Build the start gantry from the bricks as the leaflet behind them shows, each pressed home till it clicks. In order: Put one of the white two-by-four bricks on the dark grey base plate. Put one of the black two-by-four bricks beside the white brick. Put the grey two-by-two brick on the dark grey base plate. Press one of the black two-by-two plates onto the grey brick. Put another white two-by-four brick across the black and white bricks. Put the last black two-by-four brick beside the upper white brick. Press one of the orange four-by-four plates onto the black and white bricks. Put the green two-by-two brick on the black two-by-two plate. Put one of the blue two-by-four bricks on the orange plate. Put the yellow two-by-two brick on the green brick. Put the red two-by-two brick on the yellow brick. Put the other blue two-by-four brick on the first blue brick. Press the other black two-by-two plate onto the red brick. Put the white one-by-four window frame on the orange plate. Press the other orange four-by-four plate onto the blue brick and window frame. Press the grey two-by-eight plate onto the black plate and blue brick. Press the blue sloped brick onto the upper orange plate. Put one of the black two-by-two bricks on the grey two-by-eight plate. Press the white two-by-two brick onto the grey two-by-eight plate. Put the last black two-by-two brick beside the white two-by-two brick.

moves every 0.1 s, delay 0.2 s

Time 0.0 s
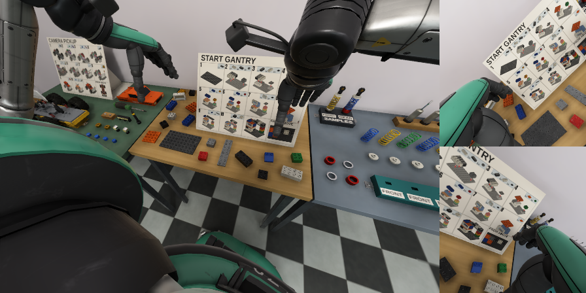C552 R534559317499600500550501587096t515488623i521606624m504606625r487607622l472604602e596517253 L458546337500600500450500413096t515512623i521394624m504394625r487393622l472396602e391556289 E530545

hold
B500502499
B499509496
B499518493
B499527489
B498534486
B497541483
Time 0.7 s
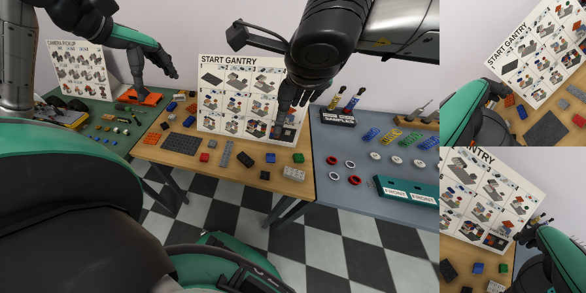C552 R534559317499600500550501587096t515488623i521606624m504606625r487607622l472604602e596518254 L458546337499600500450500413096t515512623i521394624m504394625r487393622l472396602e391556288 E530545

B497545481
B498548480
B498550479
R500500501 L500500501 B498551479
B498549479
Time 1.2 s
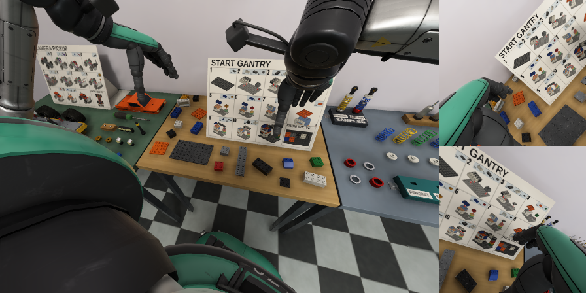C552 R534559317499600500550501587096t515488623i521606624m504606625r487607622l472604602e598518253 L458546337500600500450500413096t515512623i521394624m504394625r487393622l472396602e393556287 E530545

B498546481
B497541483
B498535485
B498528488
B499520492
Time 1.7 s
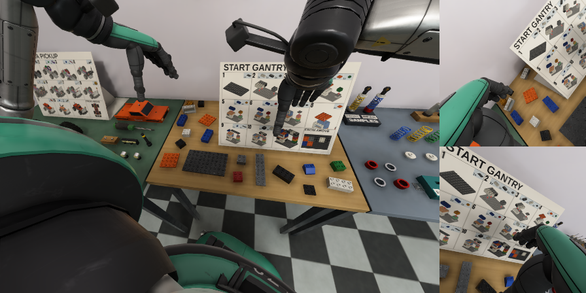C552 R534559317500600499550501587096t515488623i521606624m504606625r487607622l472604602e598517253 L458546337500600500450500413096t515512623i521394624m504394625r487393622l472396602e393556287 E530545

B499511496
hold
hold
hold
hold
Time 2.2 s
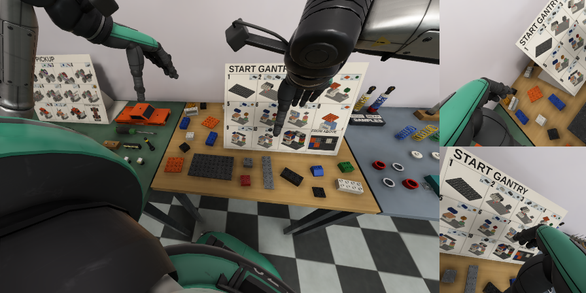C552 R534559317500600499550501587096t515488623i521606624m504606625r487607622l472604602e596517253 L458546337500600500450500413096t515512623i521394624m504394625r487393622l472396602e391556289 E530545

hold
E499500
E485500
E462500
E442500
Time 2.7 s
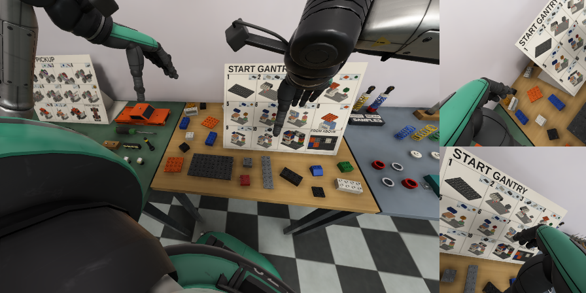C552 R533559317499600500549501587096t515488623i521606624m504606625r487607622l472604602e596517254 L458546337500600500450500413096t515512623i521394624m504394625r487393622l472396602e391556288 E530545

E441500
E459500
hold
hold
hold
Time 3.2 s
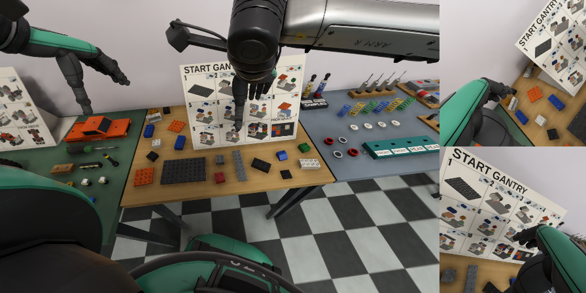C553 R511559323500600499527501596096t515488623i521606624m504606625r487607622l472604602e587517276 L433546323500600500473500404096t515512623i521394624m504394625r487393622l472396602e380556260 E516545

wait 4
Rr500498500
Ri501500500m501500500r500475500l501490505
Ri502500500m502500500r501445484l504460505
Ri502500500r502441458l507438483
Rr502463446l506449456
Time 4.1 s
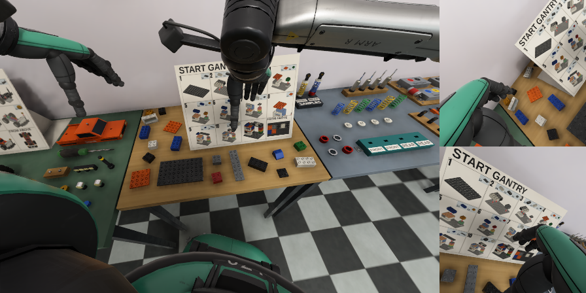C553 R510559323500600499525501597096t515488623i522605624m505606625r487590622l472598606e586517278 L431546322500600500475500403096t515512623i521394624m504394625r487393622l472396602e379556258 E515545

Rr501488463l503477457
Rl500498474
Rr500501497l500500494
Rr501501499l501500498
R499500499499500501500l501500498
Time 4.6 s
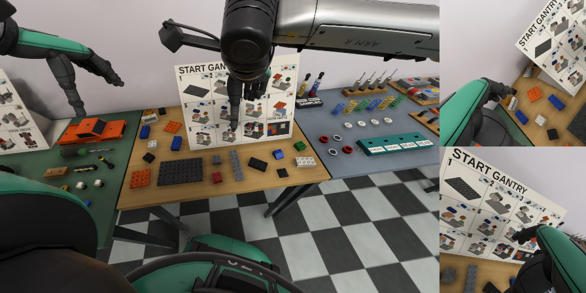C553 R510558323500600499525501597096t515488623i523606624m506606625r490540567l478539562e586517278 L431546322500600500475500403096t515512623i521394624m504394625r487393622l472396602e379556258 E515545

R497502497498500503500r500500499l501500498
R495505495496501505500l500500499e502500499
R492507493494501507500l500501499e502500499
R489508490492502510500e502501499
R486510486489503514500e504502498
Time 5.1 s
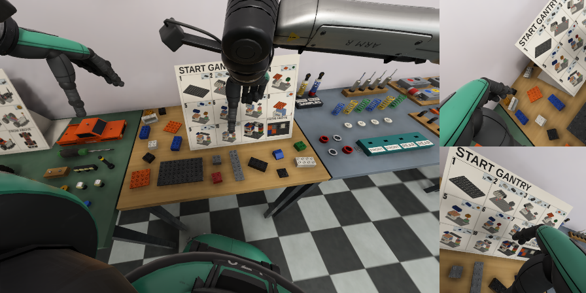C553 R508560321494600495526506596096t515488623i523606624m506606625r490540566l479538560e587518278 L431546322500600500475500403096t515512623i521394624m504394625r487393622l472396602e379556258 E515545

R483509484486504516500e506504498
R480507481484505518500e506505498
R477505479482507521500e507505497
R475501477480509523500e508505496
R473496476477511525500e508505496
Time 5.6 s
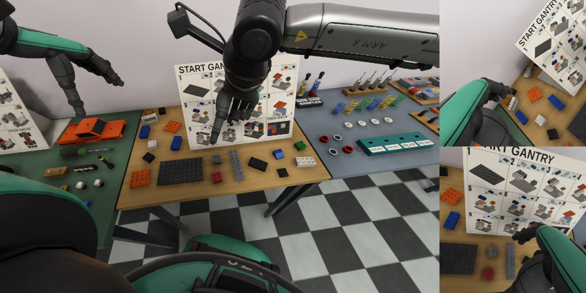C553 R497564312465590473527537589096t515488623i523606624m506606625r490540566l479539559e589519277 L431545322500600500475500403096t515512623i521394624m504394625r487393622l472396602e379556258 E515545

R472489477473514526500e509507496
R472482481470517527500e509508496
R473475486468520528500e509506495
R476468492465522529500e510507494
R480462500462524529500e510509494
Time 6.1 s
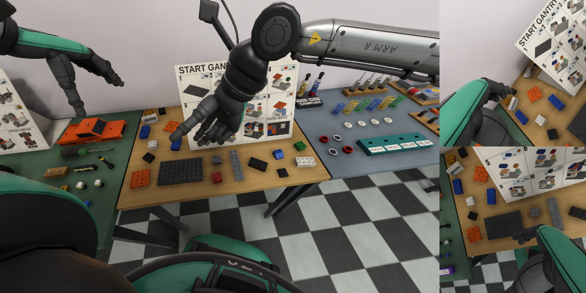C553 R480557300421543456516583553096t515488623i523606624m506606625r490540566l479539559e593522275 L431546322500600500475500403096t515512623i521394624m504394625r487393622l472396602e379556258 E515545

R485459511459526528500e510509494
R492458522456528528500e510509493
R499460530456527527500e510509493
R507465535459526526500e509507493
R514471540461525524500e512507491
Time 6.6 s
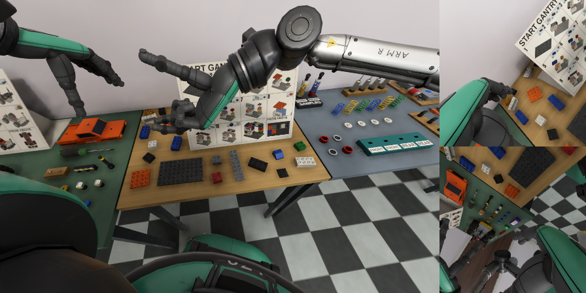C553 R471534307403474497475595482096t515488623i523606624m506606625r490540566l479539559e598526272 L431546322500600500475500403096t515512623i521394624m504394625r487393622l472396602e379556258 E515545

R521479544461525523500e511506491
R527490547461526521500e512506490
R533502547460526519500e510506491
R537512545460526517500e509505491
R539524541459526514500
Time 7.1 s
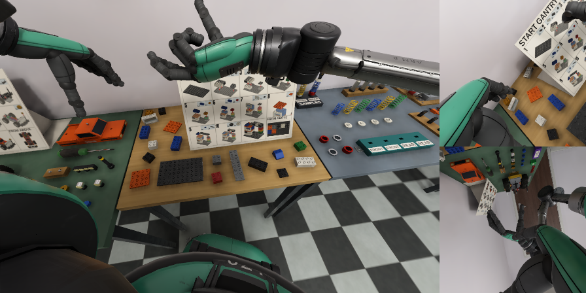C553 R483522332435462565425546452096t515488623i523606624m506606625r490540566l479539559e603528268 L431546322500600500475500403096t515512623i521394624m504394625r487393622l472396602e379556258 E515545

R540533533459525512500
R540541525459524511500e509506491
R538546515460522510500e508506491
R535549505460520508500e508505491
R532548495461518507500e507503491
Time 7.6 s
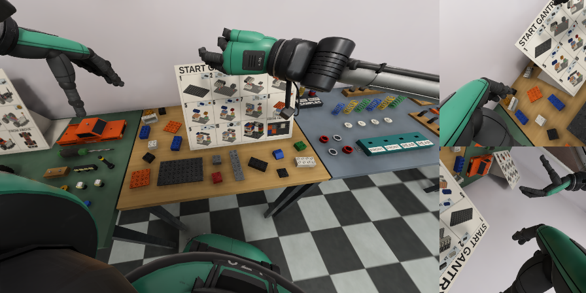C553 R506541352478518596402495479096t515488623i523606624m506606625r490540566l479539559e608530263 L431545322500600500475500403096t515512623i521394624m504394625r487393622l472396602e379555258 E515545

R528548487463516506500e506502492
R524543480465514505500e505501493
R519539475466512504500e505502494
R516534472468510503500
R513528471471509502500
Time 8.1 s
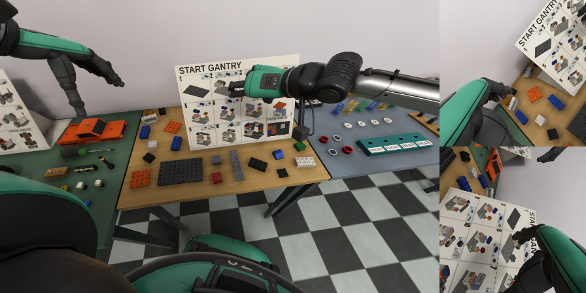C553 R523569345499576565403483519096t515488623i523606624m506606625r490540566l479539559e612532258 L431546322500600500475500403096t515512623i521394624m504394625r487393622l472396602e379556258 E515545

R510522470474507502500
R508518471477505502500
R506514474479504502500
R504510478482504502500
R503506482486503501500
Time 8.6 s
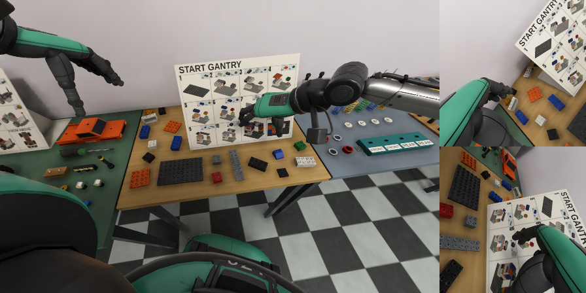C553 R529583327502598521408493539096t515488623i523606624m506606625r490540566l479539559e614533254 L431545322500600500475500403096t515512623i521394624m504394625r487393622l472396602e379555258 E515545

R502504485490502501500
R501502490493501501500
R501501495496500500500
hold
R500500500
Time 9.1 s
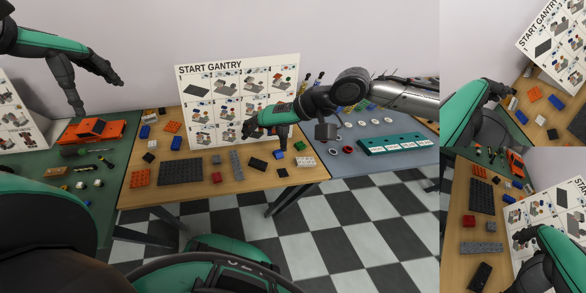C553 R530586318500600500410500543096t515488623i523606624m506606625r490540566l479539559e615534253 L431545322500600500475500403096t515512623i521394624m504394625r487393622l472396602e379555258 E515545

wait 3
Lr500504501
Li501500500m501500500r500524499l501512505
Li502500500m502500500r501558481l504543504
Li502500500r502559455l507562480
Lr503537450l505549456
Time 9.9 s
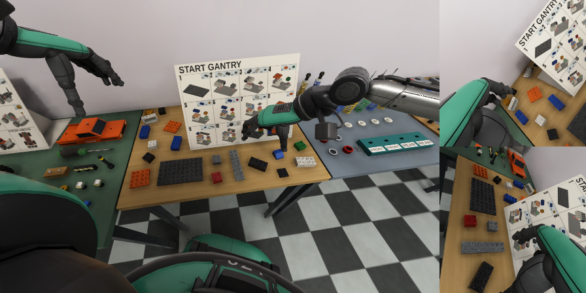C553 R530586318500600500410500543096t515488623i523606624m506606625r490540566l479539559e615534253 L431545322500600500475500403096t515512623i522395624m505394625r487411622l473404606e379555258 E515545

Lr501510469l503521457
Lr501501490l500501476
Lr500500498l501500495
R500503499t500504501i500493501m500496500e500497500 L500501503500501500500t500497501i501507501m500504500r500499495l501499497
R500511499t500509501i500492501m500491500 L501506513501504500500t500491501i501512501m500509500
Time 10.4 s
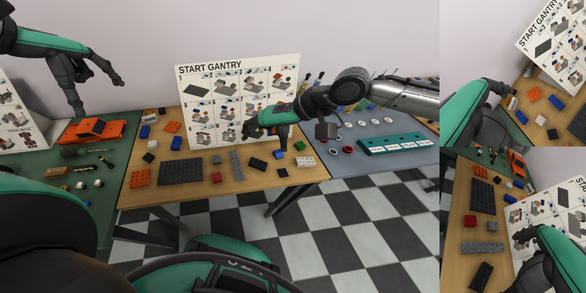C553 R530586318500600500410500543096t515488623i523606624m506606625r490540566l479539559e615534253 L431545322500600500475500403096t515512623i523394624m506394625r490461571l478461561e379555258 E515545

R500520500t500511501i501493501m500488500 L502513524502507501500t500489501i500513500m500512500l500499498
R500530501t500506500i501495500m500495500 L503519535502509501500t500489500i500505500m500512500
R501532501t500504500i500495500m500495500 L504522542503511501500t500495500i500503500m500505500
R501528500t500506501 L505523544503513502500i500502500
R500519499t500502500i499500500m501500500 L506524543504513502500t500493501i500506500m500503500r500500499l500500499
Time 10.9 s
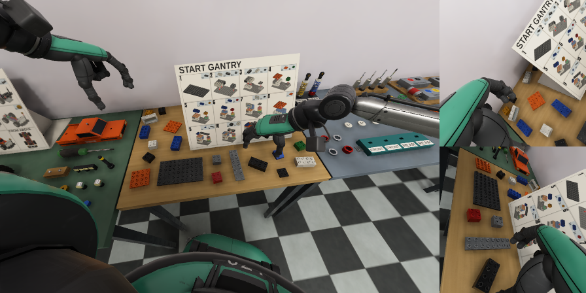C553 R530597317500600500410500543082t515499624i524595626m506596625r490540566l479539559e615536254 L432552334499600502464501407077t515499624i524408625m506408625r490460566l479461559e379554259 E515545

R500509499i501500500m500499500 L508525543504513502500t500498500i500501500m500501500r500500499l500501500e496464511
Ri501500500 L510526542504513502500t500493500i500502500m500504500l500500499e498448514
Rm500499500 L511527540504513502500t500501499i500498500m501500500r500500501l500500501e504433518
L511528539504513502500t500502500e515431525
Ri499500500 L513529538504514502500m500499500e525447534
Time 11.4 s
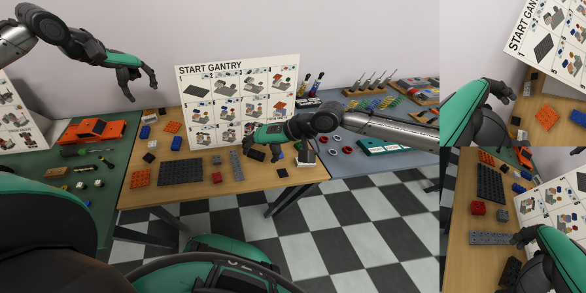C553 R530604317500600500410500543077t515501624i524593625m506593625r490540566l479539559e614540254 L437566358496600507442503419067t515494625i524412625m506411625r490460565l478461559e377535265 E515545

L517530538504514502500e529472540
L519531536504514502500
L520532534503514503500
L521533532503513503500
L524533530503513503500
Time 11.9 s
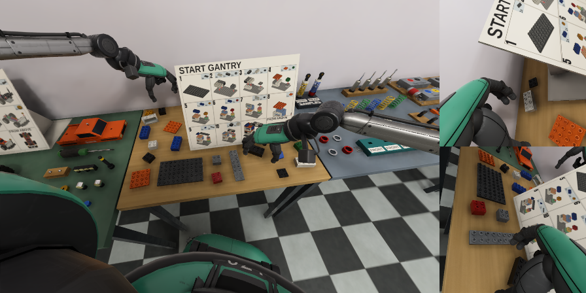C553 R530604317500600500410500543077t515501624i523593625m506593625r490540566l479539559e614540254 L445582378493599513423503437072t515497625i524410625m506410625r490460567l478461560e390512284 E515545

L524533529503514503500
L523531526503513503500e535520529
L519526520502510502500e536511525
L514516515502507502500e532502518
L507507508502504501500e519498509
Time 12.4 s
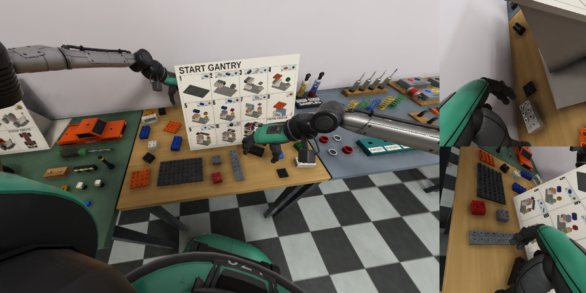C553 R530604317500600500410500543077t515501624i523593625m506593625r490540566l479539559e614540254 L457599393491598519410500457072t515497625i524410625m506410625r490460567l478461560e407521303 E515545

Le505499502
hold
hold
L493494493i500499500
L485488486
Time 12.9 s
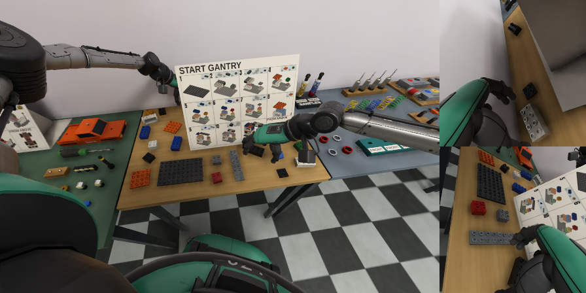C553 R530604317500600500410500543077t515501624i523593625m506593625r490540566l479539559e614540254 L459603397491597521408500462072t515497625i524410625m506410625r490460567l478461560e416521308 E515545

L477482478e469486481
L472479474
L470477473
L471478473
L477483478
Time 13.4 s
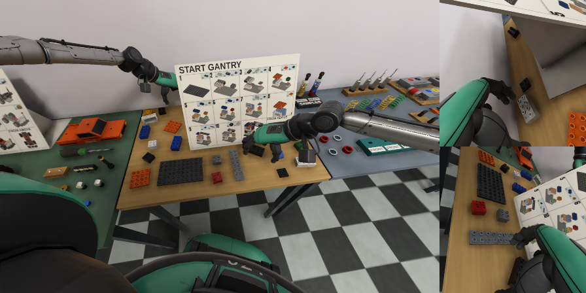C553 R530603317500600500410500543077t515501624i523593625m506593625r490540566l479539559e614540254 L448594387491597522408500462072t515497625i524409625m506410625r490460567l478461560e404515299 E515545

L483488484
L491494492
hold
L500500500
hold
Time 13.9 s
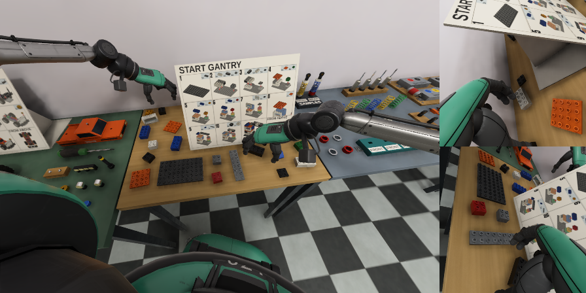C553 R530603317500600500410500543077t515501624i523593625m506593625r490540566l479539559e614540254 L439587378491597522408500462072t515497625i524409625m506410625r490460567l478461560e392512288 E515545

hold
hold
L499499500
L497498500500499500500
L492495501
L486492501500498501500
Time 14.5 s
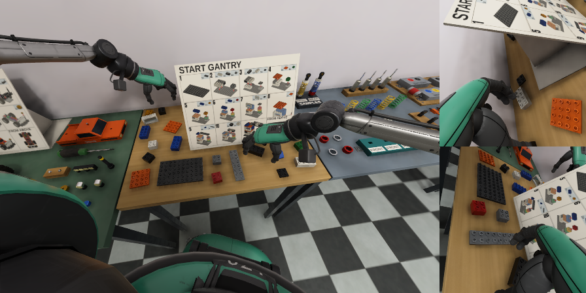C553 R530603317500600500410500543077t515501624i523593625m506593625r490540566l479539559e614540254 L439587378491597521408500461072t515497625i524409625m506410625r490460567l478461560e392512288 E515545

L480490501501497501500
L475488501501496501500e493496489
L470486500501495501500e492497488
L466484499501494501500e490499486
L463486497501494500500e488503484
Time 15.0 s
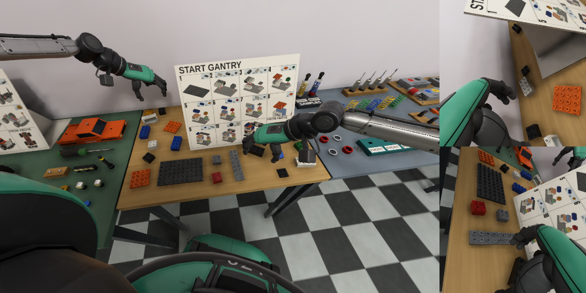C553 R530604317500600500410500543077t515501624i523593625m506593625r490540566l479539559e614540254 L429582379489597522410499456072t515497625i524409625m506410625r490460567l478461560e390512284 E515545

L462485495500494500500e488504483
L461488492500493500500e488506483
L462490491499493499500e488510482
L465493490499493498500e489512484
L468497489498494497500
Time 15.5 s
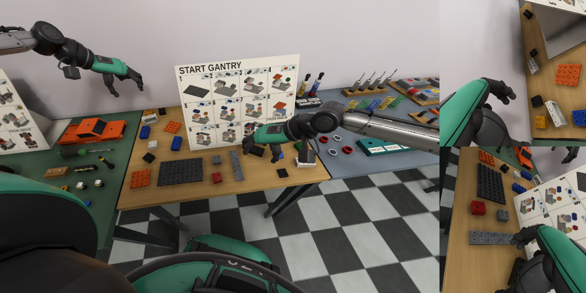C553 R530604317500600500410500543077t515501624i523593625m506593625r490540566l479539559e614540254 L408575377486597522416500446072t515497625i524409625m506410625r490460567l478461560e383514275 E515545

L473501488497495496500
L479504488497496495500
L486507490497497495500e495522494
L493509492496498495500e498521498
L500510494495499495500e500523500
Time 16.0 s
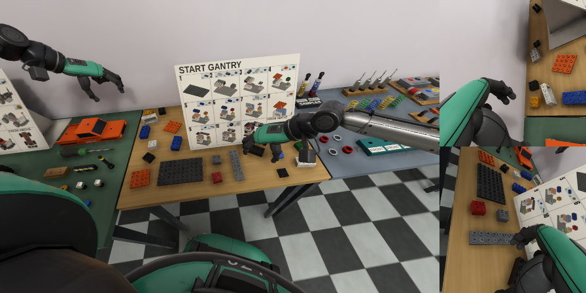C553 R530603317500600500410500543077t515501624i523593625m506593625r490540566l479539559e614540254 L393575370492598517422505438072t515497625i524409625m506410625r490460567l478461560e378523267 E515545

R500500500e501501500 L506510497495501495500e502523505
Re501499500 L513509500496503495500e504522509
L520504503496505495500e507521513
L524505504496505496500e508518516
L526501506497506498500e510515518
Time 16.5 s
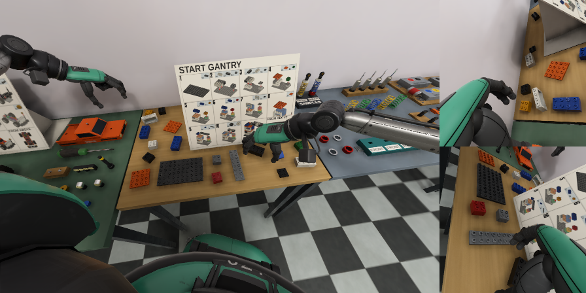C553 R530603317500600500410500543077t515501624i523593625m506593625r490540566l479539559e614540254 L396580368502600509421507439072t515497625i524409625m506410625r490460567l478461560e378535268 E515545

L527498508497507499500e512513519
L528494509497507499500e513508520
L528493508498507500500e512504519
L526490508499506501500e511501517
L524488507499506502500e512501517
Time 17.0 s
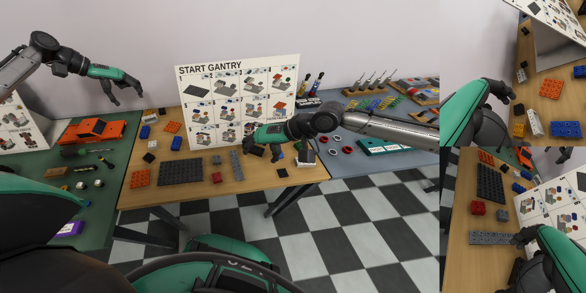C553 R530604317500600500410500543077t515501624i523593625m506593625r490540566l479539559e614539254 L410580372506600502415507448072t515497625i524409625m506410625r490460567l478461560e384543278 E515545

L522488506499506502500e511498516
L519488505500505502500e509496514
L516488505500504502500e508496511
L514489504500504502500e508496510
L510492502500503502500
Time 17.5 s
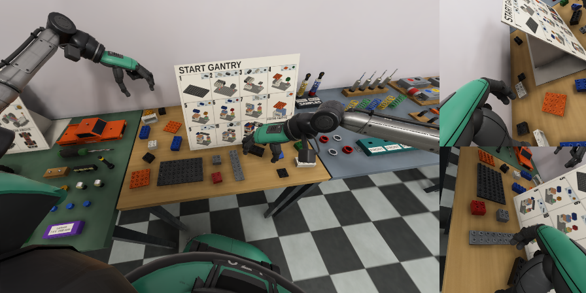C553 R530603317500600500410500543077t515501624i523593625m506593625r490540566l479539559e614539254 L422574375503600500410502457072t515497625i524409625m506410625r490460567l478461560e390543287 E515545

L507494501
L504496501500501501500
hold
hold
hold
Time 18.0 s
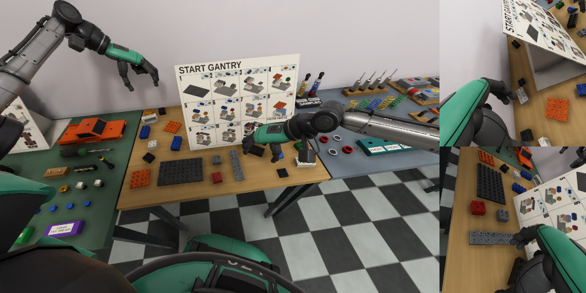C553 R530604317500600500410500543077t515501624i523593625m506593625r490540566l479539559e614539254 L426570377500600500408500461072t515497625i524409625m506410625r490460567l478461560e393541291 E515545

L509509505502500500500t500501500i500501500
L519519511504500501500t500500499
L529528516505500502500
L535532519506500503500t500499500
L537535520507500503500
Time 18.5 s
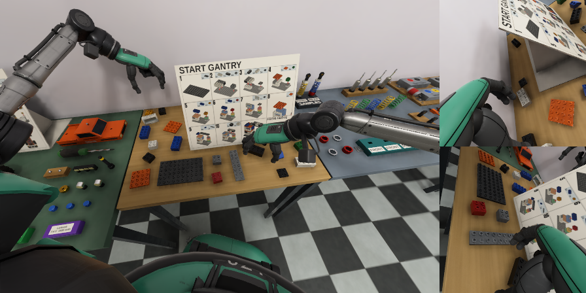C553 R530603317500600500410500543077t515501624i523593625m506593625r490540566l479539559e614539254 L432576380499600503408500461072t515497624i524410625m506410625r490460567l478461560e394543292 E515545

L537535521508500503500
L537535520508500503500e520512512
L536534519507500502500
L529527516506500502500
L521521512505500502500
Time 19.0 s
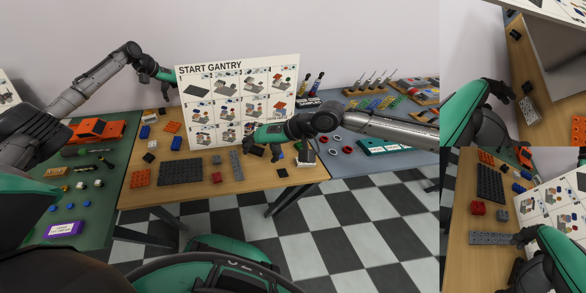C553 R530603317500600500410500543077t515501624i523593625m506593625r490540566l479539559e614539254 L451595392493599516408500461071t515496624i524410625m506410625r490460567l478461560e404551298 E515545

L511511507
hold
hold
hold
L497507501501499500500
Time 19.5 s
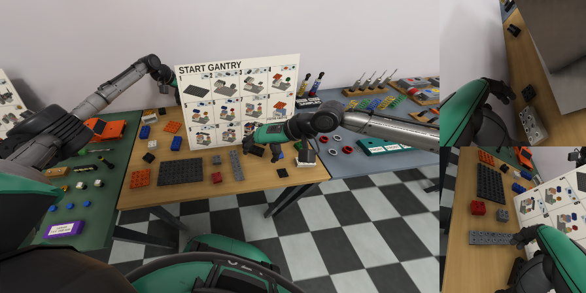C553 R530604317500600500410500543077t515501624i523593625m506593625r490540566l479539559e614539254 L459602396491597521408500461071t515496624i524410625m506410625r490460567l478461560e412554302 E515545

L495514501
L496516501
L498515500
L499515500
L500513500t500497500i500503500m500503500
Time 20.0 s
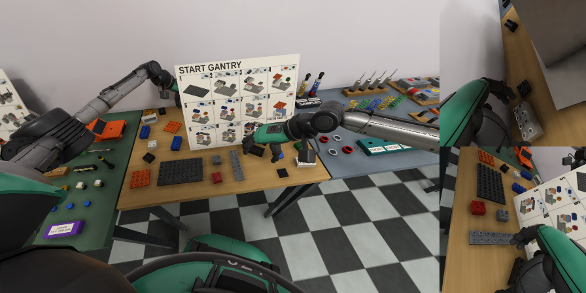C553 R530604317500600500410500543077t515501624i523593625m506593625r490540566l479539559e614539254 L457608397491597521408500460071t515496624i524410625m506410625r490460567l478461560e412556301 E515545

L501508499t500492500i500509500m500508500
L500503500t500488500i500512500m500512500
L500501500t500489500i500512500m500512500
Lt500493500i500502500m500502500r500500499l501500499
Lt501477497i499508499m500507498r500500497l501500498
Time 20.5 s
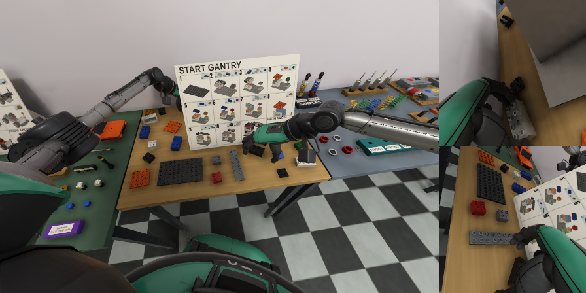C553 R530604317500600500410500543077t515501624i523593625m506593625r490540566l479539559e614539254 L457613397491597521408500460060t515492625i524417625m506417626r490460567l478461560e413558301 E515545

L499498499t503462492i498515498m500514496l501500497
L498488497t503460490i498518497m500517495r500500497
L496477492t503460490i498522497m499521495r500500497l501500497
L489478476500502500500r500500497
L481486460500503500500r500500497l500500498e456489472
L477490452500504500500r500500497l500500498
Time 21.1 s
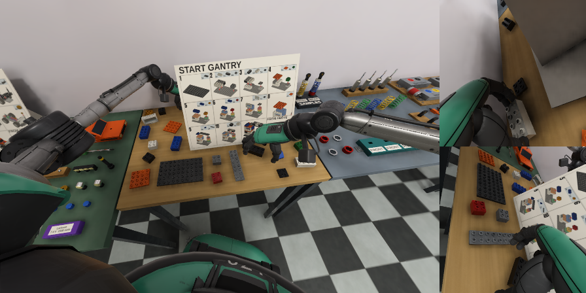C553 R530604317500600500410500543077t515501624i523593625m506593625r490540566l479539559e614539254 L456608395491597522408500460057t515489624i524417625m506417625r490460563l479461556e410557299 E515545

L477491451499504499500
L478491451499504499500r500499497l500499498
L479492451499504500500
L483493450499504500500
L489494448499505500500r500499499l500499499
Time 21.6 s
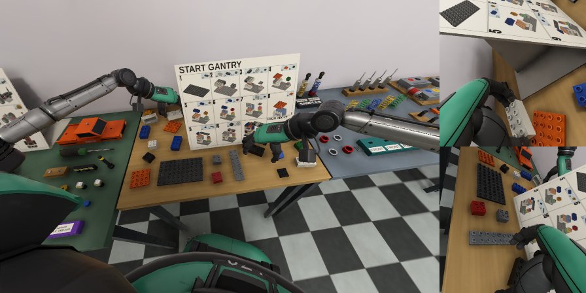C553 R530603317500600500410500543077t515501624i523593625m506593625r490540566l479539559e614539254 L446602371493597523406501466057t515489625i523417625m505417625r490460559l479460553e387548281 E515545

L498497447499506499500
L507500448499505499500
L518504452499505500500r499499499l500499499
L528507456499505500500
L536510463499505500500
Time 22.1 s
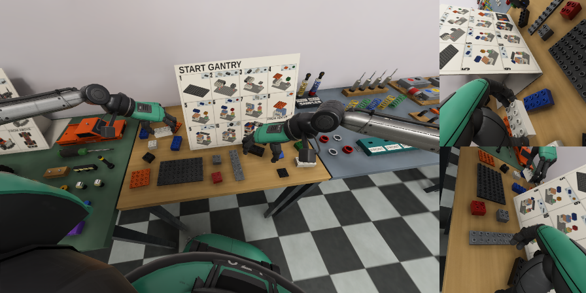C553 R530603317500600500410500543077t515501624i523593625m506593625r490540566l479539559e614539254 L442599343494597523403500475057t515489625i523417625m505417625r490459557l478459552e376528263 E515545

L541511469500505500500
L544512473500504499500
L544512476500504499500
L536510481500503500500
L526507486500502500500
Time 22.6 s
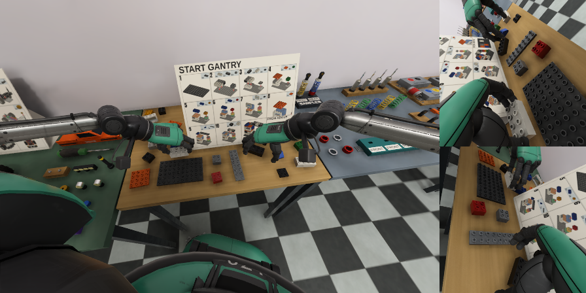C553 R530603317500600500410500543077t515501624i523593625m506593625r490540566l479539559e614539254 L462605324496597523401500484057t515489625i523417625m505417625r490458556l478458551e376530264 E515545

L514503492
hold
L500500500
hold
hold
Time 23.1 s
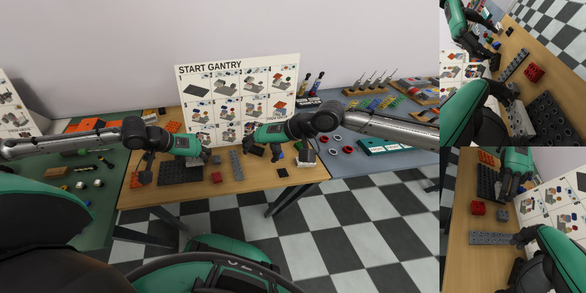C553 R530603317500600500410500543077t515501624i523593625m506593625r490540566l479539559e614539254 L474608317497597523401500487057t515489625i523417625m505417625r490458556l478458551e379540269 E515545

L496501498500501500500
L493502496501502499500
L495503497501502499500
L499502499500501500500
L500502500
L500502501
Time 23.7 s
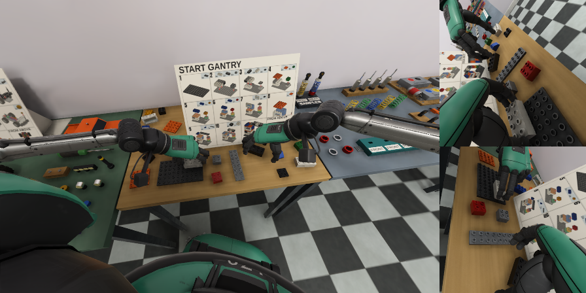C553 R530603317500600500410500543077t515501624i523593625m506593625r490540566l479539559e614539254 L472609316499597524401501489057t515489625i523417625m505417625r490458556l478458551e378537267 E515545

L500503500
L500503500
L500503499
hold
hold
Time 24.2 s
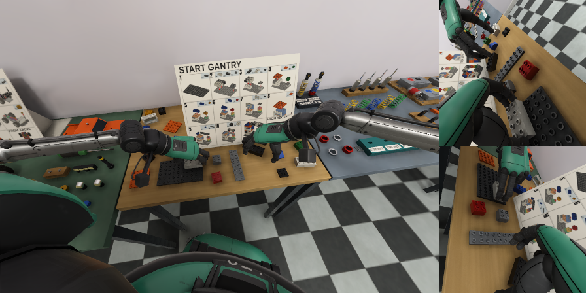C553 R530603317500600500410500543077t515501624i523593625m506593625r490540566l479539559e614539254 L472610317498597524401501489057t515489624i523417625m505417625r490458556l478458551e378538268 E515545

L500502499500499500500
L500501498
hold
L499502499
hold
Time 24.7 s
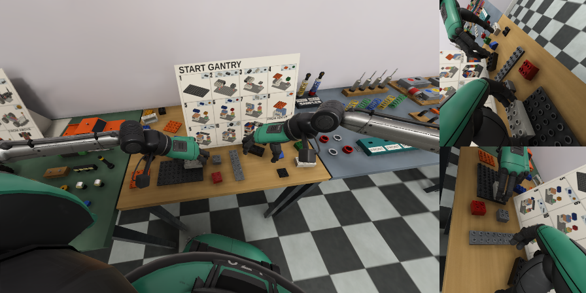C553 R530603317500600500410500543077t515501624i523593625m506593625r490540566l479539559e614539254 L472610316498597524401501488057t514489624i523417625m505417625r490458556l478458551e378538267 E515545

L500503500
hold
hold
L499507500
L499511501
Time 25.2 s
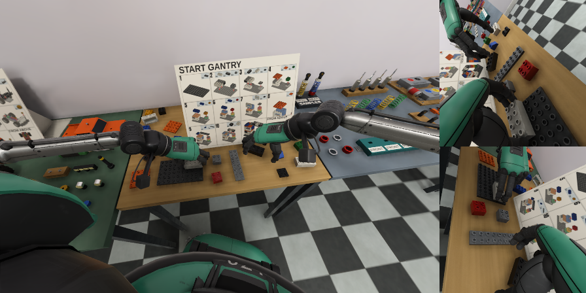C553 R530603317500600500410500543077t515501624i523593625m506593625r490540566l479539559e614539254 L472611316498597524401501488057t514490624i523418625m505417625r490458556l478458551e378538268 E515545

L499514501
L499517502
L498518503
L498520502
hold
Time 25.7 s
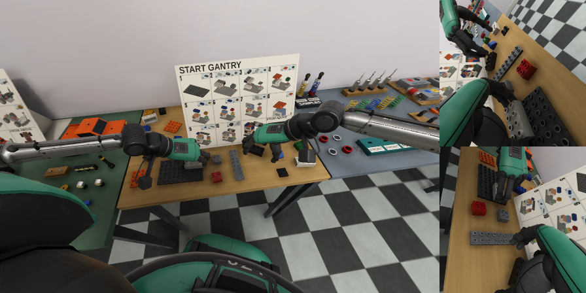C553 R530603318500600500410500543077t515501624i523593625m506593625r490540566l479539559e614539255 L473613317499597525401502488057t513491624i523419625m505419624r490458556l478458551e378539269 E515545

hold
hold
R500501511500501500500 L497507501
R501501521 L497500500t504467494i500514498m501513497r500499500
R502500528 L498499500t501489499i500506499m500505499
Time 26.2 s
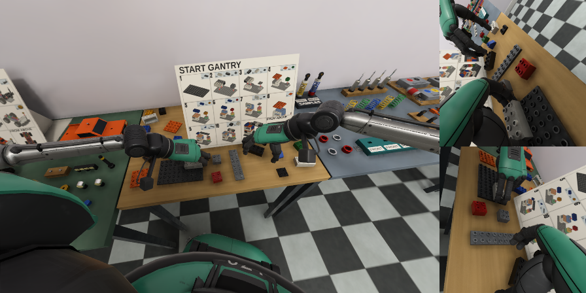C553 R530603318500600500410500543077t515501624i523593625m506593625r490540566l479539559e614539255 L472613317498597526401501488057t512491624i523420625m505419624r490458556l478458551e378540269 E515545

R502499530 Lt499501500i499500500m500501500r500501500
R501499525 Lt499502500i499500500m499500500r500501500
R501500518 L500499499t499502500i500499500m500499500
R501500510e496498505 Lt500501500i500498500m500498500
L500498500t500504500i500495500m500494500r500500501l500501501
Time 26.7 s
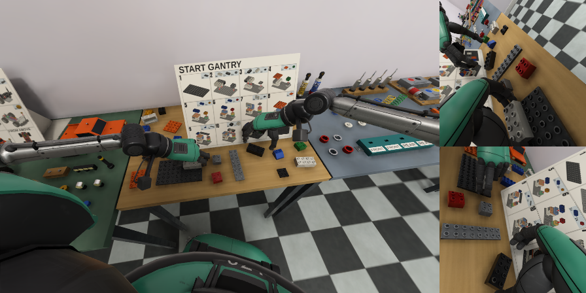C553 R531603331500600500410500544077t515501624i523593625m506593625r490540566l479539559e609541260 L472613316498597524401501488062t513495624i523418625m505418625r490458556l478458551e378539268 E515545

Lt502503500i500494500m500494500r500502503
R500500499500501500500 L500496500t502501500i501496500m501496500r500501506l501502505
L499486501499499500500t502498500r500501504l501501503
L496475504499498499500m501500501r500500503l501501506
L484470512497493498500r500500502
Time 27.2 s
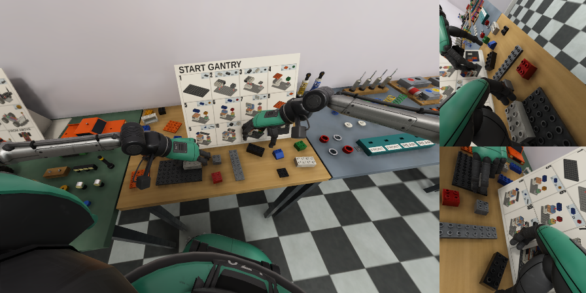C553 R531603333500600500410500544077t515501624i523593625m506593625r490540566l479539559e608541262 L472611316498597524401501488071t514498624i523412625m506412625r490460561l478460554e378538268 E515545

R500500500 L473470520495488497500r500500502l500501504
L467471525493486497500r500500502l500500502
L465472527493485497500r500500502e497480485
L465473527493484497500r500500502e498486487
L465473527493484497500t500499501e499489490
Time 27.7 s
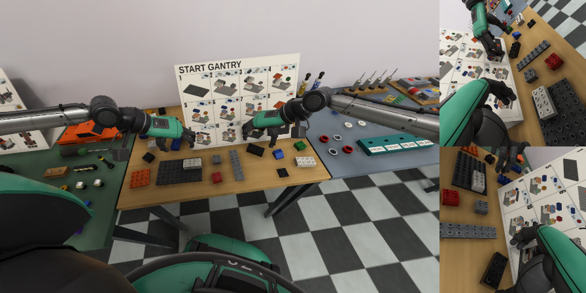C553 R531604333500600500410500545077t515501624i523593625m506593625r490540566l479539559e608541262 L460595325499599515405503470069t515496624i524412625m506412625r490460564l478461559e376525262 E515545

L465473526493484498500e500493494
L467474525493485499500t500499500
L473478521494487500500
L480485515496491500500
L489492508498495500500
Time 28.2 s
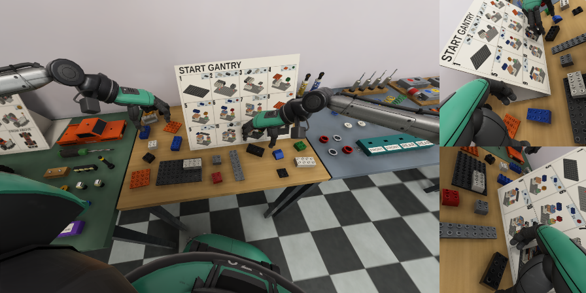C553 R531604333500600500410500544077t515501624i523593625m506593625r490540566l479539559e608541262 L441581339500600502417502444068t515495624i524412625m506412625r490460566l478461560e375520257 E515545

hold
hold
hold
hold
R500508499500499500500t500501500i500498500m500499500
R500516498t500505500m500498500
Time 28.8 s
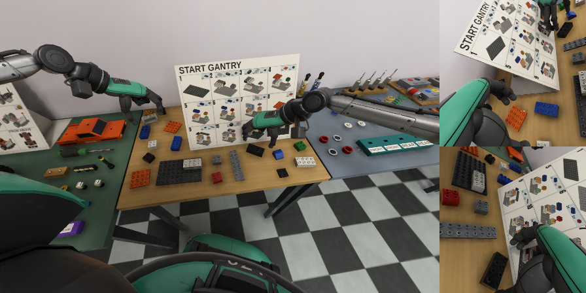C553 R531604333500600500410500545077t515501624i523593625m506593625r490540566l479539559e608541262 L438578342500600500421500438068t515495624i524412625m506412625r490460566l478461560e375521257 E515545

R500519498t500501500m500499500
R500516500t500501500
R500515500t500499500m500499500
R500513500t500503500i500498500m500497500
R500508500t500509500i500492500m500492500
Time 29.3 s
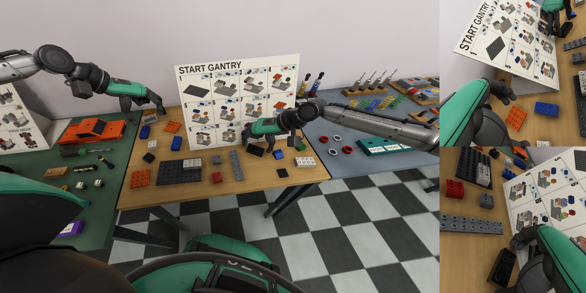C553 R531612332500600500410500544073t515503624i523591625m506592625r490540566l479539559e607544262 L438578342500600500421500438068t515495624i524412625m506412625r490460566l478461560e375521257 E515545

R500503500t500512500i500488500m500488500
Rt500512500i500488500m500488500
Rt500506500i500498500m500498500
Rt501522497i499493499m500493498r500500498l500500498
R500498500t502537492i499486498m500486496r500500497
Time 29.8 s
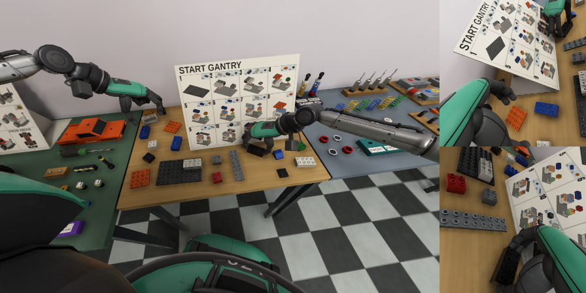C553 R531615332500600500410500544060t515508624i524583626m506583626r490540566l479539559e606546262 L438578342500600500421500438068t515495624i524412625m506412625r490460566l478461560e375521257 E515545

R500488500t503540490i499481497m499482495r500500497l501500497
R498477498500499500500t503540490i499478497m499479495r500500497
R488474494500496500500r500500497l501501498e500487503
R475476489500493500500r500500497l500500498e495488508
R463485485500491500500r500500497l500500498e489494513
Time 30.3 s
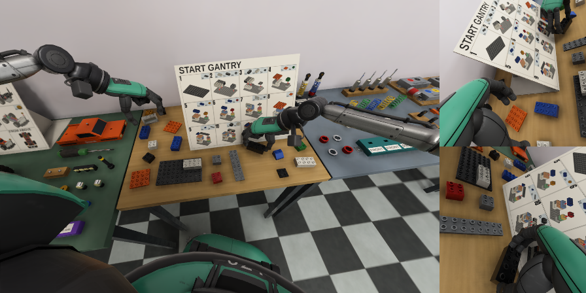C553 R531609332500600500410500543057t515512624i524584625m506584625r490540562l479539556e607544262 L438578342500600500421500438068t515495624i524412625m506412625r490460566l478461560e375521257 E515545

R457494483500489500500e484499517
R454498481500488500500r500501497l500501498
R454497481500488500500
R454497481500488500500
R454498481500488500500r500501499l500501498
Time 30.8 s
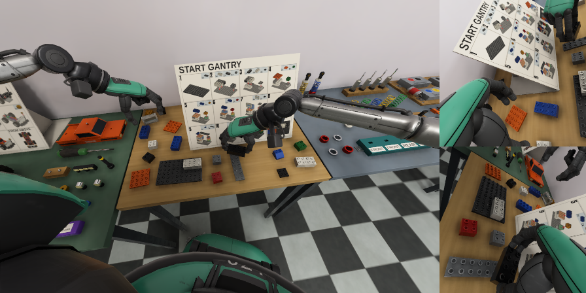C553 R509603323500600500403500524057t515511625i524584625m506584625r490541558l478540553e601541269 L438578342500600500421500438068t515495624i524412625m506412625r490460566l478461560e375521257 E515545

R454498481500488501500e470501518
R454498482500488501500e469500517
R455498482500488500500t504540489r499501499e466501516
R458500483500489500500e466503514
R469505487500492500500
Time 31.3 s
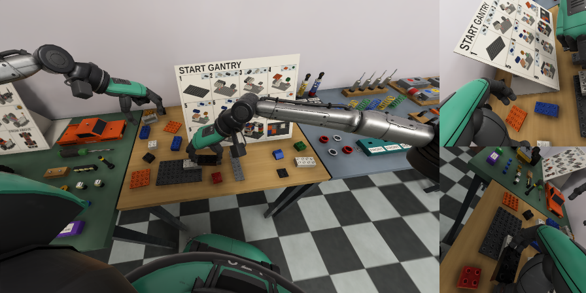C553 R484602313500600500400500502057t515511625i524584625m506584625r490542557l478541551e585542279 L438578342500600500421500438068t515495624i524412625m506412625r490460566l478461560e375521257 E515545

R481511492500495500500
R492508497
hold
R501500500500500501500
hold
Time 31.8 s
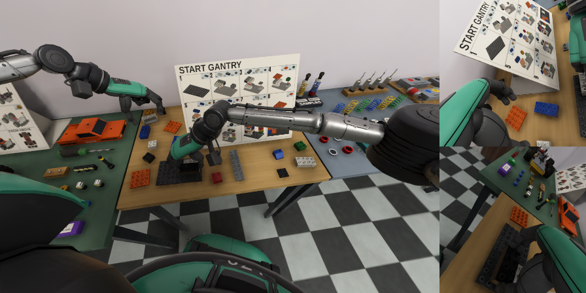C553 R472605308500600500400500491057t516512624i524584625m506584625r489542556l478541551e573545283 L438578342500600500421500438068t515495624i524412625m506412625r490460566l478461560e375521257 E515545

hold
Li500499500
Lt500502500i499497500m500505499
Lt500507501i496491501m499522490
Lt500513500i494487500m499537472
Lt500514499i493487498m500536460
Lt500510498i496492498m499520463
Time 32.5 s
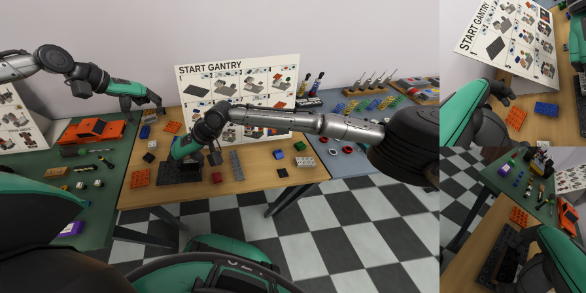C553 R472605308500600500400500491057t516512624i524584625m506584625r489542556l478541551e573545283 L438578342500600500421500438069t515498624i522407626m506420623r490460566l478461560e375521257 E515545

Li496495498m500508481
Lm501502493
Lm501501495
hold
Lt500493502i499503501m500500497
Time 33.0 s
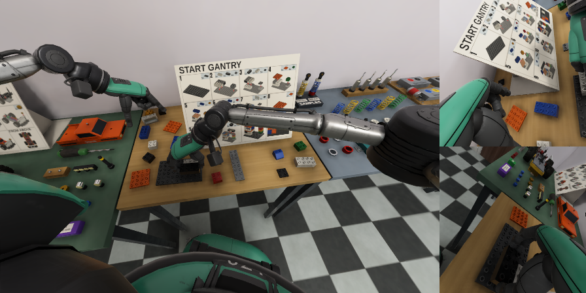C553 R472605308500600500400500491057t516512624i524584625m506584625r489542556l478541551e573545283 L438578342500600500421500438071t515512623i516395624m506456579r490460566l478461560e375521257 E515545

R501502500500499499500 L500499500t500487501i499508501
R501505501 Lt501485500i500512501
R501509502 Lt500489497i500512499
R500512501 Lt500491492i500512491
R500511501 Lt501488484i501513484
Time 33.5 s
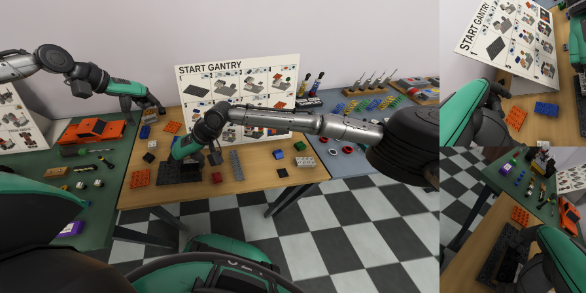C553 R472606309500600500401500490057t516512624i524584625m506584625r489542556l478541551e573545283 L438578342500600500421500438055t515500624i515404625m506456574r490460566l478461560e375521257 E515545

R500508501 Li501511485
R500506501 Lt501492491i501507493
R500504500 Lt499495498i500504499m500500499r500500499l501500499
R500503500 Lt500500499i500500499m500501500r500500501l501500500
R500503500 Lt500498499i500501499m500500501r500500501
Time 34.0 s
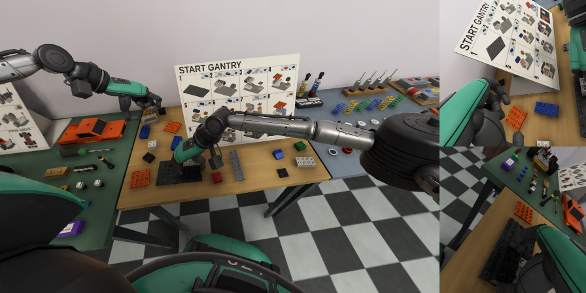C553 R472611309501600500401500490057t516512624i524584625m506584625r489542556l478541551e572548283 L438578342500600500421500438029t516484608i516423609m506456574r490460566l478461560e375521257 E515545

R500502500 Li500501499m500500501
R500502500
hold
L500499500
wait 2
R500507500 L500500500
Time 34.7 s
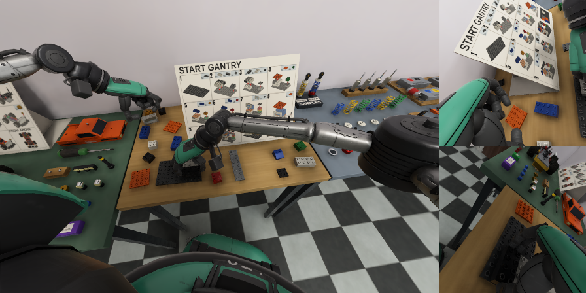C553 R472612309500600500401500490057t516511624i524584625m506584625r489542556l478541551e572549283 L438578342500600500421500438024t516480607i516426608m506457575r490460566l479461560e375521257 E515545

R500512500
R501516500
R501519500
hold
hold
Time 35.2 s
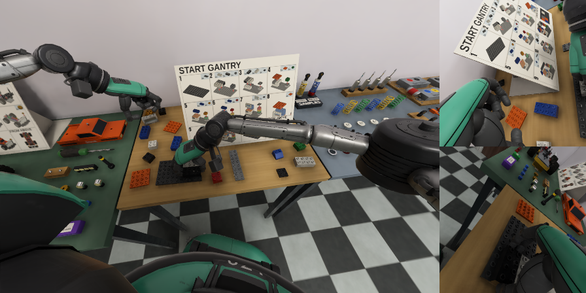C553 R472614310500600500401500490057t516510624i524582625m506582624r489542556l478541551e571550283 L438578342500600500421500438024t516480607i516426608m506457575r490460566l479461560e375521258 E515545

R502515500
hold
R502513500
R502507500
R502501500t502532494i499486499m500486498e501496501
R502500500t500511500i500495500m500495500
Rt500499500i500500499m500499500
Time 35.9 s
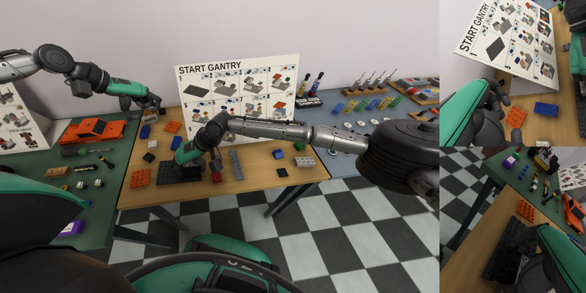C553 R472614310500600500401500490057t516510624i524582625m506582624r489542556l478541551e571550283 L438578342500600500421500438024t516480607i516426608m506457575r490460566l479461560e375521258 E515545

Rt500499500i500501500m500501500
R501501500t500499500i500502500m500502500
Rt500499500i500502501m500502500
Rt500494499i500505500m500505500r500499501l500499501
Rt500495500m500506500r501497503
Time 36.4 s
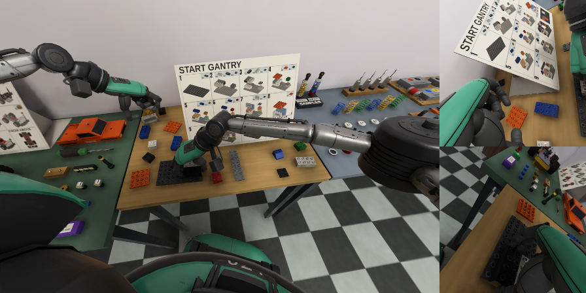C553 R472614309500600500401500490063t516507624i524585625m506584625r489542556l478541551e572549282 L438578342500600500421500438024t516480607i516426608m506457575r490460566l479461560e375521257 E515545

Rt500498500i500502500m500504500r500499506l501498505
Rt499501500m500500501r500499505l501499504
Rt500502500
R500499500t500502500r500500502l500500502
R500498500r500500502
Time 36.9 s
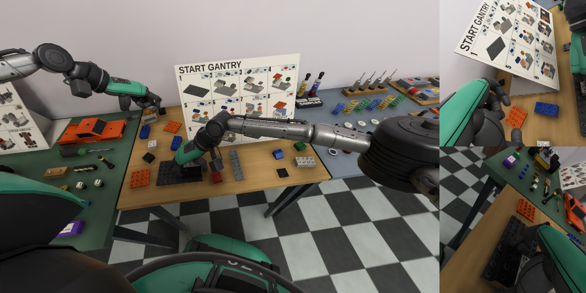C553 R472614309500600500401500490071t515503624i524589625m506589625r490540562l478539555e572549282 L438578342500600500421500438024t516480607i516426608m506457575r490460566l479461560e375521257 E515545

Rr500500502l500500502
Rr500500502
R500499500r500500502l501500502
R500496500r500500502
R501488500
R505481502l500500501
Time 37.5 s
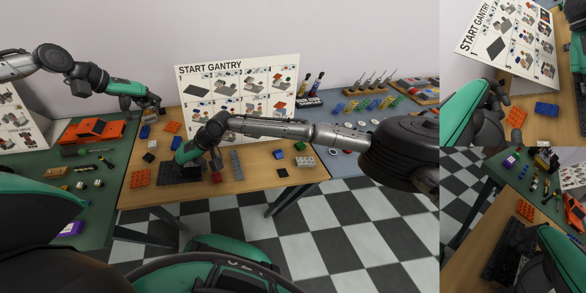C553 R472613309500600500401500490069t515505624i524589625m506589626r490540565l478539558e572549282 L438578342500600500421500438024t516480607i516426608m506457575r490460566l479461560e375521257 E515545

R517482510
R529486519t500504500i500497500m500497500
R536490523t500510500i500491500m500492500
R536493522500499500500t500503500i500499500m500499499e518496494
R529495518t500512500i499495500m500495499r500500499l501500499
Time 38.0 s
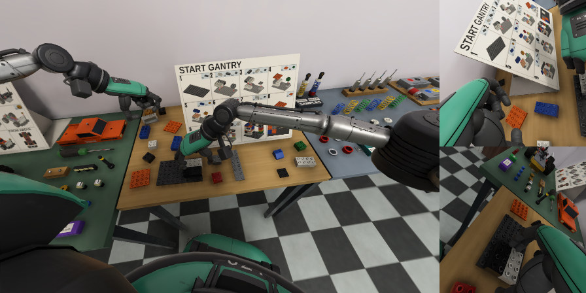C553 R479606314500600500401500490067t515506624i524588625m506588626r490540566l478539559e577546282 L438578342500600500421500438024t516480607i516426608m506457575r490460566l479461560e375521257 E515545

R520496513t499501500i500497500m500497500r500501500l501500500
R510498506500500500500t500504500i500495500m500495500r500501500
Rt500501500i500496500m500496500r500500501
R500500500t501512499i500495500m500495499r500500499l500500499
Rt500501500i500498500m500499500r500499500l500499500
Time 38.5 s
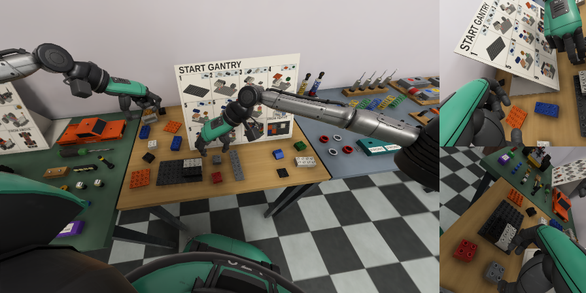C553 R493603322500600500401500489051t515515624i524580625m506580625r490541566l479539559e583545279 L438578342500600500421500438024t516480607i516426608m506457575r490460566l479461560e375521257 E515545

R500502500t500507499i500495499m500496499r500500499l500500499
R502509499t499495501i500501500m500500501r500500501l500500501
R504516499500501500500
R503518500
R501517500t500500499i500499500m500499500
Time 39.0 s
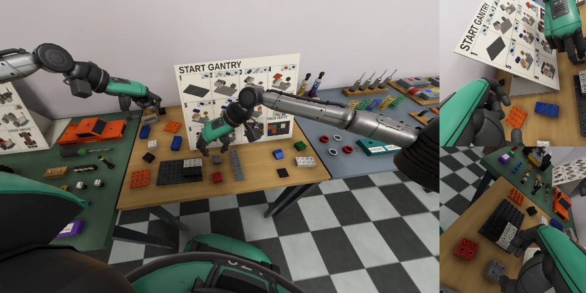C553 R493605322500600500401500489039t515521624i524575625m506575624r490540566l479539559e583546279 L438578342500600500421500438024t516480607i516426608m506457575r490460566l479461560e375521257 E515545

R500515500t500501500r500500499
R500513500t500504500i500497500m500497500
R500509499t500509500i500493500m500492500
R500504500t500512500i500488500m500488500
R500501500t500511500i500488500m500488500
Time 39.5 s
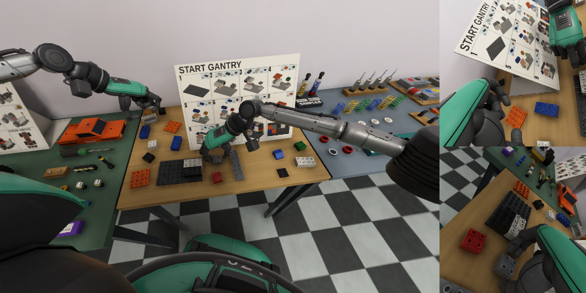C553 R494614322500600500401500490042t515519624i524575625m506575625r490540566l479539560e583551278 L438578342500600500421500438024t516480607i516426608m506457575r490460566l479461560e375521257 E515545

Rt500500499i500496500m500497500
Rt501512496i499497498m500496497r500500499l500500499
R501499500t503525492i498492497m499492495r500500497l500500497
R500488500t504533488i498488496m499487494l501500497e502490502
R499476499t503530489i498486495r500500497
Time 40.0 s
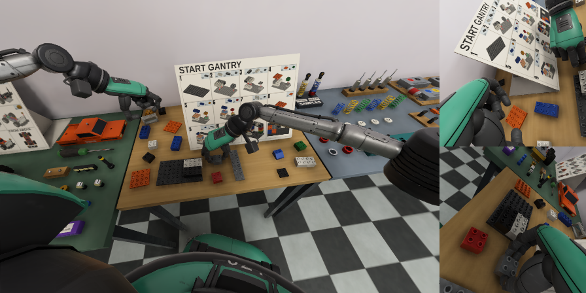C553 R494615322500600500401500490028t515524624i524567626m506567626r490540566l479539560e583551278 L438578342500600500421500438024t516480607i516426608m506457575r490460566l479461560e375521257 E515545

R496467498t503530489i499484495m500485494r500500497l501501497
R490464496
R477473492r500500497l500500498
R463484488r500501497l500500498
R456494486e472493512
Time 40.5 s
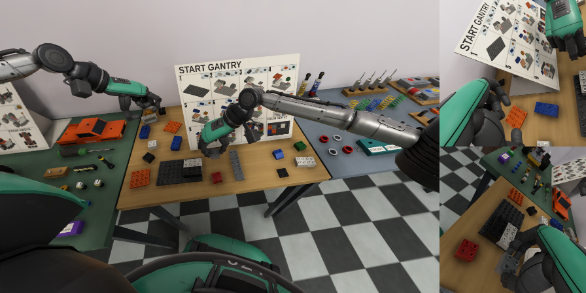C553 R492602321500600500401500490026t515527624i524568625m507567625r490540561l479540555e583545279 L438578342500600500421500438024t516480607i516426608m506457575r490460566l479461560e375521257 E515545

R454500486r500501498l500501498e468494511
R453502485
R453502485r500501498
R454503485e463510504
R455504485r499501499l500501499e463511501
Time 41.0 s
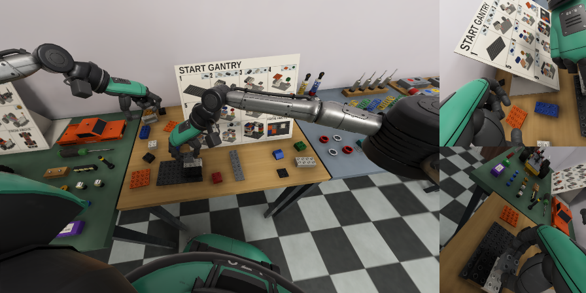C553 R469599314501600500401500490026t515527624i524568625m507567625r490541558l479541552e568542285 L438578342500600500421500438024t516480607i516426608m506457575r490460566l479461560e375521257 E515545

R460511487e466513499
R467519490e470520495
R480523494500501500500e480521494
R491521497
R498514499
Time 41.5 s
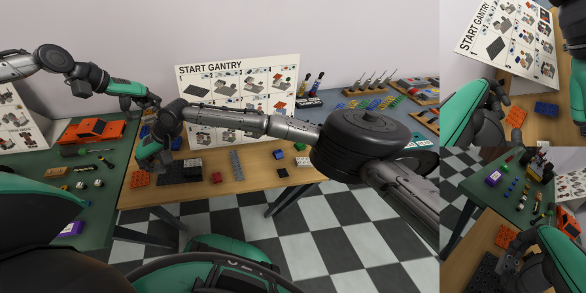C553 R446604307501600500401501490026t515527624i524568625m507567625r490542556l478542551e549549285 L438578342500600500421500438024t516480607i516426608m506457575r490460566l479461560e375521257 E515545

hold
hold
hold
hold
hold
hold
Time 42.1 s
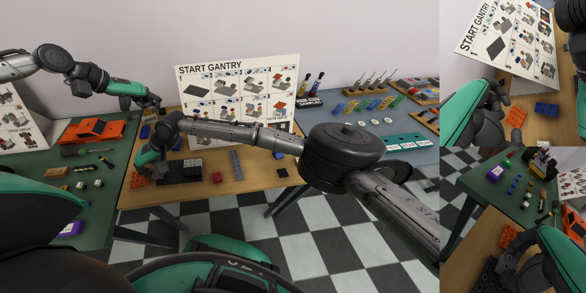C553 R444610306501600500400501491026t515527624i524568625m507567625r490542556l478542551e546553283 L438578342500600500421500438024t516480607i516426608m506457575r490460566l479461560e375521257 E515545

R501499500
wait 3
R501501500t505530489r500501499
R503503501500499501500
R503505501
R501505500e501508497
R500504500e499509497
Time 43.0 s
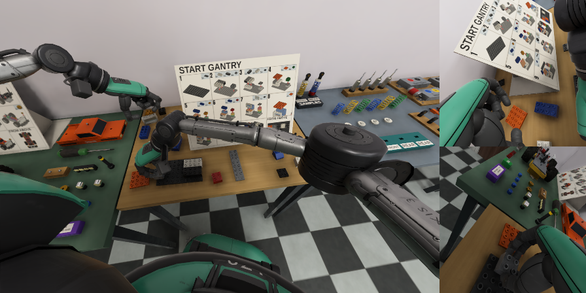C553 R445611307500600500400500490026t516527624i525568625m507567625r490543556l478542551e547553283 L438578342500600500421500438024t516480607i516426608m506457575r490460566l479461560e375521257 E515545

R499503500e499508497
R500502500e500505498
R500501499
hold
R500501500
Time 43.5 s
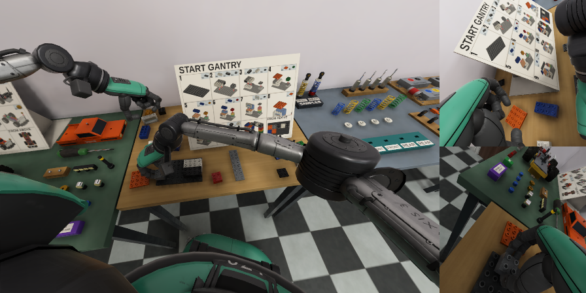C553 R445612307500600500401500490026t516527624i525568625m507567625r490543556l478542551e547557282 L438578342500600500421500438024t516480607i516426608m506457575r490460566l479461560e375521257 E515545

hold
hold
R500506500
R500510500
R501513500
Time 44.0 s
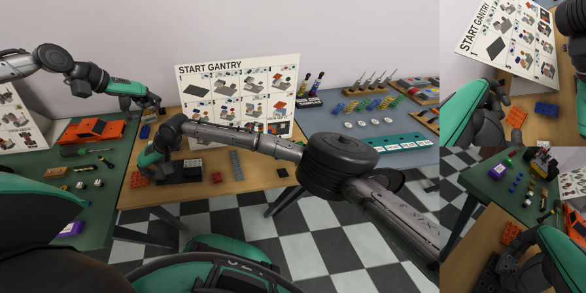C553 R445613307500600500401500490026t516527624i525567625m507567625r490543556l478542551e546557282 L438578342500600500421500438024t516480607i516426608m506457575r490460566l479461560e375521257 E515545

R501513500
R501514500t503530489
hold
hold
R501506500 L503506514501502500500t500503500i500497499
R501500500t502524493i498490498m499490497 L507512528501504500500
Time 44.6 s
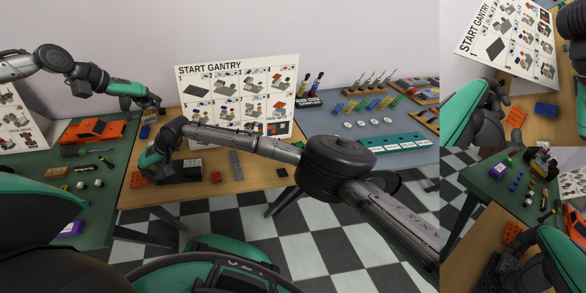C553 R444614307499600500401499490026t515526624i524567625m507566624r490543556l478542551e546558282 L438578342500600500421500438024t516480607i516426608m506457575r490460566l479461560e375521258 E515545

R501499501t501508498i499496499m500496499 L510517540501505500500
R501499501t500499500i500500499m500500499 L512519547502506501500
R501499500t500499500i500501500m500501500 L516521548503507501500
Rt500499500i500502500m500502500 L518523547503508501500
R500498500t500499500i500502500m500502500 L520524546504509501500
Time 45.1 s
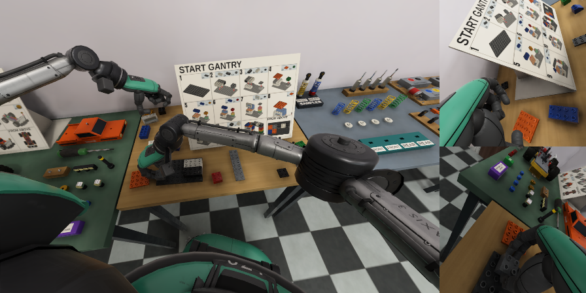C553 R445613307500600500401500490028t515524624i524568625m507567624r490543556l478542551e547558282 L442584357500600502417501444028t516483607i516423607m506457575r490460566l479461560e380538272 E515545

R500495500t500497500i500503500m500503500 L523526544504510502500e541523538
R503485500500502500500i500502500m500502500 L526527541505512502500
R510477500500504500500t500497500m500502500r500499502l500499501 L528527539506514502500
R526482501500509500500t500495500i500505500m500505500r500499504l501498503 L530529535506515503500
R542491504500515500500m500505501r500498507l501498506e548492501 L532529532506515503500
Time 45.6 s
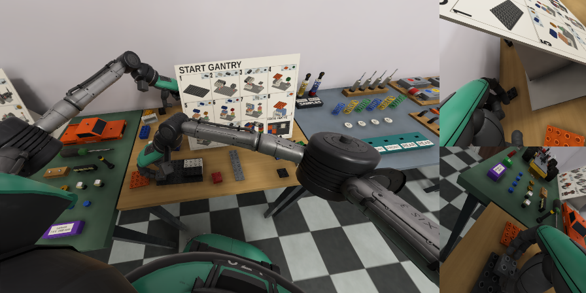C553 R446611307500600500400500491035t515521624i524571625m507571625r490543556l478542551e548556282 L453598382499600507408502461028t516483607i516423607m506457575r490460566l479461560e402555294 E515545

R551497505500518501500m500504501l500500504e554493496 L529524524505513503500
R552499504499519500500i500502501r500500502l500500502 L521517516505510503500
R550499503499518500500r500500502l500500502 L510509508503506502500
R549499504500518500500r500500502
R549499505500519499500r500499503 L499499501501500500500
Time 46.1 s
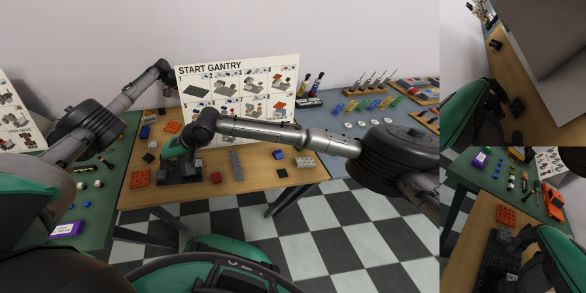C553 R467606309499600500402499518045t515517624i524576625m507576625r490541562l478540556e571553281 L467612397498599515401500485028t516483607i516423607m506457575r490460566l479461560e429556308 E515545

R550500505499519499500r500500502l501500501
R550500505499518500500l501500501e539496477
R550499505500518500500r500500501
R550499505500518499500l500499501
R550499504499518499500
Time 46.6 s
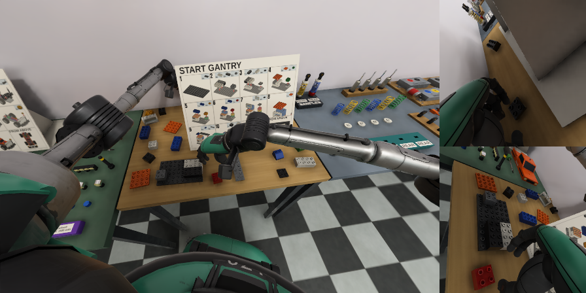C553 R494605312499600500414499551046t515516624i524577626m507576625r490540565l479540559e595552270 L468613398498599517401500486028t516483607i516423607m506457575r490460566l479461560e432555309 E515545

R550499504499518500500
R550499505500519500500
R550499506500519500500e522491470
R550499505499518500500
R550499505499518499500
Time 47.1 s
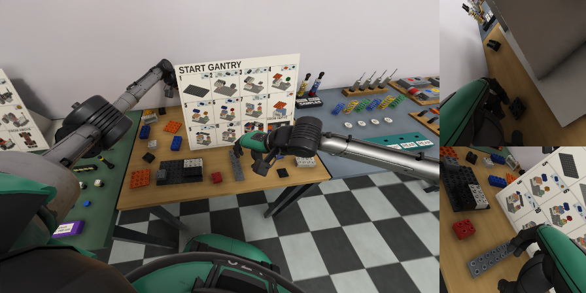C553 R522604314499600501437499578046t515516624i524577626m507576625r490540566l478539560e612550253 L468612398498599517401500486028t516483607i516423607m506457575r490460566l479461560e432555309 E515545

R550500505500519499500
R549499505500519500500
R549498505500518500500
R550499505500518500500
R548499505500518500500
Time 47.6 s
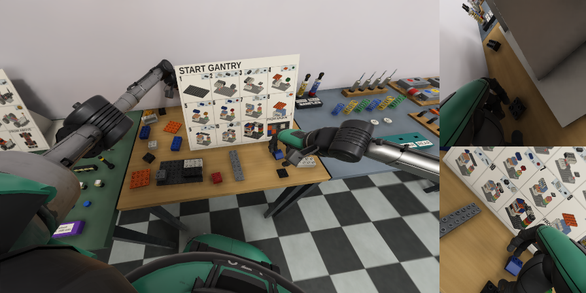C553 R549604317499600500468499595046t515516624i524577626m507576625r490540566l478539560e621546237 L468613398498599517401500486028t516483607i516423607m506457575r490460566l479461560e432555309 E515545

R540499504500515500500
R529499503500511499500
R515500501 L500500500
Rm500501500
R500499500500500500500
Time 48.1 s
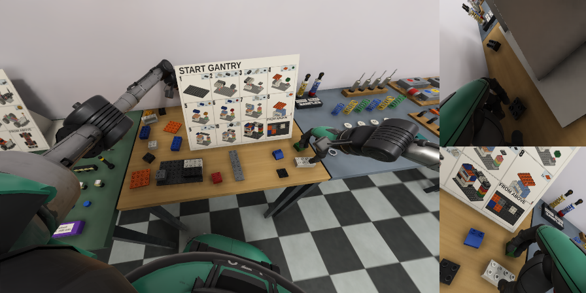C553 R572604319499600501497499600046t515516624i524577626m507576625r490540566l478539560e624543227 L468613398498599517401500486028t516483607i516423607m506457575r490460566l479461560e432555309 E515545

R500499500
hold
R500500500
hold
L503503500500499500500
L509508501500498500500
L513510503500498500500
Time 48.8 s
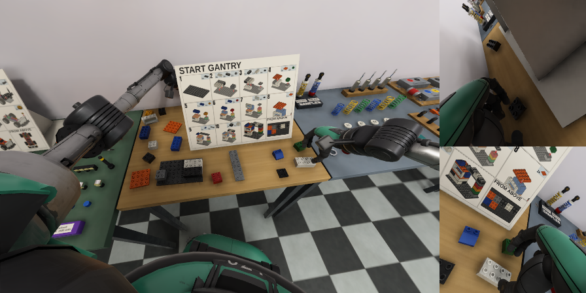C553 R573604320500600501498499600046t515516624i524577626m507577625r490540566l478539560e624543226 L468613398498599517401500486028t516483607i516423607m506457575r490460566l479461560e432555309 E515545

L513509504
L510509504
L505509502
L501508500t500495500i500505501
L499505500
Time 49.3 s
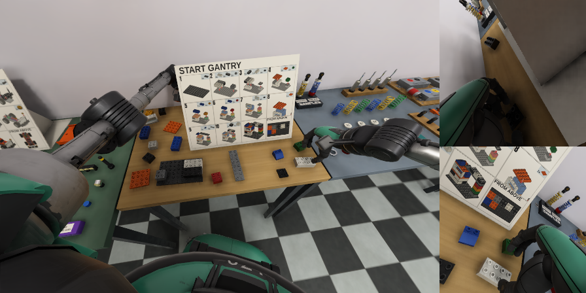C553 R573604320500600501498499600046t515516624i524577626m507577625r490540566l478539560e624543226 L474618400498599516401500484028t516483607i516423607m506457575r490460566l479461560e441554311 E515545

L499503500
Lt501498500i501505501
L498504500500499501500i501505500
Li500505500
L497503499t500498500i500505501
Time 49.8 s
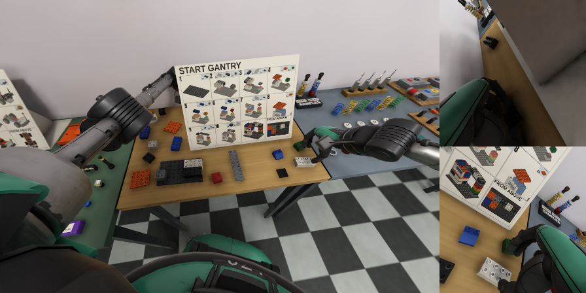C553 R573604320500600501498499600046t515516624i524577626m507577625r490540566l478539560e624543227 L475620400498599517401501484020t517478607i517428607m506457575r490460566l479461560e445552312 E515545

Lt500497500
Li500500501
Lt500497499i500503499m500500499r500500499l500500499
L497499499t500493497i501507497m500500497r500500497l500500497
L497491499t501490496i502511496
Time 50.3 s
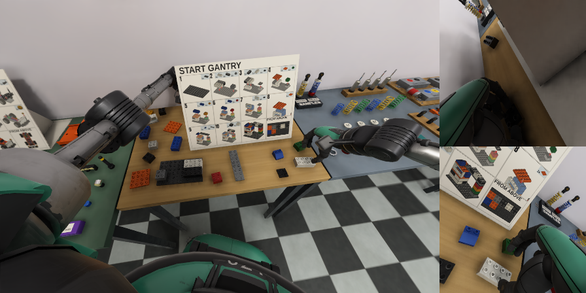C553 R573604320500600501498499600046t515516624i524577626m507577625r490540566l478539560e624543227 L475620400497598517401500483017t517476607i517432607m506457575r490460566l479461560e443554311 E515545

L492487497m500500497r500500497l501500497
L484492491t501491497m500500497r500500497l501500498
L477497487t500492497i501508497m500500497r500500497l501500498
L475499487t500493498i501507498m500500497r500500497l500500498
L477499488t500495498i501505499m500500497r500500497l500500498
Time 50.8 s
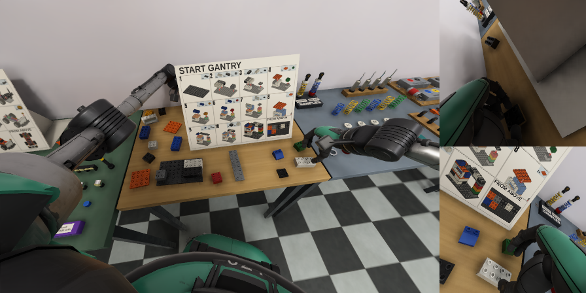C553 R573604320500600501498499600046t515516624i524577626m507577625r490540566l478539560e624543226 L469616397496598517401499483016t517475607i518433607m506456570r490460562l479460556e433557309 E515545

L480500489m500500497l500500498
L483498486m500500497r500499498l500499498
L486495480498501499500t500496498m500500497e471500486
Re500497502 L485491471497501499500
L481488462497501499500t500495498i500507497m500499498r500499499l500499499
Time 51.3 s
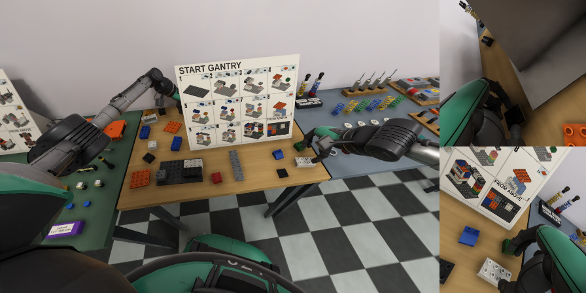C553 R573604320500600501498499600046t515516624i524577626m507577625r490540566l478539560e624543226 L458615390497599517401500483015t517475607i518433608m506456565r490460558l479460552e417561302 E515545

L479486457497501499500t501494497i501508496
L478486454496501500500t500492497i501509496r499499499l500499499
L479486454496501500500t500491497i502510496r499499499
L480487454496501499500t500490496i502511495
L482489453495502499500r500498499
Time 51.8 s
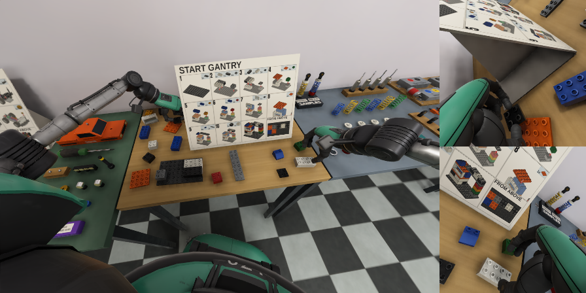C553 R573604320500600501498499600046t515516624i524577626m507577625r490540566l478539560e625542227 L448609368497599512401499485016t518475607i517433608m506455563r490459557l478458551e396557287 E515545

L485492452495502499500
L488494451495501499500
L492497450495501499500
L496500449496501499500
L500503449496501499500e494456478
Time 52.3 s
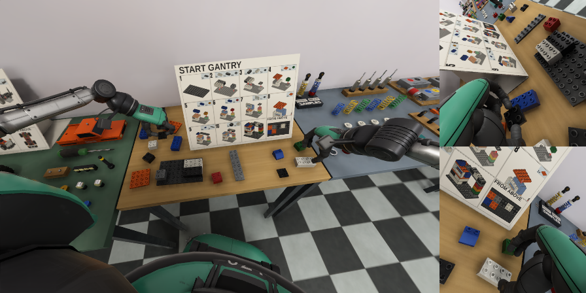C553 R573604320500600501498499600046t515516624i524577626m507577625r490540566l478539560e625542227 L441604341499600504401499488016t517475607i517433608m506455563r490457556l478458551e379540270 E515545

L504506450496502499500e498465482
L507508452496502499500e499473484
L508509457496501499500t500491496i502510495e501480489
L508508467497501499500t500495498i501507497
L506506480t500496498i501506497
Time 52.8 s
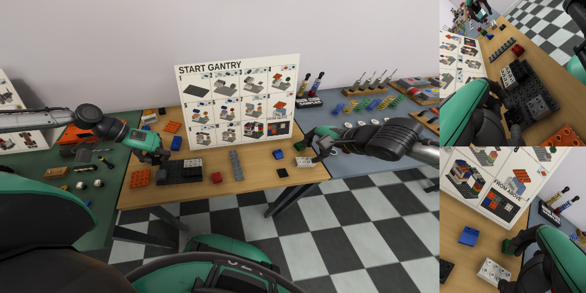C553 R573604320500600501498499600046t515516624i524577626m507577625r490540566l478539560e625542227 L442607314500600498400499491016t517475607i517433608m506455563r490457556l478458551e376518259 E515545

L503502492499500500500
hold
hold
hold
hold
L500500503498504500500
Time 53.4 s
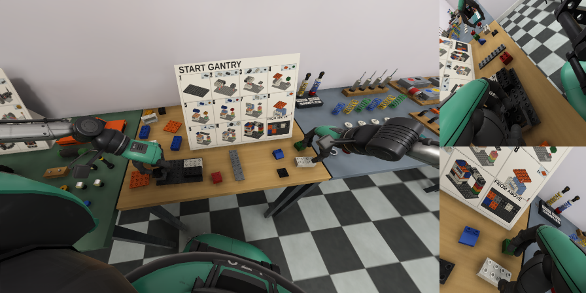C553 R573603319500600501498499600046t515516624i524577626m507577625r490540566l478539560e625542227 L445609306500600495400500491016t518475607i517433608m506455563r490457556l478458551e376514257 E515545

L501500505497507500500
L501502503498505500500
L500503501
hold
L500501499
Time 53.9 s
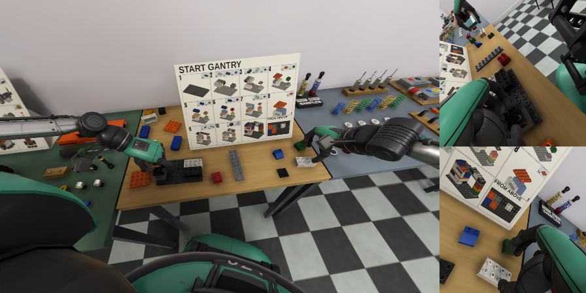C553 R573603319500600501498499600046t515516624i524577626m507577625r490540566l478539560e625542226 L445610307500600492400500498016t518475607i517433608m506455563r490457556l478458551e376518259 E515545

L500502499
L500503500
L500503500
L500503500
L500502500
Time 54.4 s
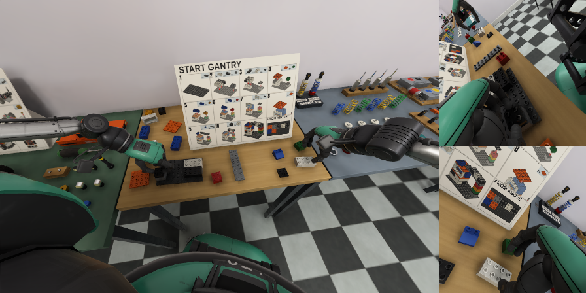C553 R573603319500600501498499600046t515516624i524577626m507577625r490540566l478539560e625542227 L445611307500600492400500498016t518475607i517433608m506455563r490457556l478458551e376519259 E515545

L500501500
L500501500t499496498
Lt499495498
Lt499494498i501507498
Lt499493497i501508497
Lt500491496i502510496
L500503500t500490496i502511495
L500505500
L500503500
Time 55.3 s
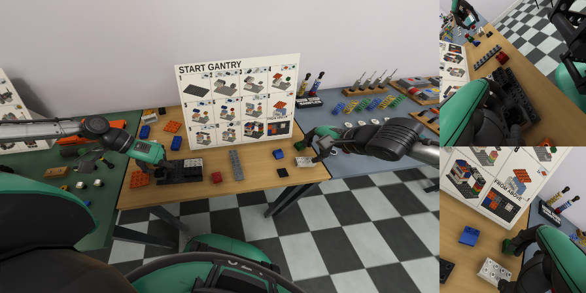C553 R573603319500600501498499600046t515516624i524577626m507577625r490540566l478539560e625542227 L445612307500600492400500498016t517475607i517433607m506455563r490457556l478458551e376519260 E515545

L500499500t499492497i501509497
L500498500t500497499i501503499
L500498500t500501500i500499500
Lt500502500
Lt500503500i500498500
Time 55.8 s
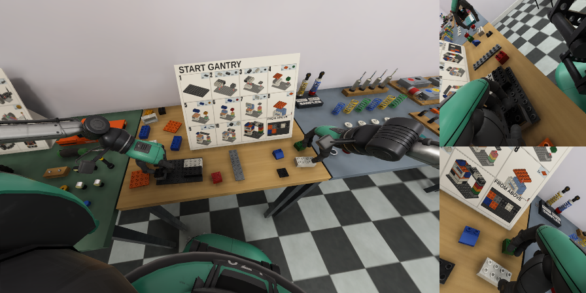C553 R573603319500600501498499600046t515516624i524577626m507577625r490540566l478539560e625542226 L445612307500600492400500498016t517475607i517433607m506455563r490457556l478458551e376520260 E515545

L500498500t499505500i499494500m500501503r500502502l500501502
L500497500m500501507r500501504l500501503
L500493500t499502499m500502507r500503504l501502506
L499490499t500496499i500503500m500500508r500501508l501502507
L498492499504497500500t500494500r500501507
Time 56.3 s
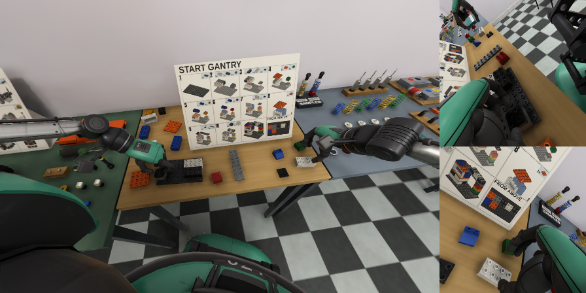C553 R573603319500600501498499600046t515516624i524577626m507577625r490540566l478539560e625542227 L445611307500600492400500498023t517480607i517428607m506456566r490458558l478459553e376519259 E515545

L497497498508494500500i501505500
Li501504500
L499500499502499500500t501498500i501504501
L500501500i500504501
Lt501498499i500505500
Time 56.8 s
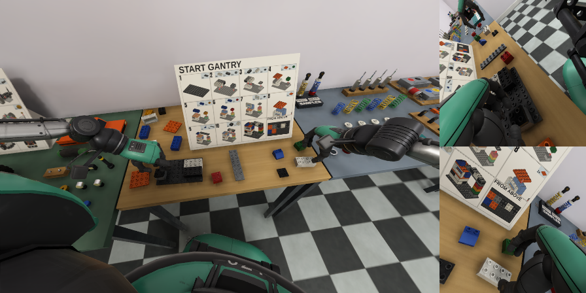C553 R573603319500600501498499600046t515516624i524577626m507577625r490540566l478539560e625542227 L444608307500600500400500492016t517475607i517432607m506456574r490460566l479461560e376513256 E515545

L500501500t500497500i500505500
L500501500t500496500i501505500
Lt500496500i501505500
L500501500t500496500i501505500
L500504500t500497500i500503500
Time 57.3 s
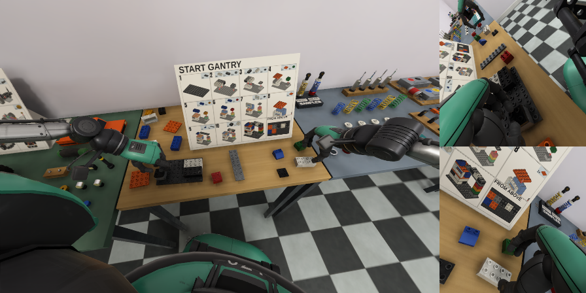C553 R573603319500600501498499600046t515516624i524577626m507577625r490540566l478539560e625542227 L444609307500600500400500492008t518471607i518439608m506456574r490460566l479461560e376513256 E515545

L500507500t500497500
L500508500t500497500
L499510500t500496500
L499512500t500501500i500500501
L498513500t500498499i500502500m500500499r500500499l500500499
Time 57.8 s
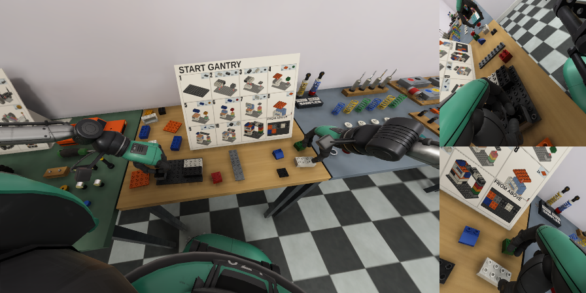C553 R573603319500600501498499600046t515516624i524577626m507577625r490540566l478539560e624542227 L444611307500600500400500492000t518465606i519444607m506456574r490460566l479461560e376515257 E515545

Lt501495498i501505499m500500497r500500497l501500497
L497512499t501492497i501507499
Lm500500497r500500497l501499497
Lm500500497r500500497l501500497
R499501501 L497509499l500500498
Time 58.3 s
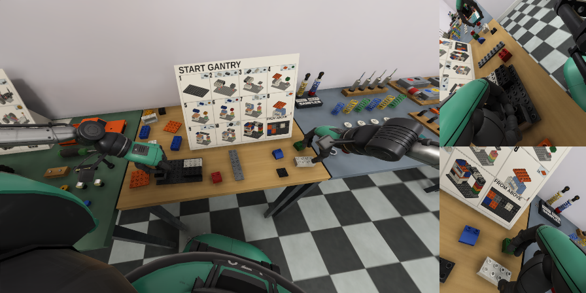C553 R573604320500600501498499600046t515516624i524577626m507577625r490540566l478539560e624542227 L444612308500600500400500492000t518461602i520449602m506456571r490460564l479461557e376516258 E515545

R499507498499501500500 L497501499t500497501i500501503m500501500r499500500l501500500
R499514496499502500500 L497493499t500500503i499497505m500500502r500500502l500500503
R499516497 L498492500t499503503i498493504r500499504
R500515499t500502500i500498500m500498500 L500492500t499504502i499493503m500499505l500500503
R500515499t500505499i499496499r500500499 L498485499500499500500i499496501m500500502r500500502
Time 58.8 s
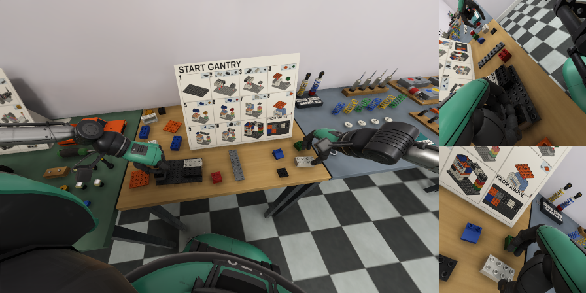C553 R573607318500600500499500600046t515516624i524577626m507577625r490540566l478539560e624543226 L444611307500600500400500492000t518461604i520448605m506457570r490460562l479461556e376514256 E515545

R500513500t500502500i500497500m500498500r500501500 L492477499499498500500m500500502r500500502l500500502
R500509500t500506500i500493500m500493500r500501500 L476482498498494499500m500500501
Rt500510501i500488500m500488500r500500501 L460491496497490499500t500503500i499497500
Rt500511500i500487500m500488500 L460497496497491500500t500508501i499492500
Ri500494500m500489500 L470499496497493500500t499512501i498487500
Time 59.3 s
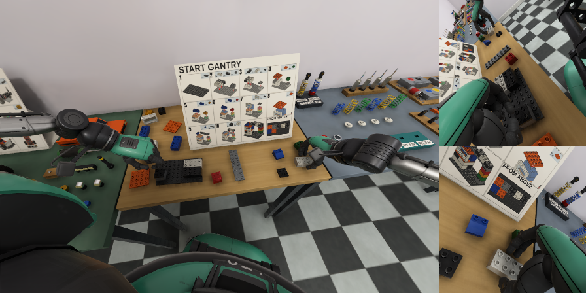C553 R573614318500600500500500600038t515520624i524573626m507574625r490541566l478539560e624546227 L439603307500600499401500488001t517465606i518442608m506456573r490460566l479461560e377508250 E515545

Rt501514496i499494498m499495497r500500498l500501499 L484501498t499515502i498484500
R500499500t503529490i497488495m499490494r500500497l501500497 Lt497514505i497483507
R500488500t505539483i497483493m499485491r500500497l501501497 L500500500t497515512i498483515
R498476500500499499500t505537484i497482493r500500497 Lt499513513
R487473499500494499500t504537484i497478492m499480491r500500497l501501498
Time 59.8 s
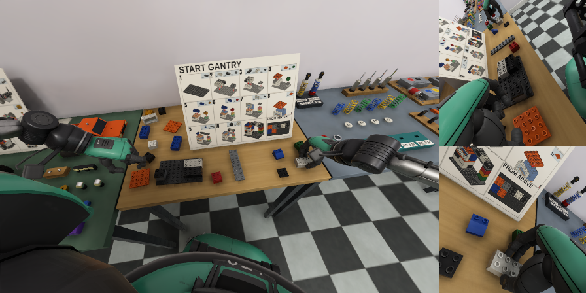C553 R573614318500600500500500600026t515525625i524566626m506567626r490540565l479539558e624546227 L426602305501600495403500477027t516482609i516423610m506456574r490459566l479461560e378504243 E515545

R475477498500489500500r500500497l500500498
R466486498500485500500r500500497l500500498e497497514
R462495498500483500500e495500518 Lt500501500
R460499498500482500500r500501497l500501498e494503520
R460499498500482500500
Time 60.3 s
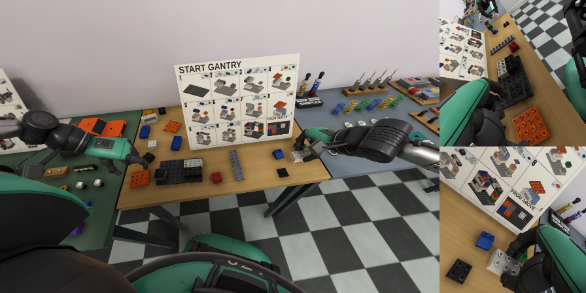C553 R564603318500600500485500599025t515526624i523566626m508567625r490540560l479540555e624543230 L426602305501600495403500478045t515494622i515412623m506456574r490459566l479461560e378504244 E515545

R460499498500482500500
R460499498500482500500r500501498l500501498
R461499498500482500500
R461499498500483501500
R461499498500483501500r499501499
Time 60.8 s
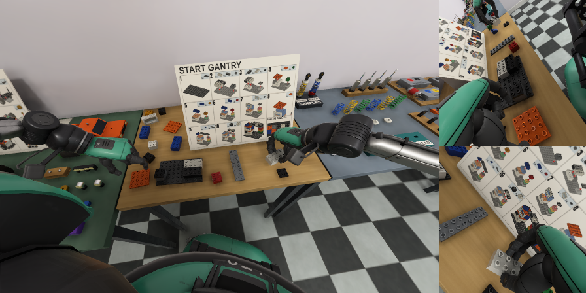C553 R542603317501600500453500588025t515526624i523566626m508567625r490541557l478541552e619546242 L426602305501600495403500478046t515495622i515412623m506456574r490459566l479461560e378504244 E515545

R460499498500482500500e484501527
R460498498500482500500
R460498498500483500500
R461499498500483500500
R461499497500482501500
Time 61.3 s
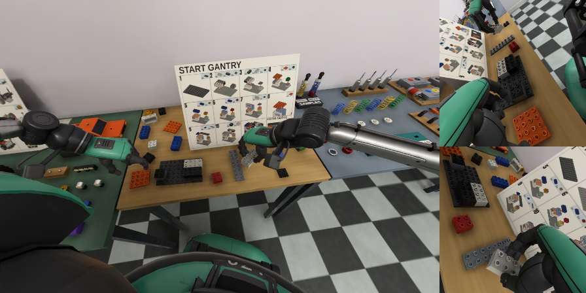C553 R520602316501600500426501567025t515526624i523566626m508567625r490542556l478542551e611548256 L426602305501600495403500478046t515495622i515412623m506456574r490459566l479461560e378504244 E515545

R460499497500482501500
R460498498500483500500
R461498498500483500500e470499523
R461499498500482501500e469499521
R461499498501482501500
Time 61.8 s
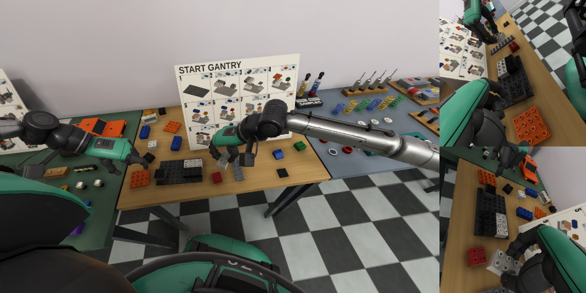C553 R498602314501600499408501539025t515526624i523566626m508567625r490542556l478542551e596550270 L426602305501600495403500478046t515495622i515412623m506456574r490459566l479461560e378504244 E515545

R460499498501483500500
R461499498500483500500
R463500498500484500500
R472506499500488500500
R482511499500492501500
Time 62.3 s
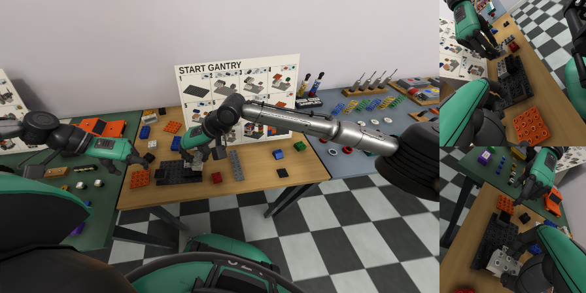C553 R477601313501600499400501507025t515526624i523566626m508567625r490542556l478542551e577551280 L426602305501600495403500478046t515495622i515412623m506456574r490459566l479461560e378504244 E515545

R492509499501496501500
R498503500
hold
R500500500500500500500
hold
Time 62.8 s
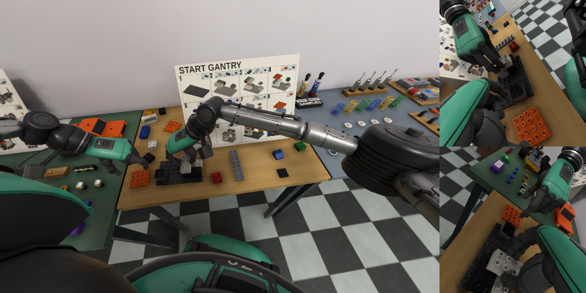C553 R468605313500600500400500493025t515526624i523566626m508567625r490542556l478542551e567553282 L426602305501600495403500478046t515495622i515412623m506456574r490459566l479461560e378504244 E515545

hold
R502501499498501500500
R503503499496502500500
R502504499
R501505500
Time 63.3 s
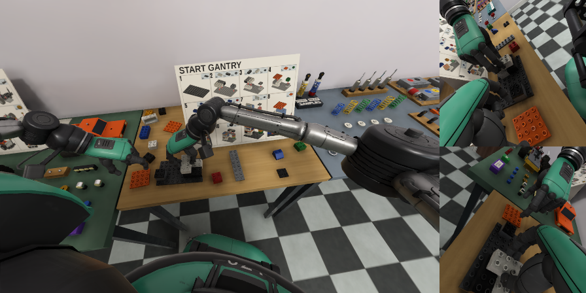C553 R468605313500600498400500494025t515526624i523566626m508567625r490542556l478542551e567553282 L426602305501600495403500478046t515495622i515412623m506456574r490459566l479461560e378504244 E515545

R500505500
R500503500499500500500
R500502500
R500502500500500500500
hold
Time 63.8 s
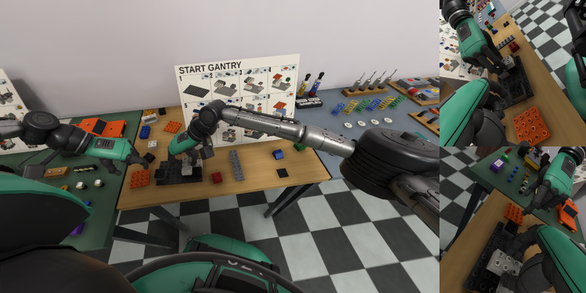C553 R468607313500600495400500495025t515526624i523566626m508567625r490542556l478542551e567555282 L426602305501600495403500478046t515495622i515412623m506456574r490459566l479461560e378504244 E515545

hold
R501507500
R501512500t505538484i498479493r500501500
R501516500
R501519500
hold
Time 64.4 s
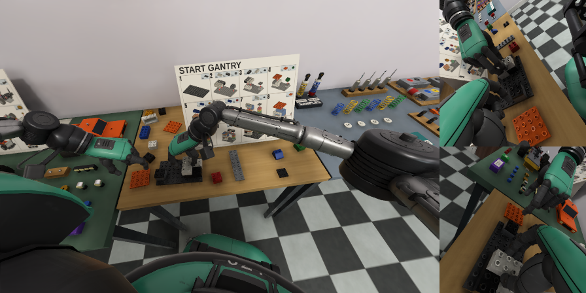C553 R468608313499600496400499495025t515526624i524566625m508566625r490543556l478542551e567556282 L426602305501600495403500478046t515495622i515412623m506456574r490459566l479461560e378504244 E515545

hold
hold
R501508500e501499501 L500492505501500500500
R502501500t503530489i497485495m498486495e502495502 L501483508502500500500
R501499499t501510498i499495499m499495499 L503476511502500500500
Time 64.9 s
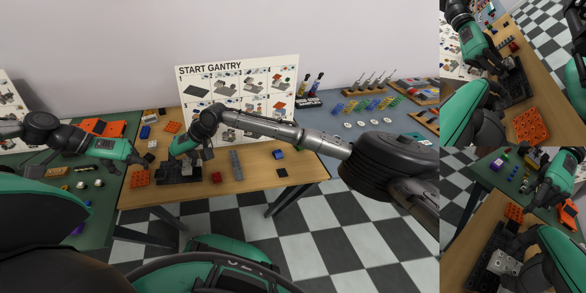C553 R468609313499600496400499495025t515525624i525565625m508565624r490543556l478542551e567556282 L426602306501600495403500478046t515495622i515412623m506456574r490459566l479461560e378504244 E515545

R501499499t500499500i501500500m500500499 L504472512503499501500e504489495
Rt500499500i501501500m501501500 L503475510e504490496
Rt500499500i500502500m501502500 L502482507502500500500e502495497
R500499500t500499500i499502500m500502500 L501491504
R500495500t500496500i499506500m500506500r500499501l500499501
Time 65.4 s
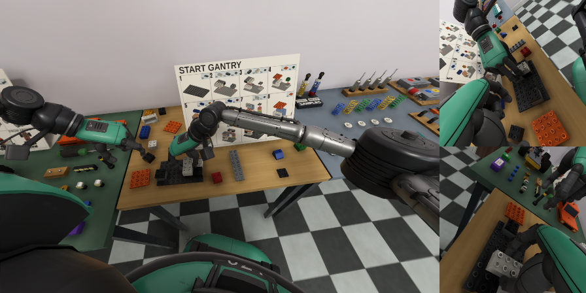C553 R468608312500600496400500495030t515522625i525567626m508567624r490543556l478542551e567554282 L427589311500600499403500477046t515495622i515412623m506456574r490459566l479461560e380500241 E515545

R501486500t500497499m499505500r500500503 L500500500
R506477500t500499500m499503501r500498506l501498505
R522476499501500500500t500501500r500499503l501499504
R538478499r500497504
R547482498501500500500t500501500r500498504l500500502
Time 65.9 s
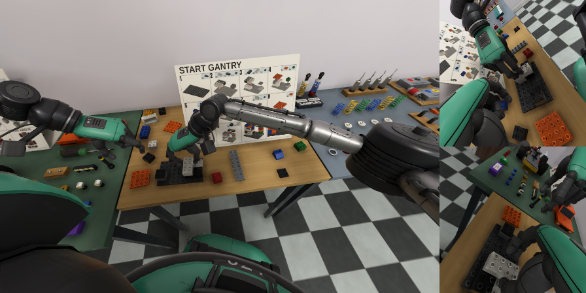C553 R471601312500600496400500495039t515519624i524573626m507573625r490542560l478540554e569552282 L428588311500600500403500477046t515495622i515412623m506456574r490459566l479461560e380500240 E515545

R549484498501500500500e541491485
R549485498501500499500l500500502
R546485499501500499500r500501501
R537488499m499500500r500501501l500500502
R527492499500499500500
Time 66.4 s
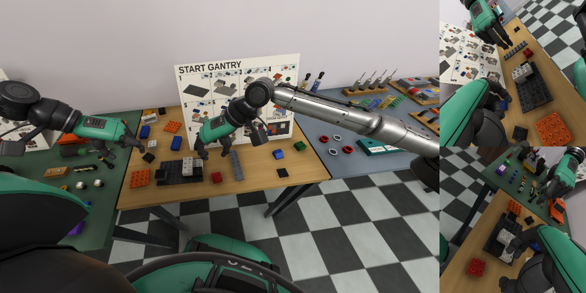C553 R496592312500600499400500495037t515520624i524573626m507573625r490539565l478540557e590548275 L428588311500600500403501477046t515495622i515412623m506456574r490459566l479461560e380500240 E515545

R515496499r500500501
Rl501500501
R500500501500500499500
hold
hold
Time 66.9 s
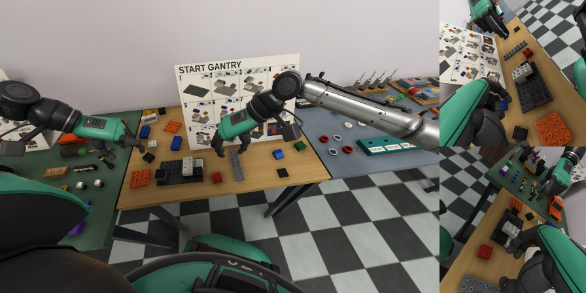C553 R506589311500600500400500494038t515520624i524573626m506573625r490540566l479540559e598547269 L428588311500600500403500477046t515495622i515412623m506456574r490459566l479461560e380500240 E515545

B500497505
B500492514
B499486525
B499482535
B499477544
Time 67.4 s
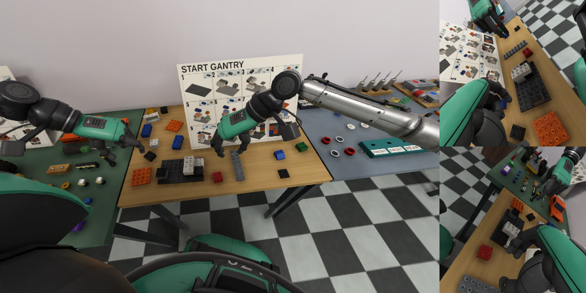C553 R506589312501600500400501494038t515520624i524573626m506573625r490540566l479540560e599547269 L428588311501600500403501477046t515495622i515412623m506456574r490459566l479461560e380500241 E515545

B499472552
B499468559
B500466566
B500463572
B500460576
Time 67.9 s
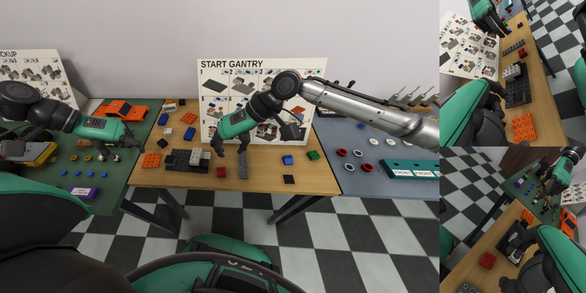C553 R506589312501600500400501494038t515520624i524573626m506573625r490540566l479540560e598547268 L428588311501600500403501477046t515495622i515412623m506456574r490459566l479461560e379500244 E515545

B499459578
B500458579
B500458580
B500459579
B500460576
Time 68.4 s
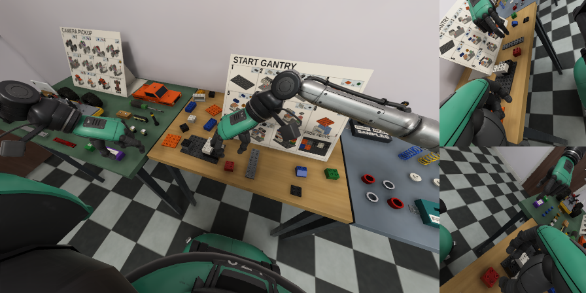C553 R506589312501600500400501494038t515520624i524573626m506573625r490540566l479540560e598547268 L428588311501600500403501477046t515495622i515412623m506456574r490459566l479461560e379500245 E515545

B500462572
R500500500 B499465567
B499469560
B499472553
B499476545
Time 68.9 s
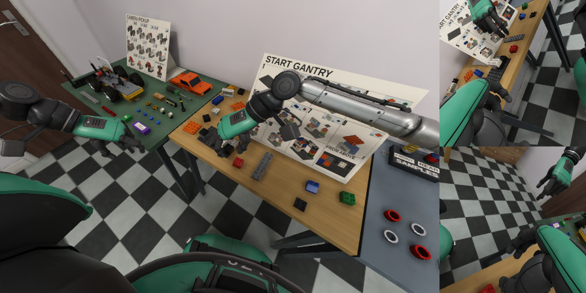C553 R505589312500600500400500494038t515520624i524573626m506573625r490540566l479540560e597547268 L427588311500600500403500477046t515495622i515412623m506456574r490459566l479461560e378500244 E515545

B499481535
B499487525
B500492516
hold
hold
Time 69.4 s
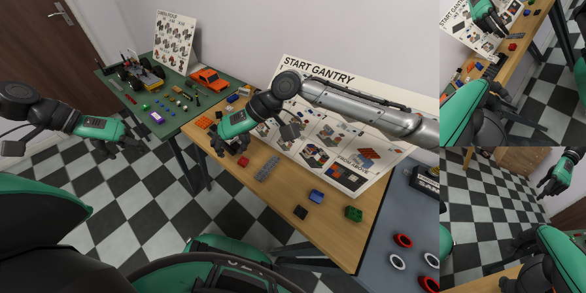C553 R505589312500600500400500495038t515520624i524573626m506573625r490540566l479540560e598547269 L427588311500600500403500477046t515495622i515412623m506456574r490459566l479461560e379500241 E515545

hold
hold
hold
E497500
E479500
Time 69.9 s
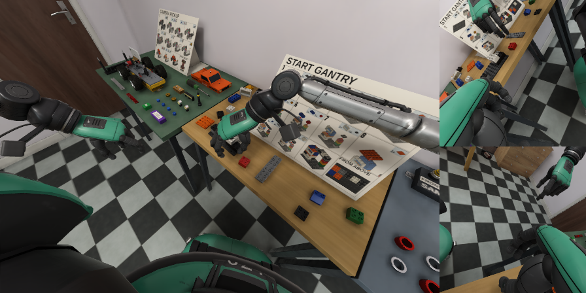C553 R506589312500600500400500494038t515520624i524573626m506573625r490540566l479540560e598547270 L428588311500600500403500477046t515495622i515412623m506456574r490459566l479461560e380500240 E515545

E450500
E422500
E411500
E422500
E450500
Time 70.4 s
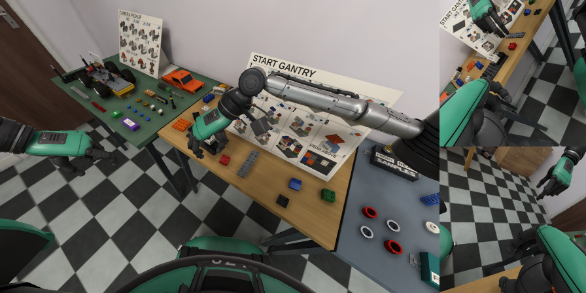C553 R488589311500600500404500473038t515520624i524573626m506573625r490540566l479540560e587546290 L412588294500600500410500457046t515495622i515412623m506456574r490459566l479461560e380500214 E502545

hold
hold
hold
hold
hold
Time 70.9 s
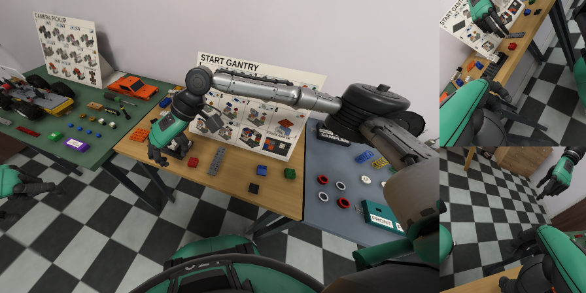C553 R470589306500600500412500453038t515520624i524573626m506573625r490540566l479540560e572547307 L400588273500600500422500438046t515495622i515412623m506456574r490459566l479461560e387500188 E489545

hold
R514500501501502500500t500497500i500503500m500503500
R529500502501504500500t500492500i500509500m500509500
R542500502502506500500t500487500i500514500m500514500
R550500502502508500500t500483500i500516500m500516500
R554500503502508500500i500512500m500512500e552492473
R554501503502508500500e550490468
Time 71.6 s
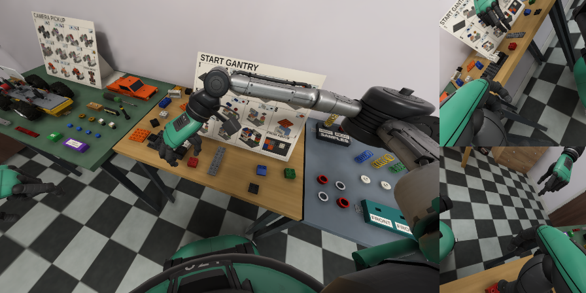C553 R481589307500600502409501457053t515513625i524582626m506581625r490540566l479540560e583546304 L400588272500600500422500438046t515495622i515412623m506456574r490459566l479461560e387500188 E489545

R553501503502508499500e547489464
R553501503502508499500
R554500504502508500500
R554500504502508500500
R554501504502508500500
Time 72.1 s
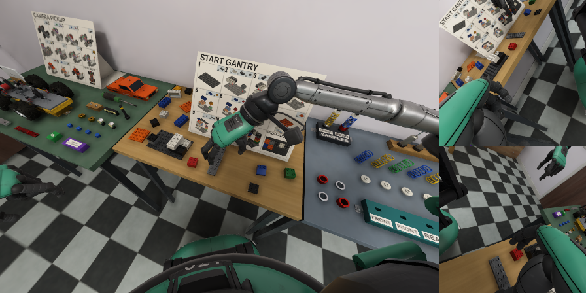C553 R510589309501600506404502472078t515500624i524593626m506593625r490540566l479540560e610541285 L400588272500600500422501438046t515495622i515412623m506456574r490459566l479461560e387500188 E489545

R554501504502508500500
R553500504503508500500
R553500504503508500500
R553501504502508500500
R554501504502508500500
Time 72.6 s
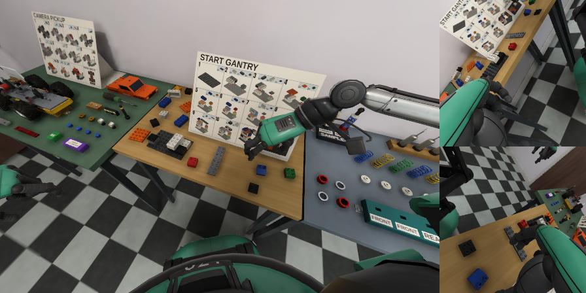C553 R539589311501599511401502487078t515500624i524593626m506593625r490540566l479540560e625531258 L399588272500600500422500438046t515495622i515412623m506456574r490459566l479461560e387500188 E489545

R554501507502507500500e502490465
R553501509502507500500
R552500514503506500500
R550500518503505500500
R547500524504504501500
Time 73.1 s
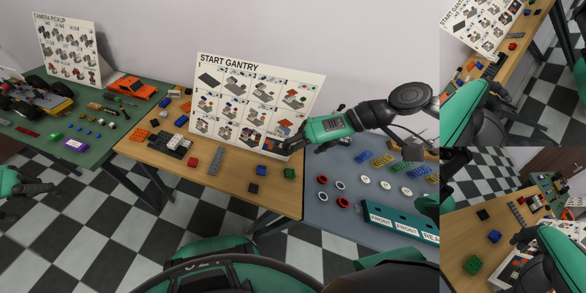C553 R569590314501599516400501502078t515500624i524593626m506593625r490540566l479540560e628524237 L399588273500600500422500438046t515495622i515412623m506456574r490459566l479461560e387500188 E489545

R543500530504503500500
R537500537504501499500
R530500543505499499500
R520501548505499499500
R512503549504499499500
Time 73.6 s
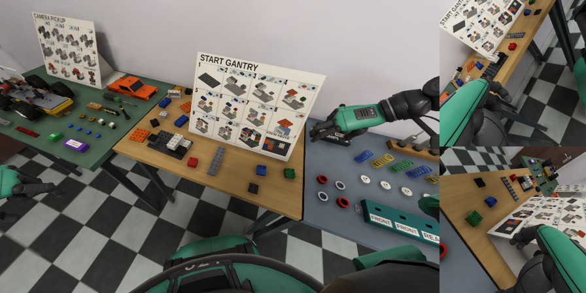C553 R593590329502597522400500508078t515500624i524593626m506593625r490540566l479540560e628525239 L399588273500600500422500438046t515495622i515412623m506456574r490459566l479461560e387500188 E489545

R502505548503499499500
R492508546503500499500
R483509543
R477510539
R473511535501501500500
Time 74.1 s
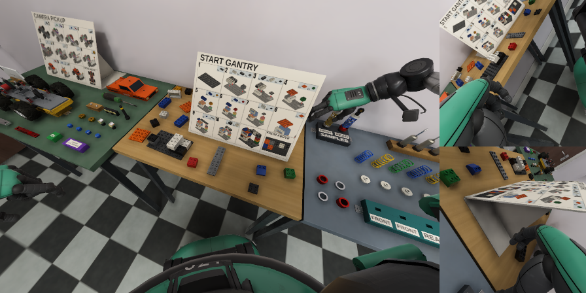C553 R598592354501596528400500506078t515500624i524593626m506593625r490540566l479540560e624533261 L399588272500600500422500438046t515495622i515412623m506456574r490459566l479461560e387500188 E489545

R471511533e482508531
R470511532501501499500e480506531
R470510531501501499500
R470511527500499500500
R470509524500497500500
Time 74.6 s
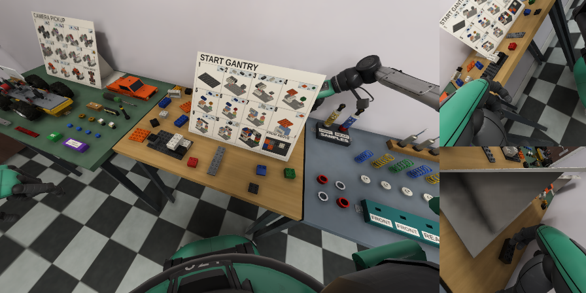C553 R584598374502596529400500507078t515500624i524593626m506593625r490540566l479540560e614538280 L399588272500600500422500438046t515495622i515412623m506456574r490459566l479461560e387500188 E489545

R473507519501495500500
R478505514501494500500
R487503507
hold
hold
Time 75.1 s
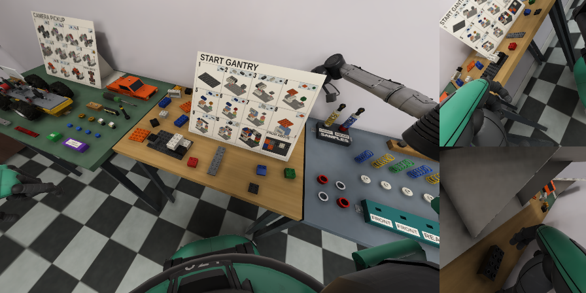C553 R570603385500596529400500501078t515500624i524593626m506593625r490540566l479540560e601543293 L400588272500600500422500438046t515495622i515412623m506456574r490459566l479461560e387499188 E489545

hold
R500508498500499500500
R500517496500498500500
R500519497
R501517499t500502500i500499500m500498500
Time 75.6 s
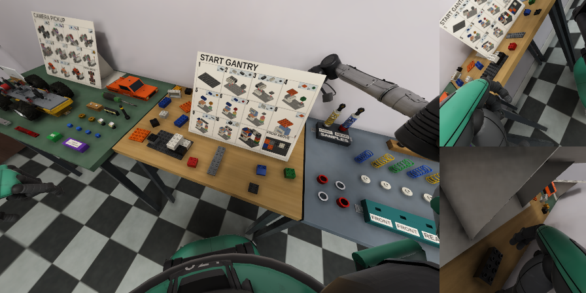C553 R569605386500596530400500499078t515500624i524593626m506593625r490540566l479540560e600543294 L399588272500600500422500438046t515495622i515412623m506456574r490459566l479461560e387500188 E489545

R500515500t500503501i499500500m500499500
R500513500t500512500i499496500m500495499r500500498l500500498
R500508500t500504500i500497500m500496500r500501500l500499500
R500504500t500507499i500492499m500491500r500500501
Rt500508499i500490499m500488500r500500501l500500501
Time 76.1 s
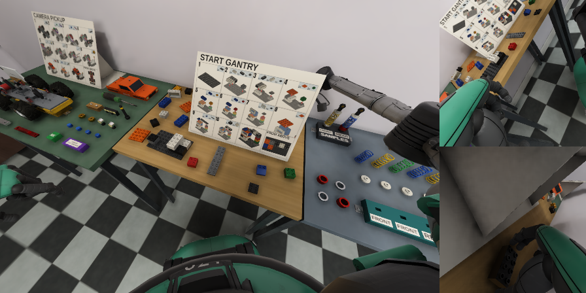C553 R569614385499596530400500498072t515505625i523592626m506591625r490540566l479540559e598547295 L400588272500600500422500438046t515495622i515412623m506456574r490459566l479461560e387499188 E489545

Rt500510500i500489500m500488500
Rt500506500i500498500m500498499
R500497500t501522498i499493500m500493498r500500497l500500498
R501486499t503537492i499486498m500486496l501500497
R504474497500501500500t503540490i499481498m500481496r500500497e511485495
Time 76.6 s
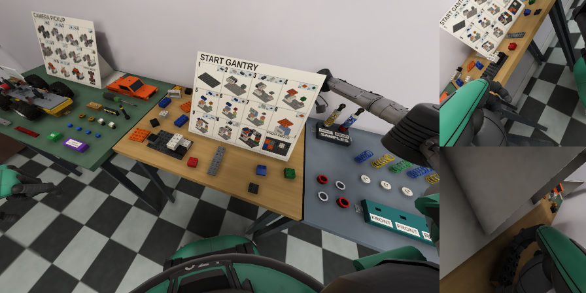C553 R569615385499596530400500498060t515508625i524583625m506583626r490540566l479539560e598548295 L399588272500600500422500438046t515495622i515412623m506456574r490459566l479461560e387500188 E489545

R517471491500505500500t503540489i499479497m500479495r500500497l501501497
R528476485500509500500t503539490r500500497
R522487488r500500497l500500498
R508495496r500500497l500500498
hold
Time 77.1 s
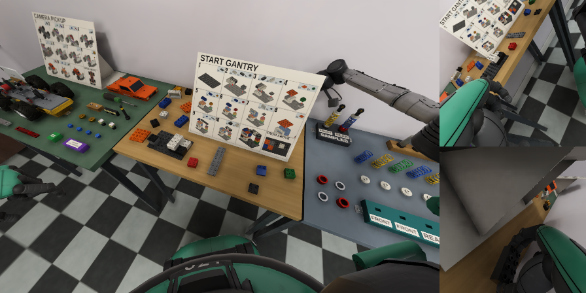C553 R575604382502595530400500505057t515512625i524584625m507584625r490540562l479540555e607542289 L400588273500600500422500438046t515495622i515412623m506456574r490459566l479461560e387500188 E489545

Rm499479495r500501497l500501498
hold
hold
Rr500501499l500501499
hold
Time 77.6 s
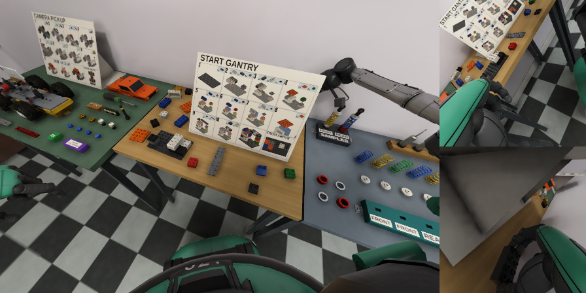C553 R577603381502596530400500507057t515512625i524584625m507584625r490541558l479541552e608541287 L400588273500600500422500438046t515495622i515412623m506456574r490459566l479461560e387500188 E489545

hold
R517493487500506500500r499501499l500500499
R533487473500510500500
R538481464500510500500
R533479461500507501500
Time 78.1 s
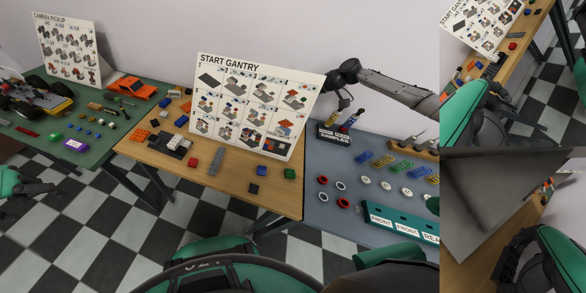C553 R582601377504595529401501512057t515512625i524584625m507584625r490542556l478542551e611541284 L400588272500600500422500438046t515495622i515412623m506456574r490459566l479461560e387500187 E489545

R527477460499504501500
R523475459499502500500
R521474457
R518475456
R511478453499497500500e507489456
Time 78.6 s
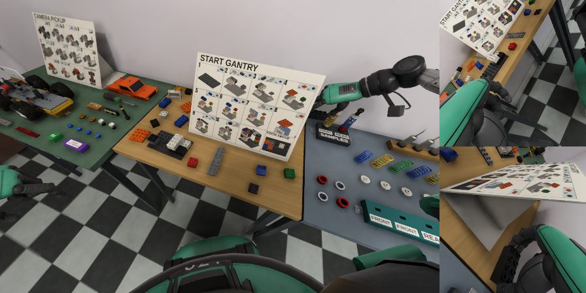C553 R598589356507595529402500522057t515512625i524584625m507584625r490542556l478542551e625532260 L399588273500600500422500438046t515495622i515412623m506456574r490459566l479461560e387500188 E489545

R501483452499494500500
R486493458499489501500
R472503465499485501500
R460509474498487501500
R453511482497493501500
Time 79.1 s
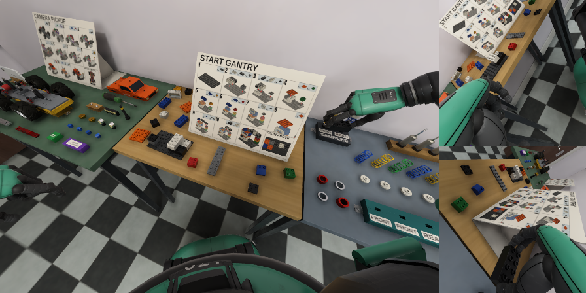C553 R597581332503595530401500511057t515512625i524584625m507584625r490542556l478542551e628526238 L399588273500600500422500438046t515495622i515412623m506456574r490459566l479461560e386500188 E489545

R450510489497502502500
R449508494497510503500
R453505499496514503500t504540489r500501500
R459503502496516503500
R463502503497517502500
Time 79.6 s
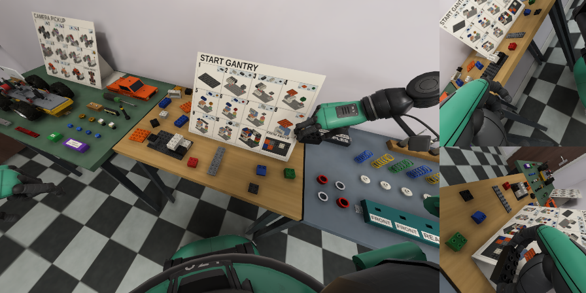C553 R572586325501597525401498512057t515512625i524584625m507584625r490542556l478542551e628525237 L399588273500600500422500438046t515495622i515412623m506456574r490459566l479461560e387500188 E489545

R465502503497517502500
R466502504497517502500
R466502504497518502500
R466501504497518501500
R467502503498518501500
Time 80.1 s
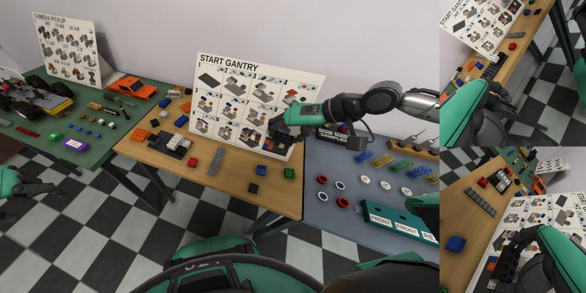C553 R552587327505598518409497542057t516512625i524584625m507584625r490543556l478542551e627526246 L399588273500600500422500438046t515495622i515412623m506456574r490459566l479461560e387500188 E489545

R467502504498518501500
R467502504498518500500
R467501504498518499500
R467501505499518500500e476517544
R466501505499518500500
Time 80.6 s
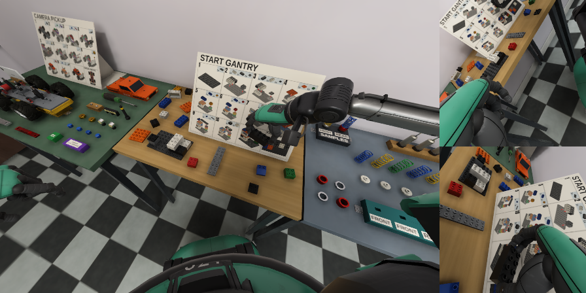C553 R534589328510599511428499570057t516512625i524584625m507584625r490543556l478542551e623535264 L399588273500600500422500438046t515495622i515412623m506456574r490459566l479461560e387500188 E489545

R466501504499518499500
R467502503499518499500
R467503504499518498500
R467502504499517498500
R466502504499517498500
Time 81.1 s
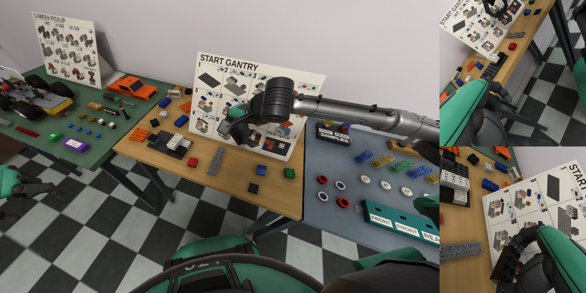C553 R516590330514599505456502590057t516512625i524584625m507584625r490543556l478542551e607544288 L399588272500600500422500438046t515495622i515412623m506456574r490459566l479461560e387500188 E489545

R466502504500517498500
R466502504500517497500
R467502504500517497500e447503519
R467503504500517497500e448495516
R467503504500517497500e449486513
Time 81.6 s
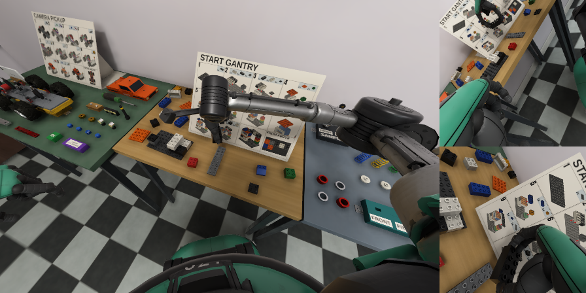C553 R498591332519598498488504599057t516512625i524584625m507584625r490543556l478542551e580551304 L399588272500600500422500438046t515495622i515412623m506456574r490459566l479461560e387500188 E489545

R466502503500517497500e448481510
R466502503501517497500e448480506
R467503504501517496500e447480501
R467505505501517496500e447482495
R469509504501516497500e450491490
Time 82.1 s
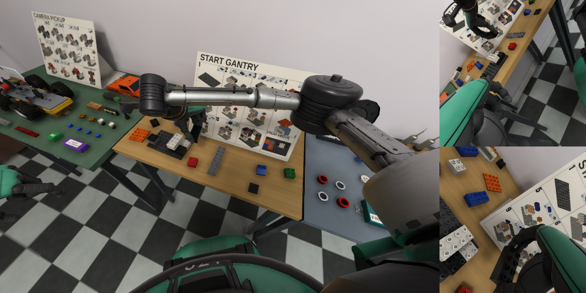C553 R480592334524597492521503598057t516512625i524584625m507584625r490543556l478542551e551544310 L400588272500600500422500438046t515495622i515412623m506456574r490459566l479461560e387499188 E489545

R479516502501511498500e465503490
R490521501501505499500e481509493
R497515501
R500505501500500500500
hold
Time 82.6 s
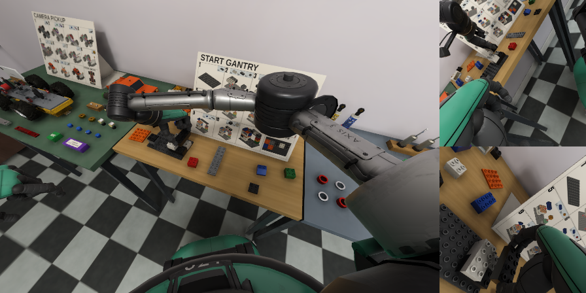C553 R469600335527595488540500592057t516512625i524584625m507584625r490543556l478542551e530542306 L400588272500600500422500438046t515495622i515412623m506456574r490459566l479461560e387500188 E489545

hold
R499502497500499500500
R498505495499498499500
R498508496
R499509499
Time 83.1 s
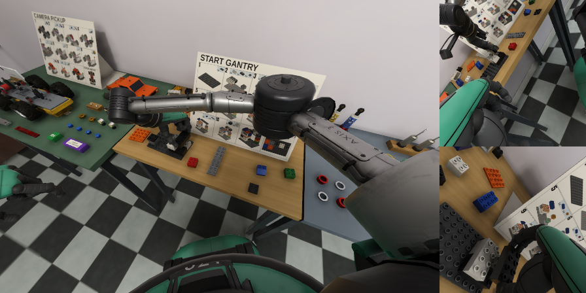C553 R468601335528595488539500592057t516512625i524584625m507584625r490543556l478542551e529542306 L400588272500600500422500438046t515495622i515412623m506456574r490459566l479461560e387500188 E489545

R499508500
R499507500
R499506500
R500505500
R500504500
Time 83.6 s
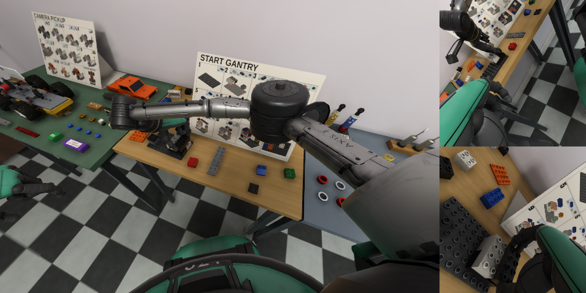C553 R467606334528595487538501592057t516512625i524584625m507584625r490543556l478542551e528545305 L400588272500600500422500438046t515495622i515412623m506456574r490459566l479461560e387500188 E489545

R500503500
R500502500
hold
hold
R501506500
R502511499
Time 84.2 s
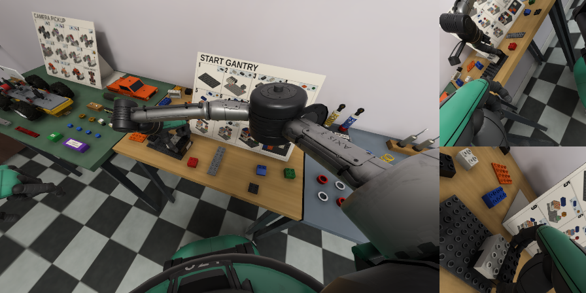C553 R467607335528595488538500592057t516512625i524584625m507584625r490543556l478542551e527546304 L399588273500600500422500438046t515495622i515412623m506456574r490459566l479461560e387500188 E489545

R502515499
R503517499
R503515499
hold
hold
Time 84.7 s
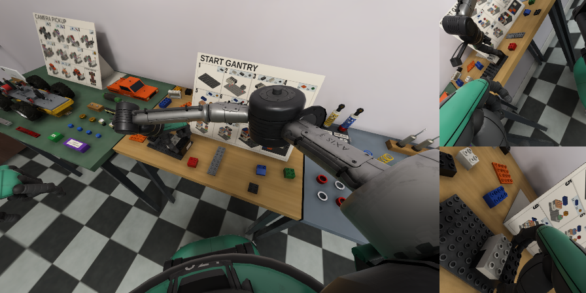C553 R467609335528595489539499592057t515511624i523584625m506583624r490543556l478542551e527547305 L399588273500600501422501438046t515495622i515412623m506456574r490459566l479461560e386500189 E489545

hold
R501507499
R500500499t502531494i499485499m500485498
R500500499t500511499i500495500m500495499
Rt500499500i500501500m500500499
R501500499t500499500m500501500
Rt500499500i500501500m500501500
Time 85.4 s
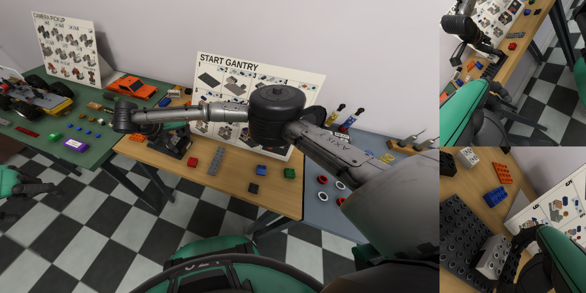C553 R467608334529595488538500592058t515510624i524584625m506583625r490543556l478542551e527546304 L399588272500600500422500438046t515495622i515412623m506456574r490459566l479461560e387500188 E489545

Rt500499500i500502500m500502500
Rt500494499i500505500m500505500r500499501l500499501
Rt500493500i500506500m500506501r500500503
Rt500496500i500503500m500504501r500499504l500499504
Rt500501500i500499500m500500501r500497504l501499503
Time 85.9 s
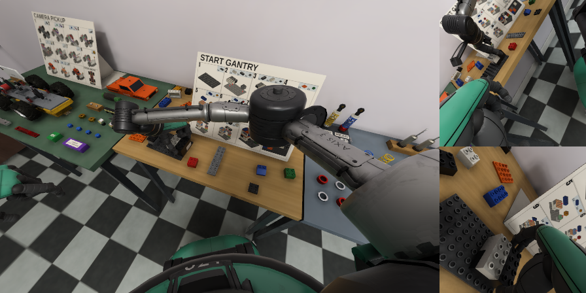C553 R467609334528595488538500592066t515507624i524587625m506587624r490543556l478541551e527547304 L399588272500600500422500438046t515495622i515412623m506456574r490459566l479461560e387500188 E489545

Rm500498500r500498505l501499506
Rt500502500r500499505
R500499500l501500504
Rr500500502
R500499500r500500501l500500501
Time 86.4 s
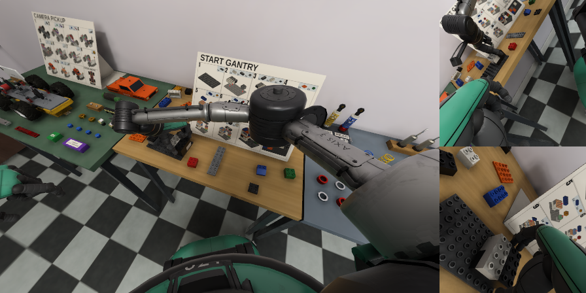C553 R467609334528595488538501592070t515504624i524589625m506589625r490540563l478539557e527547304 L399588272500600500422500438046t515495622i515412623m506456574r490459566l479461560e387500188 E489545

R500498500r500500501
R500496500
R501487499
R504476498501500501500e508485506
R513472495503500507500e526478513
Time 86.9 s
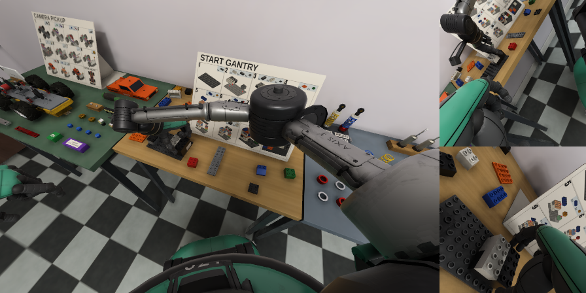C553 R467607334528595488538501592070t515505624i524589625m506589625r490540566l478539559e527546304 L400588272500600500422500438046t515495622i515412623m506456574r490459566l479461560e387500188 E489545

R522474491505500512500e543473516
R527477488506500515500e550475513
R527479488506500515500e548477508
R522483490504501512500e539479504
R516488493503501508500e527487501
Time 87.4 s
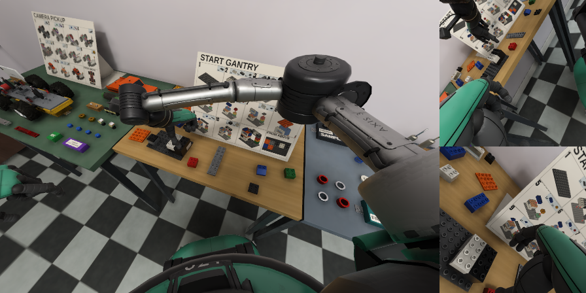C553 R475595331513599495538500593069t515505624i524589625m506589625r490540566l478539559e543535310 L400588272500600500422501438046t515495622i515412623m506456574r490459566l479461560e387500188 E489545

R508494497501500504500e515495500
R502498499
hold
hold
hold
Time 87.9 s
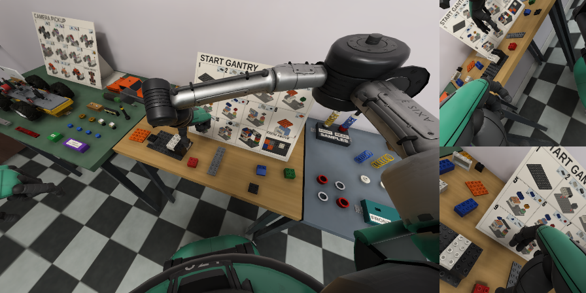C553 R481589329500600500538500592069t515505624i524589625m506589625r490540566l478539559e556529311 L399588273500600500422500438046t515495622i515412623m506456574r490459566l479461560e387500188 E489545

hold
hold
R500500501
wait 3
B500501498
B500505491
B501510481
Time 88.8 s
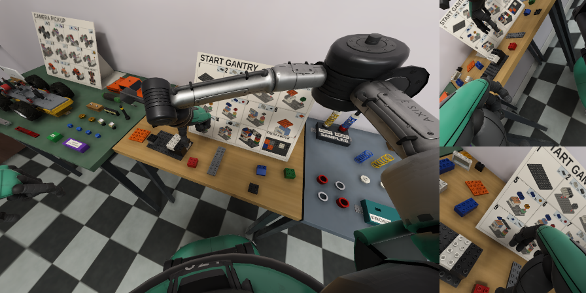C553 R481589329500600500538500592069t515505624i524589625m506589625r490540566l478539559e556529311 L399588273500600500422500438046t515495622i515412623m506456574r490459566l479461560e387500188 E489545

B502516470
B503520461
B503525452
B504529444
B504532437
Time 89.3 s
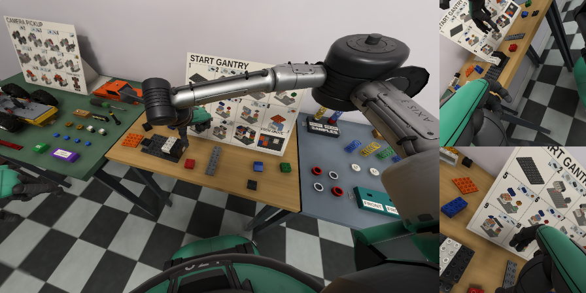C553 R481589329500600500538500592069t515505624i524589625m506589625r490540566l478539559e555529312 L399588273500600500422500438046t515495622i515412623m506456574r490459566l479461560e388500186 E489545

B505535431
B505538427
B506539423
B506540421
B507541420
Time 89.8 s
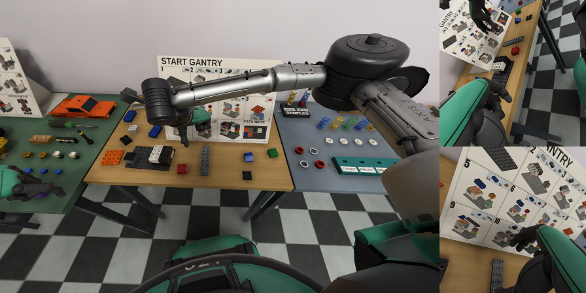C553 R481589329500600500538500592069t515505624i524589625m506589625r490540566l478539559e555529313 L399588273500600500422500438046t515495622i515412623m506456574r490459566l479461560e389500185 E489545

B506541421
B506539423
B506537426
R501500500 B505535431
B504533437
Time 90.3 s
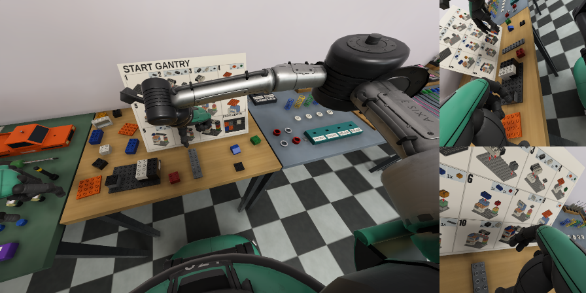C553 R481589329500600500538500592069t515505624i524589625m506589625r490540566l478539559e556529313 L400588273500600500422501438046t515495622i515412623m506456574r490459566l479461560e390500185 E489545

B504529443
B503525451
B502520460
B502516469
B501511479
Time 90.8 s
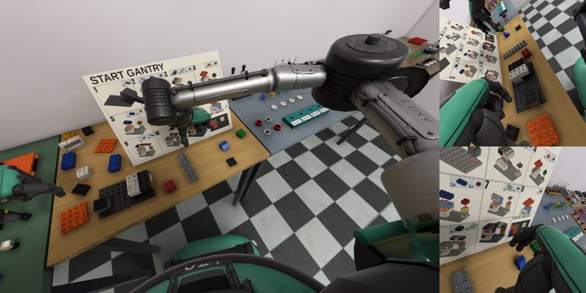C553 R481590329500600500538500592069t515505624i524589625m506589625r490540566l478539559e556529312 L400588272500600500422500438046t515495622i515412623m506456574r490459566l479461560e389500186 E489545

B500505490
hold
hold
hold
hold
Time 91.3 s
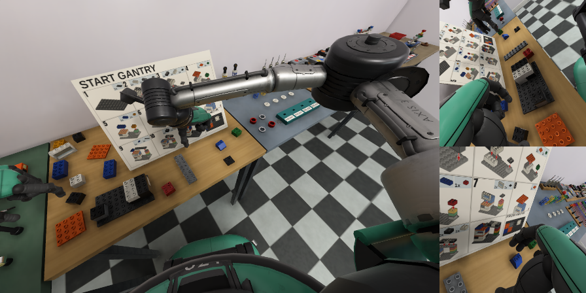C553 R481589329500600500538500592069t515505624i524589625m506589625r490540566l478539559e556529311 L400588273500600500422500438046t515495622i515412623m506456574r490459566l479461560e387500188 E489545

hold
hold
hold
hold
E510500
E535500
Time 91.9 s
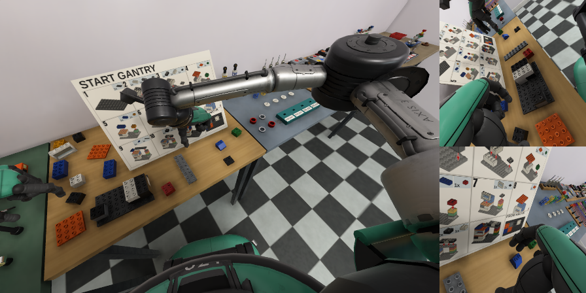C553 R481589329500600500538500592069t515505624i524589625m506589625r490540566l478539559e556529311 L399588273500600500422500438046t515495622i515412623m506456574r490459566l479461560e387500188 E489545

E565500
E587500
E589500
E569500
hold
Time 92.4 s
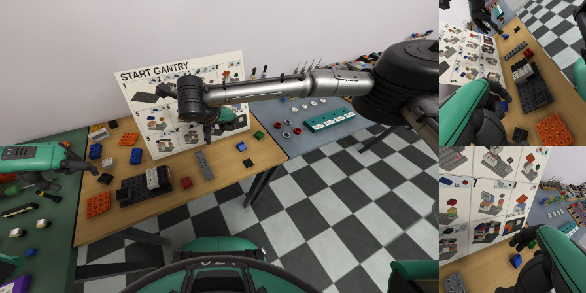C553 R503589330500600500557500582069t515505624i524589625m506589625r490540566l478539559e572529297 L411588293500600500410500456046t515495622i515412623m506456574r490459566l479461560e380500213 E502545

hold
hold
hold
hold
hold
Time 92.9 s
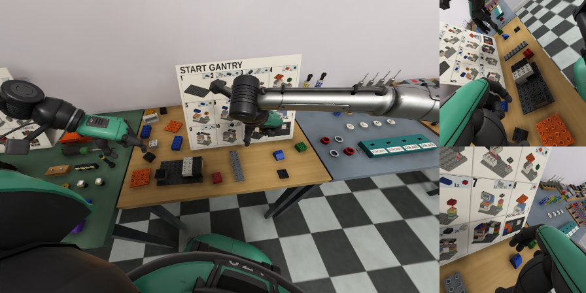C553 R527590327500600500575500566069t515505624i524589625m506589625r490540566l478539559e586529278 L429588312500600500402500478046t515495622i515412623m506456574r490459566l479461560e380500242 E516545

hold
R506501501500496500500t500507500i500494500m500494500 L498507496499500500500
R513503502500491500500t500512500i500488500m500489500 L496516493498500500500
R519505503500487500500t500506500i500497500m500498500 L494524490498500500500
R523506504500484500500t501517499i499492500m500493499r500500498l501500498 L493527488497500500500
R525506504500482500500t500502500i500496500m500496500r500500501l501500500 L494524490
R525506504501482500500t500507500i500494500m500494500r500500499 L495518492498500500500
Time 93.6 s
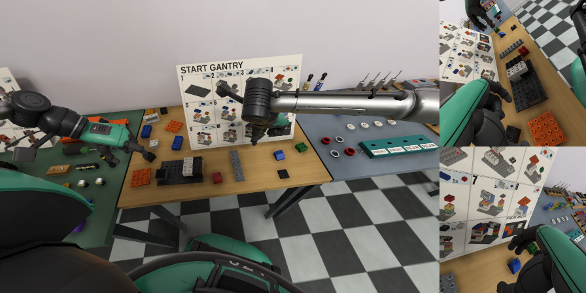C553 R532591328500600500567500574053t515514624i524581625m506581625r490540566l478539559e592529275 L427594310501600498402500479046t515495622i515412623m506456574r490459566l479461560e379501243 E516545

R524506504501483500500t499496500i501500500m500499500r500500501e525498477 L497509495
R524507504501483500500e524498476
R525506504501483500500i500501500e522500475
R525506504500483500500
R525506504500483500500
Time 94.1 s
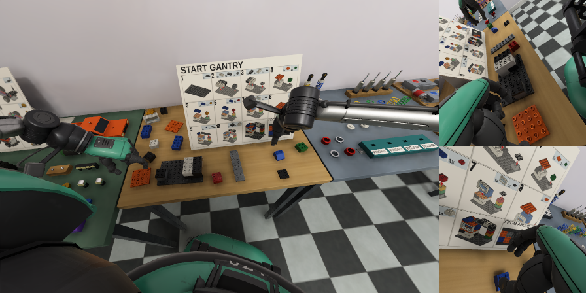C553 R545595330500600500539500592044t515518624i524577625m506577625r490540566l479539559e607529262 L425602306501600495402500478046t515495622i515412623m506456574r490459566l479461560e378504245 E516545

R525507504500483500500
R524507505500482500500
R525507505500482500500
R525506504501483500500
R525506504501483500500
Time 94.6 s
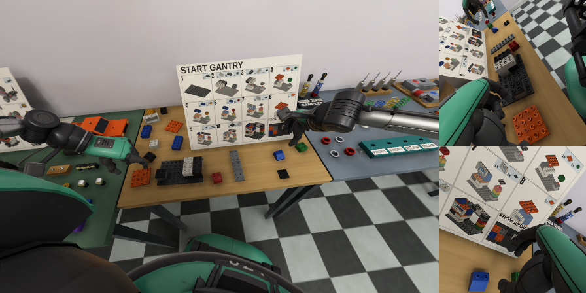C553 R559599333500600500507500600046t515517624i524577625m506578625r490540566l479539559e617530250 L425602306501600495402500478046t515495622i515412623m506456574r490459566l479461560e378504245 E516545

R524507504500483500500e505497489
R524506505500484500500
R520504504501487500500
R514503503501490500500
R507502501
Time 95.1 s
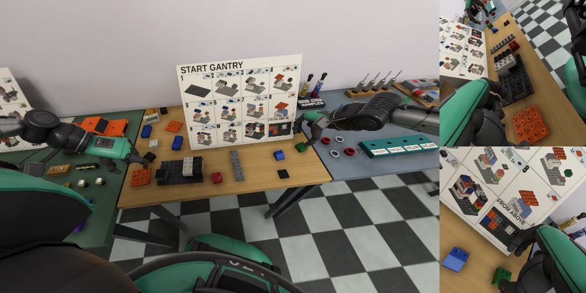C553 R572602335500600500475500597046t515517624i524577625m506578625r490540566l479539559e620530242 L425602306501600495402500478046t515495622i515412623m506456574r490459566l479461560e378504245 E516545

R502500500500498499500
L500500500
hold
L500502500
L500511500500501500500
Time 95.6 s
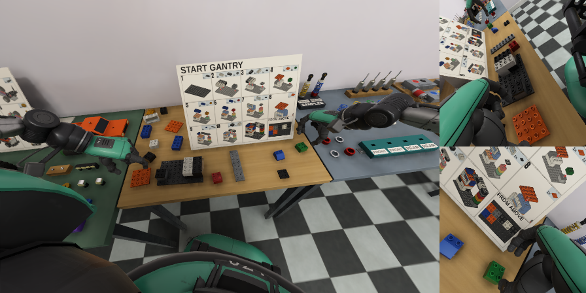C553 R576603336500600500466500594046t515517624i524577625m506578625r490540566l479539559e621530241 L425602306501600495402500478046t515495622i515412623m506456574r490459566l479461560e378504245 E516545

R500500500 L500520501500502500500
L500522501
L500521500500501500500
L500518500
L500515500t500498498i500503496
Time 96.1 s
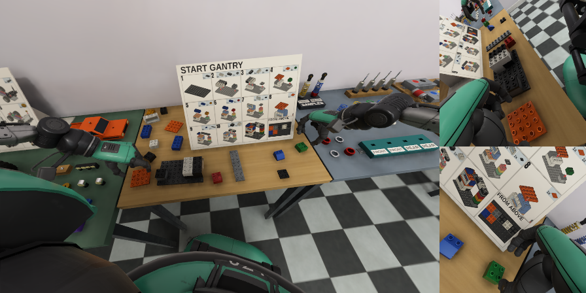C553 R576603336500600500466500594046t515517624i524577625m506578625r490540566l479539559e621530241 L425609306501600495402500480046t515495622i515412623m506456574r490459566l479461560e377508248 E516545

L500513500t500495493i500505492
L500510499t500494491
Lt500494492i501504493
Lt500496497i500501500
Lt500496502i501506501m500500499r500500498l500500499
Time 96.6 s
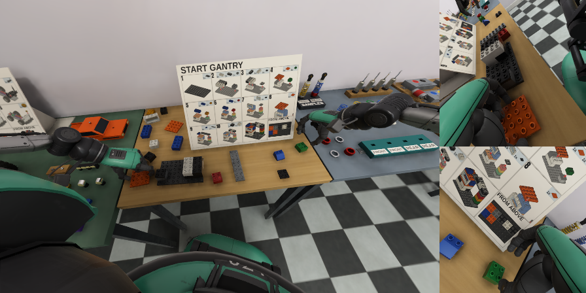C553 R576603336500600500466500594046t515517624i524577625m506578625r490540566l479539559e621530241 L425617307501600495402499481040t515491616i515416616m506456574r490459566l479461560e376513252 E516545

L500500500m500500498r500500497l500500498
L500501500t500495499i501508497m500500497
Lt500494498r500500498l500500498
L500503500i500505498
Lm500500499
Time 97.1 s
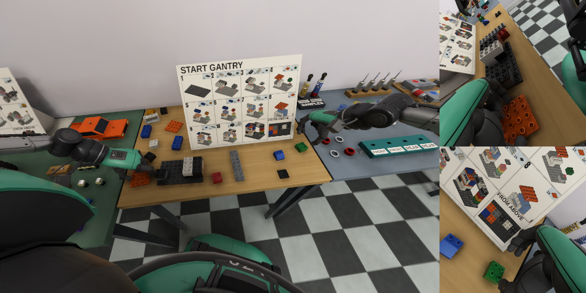C553 R576603336500600500466500594046t515517624i524577625m506578625r490540566l479539559e621530241 L425617307501600495402500481037t515489614i515418615m506456572r490459564l479461558e376513252 E516545

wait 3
L499501500
L499498500
L500493500500500500500
L500483500
L503473500i501505499r500500499e504483491
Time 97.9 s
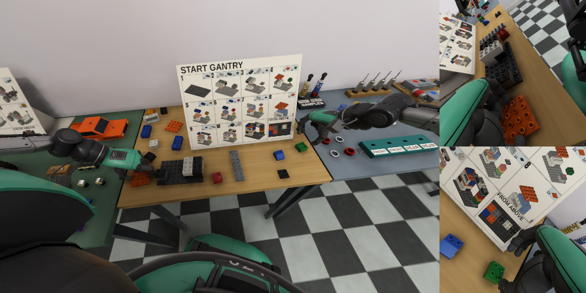C553 R576603336500600500466500594046t515517624i524577625m506578625r490540566l479539559e621530241 L425617306501600495402500481035t515488613i515419613m506456570r490459563l478461557e376513252 E516545

L517470502500501500500t500494500i501506499m500500499l501499499e504484496
L533473504500502500500e503492504
L544481506500503500500t501492499i501507498m500500498r500499499l500499499e501501513
L551488506500504499500i501508498r500499498l500500499e500510521
L554491506500504499500t501491498i501509498l500500499
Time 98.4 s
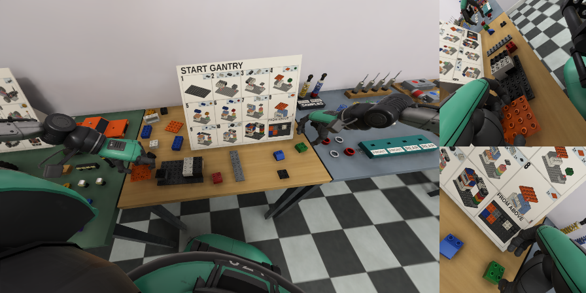C553 R576603336500600500466500594046t515517624i524577625m506578625r490540566l479539559e621530241 L432605308501600495402500482035t515488613i515419613m506456570r490459562l479460556e378507250 E516545

L554491506500504500500t500490498i501510498m500500499l500500499
L553491506500504500500t500489498m500500499l500500499
L551493506500503499500t500488498i501511498m500500499r499500499
L539500506t500487498i501512497m500500499l500500499
L525508504501500499500
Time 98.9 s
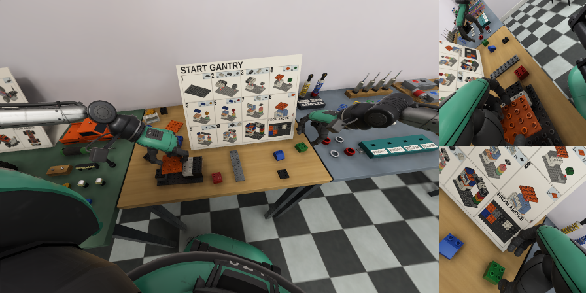C553 R576603336500600500466500594046t515517624i524577625m506578625r490540566l479539559e621530241 L461600310500600495400499491035t516488613i515420613m506456568r490459560l478460555e377520264 E516545

L513507501t500485497i502514496m500499498r500499499l501499499
L504502500
Lt501484497i503516496r500499498l501499499
hold
L500500500499501500500t501482496i502517495m500500499l500500499
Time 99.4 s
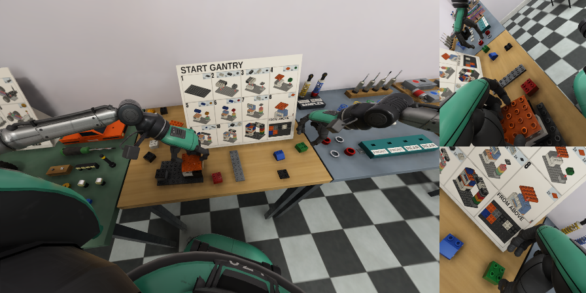C553 R576603336500600500466500594046t515517624i524577625m506578625r490540566l479539559e621530241 L473601312501600495400500492035t515488613i515420613m506455566r490458559l479459553e379541270 E516545

L500500500496502501500
L500500501492503501500t501480496i502518495m500500498r500499499l500500499
L500500502490503501500
L500501502491502501500i503519495r500499499
L500504500494501501500
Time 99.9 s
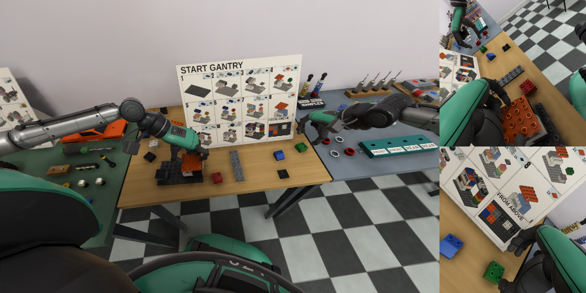C553 R576603336500600500466500594046t515517624i524577625m506578625r490540566l479539559e621530241 L473601312500599489400499495035t516488613i515420613m506455564r490457557l478459552e381546272 E516545

L500507500
L500507500
L500506500
L500504500
L500503500
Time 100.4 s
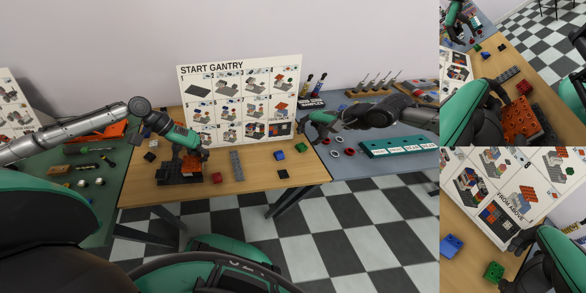C553 R576603336500600500466500594046t515517624i524577625m506578625r490540566l479539559e621530241 L473604312498598480400498497035t516488613i515420613m506455563r490457557l478459552e383552274 E516545

L500502500
L499503499
hold
hold
L498502500t501481495i502515495r500500499l500500499
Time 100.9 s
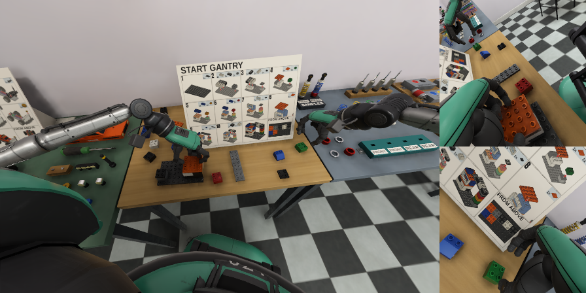C553 R576603336500600500466500594046t515517624i524577625m506578625r490540566l479539559e621530241 L473605313499598480400498497032t515486613i516423612m506455563r490457557l478459552e383552274 E516545

L497501500500498501500
L497501500
L498502499
hold
L500502499
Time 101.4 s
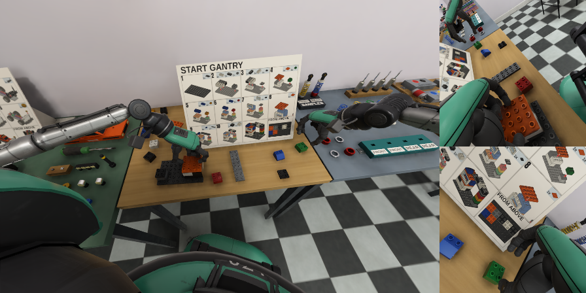C553 R576603336500600500466500594046t515517624i524577625m506578625r490540566l479539559e621530241 L472605313498598481400497495032t515486613i515423612m506455563r490457556l478459551e383551273 E516545

L500502500499501500500
hold
hold
L500506499500500500500
L500508499
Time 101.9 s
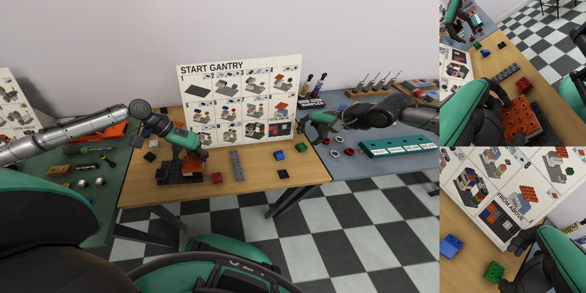C553 R576603336500600500466500594046t515517624i524577625m506578625r490540566l479539559e621530241 L472605313498598480400497496032t515486613i515423612m506455563r490457556l478459551e383552273 E516545

L500505499
L500501499t501481496i502514497
L500500499t501486501i501510502m500500502r500501502l501500501
Lt502498508i500498510m500501507r500501504l501502505
L499500499t501506509i500491511m500500508r500503507l501502507
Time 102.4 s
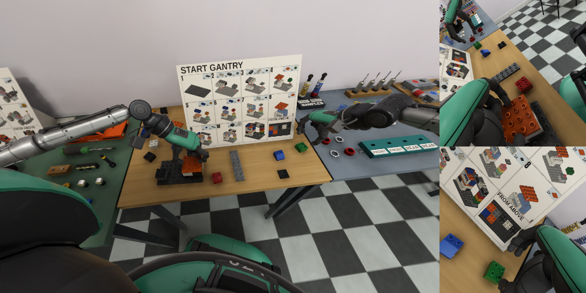C553 R576604336500600500466500594046t515517624i524577625m506578625r490540566l479539559e621530241 L472605313498598481400497495032t515486613i516424611m506455563r490457556l478459551e383551273 E516545

Lt500509507i500485510m500500506r500502507l501502506
L499505499t499510504i500482507m500500505r500501505
L499504499t499505501i500482504r500500502l500500502
L499497499i501489501r500500502
L500484500t500499498i500502497l500500501
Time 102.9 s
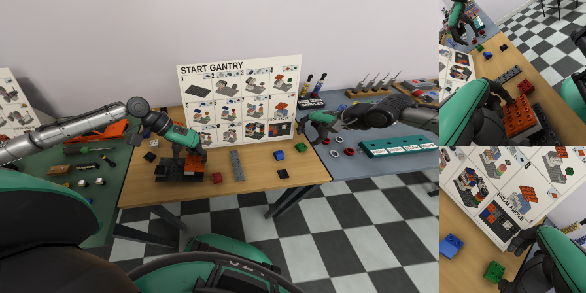C553 R576603336500600500466500594046t515517624i524577625m506578625r490540566l479539559e621530241 L472604313499598481400498495047t515495623i515410624m506456573r490460565l479461558e383551273 E516545

L499488499504500500500t500494492i500513488
L499499499507500500500t501488484i500516484
L500505499509501499500t501489486i501513487
L500506499510501499500t501489491i501511494
L499506500509500499500t501491497i502510498
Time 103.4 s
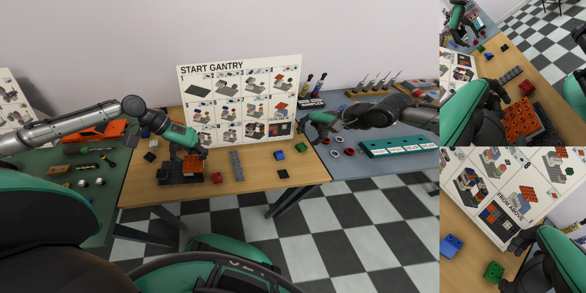C553 R576603336500600500466500594046t515517624i524577625m506578625r490540566l479539559e621530241 L472601313499599487400498496033t516486612i516421611m506456574r490460566l479461560e381547272 E516545

L499505500507500499500t501488499i501511500
L500502499504500500500i501505500
L500500500502500500500i500504500
L500500500t499506500i500503499
L500502500t500501498i501508497m500500498r500500498l500499498
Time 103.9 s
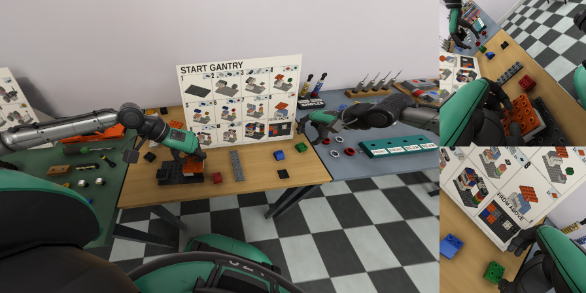C553 R576603336500600500466500594046t515517624i524577625m506578625r490540566l479539559e621530241 L472603313500600500400500496011t517471606i518434608m506456574r490460566l479461560e379541270 E516545

Lt501500500i500501500m499500500r499500500l501500500
Lt501497500m500500501r500500501l500500501
L500501500t500500501i500499501m500500501r500500501l500500501
Lt500498501i500499501
hold
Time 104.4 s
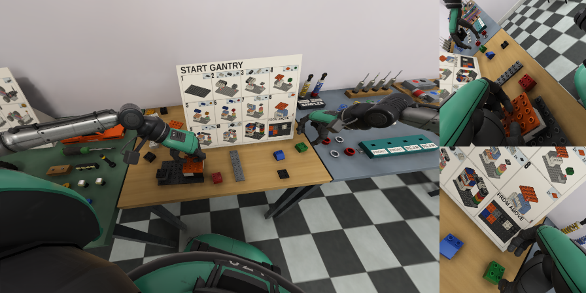C553 R576603336500600500466500594046t515517624i524577625m506578625r490540566l479539559e621530241 L472604313500600500400500496009t518471606i518437607m506456574r490460566l479461560e379541270 E516545

L499501499t500498500
L499504499
L500507500
L500512500
L500517500t500501501
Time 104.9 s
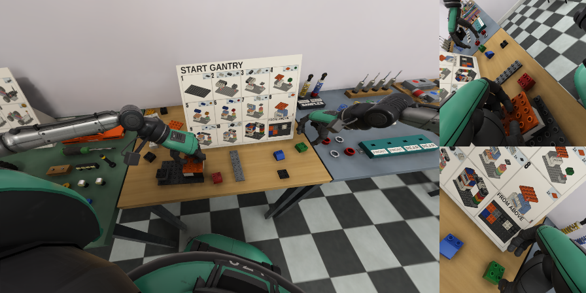C553 R576603336500600500466500594046t515517624i524577625m506578625r490540566l479539559e621530241 L472605313500600500400500496008t518469606i518437608m506456574r490460566l478461560e379541270 E516545

L499520499i499499501
L499521499i499497503
L498520499
Lt500501503i499496505
Lt499498502i499499504m500500498r500500498l501500498
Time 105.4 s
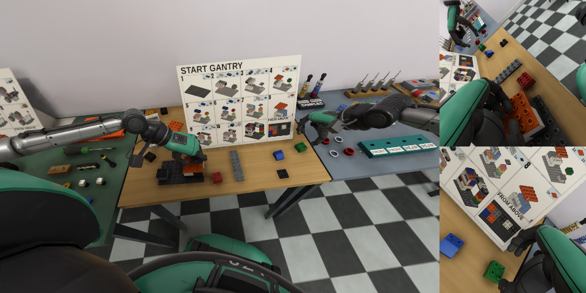C553 R576604336500600500466500594046t515517624i524577625m506578625r490540566l479539559e621530242 L473607314501600501400501496005t518468604i519440603m506456574r490460566l478461560e379544271 E516545

Lm500500497r500500497
L498516498t499499502r500500498
L498505499t499501503i499499504
L498494499t499503503i499498504m500500502r500500501l500500501
L499492499t499505503i499497504r500500502l500500502
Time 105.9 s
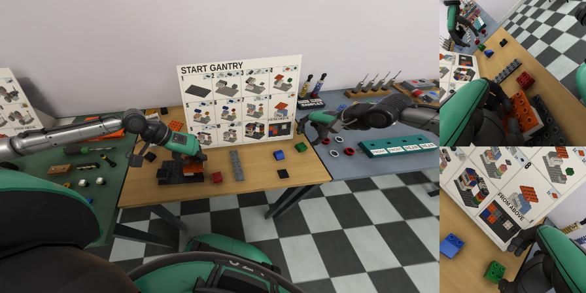C553 R576603336500600500466500594046t515517624i524577625m506578625r490540566l479539559e621530242 L472607314501600501400501496004t518466603i519438603m506456571r490460564l479461558e380544270 E516545

L500493499i499497502m500500502
L500496499m500500502
L500497500t500499499m500500501
L502498500t500499499i500501500
L504499499t500499500
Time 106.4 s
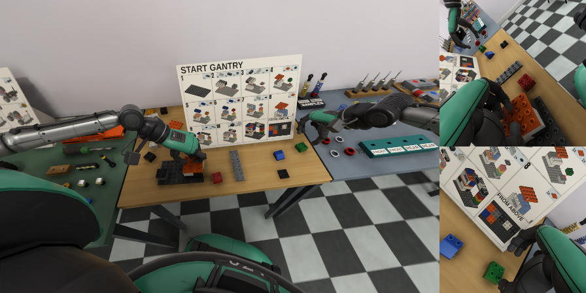C553 R576603336500600500466500594046t515517624i524577625m506578625r490540566l479539559e621530241 L472605313500600500400500496010t517471607i518435607m506456574r490460566l479461559e379542270 E516545

R500500500 L503503499
L501508499
L500513499
L500515500
L500516499t500501501
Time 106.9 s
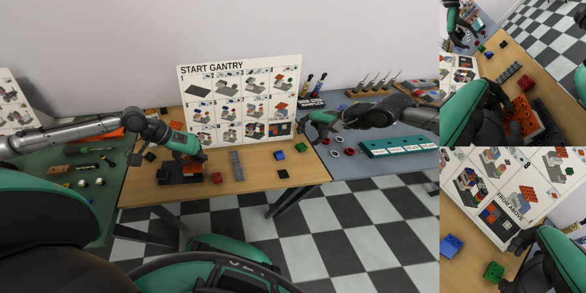C553 R576603336500600500466500594046t515517624i524577625m506578625r490540566l479539559e621530241 L473606313500600500400500496008t517470606i518436607m506456574r490460566l479461559e380544270 E516545

L499519498t500497500i500502500m500500499r500500499l500500499
Lt501496500i501504500m500500497r500500497l500500497
L500519498t501495500
Li501505499m500500497r500500497l501500497
Lt501495500i501506499m500500497r500500497l501499498
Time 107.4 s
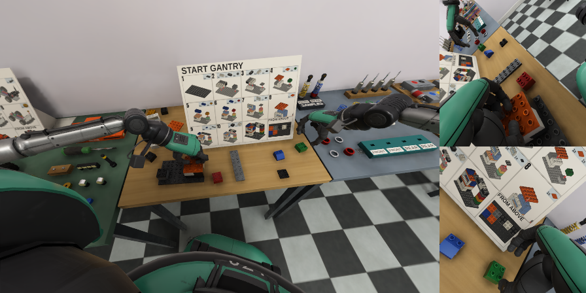C553 R576603336500600500466500594046t515517624i524577625m506578625r490540566l479539559e621530242 L473608314500600502400500495008t518469604i518436606m506456572r490460564l479461558e380545271 E516545

R501502502 L500517498t500496500i500505499m500500498r500500498
R502510501 L500506498t500499500i500502500m500500501r500500501l500500501
R502518499499501501500 L501495498t500501500i500501500m500500502
R501519498 L501492499t500500499i500500499
R500516498t500502500i500498500m500498500 L500490500t500501500i500500499m500500501r500500501
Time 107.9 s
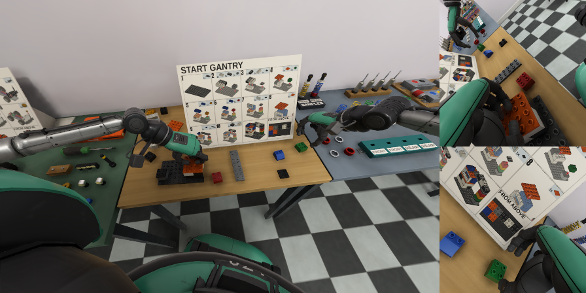C553 R576606335500600500466500594046t515517624i524577625m506578625r490540566l479539559e621531241 L473607313500600500400500496008t518469605i518436606m506456570r490460562l479460556e380544270 E516545

R499515499t500504500m500499500 L498484500500499500500t500501501i500499501m500500502r500500502l500500502
R500514500t501510499i500495499m500496499r500500498l500500498 L495475504500497500500t500502502
R501510500t500503500i500496500m500496500r500501500l500500501 L485473514500492500500i500499502m500500502r500500502
R500505500t500506501i500492501m500491501r500500501l500500501 L473476524500487500500t499504501i499496501l500500501
Rt500508501i500490501m500490501r500500501 L466478528500484500500t499509502i499491500m500500501r500500501
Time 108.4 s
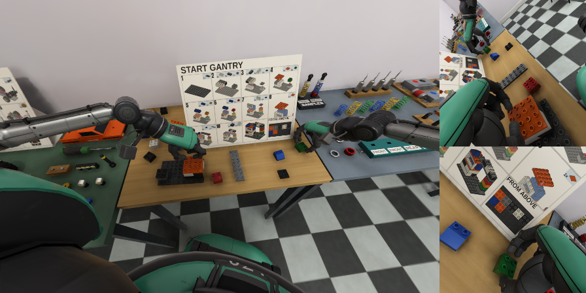C553 R576615335500600499467500594036t515523624i524573625m506575624r490540565l479539558e620534242 L472598314500600500400500492010t518471605i518436607m507456573r490460564l478461558e379539270 E516545

Rt500510500i500488500m500489500 L465479529500482500500t498513503i498486502
Rt500505499i500496499m500498499 L465480530500482500500t497516509i498485508l501500501
R500498499t502518494i498492496m500494496r500500497l500500498 L466480531500482500500t498511508
R501487500t503530489i498488495m499489494e501492499 L466481530500483500500i499495505
R499473500t504531488i498485495m499487494r500500497l501500497 L467481528500483500500
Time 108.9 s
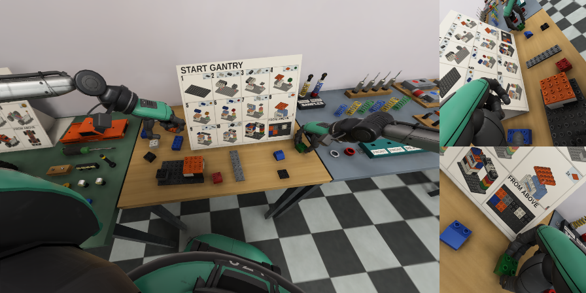C553 R576615335500600499467500594028t515524625i524567626m506567626r490540566l479539560e620535243 L453586330500600500408500462034t515487612i515419613m507456574r490460566l479461559e378516263 E516545

R493464498500498500500t503531488i498483495m499485494r500500497 L473484523500486500500
R484462496500496500500r500500497l501501498 L481489516500490500500
R470473493500491500500t503530489r500500497l500500498 L490495508500495501500
R456486490500487499500r500500497l500500498e495493511 L496498503
R448494489500486500500e492494517
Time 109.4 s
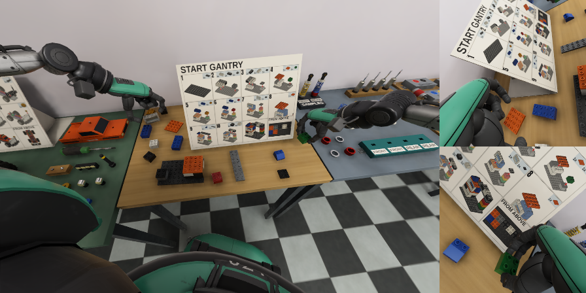C553 R571599334500600500463500593026t515527624i524567625m506568625r490540561l479540556e621529240 L439578342501600500420500440039t514490615i515416616m507456574r490460566l479461560e378510259 E516545

R446497488500485500500r500501497l500501498e490496520
R446499487499485500500e488498523
R447498488500485500500e486499524
R447498489500485501500r500501499l500501498e484499525
R447498488500485501500
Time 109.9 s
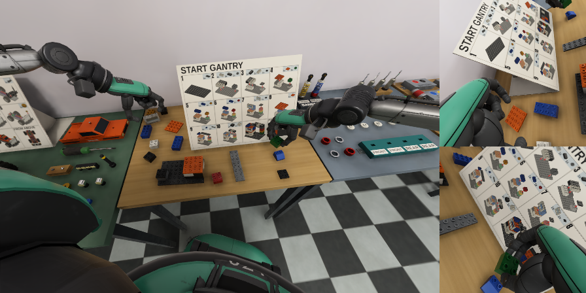C553 R543597328500600500439501579026t515527624i524567625m506568625r490541557l479541553e617527249 L439578342500600500420500440039t514490615i515416616m507456574r490460566l479461560e378510259 E516545

R447499487500485500500
R447498488500485500500m500485495r499501499
R447497489500485500500e473499528 L500500500
R447497489500485501500e469499528
R447498488500485501500e468501526
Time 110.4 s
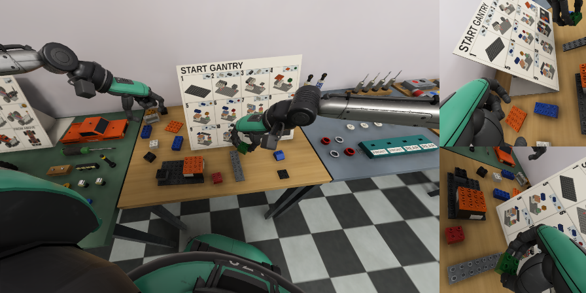C553 R514596321500600500419501558026t515527624i524567625m506568625r490542556l478541551e606527264 L439578342500600500420500440039t514490615i515416616m507456574r490460566l479461560e378510259 E516545

R447498488500485501500
R447498488500485500500
R447497488501485500500
R447498488501485500500e458506518
R447498489500485501500e457506515
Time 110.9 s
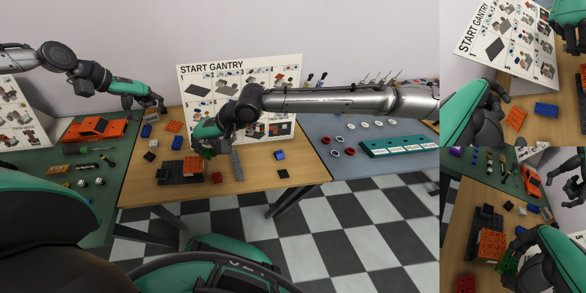C553 R485594315500600499406501533026t515527624i524567625m506567625r490542556l478542551e587528278 L439577342499600500420500440039t514490615i515416616m507456574r490460566l479461560e378509259 E516545

R447498489500485501500
R448499489500486501500e454518509
R452505490501487501500e456531504
R458514491501488500500e459536499
R473521494500492500500e471532496
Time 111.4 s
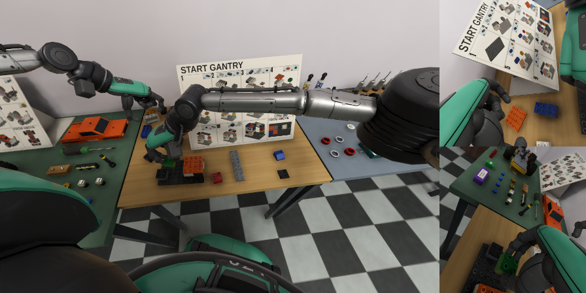C553 R456594309500600499400500505026t515527624i524567625m506567625r490542556l478542551e562534286 L439578342500600500420500440039t514490615i515416616m507456574r490460566l479461560e378510259 E516545

R487523497e487526494
R496514500501499501500e496515496
R500505500e500505498
Re501501500
hold
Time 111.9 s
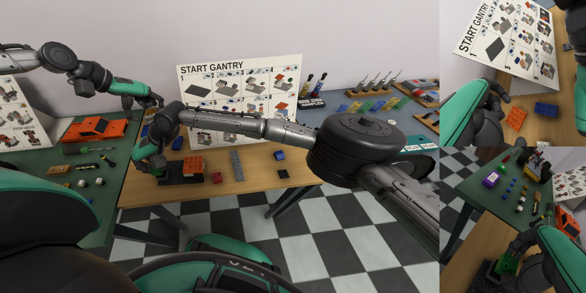C553 R445603307500600500400500495026t515527624i524567625m506567625r490542556l478542551e549549284 L439578342500600500420500440039t514490615i515416616m507456574r490460566l479461560e378510259 E516545

Li500500501
Lt501502502i501497503m499500504
Lt503509506i503490507m499495522
Lt501515508i504486508m498473543
Lt498517505i505483504m499448544
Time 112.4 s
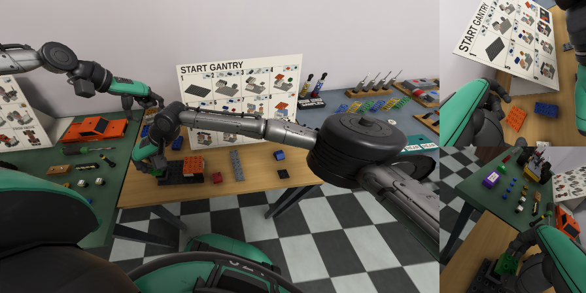C553 R446603307500600500400500495026t515527624i524567625m506567625r490542556l478542551e549549284 L439578342500600500420500440042t515492617i515414618m506457577r490460566l479461560e378510259 E516545

Lt499512501i506490501m499449526
Lt501505500i505495500m503463507
Lt500503500m502483500
hold
Rt504530489m500485494r500501500
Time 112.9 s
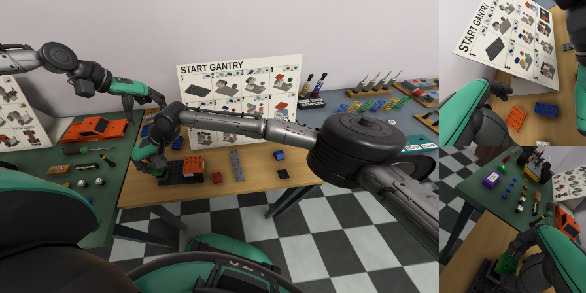C553 R446603307500600500400500495026t515527624i524567625m506567625r490542556l478542551e549549284 L439578342500600500420500440096t516511623i523394624m505398625r490460566l479461560e378510259 E516545

Lt500497501i500503501m500504500
R501503501500501500500 Lt500491501i500508500m500510500
R502506502 L500499500t500491502i500508501m500501500
R502506502500501500500 Lt500490502i500503501m500503501l500500499
R501505501 Lt500499500i500500499m500503500l500501500
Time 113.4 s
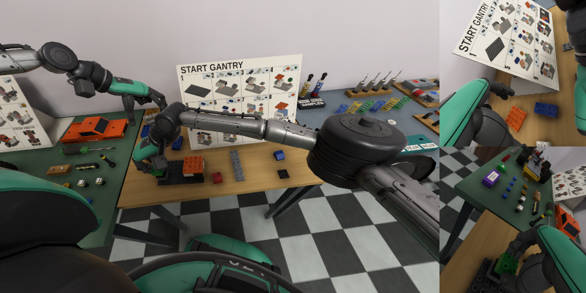C553 R446604307500600500400500496026t515527624i524567625m507567625r490543556l478542551e549549284 L439578342500600500420500440089t515506624i523402626m506401625r490460566l479461560e378510259 E516545

R500504500 Lt500498499i500501499
R500503499 Lt500500499m500504500
R500502499 Lt500498500i500502500m500504500
R500501500 Lt500489501i500507501m500507500r500499499l500499499
R500501500 Lt500499500i500502500m500502500r500500501l500499500
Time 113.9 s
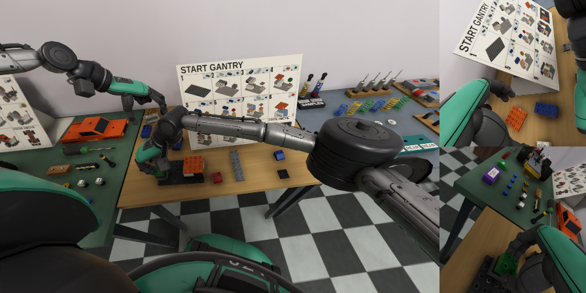C553 R446606307500600500400500496026t515527624i524567625m507567625r490543556l478542551e549550284 L439578342500600500420500440081t515501625i524404625m506404625r490460566l479461560e378510259 E516545

Lt500494500i500503500m500503500r499500500
Lt500505499i500498499m500498500r500500501
Rt504531488m498485494
R500502500 Li500498500
R500506500 L500499500
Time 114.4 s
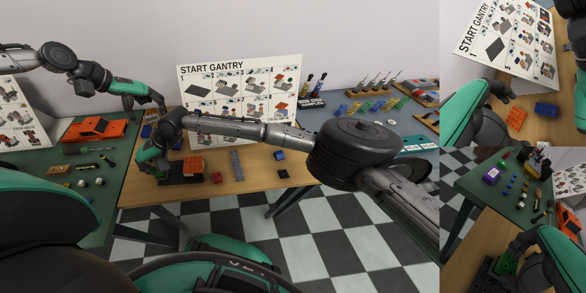C553 R446606307500600500400500496026t515527624i524567625m507567625r490543556l478542551e549550284 L439578342500600500420500440073t515496625i524408625m506408625r490460566l479460560e378510259 E516545

R500510500e498510497
R500513500e498514496
R500513501e498513496
R501514501t503531489
hold
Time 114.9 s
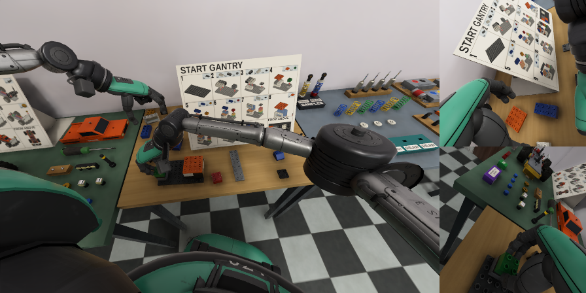C553 R446608308499600500400499496026t515526624i524566625m506567625r490543556l478542551e549553283 L439577343499600500420500440078t515499624i524407626m506407625r490460566l479460560e378510260 E516545

R501513501
hold
R501511501
R501506501
R501500501t502524493i498488497m500490497
R501499501t501508498i499496499m500496499
R501499501t500499500i500500499m500500499
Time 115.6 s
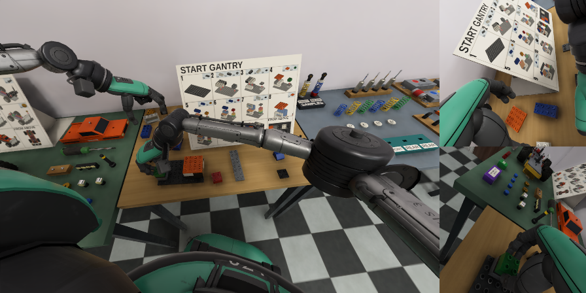C553 R446608307499600500400499496026t515526624i524566625m506566624r490543556l478542551e549554283 L439577342499600500420500440078t515499624i524407626m506407625r490460566l479460560e378510260 E516545

R501499500t500499500i500501500m500501500
Rt500499500i500502500m500502500
R500498499t500499500i500502500m500502500
R500495500t500497500i500504500m500504500
R502485500500501500500i500503500m500502500
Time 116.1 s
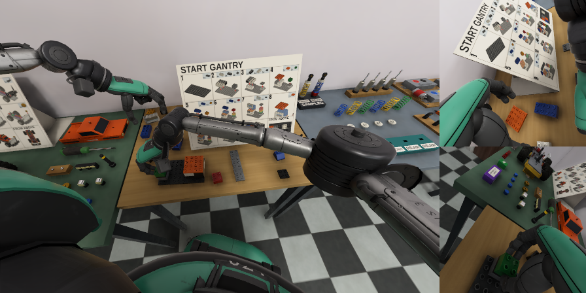C553 R446607307500600500400500496031t515523624i524568625m506568625r490543556l478542551e549554283 L439577342500600500420500440078t515499624i524407626m506407625r490460566l479460560e378510259 E516545

R506476501500504500500t500497500m500502500r500499502l500499501
R516480503500510500500t500495500i500505500m500505500r500498503l500499503
R526489505500515500500i500505500r500499503 L501501499500499500500
R531494506499518500500r500499506l501499505 L503505500500495500500
R531495506499519500500m500502501r500499505e532491498 L505509501500491500500
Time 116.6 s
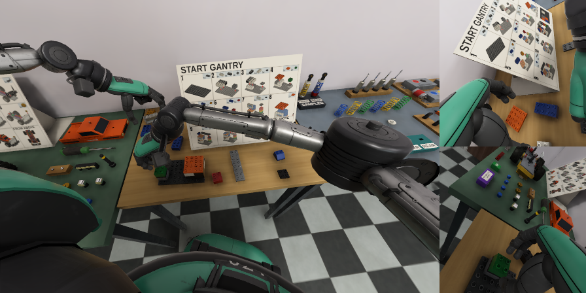C553 R450600308500600500400500504039t515519624i524573625m506573625r490542558l478541552e554550284 L439577342500600500420500440078t515499624i524407626m506407625r490460566l479460560e378510259 E516545

R531496506500518500500r500499505l500500503 L507513501500486500500
R531495506500518500500r500500502l500500502 L508517501500483500500
R531496506499519499500r500500502 L508518501500481500500
R531495506499519499500 L509518501500481500500
R530495506500518500500l501500501 L511518500500482499500e515483518
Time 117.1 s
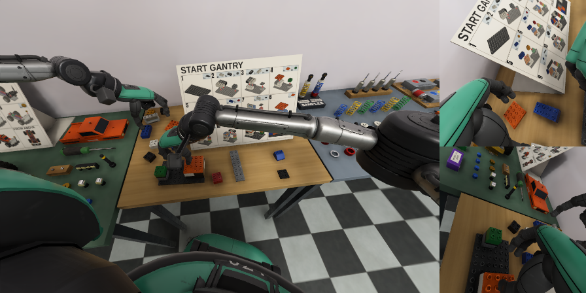C553 R466597312499600500407499537046t515516624i524577625m506577626r490540565l478540558e572547282 L442583343500600500434499425078t515499624i524407626m506407625r490460566l479460560e381505262 E516545

R531496506500518500500 L511519500500482499500
R530496506500518499500 L510518501501481500500
R530495506500518499500l500499501 L509518502501481500500
R530495507500519500500 L508517502501481499500e491543511
R530496507500519500500e517496491 L507517502500482500500e498533514
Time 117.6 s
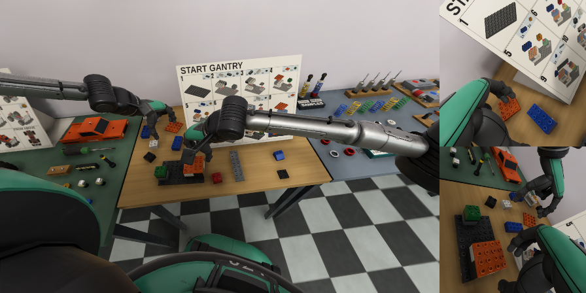C553 R483595315500600500426500567046t515516624i524577625m506577626r490540566l479540559e584546278 L447594343500600499463499407078t515499624i524407626m506407625r490460566l479460560e384504270 E516545

R531496506499518500500e516495492 L506514502500485500500e502520515
R530495506499517500500 L504510501501489500500e506506513
R524497505500515499500 L503505500501494500500e504499508
R517497503500511499500
R509499501
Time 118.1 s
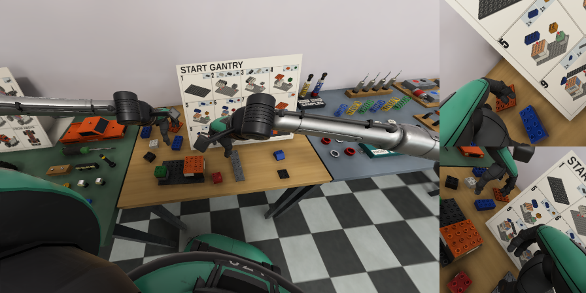C553 R500592319499600500453500588046t515516624i524577625m506577626r490540566l478539560e594544272 L451602344500600500491500400078t515499624i524407626m506407625r490460566l479460560e383518277 E516545

hold
R500500500500500500500
hold
L500501499
L502508498500501500500
L505515497499502501500
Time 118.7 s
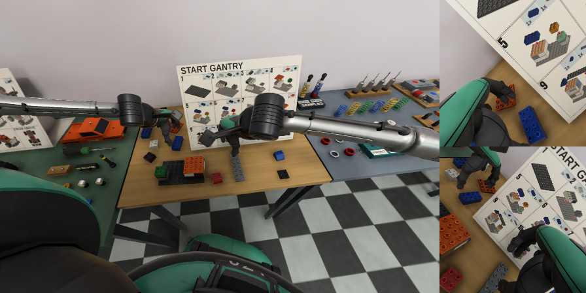C553 R505592320500600500463500593046t515516624i524577625m506577626r490540566l478539560e596544271 L451603344501600500493500400078t515499624i524407626m506407625r490460566l479460560e384518278 E516545

L504517498499502501500
L501516499500501500500t500498500i500502500m500502500
L500514499t500496500i500501500
L499513499t500489501i500504501m500505500r500500498l500500498
L500509500t500496500i500504500r499500500l500501500
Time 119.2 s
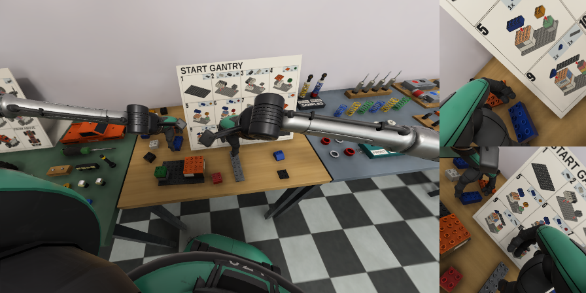C553 R505592320500600500463500593046t515516624i524577625m506577626r490540566l478539560e596544271 L453611343500600499490499400076t515499624i524408626m506408625r490460566l479460560e386517282 E516545

Lt500493500i500509500m500509500
L500500500t500491499i500508499m500512500r500500501
Lt500490500i500510500m500512500
Lt500493500i500502500m500503499
L500498500t501477497i499508499m500509497r500500497l501499498
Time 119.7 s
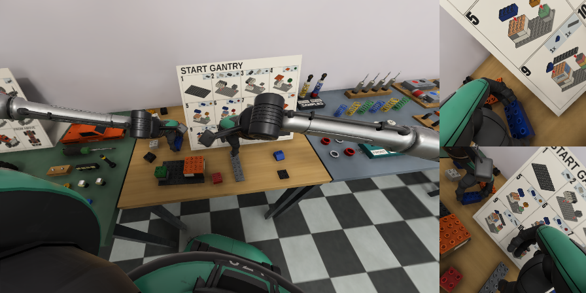C553 R505592320500600500463500593046t515516624i524577625m506577626r490540566l478539560e596544271 L453614343500600499491499400060t515491624i524416625m506417626r490460566l478461560e388518284 E516545

L498487499500501500500t503462492i499514498m500515496
L497477498500502500500t503460491i499517498m500518496r500500497l501499497
L494481497500503500500t503460490i499521498m499521495r500500497
L493490496500504500500m499522495r500500497l500500498e487516480
L492494497500504501500i498521497r500500497l500500498e484533476
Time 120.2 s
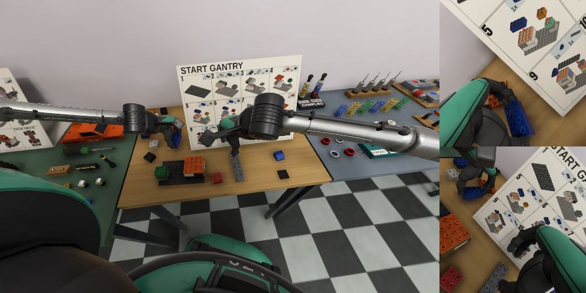C553 R505592320500600500463500593046t515516624i524577625m506577626r490540566l478539560e596544271 L452607343500600500488500401058t515489625i524416625m507416625r490460563l479460557e385518280 E516545

L490495499501503501500t503460489i498520497m500521495r500500497l500500498e483562465
L493496497500504500500e492587459
L498497493499505499500r500499497l500499498e502574466
L499497493499506500500e504537480
L494496495499506501500e500514485
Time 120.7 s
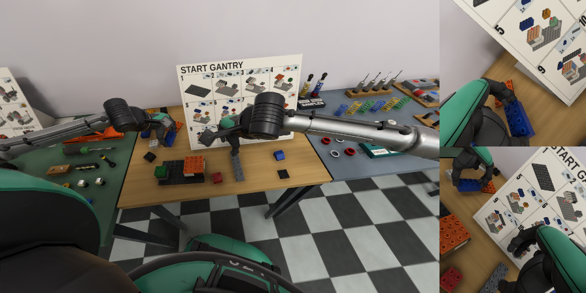C553 R505591320500600500463500593046t515516624i524577625m506577626r490540566l478539560e596544271 L448604341500600500481500402057t515489624i523417626m506417625r490460559l479460554e378544263 E516545

L487491493500509500500r499499499l500499498e500515476
L478486488500514500500e501519465
L474483485500517500500
L477483485500518500500r500498499
L483486485500518500500
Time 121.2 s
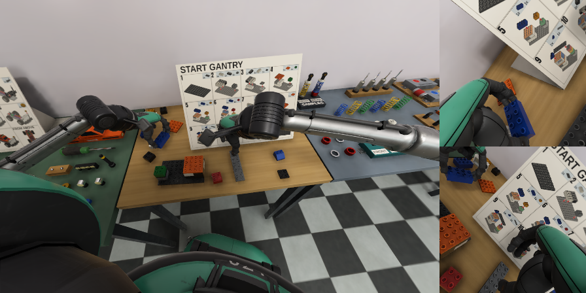C553 R505591319500600500463500593046t515516624i524577625m506577626r490540566l478539560e596544271 L441599336500600500463500407057t515489624i523417626m506417625r490458557l478458551e379559249 E516545

L488488486500518500500
L494490486499517500500
L500491485499517500500
L506494485500518501500
L512496485500518500500
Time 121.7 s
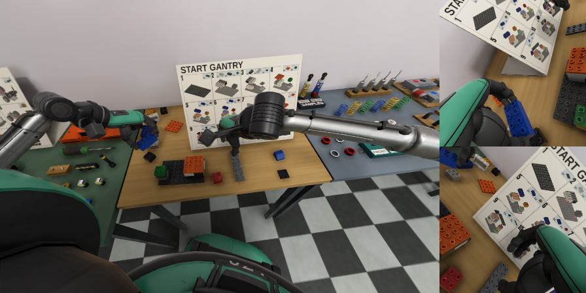C553 R505591320500600500463500593046t515516624i524577625m506577626r490540566l478539560e596544271 L434592328500600500435500424057t515489624i523417626m506417625r490457556l478458551e380563238 E516545

L518499485499518500500
L524501485499517500500
L530502485500517500500
L535504485500517500500e495487518
L540506485500518499500e493482523
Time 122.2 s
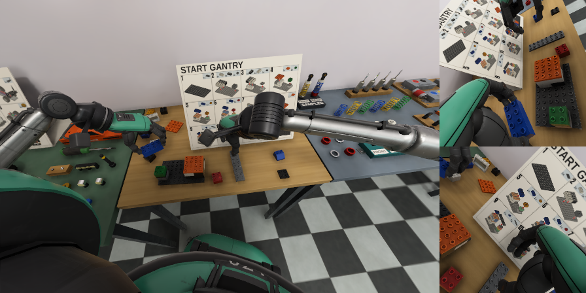C553 R505591320500600500463500593046t515516624i524577625m506577626r490540566l478539560e596544271 L443591320500600499413499450057t515489624i523417626m506417625r490457556l478458551e380562240 E516545

L542507485500518499500
L543507485500517499500
L542506486500517499500
L535505488500514499500
L525504491500510499500
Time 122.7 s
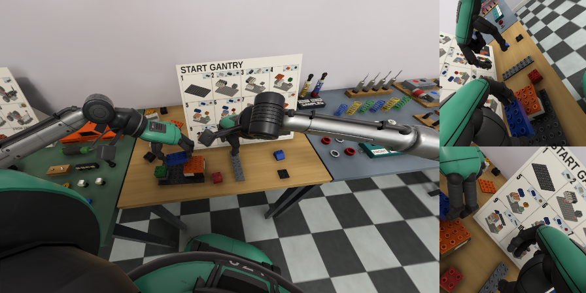C553 R505591320500600500463500593046t515516624i524577625m506577626r490540566l478539560e596544271 L465595312500600499402500481057t515489624i523417626m506417625r490457556l478458551e377551254 E516545

L514502495500505499500
hold
hold
L500500500
hold
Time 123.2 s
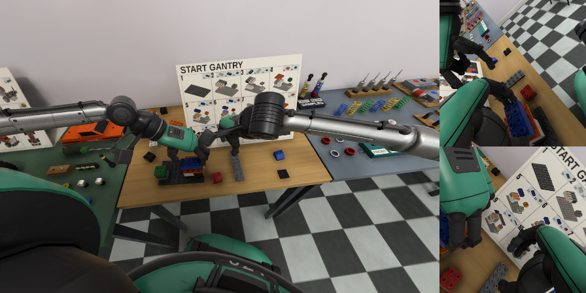C553 R505591320500600500463500593046t515516624i524577625m506577626r490540566l478539560e596544271 L474596308500600499400500494057t515489624i523417626m506417625r490457556l478458551e378530270 E516545

hold
L501503499501502500500
L501506498501503500500
L501506498501503500500
L501505500
L500504500
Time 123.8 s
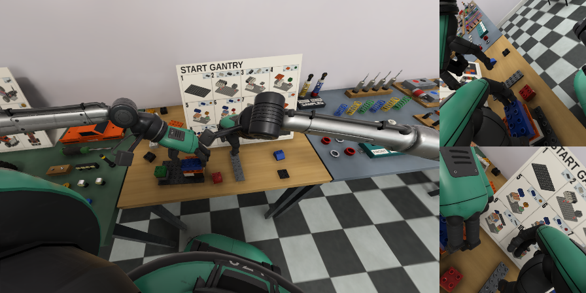C553 R505591320500600500463500593046t515516624i524577625m506577626r490540566l478539560e596544271 L474598308500600500400500496057t515489624i523417626m506417625r490457556l478458551e379528271 E516545

L500503500
L500502500
L500502500
hold
hold
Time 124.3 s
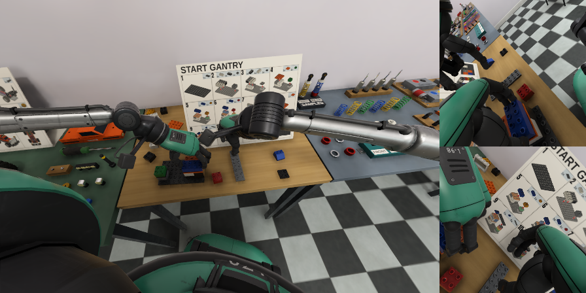C553 R505591320500600500463500593046t515516624i524577625m506577626r490540566l478539560e596544271 L474600308500600501400500497057t515489624i523417626m506417625r490457556l478458551e380526272 E516545

L499501500
L498501500500499500500
hold
hold
L500502500
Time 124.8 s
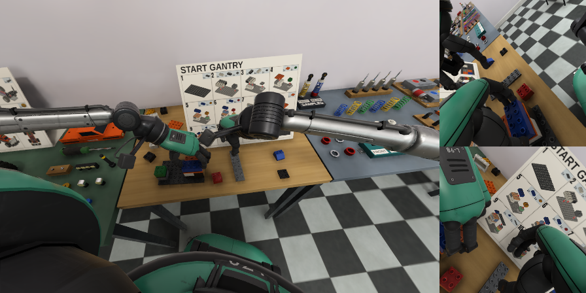C553 R505591320500600500463500593046t515516624i524577625m506577626r490540566l478539560e596544271 L474600308500600501400500497057t515489624i523417626m507417625r490457556l478458551e379527272 E516545

hold
hold
L500507500
L500512500
L499515500
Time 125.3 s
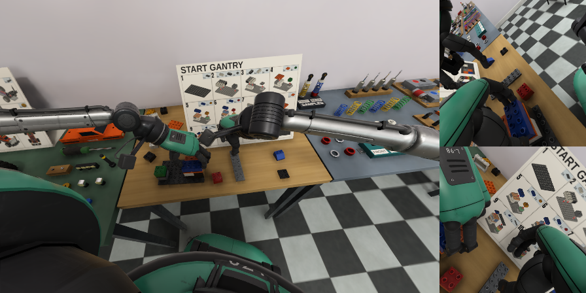C553 R505591320500600500463500593046t515516624i524577625m506577626r490540566l478539560e596544271 L474600308500600501400500496057t515489624i523417626m507417625r490457556l478458551e379527272 E516545

L499517500
hold
L498513500
hold
hold
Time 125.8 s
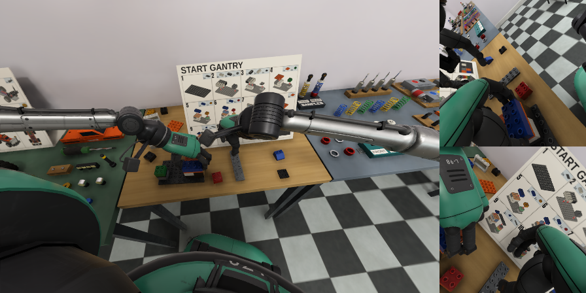C553 R505591320500600500463500593046t515516624i524577625m506577626r490540566l478539560e596544271 L475603309500600501400500496057t515491624i523419625m507419624r490457556l478458551e381524275 E516545

L498504500
L498499500t502467495i499513499m499514498
L498499500t500489500i500505500m500505500
L499499499t500501500i500501500m500501500
Lt500502500i500499500m500500499
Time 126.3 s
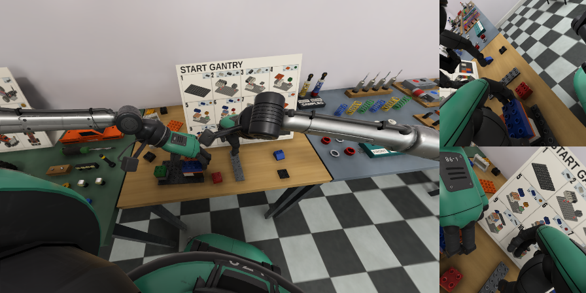C553 R505591319500600500463500593046t515516624i524577625m506577626r490540566l478539560e596544271 L474602308500600501400500496058t515491624i523418625m506418625r490457556l478458551e380525273 E516545

Lt500501500i500498500m500499500
Lt500501500i500498500m500498500
Lt500505499i500495500m500494500r500501501l500501501
Li500495500m500493500r500501502
Lt500501500m500496501r500502506l501502505
Lt500498501r500501504l501501504
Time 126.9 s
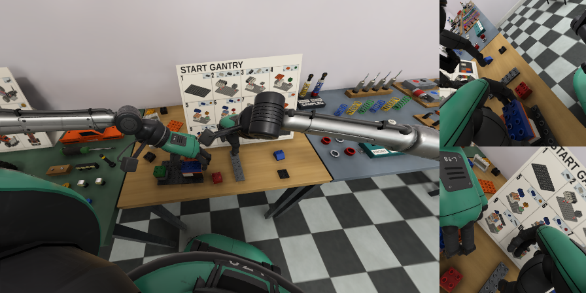C553 R505591320500600500463500593046t515516624i524577625m506577626r490540566l478539560e596544271 L474602308500600501400500496066t515496624i523415625m507415625r490457556l478459551e380525273 E516545

Lr500501506
L500499500t500498500r500501505l500500502
Lr500501503
L500499500r500500502l500500502
L500499500
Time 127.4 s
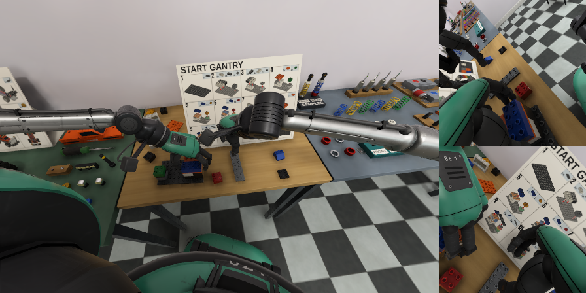C553 R505591320500600500463500593046t515516624i524577625m506577626r490540566l478539560e596544271 L474602308500600501400500496070t515496624i523411625m507411625r490460564l478460556e380525273 E516545

L500498500l500500502
L500496500
L500486500
L500477500l501500501
L500482500
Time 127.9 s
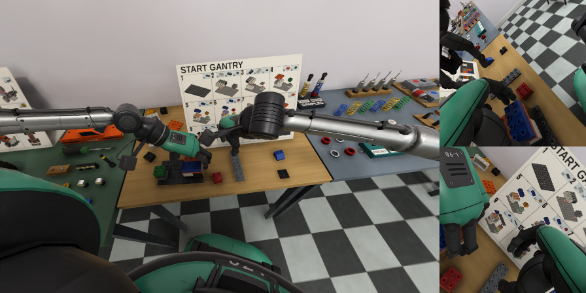C553 R505591320500600500463500593046t515516624i524577625m506577626r490540566l478539560e596544271 L474600308500600501400500496069t515495624i523411625m507411625r490460566l478460559e380526272 E516545

hold
Lt500498500e501493503
L494496508501500500500t500493500i500506500m500506500e498511495
L483489520503501500500t500487500i500512500m500512500e496536485
L474491530504501500500t500487500i500512500m500512500
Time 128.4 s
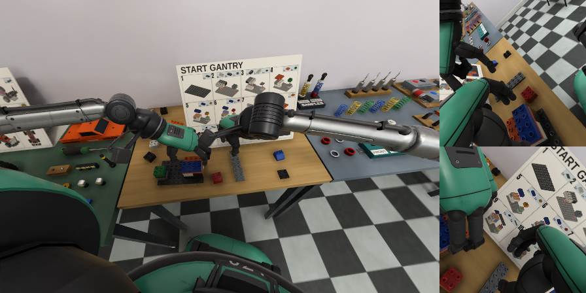C553 R505591320500600500463500593046t515516624i524577625m506577626r490540566l478539560e596544271 L474594308500600501400500497068t515494624i523411625m507411625r490460566l479461559e378530270 E516545

L470498537506501500500t500496500i500501500m500502499
L468505540506500500500t501484498i500507499m499507498r500500498l500500498
L468507540506500501500t500499500i500504500m500503500r500500501l500501500
L468506540507501501500t501493499i500506499m500506499r500500499e500494504
L467506540507501501500t501482495i499512498m500511497r500500498l500500498e500491506
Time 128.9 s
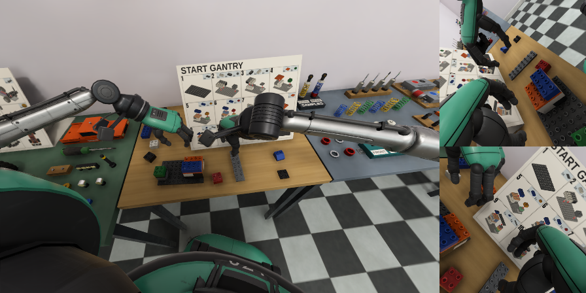C553 R505592320500600500463500593046t515516624i524577625m506577626r490540566l478539560e596544271 L459593327501599510400501497037t515477624i523424625m506424624r490460565l479461558e378544264 E516545

L468506541507500500500t500503501i500499501m500500501r500500501l500500501e503502508
L469506540507500500500t499509502i501496501m500496502e506515508
L469506540507501501500r500500502
L469506540507501501500
L469507540506501500500
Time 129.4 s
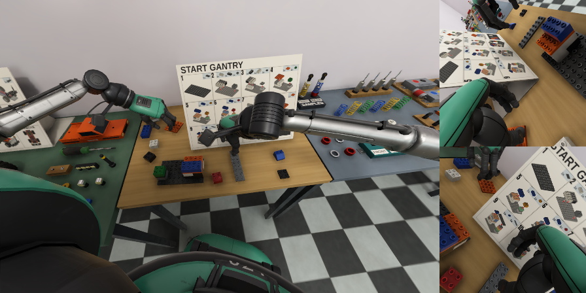C553 R505591320500600500463500593046t515516624i524577625m506577626r490540566l478539560e596544271 L442596350501597523400501499035t515477624i524427625m506427625r490460566l478461560e379545267 E516545

L469507540506500501500
L469506540507500501500
L468506540507500501500
L468506540507501501500
L469506540507501501500
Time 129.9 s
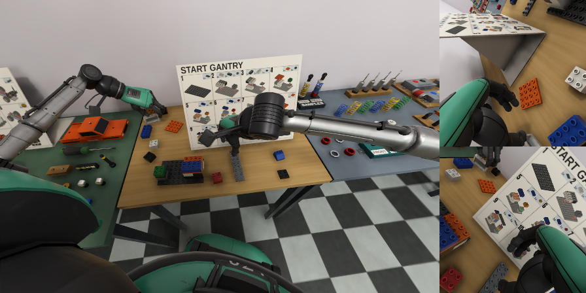C553 R505591320500600500463500593046t515516624i524577625m506577626r490540566l478539560e596544271 L424599372501594534400501500039t515480625i524426625m506426625r490460566l478461560e387558276 E516545

L474505534506500501500
L479504526504500501500
L487502516503500501500
L495501506
L498500501
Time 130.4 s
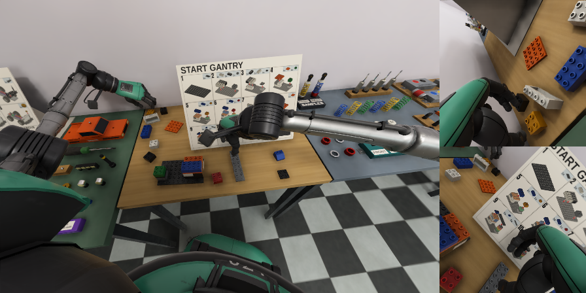C553 R505591320500600500463500593046t515516624i524577625m506577626r490540566l478539560e596544271 L410602390501590543400501502039t515480625i524426625m506426625r490460566l478461560e400559292 E516545

hold
hold
R497504495500502500500 L500505500
R491510486500503500500 L499513501500501500500
R484518476500505500500 L499518501
R480523469500507500500 L500517501
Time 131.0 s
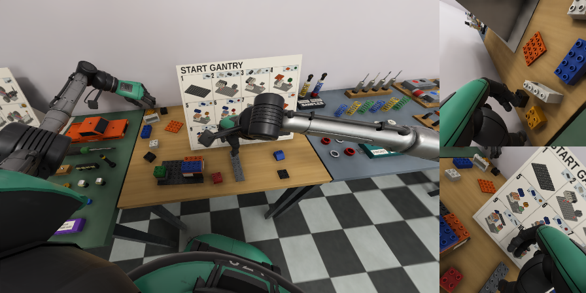C553 R504592319500600500464500593046t515516624i524577625m506577626r490540566l478539560e596544271 L409603391500590544400500501039t515480625i524426625m506426625r490460566l478461560e402558294 E516545

R480522470500507500500 L500516500
R484517476500505500500e484512506 L500514499t500498500i500501500m500501500
R491511485500503500500 L500510499t500492500i500506500m500506500
R497504494 L500505500t500487500i500512500m500512500
Lt500487500i500512500m500512500
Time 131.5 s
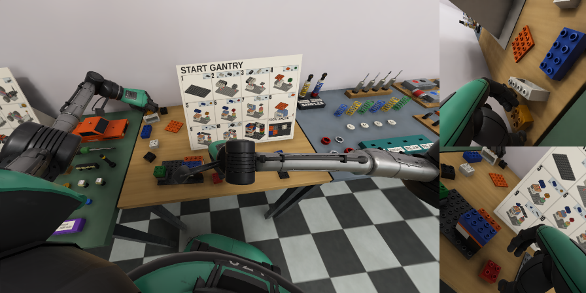C553 R495602305500600500474500596046t515516624i524577625m506577626r490540566l478539560e588552274 L409612392501590544400500502039t515480625i524426625m506426625r490460566l478461560e405560296 E516545

Lt501498499i499502499m500501499
Lt502484495i498504498m499504497r500500498l501499498
Lt504472490i498509497m499509495r500500497l501500497
L500491500t504468487i498514495m499514494r500500497l501500497
L500477500t503470488i498516495r500500497l501500497
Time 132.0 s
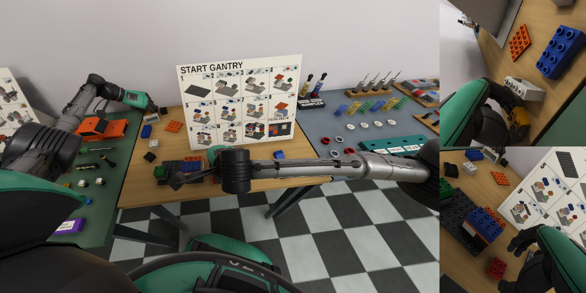C553 R494604303500600500475500597046t515516624i524577625m506577626r490540566l478539560e587553274 L409613392501590544400500502028t515475625i524432625m506432626r490460566l479461560e406560296 E516545

L501465496499502500500t503470489i498518495m500516494r500500497
L504459491499504501500r500500497l500500498
L507467483498508501500i498517495r500500497l500500498
L511484474496513501500e486496489
L513495469496516501500t503469488r500499497l500499498
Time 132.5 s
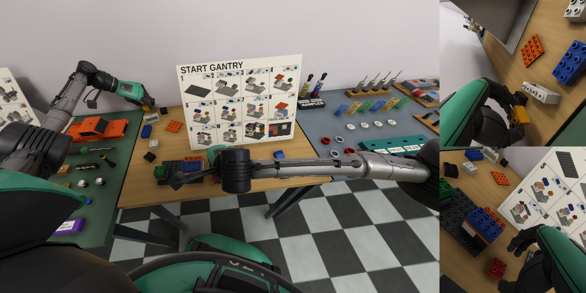C553 R494603303500600500475500597046t515516624i524577625m506577626r490540566l478539560e587553274 L410600390501590543400499505026t515473624i524432626m507432625r490460561l479461555e401558293 E516545

L513499468496517501500
L513500467496517501500
L513501467497517501500r499499499l500499499
L513501467497517500500
L513500468497517500500
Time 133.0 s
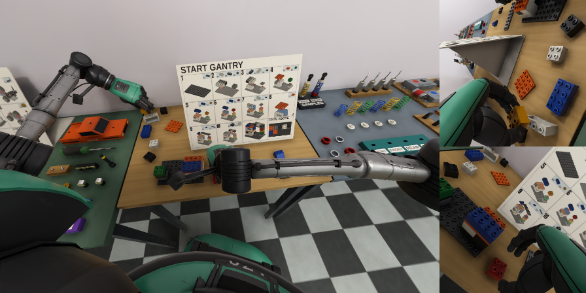C553 R494603303500600500475500597046t515516624i524577625m506577626r490540566l478539560e587553274 L417596374510593535406497533026t515472624i524432626m507432625r491459558l479460552e394557286 E516545

L513500468497517500500r500499499l500499499
L514501467497517499500
L514501467498517499500
L513501468499517499500
L513500468499517498500
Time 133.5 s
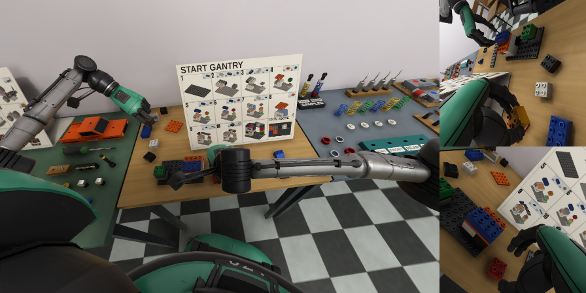C553 R494603303500600500475500597046t515516624i524577625m506577626r490540566l478539560e587553274 L424596356518595527420498561026t515472624i524432626m507432625r490458556l478458551e389557280 E516545

L513500468499517498500
L513501467499517498500e492491491
L513500468499517498500e492489491
L514500468500517497500
L514501468500517497500
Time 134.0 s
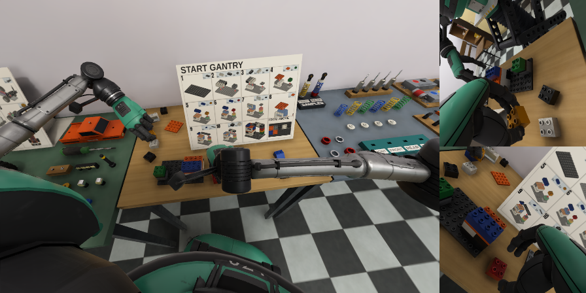C553 R494603303500600500475500597046t515516624i524577625m506577626r490540566l478539560e587553274 L432597338528594518443501582026t515472624i524432626m507432625r490458556l478458551e384553273 E516545

L513501468500517497500
L513500468501517496500
L513500468501516496500
L513500468501516496500
L511500472501514496500e495476498
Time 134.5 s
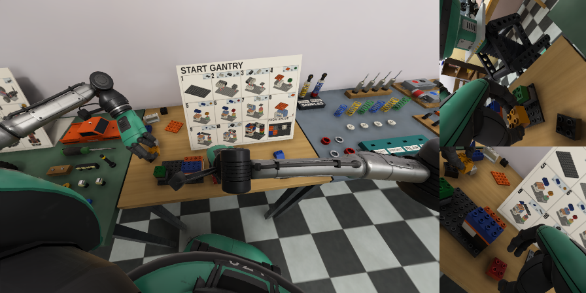C553 R494604303500600500475500597046t515516624i524577625m506577626r490540566l478539560e587553274 L440597320537593509473502596026t515472624i524432626m507432625r490458556l478458551e380547269 E516545

L509500478501511497500
L506500487501507498500
L502499495
hold
hold
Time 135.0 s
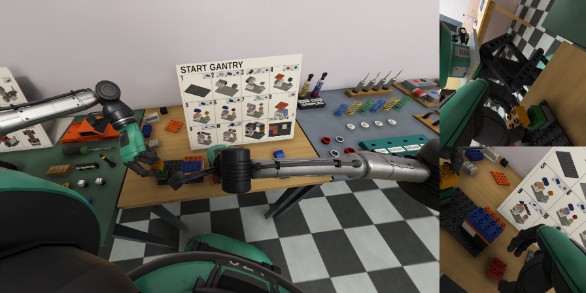C553 R494603303500600500475500597046t515516624i524577625m506577626r490540566l478539560e587553274 L446597306543590502495500600026t515472624i524432626m507432625r490458556l478458551e378536268 E516545

hold
L497501501499500501500
L495503503498500501500
L496504502
L499505500
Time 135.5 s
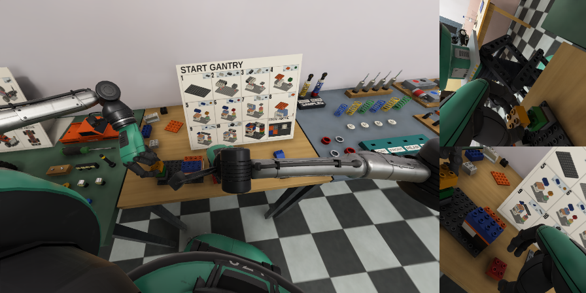C553 R494603303500600500475500597046t515516624i524577625m506577626r490540566l478539560e587553274 L445597306543590501496501600026t515472624i524432626m507432625r490458556l478458551e378536268 E516545

L500504500
L500502500
L500502500
L500503500
L500503500
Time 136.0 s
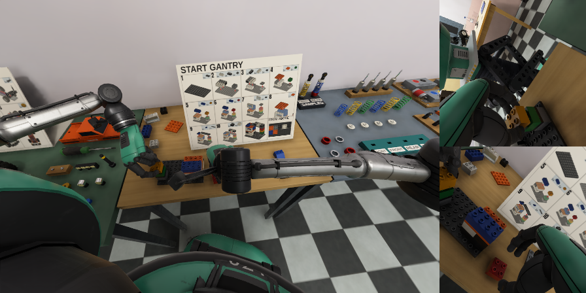C553 R494603303500600500475500597046t515516624i524577625m506577626r490540566l478539560e587553274 L444599307543590500496502600026t515472624i524432626m507432625r490458556l478458551e378542267 E516545

hold
hold
L501506500
L502510500
L502512499
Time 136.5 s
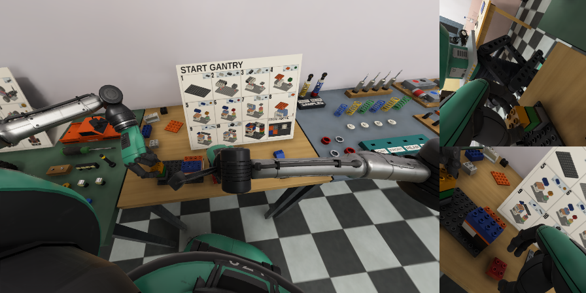C553 R494603303500600500475500597046t515516624i524577625m506577626r490540566l478539560e587553274 L444600307543590500496502600025t514472624i524432625m507432625r490458556l478458551e378543267 E516545

L503512499
L503512500
L502512500
hold
hold
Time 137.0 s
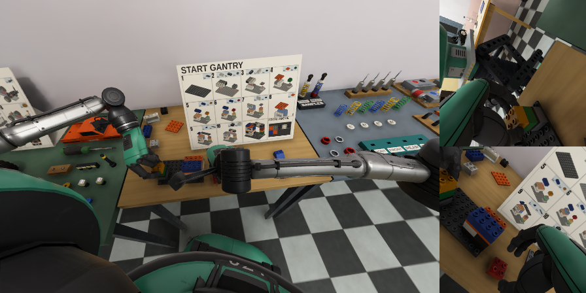C553 R494603304500600500475500597046t515516624i524577625m506577626r490540566l478539560e587553275 L445602308543590500496502600025t514473624i523433625m507433624r490458556l478458551e379545268 E516545

R499509503 L501505500
R499517505499501500500 L499500500t504476492i499512497m499511496
R500518504 L500500500t501491498i500504499m500504499
R500516501t500502500i500498500m500498500 L500499500t500501500i500499500m500500499
R500515499t501505499m500497499l500500499 Lt500501500m500499500
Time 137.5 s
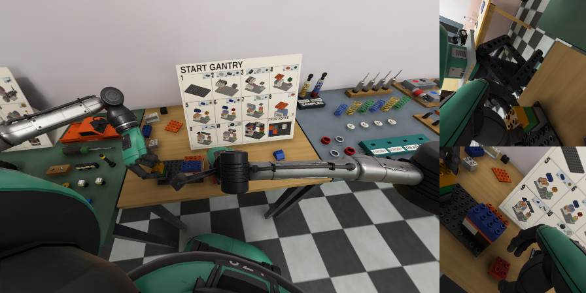C553 R494608304500600499475501597046t515516624i524577625m506577626r490540566l478539560e586555274 L444601307543590500495502600026t514473624i523432625m506432625r490458556l478458551e378544267 E516545

R500514499t500502500m500497500l501500500e499503499 Lt500501500i500499500m500499500
R500509500t500506500i500494500m500493500 L500499500t500501500i500498500m500498500
Rt500510500i500489500m500488500 L500496500t500503500i500496500m500496500
Rt500511500i500488500m500488500 L499485501500499501500m500497500
Ri500488500m500489500 L498477503499497501500t500503500i500499500m500499500r500501502l500501502
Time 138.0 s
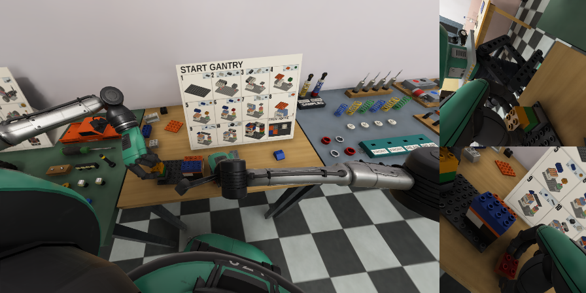C553 R494615304500600499475501597035t515521624i524572625m506571626r490540566l479539560e586557273 L444601307543590500496502600032t513476624i524430625m506429625r490458556l478458551e378543267 E516545

Rt501511497i499497498m500496497r500500499l500501499 L495483509497492502500t501502500r500501504l501502503
R500499500t502524492i498494496m500492494r500500497l500500498 L491494516494487504500t501503500i500498500m500498500l501502506
R500488500500499500500t504534487i498490495m500489493l501500497 L490500519493485504500t501505500i500495500m500496500r500501506l500500504
R501475499500497500500t503530489i498487496m499487494r500500497l501500497 L490501520493485504500t501504500l500500503
R503467498500492499500i498484496m499483494r500500497 L489501519494484505500r500501505l500500502
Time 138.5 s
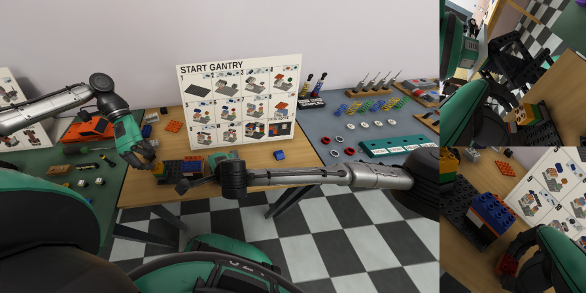C553 R494614304500600499475501597026t515526624i524567625m506567625r490540564l479539558e586557273 L441594312539592501481507598039t514480624i524427625m506426625r490459560l479460556e378541268 E516545

R503465497500486500500r500500497l500500498e514477499 L489501519494484505500r500500502
R499468497500482500500r500500497l500500498 L490501519495484505500r500500502l500500501
R494474499500482500500 L490502519495484505500l500500501
R488480500500482500500t503529489r500501497l500501498 L489502520495484505500
R484483501500483500500 L489501520496484505500
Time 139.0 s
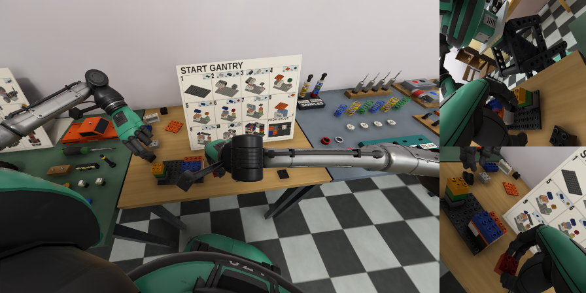C553 R494597303500600500454500589026t515526624i523567625m506566625r490540560l479539554e591548273 L435595323530595500452515586045t515484624i524423625m506423625r490460566l478460558e381549270 E516545

R480486501500483500500 L489501519496484505500l501501501
R477489501500482500500r500501498l500501498 L489501519496483505500
R474492502500482501500 L489501520497483505500
R472493503500482501500e481494511 L490501520497484504500
R471495504500483500500t502529489r499501499l500501499e478494511 L490501519497484504500
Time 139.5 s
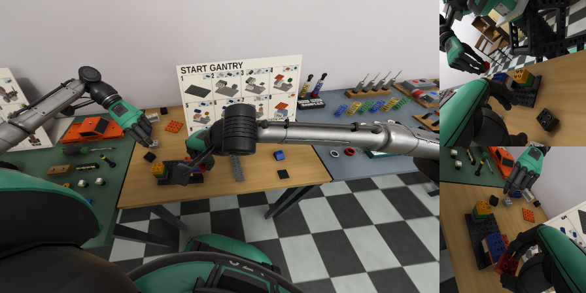C553 R484589304501600500427501569026t516526624i523567625m506566625r490541557l478541552e587543277 L429596334522598500427517566046t515484624i524423625m506423625r490460566l479461560e383553273 E516545

R470496504500483500500e476497510 L489501519498483505500
R469495503500482501500e475498509 L489501519498483505500
R470496502500482501500 L490502519498483505500
R470495503501483500500 L490501520498483505500
R470495504501483500500 L489500520499483505500
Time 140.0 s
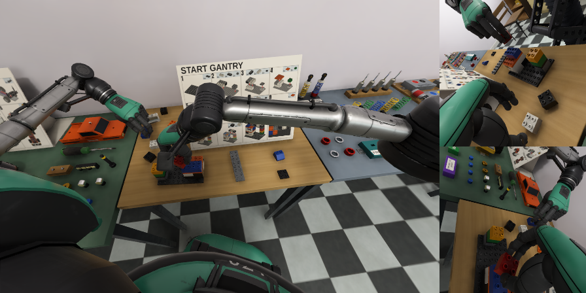C553 R468587306501600499409501541026t515526624i523567625m506566625r490542556l478542550e575541282 L423597344514599500409513539046t515484624i524423625m506423625r490460566l479461560e385554276 E516545

R470495503500482501500 L489501519499483505500
R471497502500482501500e469497504 L489501519499484505500
R472504503501484500500e468494503 L490502519500484505500
R475512504501486500500e469501501 L490503518500484505500
R483520502500490501500e479510499 L492509514500488503500
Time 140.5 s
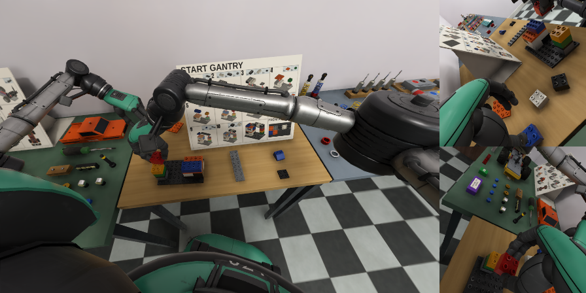C553 R451585307500600499400500509026t515526624i523567625m506566625r490542556l478542550e558541286 L416598355505600500400505508046t515484624i524423625m506423625r490460566l479461560e387554279 E516545

R492522501500495501500 L495515509500493502500
R498514500 L499511504
L500503500501499501500
R501500499 L500499499
hold
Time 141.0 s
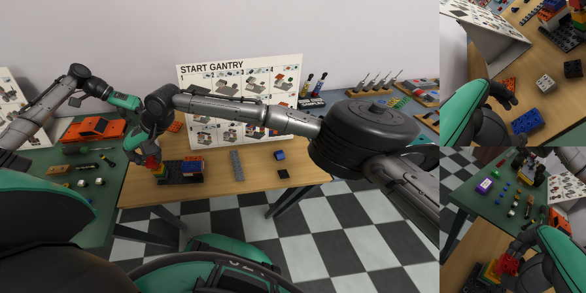C553 R445593308500600499400500496026t515526624i523567625m506566625r490542556l478542550e548543285 L413602360500600499400500492046t515484624i524423625m506423625r490460566l479461560e389555280 E516545

hold
R502501500499498500500
R504502499498496501500
R503503498499497501500
R501504499
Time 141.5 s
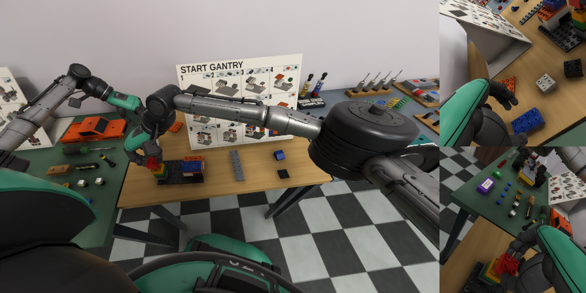C553 R445594308500600499400500494026t515526624i523567625m506566625r490542556l478542550e548544285 L413602360500600500400500492046t515484624i524423625m506423625r490460566l479461560e388555280 E516545

R500504500
R500503500
R500502500
R500503500
hold
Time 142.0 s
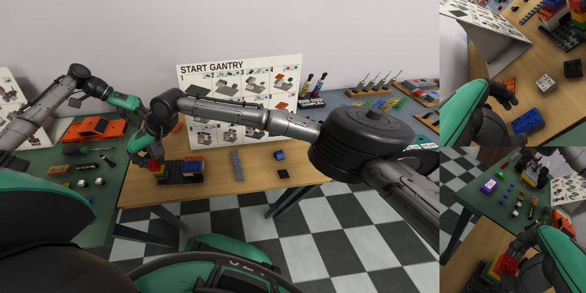C553 R446596307499600498400499493026t515526624i523567625m506566625r490542556l478542550e549546285 L413602360500600500400500492046t515484624i524423625m506423625r490460566l479461560e388555280 E516545

hold
hold
R501506500
R501510500
R501513500
R501514500
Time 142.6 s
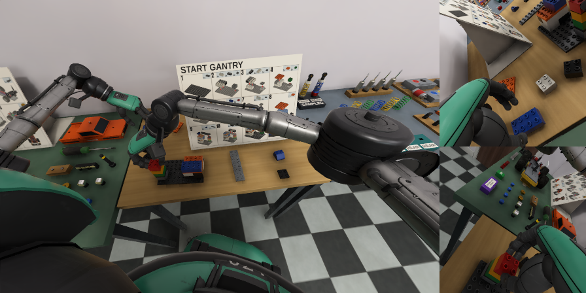C553 R446597308499600498400499493026t515526624i523567625m506566625r490542556l478542550e549547285 L413602360500600500400500492046t515484624i524423625m506423625r490460566l479461560e388555280 E516545

R501514500
hold
hold
R501506500t504535486i498483494m499483493r500501500 L500508503499501500500
R501500500t503528491i499487496m500487495 L500515504499502500500
R501499500t501509498i500495499m500495499r500501500 L500517503
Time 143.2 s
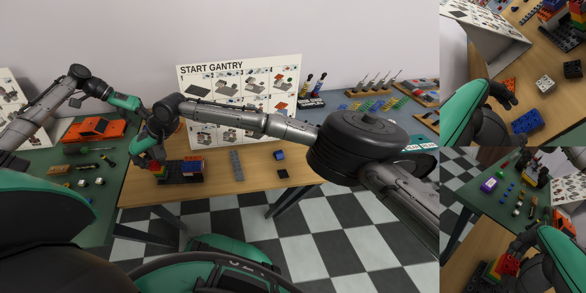C553 R445598308498600499400498493026t515525624i523566625m506565625r490542556l478542550e548548285 L413602361500600500400500492046t515484624i524423625m506423625r490460566l479461560e388555280 E516545

R501499500t500499500i500501500m501500500r500499500 L500515501t500498500i500502500m500501500
Rt500499500m500501500r500499500 L500513499t500495500m500502500r500500499l500500499
Rt500499500i499502500m500502500 L501512499t500498500l500500499
R500498500t500499500i500502500m500502500 L501508500t500494500i500507500m500506500l500499500
R500495500t500497500i500503500m500503500 L500504500t500489500i500512500m500511500l500500501
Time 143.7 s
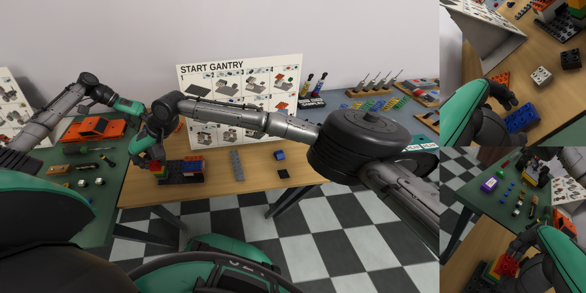C553 R446597308499600498400499493030t515523624i524568625m506567625r490542556l478542550e549547284 L413610361500600499400500493043t515482624i524424625m506424625r490460566l479461560e391559281 E516545

R500485499 Lt500489500i500512500m500511500
R504476499i500502500m500503500r500500501l500499501 Lt500492500i500511500m500511500
R518477499500499500500t500493500i500508500m500508500r500499502l500499503e518487502 Lt501487496i499506498m499504498l500500499
R534485501t500489500i500513500m500513500r500499506l501497504 L500498500t503472490i498511496m499509495r500500497l501500497
R546497501499499500500m500511500r500499504l501498505 L502488499500502500500t505460483i497516493m499514492
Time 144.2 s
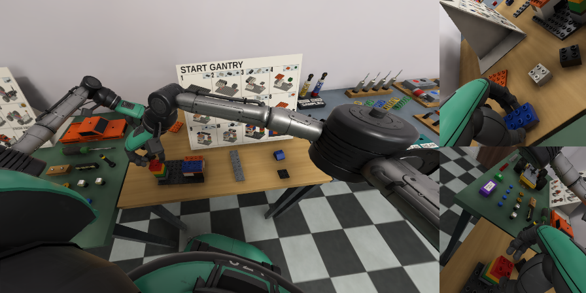C553 R446592307499600498400499493036t515520624i523571625m506571625r490542556l478542551e550545285 L413613361500600499400500493028t515476625i524434626m507434626r490460566l479461560e391559282 E516545

R551506500499499499500l501499503 L506477496500504500500t505463484m499516492r500500497l501499497
R553509500499499499500r500498503 L513477489500510500500t504463484i497522492m499519492r500500497l501500497
R552510500m500501500r500498503l500500502e545505487 L521484481500515499500l500500498
R552511500499499499500r500499503e543504484 L524489478500518499500r500500497l500500498e495495496
R552510500499498499500e540505481 L524490478500519500500
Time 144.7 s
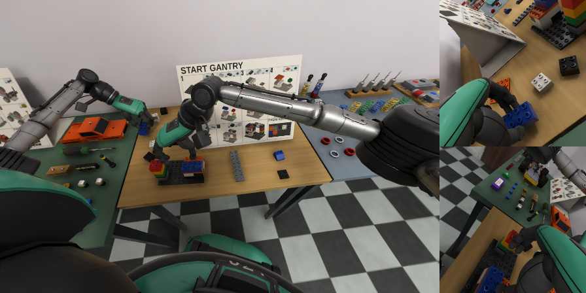C553 R470590308500600498400499491060t515509624i523584625m506584625r490540562l479539556e572546282 L416606359500600500400500501025t515473624i523433626m506432625r490460562l479460556e390557281 E516545

R552510500r500501501l501500502e538505479 L524489479500519500500r500499497l500499498
R553511500r500501501e536505477 L524490478499518499500
R553510501499499499500r500501501e534504475 L524489479499518499500
R552510501e530502475 L524489479500519500500r499499499l500499498
R551510500500499499500r500500501e528501474 L525490478500519500500
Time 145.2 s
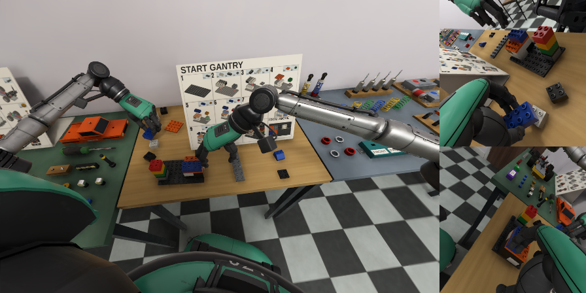C553 R499596308500600497401500489060t515509624i523584625m506584625r490540565l479539559e594548272 L429600347500600500406500535025t515473624i523433626m506433625r490460558l479460553e388556280 E516545

R552510500500498500500e525501474 L525489478500518499500
R552510501e522500474 L524489479499518499500r500499499
R552510501499499499500e519499475 L524489479499518500500e506501508
R552510501e517499477 L524489479500518500500e505497509
R550510500499499499500e514499479 L524490479500519500500e505496510
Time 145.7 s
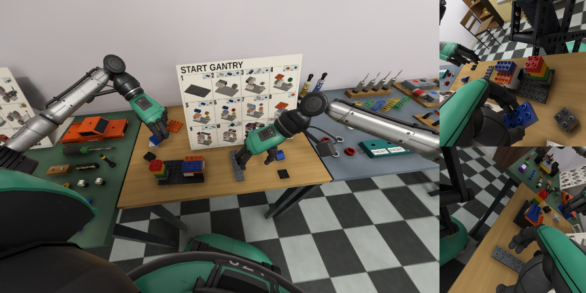C553 R527601308500600497401499487060t515509624i523584625m506584625r490540566l479539559e609549257 L442594336500600500424500565025t515473624i523433626m506433625r490459557l478459551e390557282 E516545

R541508500e510498483 L524490478500519500500e506494511
R529506500 L524489478499518499500e507492512
R515503500 L524489479499518499500e508492513
L524489479500518500500e510492515
L524489479500518500500e512492516
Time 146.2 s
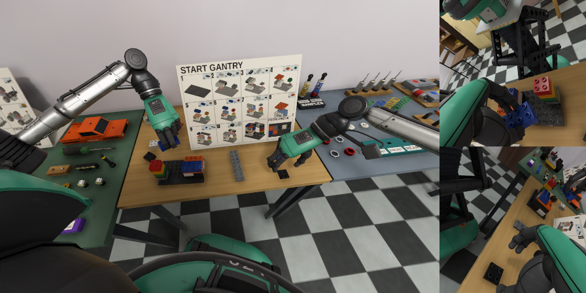C553 R551606308501600495401500486060t515509624i523584625m506584625r490540566l479539559e616548246 L456589324500600500452500587025t515473624i523433626m506433625r490458556l478459551e393554287 E516545

R500500500 L524491479499518499500e513492516
L524497479499518499500e514492516
L521505481500516500500e514493514
L514515487500511500500e509497508
L507521493500506500500e504502503
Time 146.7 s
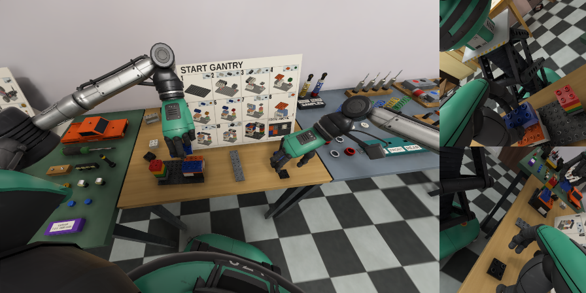C553 R552606308501600495401500485060t515509624i523584625m506584625r490540566l479539559e616548246 L469584312500600500484501599025t515473624i523433626m506433625r490458556l478459551e400550296 E516545

L502516497t503464484r500499499
hold
hold
hold
hold
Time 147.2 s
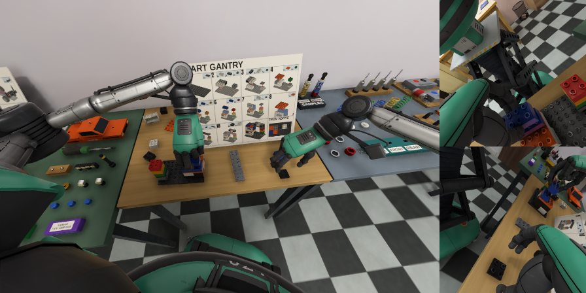C553 R552606308501600495401500486060t515509624i523584625m506584625r490540566l479539559e616548246 L473591308500600500495500600025t514473624i523433626m506433625r490457556l478459551e403550298 E516545

Rt500498501i499504501m500495499
Rt500492501i497511501m499482490
Rt500484500i494515500m499464470
Rt500482499i494515498m500467456
Ri495510497m501481462
hold
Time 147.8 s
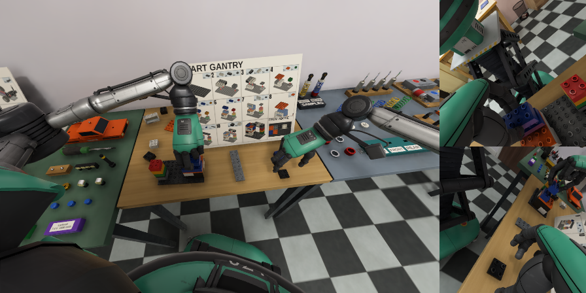C553 R552606308501600495401500486064t515500625i520595626m505562613r490540566l479539559e616548246 L473591308500600500495500600025t514473624i523433626m506433625r490457556l478459551e402550298 E516545

Ri499502499
hold
hold
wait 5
R500499500t500506502i500494502 L501504500499499501500
Rt500511501i500486502 L503507500498499503500
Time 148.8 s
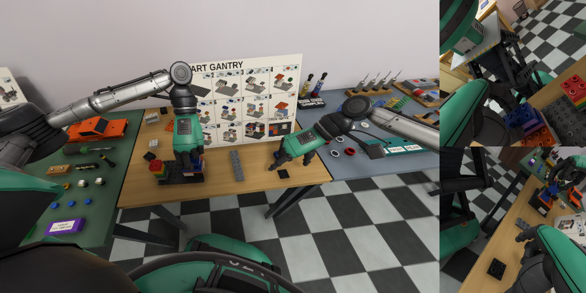C553 R552606308501600495401500486071t515488623i515606623m506543575r490540566l479539559e616548246 L473591308500600500495500600025t514473624i523433626m506433625r490457556l478459551e402550298 E516545

R500499500t500514501i500483497 L502507500498499502500
R500499500t500511498i500488494 L501505500
Rt500509494i500490487 L500504500
Rt500510487i501489486 L500503500
Rt501510484i501491489 L500502500
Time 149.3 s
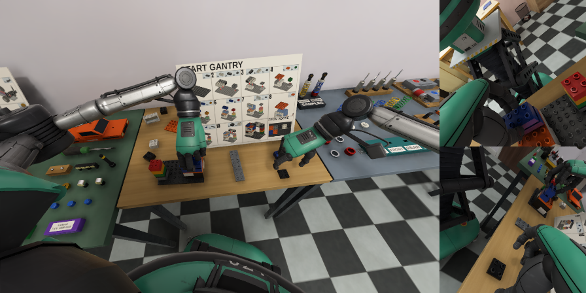C553 R552606308501600495401500486046t515504624i515586620m506543575r490540566l479539559e616548246 L473594308498600497494503600025t514473624i523433626m506433625r490457556l478459551e404551298 E516545

Rt501509488i500497495 L500502500
Rt500505494i500499499
Rt499500500i500499500
Rt500501499i500499500
hold
L500502500
L500507500
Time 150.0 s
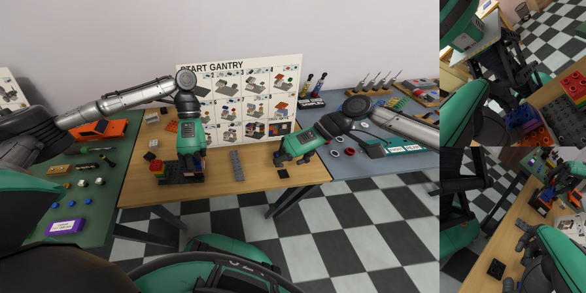C553 R552606308501600495401500486027t516518607i516575608m506543575r490540566l479539559e616548246 L474595308498600497494503600025t514473624i523433626m506433625r490457556l478459551e404551299 E516545

L500512500
L499516500
L499518500t505463484i498521493
hold
hold
L499513501
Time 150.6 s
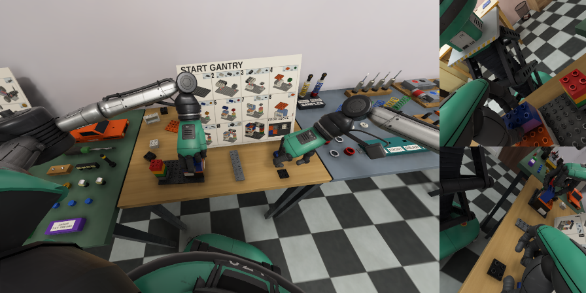C553 R552606308501600496401500486026t516518606i516575608m506543575r490540566l479539559e616548247 L474597309498600498494502600025t514474624i523434625m506434624r490457556l478459551e404552299 E516545

hold
R500502502 L499512501t505465486i498519494m500516494
R499512502 L499506501t504468489i498517495m500514496
R499523501 L499500501t503477493i499512497m500510497
R499526501 L499499501t501492498i500504499m499504499
R499524500 L499499501t500501500i500500499m499500500
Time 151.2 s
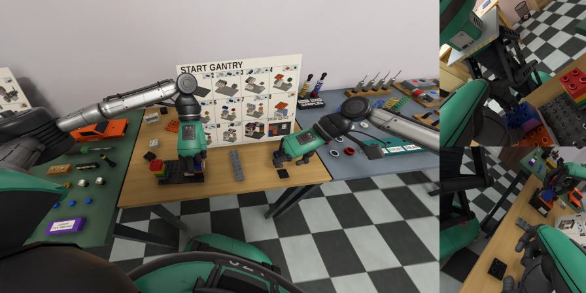C553 R552608308501600495401500486026t516518606i516575608m506543575r490540566l479539559e616549247 L474597309498600498494502600025t514474624i523434625m506433624r490457556l478459551e404552299 E516545

R500520500 Li499499500m499499500
R501517500t500502500i500497500 L500499499t500501500i499498500
R500511500t500504500i500495500 L500498499t500501499i500498500m500498499
R499506500 L500496500t500504500i500496500m500495500r500501501l500501501
Rt501503500i501495500 L500485500m501495500r500501502l501502503
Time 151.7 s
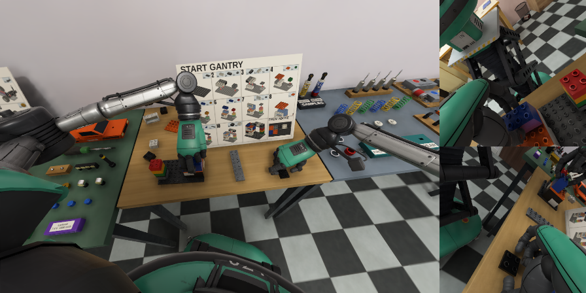C553 R552620308501600495401500485025t516519606i516574608m506543575r490540566l479539559e614554247 L473597308498600497493503600030t514477624i523432625m505432625r490457556l478459551e404552298 E516545

Ri500496501 L499476502500499500500t501503500i500496500m501495501r500500505l501502505
Ri500496501 L494476508500494500500t501507500i501492500m501491501r500501504
Rt500504501i500496501 L488482515500488500500t501510500i501488500m500488501r500501507
Ri500496501 L483493520500484501500m500492500l500499503
Rt500501500i500499500 L481501522500483500500t500505500r500501504l500500503e486491490
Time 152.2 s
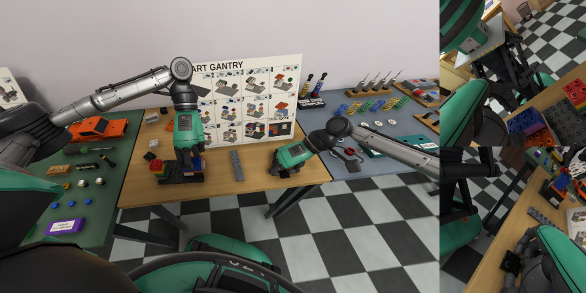C553 R551621308501600495401500486018t517523606i517568607m506543575r490540566l479539559e614554247 L472588310498600498490502599042t515482624i523425625m506424625r490458560l479461555e403549298 E516545

Rt500505498i501495498m500500498r500501498l500501498 L481505523500482500500
Rt501509497i502491496m500500497r500500497l500500497 L482505523500482500500
R501498499t501510497i502490496m500500497r500500497l501500497 L482505523500482500500l500500501
R501493499t501511497i502489496m500500497r500500497l501500498 L481505523501482500500
R500482500t501511496m500500497r500500497l501501498 L481505522501482501500
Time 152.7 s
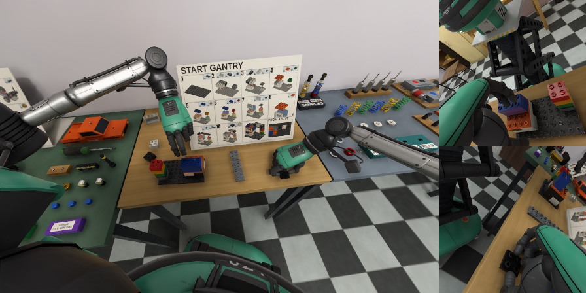C553 R552622308501600495401500486016t517524606i518567607m506543573r490540564l479539558e614554247 L463588322499600497459503591060t515490624i524416625m506416625r490460566l479461559e396546293 E516545

R499471500m500500497r500500497l500500498e505487500 L481504522500483501500
R494464499e505485501 L481504522500483500500
R487461499m500500497r500500497l500500498e502487504 L482505522500482500500
R472468499499501501500e496492511 L481505522501482500500
R458478499m500500497r500501497l500501498e490496518 L481505522501482500500
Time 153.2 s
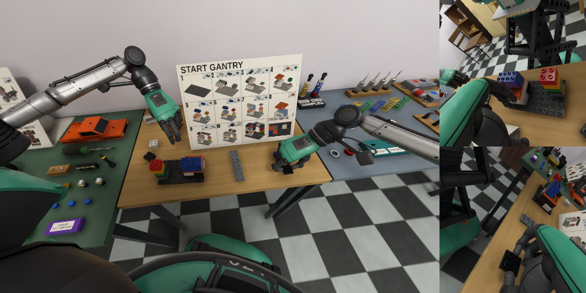C553 R551610308501600496401500486015t517525607i518567608m506543568r490540560l479539554e616549247 L452590334499600496431502572060t515491624i524416625m506416625r490460566l478461559e392544289 E516545

R450486499500501500500 L481505523500482501500
R448490500500502500500m500501498l500501499 L481505523500483501500
R447492499m500501498r499501499l500501499 L482505522500483500500
R447491500e476499528 L482505522501482500500
R447490500500501500500e474496528 L481505522501482501500
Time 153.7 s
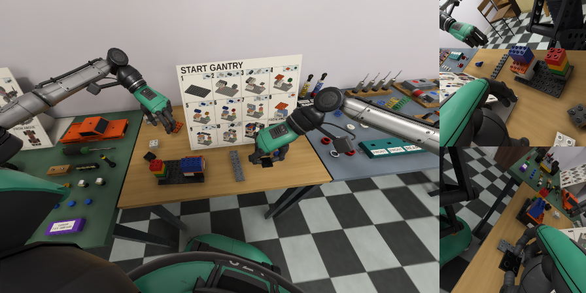C553 R529599308501600495401500488015t517525607i518567608m506544565r490541557l479541552e610548257 L442593346500600496411502545060t515491624i524416625m506416625r490460566l478461559e390544287 E516545

R448490499500502500500m500501499r500502499e472497527 L481505522500482501500
R448491499500502501500e470498525 L482504522500483500500
R448491500e467497524 L482504523500483500500
R448490500501502501500e464496522 L482504523500482501500
R447491499e461495520 L481505522500482501500
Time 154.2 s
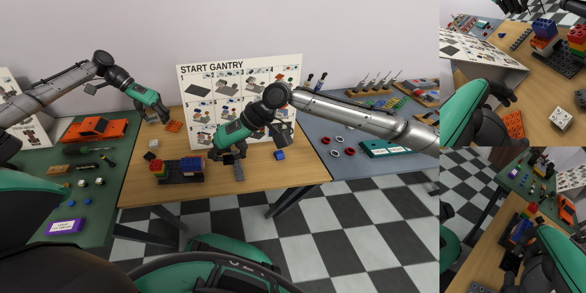C553 R500594308501600494400500490016t517525607i518567608m506545563r490543556l478541551e594546272 L432596358501600496401502513060t515491624i524416625m506416625r490460566l478461559e390544287 E516545

R447491499500501500500e458493519 L481505521500482500500
R448491499500501500500 L482505522500482500500
R448491499500502501500 L482505522500483501500
R448492500501502501500 L483504522500483501500
R451499500 L486503518500486501500
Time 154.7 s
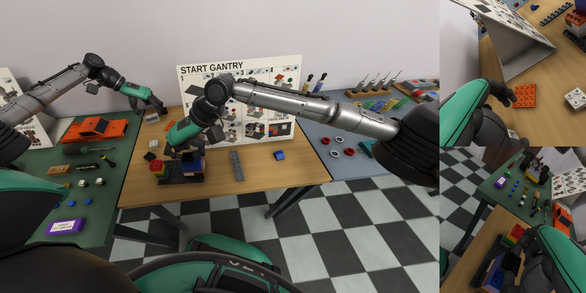C553 R471589308501600494400501493016t517525607i518567608m506545562r490543556l478541551e572543283 L422599371503600495402502479060t515491624i524416625m506416625r490460566l478461559e392545290 E516545

R457508500501501501500e461500502 L489502512500490501500
R472517500e474504500 L495501506501495500500
R487521500
R497514501
R501505500 L501499500500500501500
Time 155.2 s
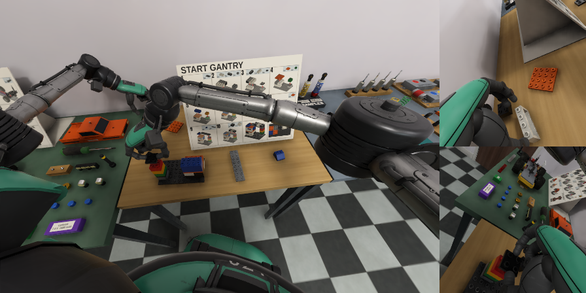C553 R448591307501600495400500495016t517525607i518567608m506545562r490543556l478541551e550543285 L415600379503600495409501458060t515491624i524416625m506416625r490460566l478461559e395546292 E516545

hold
R500500500
hold
Lt500502501i499497501m500505499
Lt500509501i496490501m499518490
Lt500516500i494483499m499536470
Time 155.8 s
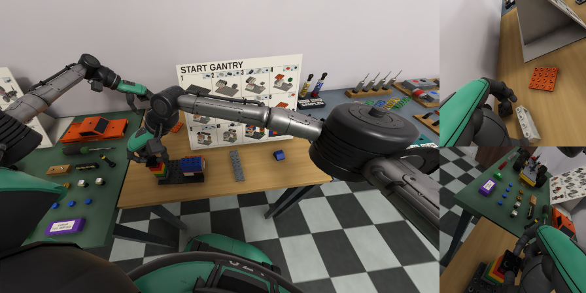C553 R446595307500600495400500495016t517525607i518567608m506545562r490543556l478541551e549545285 L415600379502600495409500458060t515491624i524416625m506416625r490460566l478461559e395546292 E516545

Lt500518498i494484497m500533456
Li495489498m501519462
hold
hold
hold
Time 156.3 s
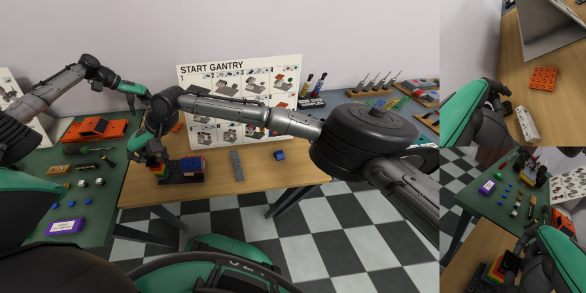C553 R446595307500600495400500495016t517525607i518567608m506545562r490543556l478541551e549545285 L415600379502600495409500458069t515510624i517396624m506456581r490460566l478461559e395546292 E516545

hold
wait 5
R499501502498500498500 L500499500t500496501i499504501
R499503504497500497500 Lt500491501i499512502
R499504503498500498500 L500499500t500491501i500511502
R500505501 Lt500494500i500508501
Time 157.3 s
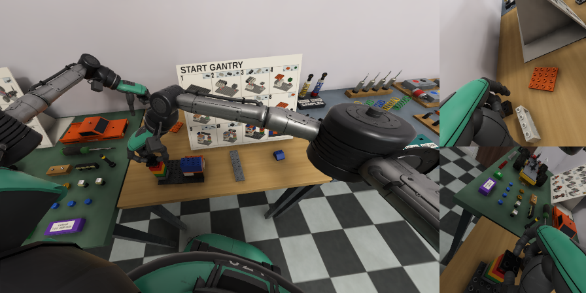C553 R446595308502600493400501495016t517525607i518567608m506545562r490543556l478541551e548545285 L415600379502600495409500458068t515509624i515397624m506457575r490460566l478461559e395546292 E516545

R500504500 Lt500498500i500502500
R500503500 L500499499t500493501i500507501m500500499l501500499
R500503499 Lt500498500i500501500l501500500
R500503499 Li500499500
R500502500 Ll500500501
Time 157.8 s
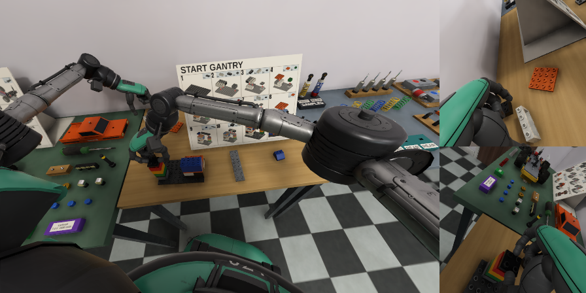C553 R446597309503600492400502495016t517525607i518567608m506545562r490543556l478541551e546546284 L415600379502600495409500458051t515499625i515410626m506457574r490460566l479461559e395546292 E516545

Lm500500501
hold
hold
R500503500
R500505500
R500503500
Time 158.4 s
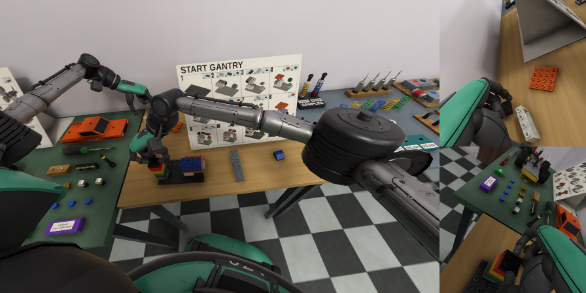C553 R446598309503600492400502495016t518525607i518567608m506545562r490543556l478541551e546546284 L415600379502600495409500458053t515500624i515407626m506457575r490460566l479461560e395546292 E516545

R500500500t501508497i501492497
R500498500t500503499i500497499
Rt500499500i500501500
R500498499t500498500
Rt500497500i500502500
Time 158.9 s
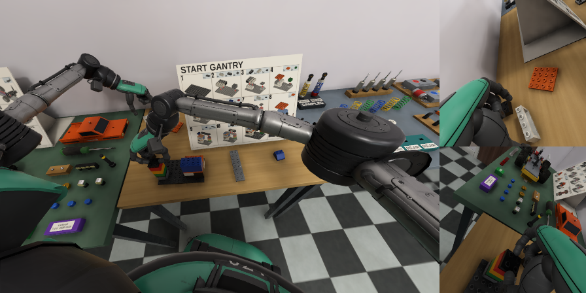C553 R446598309503600492400502495016t518525607i518567608m506545562r490543556l478541551e546546284 L415600379502600495409500458053t515500624i515407626m506457575r490460566l479461560e395546292 E516545

R500498500t500497500i500502500
R500497500t499496500i499505500m500499502r500499501l500499501
R500492500t499498500m500499505r500499502l501498503
R500488499t499504500i499496500m500499512r500497510l501498508
R502490499502500500500t500506500m500499510
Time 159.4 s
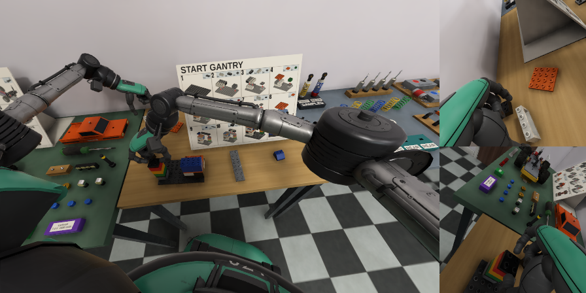C553 R446597309503600492400502495023t517520607i517572608m506545564r490542556l478541552e546546284 L415600379502600495409500458053t515500624i515407626m506457575r490460566l479461560e395546292 E516545

R503496498504500501500i500495500l500500505
R503499497505500502500t501503499i501494499
R503499497505500502500
R502500498t500502500i501495500
R501501500t500503500i501495500
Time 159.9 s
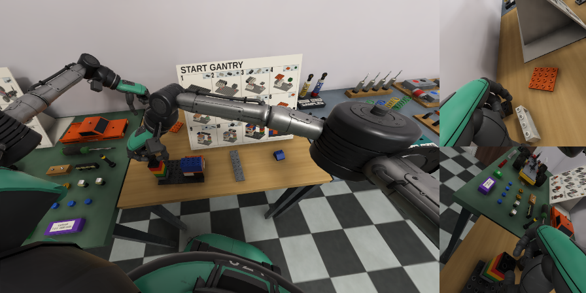C553 R447594308501600498400501495013t517526607i518565608m506543574r490540566l478539559e549544285 L415600379502600495409500458053t515500624i515407626m506457575r490460566l479461560e395546292 E516545

R500502500t500503500i500495500
Rt500504500i500495500
R500501500t500504500
R500501500t500504500
R500504499t500504500
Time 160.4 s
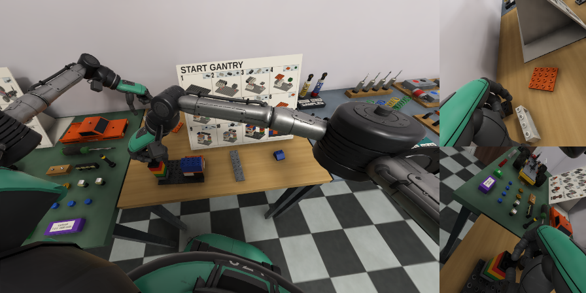C553 R447594308500600500400500495005t517531607i518558608m506543574r490540566l478539559e551544285 L415600379502600495409500458053t515500624i515407626m506457575r490460566l479461560e395546292 E516545

R500507499t500504500
R500509500t500504500e499500500
R501511500t500501499i500498500m500500499
R501512501t501503497i501494498m500500497r500501498l501500498
R502514501t501507496i502491497r500500497
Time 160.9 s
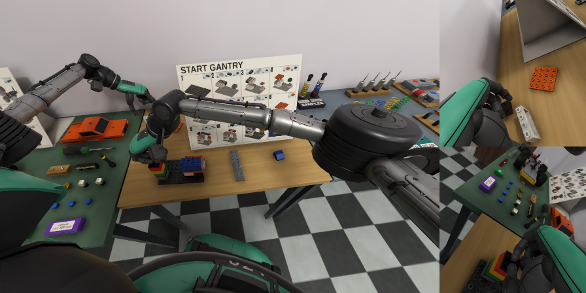C553 R447597308499600500400499495000t518537606i519556606m506543574r490540566l478539559e550545285 L415600379502600495409500458053t515500624i515407626m506457575r490460566l479461560e395546292 E516545

Rm500500497r500500497l501500497
R503512500i500496500m500500497r500500497
Rm500500497r500500497l501500498
Rt501504500i499498501m500500497r500500497l500500498
R502509502 L499502501
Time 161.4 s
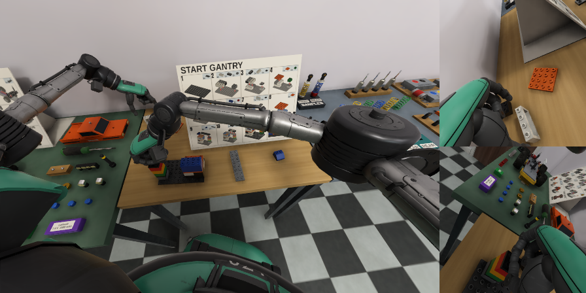C553 R447598308499600499400499495000t517539602i520551603m506543570r490540562l479539556e550546285 L415600379502600495409500458053t515500624i515407626m506457575r490460566l479461560e394546292 E516545

R502502502t501502501i500500502m501500500r500501500 L500509502500501500500
R501494501t500499503i499504503m500499503r500500502l500500503 L501515503500502500500
R501492501t500496503i499507503m500498504r500501505 L501517502500502500500
R501492500m500499504 L501515500t500498500i500501500
R502484499501501500500i499504502m500500502l500500502 L500513499t500495500i500503500m500500499
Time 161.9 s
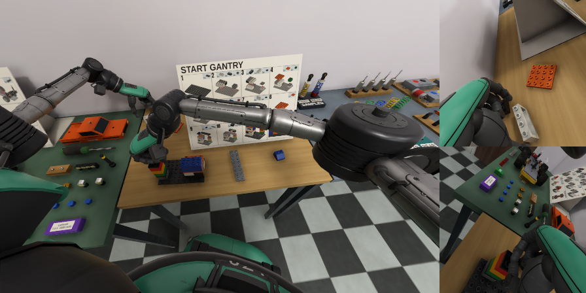C553 R447596308500600500400500495000t518539605i519553606m507543569r490540562l479539556e551545285 L416604379502600495409500460053t515500624i515407626m506457575r490460566l479461560e396547293 E516545

R505476500501503500500t500497501i499503501m500501502r500500502l500500502 L500512499t500489501i500509501m500500497r500499498l500500498
R513482503500509499500t500492501i499508500 L500508500t500498499i500503498m500499500r500500501l501500500
R522494504499515500500t499488501i498513500 L500504500t500496493i500506489m500500501r500500501l500500501
R526499504500518500500t499484501i498516500m500501501e530489499 Lt501493484i501508482l500500501
R527500503500519500500t497485505i497517506e529488498 Lt500491484i501509485
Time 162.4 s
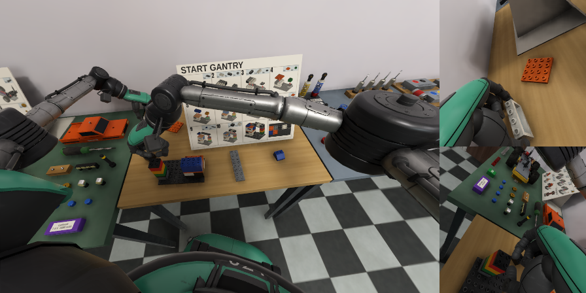C553 R451588309501600500400501505007t517531607i518563608m507542573r490541566l478539559e554541286 L415611380502600495408500460043t515493624i515414625m506456573r490460565l479461559e398550294 E516545

R526500503500518500500t498486507i499511507e527490497 Lt501487497i501505505m500500499r500500499l500500499e500496501
R526501504499518500500t498492506i499508507e524492496 L500497499t499487509i501516509m500500497r500500497l500500497
R526500505499518500500t499495503 L501487498t500481511i503526504m500500497l501500497
R526501504500518500500t500498502 L505478494500501500500t500481505i503530496m500500497r500500497
R526500504500519500500 L513474482501503500500t502474494i503526489m500500497r500500497l501499497
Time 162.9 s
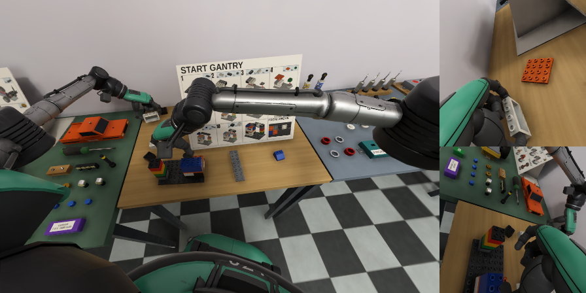C553 R466588311500600500408500539038t514511614i515584616m507543574r490541566l478539559e570535284 L416610379502600495408500460038t516488619i515415620m506457572r490460564l479461558e398549294 E516545

R525500504500519500500 L522478467501504500500t503471490i503523489m500500497
R525500503500518499500 L528482460501505499500t503470490i503521491m500500497r500500497l500500498
R526501503500518499500 L531484459501506499500m500500497r500500497l500500498
R526501505500518500500 L532487460501506500500t501474493m500500497l500500498
R526501505499518500500e514497493 L533489460501506500500
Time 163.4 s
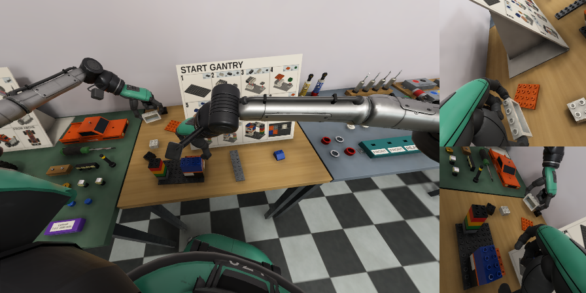C553 R480588314500600500427500568040t515510616i515585617m507543574r490541566l478539559e581534281 L426598365502600497406501466037t516488620i516416617m506456568r491460560l479460554e386542282 E516545

R526501504499518500500e513496493 L535491461501506499500t500477494m500500497r499499498l500499498
R526500504500519500500 L536494461501506499500
R526501504500519499500 L537497462501507500500
R525501505500518499500 L537498464501507500500t503475495m500498499r500498499l500499499
R525501505500518500500 L538500465501506500500
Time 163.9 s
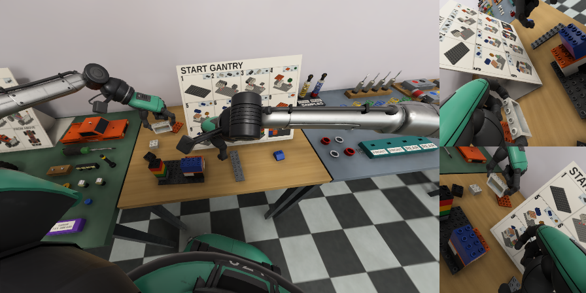C553 R494589316500600500455500589040t515510616i515585617m507543574r490541566l478539559e589534277 L445594344501600500403501477038t515489619i516417617m506456563r490459557l479459551e379534271 E516545

R526500504500518500500 L539502466501506500500
R526500504500518499500 L540503467501507500500
R526500504500518499500e506497496 L539504469501507500500
R526501505500518500500e507497495 L532504475501505500500
R525501505500518500500 L523503482501504500500
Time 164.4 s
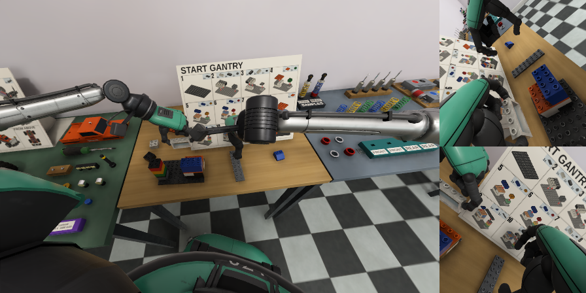C553 R508590319500600500488500599040t515510616i515585617m507543574r490541566l478539559e594534273 L466595326500600503401500490039t516490618i516417617m506455563r490458556l478458551e379534270 E516545

R525500504500518500500 L512502490
R525500504500518500500
R526501505500519500500 L500500500500500499500
R526501505499519499500 L499499500
R526500505499518499500e504498497
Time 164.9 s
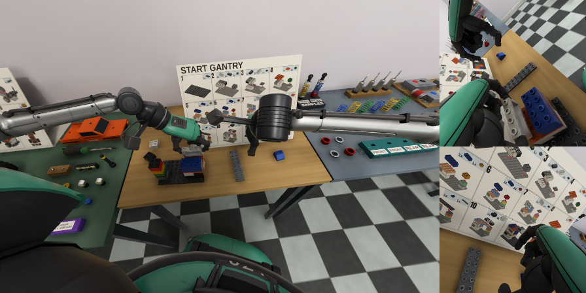C553 R522590321500600501522500597040t515510616i515585617m507543574r490541566l478539559e599534270 L474596319500600504400500494039t516490618i516417617m506454563r490458556l478458551e380538274 E516545

R526500504500518500500e503498497
R526500504500518500500
R526501504500518500500
R526501505500519500500
R525500505500519499500
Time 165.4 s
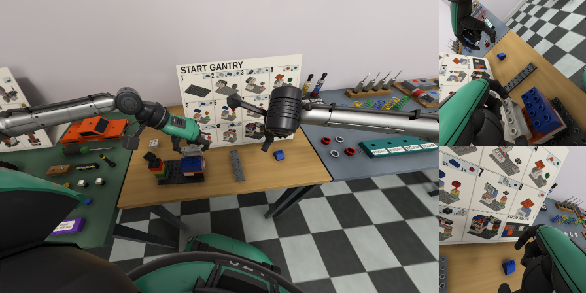C553 R537590323500600500554500584040t515510616i515585617m507543574r490541566l478539559e601535268 L474596319501600504400501494039t516490618i516417617m506454563r490458556l478458551e380537273 E516545

R525500504500518499500
R526500504500518500500 L500500500
R526501505500518500500e503499497
R526501505500518500500e502498498 Lt504475495i502524495
R526500504500518500500e502499498
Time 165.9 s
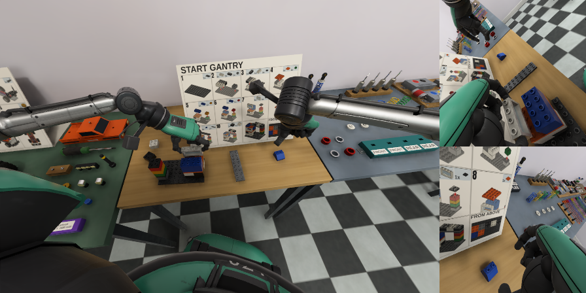C553 R551591326500600500580500560040t515510616i515585617m507543574r490541566l478539559e603536266 L474596319501600504400501494039t516490618i516417617m506454563r490458556l478458551e380537273 E516545

R524501504500518500500e502496499
R520500504500515500500e500490501
R515500503500510500500e499488501
R508499501500505500500
hold
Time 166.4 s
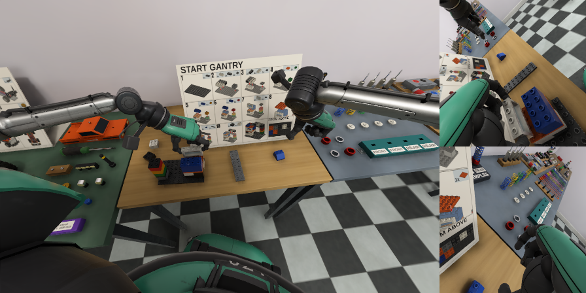C553 R563591328500600500594500533040t515510616i515585617m507543574r490541566l478539559e604534265 L474596319501600504400501494039t518490618i515417617m506454563r490458556l478458551e380537273 E516545

Lt501475496
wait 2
Rt501498502i501503503m499500504
Rt502491506i503510507m498505522
Rt501485507i504516507m498527543
Rt498483505i508516504m501552544
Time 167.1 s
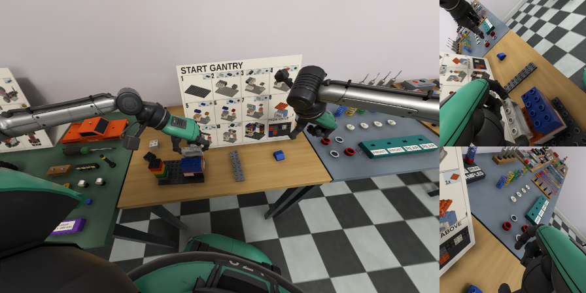C553 R565591328500600500595500530041t515509616i515586617m506543575r490541566l478539559e604532265 L474596319501600504400501494039t517490618i515418617m506454563r490458556l478458551e380537273 E516545

Rt499489502i504507502m502551527
Rt500494500i504503500m501537507
Rt501497500m500517500
Rm500508499 Lt500475496
hold
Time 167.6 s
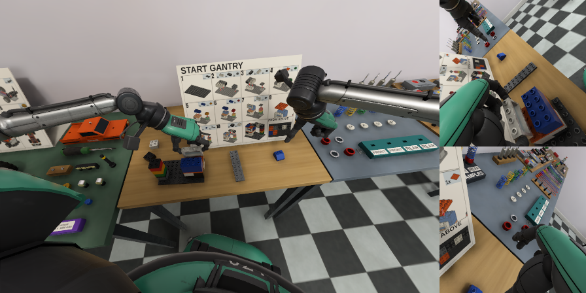C553 R565591328500600500595500530096t515490623i522605625m506598626r490541566l478539559e604532265 L474596319501600504400501494039t517490618i515418617m506454563r490458556l478458551e380537273 E516545

Rt500504501i500498501m500497500
Rt499509502i500492501m500491500 L499500500497502502500
R500499500t499514501i500489501m500488500 L499501501494503503500
Rt500512501i500488500m500488500 L499503501495502502500
Rt500508500i500489500m500488500 L500506500
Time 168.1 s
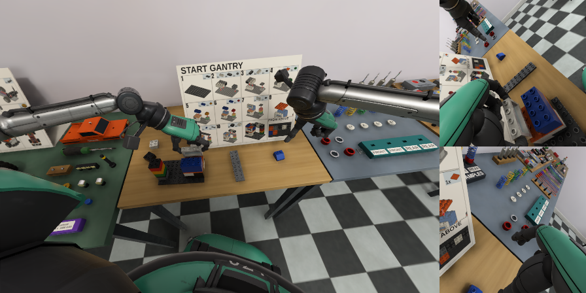C553 R565591328500600500595500530096t515491624i524602625m506602625r490541566l478539559e604532265 L474596319499600502400500496039t515490618i515418617m506454563r490458556l478458551e381538274 E516545

Ri500489500m500488500 L500507499
Rt500502498i500489500m500488500 L500505499
Rt500508499i500491500m500495500 L500503500
Rt500511500i500495500m500495500 L500503500
Rt500502500m500498500
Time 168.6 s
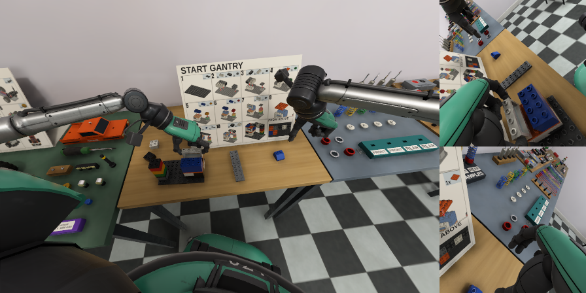C553 R565591328500600500595500530064t515504625i524583626m506582625r490541566l478539559e604532265 L473599319498600498400498497039t515490618i515418617m506454563r490458556l478458551e382540276 E516545

Rt501511500i500493499m500491499r500500498l500500499 Lt503475495
Rt500503500i500499500m500499500r500499500l501500500
Rt500501500m500500501
Rt499500500m500503500l500500501
Rm500501500
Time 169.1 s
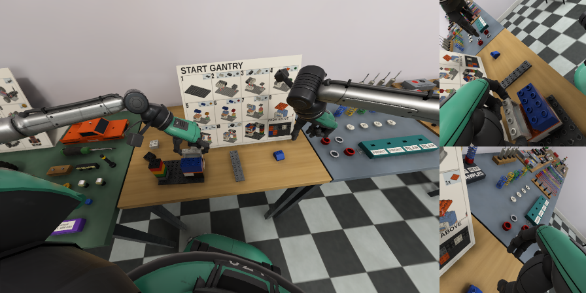C553 R565591328500600500595500530043t516517624i524574625m506574625r490540565l479539559e604532265 L473600319498600498400498497039t515490618i515418617m506454563r490458556l478458551e382540276 E516545

hold
L501500499500498500500
L501498499500497500500
hold
L500499500
L500501500
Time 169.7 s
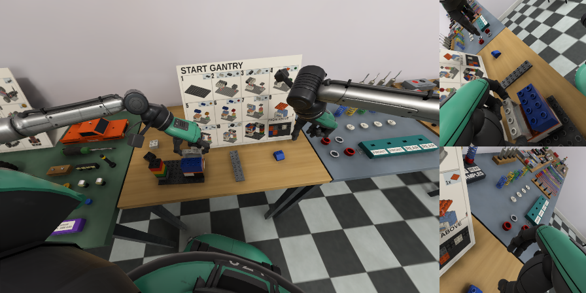C553 R565591328500600500595500530046t515517625i524577626m506577625r490540566l478539560e604532265 L474599319498600498400498495039t516490618i515417617m506454563r490458556l478458551e382540276 E516545

L500502500
hold
L499501500
hold
hold
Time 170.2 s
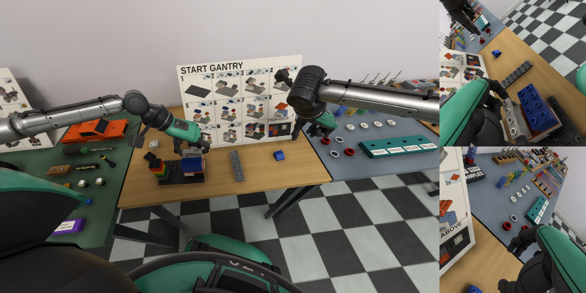C553 R565591328500600500595500530046t515517625i524577626m506577625r490540566l478539560e604532265 L474600319498600498400498495039t515490618i515417617m506454563r490458556l478458551e382540276 E516545

L500506500
L500511499
L500513499
L499514499
hold
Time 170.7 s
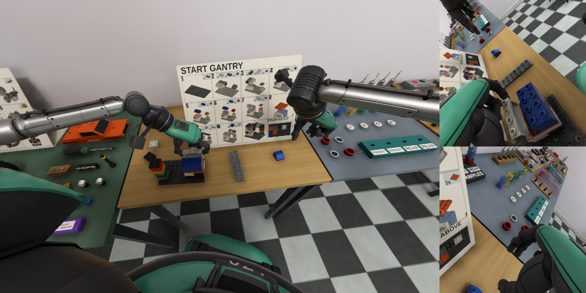C553 R565591329500600500595500530046t515517625i524577626m506577625r490540566l478539560e604532266 L474601319498600498400498495039t515490618i515418617m506454563r490458556l478458551e382541276 E516545

hold
hold
hold
L498505500
L498500500t501480499i502517497
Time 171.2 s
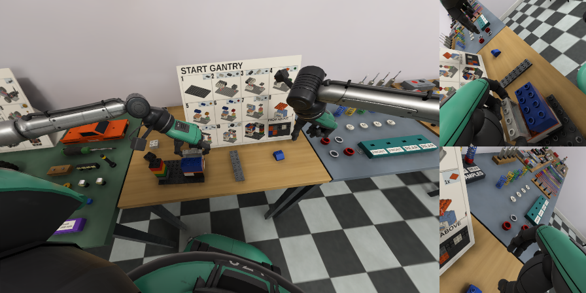C553 R565591329500600500595500530046t515517625i524577626m506577625r490540566l478539560e604532266 L474602319498600499400498495039t515491617i515419616m506454563r490458556l478458551e382541276 E516545

L499500500t501494500i501506499
L499500500t500501500i500501500
Lt500502502i500500503
Lt500501503i500499504
L500499499t500501504i500499505
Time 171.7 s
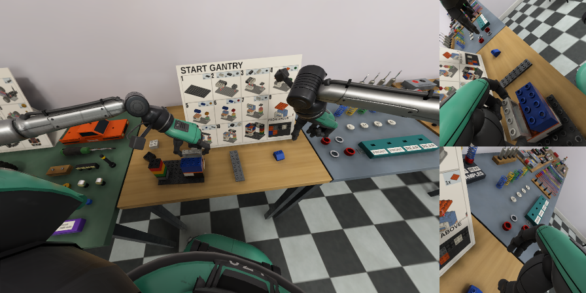C553 R565591328500600500595500530046t515517625i524577626m506577625r490540566l478539560e604532265 L473601319498600498400498495041t515492617i515417616m506454563r490458556l478458551e382540276 E516545

L500496500t500502505i500499505
L500485500t500502503
L500475500i500499502m500501503r500501502l500501501
L496466501500501500500i500498500m500501506r500503503l501503503
L490462504500502500500t500500499i500498499r500501506l501502505
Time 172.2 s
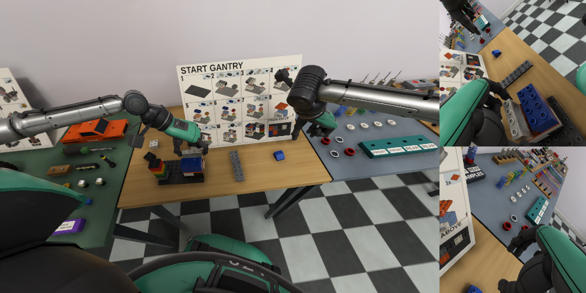C553 R565591328500600500595500530046t515517625i524577626m506577625r490540566l478539560e604532265 L473598319498600498400498495046t515495623i515414624m506454563r490458556l478458551e382540275 E516545

L477469509500504500500i500498499m500500506r500501504
L465479515499505500500m500500505r500500503l500500502
L458489521498507500500m500501505r500500502l500500503
L458496525499508500500r500500502
L461504531499509500500r500500502l500500503
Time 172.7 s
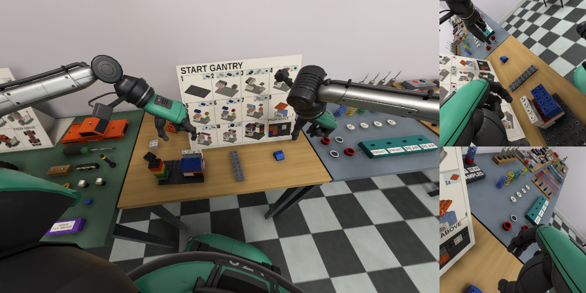C553 R565591328500600500595500530046t515517625i524577626m506577625r490540566l478539560e604532265 L464582323498600498400498500046t515495623i515412623m506456571r490460562l479461556e379534271 E516545

L467510536499509500500r500500502e509512519
L475515540499509500500r500500502e515517527
L482519543499509501500e521520533
L490524543499508501500
L496526543500508501500
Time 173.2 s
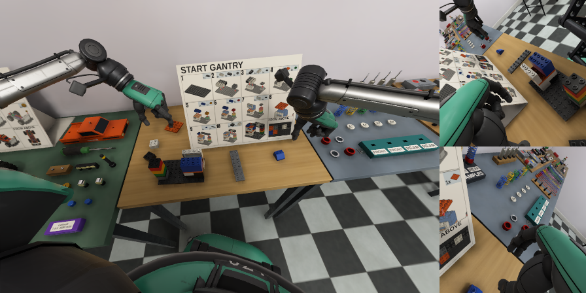C553 R565591328500600500595500530046t515517625i524577626m506577625r490540566l478539560e604532265 L445584340499600497401500516046t515495622i515412623m506457574r490460565l478461559e382537277 E516545

L500527543500507501500
L503526541500506501500
L504522533500505501500
L504517523500504501500
L502509512501502501500
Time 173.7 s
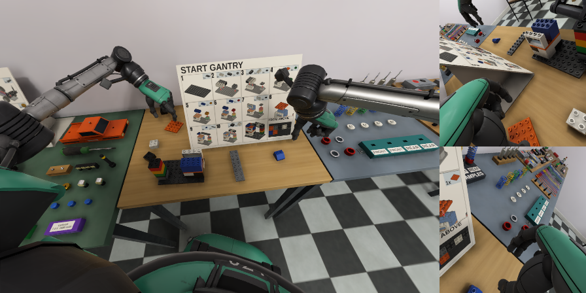C553 R565591328500600500595500530046t515517625i524577626m506577625r490540566l478539560e604532265 L442597363499600495405501530046t515495622i515412623m506457574r490460566l478461559e401548297 E516545

L501503504
R500499499
hold
L500501500
L500511501500501500500
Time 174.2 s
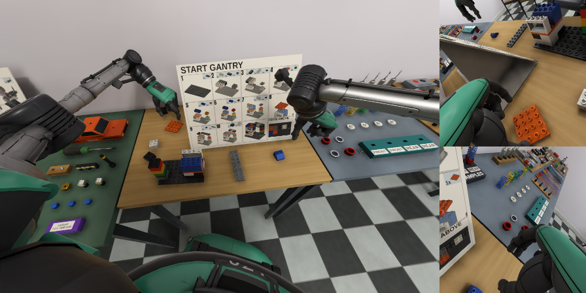C553 R565591328500600500595500530046t515517625i524577626m506577625r490540566l478539560e604532265 L442602370498600495406500533046t515495622i515412623m506457574r490460566l478461559e410549303 E516545

L500520501
L500523500500501500500
L500521500
L500518500
L501515500t500499498i500502496
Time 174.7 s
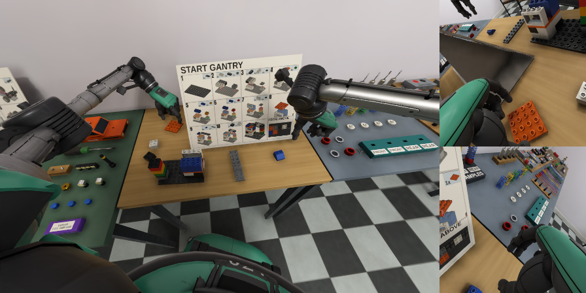C553 R565591328500600500595500530046t515517625i524577626m506577625r490540566l478539560e604532265 L442609370498600495406500534046t515495622i515412623m506457574r490460566l478461559e412551304 E516545

L500513499t500496493i500505493
L500510499i500504492
L500506499t500494492i500504493
Lt500494492i500504493
L500501500t500495499i501503500
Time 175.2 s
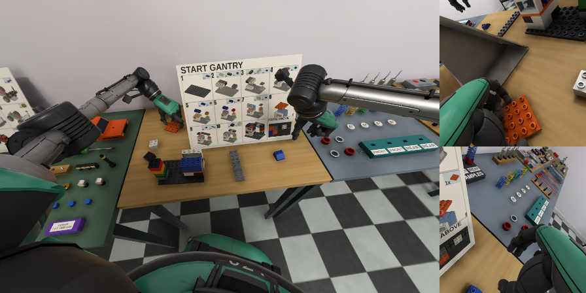C553 R565591328500600500595500530046t515517625i524577626m506577625r490540566l478539560e604532265 L442617370498600495406500534041t515492617i515417616m506457574r490460566l478461559e415554304 E516545

Lt500496502i501505502m500500498r500500499l501500499
L500500500t500495501i501506499r500500498l501500498
L500502500t499494497m500500497
Lr500499498l500500498
L500502500t500493498i501506498m500500498r500499498
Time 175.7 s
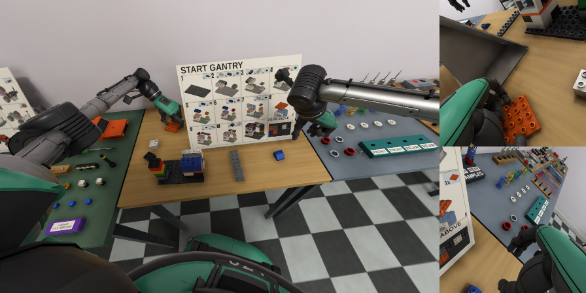C553 R565591328500600500595500530046t515517625i524577626m506577625r490540566l478539560e604532265 L442617370498600496406500534035t516488613i515419613m506457573r490460565l479461558e415554304 E516545

Lt500492499i501508499m500500498l500499498
hold
Lt500491498i501510498m500500498r500500498
hold
L500498500t500489498i501511498l500500499
L500493500
L499482498t500487498i501512497m500499499r499499499l500500499e489491497
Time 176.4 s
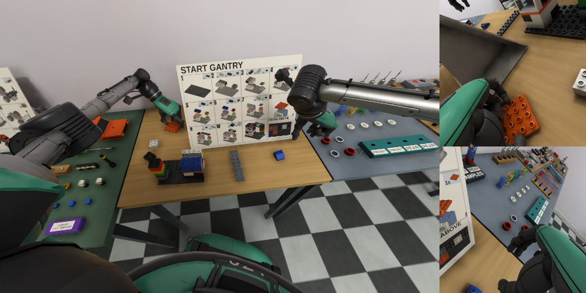C553 R565591328500600500595500530046t515517625i524577626m506577625r490540566l478539560e605532265 L442617370498600495406500535035t516488611i515419611m506457568r490459561l479460555e415554304 E516545

L499473494500499500500
L499469481500497500500t500486498i502514497m500500498r500499498l500500499
L499468467500495500500
L499469459500493500500t500484497i502515496l500499499
L501470456500492499500
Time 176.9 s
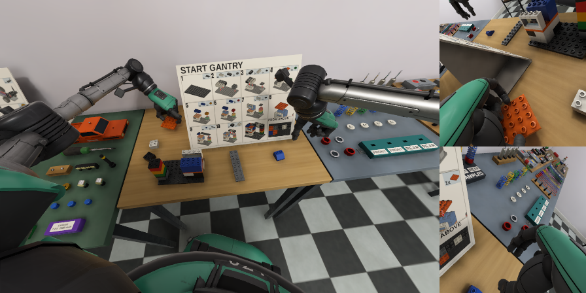C553 R565591328500600500595500530046t515517625i524577626m506577625r490540566l478539560e604532265 L442606364498600496405499532036t516488611i515419612m506456566r490458559l478460554e406551300 E516545

L507472454500492499500t500483496i502517495m500499499r500500499l501499499
L512475454499492499500t501482496m500499498
L519480454499492499500t501481496i503518495r499499498l500500499
L524485455499491499500
L530491458499491499500t501480495i503520494m500500499l500500499
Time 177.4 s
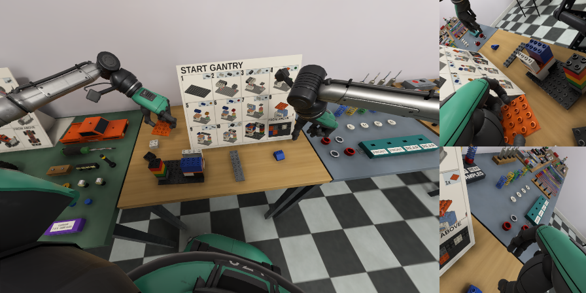C553 R565591328500600500595500530046t515517625i524577626m506577625r490540566l478539560e605532265 L446591340498600496402499518036t516488611i515419612m506455564r490458558l479459552e384541280 E516545

L535496461499491499500
L539501465500492499500
L540504469500492499500
L534505475500494499500
L526504482500496499500
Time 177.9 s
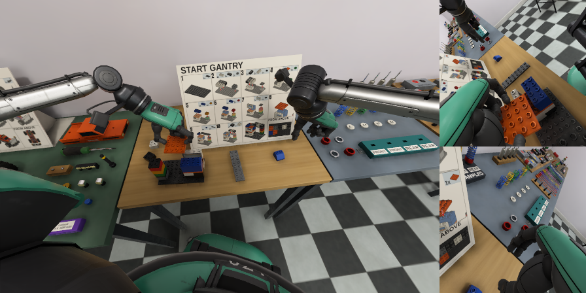C553 R565591328500600500595500530046t515517625i524577626m506577625r490540566l478539560e604532265 L464589319499600496400499502036t516488611i515419612m506455563r489457557l478459551e378533270 E516545

L514502490500497500500
hold
hold
hold
L500500500
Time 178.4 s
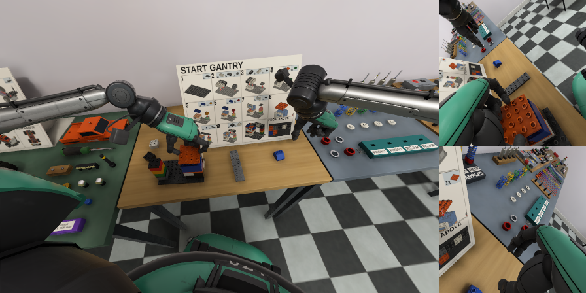C553 R565591328500600500595500530046t515517625i524577626m506577625r490540566l478539560e604532265 L474590312500600496400500496036t516488611i515419612m506455563r489457557l478459551e379535272 E516545

L500500500499500500500
L500500502494500500500
L500501503490501500500
L501504502492501500500
L500508501
L500509500
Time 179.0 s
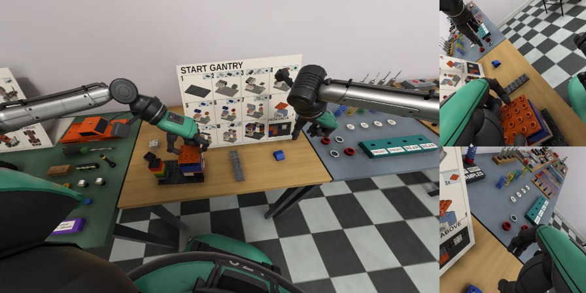C553 R565591328500600500595500530046t515517625i524577626m506577625r490540566l478539560e605532265 L474590313500599488400499496036t516488611i515419612m506455563r489457557l478459551e381538274 E516545

L500506499
L500504499
L500503500
L500503500
hold
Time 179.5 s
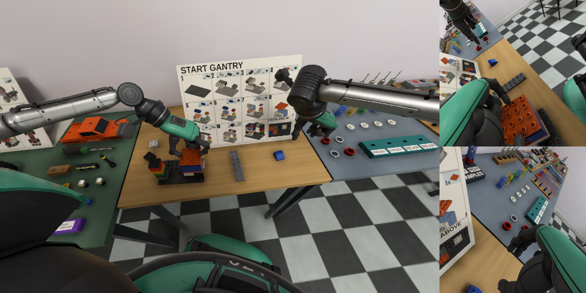C553 R565591328500600500595500530046t515517625i524577626m506577625r490540566l478539560e605532265 L474594313500599485400499497036t516488611i515419612m506455563r489457557l478459551e381539275 E516545

hold
L500506500
L500508500
L499505500
L499502500t500479496i502519495r500500499
L499501500t501484501i501514501m500500502r500501501l500500501
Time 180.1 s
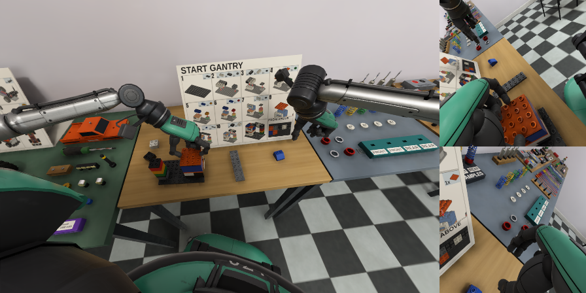C553 R565591328500600500595500530046t515517625i524577626m506577625r490540566l478539560e605532266 L474595313500599485400500497036t516488611i516419611m506455563r489457557l478459551e382540276 E516545

Lt501495509i500502510m500501507r500502504l501501504
L500501500t502506511i500495511m500501508r500502508l500501505
Lt500508508i499490509m500500506l500501503
L499507499t498509505i499487506m500500505l500500502
L499501500t497504501i500492502r500500502l500500502
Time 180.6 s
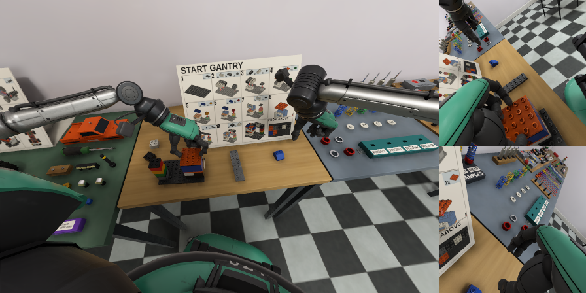C553 R565591329500600500595500530046t515517625i524577626m506577625r490540566l478539560e604532266 L474593314500599486400500497033t517487619i516422619m506456569r490459561l478460555e381539276 E516545

L500488500t499501500i501499500r500500502
L500480499t500498497i500504496l501501503
L500487499502500500500t501493491i500510488
L499499500505500500500t501488484i501512484
L499506500507500500500t501488487i502511488
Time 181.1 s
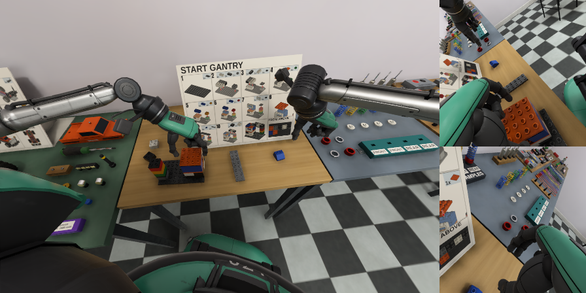C553 R565591328500600500595500530046t515517625i524577626m506577625r490540566l478539560e605532265 L474590313500599485400499497047t515495622i515411623m506456574r490460566l478460558e381538275 E516545

L499506499508499500500t501490492i502510495
L499505498507499499500t501491497i501510499
L500504499505500499500t501489499i501511500
L500502500503500500500t500498499i500502499m500500499r500500499l500500499
Lt499505500i500501500m501500500r501500500l501500500
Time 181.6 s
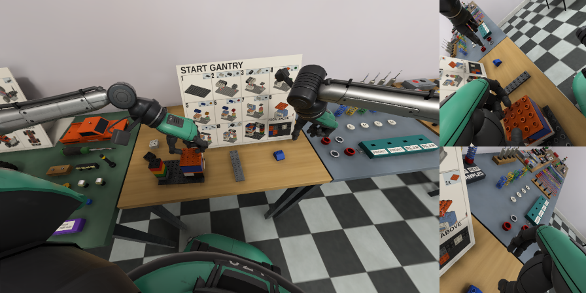C553 R565591328500600500595500530046t515517625i524577626m506577625r490540566l478539560e605532265 L473592313500600497400500496020t517478607i517429608m506456574r490460566l479461560e379535271 E516545

L500501500t500501500i500502500m500500501
L500502500m500500501
hold
L500501499t500496500r499500500
Li500501500
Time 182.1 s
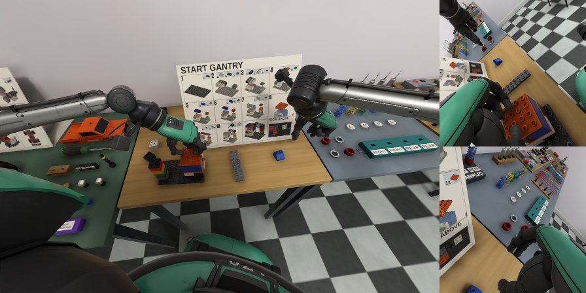C553 R565591328500600500595500530046t515517625i524577626m506577625r490540566l478539560e604532265 L473593313500600499400500496014t517475606i517435608m506457575r491460566l479461560e379535271 E516545

L500501500t500494498i501507497m500500498r500500498l500500499
Lt500499500i500501500m500500499r500500499l499500500
L500501500t500498499i500502499
L500504499t500500501i499497501m500500501r500500501l500500501
L500507499
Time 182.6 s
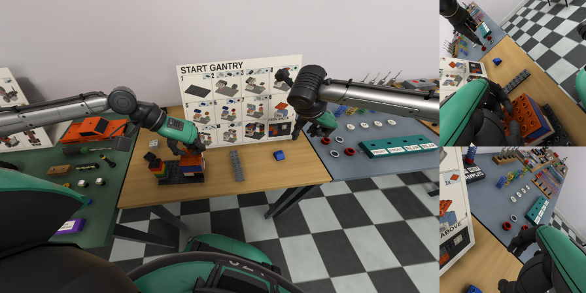C553 R565591328500600500595500530046t515517625i524577626m506577625r490540566l478539560e604532265 L473593313500600499400500496006t517469605i518440606m506457573r490460565l479461559e379535271 E516545

L500511500t500501501
L500515500
L499518500t500501501i499497503
L499520499i499496505
L499520499
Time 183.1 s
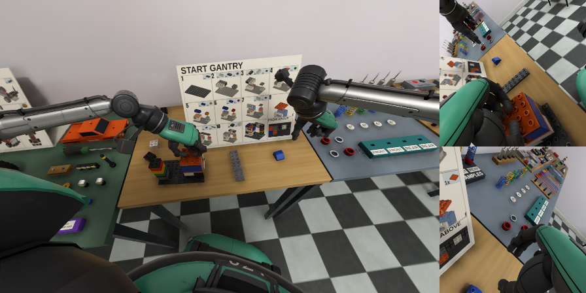C553 R565591329500600500595500530046t515517625i524577626m506577625r490540566l478539560e604532266 L473596314501600500400501496007t518469606i518439604m506457574r490460566l479461560e379536272 E516545

Lt500498501i499499503m500500499r500500499l500500499
Lt501496500i500502502m500500497r500500497l501500497
Lt500493499i500504501
L499517500t501493499m500500498
L500506500t501496500i500503502
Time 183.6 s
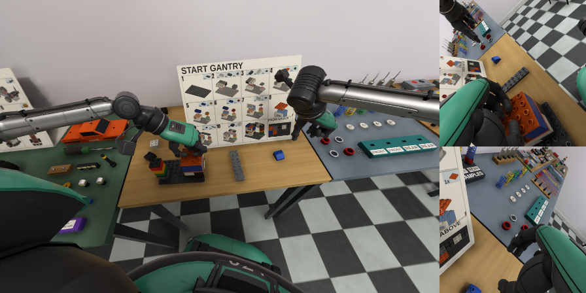C553 R565591329500600500595500530046t515517625i524577626m506577625r490540566l478539560e605532266 L473596314500600501400500495006t518468604i518438603m507457573r490460565l479461559e379536272 E516545

L500495500t500501502i499499504m500500502r500500502l500500502
L501492500t500504502i499496504
L500491500i499495502r500500502
L500485498m500500502r500500501l500500501
L502478499i500499501
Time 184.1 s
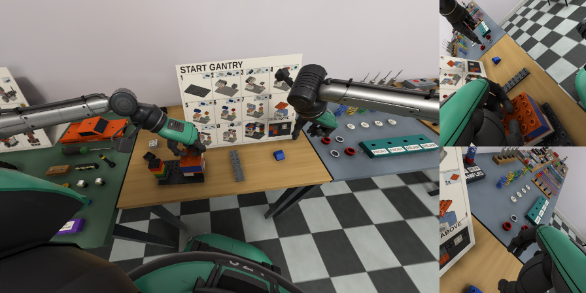C553 R565591328500600500595500530046t515517625i524577626m506577625r490540566l478539560e604532265 L473594313500600499400500496006t518468606i518438607m507457573r490460565l479461559e379535271 E516545

L514482503500499500500
L528493505499498500500t500503500i500497500e513516525
L537508506498497500500t499509501i499492500
L541518507499496500500t499510500i499490500
L542524506499496500500i499493500
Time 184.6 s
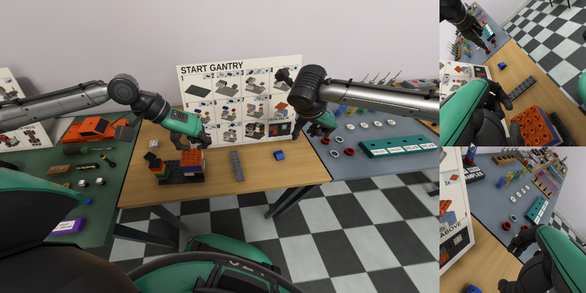C553 R565591328500600500595500530046t515517625i524577626m506577625r490540566l478539560e605532265 L479587314500600499400500494011t518472607i518434608m507457575r490460566l479461560e382538276 E516545

L541525505499497499500
L541524505499497499500
L540523505499496500500
L532520504499497500500
L523514503500498499500
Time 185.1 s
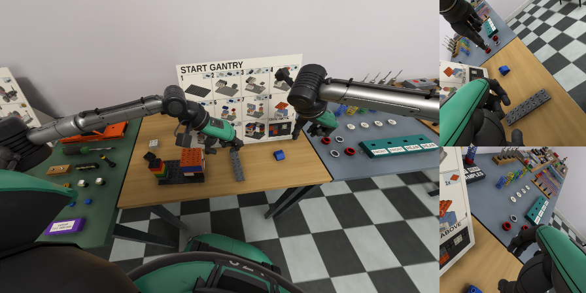C553 R565590328500600500595500530046t515517625i524577626m506577625r490540566l478539560e605532265 L501599317501600495401500488026t517482607i516425608m507457575r490460566l479461560e398553292 E516545

L512507501
hold
L499501500
hold
hold
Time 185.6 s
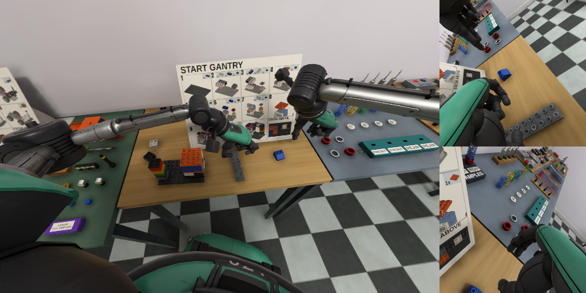C553 R565591328500600500595500530046t515517625i524577626m506577625r490540566l478539560e604532265 L512605319501600495401500485026t517482607i516425608m507457575r490460566l479461560e407559297 E516545

hold
L498511498
L496523497500501501500
L497526497
L498523499
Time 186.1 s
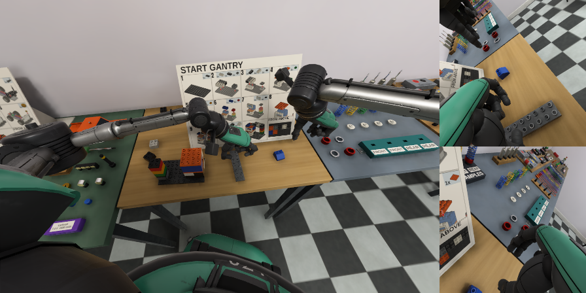C553 R565591328500600500595500530046t515517625i524577626m506577625r490540566l478539560e604532265 L511608318501600495401500485026t517482607i516425608m507457575r490460566l479461560e406560296 E516545

L499519499
L500517499t500497500i500503500
L501511500t500495500i500505500
L500506500i500505500
Li500505500
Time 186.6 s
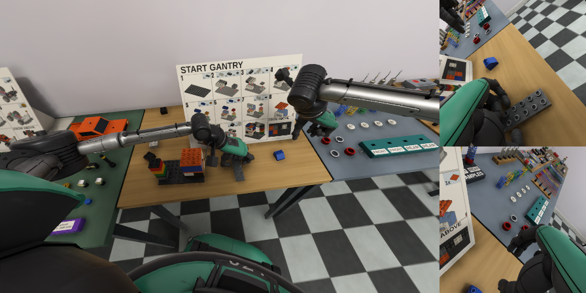C553 R565591328500600500595500530046t515517625i524577626m506577625r490540566l478539560e605532265 L511620318500600495401499486024t517480607i516426608m507457575r490460566l479461560e407563294 E516545

Li500505500
Li500505501
Lt501497500i501504501
Lt500499499i500502499m500500499
Lt500493497i501506497m500500497r500499498l500500498
Lt501488496i502511495r500500497
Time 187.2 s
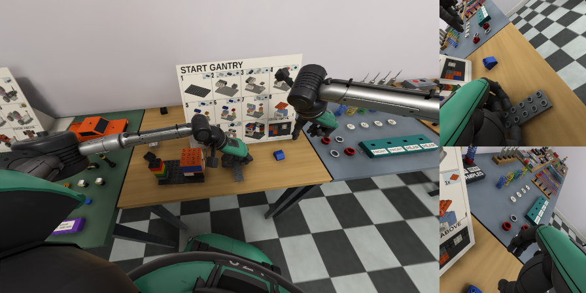C553 R565591328500600500595500530046t515517625i524577626m506577625r490540566l478539560e604532265 L511620318501600495401500486016t517476607i517433608m507457575r490460566l479461560e407564294 E516545

Lt501487496i502512495m500500497l501500497
L500497500t501486496i502514495m500500497r500500497
L500492500i502514494m500500497r500500497l501499497
L499481500500502500500t501486495m500500497e497490504
L498473499500504500500t501486494m500500497r500500497l500500498
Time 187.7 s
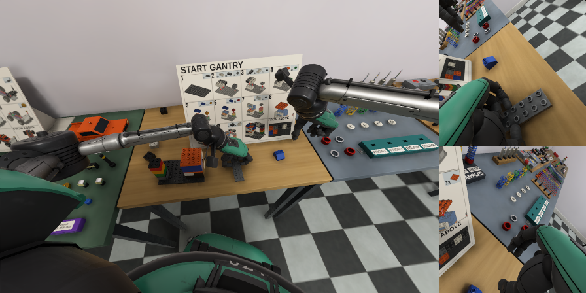C553 R565591328500600500595500530046t515517625i524577626m506577625r490540566l478539560e604532265 L511619318500600495401499486015t517475607i517433608m507457570r490460562l479461556e407564294 E516545

L496473498501510499500m500500497l500500498
L494478497501516499500m500500497r499499497l500500498
L493481496500519500500
L493481497500519500500m500499498l500499498
L493482496500519500500
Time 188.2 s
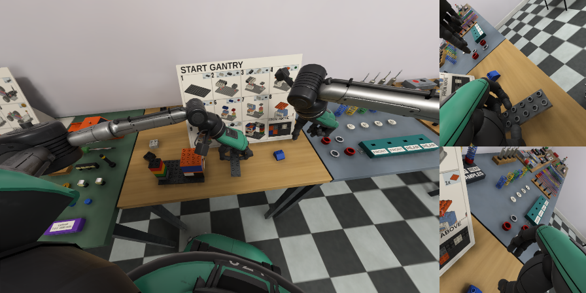C553 R565591328500600500595500530046t515517625i524577626m506577625r490540566l478539560e605532265 L508607317500600496400500504015t517475607i517433608m507457565r490459558l479460553e405559296 E516545

L493482496500518500500m500499498r500499499l500499499
L493482496500518501500
L493482496500519501500
L493482497500519500500r500498499l500499500
L493482497500518500500
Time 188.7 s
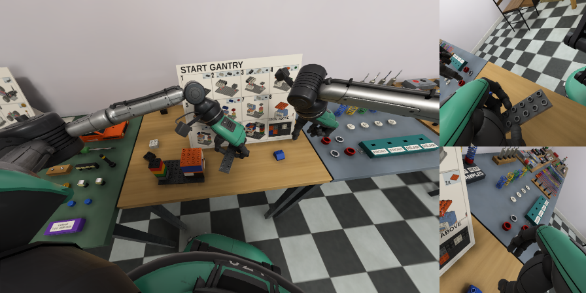C553 R565591328500600500595500530046t515517625i524577626m506577625r490540566l478539560e605532265 L504597315499600497408500538016t517475607i517433608m507455563r490458556l478459551e406556298 E516545

L491483496500518501500
L489484496499519501500
L486487496499519501500
L482490496500519500500
L478493495500518500500e495493499
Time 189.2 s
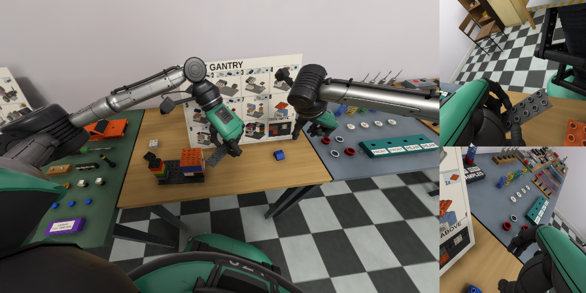C553 R565591328500600500595500530046t515517625i524577626m506577625r490540566l478539560e604532265 L499588313498600498427500568016t517475607i517433608m507455562r490457556l478458551e410553302 E516545

L474495495500518501500e493492498
L470498495500519501500
L467500495499519501500
L463503496499518501500
L460506495499518501500
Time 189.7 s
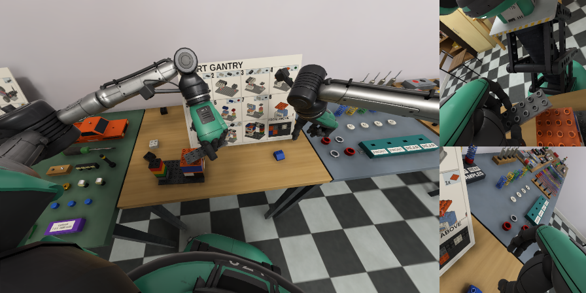C553 R565591328500600500595500530046t515517625i524577626m506577625r490540566l478539560e604532265 L485585311497600499455499589016t517475607i517433608m507455562r490457556l478458551e407550301 E516545

L457508495500519501500
L456509495500518502500
L462509495499515502500
L472507497499511501500
L485503498
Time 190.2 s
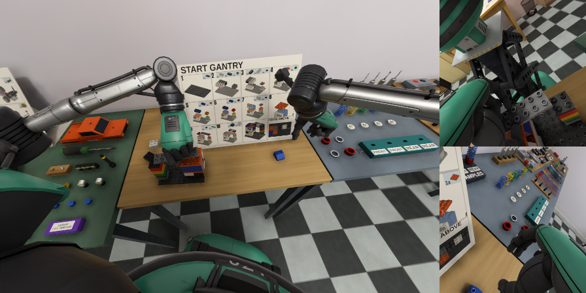C553 R565591328500600500595500530046t515517625i524577626m506577625r490540566l478539560e605532265 L463589308496600500488500599016t517475607i517433608m507455562r490457556l478458551e397548293 E516545

L496501500500501501500
L500500500
hold
L500501500501500501500
L501506500502501503500
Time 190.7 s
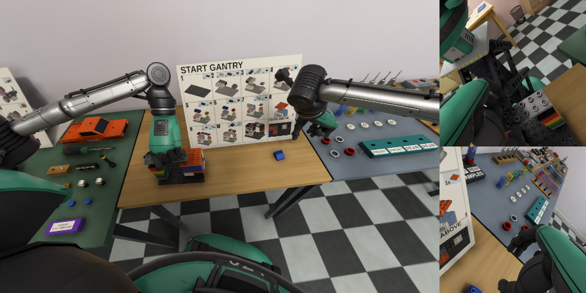C553 R565591328500600500595500530046t515517625i524577626m506577625r490540566l478539560e604532265 L458590307495600499495500600016t517475607i517433608m507455562r490457556l478458551e393547290 E516545

L502510501503502504500
L502509501
L501506500501500501500
L500504499
L500503499
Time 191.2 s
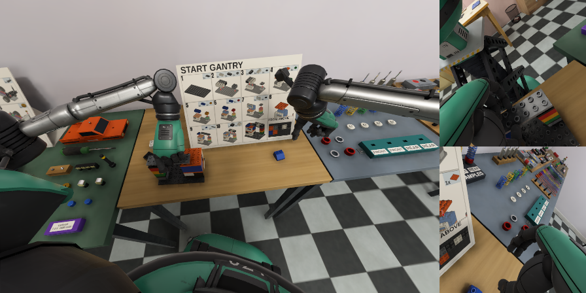C553 R565591328500600500595500530046t515517625i524577626m506577625r490540566l478539560e604532265 L458594308491600503497497600016t517475607i517433608m507455562r490457556l478458551e395549291 E516545

L500502500
L500502500
hold
Lt499486494
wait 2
L500504500
L500506500
L500504500
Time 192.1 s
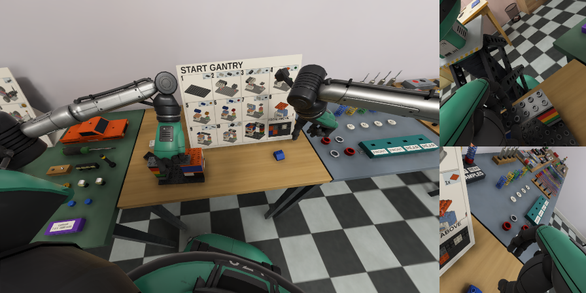C553 R565591328500600500595500530046t515517625i524577626m506577625r490540566l478539560e604532265 L458595308490599503496497600016t517475607i517433607m507455562r490457556l478458551e395549291 E516545

L500501500t500490496i502511496
L500498500t500497500i500503500
L500498500t501501501i500499501
L500498500t501502500i500498500
Lt500503500i500498499
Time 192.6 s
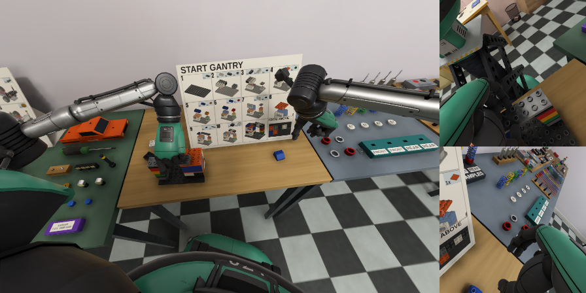C553 R565591328500600500595500530046t515517625i524577626m506577625r490540566l478539560e605532265 L458595308490600503496497600016t517475607i517433608m507455562r490457556l478458551e395549291 E516545

L500499500t500503500i500498499e500496501
L500497500t499505500i499495500m500500502r500501501l500501501
L500491500t499503500m500501506r500501502l500500503
L500487499t500496500i500503501m500501511r500503510l501503508
L500490501499500497500
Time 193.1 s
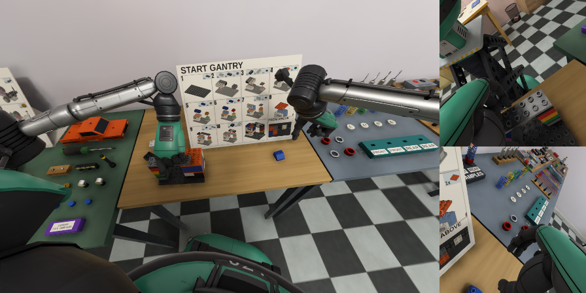C553 R565591328500600500595500530046t515517625i524577626m506577625r490540566l478539560e605532265 L458594308490600503496497600023t517480607i517428607m507455564r490457556l478458552e395548291 E516545

L499496502498500495500l501502505
L499499502498499494500t500496499i501505500
L499500502499499494500i501505500
Li501505500
L500501501500500499500t500498500i500505500
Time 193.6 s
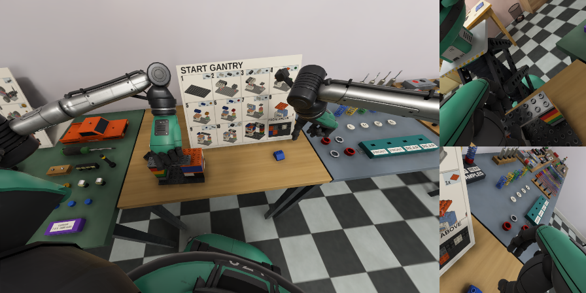C553 R565591328500600500595500530046t515517625i524577626m506577625r490540566l478539560e605532265 L458591308498600501495499600014t517474607i517434608m507456574r490460566l479461559e393547290 E516545

Lt500497500i500505500
L500501500t500496500i500505500
L500501499t501496500i501504500
L500502499t500496500
L500504500t500496500
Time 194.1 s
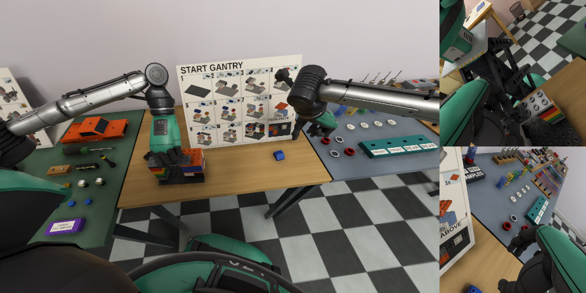C553 R565591328500600500595500530046t515517625i524577626m506577625r490540566l478539560e604532265 L458592309500600501495499600005t517469606i518442608m507456574r490460566l479461560e393547289 E516545

L500507500t500496500
L500510500t500497500
L500514500t501500499i500501500
L499516501t501496498i501506498m500500498r500500498l500499498
L499516502t501491495i501509497m500500497r500500497l501500497
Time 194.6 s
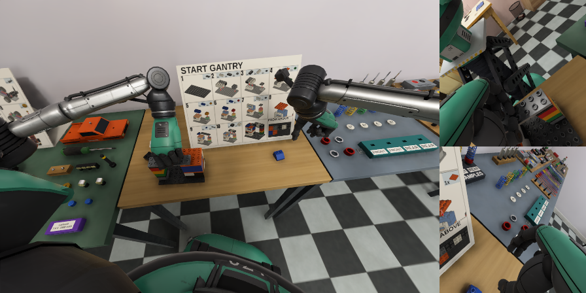C553 R565591329500600500595500530046t515517625i524577626m506577625r490540566l478539560e604532266 L458594309500600501495499600000t518463605i519444606m507456574r490460566l479461560e392547290 E516545

L499515502t501490496i501508498m500500497r500500497l501500497
Li501506500m500500497r500500497l501499497
Lt501493499m500500497r500500497l501500497
Lm500500497r500500497l500500498
R497501502 L496511501t498493499i499505500l500500498
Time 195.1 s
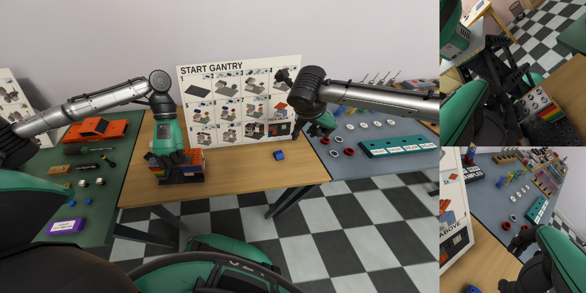C553 R565591329500600500595500530046t515517625i524577626m506577625r490540566l478539560e604532266 L459595309500600501495499600000t520461602i521449602m507456570r490460562l479460556e393548290 E516545

R491506502 L496503501t497495500i498502501m499500500r500499500l500499500
R484514501 L497494501t497500502i498497503m500500504r500499504l500500503
R478521499 L498492501t498503503i498493504m500500506r500500504
R475524498499501500500 L499491500t499505503i498493503r500501503
R478521498 L500484501500499500500t500510503i499489501r500500502l500500502
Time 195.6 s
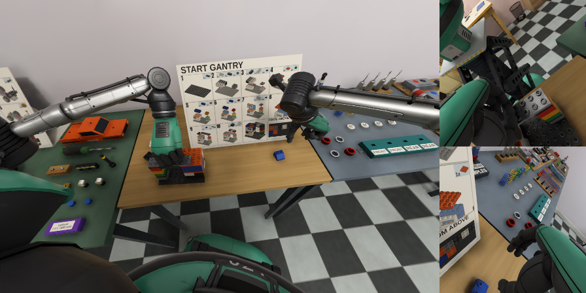C553 R560595328500600500595500530046t515517625i524577626m506577625r490540566l478539560e603534267 L458593309499600500495500600000t518461604i519448605m506457570r490460562l479460556e393547289 E516545

R484516499500500500500e488505509 L498477505501497500500t499512502i498487501m500500501r500500502
R492508499 L494485514502491500500t499515500i498484500l500500502
L491498523503485501500t498514502i497483504r500500502
R500500500 L489504528504483501500t498514507i498485508
L488505529505483500500t497510507i499491507
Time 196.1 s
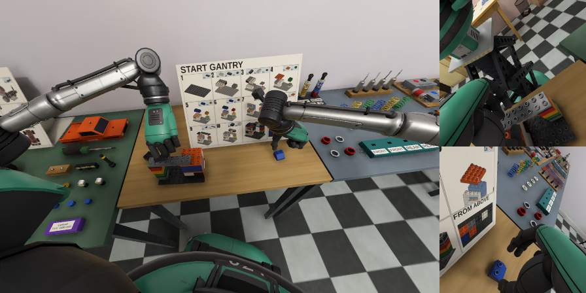C553 R552603327500600499595500530046t515517625i524577626m506577625r490540566l478539560e595538272 L456586313499600503486497599020t517477607i517428608m507456574r491460565l479461559e392545289 E516545

L489506528505483500500t498506505i500496504
L489506528505482500500t500504502e496495496
L489505528505482500500t500502501e496495496
L489505528505483499500t501501500e497496497
L489506528506483499500
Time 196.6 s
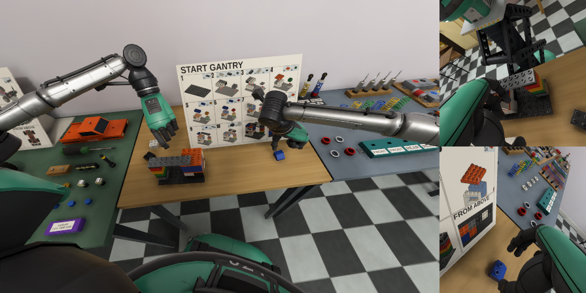C553 R552604328500600500595500530046t515517625i524577626m506577625r490540566l478539560e596538272 L450589329497599510454490588039t514490615i515416616m507456574r491460566l479461559e390544287 E516545

L489505528506483499500
L489505528505483498500
L489506528506483498500
L489506528506483498500
L489505527506483498500
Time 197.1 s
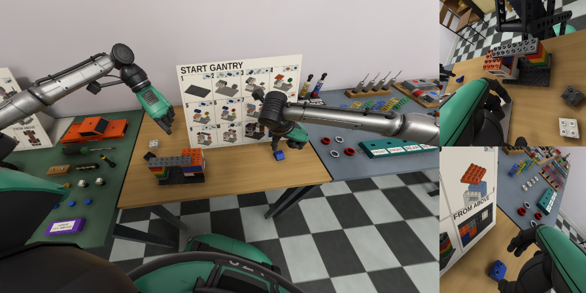C553 R552604328500600500595500530046t515517625i524577626m506577625r490540566l478539560e595538272 L444592345495598518428484568040t515491615i515416616m507456574r491460566l479461559e389543286 E516545

L489505527506483498500
L489505528506484497500
L489506528506484496500
L489506528506483497500
L489505528506483497500
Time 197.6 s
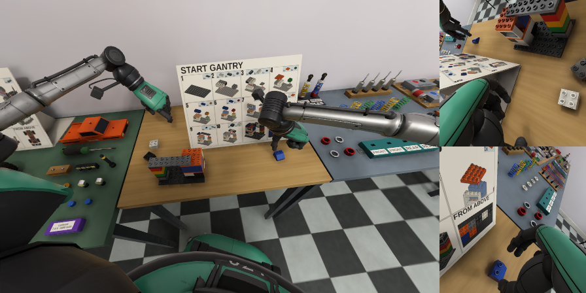C553 R552604328500600500595500530046t515517625i524577626m506577625r490540566l478539560e595538272 L438595361492596525410482540040t515491615i515416616m507456574r491460566l479461559e389544286 E516545

L490505528507484496500
L490506528507484496500
L489506528507484496500
L489505528506484495500
L489505528507484495500
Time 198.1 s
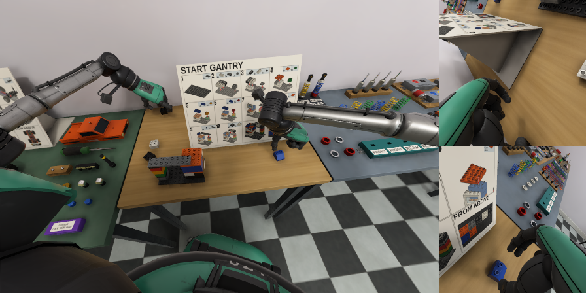C553 R552604328500600500595500530046t515517625i524577626m506577625r490540566l478539560e595538272 L432598377490594533401486508040t515491615i515416616m507456574r491460566l479461559e390545287 E516545

L490506527507484495500e503502503
L490506526506484495500
L492504522506487495500
L494503516505491497500
L497501508
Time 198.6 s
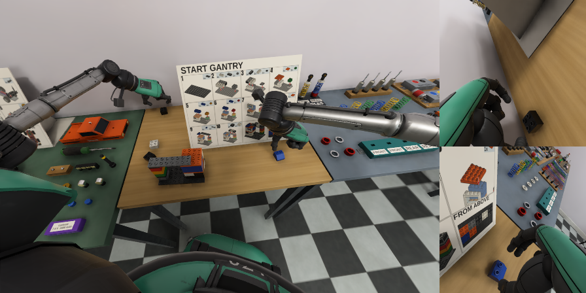C553 R552604328500600500595500530046t515517625i524577626m506577625r490540566l478539560e596538272 L426601392488591540403497477040t515491615i515416616m507456574r491460566l479461559e392548289 E516545

L500500502501499500500
hold
hold
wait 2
R501508498
R501517497500501500500
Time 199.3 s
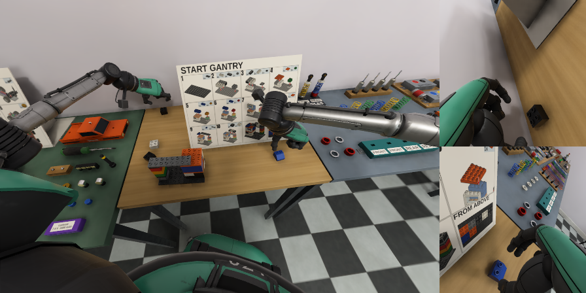C553 R552604328500600499595500530046t515517625i524577626m506577625r490540566l478539560e595538272 L424602395487590542404499471040t515491615i515416616m507456574r491460566l479461559e393549289 E516545

R501519498
R500516500t500501500i500499500
R500515500t501505499i500497499m500498499r500501499l501500499
R500514499t500502500i500497500m500498500r500501500l501500500
R500509500t500507500i500493500m500493500
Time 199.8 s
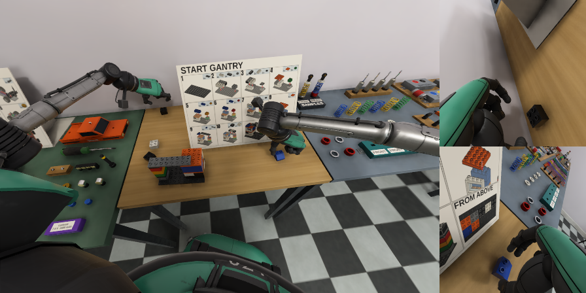C553 R552611327500600499596500529045t515517625i524577626m506577625r490540566l478539560e595542272 L424602395487590542404499471040t515491615i515416616m507456574r491460566l479461559e393549289 E516545

Rt500510500i500489500m500489500
Rt500511500i500488500m500488500
Rm500488500
R500500499t501510497i499496498m500497498r500500499l500500499
R499499499t502524492i498492496m499494495r500500497l500500497
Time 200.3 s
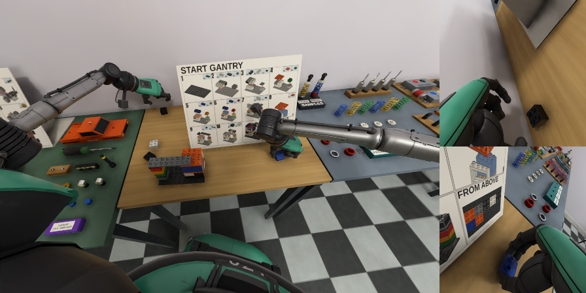C553 R552615327500600499596500529028t515524625i524567626m506568626r490541566l479539560e594544272 L424602395487590542404499471040t515491615i515416616m507456574r491460566l479461559e393549289 E516545

R497488499500499500500t504533487i498488495m499489493
R493476499501496500500t503530489i498486496r499500497l500500497
R482477498501490500500t503529489i498483495m500485494r499500497l501500498e498487504
R471483496500485500500l501501498e493489507
R465487495499482500500r500500497l500501498e490492508
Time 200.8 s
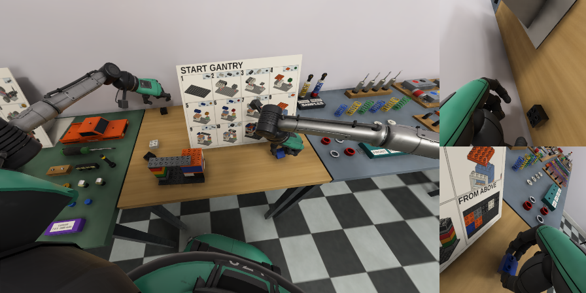C553 R551610326500600500595500532026t515527624i524568625m506568625r490540563l479539557e595542272 L424602395487590542404499471040t515491615i515416616m507456574r491460566l479461559e393549289 E516545

R465487496500482500500e489493508
R465488496500482500500r500501497l500500498e488493508
R465488495500482500500e488493508
R466487495500482500500r500501498l500501498e488493507
R466488495500482500500e488493507
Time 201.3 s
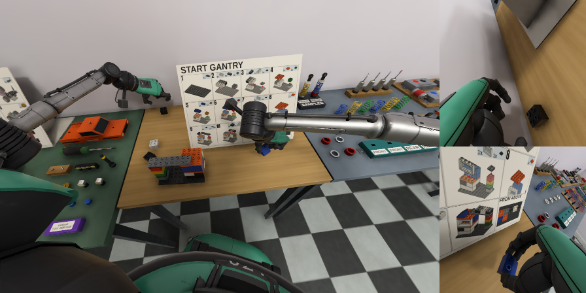C553 R533602325500600500580500560026t515527624i524567625m507568625r490541559l479540554e589537276 L424602395487590542404499471040t515491615i515416616m507456574r491460566l479461559e393549289 E516545

R465487495500481500500e487492507
R465488495500482500500r500501499l500501499e486493507
R465487496500482501500e486493506
R466488495500482501500e487493505
R466488495500482500500
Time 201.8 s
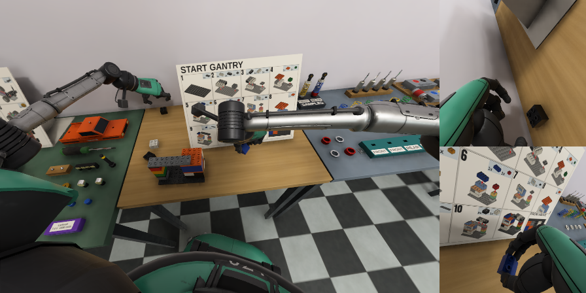C553 R514595322501600500555500583026t515527624i524567625m507568625r490542557l478542552e582533280 L424602395487590542404499471040t515491615i515416616m507456574r491460566l479461559e393549289 E516545

R465487496500482500500
R465487496500482500500
R466488496500482501500
R466488495500482501500e486493504
R468490495501482500500e486493503 L500499500
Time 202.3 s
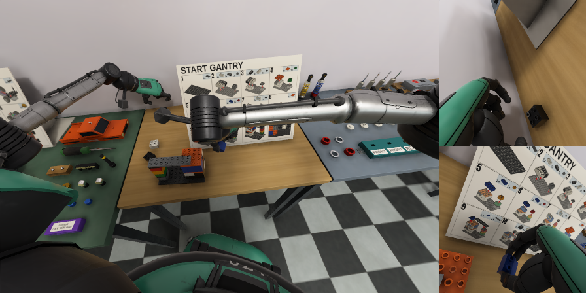C553 R495589320501600500524500597026t515527624i524567625m507568625r490542556l478542551e573530284 L424602395487590542404499471040t515491615i515416616m507456574r491460566l479461559e393549289 E516545

R475498497501486500500e489498502
R483505498500491501500
R492507498
hold
R500500500
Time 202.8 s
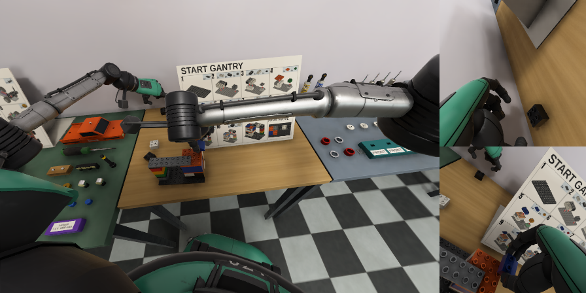C553 R480587318500600500496500600026t515527624i524567625m507568625r490542556l478542551e566529285 L424602395487590542404500471040t515491615i515416616m507456574r491460566l479461559e394549290 E516545

hold
hold
Lt500502503i501497503m499500505
Lt501508507i503490508m499496523
Lt501515508i504487508m498473543
Lt496517505i506484504m499448544
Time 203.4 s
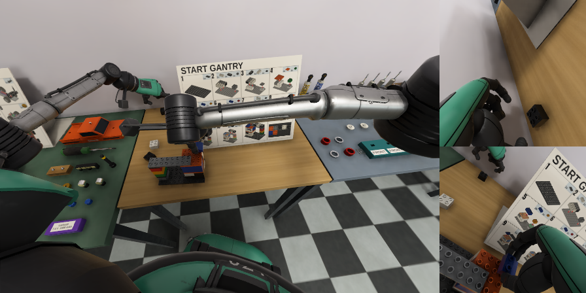C553 R479588318500600500496500600026t515527624i524567625m507568625r490542556l478542551e566529285 L424602395487590542404499471042t515492617i515413619m506457577r491460566l479461559e393549290 E516545

Lt500511502i506490501m499445526
Lt501506500i504495500m503463507
Lt502502500i502499500m502484500
Lm502494499
Lt500501500
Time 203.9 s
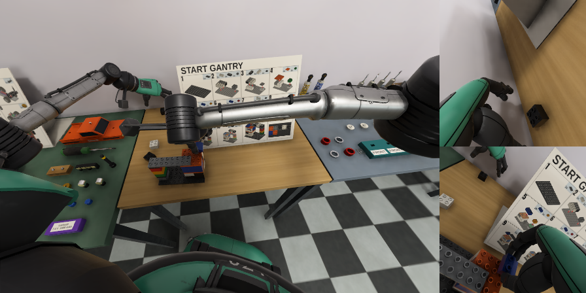C553 R479588318500600500496500600026t515527624i524567625m507568625r490542556l478542551e566529285 L424602395487590542404499471096t515511623i523395624m505397626r491460566l479461559e393549290 E516545

Lt500497501i500503501m500502500
R498501499500500501500 Lt500492501i500509501m500508500
R495503498501501502500 L500499499t500487501i500511501m500512500
R495505498501501502500 Lt500488500i500511500m500512500
R498506498 Lt499489500i500510500m500512500
R500504499 Lt499488500i500510500m500512500
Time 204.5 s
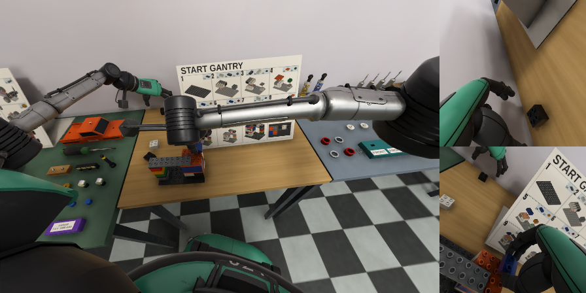C553 R478588318499600500496499600026t515527624i524567625m507568625r490542556l478542551e565530285 L424602395487590542404499471086t516503625i523404626m507401625r491460566l479461559e393549289 E516545

R500503500 Lt500487500i500510500m500512500
R500503500 Lt500495500i500510500m500506500
R500503499 Lt500497500i500504500m500505500
Lt500502500i500500499m500501500
R500503499 Lt500494499i500502499m500504499r500500499
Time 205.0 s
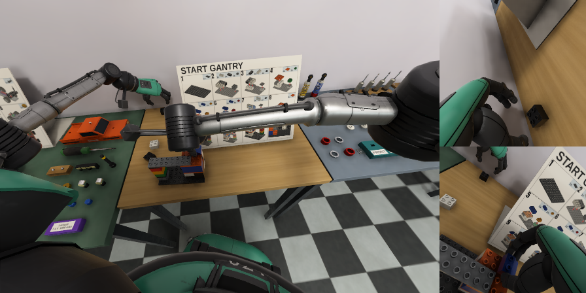C553 R478591318498600501497499600026t515527624i524567625m507568625r490542556l478542551e565531285 L424602395487590542404499471052t515486625i523420626m506419625r491460566l479461559e393549289 E516545

Lt500499500i500502500m500502500
Rt504529490r500501499 Lt500496500i500502500m500503500
Lt501488499i500507500m500507499r499499498l500500498
Lt500499500i501500500m499500500r499500500l500500501
Lt500503500i500499500m500498500r500500501
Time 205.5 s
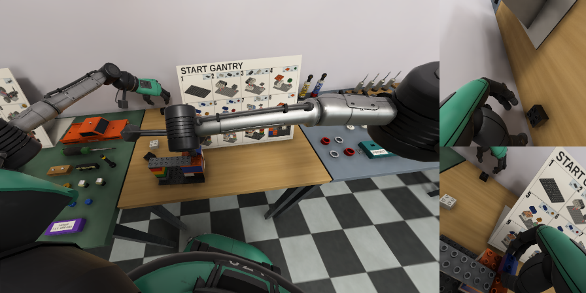C553 R478591318497600501497499600026t515527624i524567625m507568625r490543556l478542551e565532285 L424602395487590542404499471045t515483624i523423625m506424625r491460566l479461559e393549290 E516545

R499502498
R498501498499501500500
Li500499500
R500501499 L500499500
R500502499
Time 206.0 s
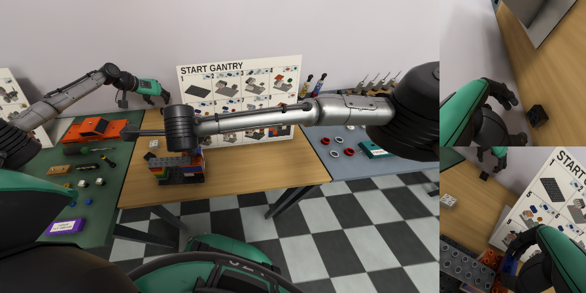C553 R477591317498600500498500600026t515527624i524567625m507568625r490543556l478542551e564532285 L424602395487590542404499471045t515483624i523423625m506423625r490460566l478461560e393549289 E516545

hold
R501502500
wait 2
R500506500
R500509500
R501505500
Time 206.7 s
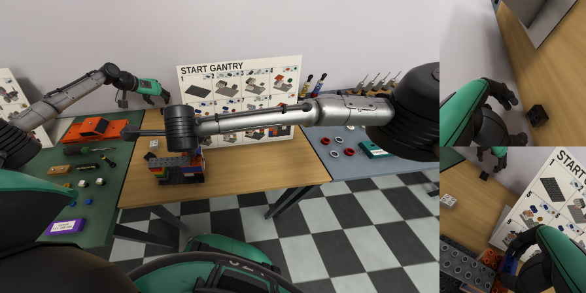C553 R477591317497600500498500600026t515527624i524567625m507568624r490543556l478542551e565532286 L424602395487590542404499471045t515483624i524423625m506423625r490460566l478461560e393549290 E516545

R501500500t503523493i499487497m499489497
R501498500t501508498i499496499m499496499
Rt500499500i499500500m500500499
Rt500499500i500501500m500501500
R500498499t500499500i500502500m501502500
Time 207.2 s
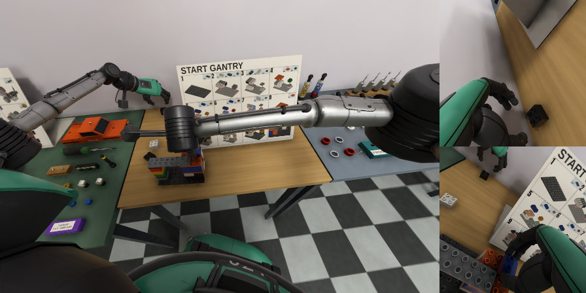C553 R477591317498600500498500600027t515526624i524567626m507568625r490543556l478542551e565532285 L425602395487590542404499471045t515483624i524423625m506423625r490460566l478461560e393549289 E516545

Rt500499500i500502500m500502500
R500496500t500497500i500504500m500504500
R500487500i500503500m500503500
R500480499t500504500i500496500m499498501r500497511l501497509e500488500
R499485499500498498500t500506500i500494500
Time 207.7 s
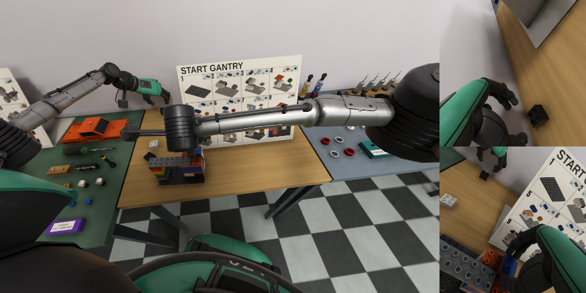C553 R477591317498600500498500600033t515523624i524571626m507571625r490543556l478542551e565532285 L424602395487590542404499471045t515483624i524423625m506423625r490460566l478461560e393549289 E516545

R498494499500497497500i500494500m500495500
Rt500505500i500494500m500495500
R499501500t500504500i500494500m500495500
Rt500504500i500494500m500495500
Rt500504500i500493500m500495500
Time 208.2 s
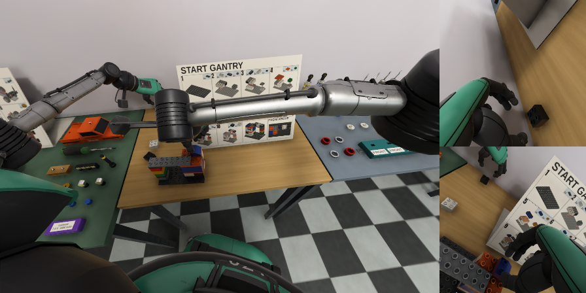C553 R477585317500600500495500600023t515528624i524565626m506567625r490540566l479539560e564528285 L424602395487590542404499471045t515483624i524423625m506423625r490460566l478461560e393549289 E516545

R501501499t500504500m500495500
Rt500504500m500495500
R500501500t499504500m500495500
Rt500504499i499497499m500498499r500500499
R500503500t501510497i499494498m500495498r500500497l500500498
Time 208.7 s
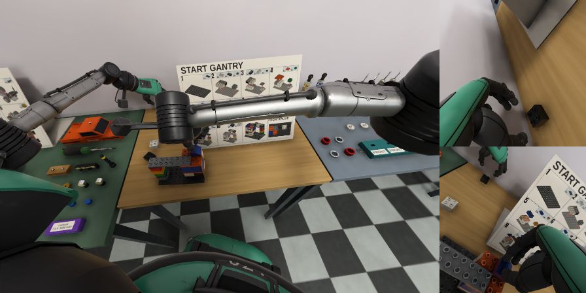C553 R477585317500600500495500600009t516534624i524556626m506559626r490540566l479539560e564528285 L424602395487590542404499471045t515483624i524423625m506423625r490460566l478461560e393549289 E516545

R500507500t500501500i500500499m500499500r499500500l501500500
R500511500i501502501r500500501l500500501
R500513500i501504501l500500501
R501517499
R501520500t500495502
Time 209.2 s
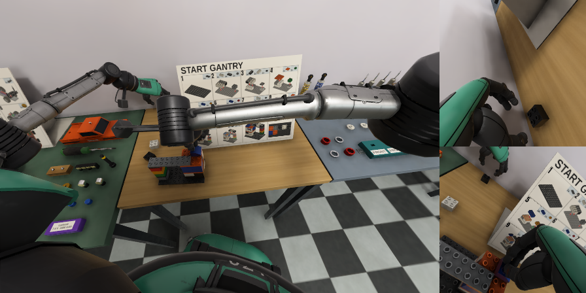C553 R477587317500600501495499600000t515541623i523553625m506555625r490540566l479539560e564529286 L424602395487590542404499471045t515483624i524423625m506423625r490460566l478461560e393549290 E516545

R501521500i500504501
R499501503500500500500t500492503i501505502m500501500
R499501503t500491503
Rt500492502
Rt501498500i500499499
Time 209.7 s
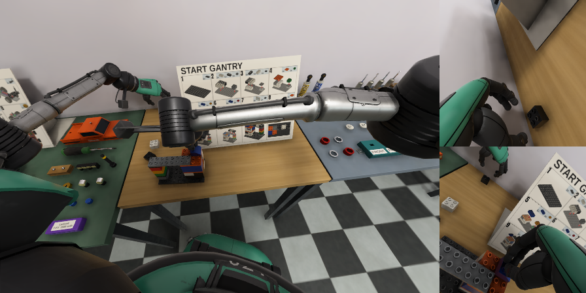C553 R476587318499600501495499600001t515540624i523556625m506556625r490540566l479539560e564530286 L424602395487590542404499471045t515483624i524423625m506423625r490460566l478461560e393549290 E516545

Rt501499500i499498499
Rt501498500i499499499m500501500 L500500500
R501502499499500499500t501497500 L501508500500501500500
R502502497498500498500 L502517500499502499500
R502501497t500496501 L502520500
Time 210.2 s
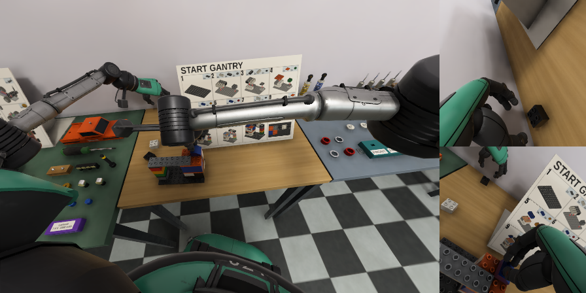C553 R476587318499600502495498600006t515537624i524557625m506557625r490540566l479539560e564530286 L424602395487590542404499471045t515483624i524423625m506423625r490460566l478461560e393549290 E516545

R501498498 L501517500t500498500i500501500m500501500
R502488498t499499500 L500515499t500496500l501500499
R505478497t500501500 L500514499t500499500
R519481491t500502500e519490496 L500510500t500495500i500506500m500506500
R536490484t500499500i500502500m500503500e536492491 L500505500t500490500i500511500m500511500
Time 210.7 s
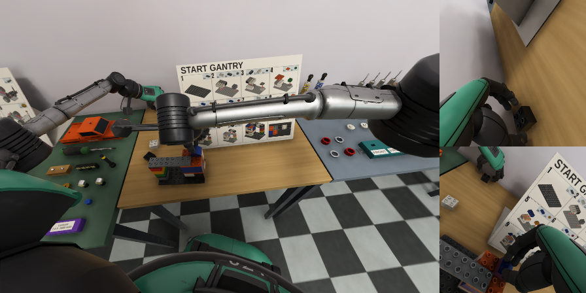C553 R477585316500600500495500600009t515533625i523558625m506558625r490540566l479539560e564529285 L425611395489590541404500473043t515482624i524423625m506424625r490460566l479461560e395552290 E516545

R546497480t500493500i500508500m500508500e545496486 Lt500489500i500512500m500511500
R547500480t500488500i500513500m500513500e545499483 Lt500489500i500512500m500512500
R540501482t500484500i500517500m500516500e538500483 Lt501492498i500503499m500502499r500500499
R529501487t500483500i500517500m500517500e529500485 Lt502479493i499506497m499506496r500500497l500500498
R516500493t500486500i500514500m500514500 L500490498500501500500t504468487i498511495m499511493
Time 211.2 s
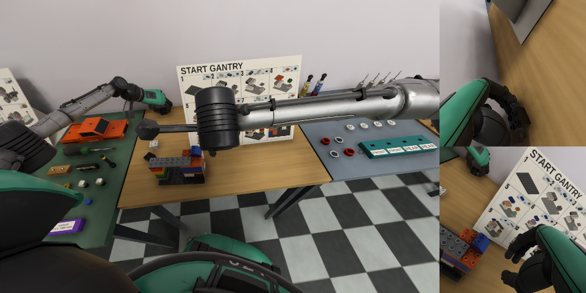C553 R495580309500600500495500600022t515528625i523565625m506565625r490540566l479539560e582526280 L425614395488590542404500473028t515476625i524433626m507433626r490460566l479461559e396554291 E516545

R506500497 L501479495499503501500t503470489i498514496m499514494r500500497l500500497
L502478487498507501500t503471489i498518495m499517494r500500497
L504484478496512501500l501499498
L505490474495516501500m500516494r500500497l501499498
L506491473495516501500t503470489i497516495l500499498
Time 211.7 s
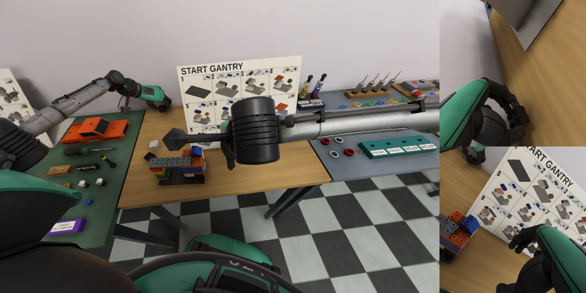C553 R504580305500600500495500600059t515510625i523584625m506584625r490540566l479539560e591526276 L426607392490591541402499478026t515473624i524432625m506432625r490460562l479460556e394551289 E516545

L506491472495516501500r500500497l500500498
L506492472495517501500
L506492473495517500500r499499498l500500498
L505491473496516500500
L505491472496516500500
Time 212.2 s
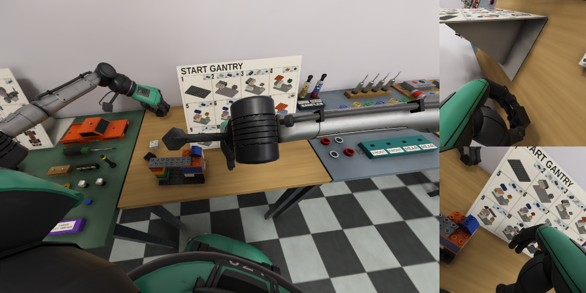C553 R504580305500600500495500600060t515509625i523584625m506584625r490540566l479539560e591526276 L429602377499594535400496508026t515473624i523433625m507433625r491460558l479460553e390548285 E516545

L506491472496517499500r500499499l500499499
L506491473497517499500
R500500500 L506492473497517499500
L506492472497517499500r500498499
L506491472498516499500e495492496
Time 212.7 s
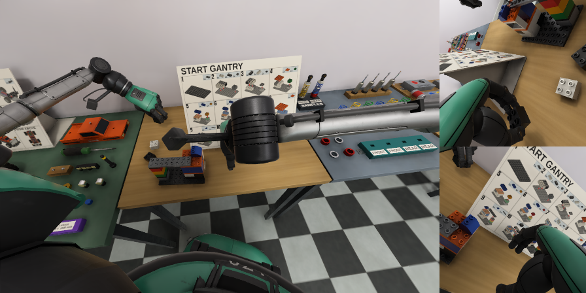C553 R504580305500600500495500600060t515509625i523584625m506584625r490540566l479539560e591526276 L433598362509595528408497538026t515473624i523433625m507433625r490458557l478459551e387545282 E516545

L506491473498516499500e495491495
L506491473498517498500
L506491473499517498500
L506492473499517498500
L505492473499516498500
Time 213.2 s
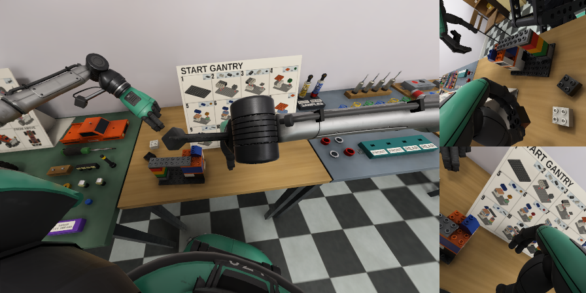C553 R504580305500600500495500600060t515509625i523584625m506584625r490540566l479539560e591526276 L437593347519596521424501565026t515473624i523433625m507433625r490457556l478458551e384541279 E516545

L506492473500516497500
L506491473500516497500
L506492473500517497500
L506492473501517497500
L506492473501516496500
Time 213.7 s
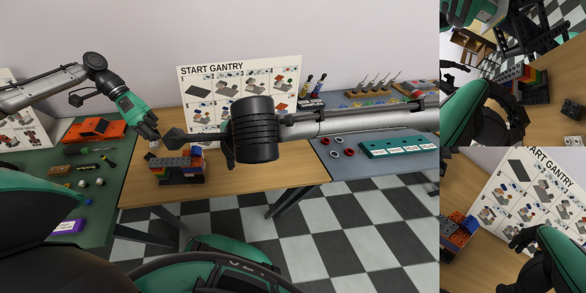C553 R504580305500600500495500600060t515509625i523584625m506584625r490540566l479539560e591526276 L440589332528595514448503585026t515473624i523433625m507433625r490457556l478458551e381538275 E516545

L505491473501516496500
L506491473502516496500
L506492473502516496500
L505493473502515496500
L504499478502512496500
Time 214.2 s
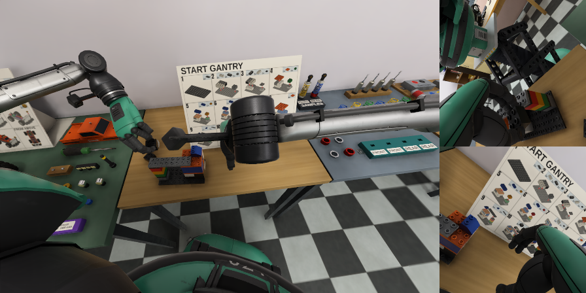C553 R504580305500600500495500600060t515509625i523584625m506584625r490540566l479539560e591526276 L444584317537592507476502597026t515473624i523433625m507433625r490457556l478458551e379534271 E516545

L503507485501509497500
L502508492
L501504498
L500501500500500500500
hold
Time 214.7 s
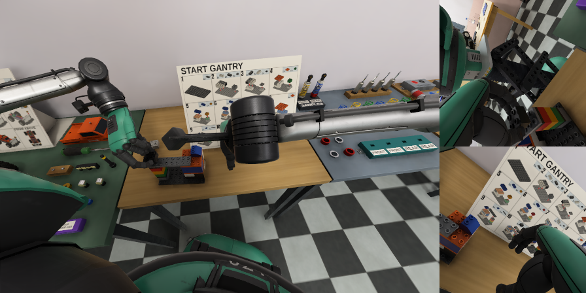C553 R504580305500600500495500600060t515509625i523584625m506584625r490540566l479539560e591526276 L446585307543590502496500600026t515473624i523433625m507433625r490457556l478458551e377531267 E516545

hold
L499500502500502500500
L497502504500503501500
L498503503500503501500
L500504501
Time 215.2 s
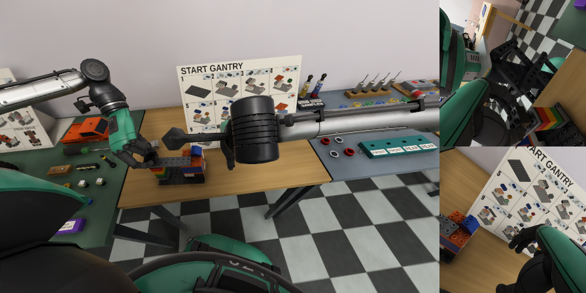C553 R504580305500600500495500600060t515509625i523584625m506584625r490540566l479539560e591526276 L446585307543590501498500600026t515473624i523433625m507433625r490457556l478458551e378531268 E516545

L500504500
L500503499
L500503499
L500503500
hold
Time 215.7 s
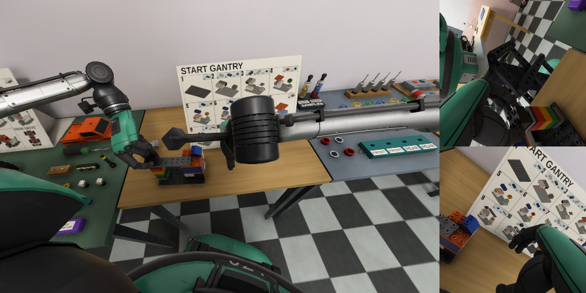C553 R504580305500600500495500600060t515509625i523584625m506584625r490540566l479539560e591526276 L445587307543590500500500600026t515473624i523433625m507433625r490457556l478458551e378533269 E516545

L500501500
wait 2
L501505500
L501509500
L502512500
L503512500
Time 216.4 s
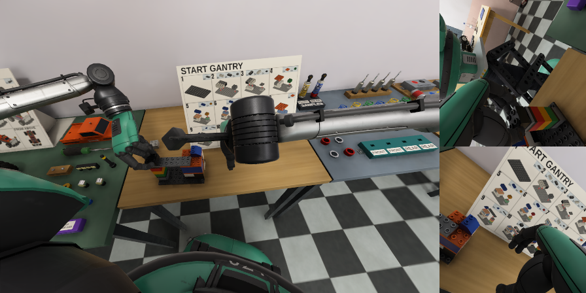C553 R504580305500600500495500600060t515509625i523584625m506584625r490540566l479539560e591526276 L445588308543590500500500600026t515473624i523433625m507433625r490457556l478458551e378533269 E516545

L503512500
hold
L502511501
hold
L502510501
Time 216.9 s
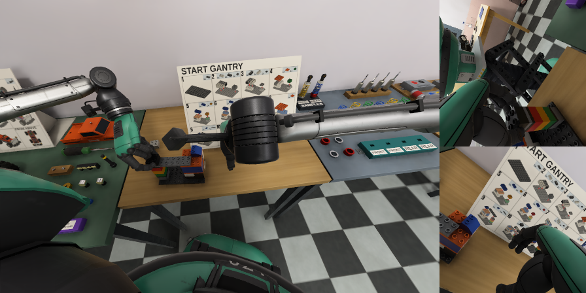C553 R504580305500600500495500600060t515509625i523584625m506584625r490540566l479539560e591526276 L445590308543590500500500600025t514474624i523433625m506434624r490457556l478458551e378533270 E516545

L501505501
L500500501t503476493i499511497m499511497
L500499501t501492498i500504499m500504499
Lt500501500i500500499m500500499
L500499500t500501500i500499500m500499499
Lt500501500i500498500m500499500
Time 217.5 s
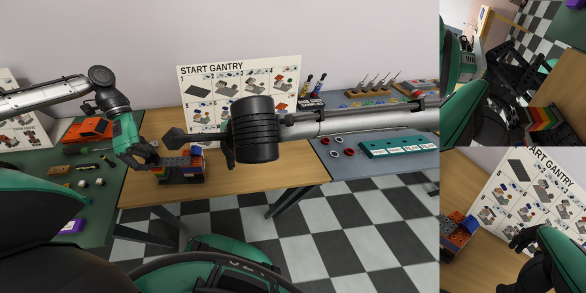C553 R504580305500600500495500600060t515509625i523584625m506584625r490540566l479539560e591526276 L445589307543590500500500600027t515475624i523433625m506433625r490457556l478458551e378533269 E516545

L500498500t500501500i500498500m500498500
L500496500t500503500i500497500m500497500
L500485500i500498500
L500474503500499501500t500504500i500498500m500497500r500501502l500501501
L501475519499497506500i500498501r500504503l501503503
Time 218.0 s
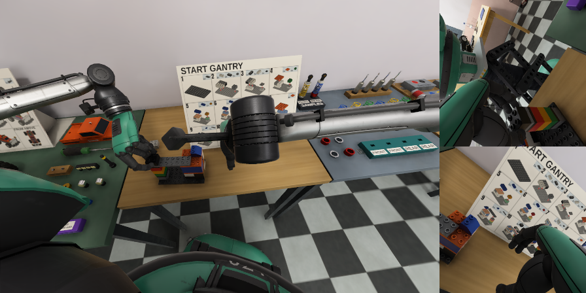C553 R504580305500600500495500600060t515509625i523584625m506584625r490540566l479539560e591526276 L445588308543590500500500600034t515478624i523429625m506430624r490457556l478458551e378533269 E516545

L502485535498496510500t500501500m500498501r500501505l501502505
L501503544497495513500i501498500r500501503l500501503e524529539
L498520546498494513500r500499505l500500502
L493532541499495513500m500499500l500499503
L487538534500495512500
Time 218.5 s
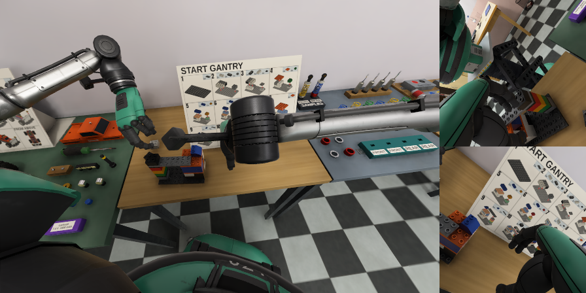C553 R504580305500600500495500600060t515509625i523584625m506584625r490540566l479539560e591526276 L445581323529596499493503600039t514481624i524426625m506426625r490459561l478461555e384541280 E516545

L477536529500494513500r500500502e514506514
L469531526500494514500l500500501e511500511
L470523520501495512500r500501501e508500508
L476517513501497509500r500501501e505500505
L486509506501498505500l501501501
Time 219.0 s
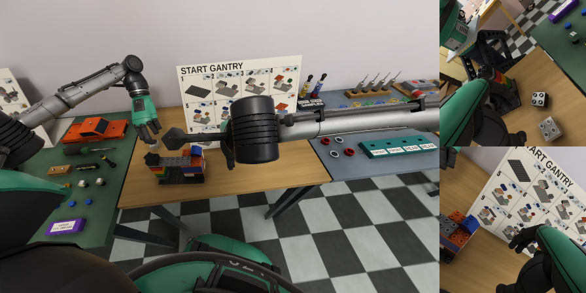C553 R504580305500600500495500600060t515509625i523584625m506584625r490540566l479539560e591526276 L433599340506600499482502598040t514481624i524426625m506426625r490459565l478460558e395548291 E516545

hold
L499500500
hold
L500501500
L500508501500501501500
L500516503500502501500
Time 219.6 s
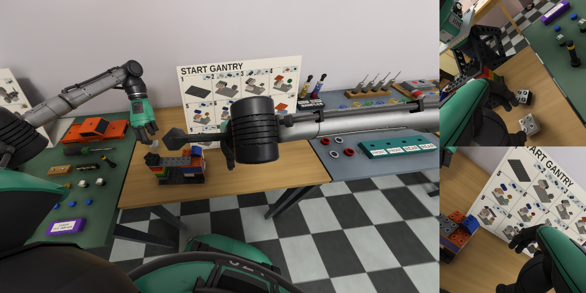C553 R504580305500600500495500600060t515509625i523584625m506584625r490540566l479539560e591526276 L427602343500600500479500598040t514481624i524426625m506426625r490460566l479461559e396548293 E516545

L500518502
L500516500500501500500
L500515500
L500513500t501497500i500502500m500503500
L500508499t501491500i500508500m500508500
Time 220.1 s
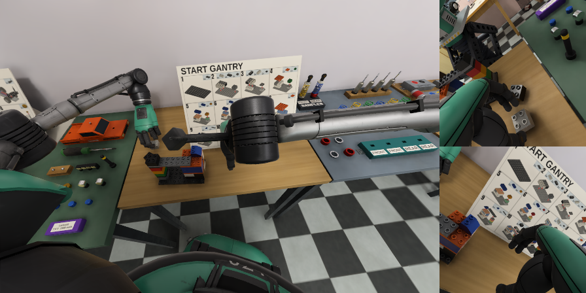C553 R504580305500600500495500600060t515509625i523584625m506584625r490540566l479539560e591526276 L427610343499600500481500598040t514481624i524426625m506426625r490460566l479461559e398550294 E516545

L500503499t500488500i500512500m500512500
L500501500t500489500i500512500m500512500
Lt500495499i499502500m500502499
Lt502482494i498505497m499506496r500500498l500500498
L500499501t503470489i498511496m499511494r500500497
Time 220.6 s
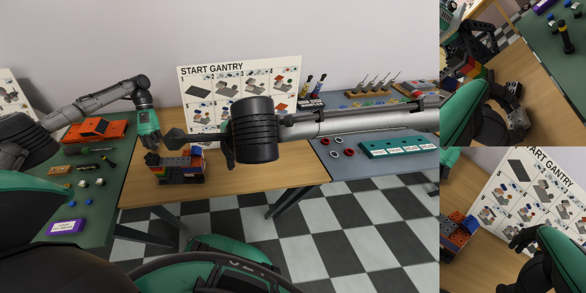C553 R504580305500600500495500600060t515509625i523584625m506584625r490540566l479539560e591526276 L427614343500600500482500598027t515476625i525433626m507433627r490460566l479461559e398551294 E516545

L501489499t504469488i498514495m499514494l501500497
L504477496t503469489i498517495m499516494r500500497
L512469488500501500500t503470489r500500497l501499497
L521467481500503500500r500500497
L525466477500504500500r500500497l500500498e491484496
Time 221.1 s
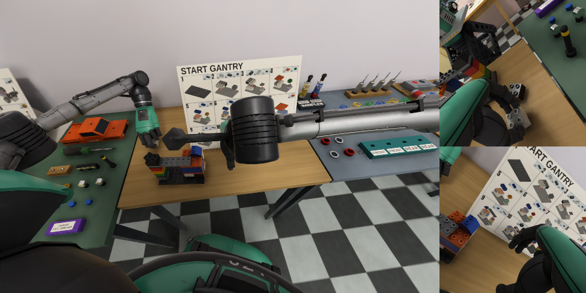C553 R504580305500600500495500600060t515509625i523584625m506584625r490540566l479539560e591526276 L428609343499600500482500598026t515473624i524432625m506432625r490460563l479461556e397550293 E516545

L526465476500505500500r500500497l500500498e493483498
L526465475499505500500e496486500
L526467474499505500500e497488500
L525469472499504500500m500515494r499499499l500499499e498489500
L524472468499504499500e498492499
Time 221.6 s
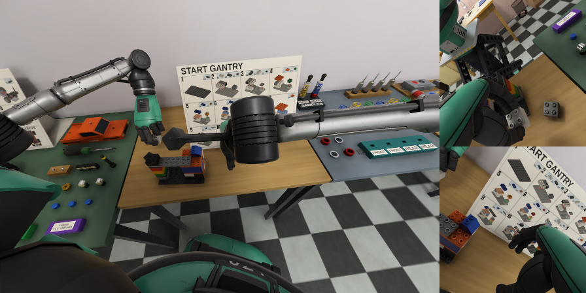C553 R504580305500600500495500600060t515509625i523584625m506584625r490540566l479539560e591526276 L441590331499600501489499599026t515473624i524432625m505433625r491460558l479460553e393543291 E516545

L521480463499504499500e495494496
L517489460499503500500r500499499l500499499
L511500468499502500500
L506508480
L503508491t502469488r500499499
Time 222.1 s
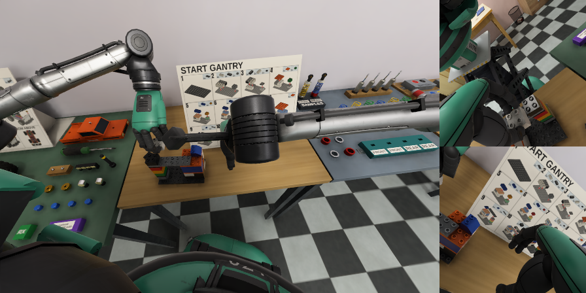C553 R504580305500600500495500600060t515509625i523584625m506584625r490540566l479539560e591526276 L453578312499600501497499600026t515473624i524432625m506433625r490459557l479459552e391538290 E516545

hold
hold
L500500500
hold
L500502501499502500500
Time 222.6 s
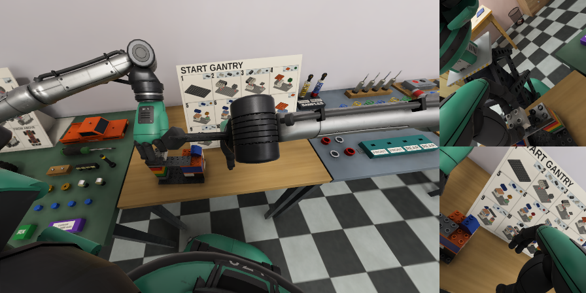C553 R504580305500600500495500600060t515509625i523584625m506584625r490540566l479539560e591526276 L454580307499600500498500600026t515473624i524432625m506433625r490458556l478458551e390539288 E516545

L500505502499503500500
L500508502499502500500
L499509500
L499508499
L499507500
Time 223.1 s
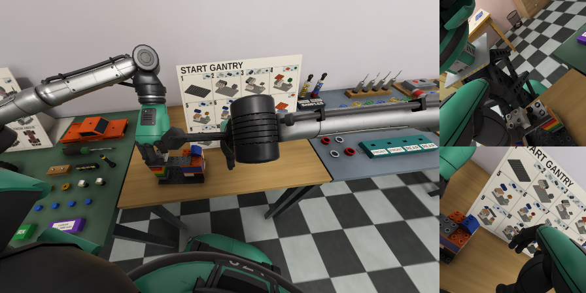C553 R504580305500600500495500600060t515509625i523584625m506584625r490540566l479539560e591526276 L454583308499600498501502600026t515473624i524432625m506433625r490458556l478458551e391540289 E516545

L499506500
L499505500
L500504500
L500503500
L500502499
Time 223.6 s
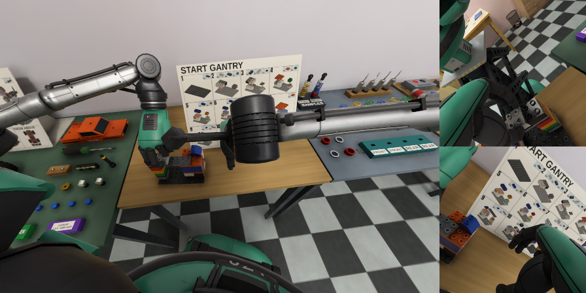C553 R504580305500600500495500600060t515509625i523584625m506584625r490540566l479539560e591526276 L454587308499600498501502600026t515473624i524432625m506433625r490458556l478458551e390541288 E516545

hold
hold
L500506500
L500511500
L500513500
L500514500
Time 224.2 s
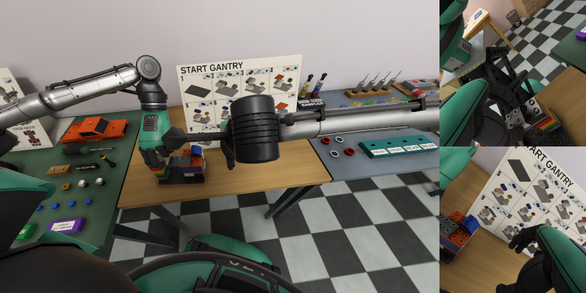C553 R504580305500600500495500600060t515509625i523584625m506584625r490540566l479539560e591526276 L454588308499600499500501600025t515473624i524432625m506433625r490458556l478458551e390541288 E516545

L500514500
L500513500
hold
hold
L500505500
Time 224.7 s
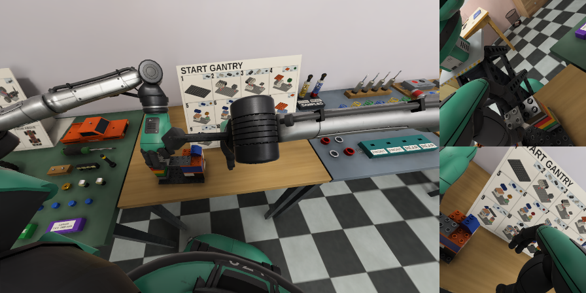C553 R504580305500600500495500600060t515509625i523584625m506584625r490540566l479539560e591526276 L454589308500600499501501600025t515474624i524433625m506434624r490458556l478458551e390541289 E516545

L500500501t503476493i499511497m500511497r500499500
L500499501t501492498i500504499m500504499
L500499500t500501500i500500499m500500499r500501500
Lt500501500i500499500m500499500r500501500
L500499500t500501500i500498500m500499500
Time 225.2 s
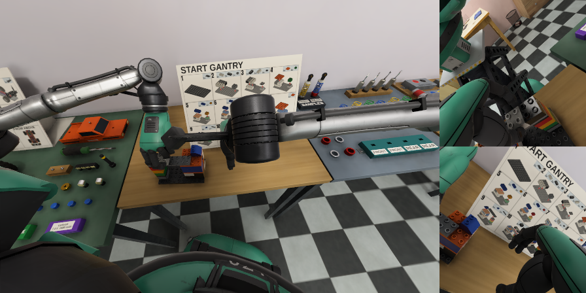C553 R504580305500600500495500600060t515509625i523584625m506584625r490540566l479539560e591526276 L454589308499600498501502600027t515475624i524433625m506433625r490457556l478458551e390541288 E516545

L500498500t500501500i500498500m500498500
L500496500t500503499i500497500m500496499
L500488500
L500481500t500496500i500502500m500502501r500501510l501503509
L501486500501499500500t500496500i500504500m500502501
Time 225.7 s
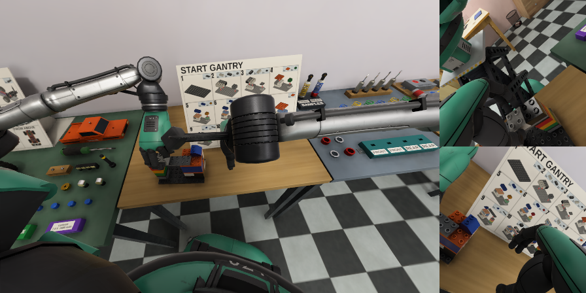C553 R504580305500600500495500600060t515509625i523584625m506584625r490540566l479539560e591526276 L454587308499600498501502600034t515478624i524429625m506429624r490458556l478458551e390541288 E516545

L501495500502498499500t500496501m500503501l500501507
Lt500496500i500504500m500504500
Li500504500m500504500
L500501500t500496500i500504500m500505500
Lt500496500i500504500m500505500
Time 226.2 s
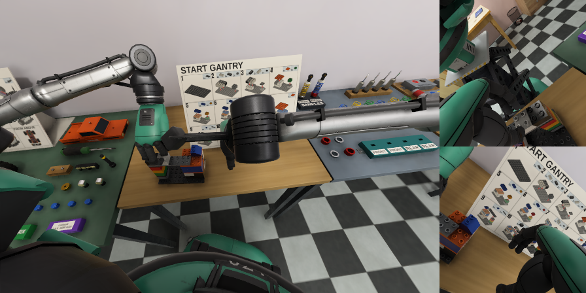C553 R504580305500600500495500600060t515509625i523584625m506584625r490540566l479539560e591526276 L454583308500600500499500600025t515473624i524434625m506433625r490459566l479461560e390540288 E516545

L500501500i500504500m500505500
L500501500t500496500i500504500m500505500
L500501500t500496500i500504500m500505500
L500501500t500496500i500504500m500504500
L500502500t500496500i500503500
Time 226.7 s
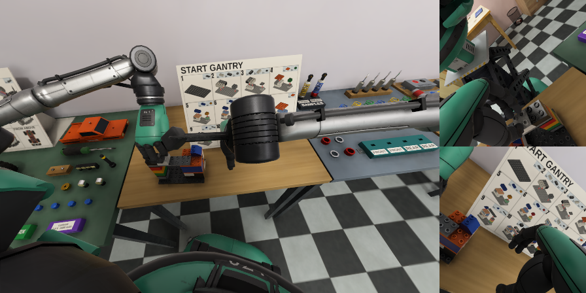C553 R504580305500600500495500600060t515509625i523584625m506584625r490540566l479539560e591526276 L454583308500600500499500600013t515468624i524440625m506441625r490459566l479461560e390540288 E516545

L500504500t500499500i499500500
L500509500t501493498i499503499m500504498r500500499l500500499
L500513500t501485495i498507498m500508497r500500497l501500497
L500516501t502480492i498509497m500509496
L501519502t501481492r500500497l501500497
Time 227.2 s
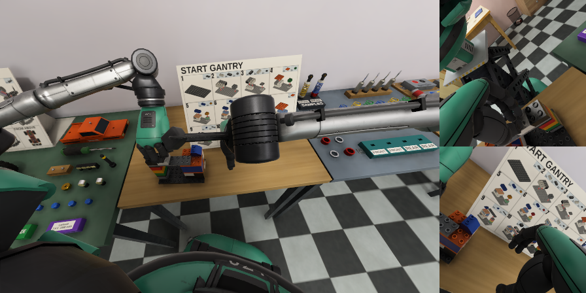C553 R504580305500600500495500600060t515509625i523584625m506584625r490540566l479539560e591526276 L454584308500600500499500600003t516463624i523445624m506446624r490459566l478461559e390540288 E516545

L500516500t501489496i500501500m500502499r500500497l500500497
Lt501488496i500501500
L500516500t501488495i500502499r500500497l500500498
Lt501488496r500500497l501499498
L500514500t501489496i500501500l500500498
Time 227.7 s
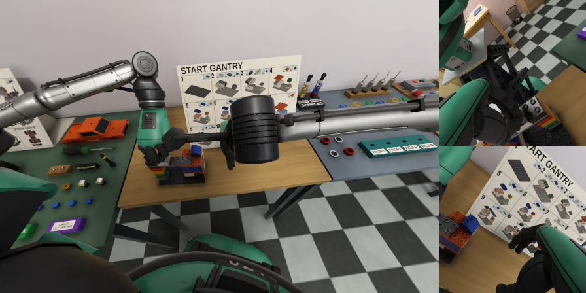C553 R504580305500600500495500600060t515509625i523584625m506584625r490540566l479539560e591526276 L454586309501600501499499600000t516459622i522450623m506450622r490459561l479461555e389541288 E516545

L500504500t500492498i500499501m500500501r500500501l501500500e501498501
L500494500t499500501i501495502m500496503r500501503l500500503e500495501
L500492500t499505502i501493502m500493503r499500506l500501504
L500491499t499506502
L500484501500498500500r500499503
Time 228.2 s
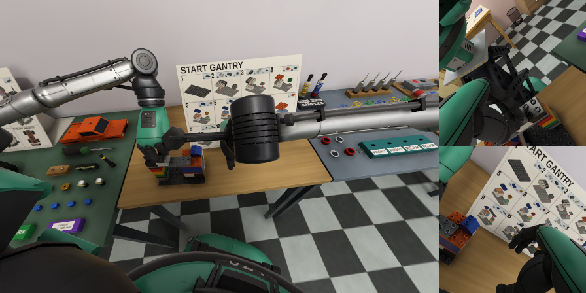C553 R504580305500600500495500600060t515509625i523584625m506584625r490540566l479539560e591526275 L454584308500600500499500600000t516459623i523446624m506447624r491460561l479460555e390539288 E516545

L499476505500496500500t500504500i500497500m500497500r500500502l500500502
L498480515500491500500t500508500i500492500m500492500
L497489523500485500500t500513500i500487500m500487500
L494497524500482500500t500517500i500483500m500484500l500500501
L492501522500482500500m500488500
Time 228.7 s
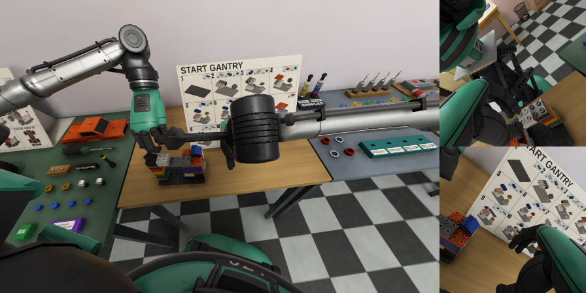C553 R504580305500600500495500600060t515509625i523584625m506584625r490540566l479539560e591526276 L453575313500600500489500599015t515468624i523438625m506438625r490460566l478461559e390538289 E516545

L490504519500482500500m500493500
L488507516500482500500
L486511513500482500500
L485515511500482500500
L483519508501482500500
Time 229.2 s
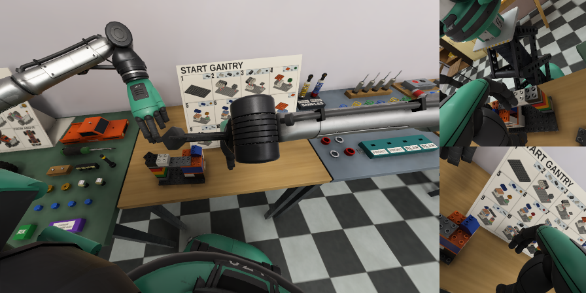C553 R504580305500600500495500600060t515509625i523584625m506584625r490540566l479539560e591526276 L448577323500600500456501590045t515483624i523423625m506423625r490460566l478461559e388537286 E516545

L481522506501482500500
L478526503500482500500
L477528501500482500500
L476530500500482500500
L477529499500482500500
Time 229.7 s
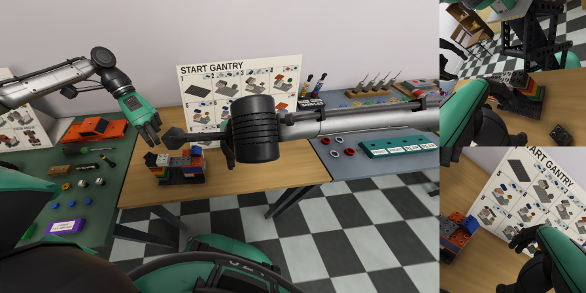C553 R504580305500600500495500600060t515509625i523584625m506584625r490540566l479539560e591526276 L438589327500600500428501569045t515483624i523423625m506423625r490460566l478461559e382536278 E516545

L481524499501486500500
L486517499501490500500
L493509499
L498503500500498500500
hold
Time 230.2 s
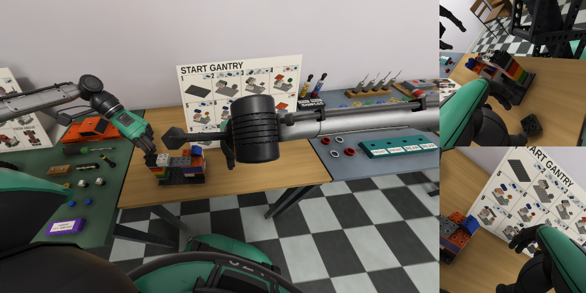C553 R504580305500600500495500600060t515509625i523584625m506584625r490540566l479539560e591526276 L428602327500600500412500548045t515483624i523423625m506423625r490460566l478461559e378533269 E516545

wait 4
L501499500
hold
hold
hold
L499508500500501500500
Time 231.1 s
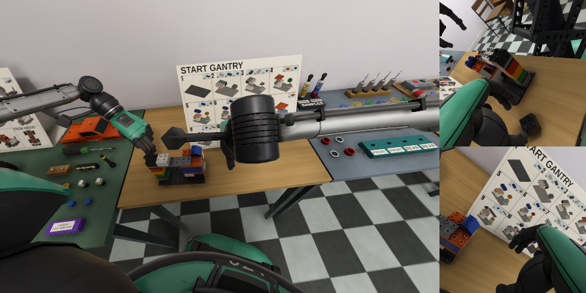C553 R504580305500600500495500600060t515509625i523584625m506584625r490540566l479539560e591526276 L428602327500600500412500547045t515483624i523423625m506423625r490460566l478461559e378533268 E516545

L498516500500501501500
L499518500
L500517500t500498500i500502500m500502500
L500515500t500495500i500501501
L500513500t500498500
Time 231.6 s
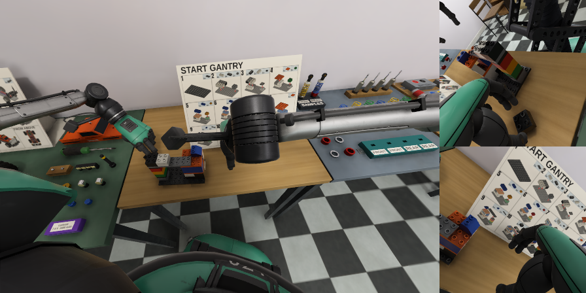C553 R504580305500600500495500600060t515509625i523584625m506584625r490540566l479539560e591526276 L428608327500600500412500548045t515483624i523423625m506423625r490460566l478461559e378534270 E516545

L500508499t500494500i500506500m500506500
L500503499t500489500i500512500m500512500
Lt500489500i500513500m500512500
L500500500i500512500m500512500
Lt501489497i499504498m500504498r500500499l501499499
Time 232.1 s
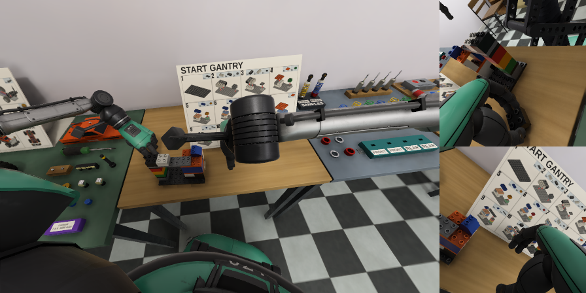C553 R504580305500600500495500600060t515509625i523584625m506584625r490540566l479539560e591526276 L427613327500600500412500548028t515475625i524431626m506432626r490460566l478461559e379536271 E516545

L500499500t502476492i498508496m499507495r500500497l501499498
L500488501500501500500t504466487i498511495m499511493l501499497
L503474501500503500500t503470488i498514495m499513494r500500497
L509468501500509500500t503470489i498518495m499517494r500500497l501500498
L515468502500515500500r500500497l500500498
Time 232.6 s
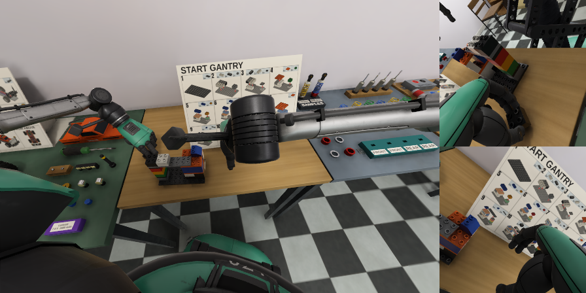C553 R504580305500600500495500600060t515509625i523584625m506584625r490540566l479539560e591526275 L428610327500600500413500549026t515472624i524432626m506432625r490460563l479460557e379536270 E516545

L519468504500518500500r500500497l500500498
L519469504499518500500e510504519
L519471503499518500500r500499497l500499498e512502521
L519471501500518500500
L519474497500518500500
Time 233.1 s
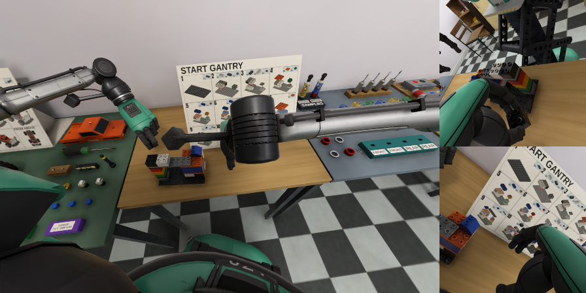C553 R504580305500600500495500600060t515509625i523584625m506584625r490540566l479539560e591526276 L436593329500600500431500572026t515473624i523433626m506433626r490460559l479460554e382537276 E516545

L520478494500518500500t503469488r500499498l500499498
L521482491499517500500
L522486487499517500500
L523490481500518500500r499498499
L523494476500518500500
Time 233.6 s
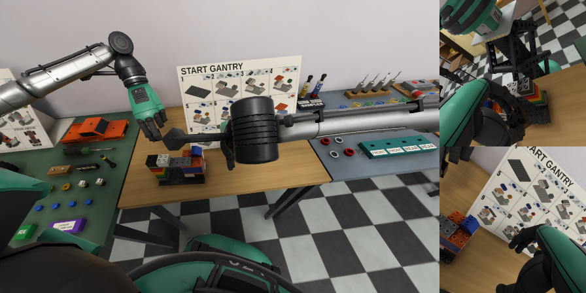C553 R504580305500600500495500600060t515509625i523584625m506584625r490540566l479539560e591526276 L447581326500600500458500591026t515473624i523432626m506433626r490459556l478458551e388538286 E516545

L524498471500518500500
L524502469500517500500
L521505471499513500500e507502508
L515506477499510500500
L508503488
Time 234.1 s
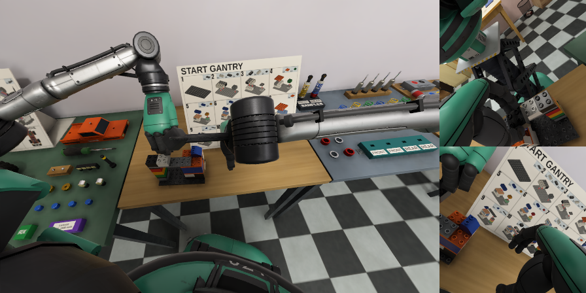C553 R504580305500600500495500600060t515509625i523584625m506584625r490540566l479539560e591526276 L460579312500600501491499600026t515473624i523432626m506433626r490457556l478458551e393540292 E516545

hold
L500500499
hold
hold
L499502501499501500500
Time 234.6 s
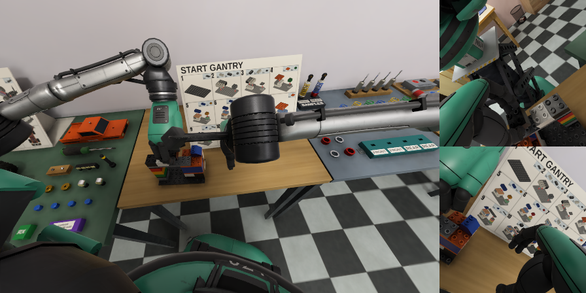C553 R504580305500600500495500600060t515509625i523584625m506584625r490540566l479539560e591526276 L463580307500600500497500600026t515473624i523432626m506433626r490457556l478458551e395540293 E516545

L499505502498502500500
L499508502
L499509501
L499509500
L499508500
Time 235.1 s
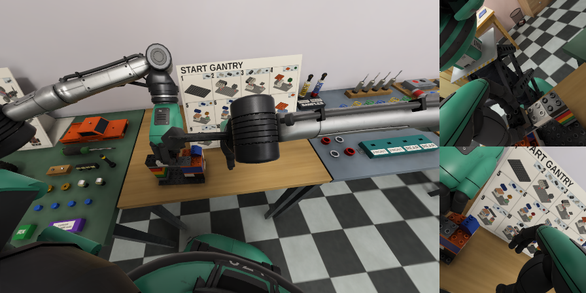C553 R504580305500600500495500600060t515509625i523584625m506584625r490540566l479539560e591526276 L462583307500600498499502600026t515473624i523432626m506433626r490457556l478458551e395541294 E516545

L499506500
L500504500t502470488m500516493
L500503500
L500503500
hold
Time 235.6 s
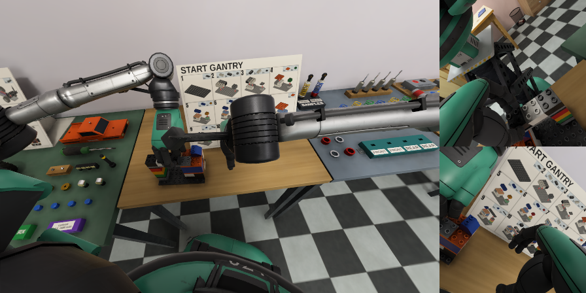C553 R504580305500600500495500600060t515509625i523584625m506584625r490540566l479539560e591526276 L462586307500600498499502600026t515473624i523433626m506433626r490457556l478458551e395542293 E516545

L500502500
hold
hold
hold
L499500499500498500500
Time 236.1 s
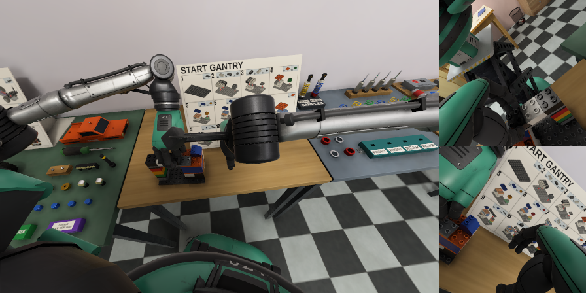C553 R504580305500600500495500600060t515509625i523584625m506584625r490540566l479539560e591526276 L462587308500600498498502600025t515473624i523433626m507433625r490457556l478458551e395542293 E516545

L499499499500497500500
L499500500500498500500
hold
L500501500
hold
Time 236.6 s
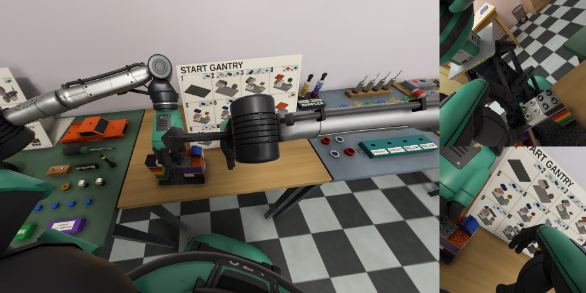C553 R504580305500600500495500600060t515509625i523584625m506584625r490540566l479539560e591526276 L462587307500600498495502600026t514474624i524433626m507433625r490457556l478458551e394542292 E516545

hold
L500506500500501500500
L500510500t504469489
L500512500
L500513500
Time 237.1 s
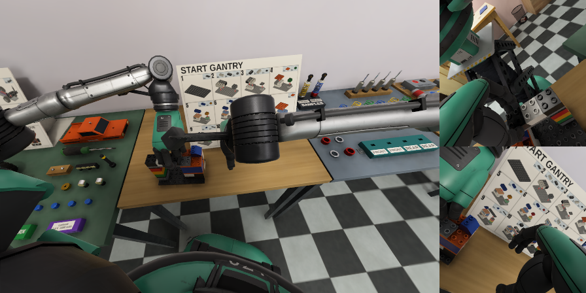C553 R504580305500600500495500600060t515509625i523584625m506584625r490540566l479539560e591526276 L462588308500600498496502600025t514474624i524433626m507433625r490457556l478458551e394542293 E516545

L500513500
hold
hold
L500505501
L500500501t503476493i499512497m499511497
L500499501t501491498i500504499m500504499
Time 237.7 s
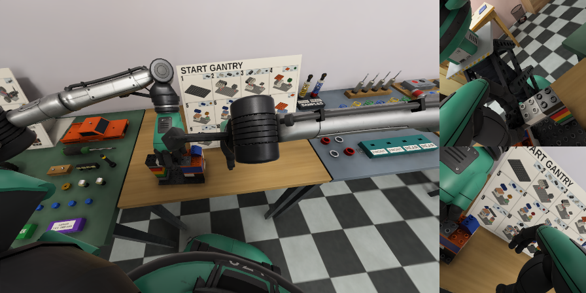C553 R504580305500600500495500600060t515509625i523584625m506584625r490540566l479539560e591526276 L462589308500600499496501600025t515474624i523434625m507434624r490457556l478458551e394543293 E516545

L500499501t500501500i500500499m500500499
L500499500t500501500i499499500m500499500
Lt500501500i499498500m500499500
L500498499t500501500i500498500m500498500
L500496500t500504500i500496500m500495500r500501501l500501501
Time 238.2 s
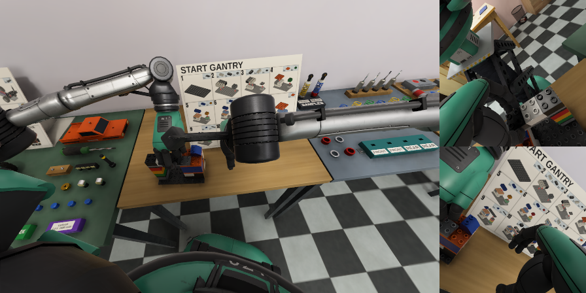C553 R504580305500600500495500600060t515509625i523584625m506584625r490540566l479539560e591526276 L462588307500600498496502600030t514477624i524432625m507432624r490457556l478458551e394543292 E516545

L500487500r500501502
L498478499500499500500t501502500m500498501r500502506l501502505
L489474498500494500500t501500500r500501504l501501504
L479474497500489500500t500501500i500497500m499498501r501503504l501502504
L472478496500486500500t500507500i500491500m499492500r501502503l501501503
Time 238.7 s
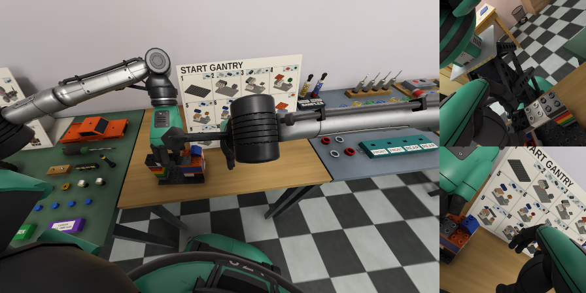C553 R504580305500600500495500600060t515509625i523584625m506584625r490540566l479539560e591526276 L462583307500600498496502600038t515480624i523428625m507427625r490458558l478460553e394541292 E516545

L469482496500484500500t500510500i500488500m500488500r500501503
L469484496501484500500m500491500
L471485496501485500500t500505500r500500502l500500502
L476488497500488500500r500500502
L483492498500492501500r500499501
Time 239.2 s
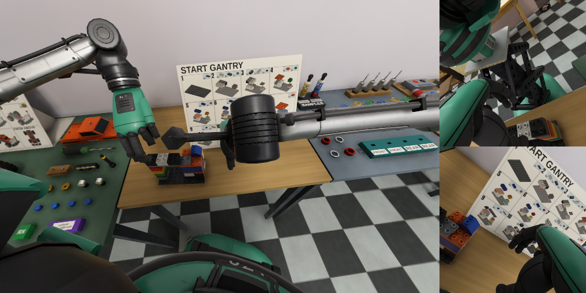C553 R504580305500600500495500600060t515509625i523584625m506584625r490540566l479539560e591526276 L447571305501600500470500595057t515489624i523417626m506417625r490461564l479461558e382534278 E516545

L491496499500496501500r500499501
hold
hold
hold
hold
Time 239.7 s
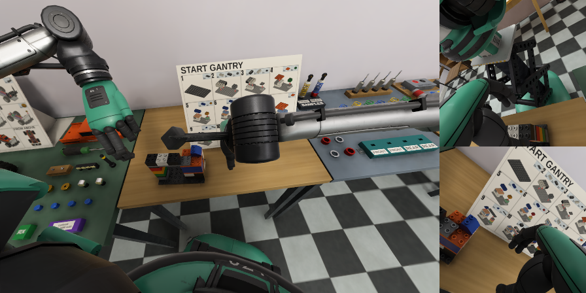C553 R504580305500600500495500600060t515509625i523584625m506584625r490540566l479539560e591526276 L439568304500600500458500591060t515491624i523415626m506416625r490460566l479461559e378530269 E516545

hold
hold
hold
hold
hold
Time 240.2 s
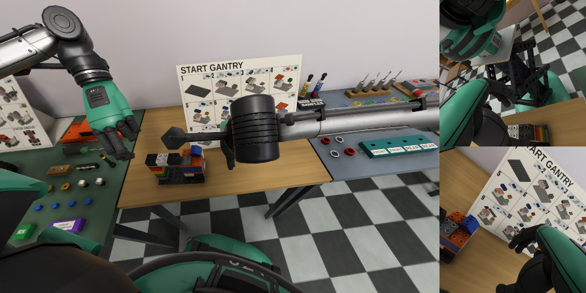C553 R504580305500600500495500600060t515509625i523584625m506584625r490540566l479539560e591526276 L440568304500600500458500591060t515491624i523415626m506416625r490460566l479461559e378530269 E516545

hold
hold
hold
hold
hold
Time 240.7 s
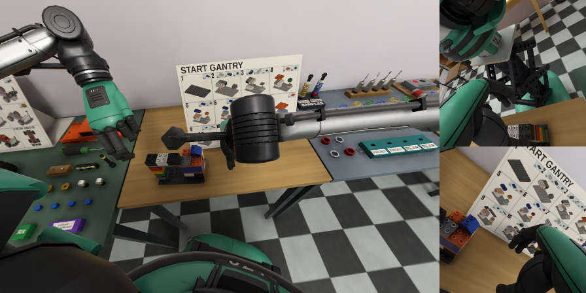C553 R504580305500600500495500600060t515509625i523584625m506584625r490540566l479539560e591526276 L440568304500600500458500591060t515491624i523415626m506416625r490460566l479461559e378530269 E516545

done
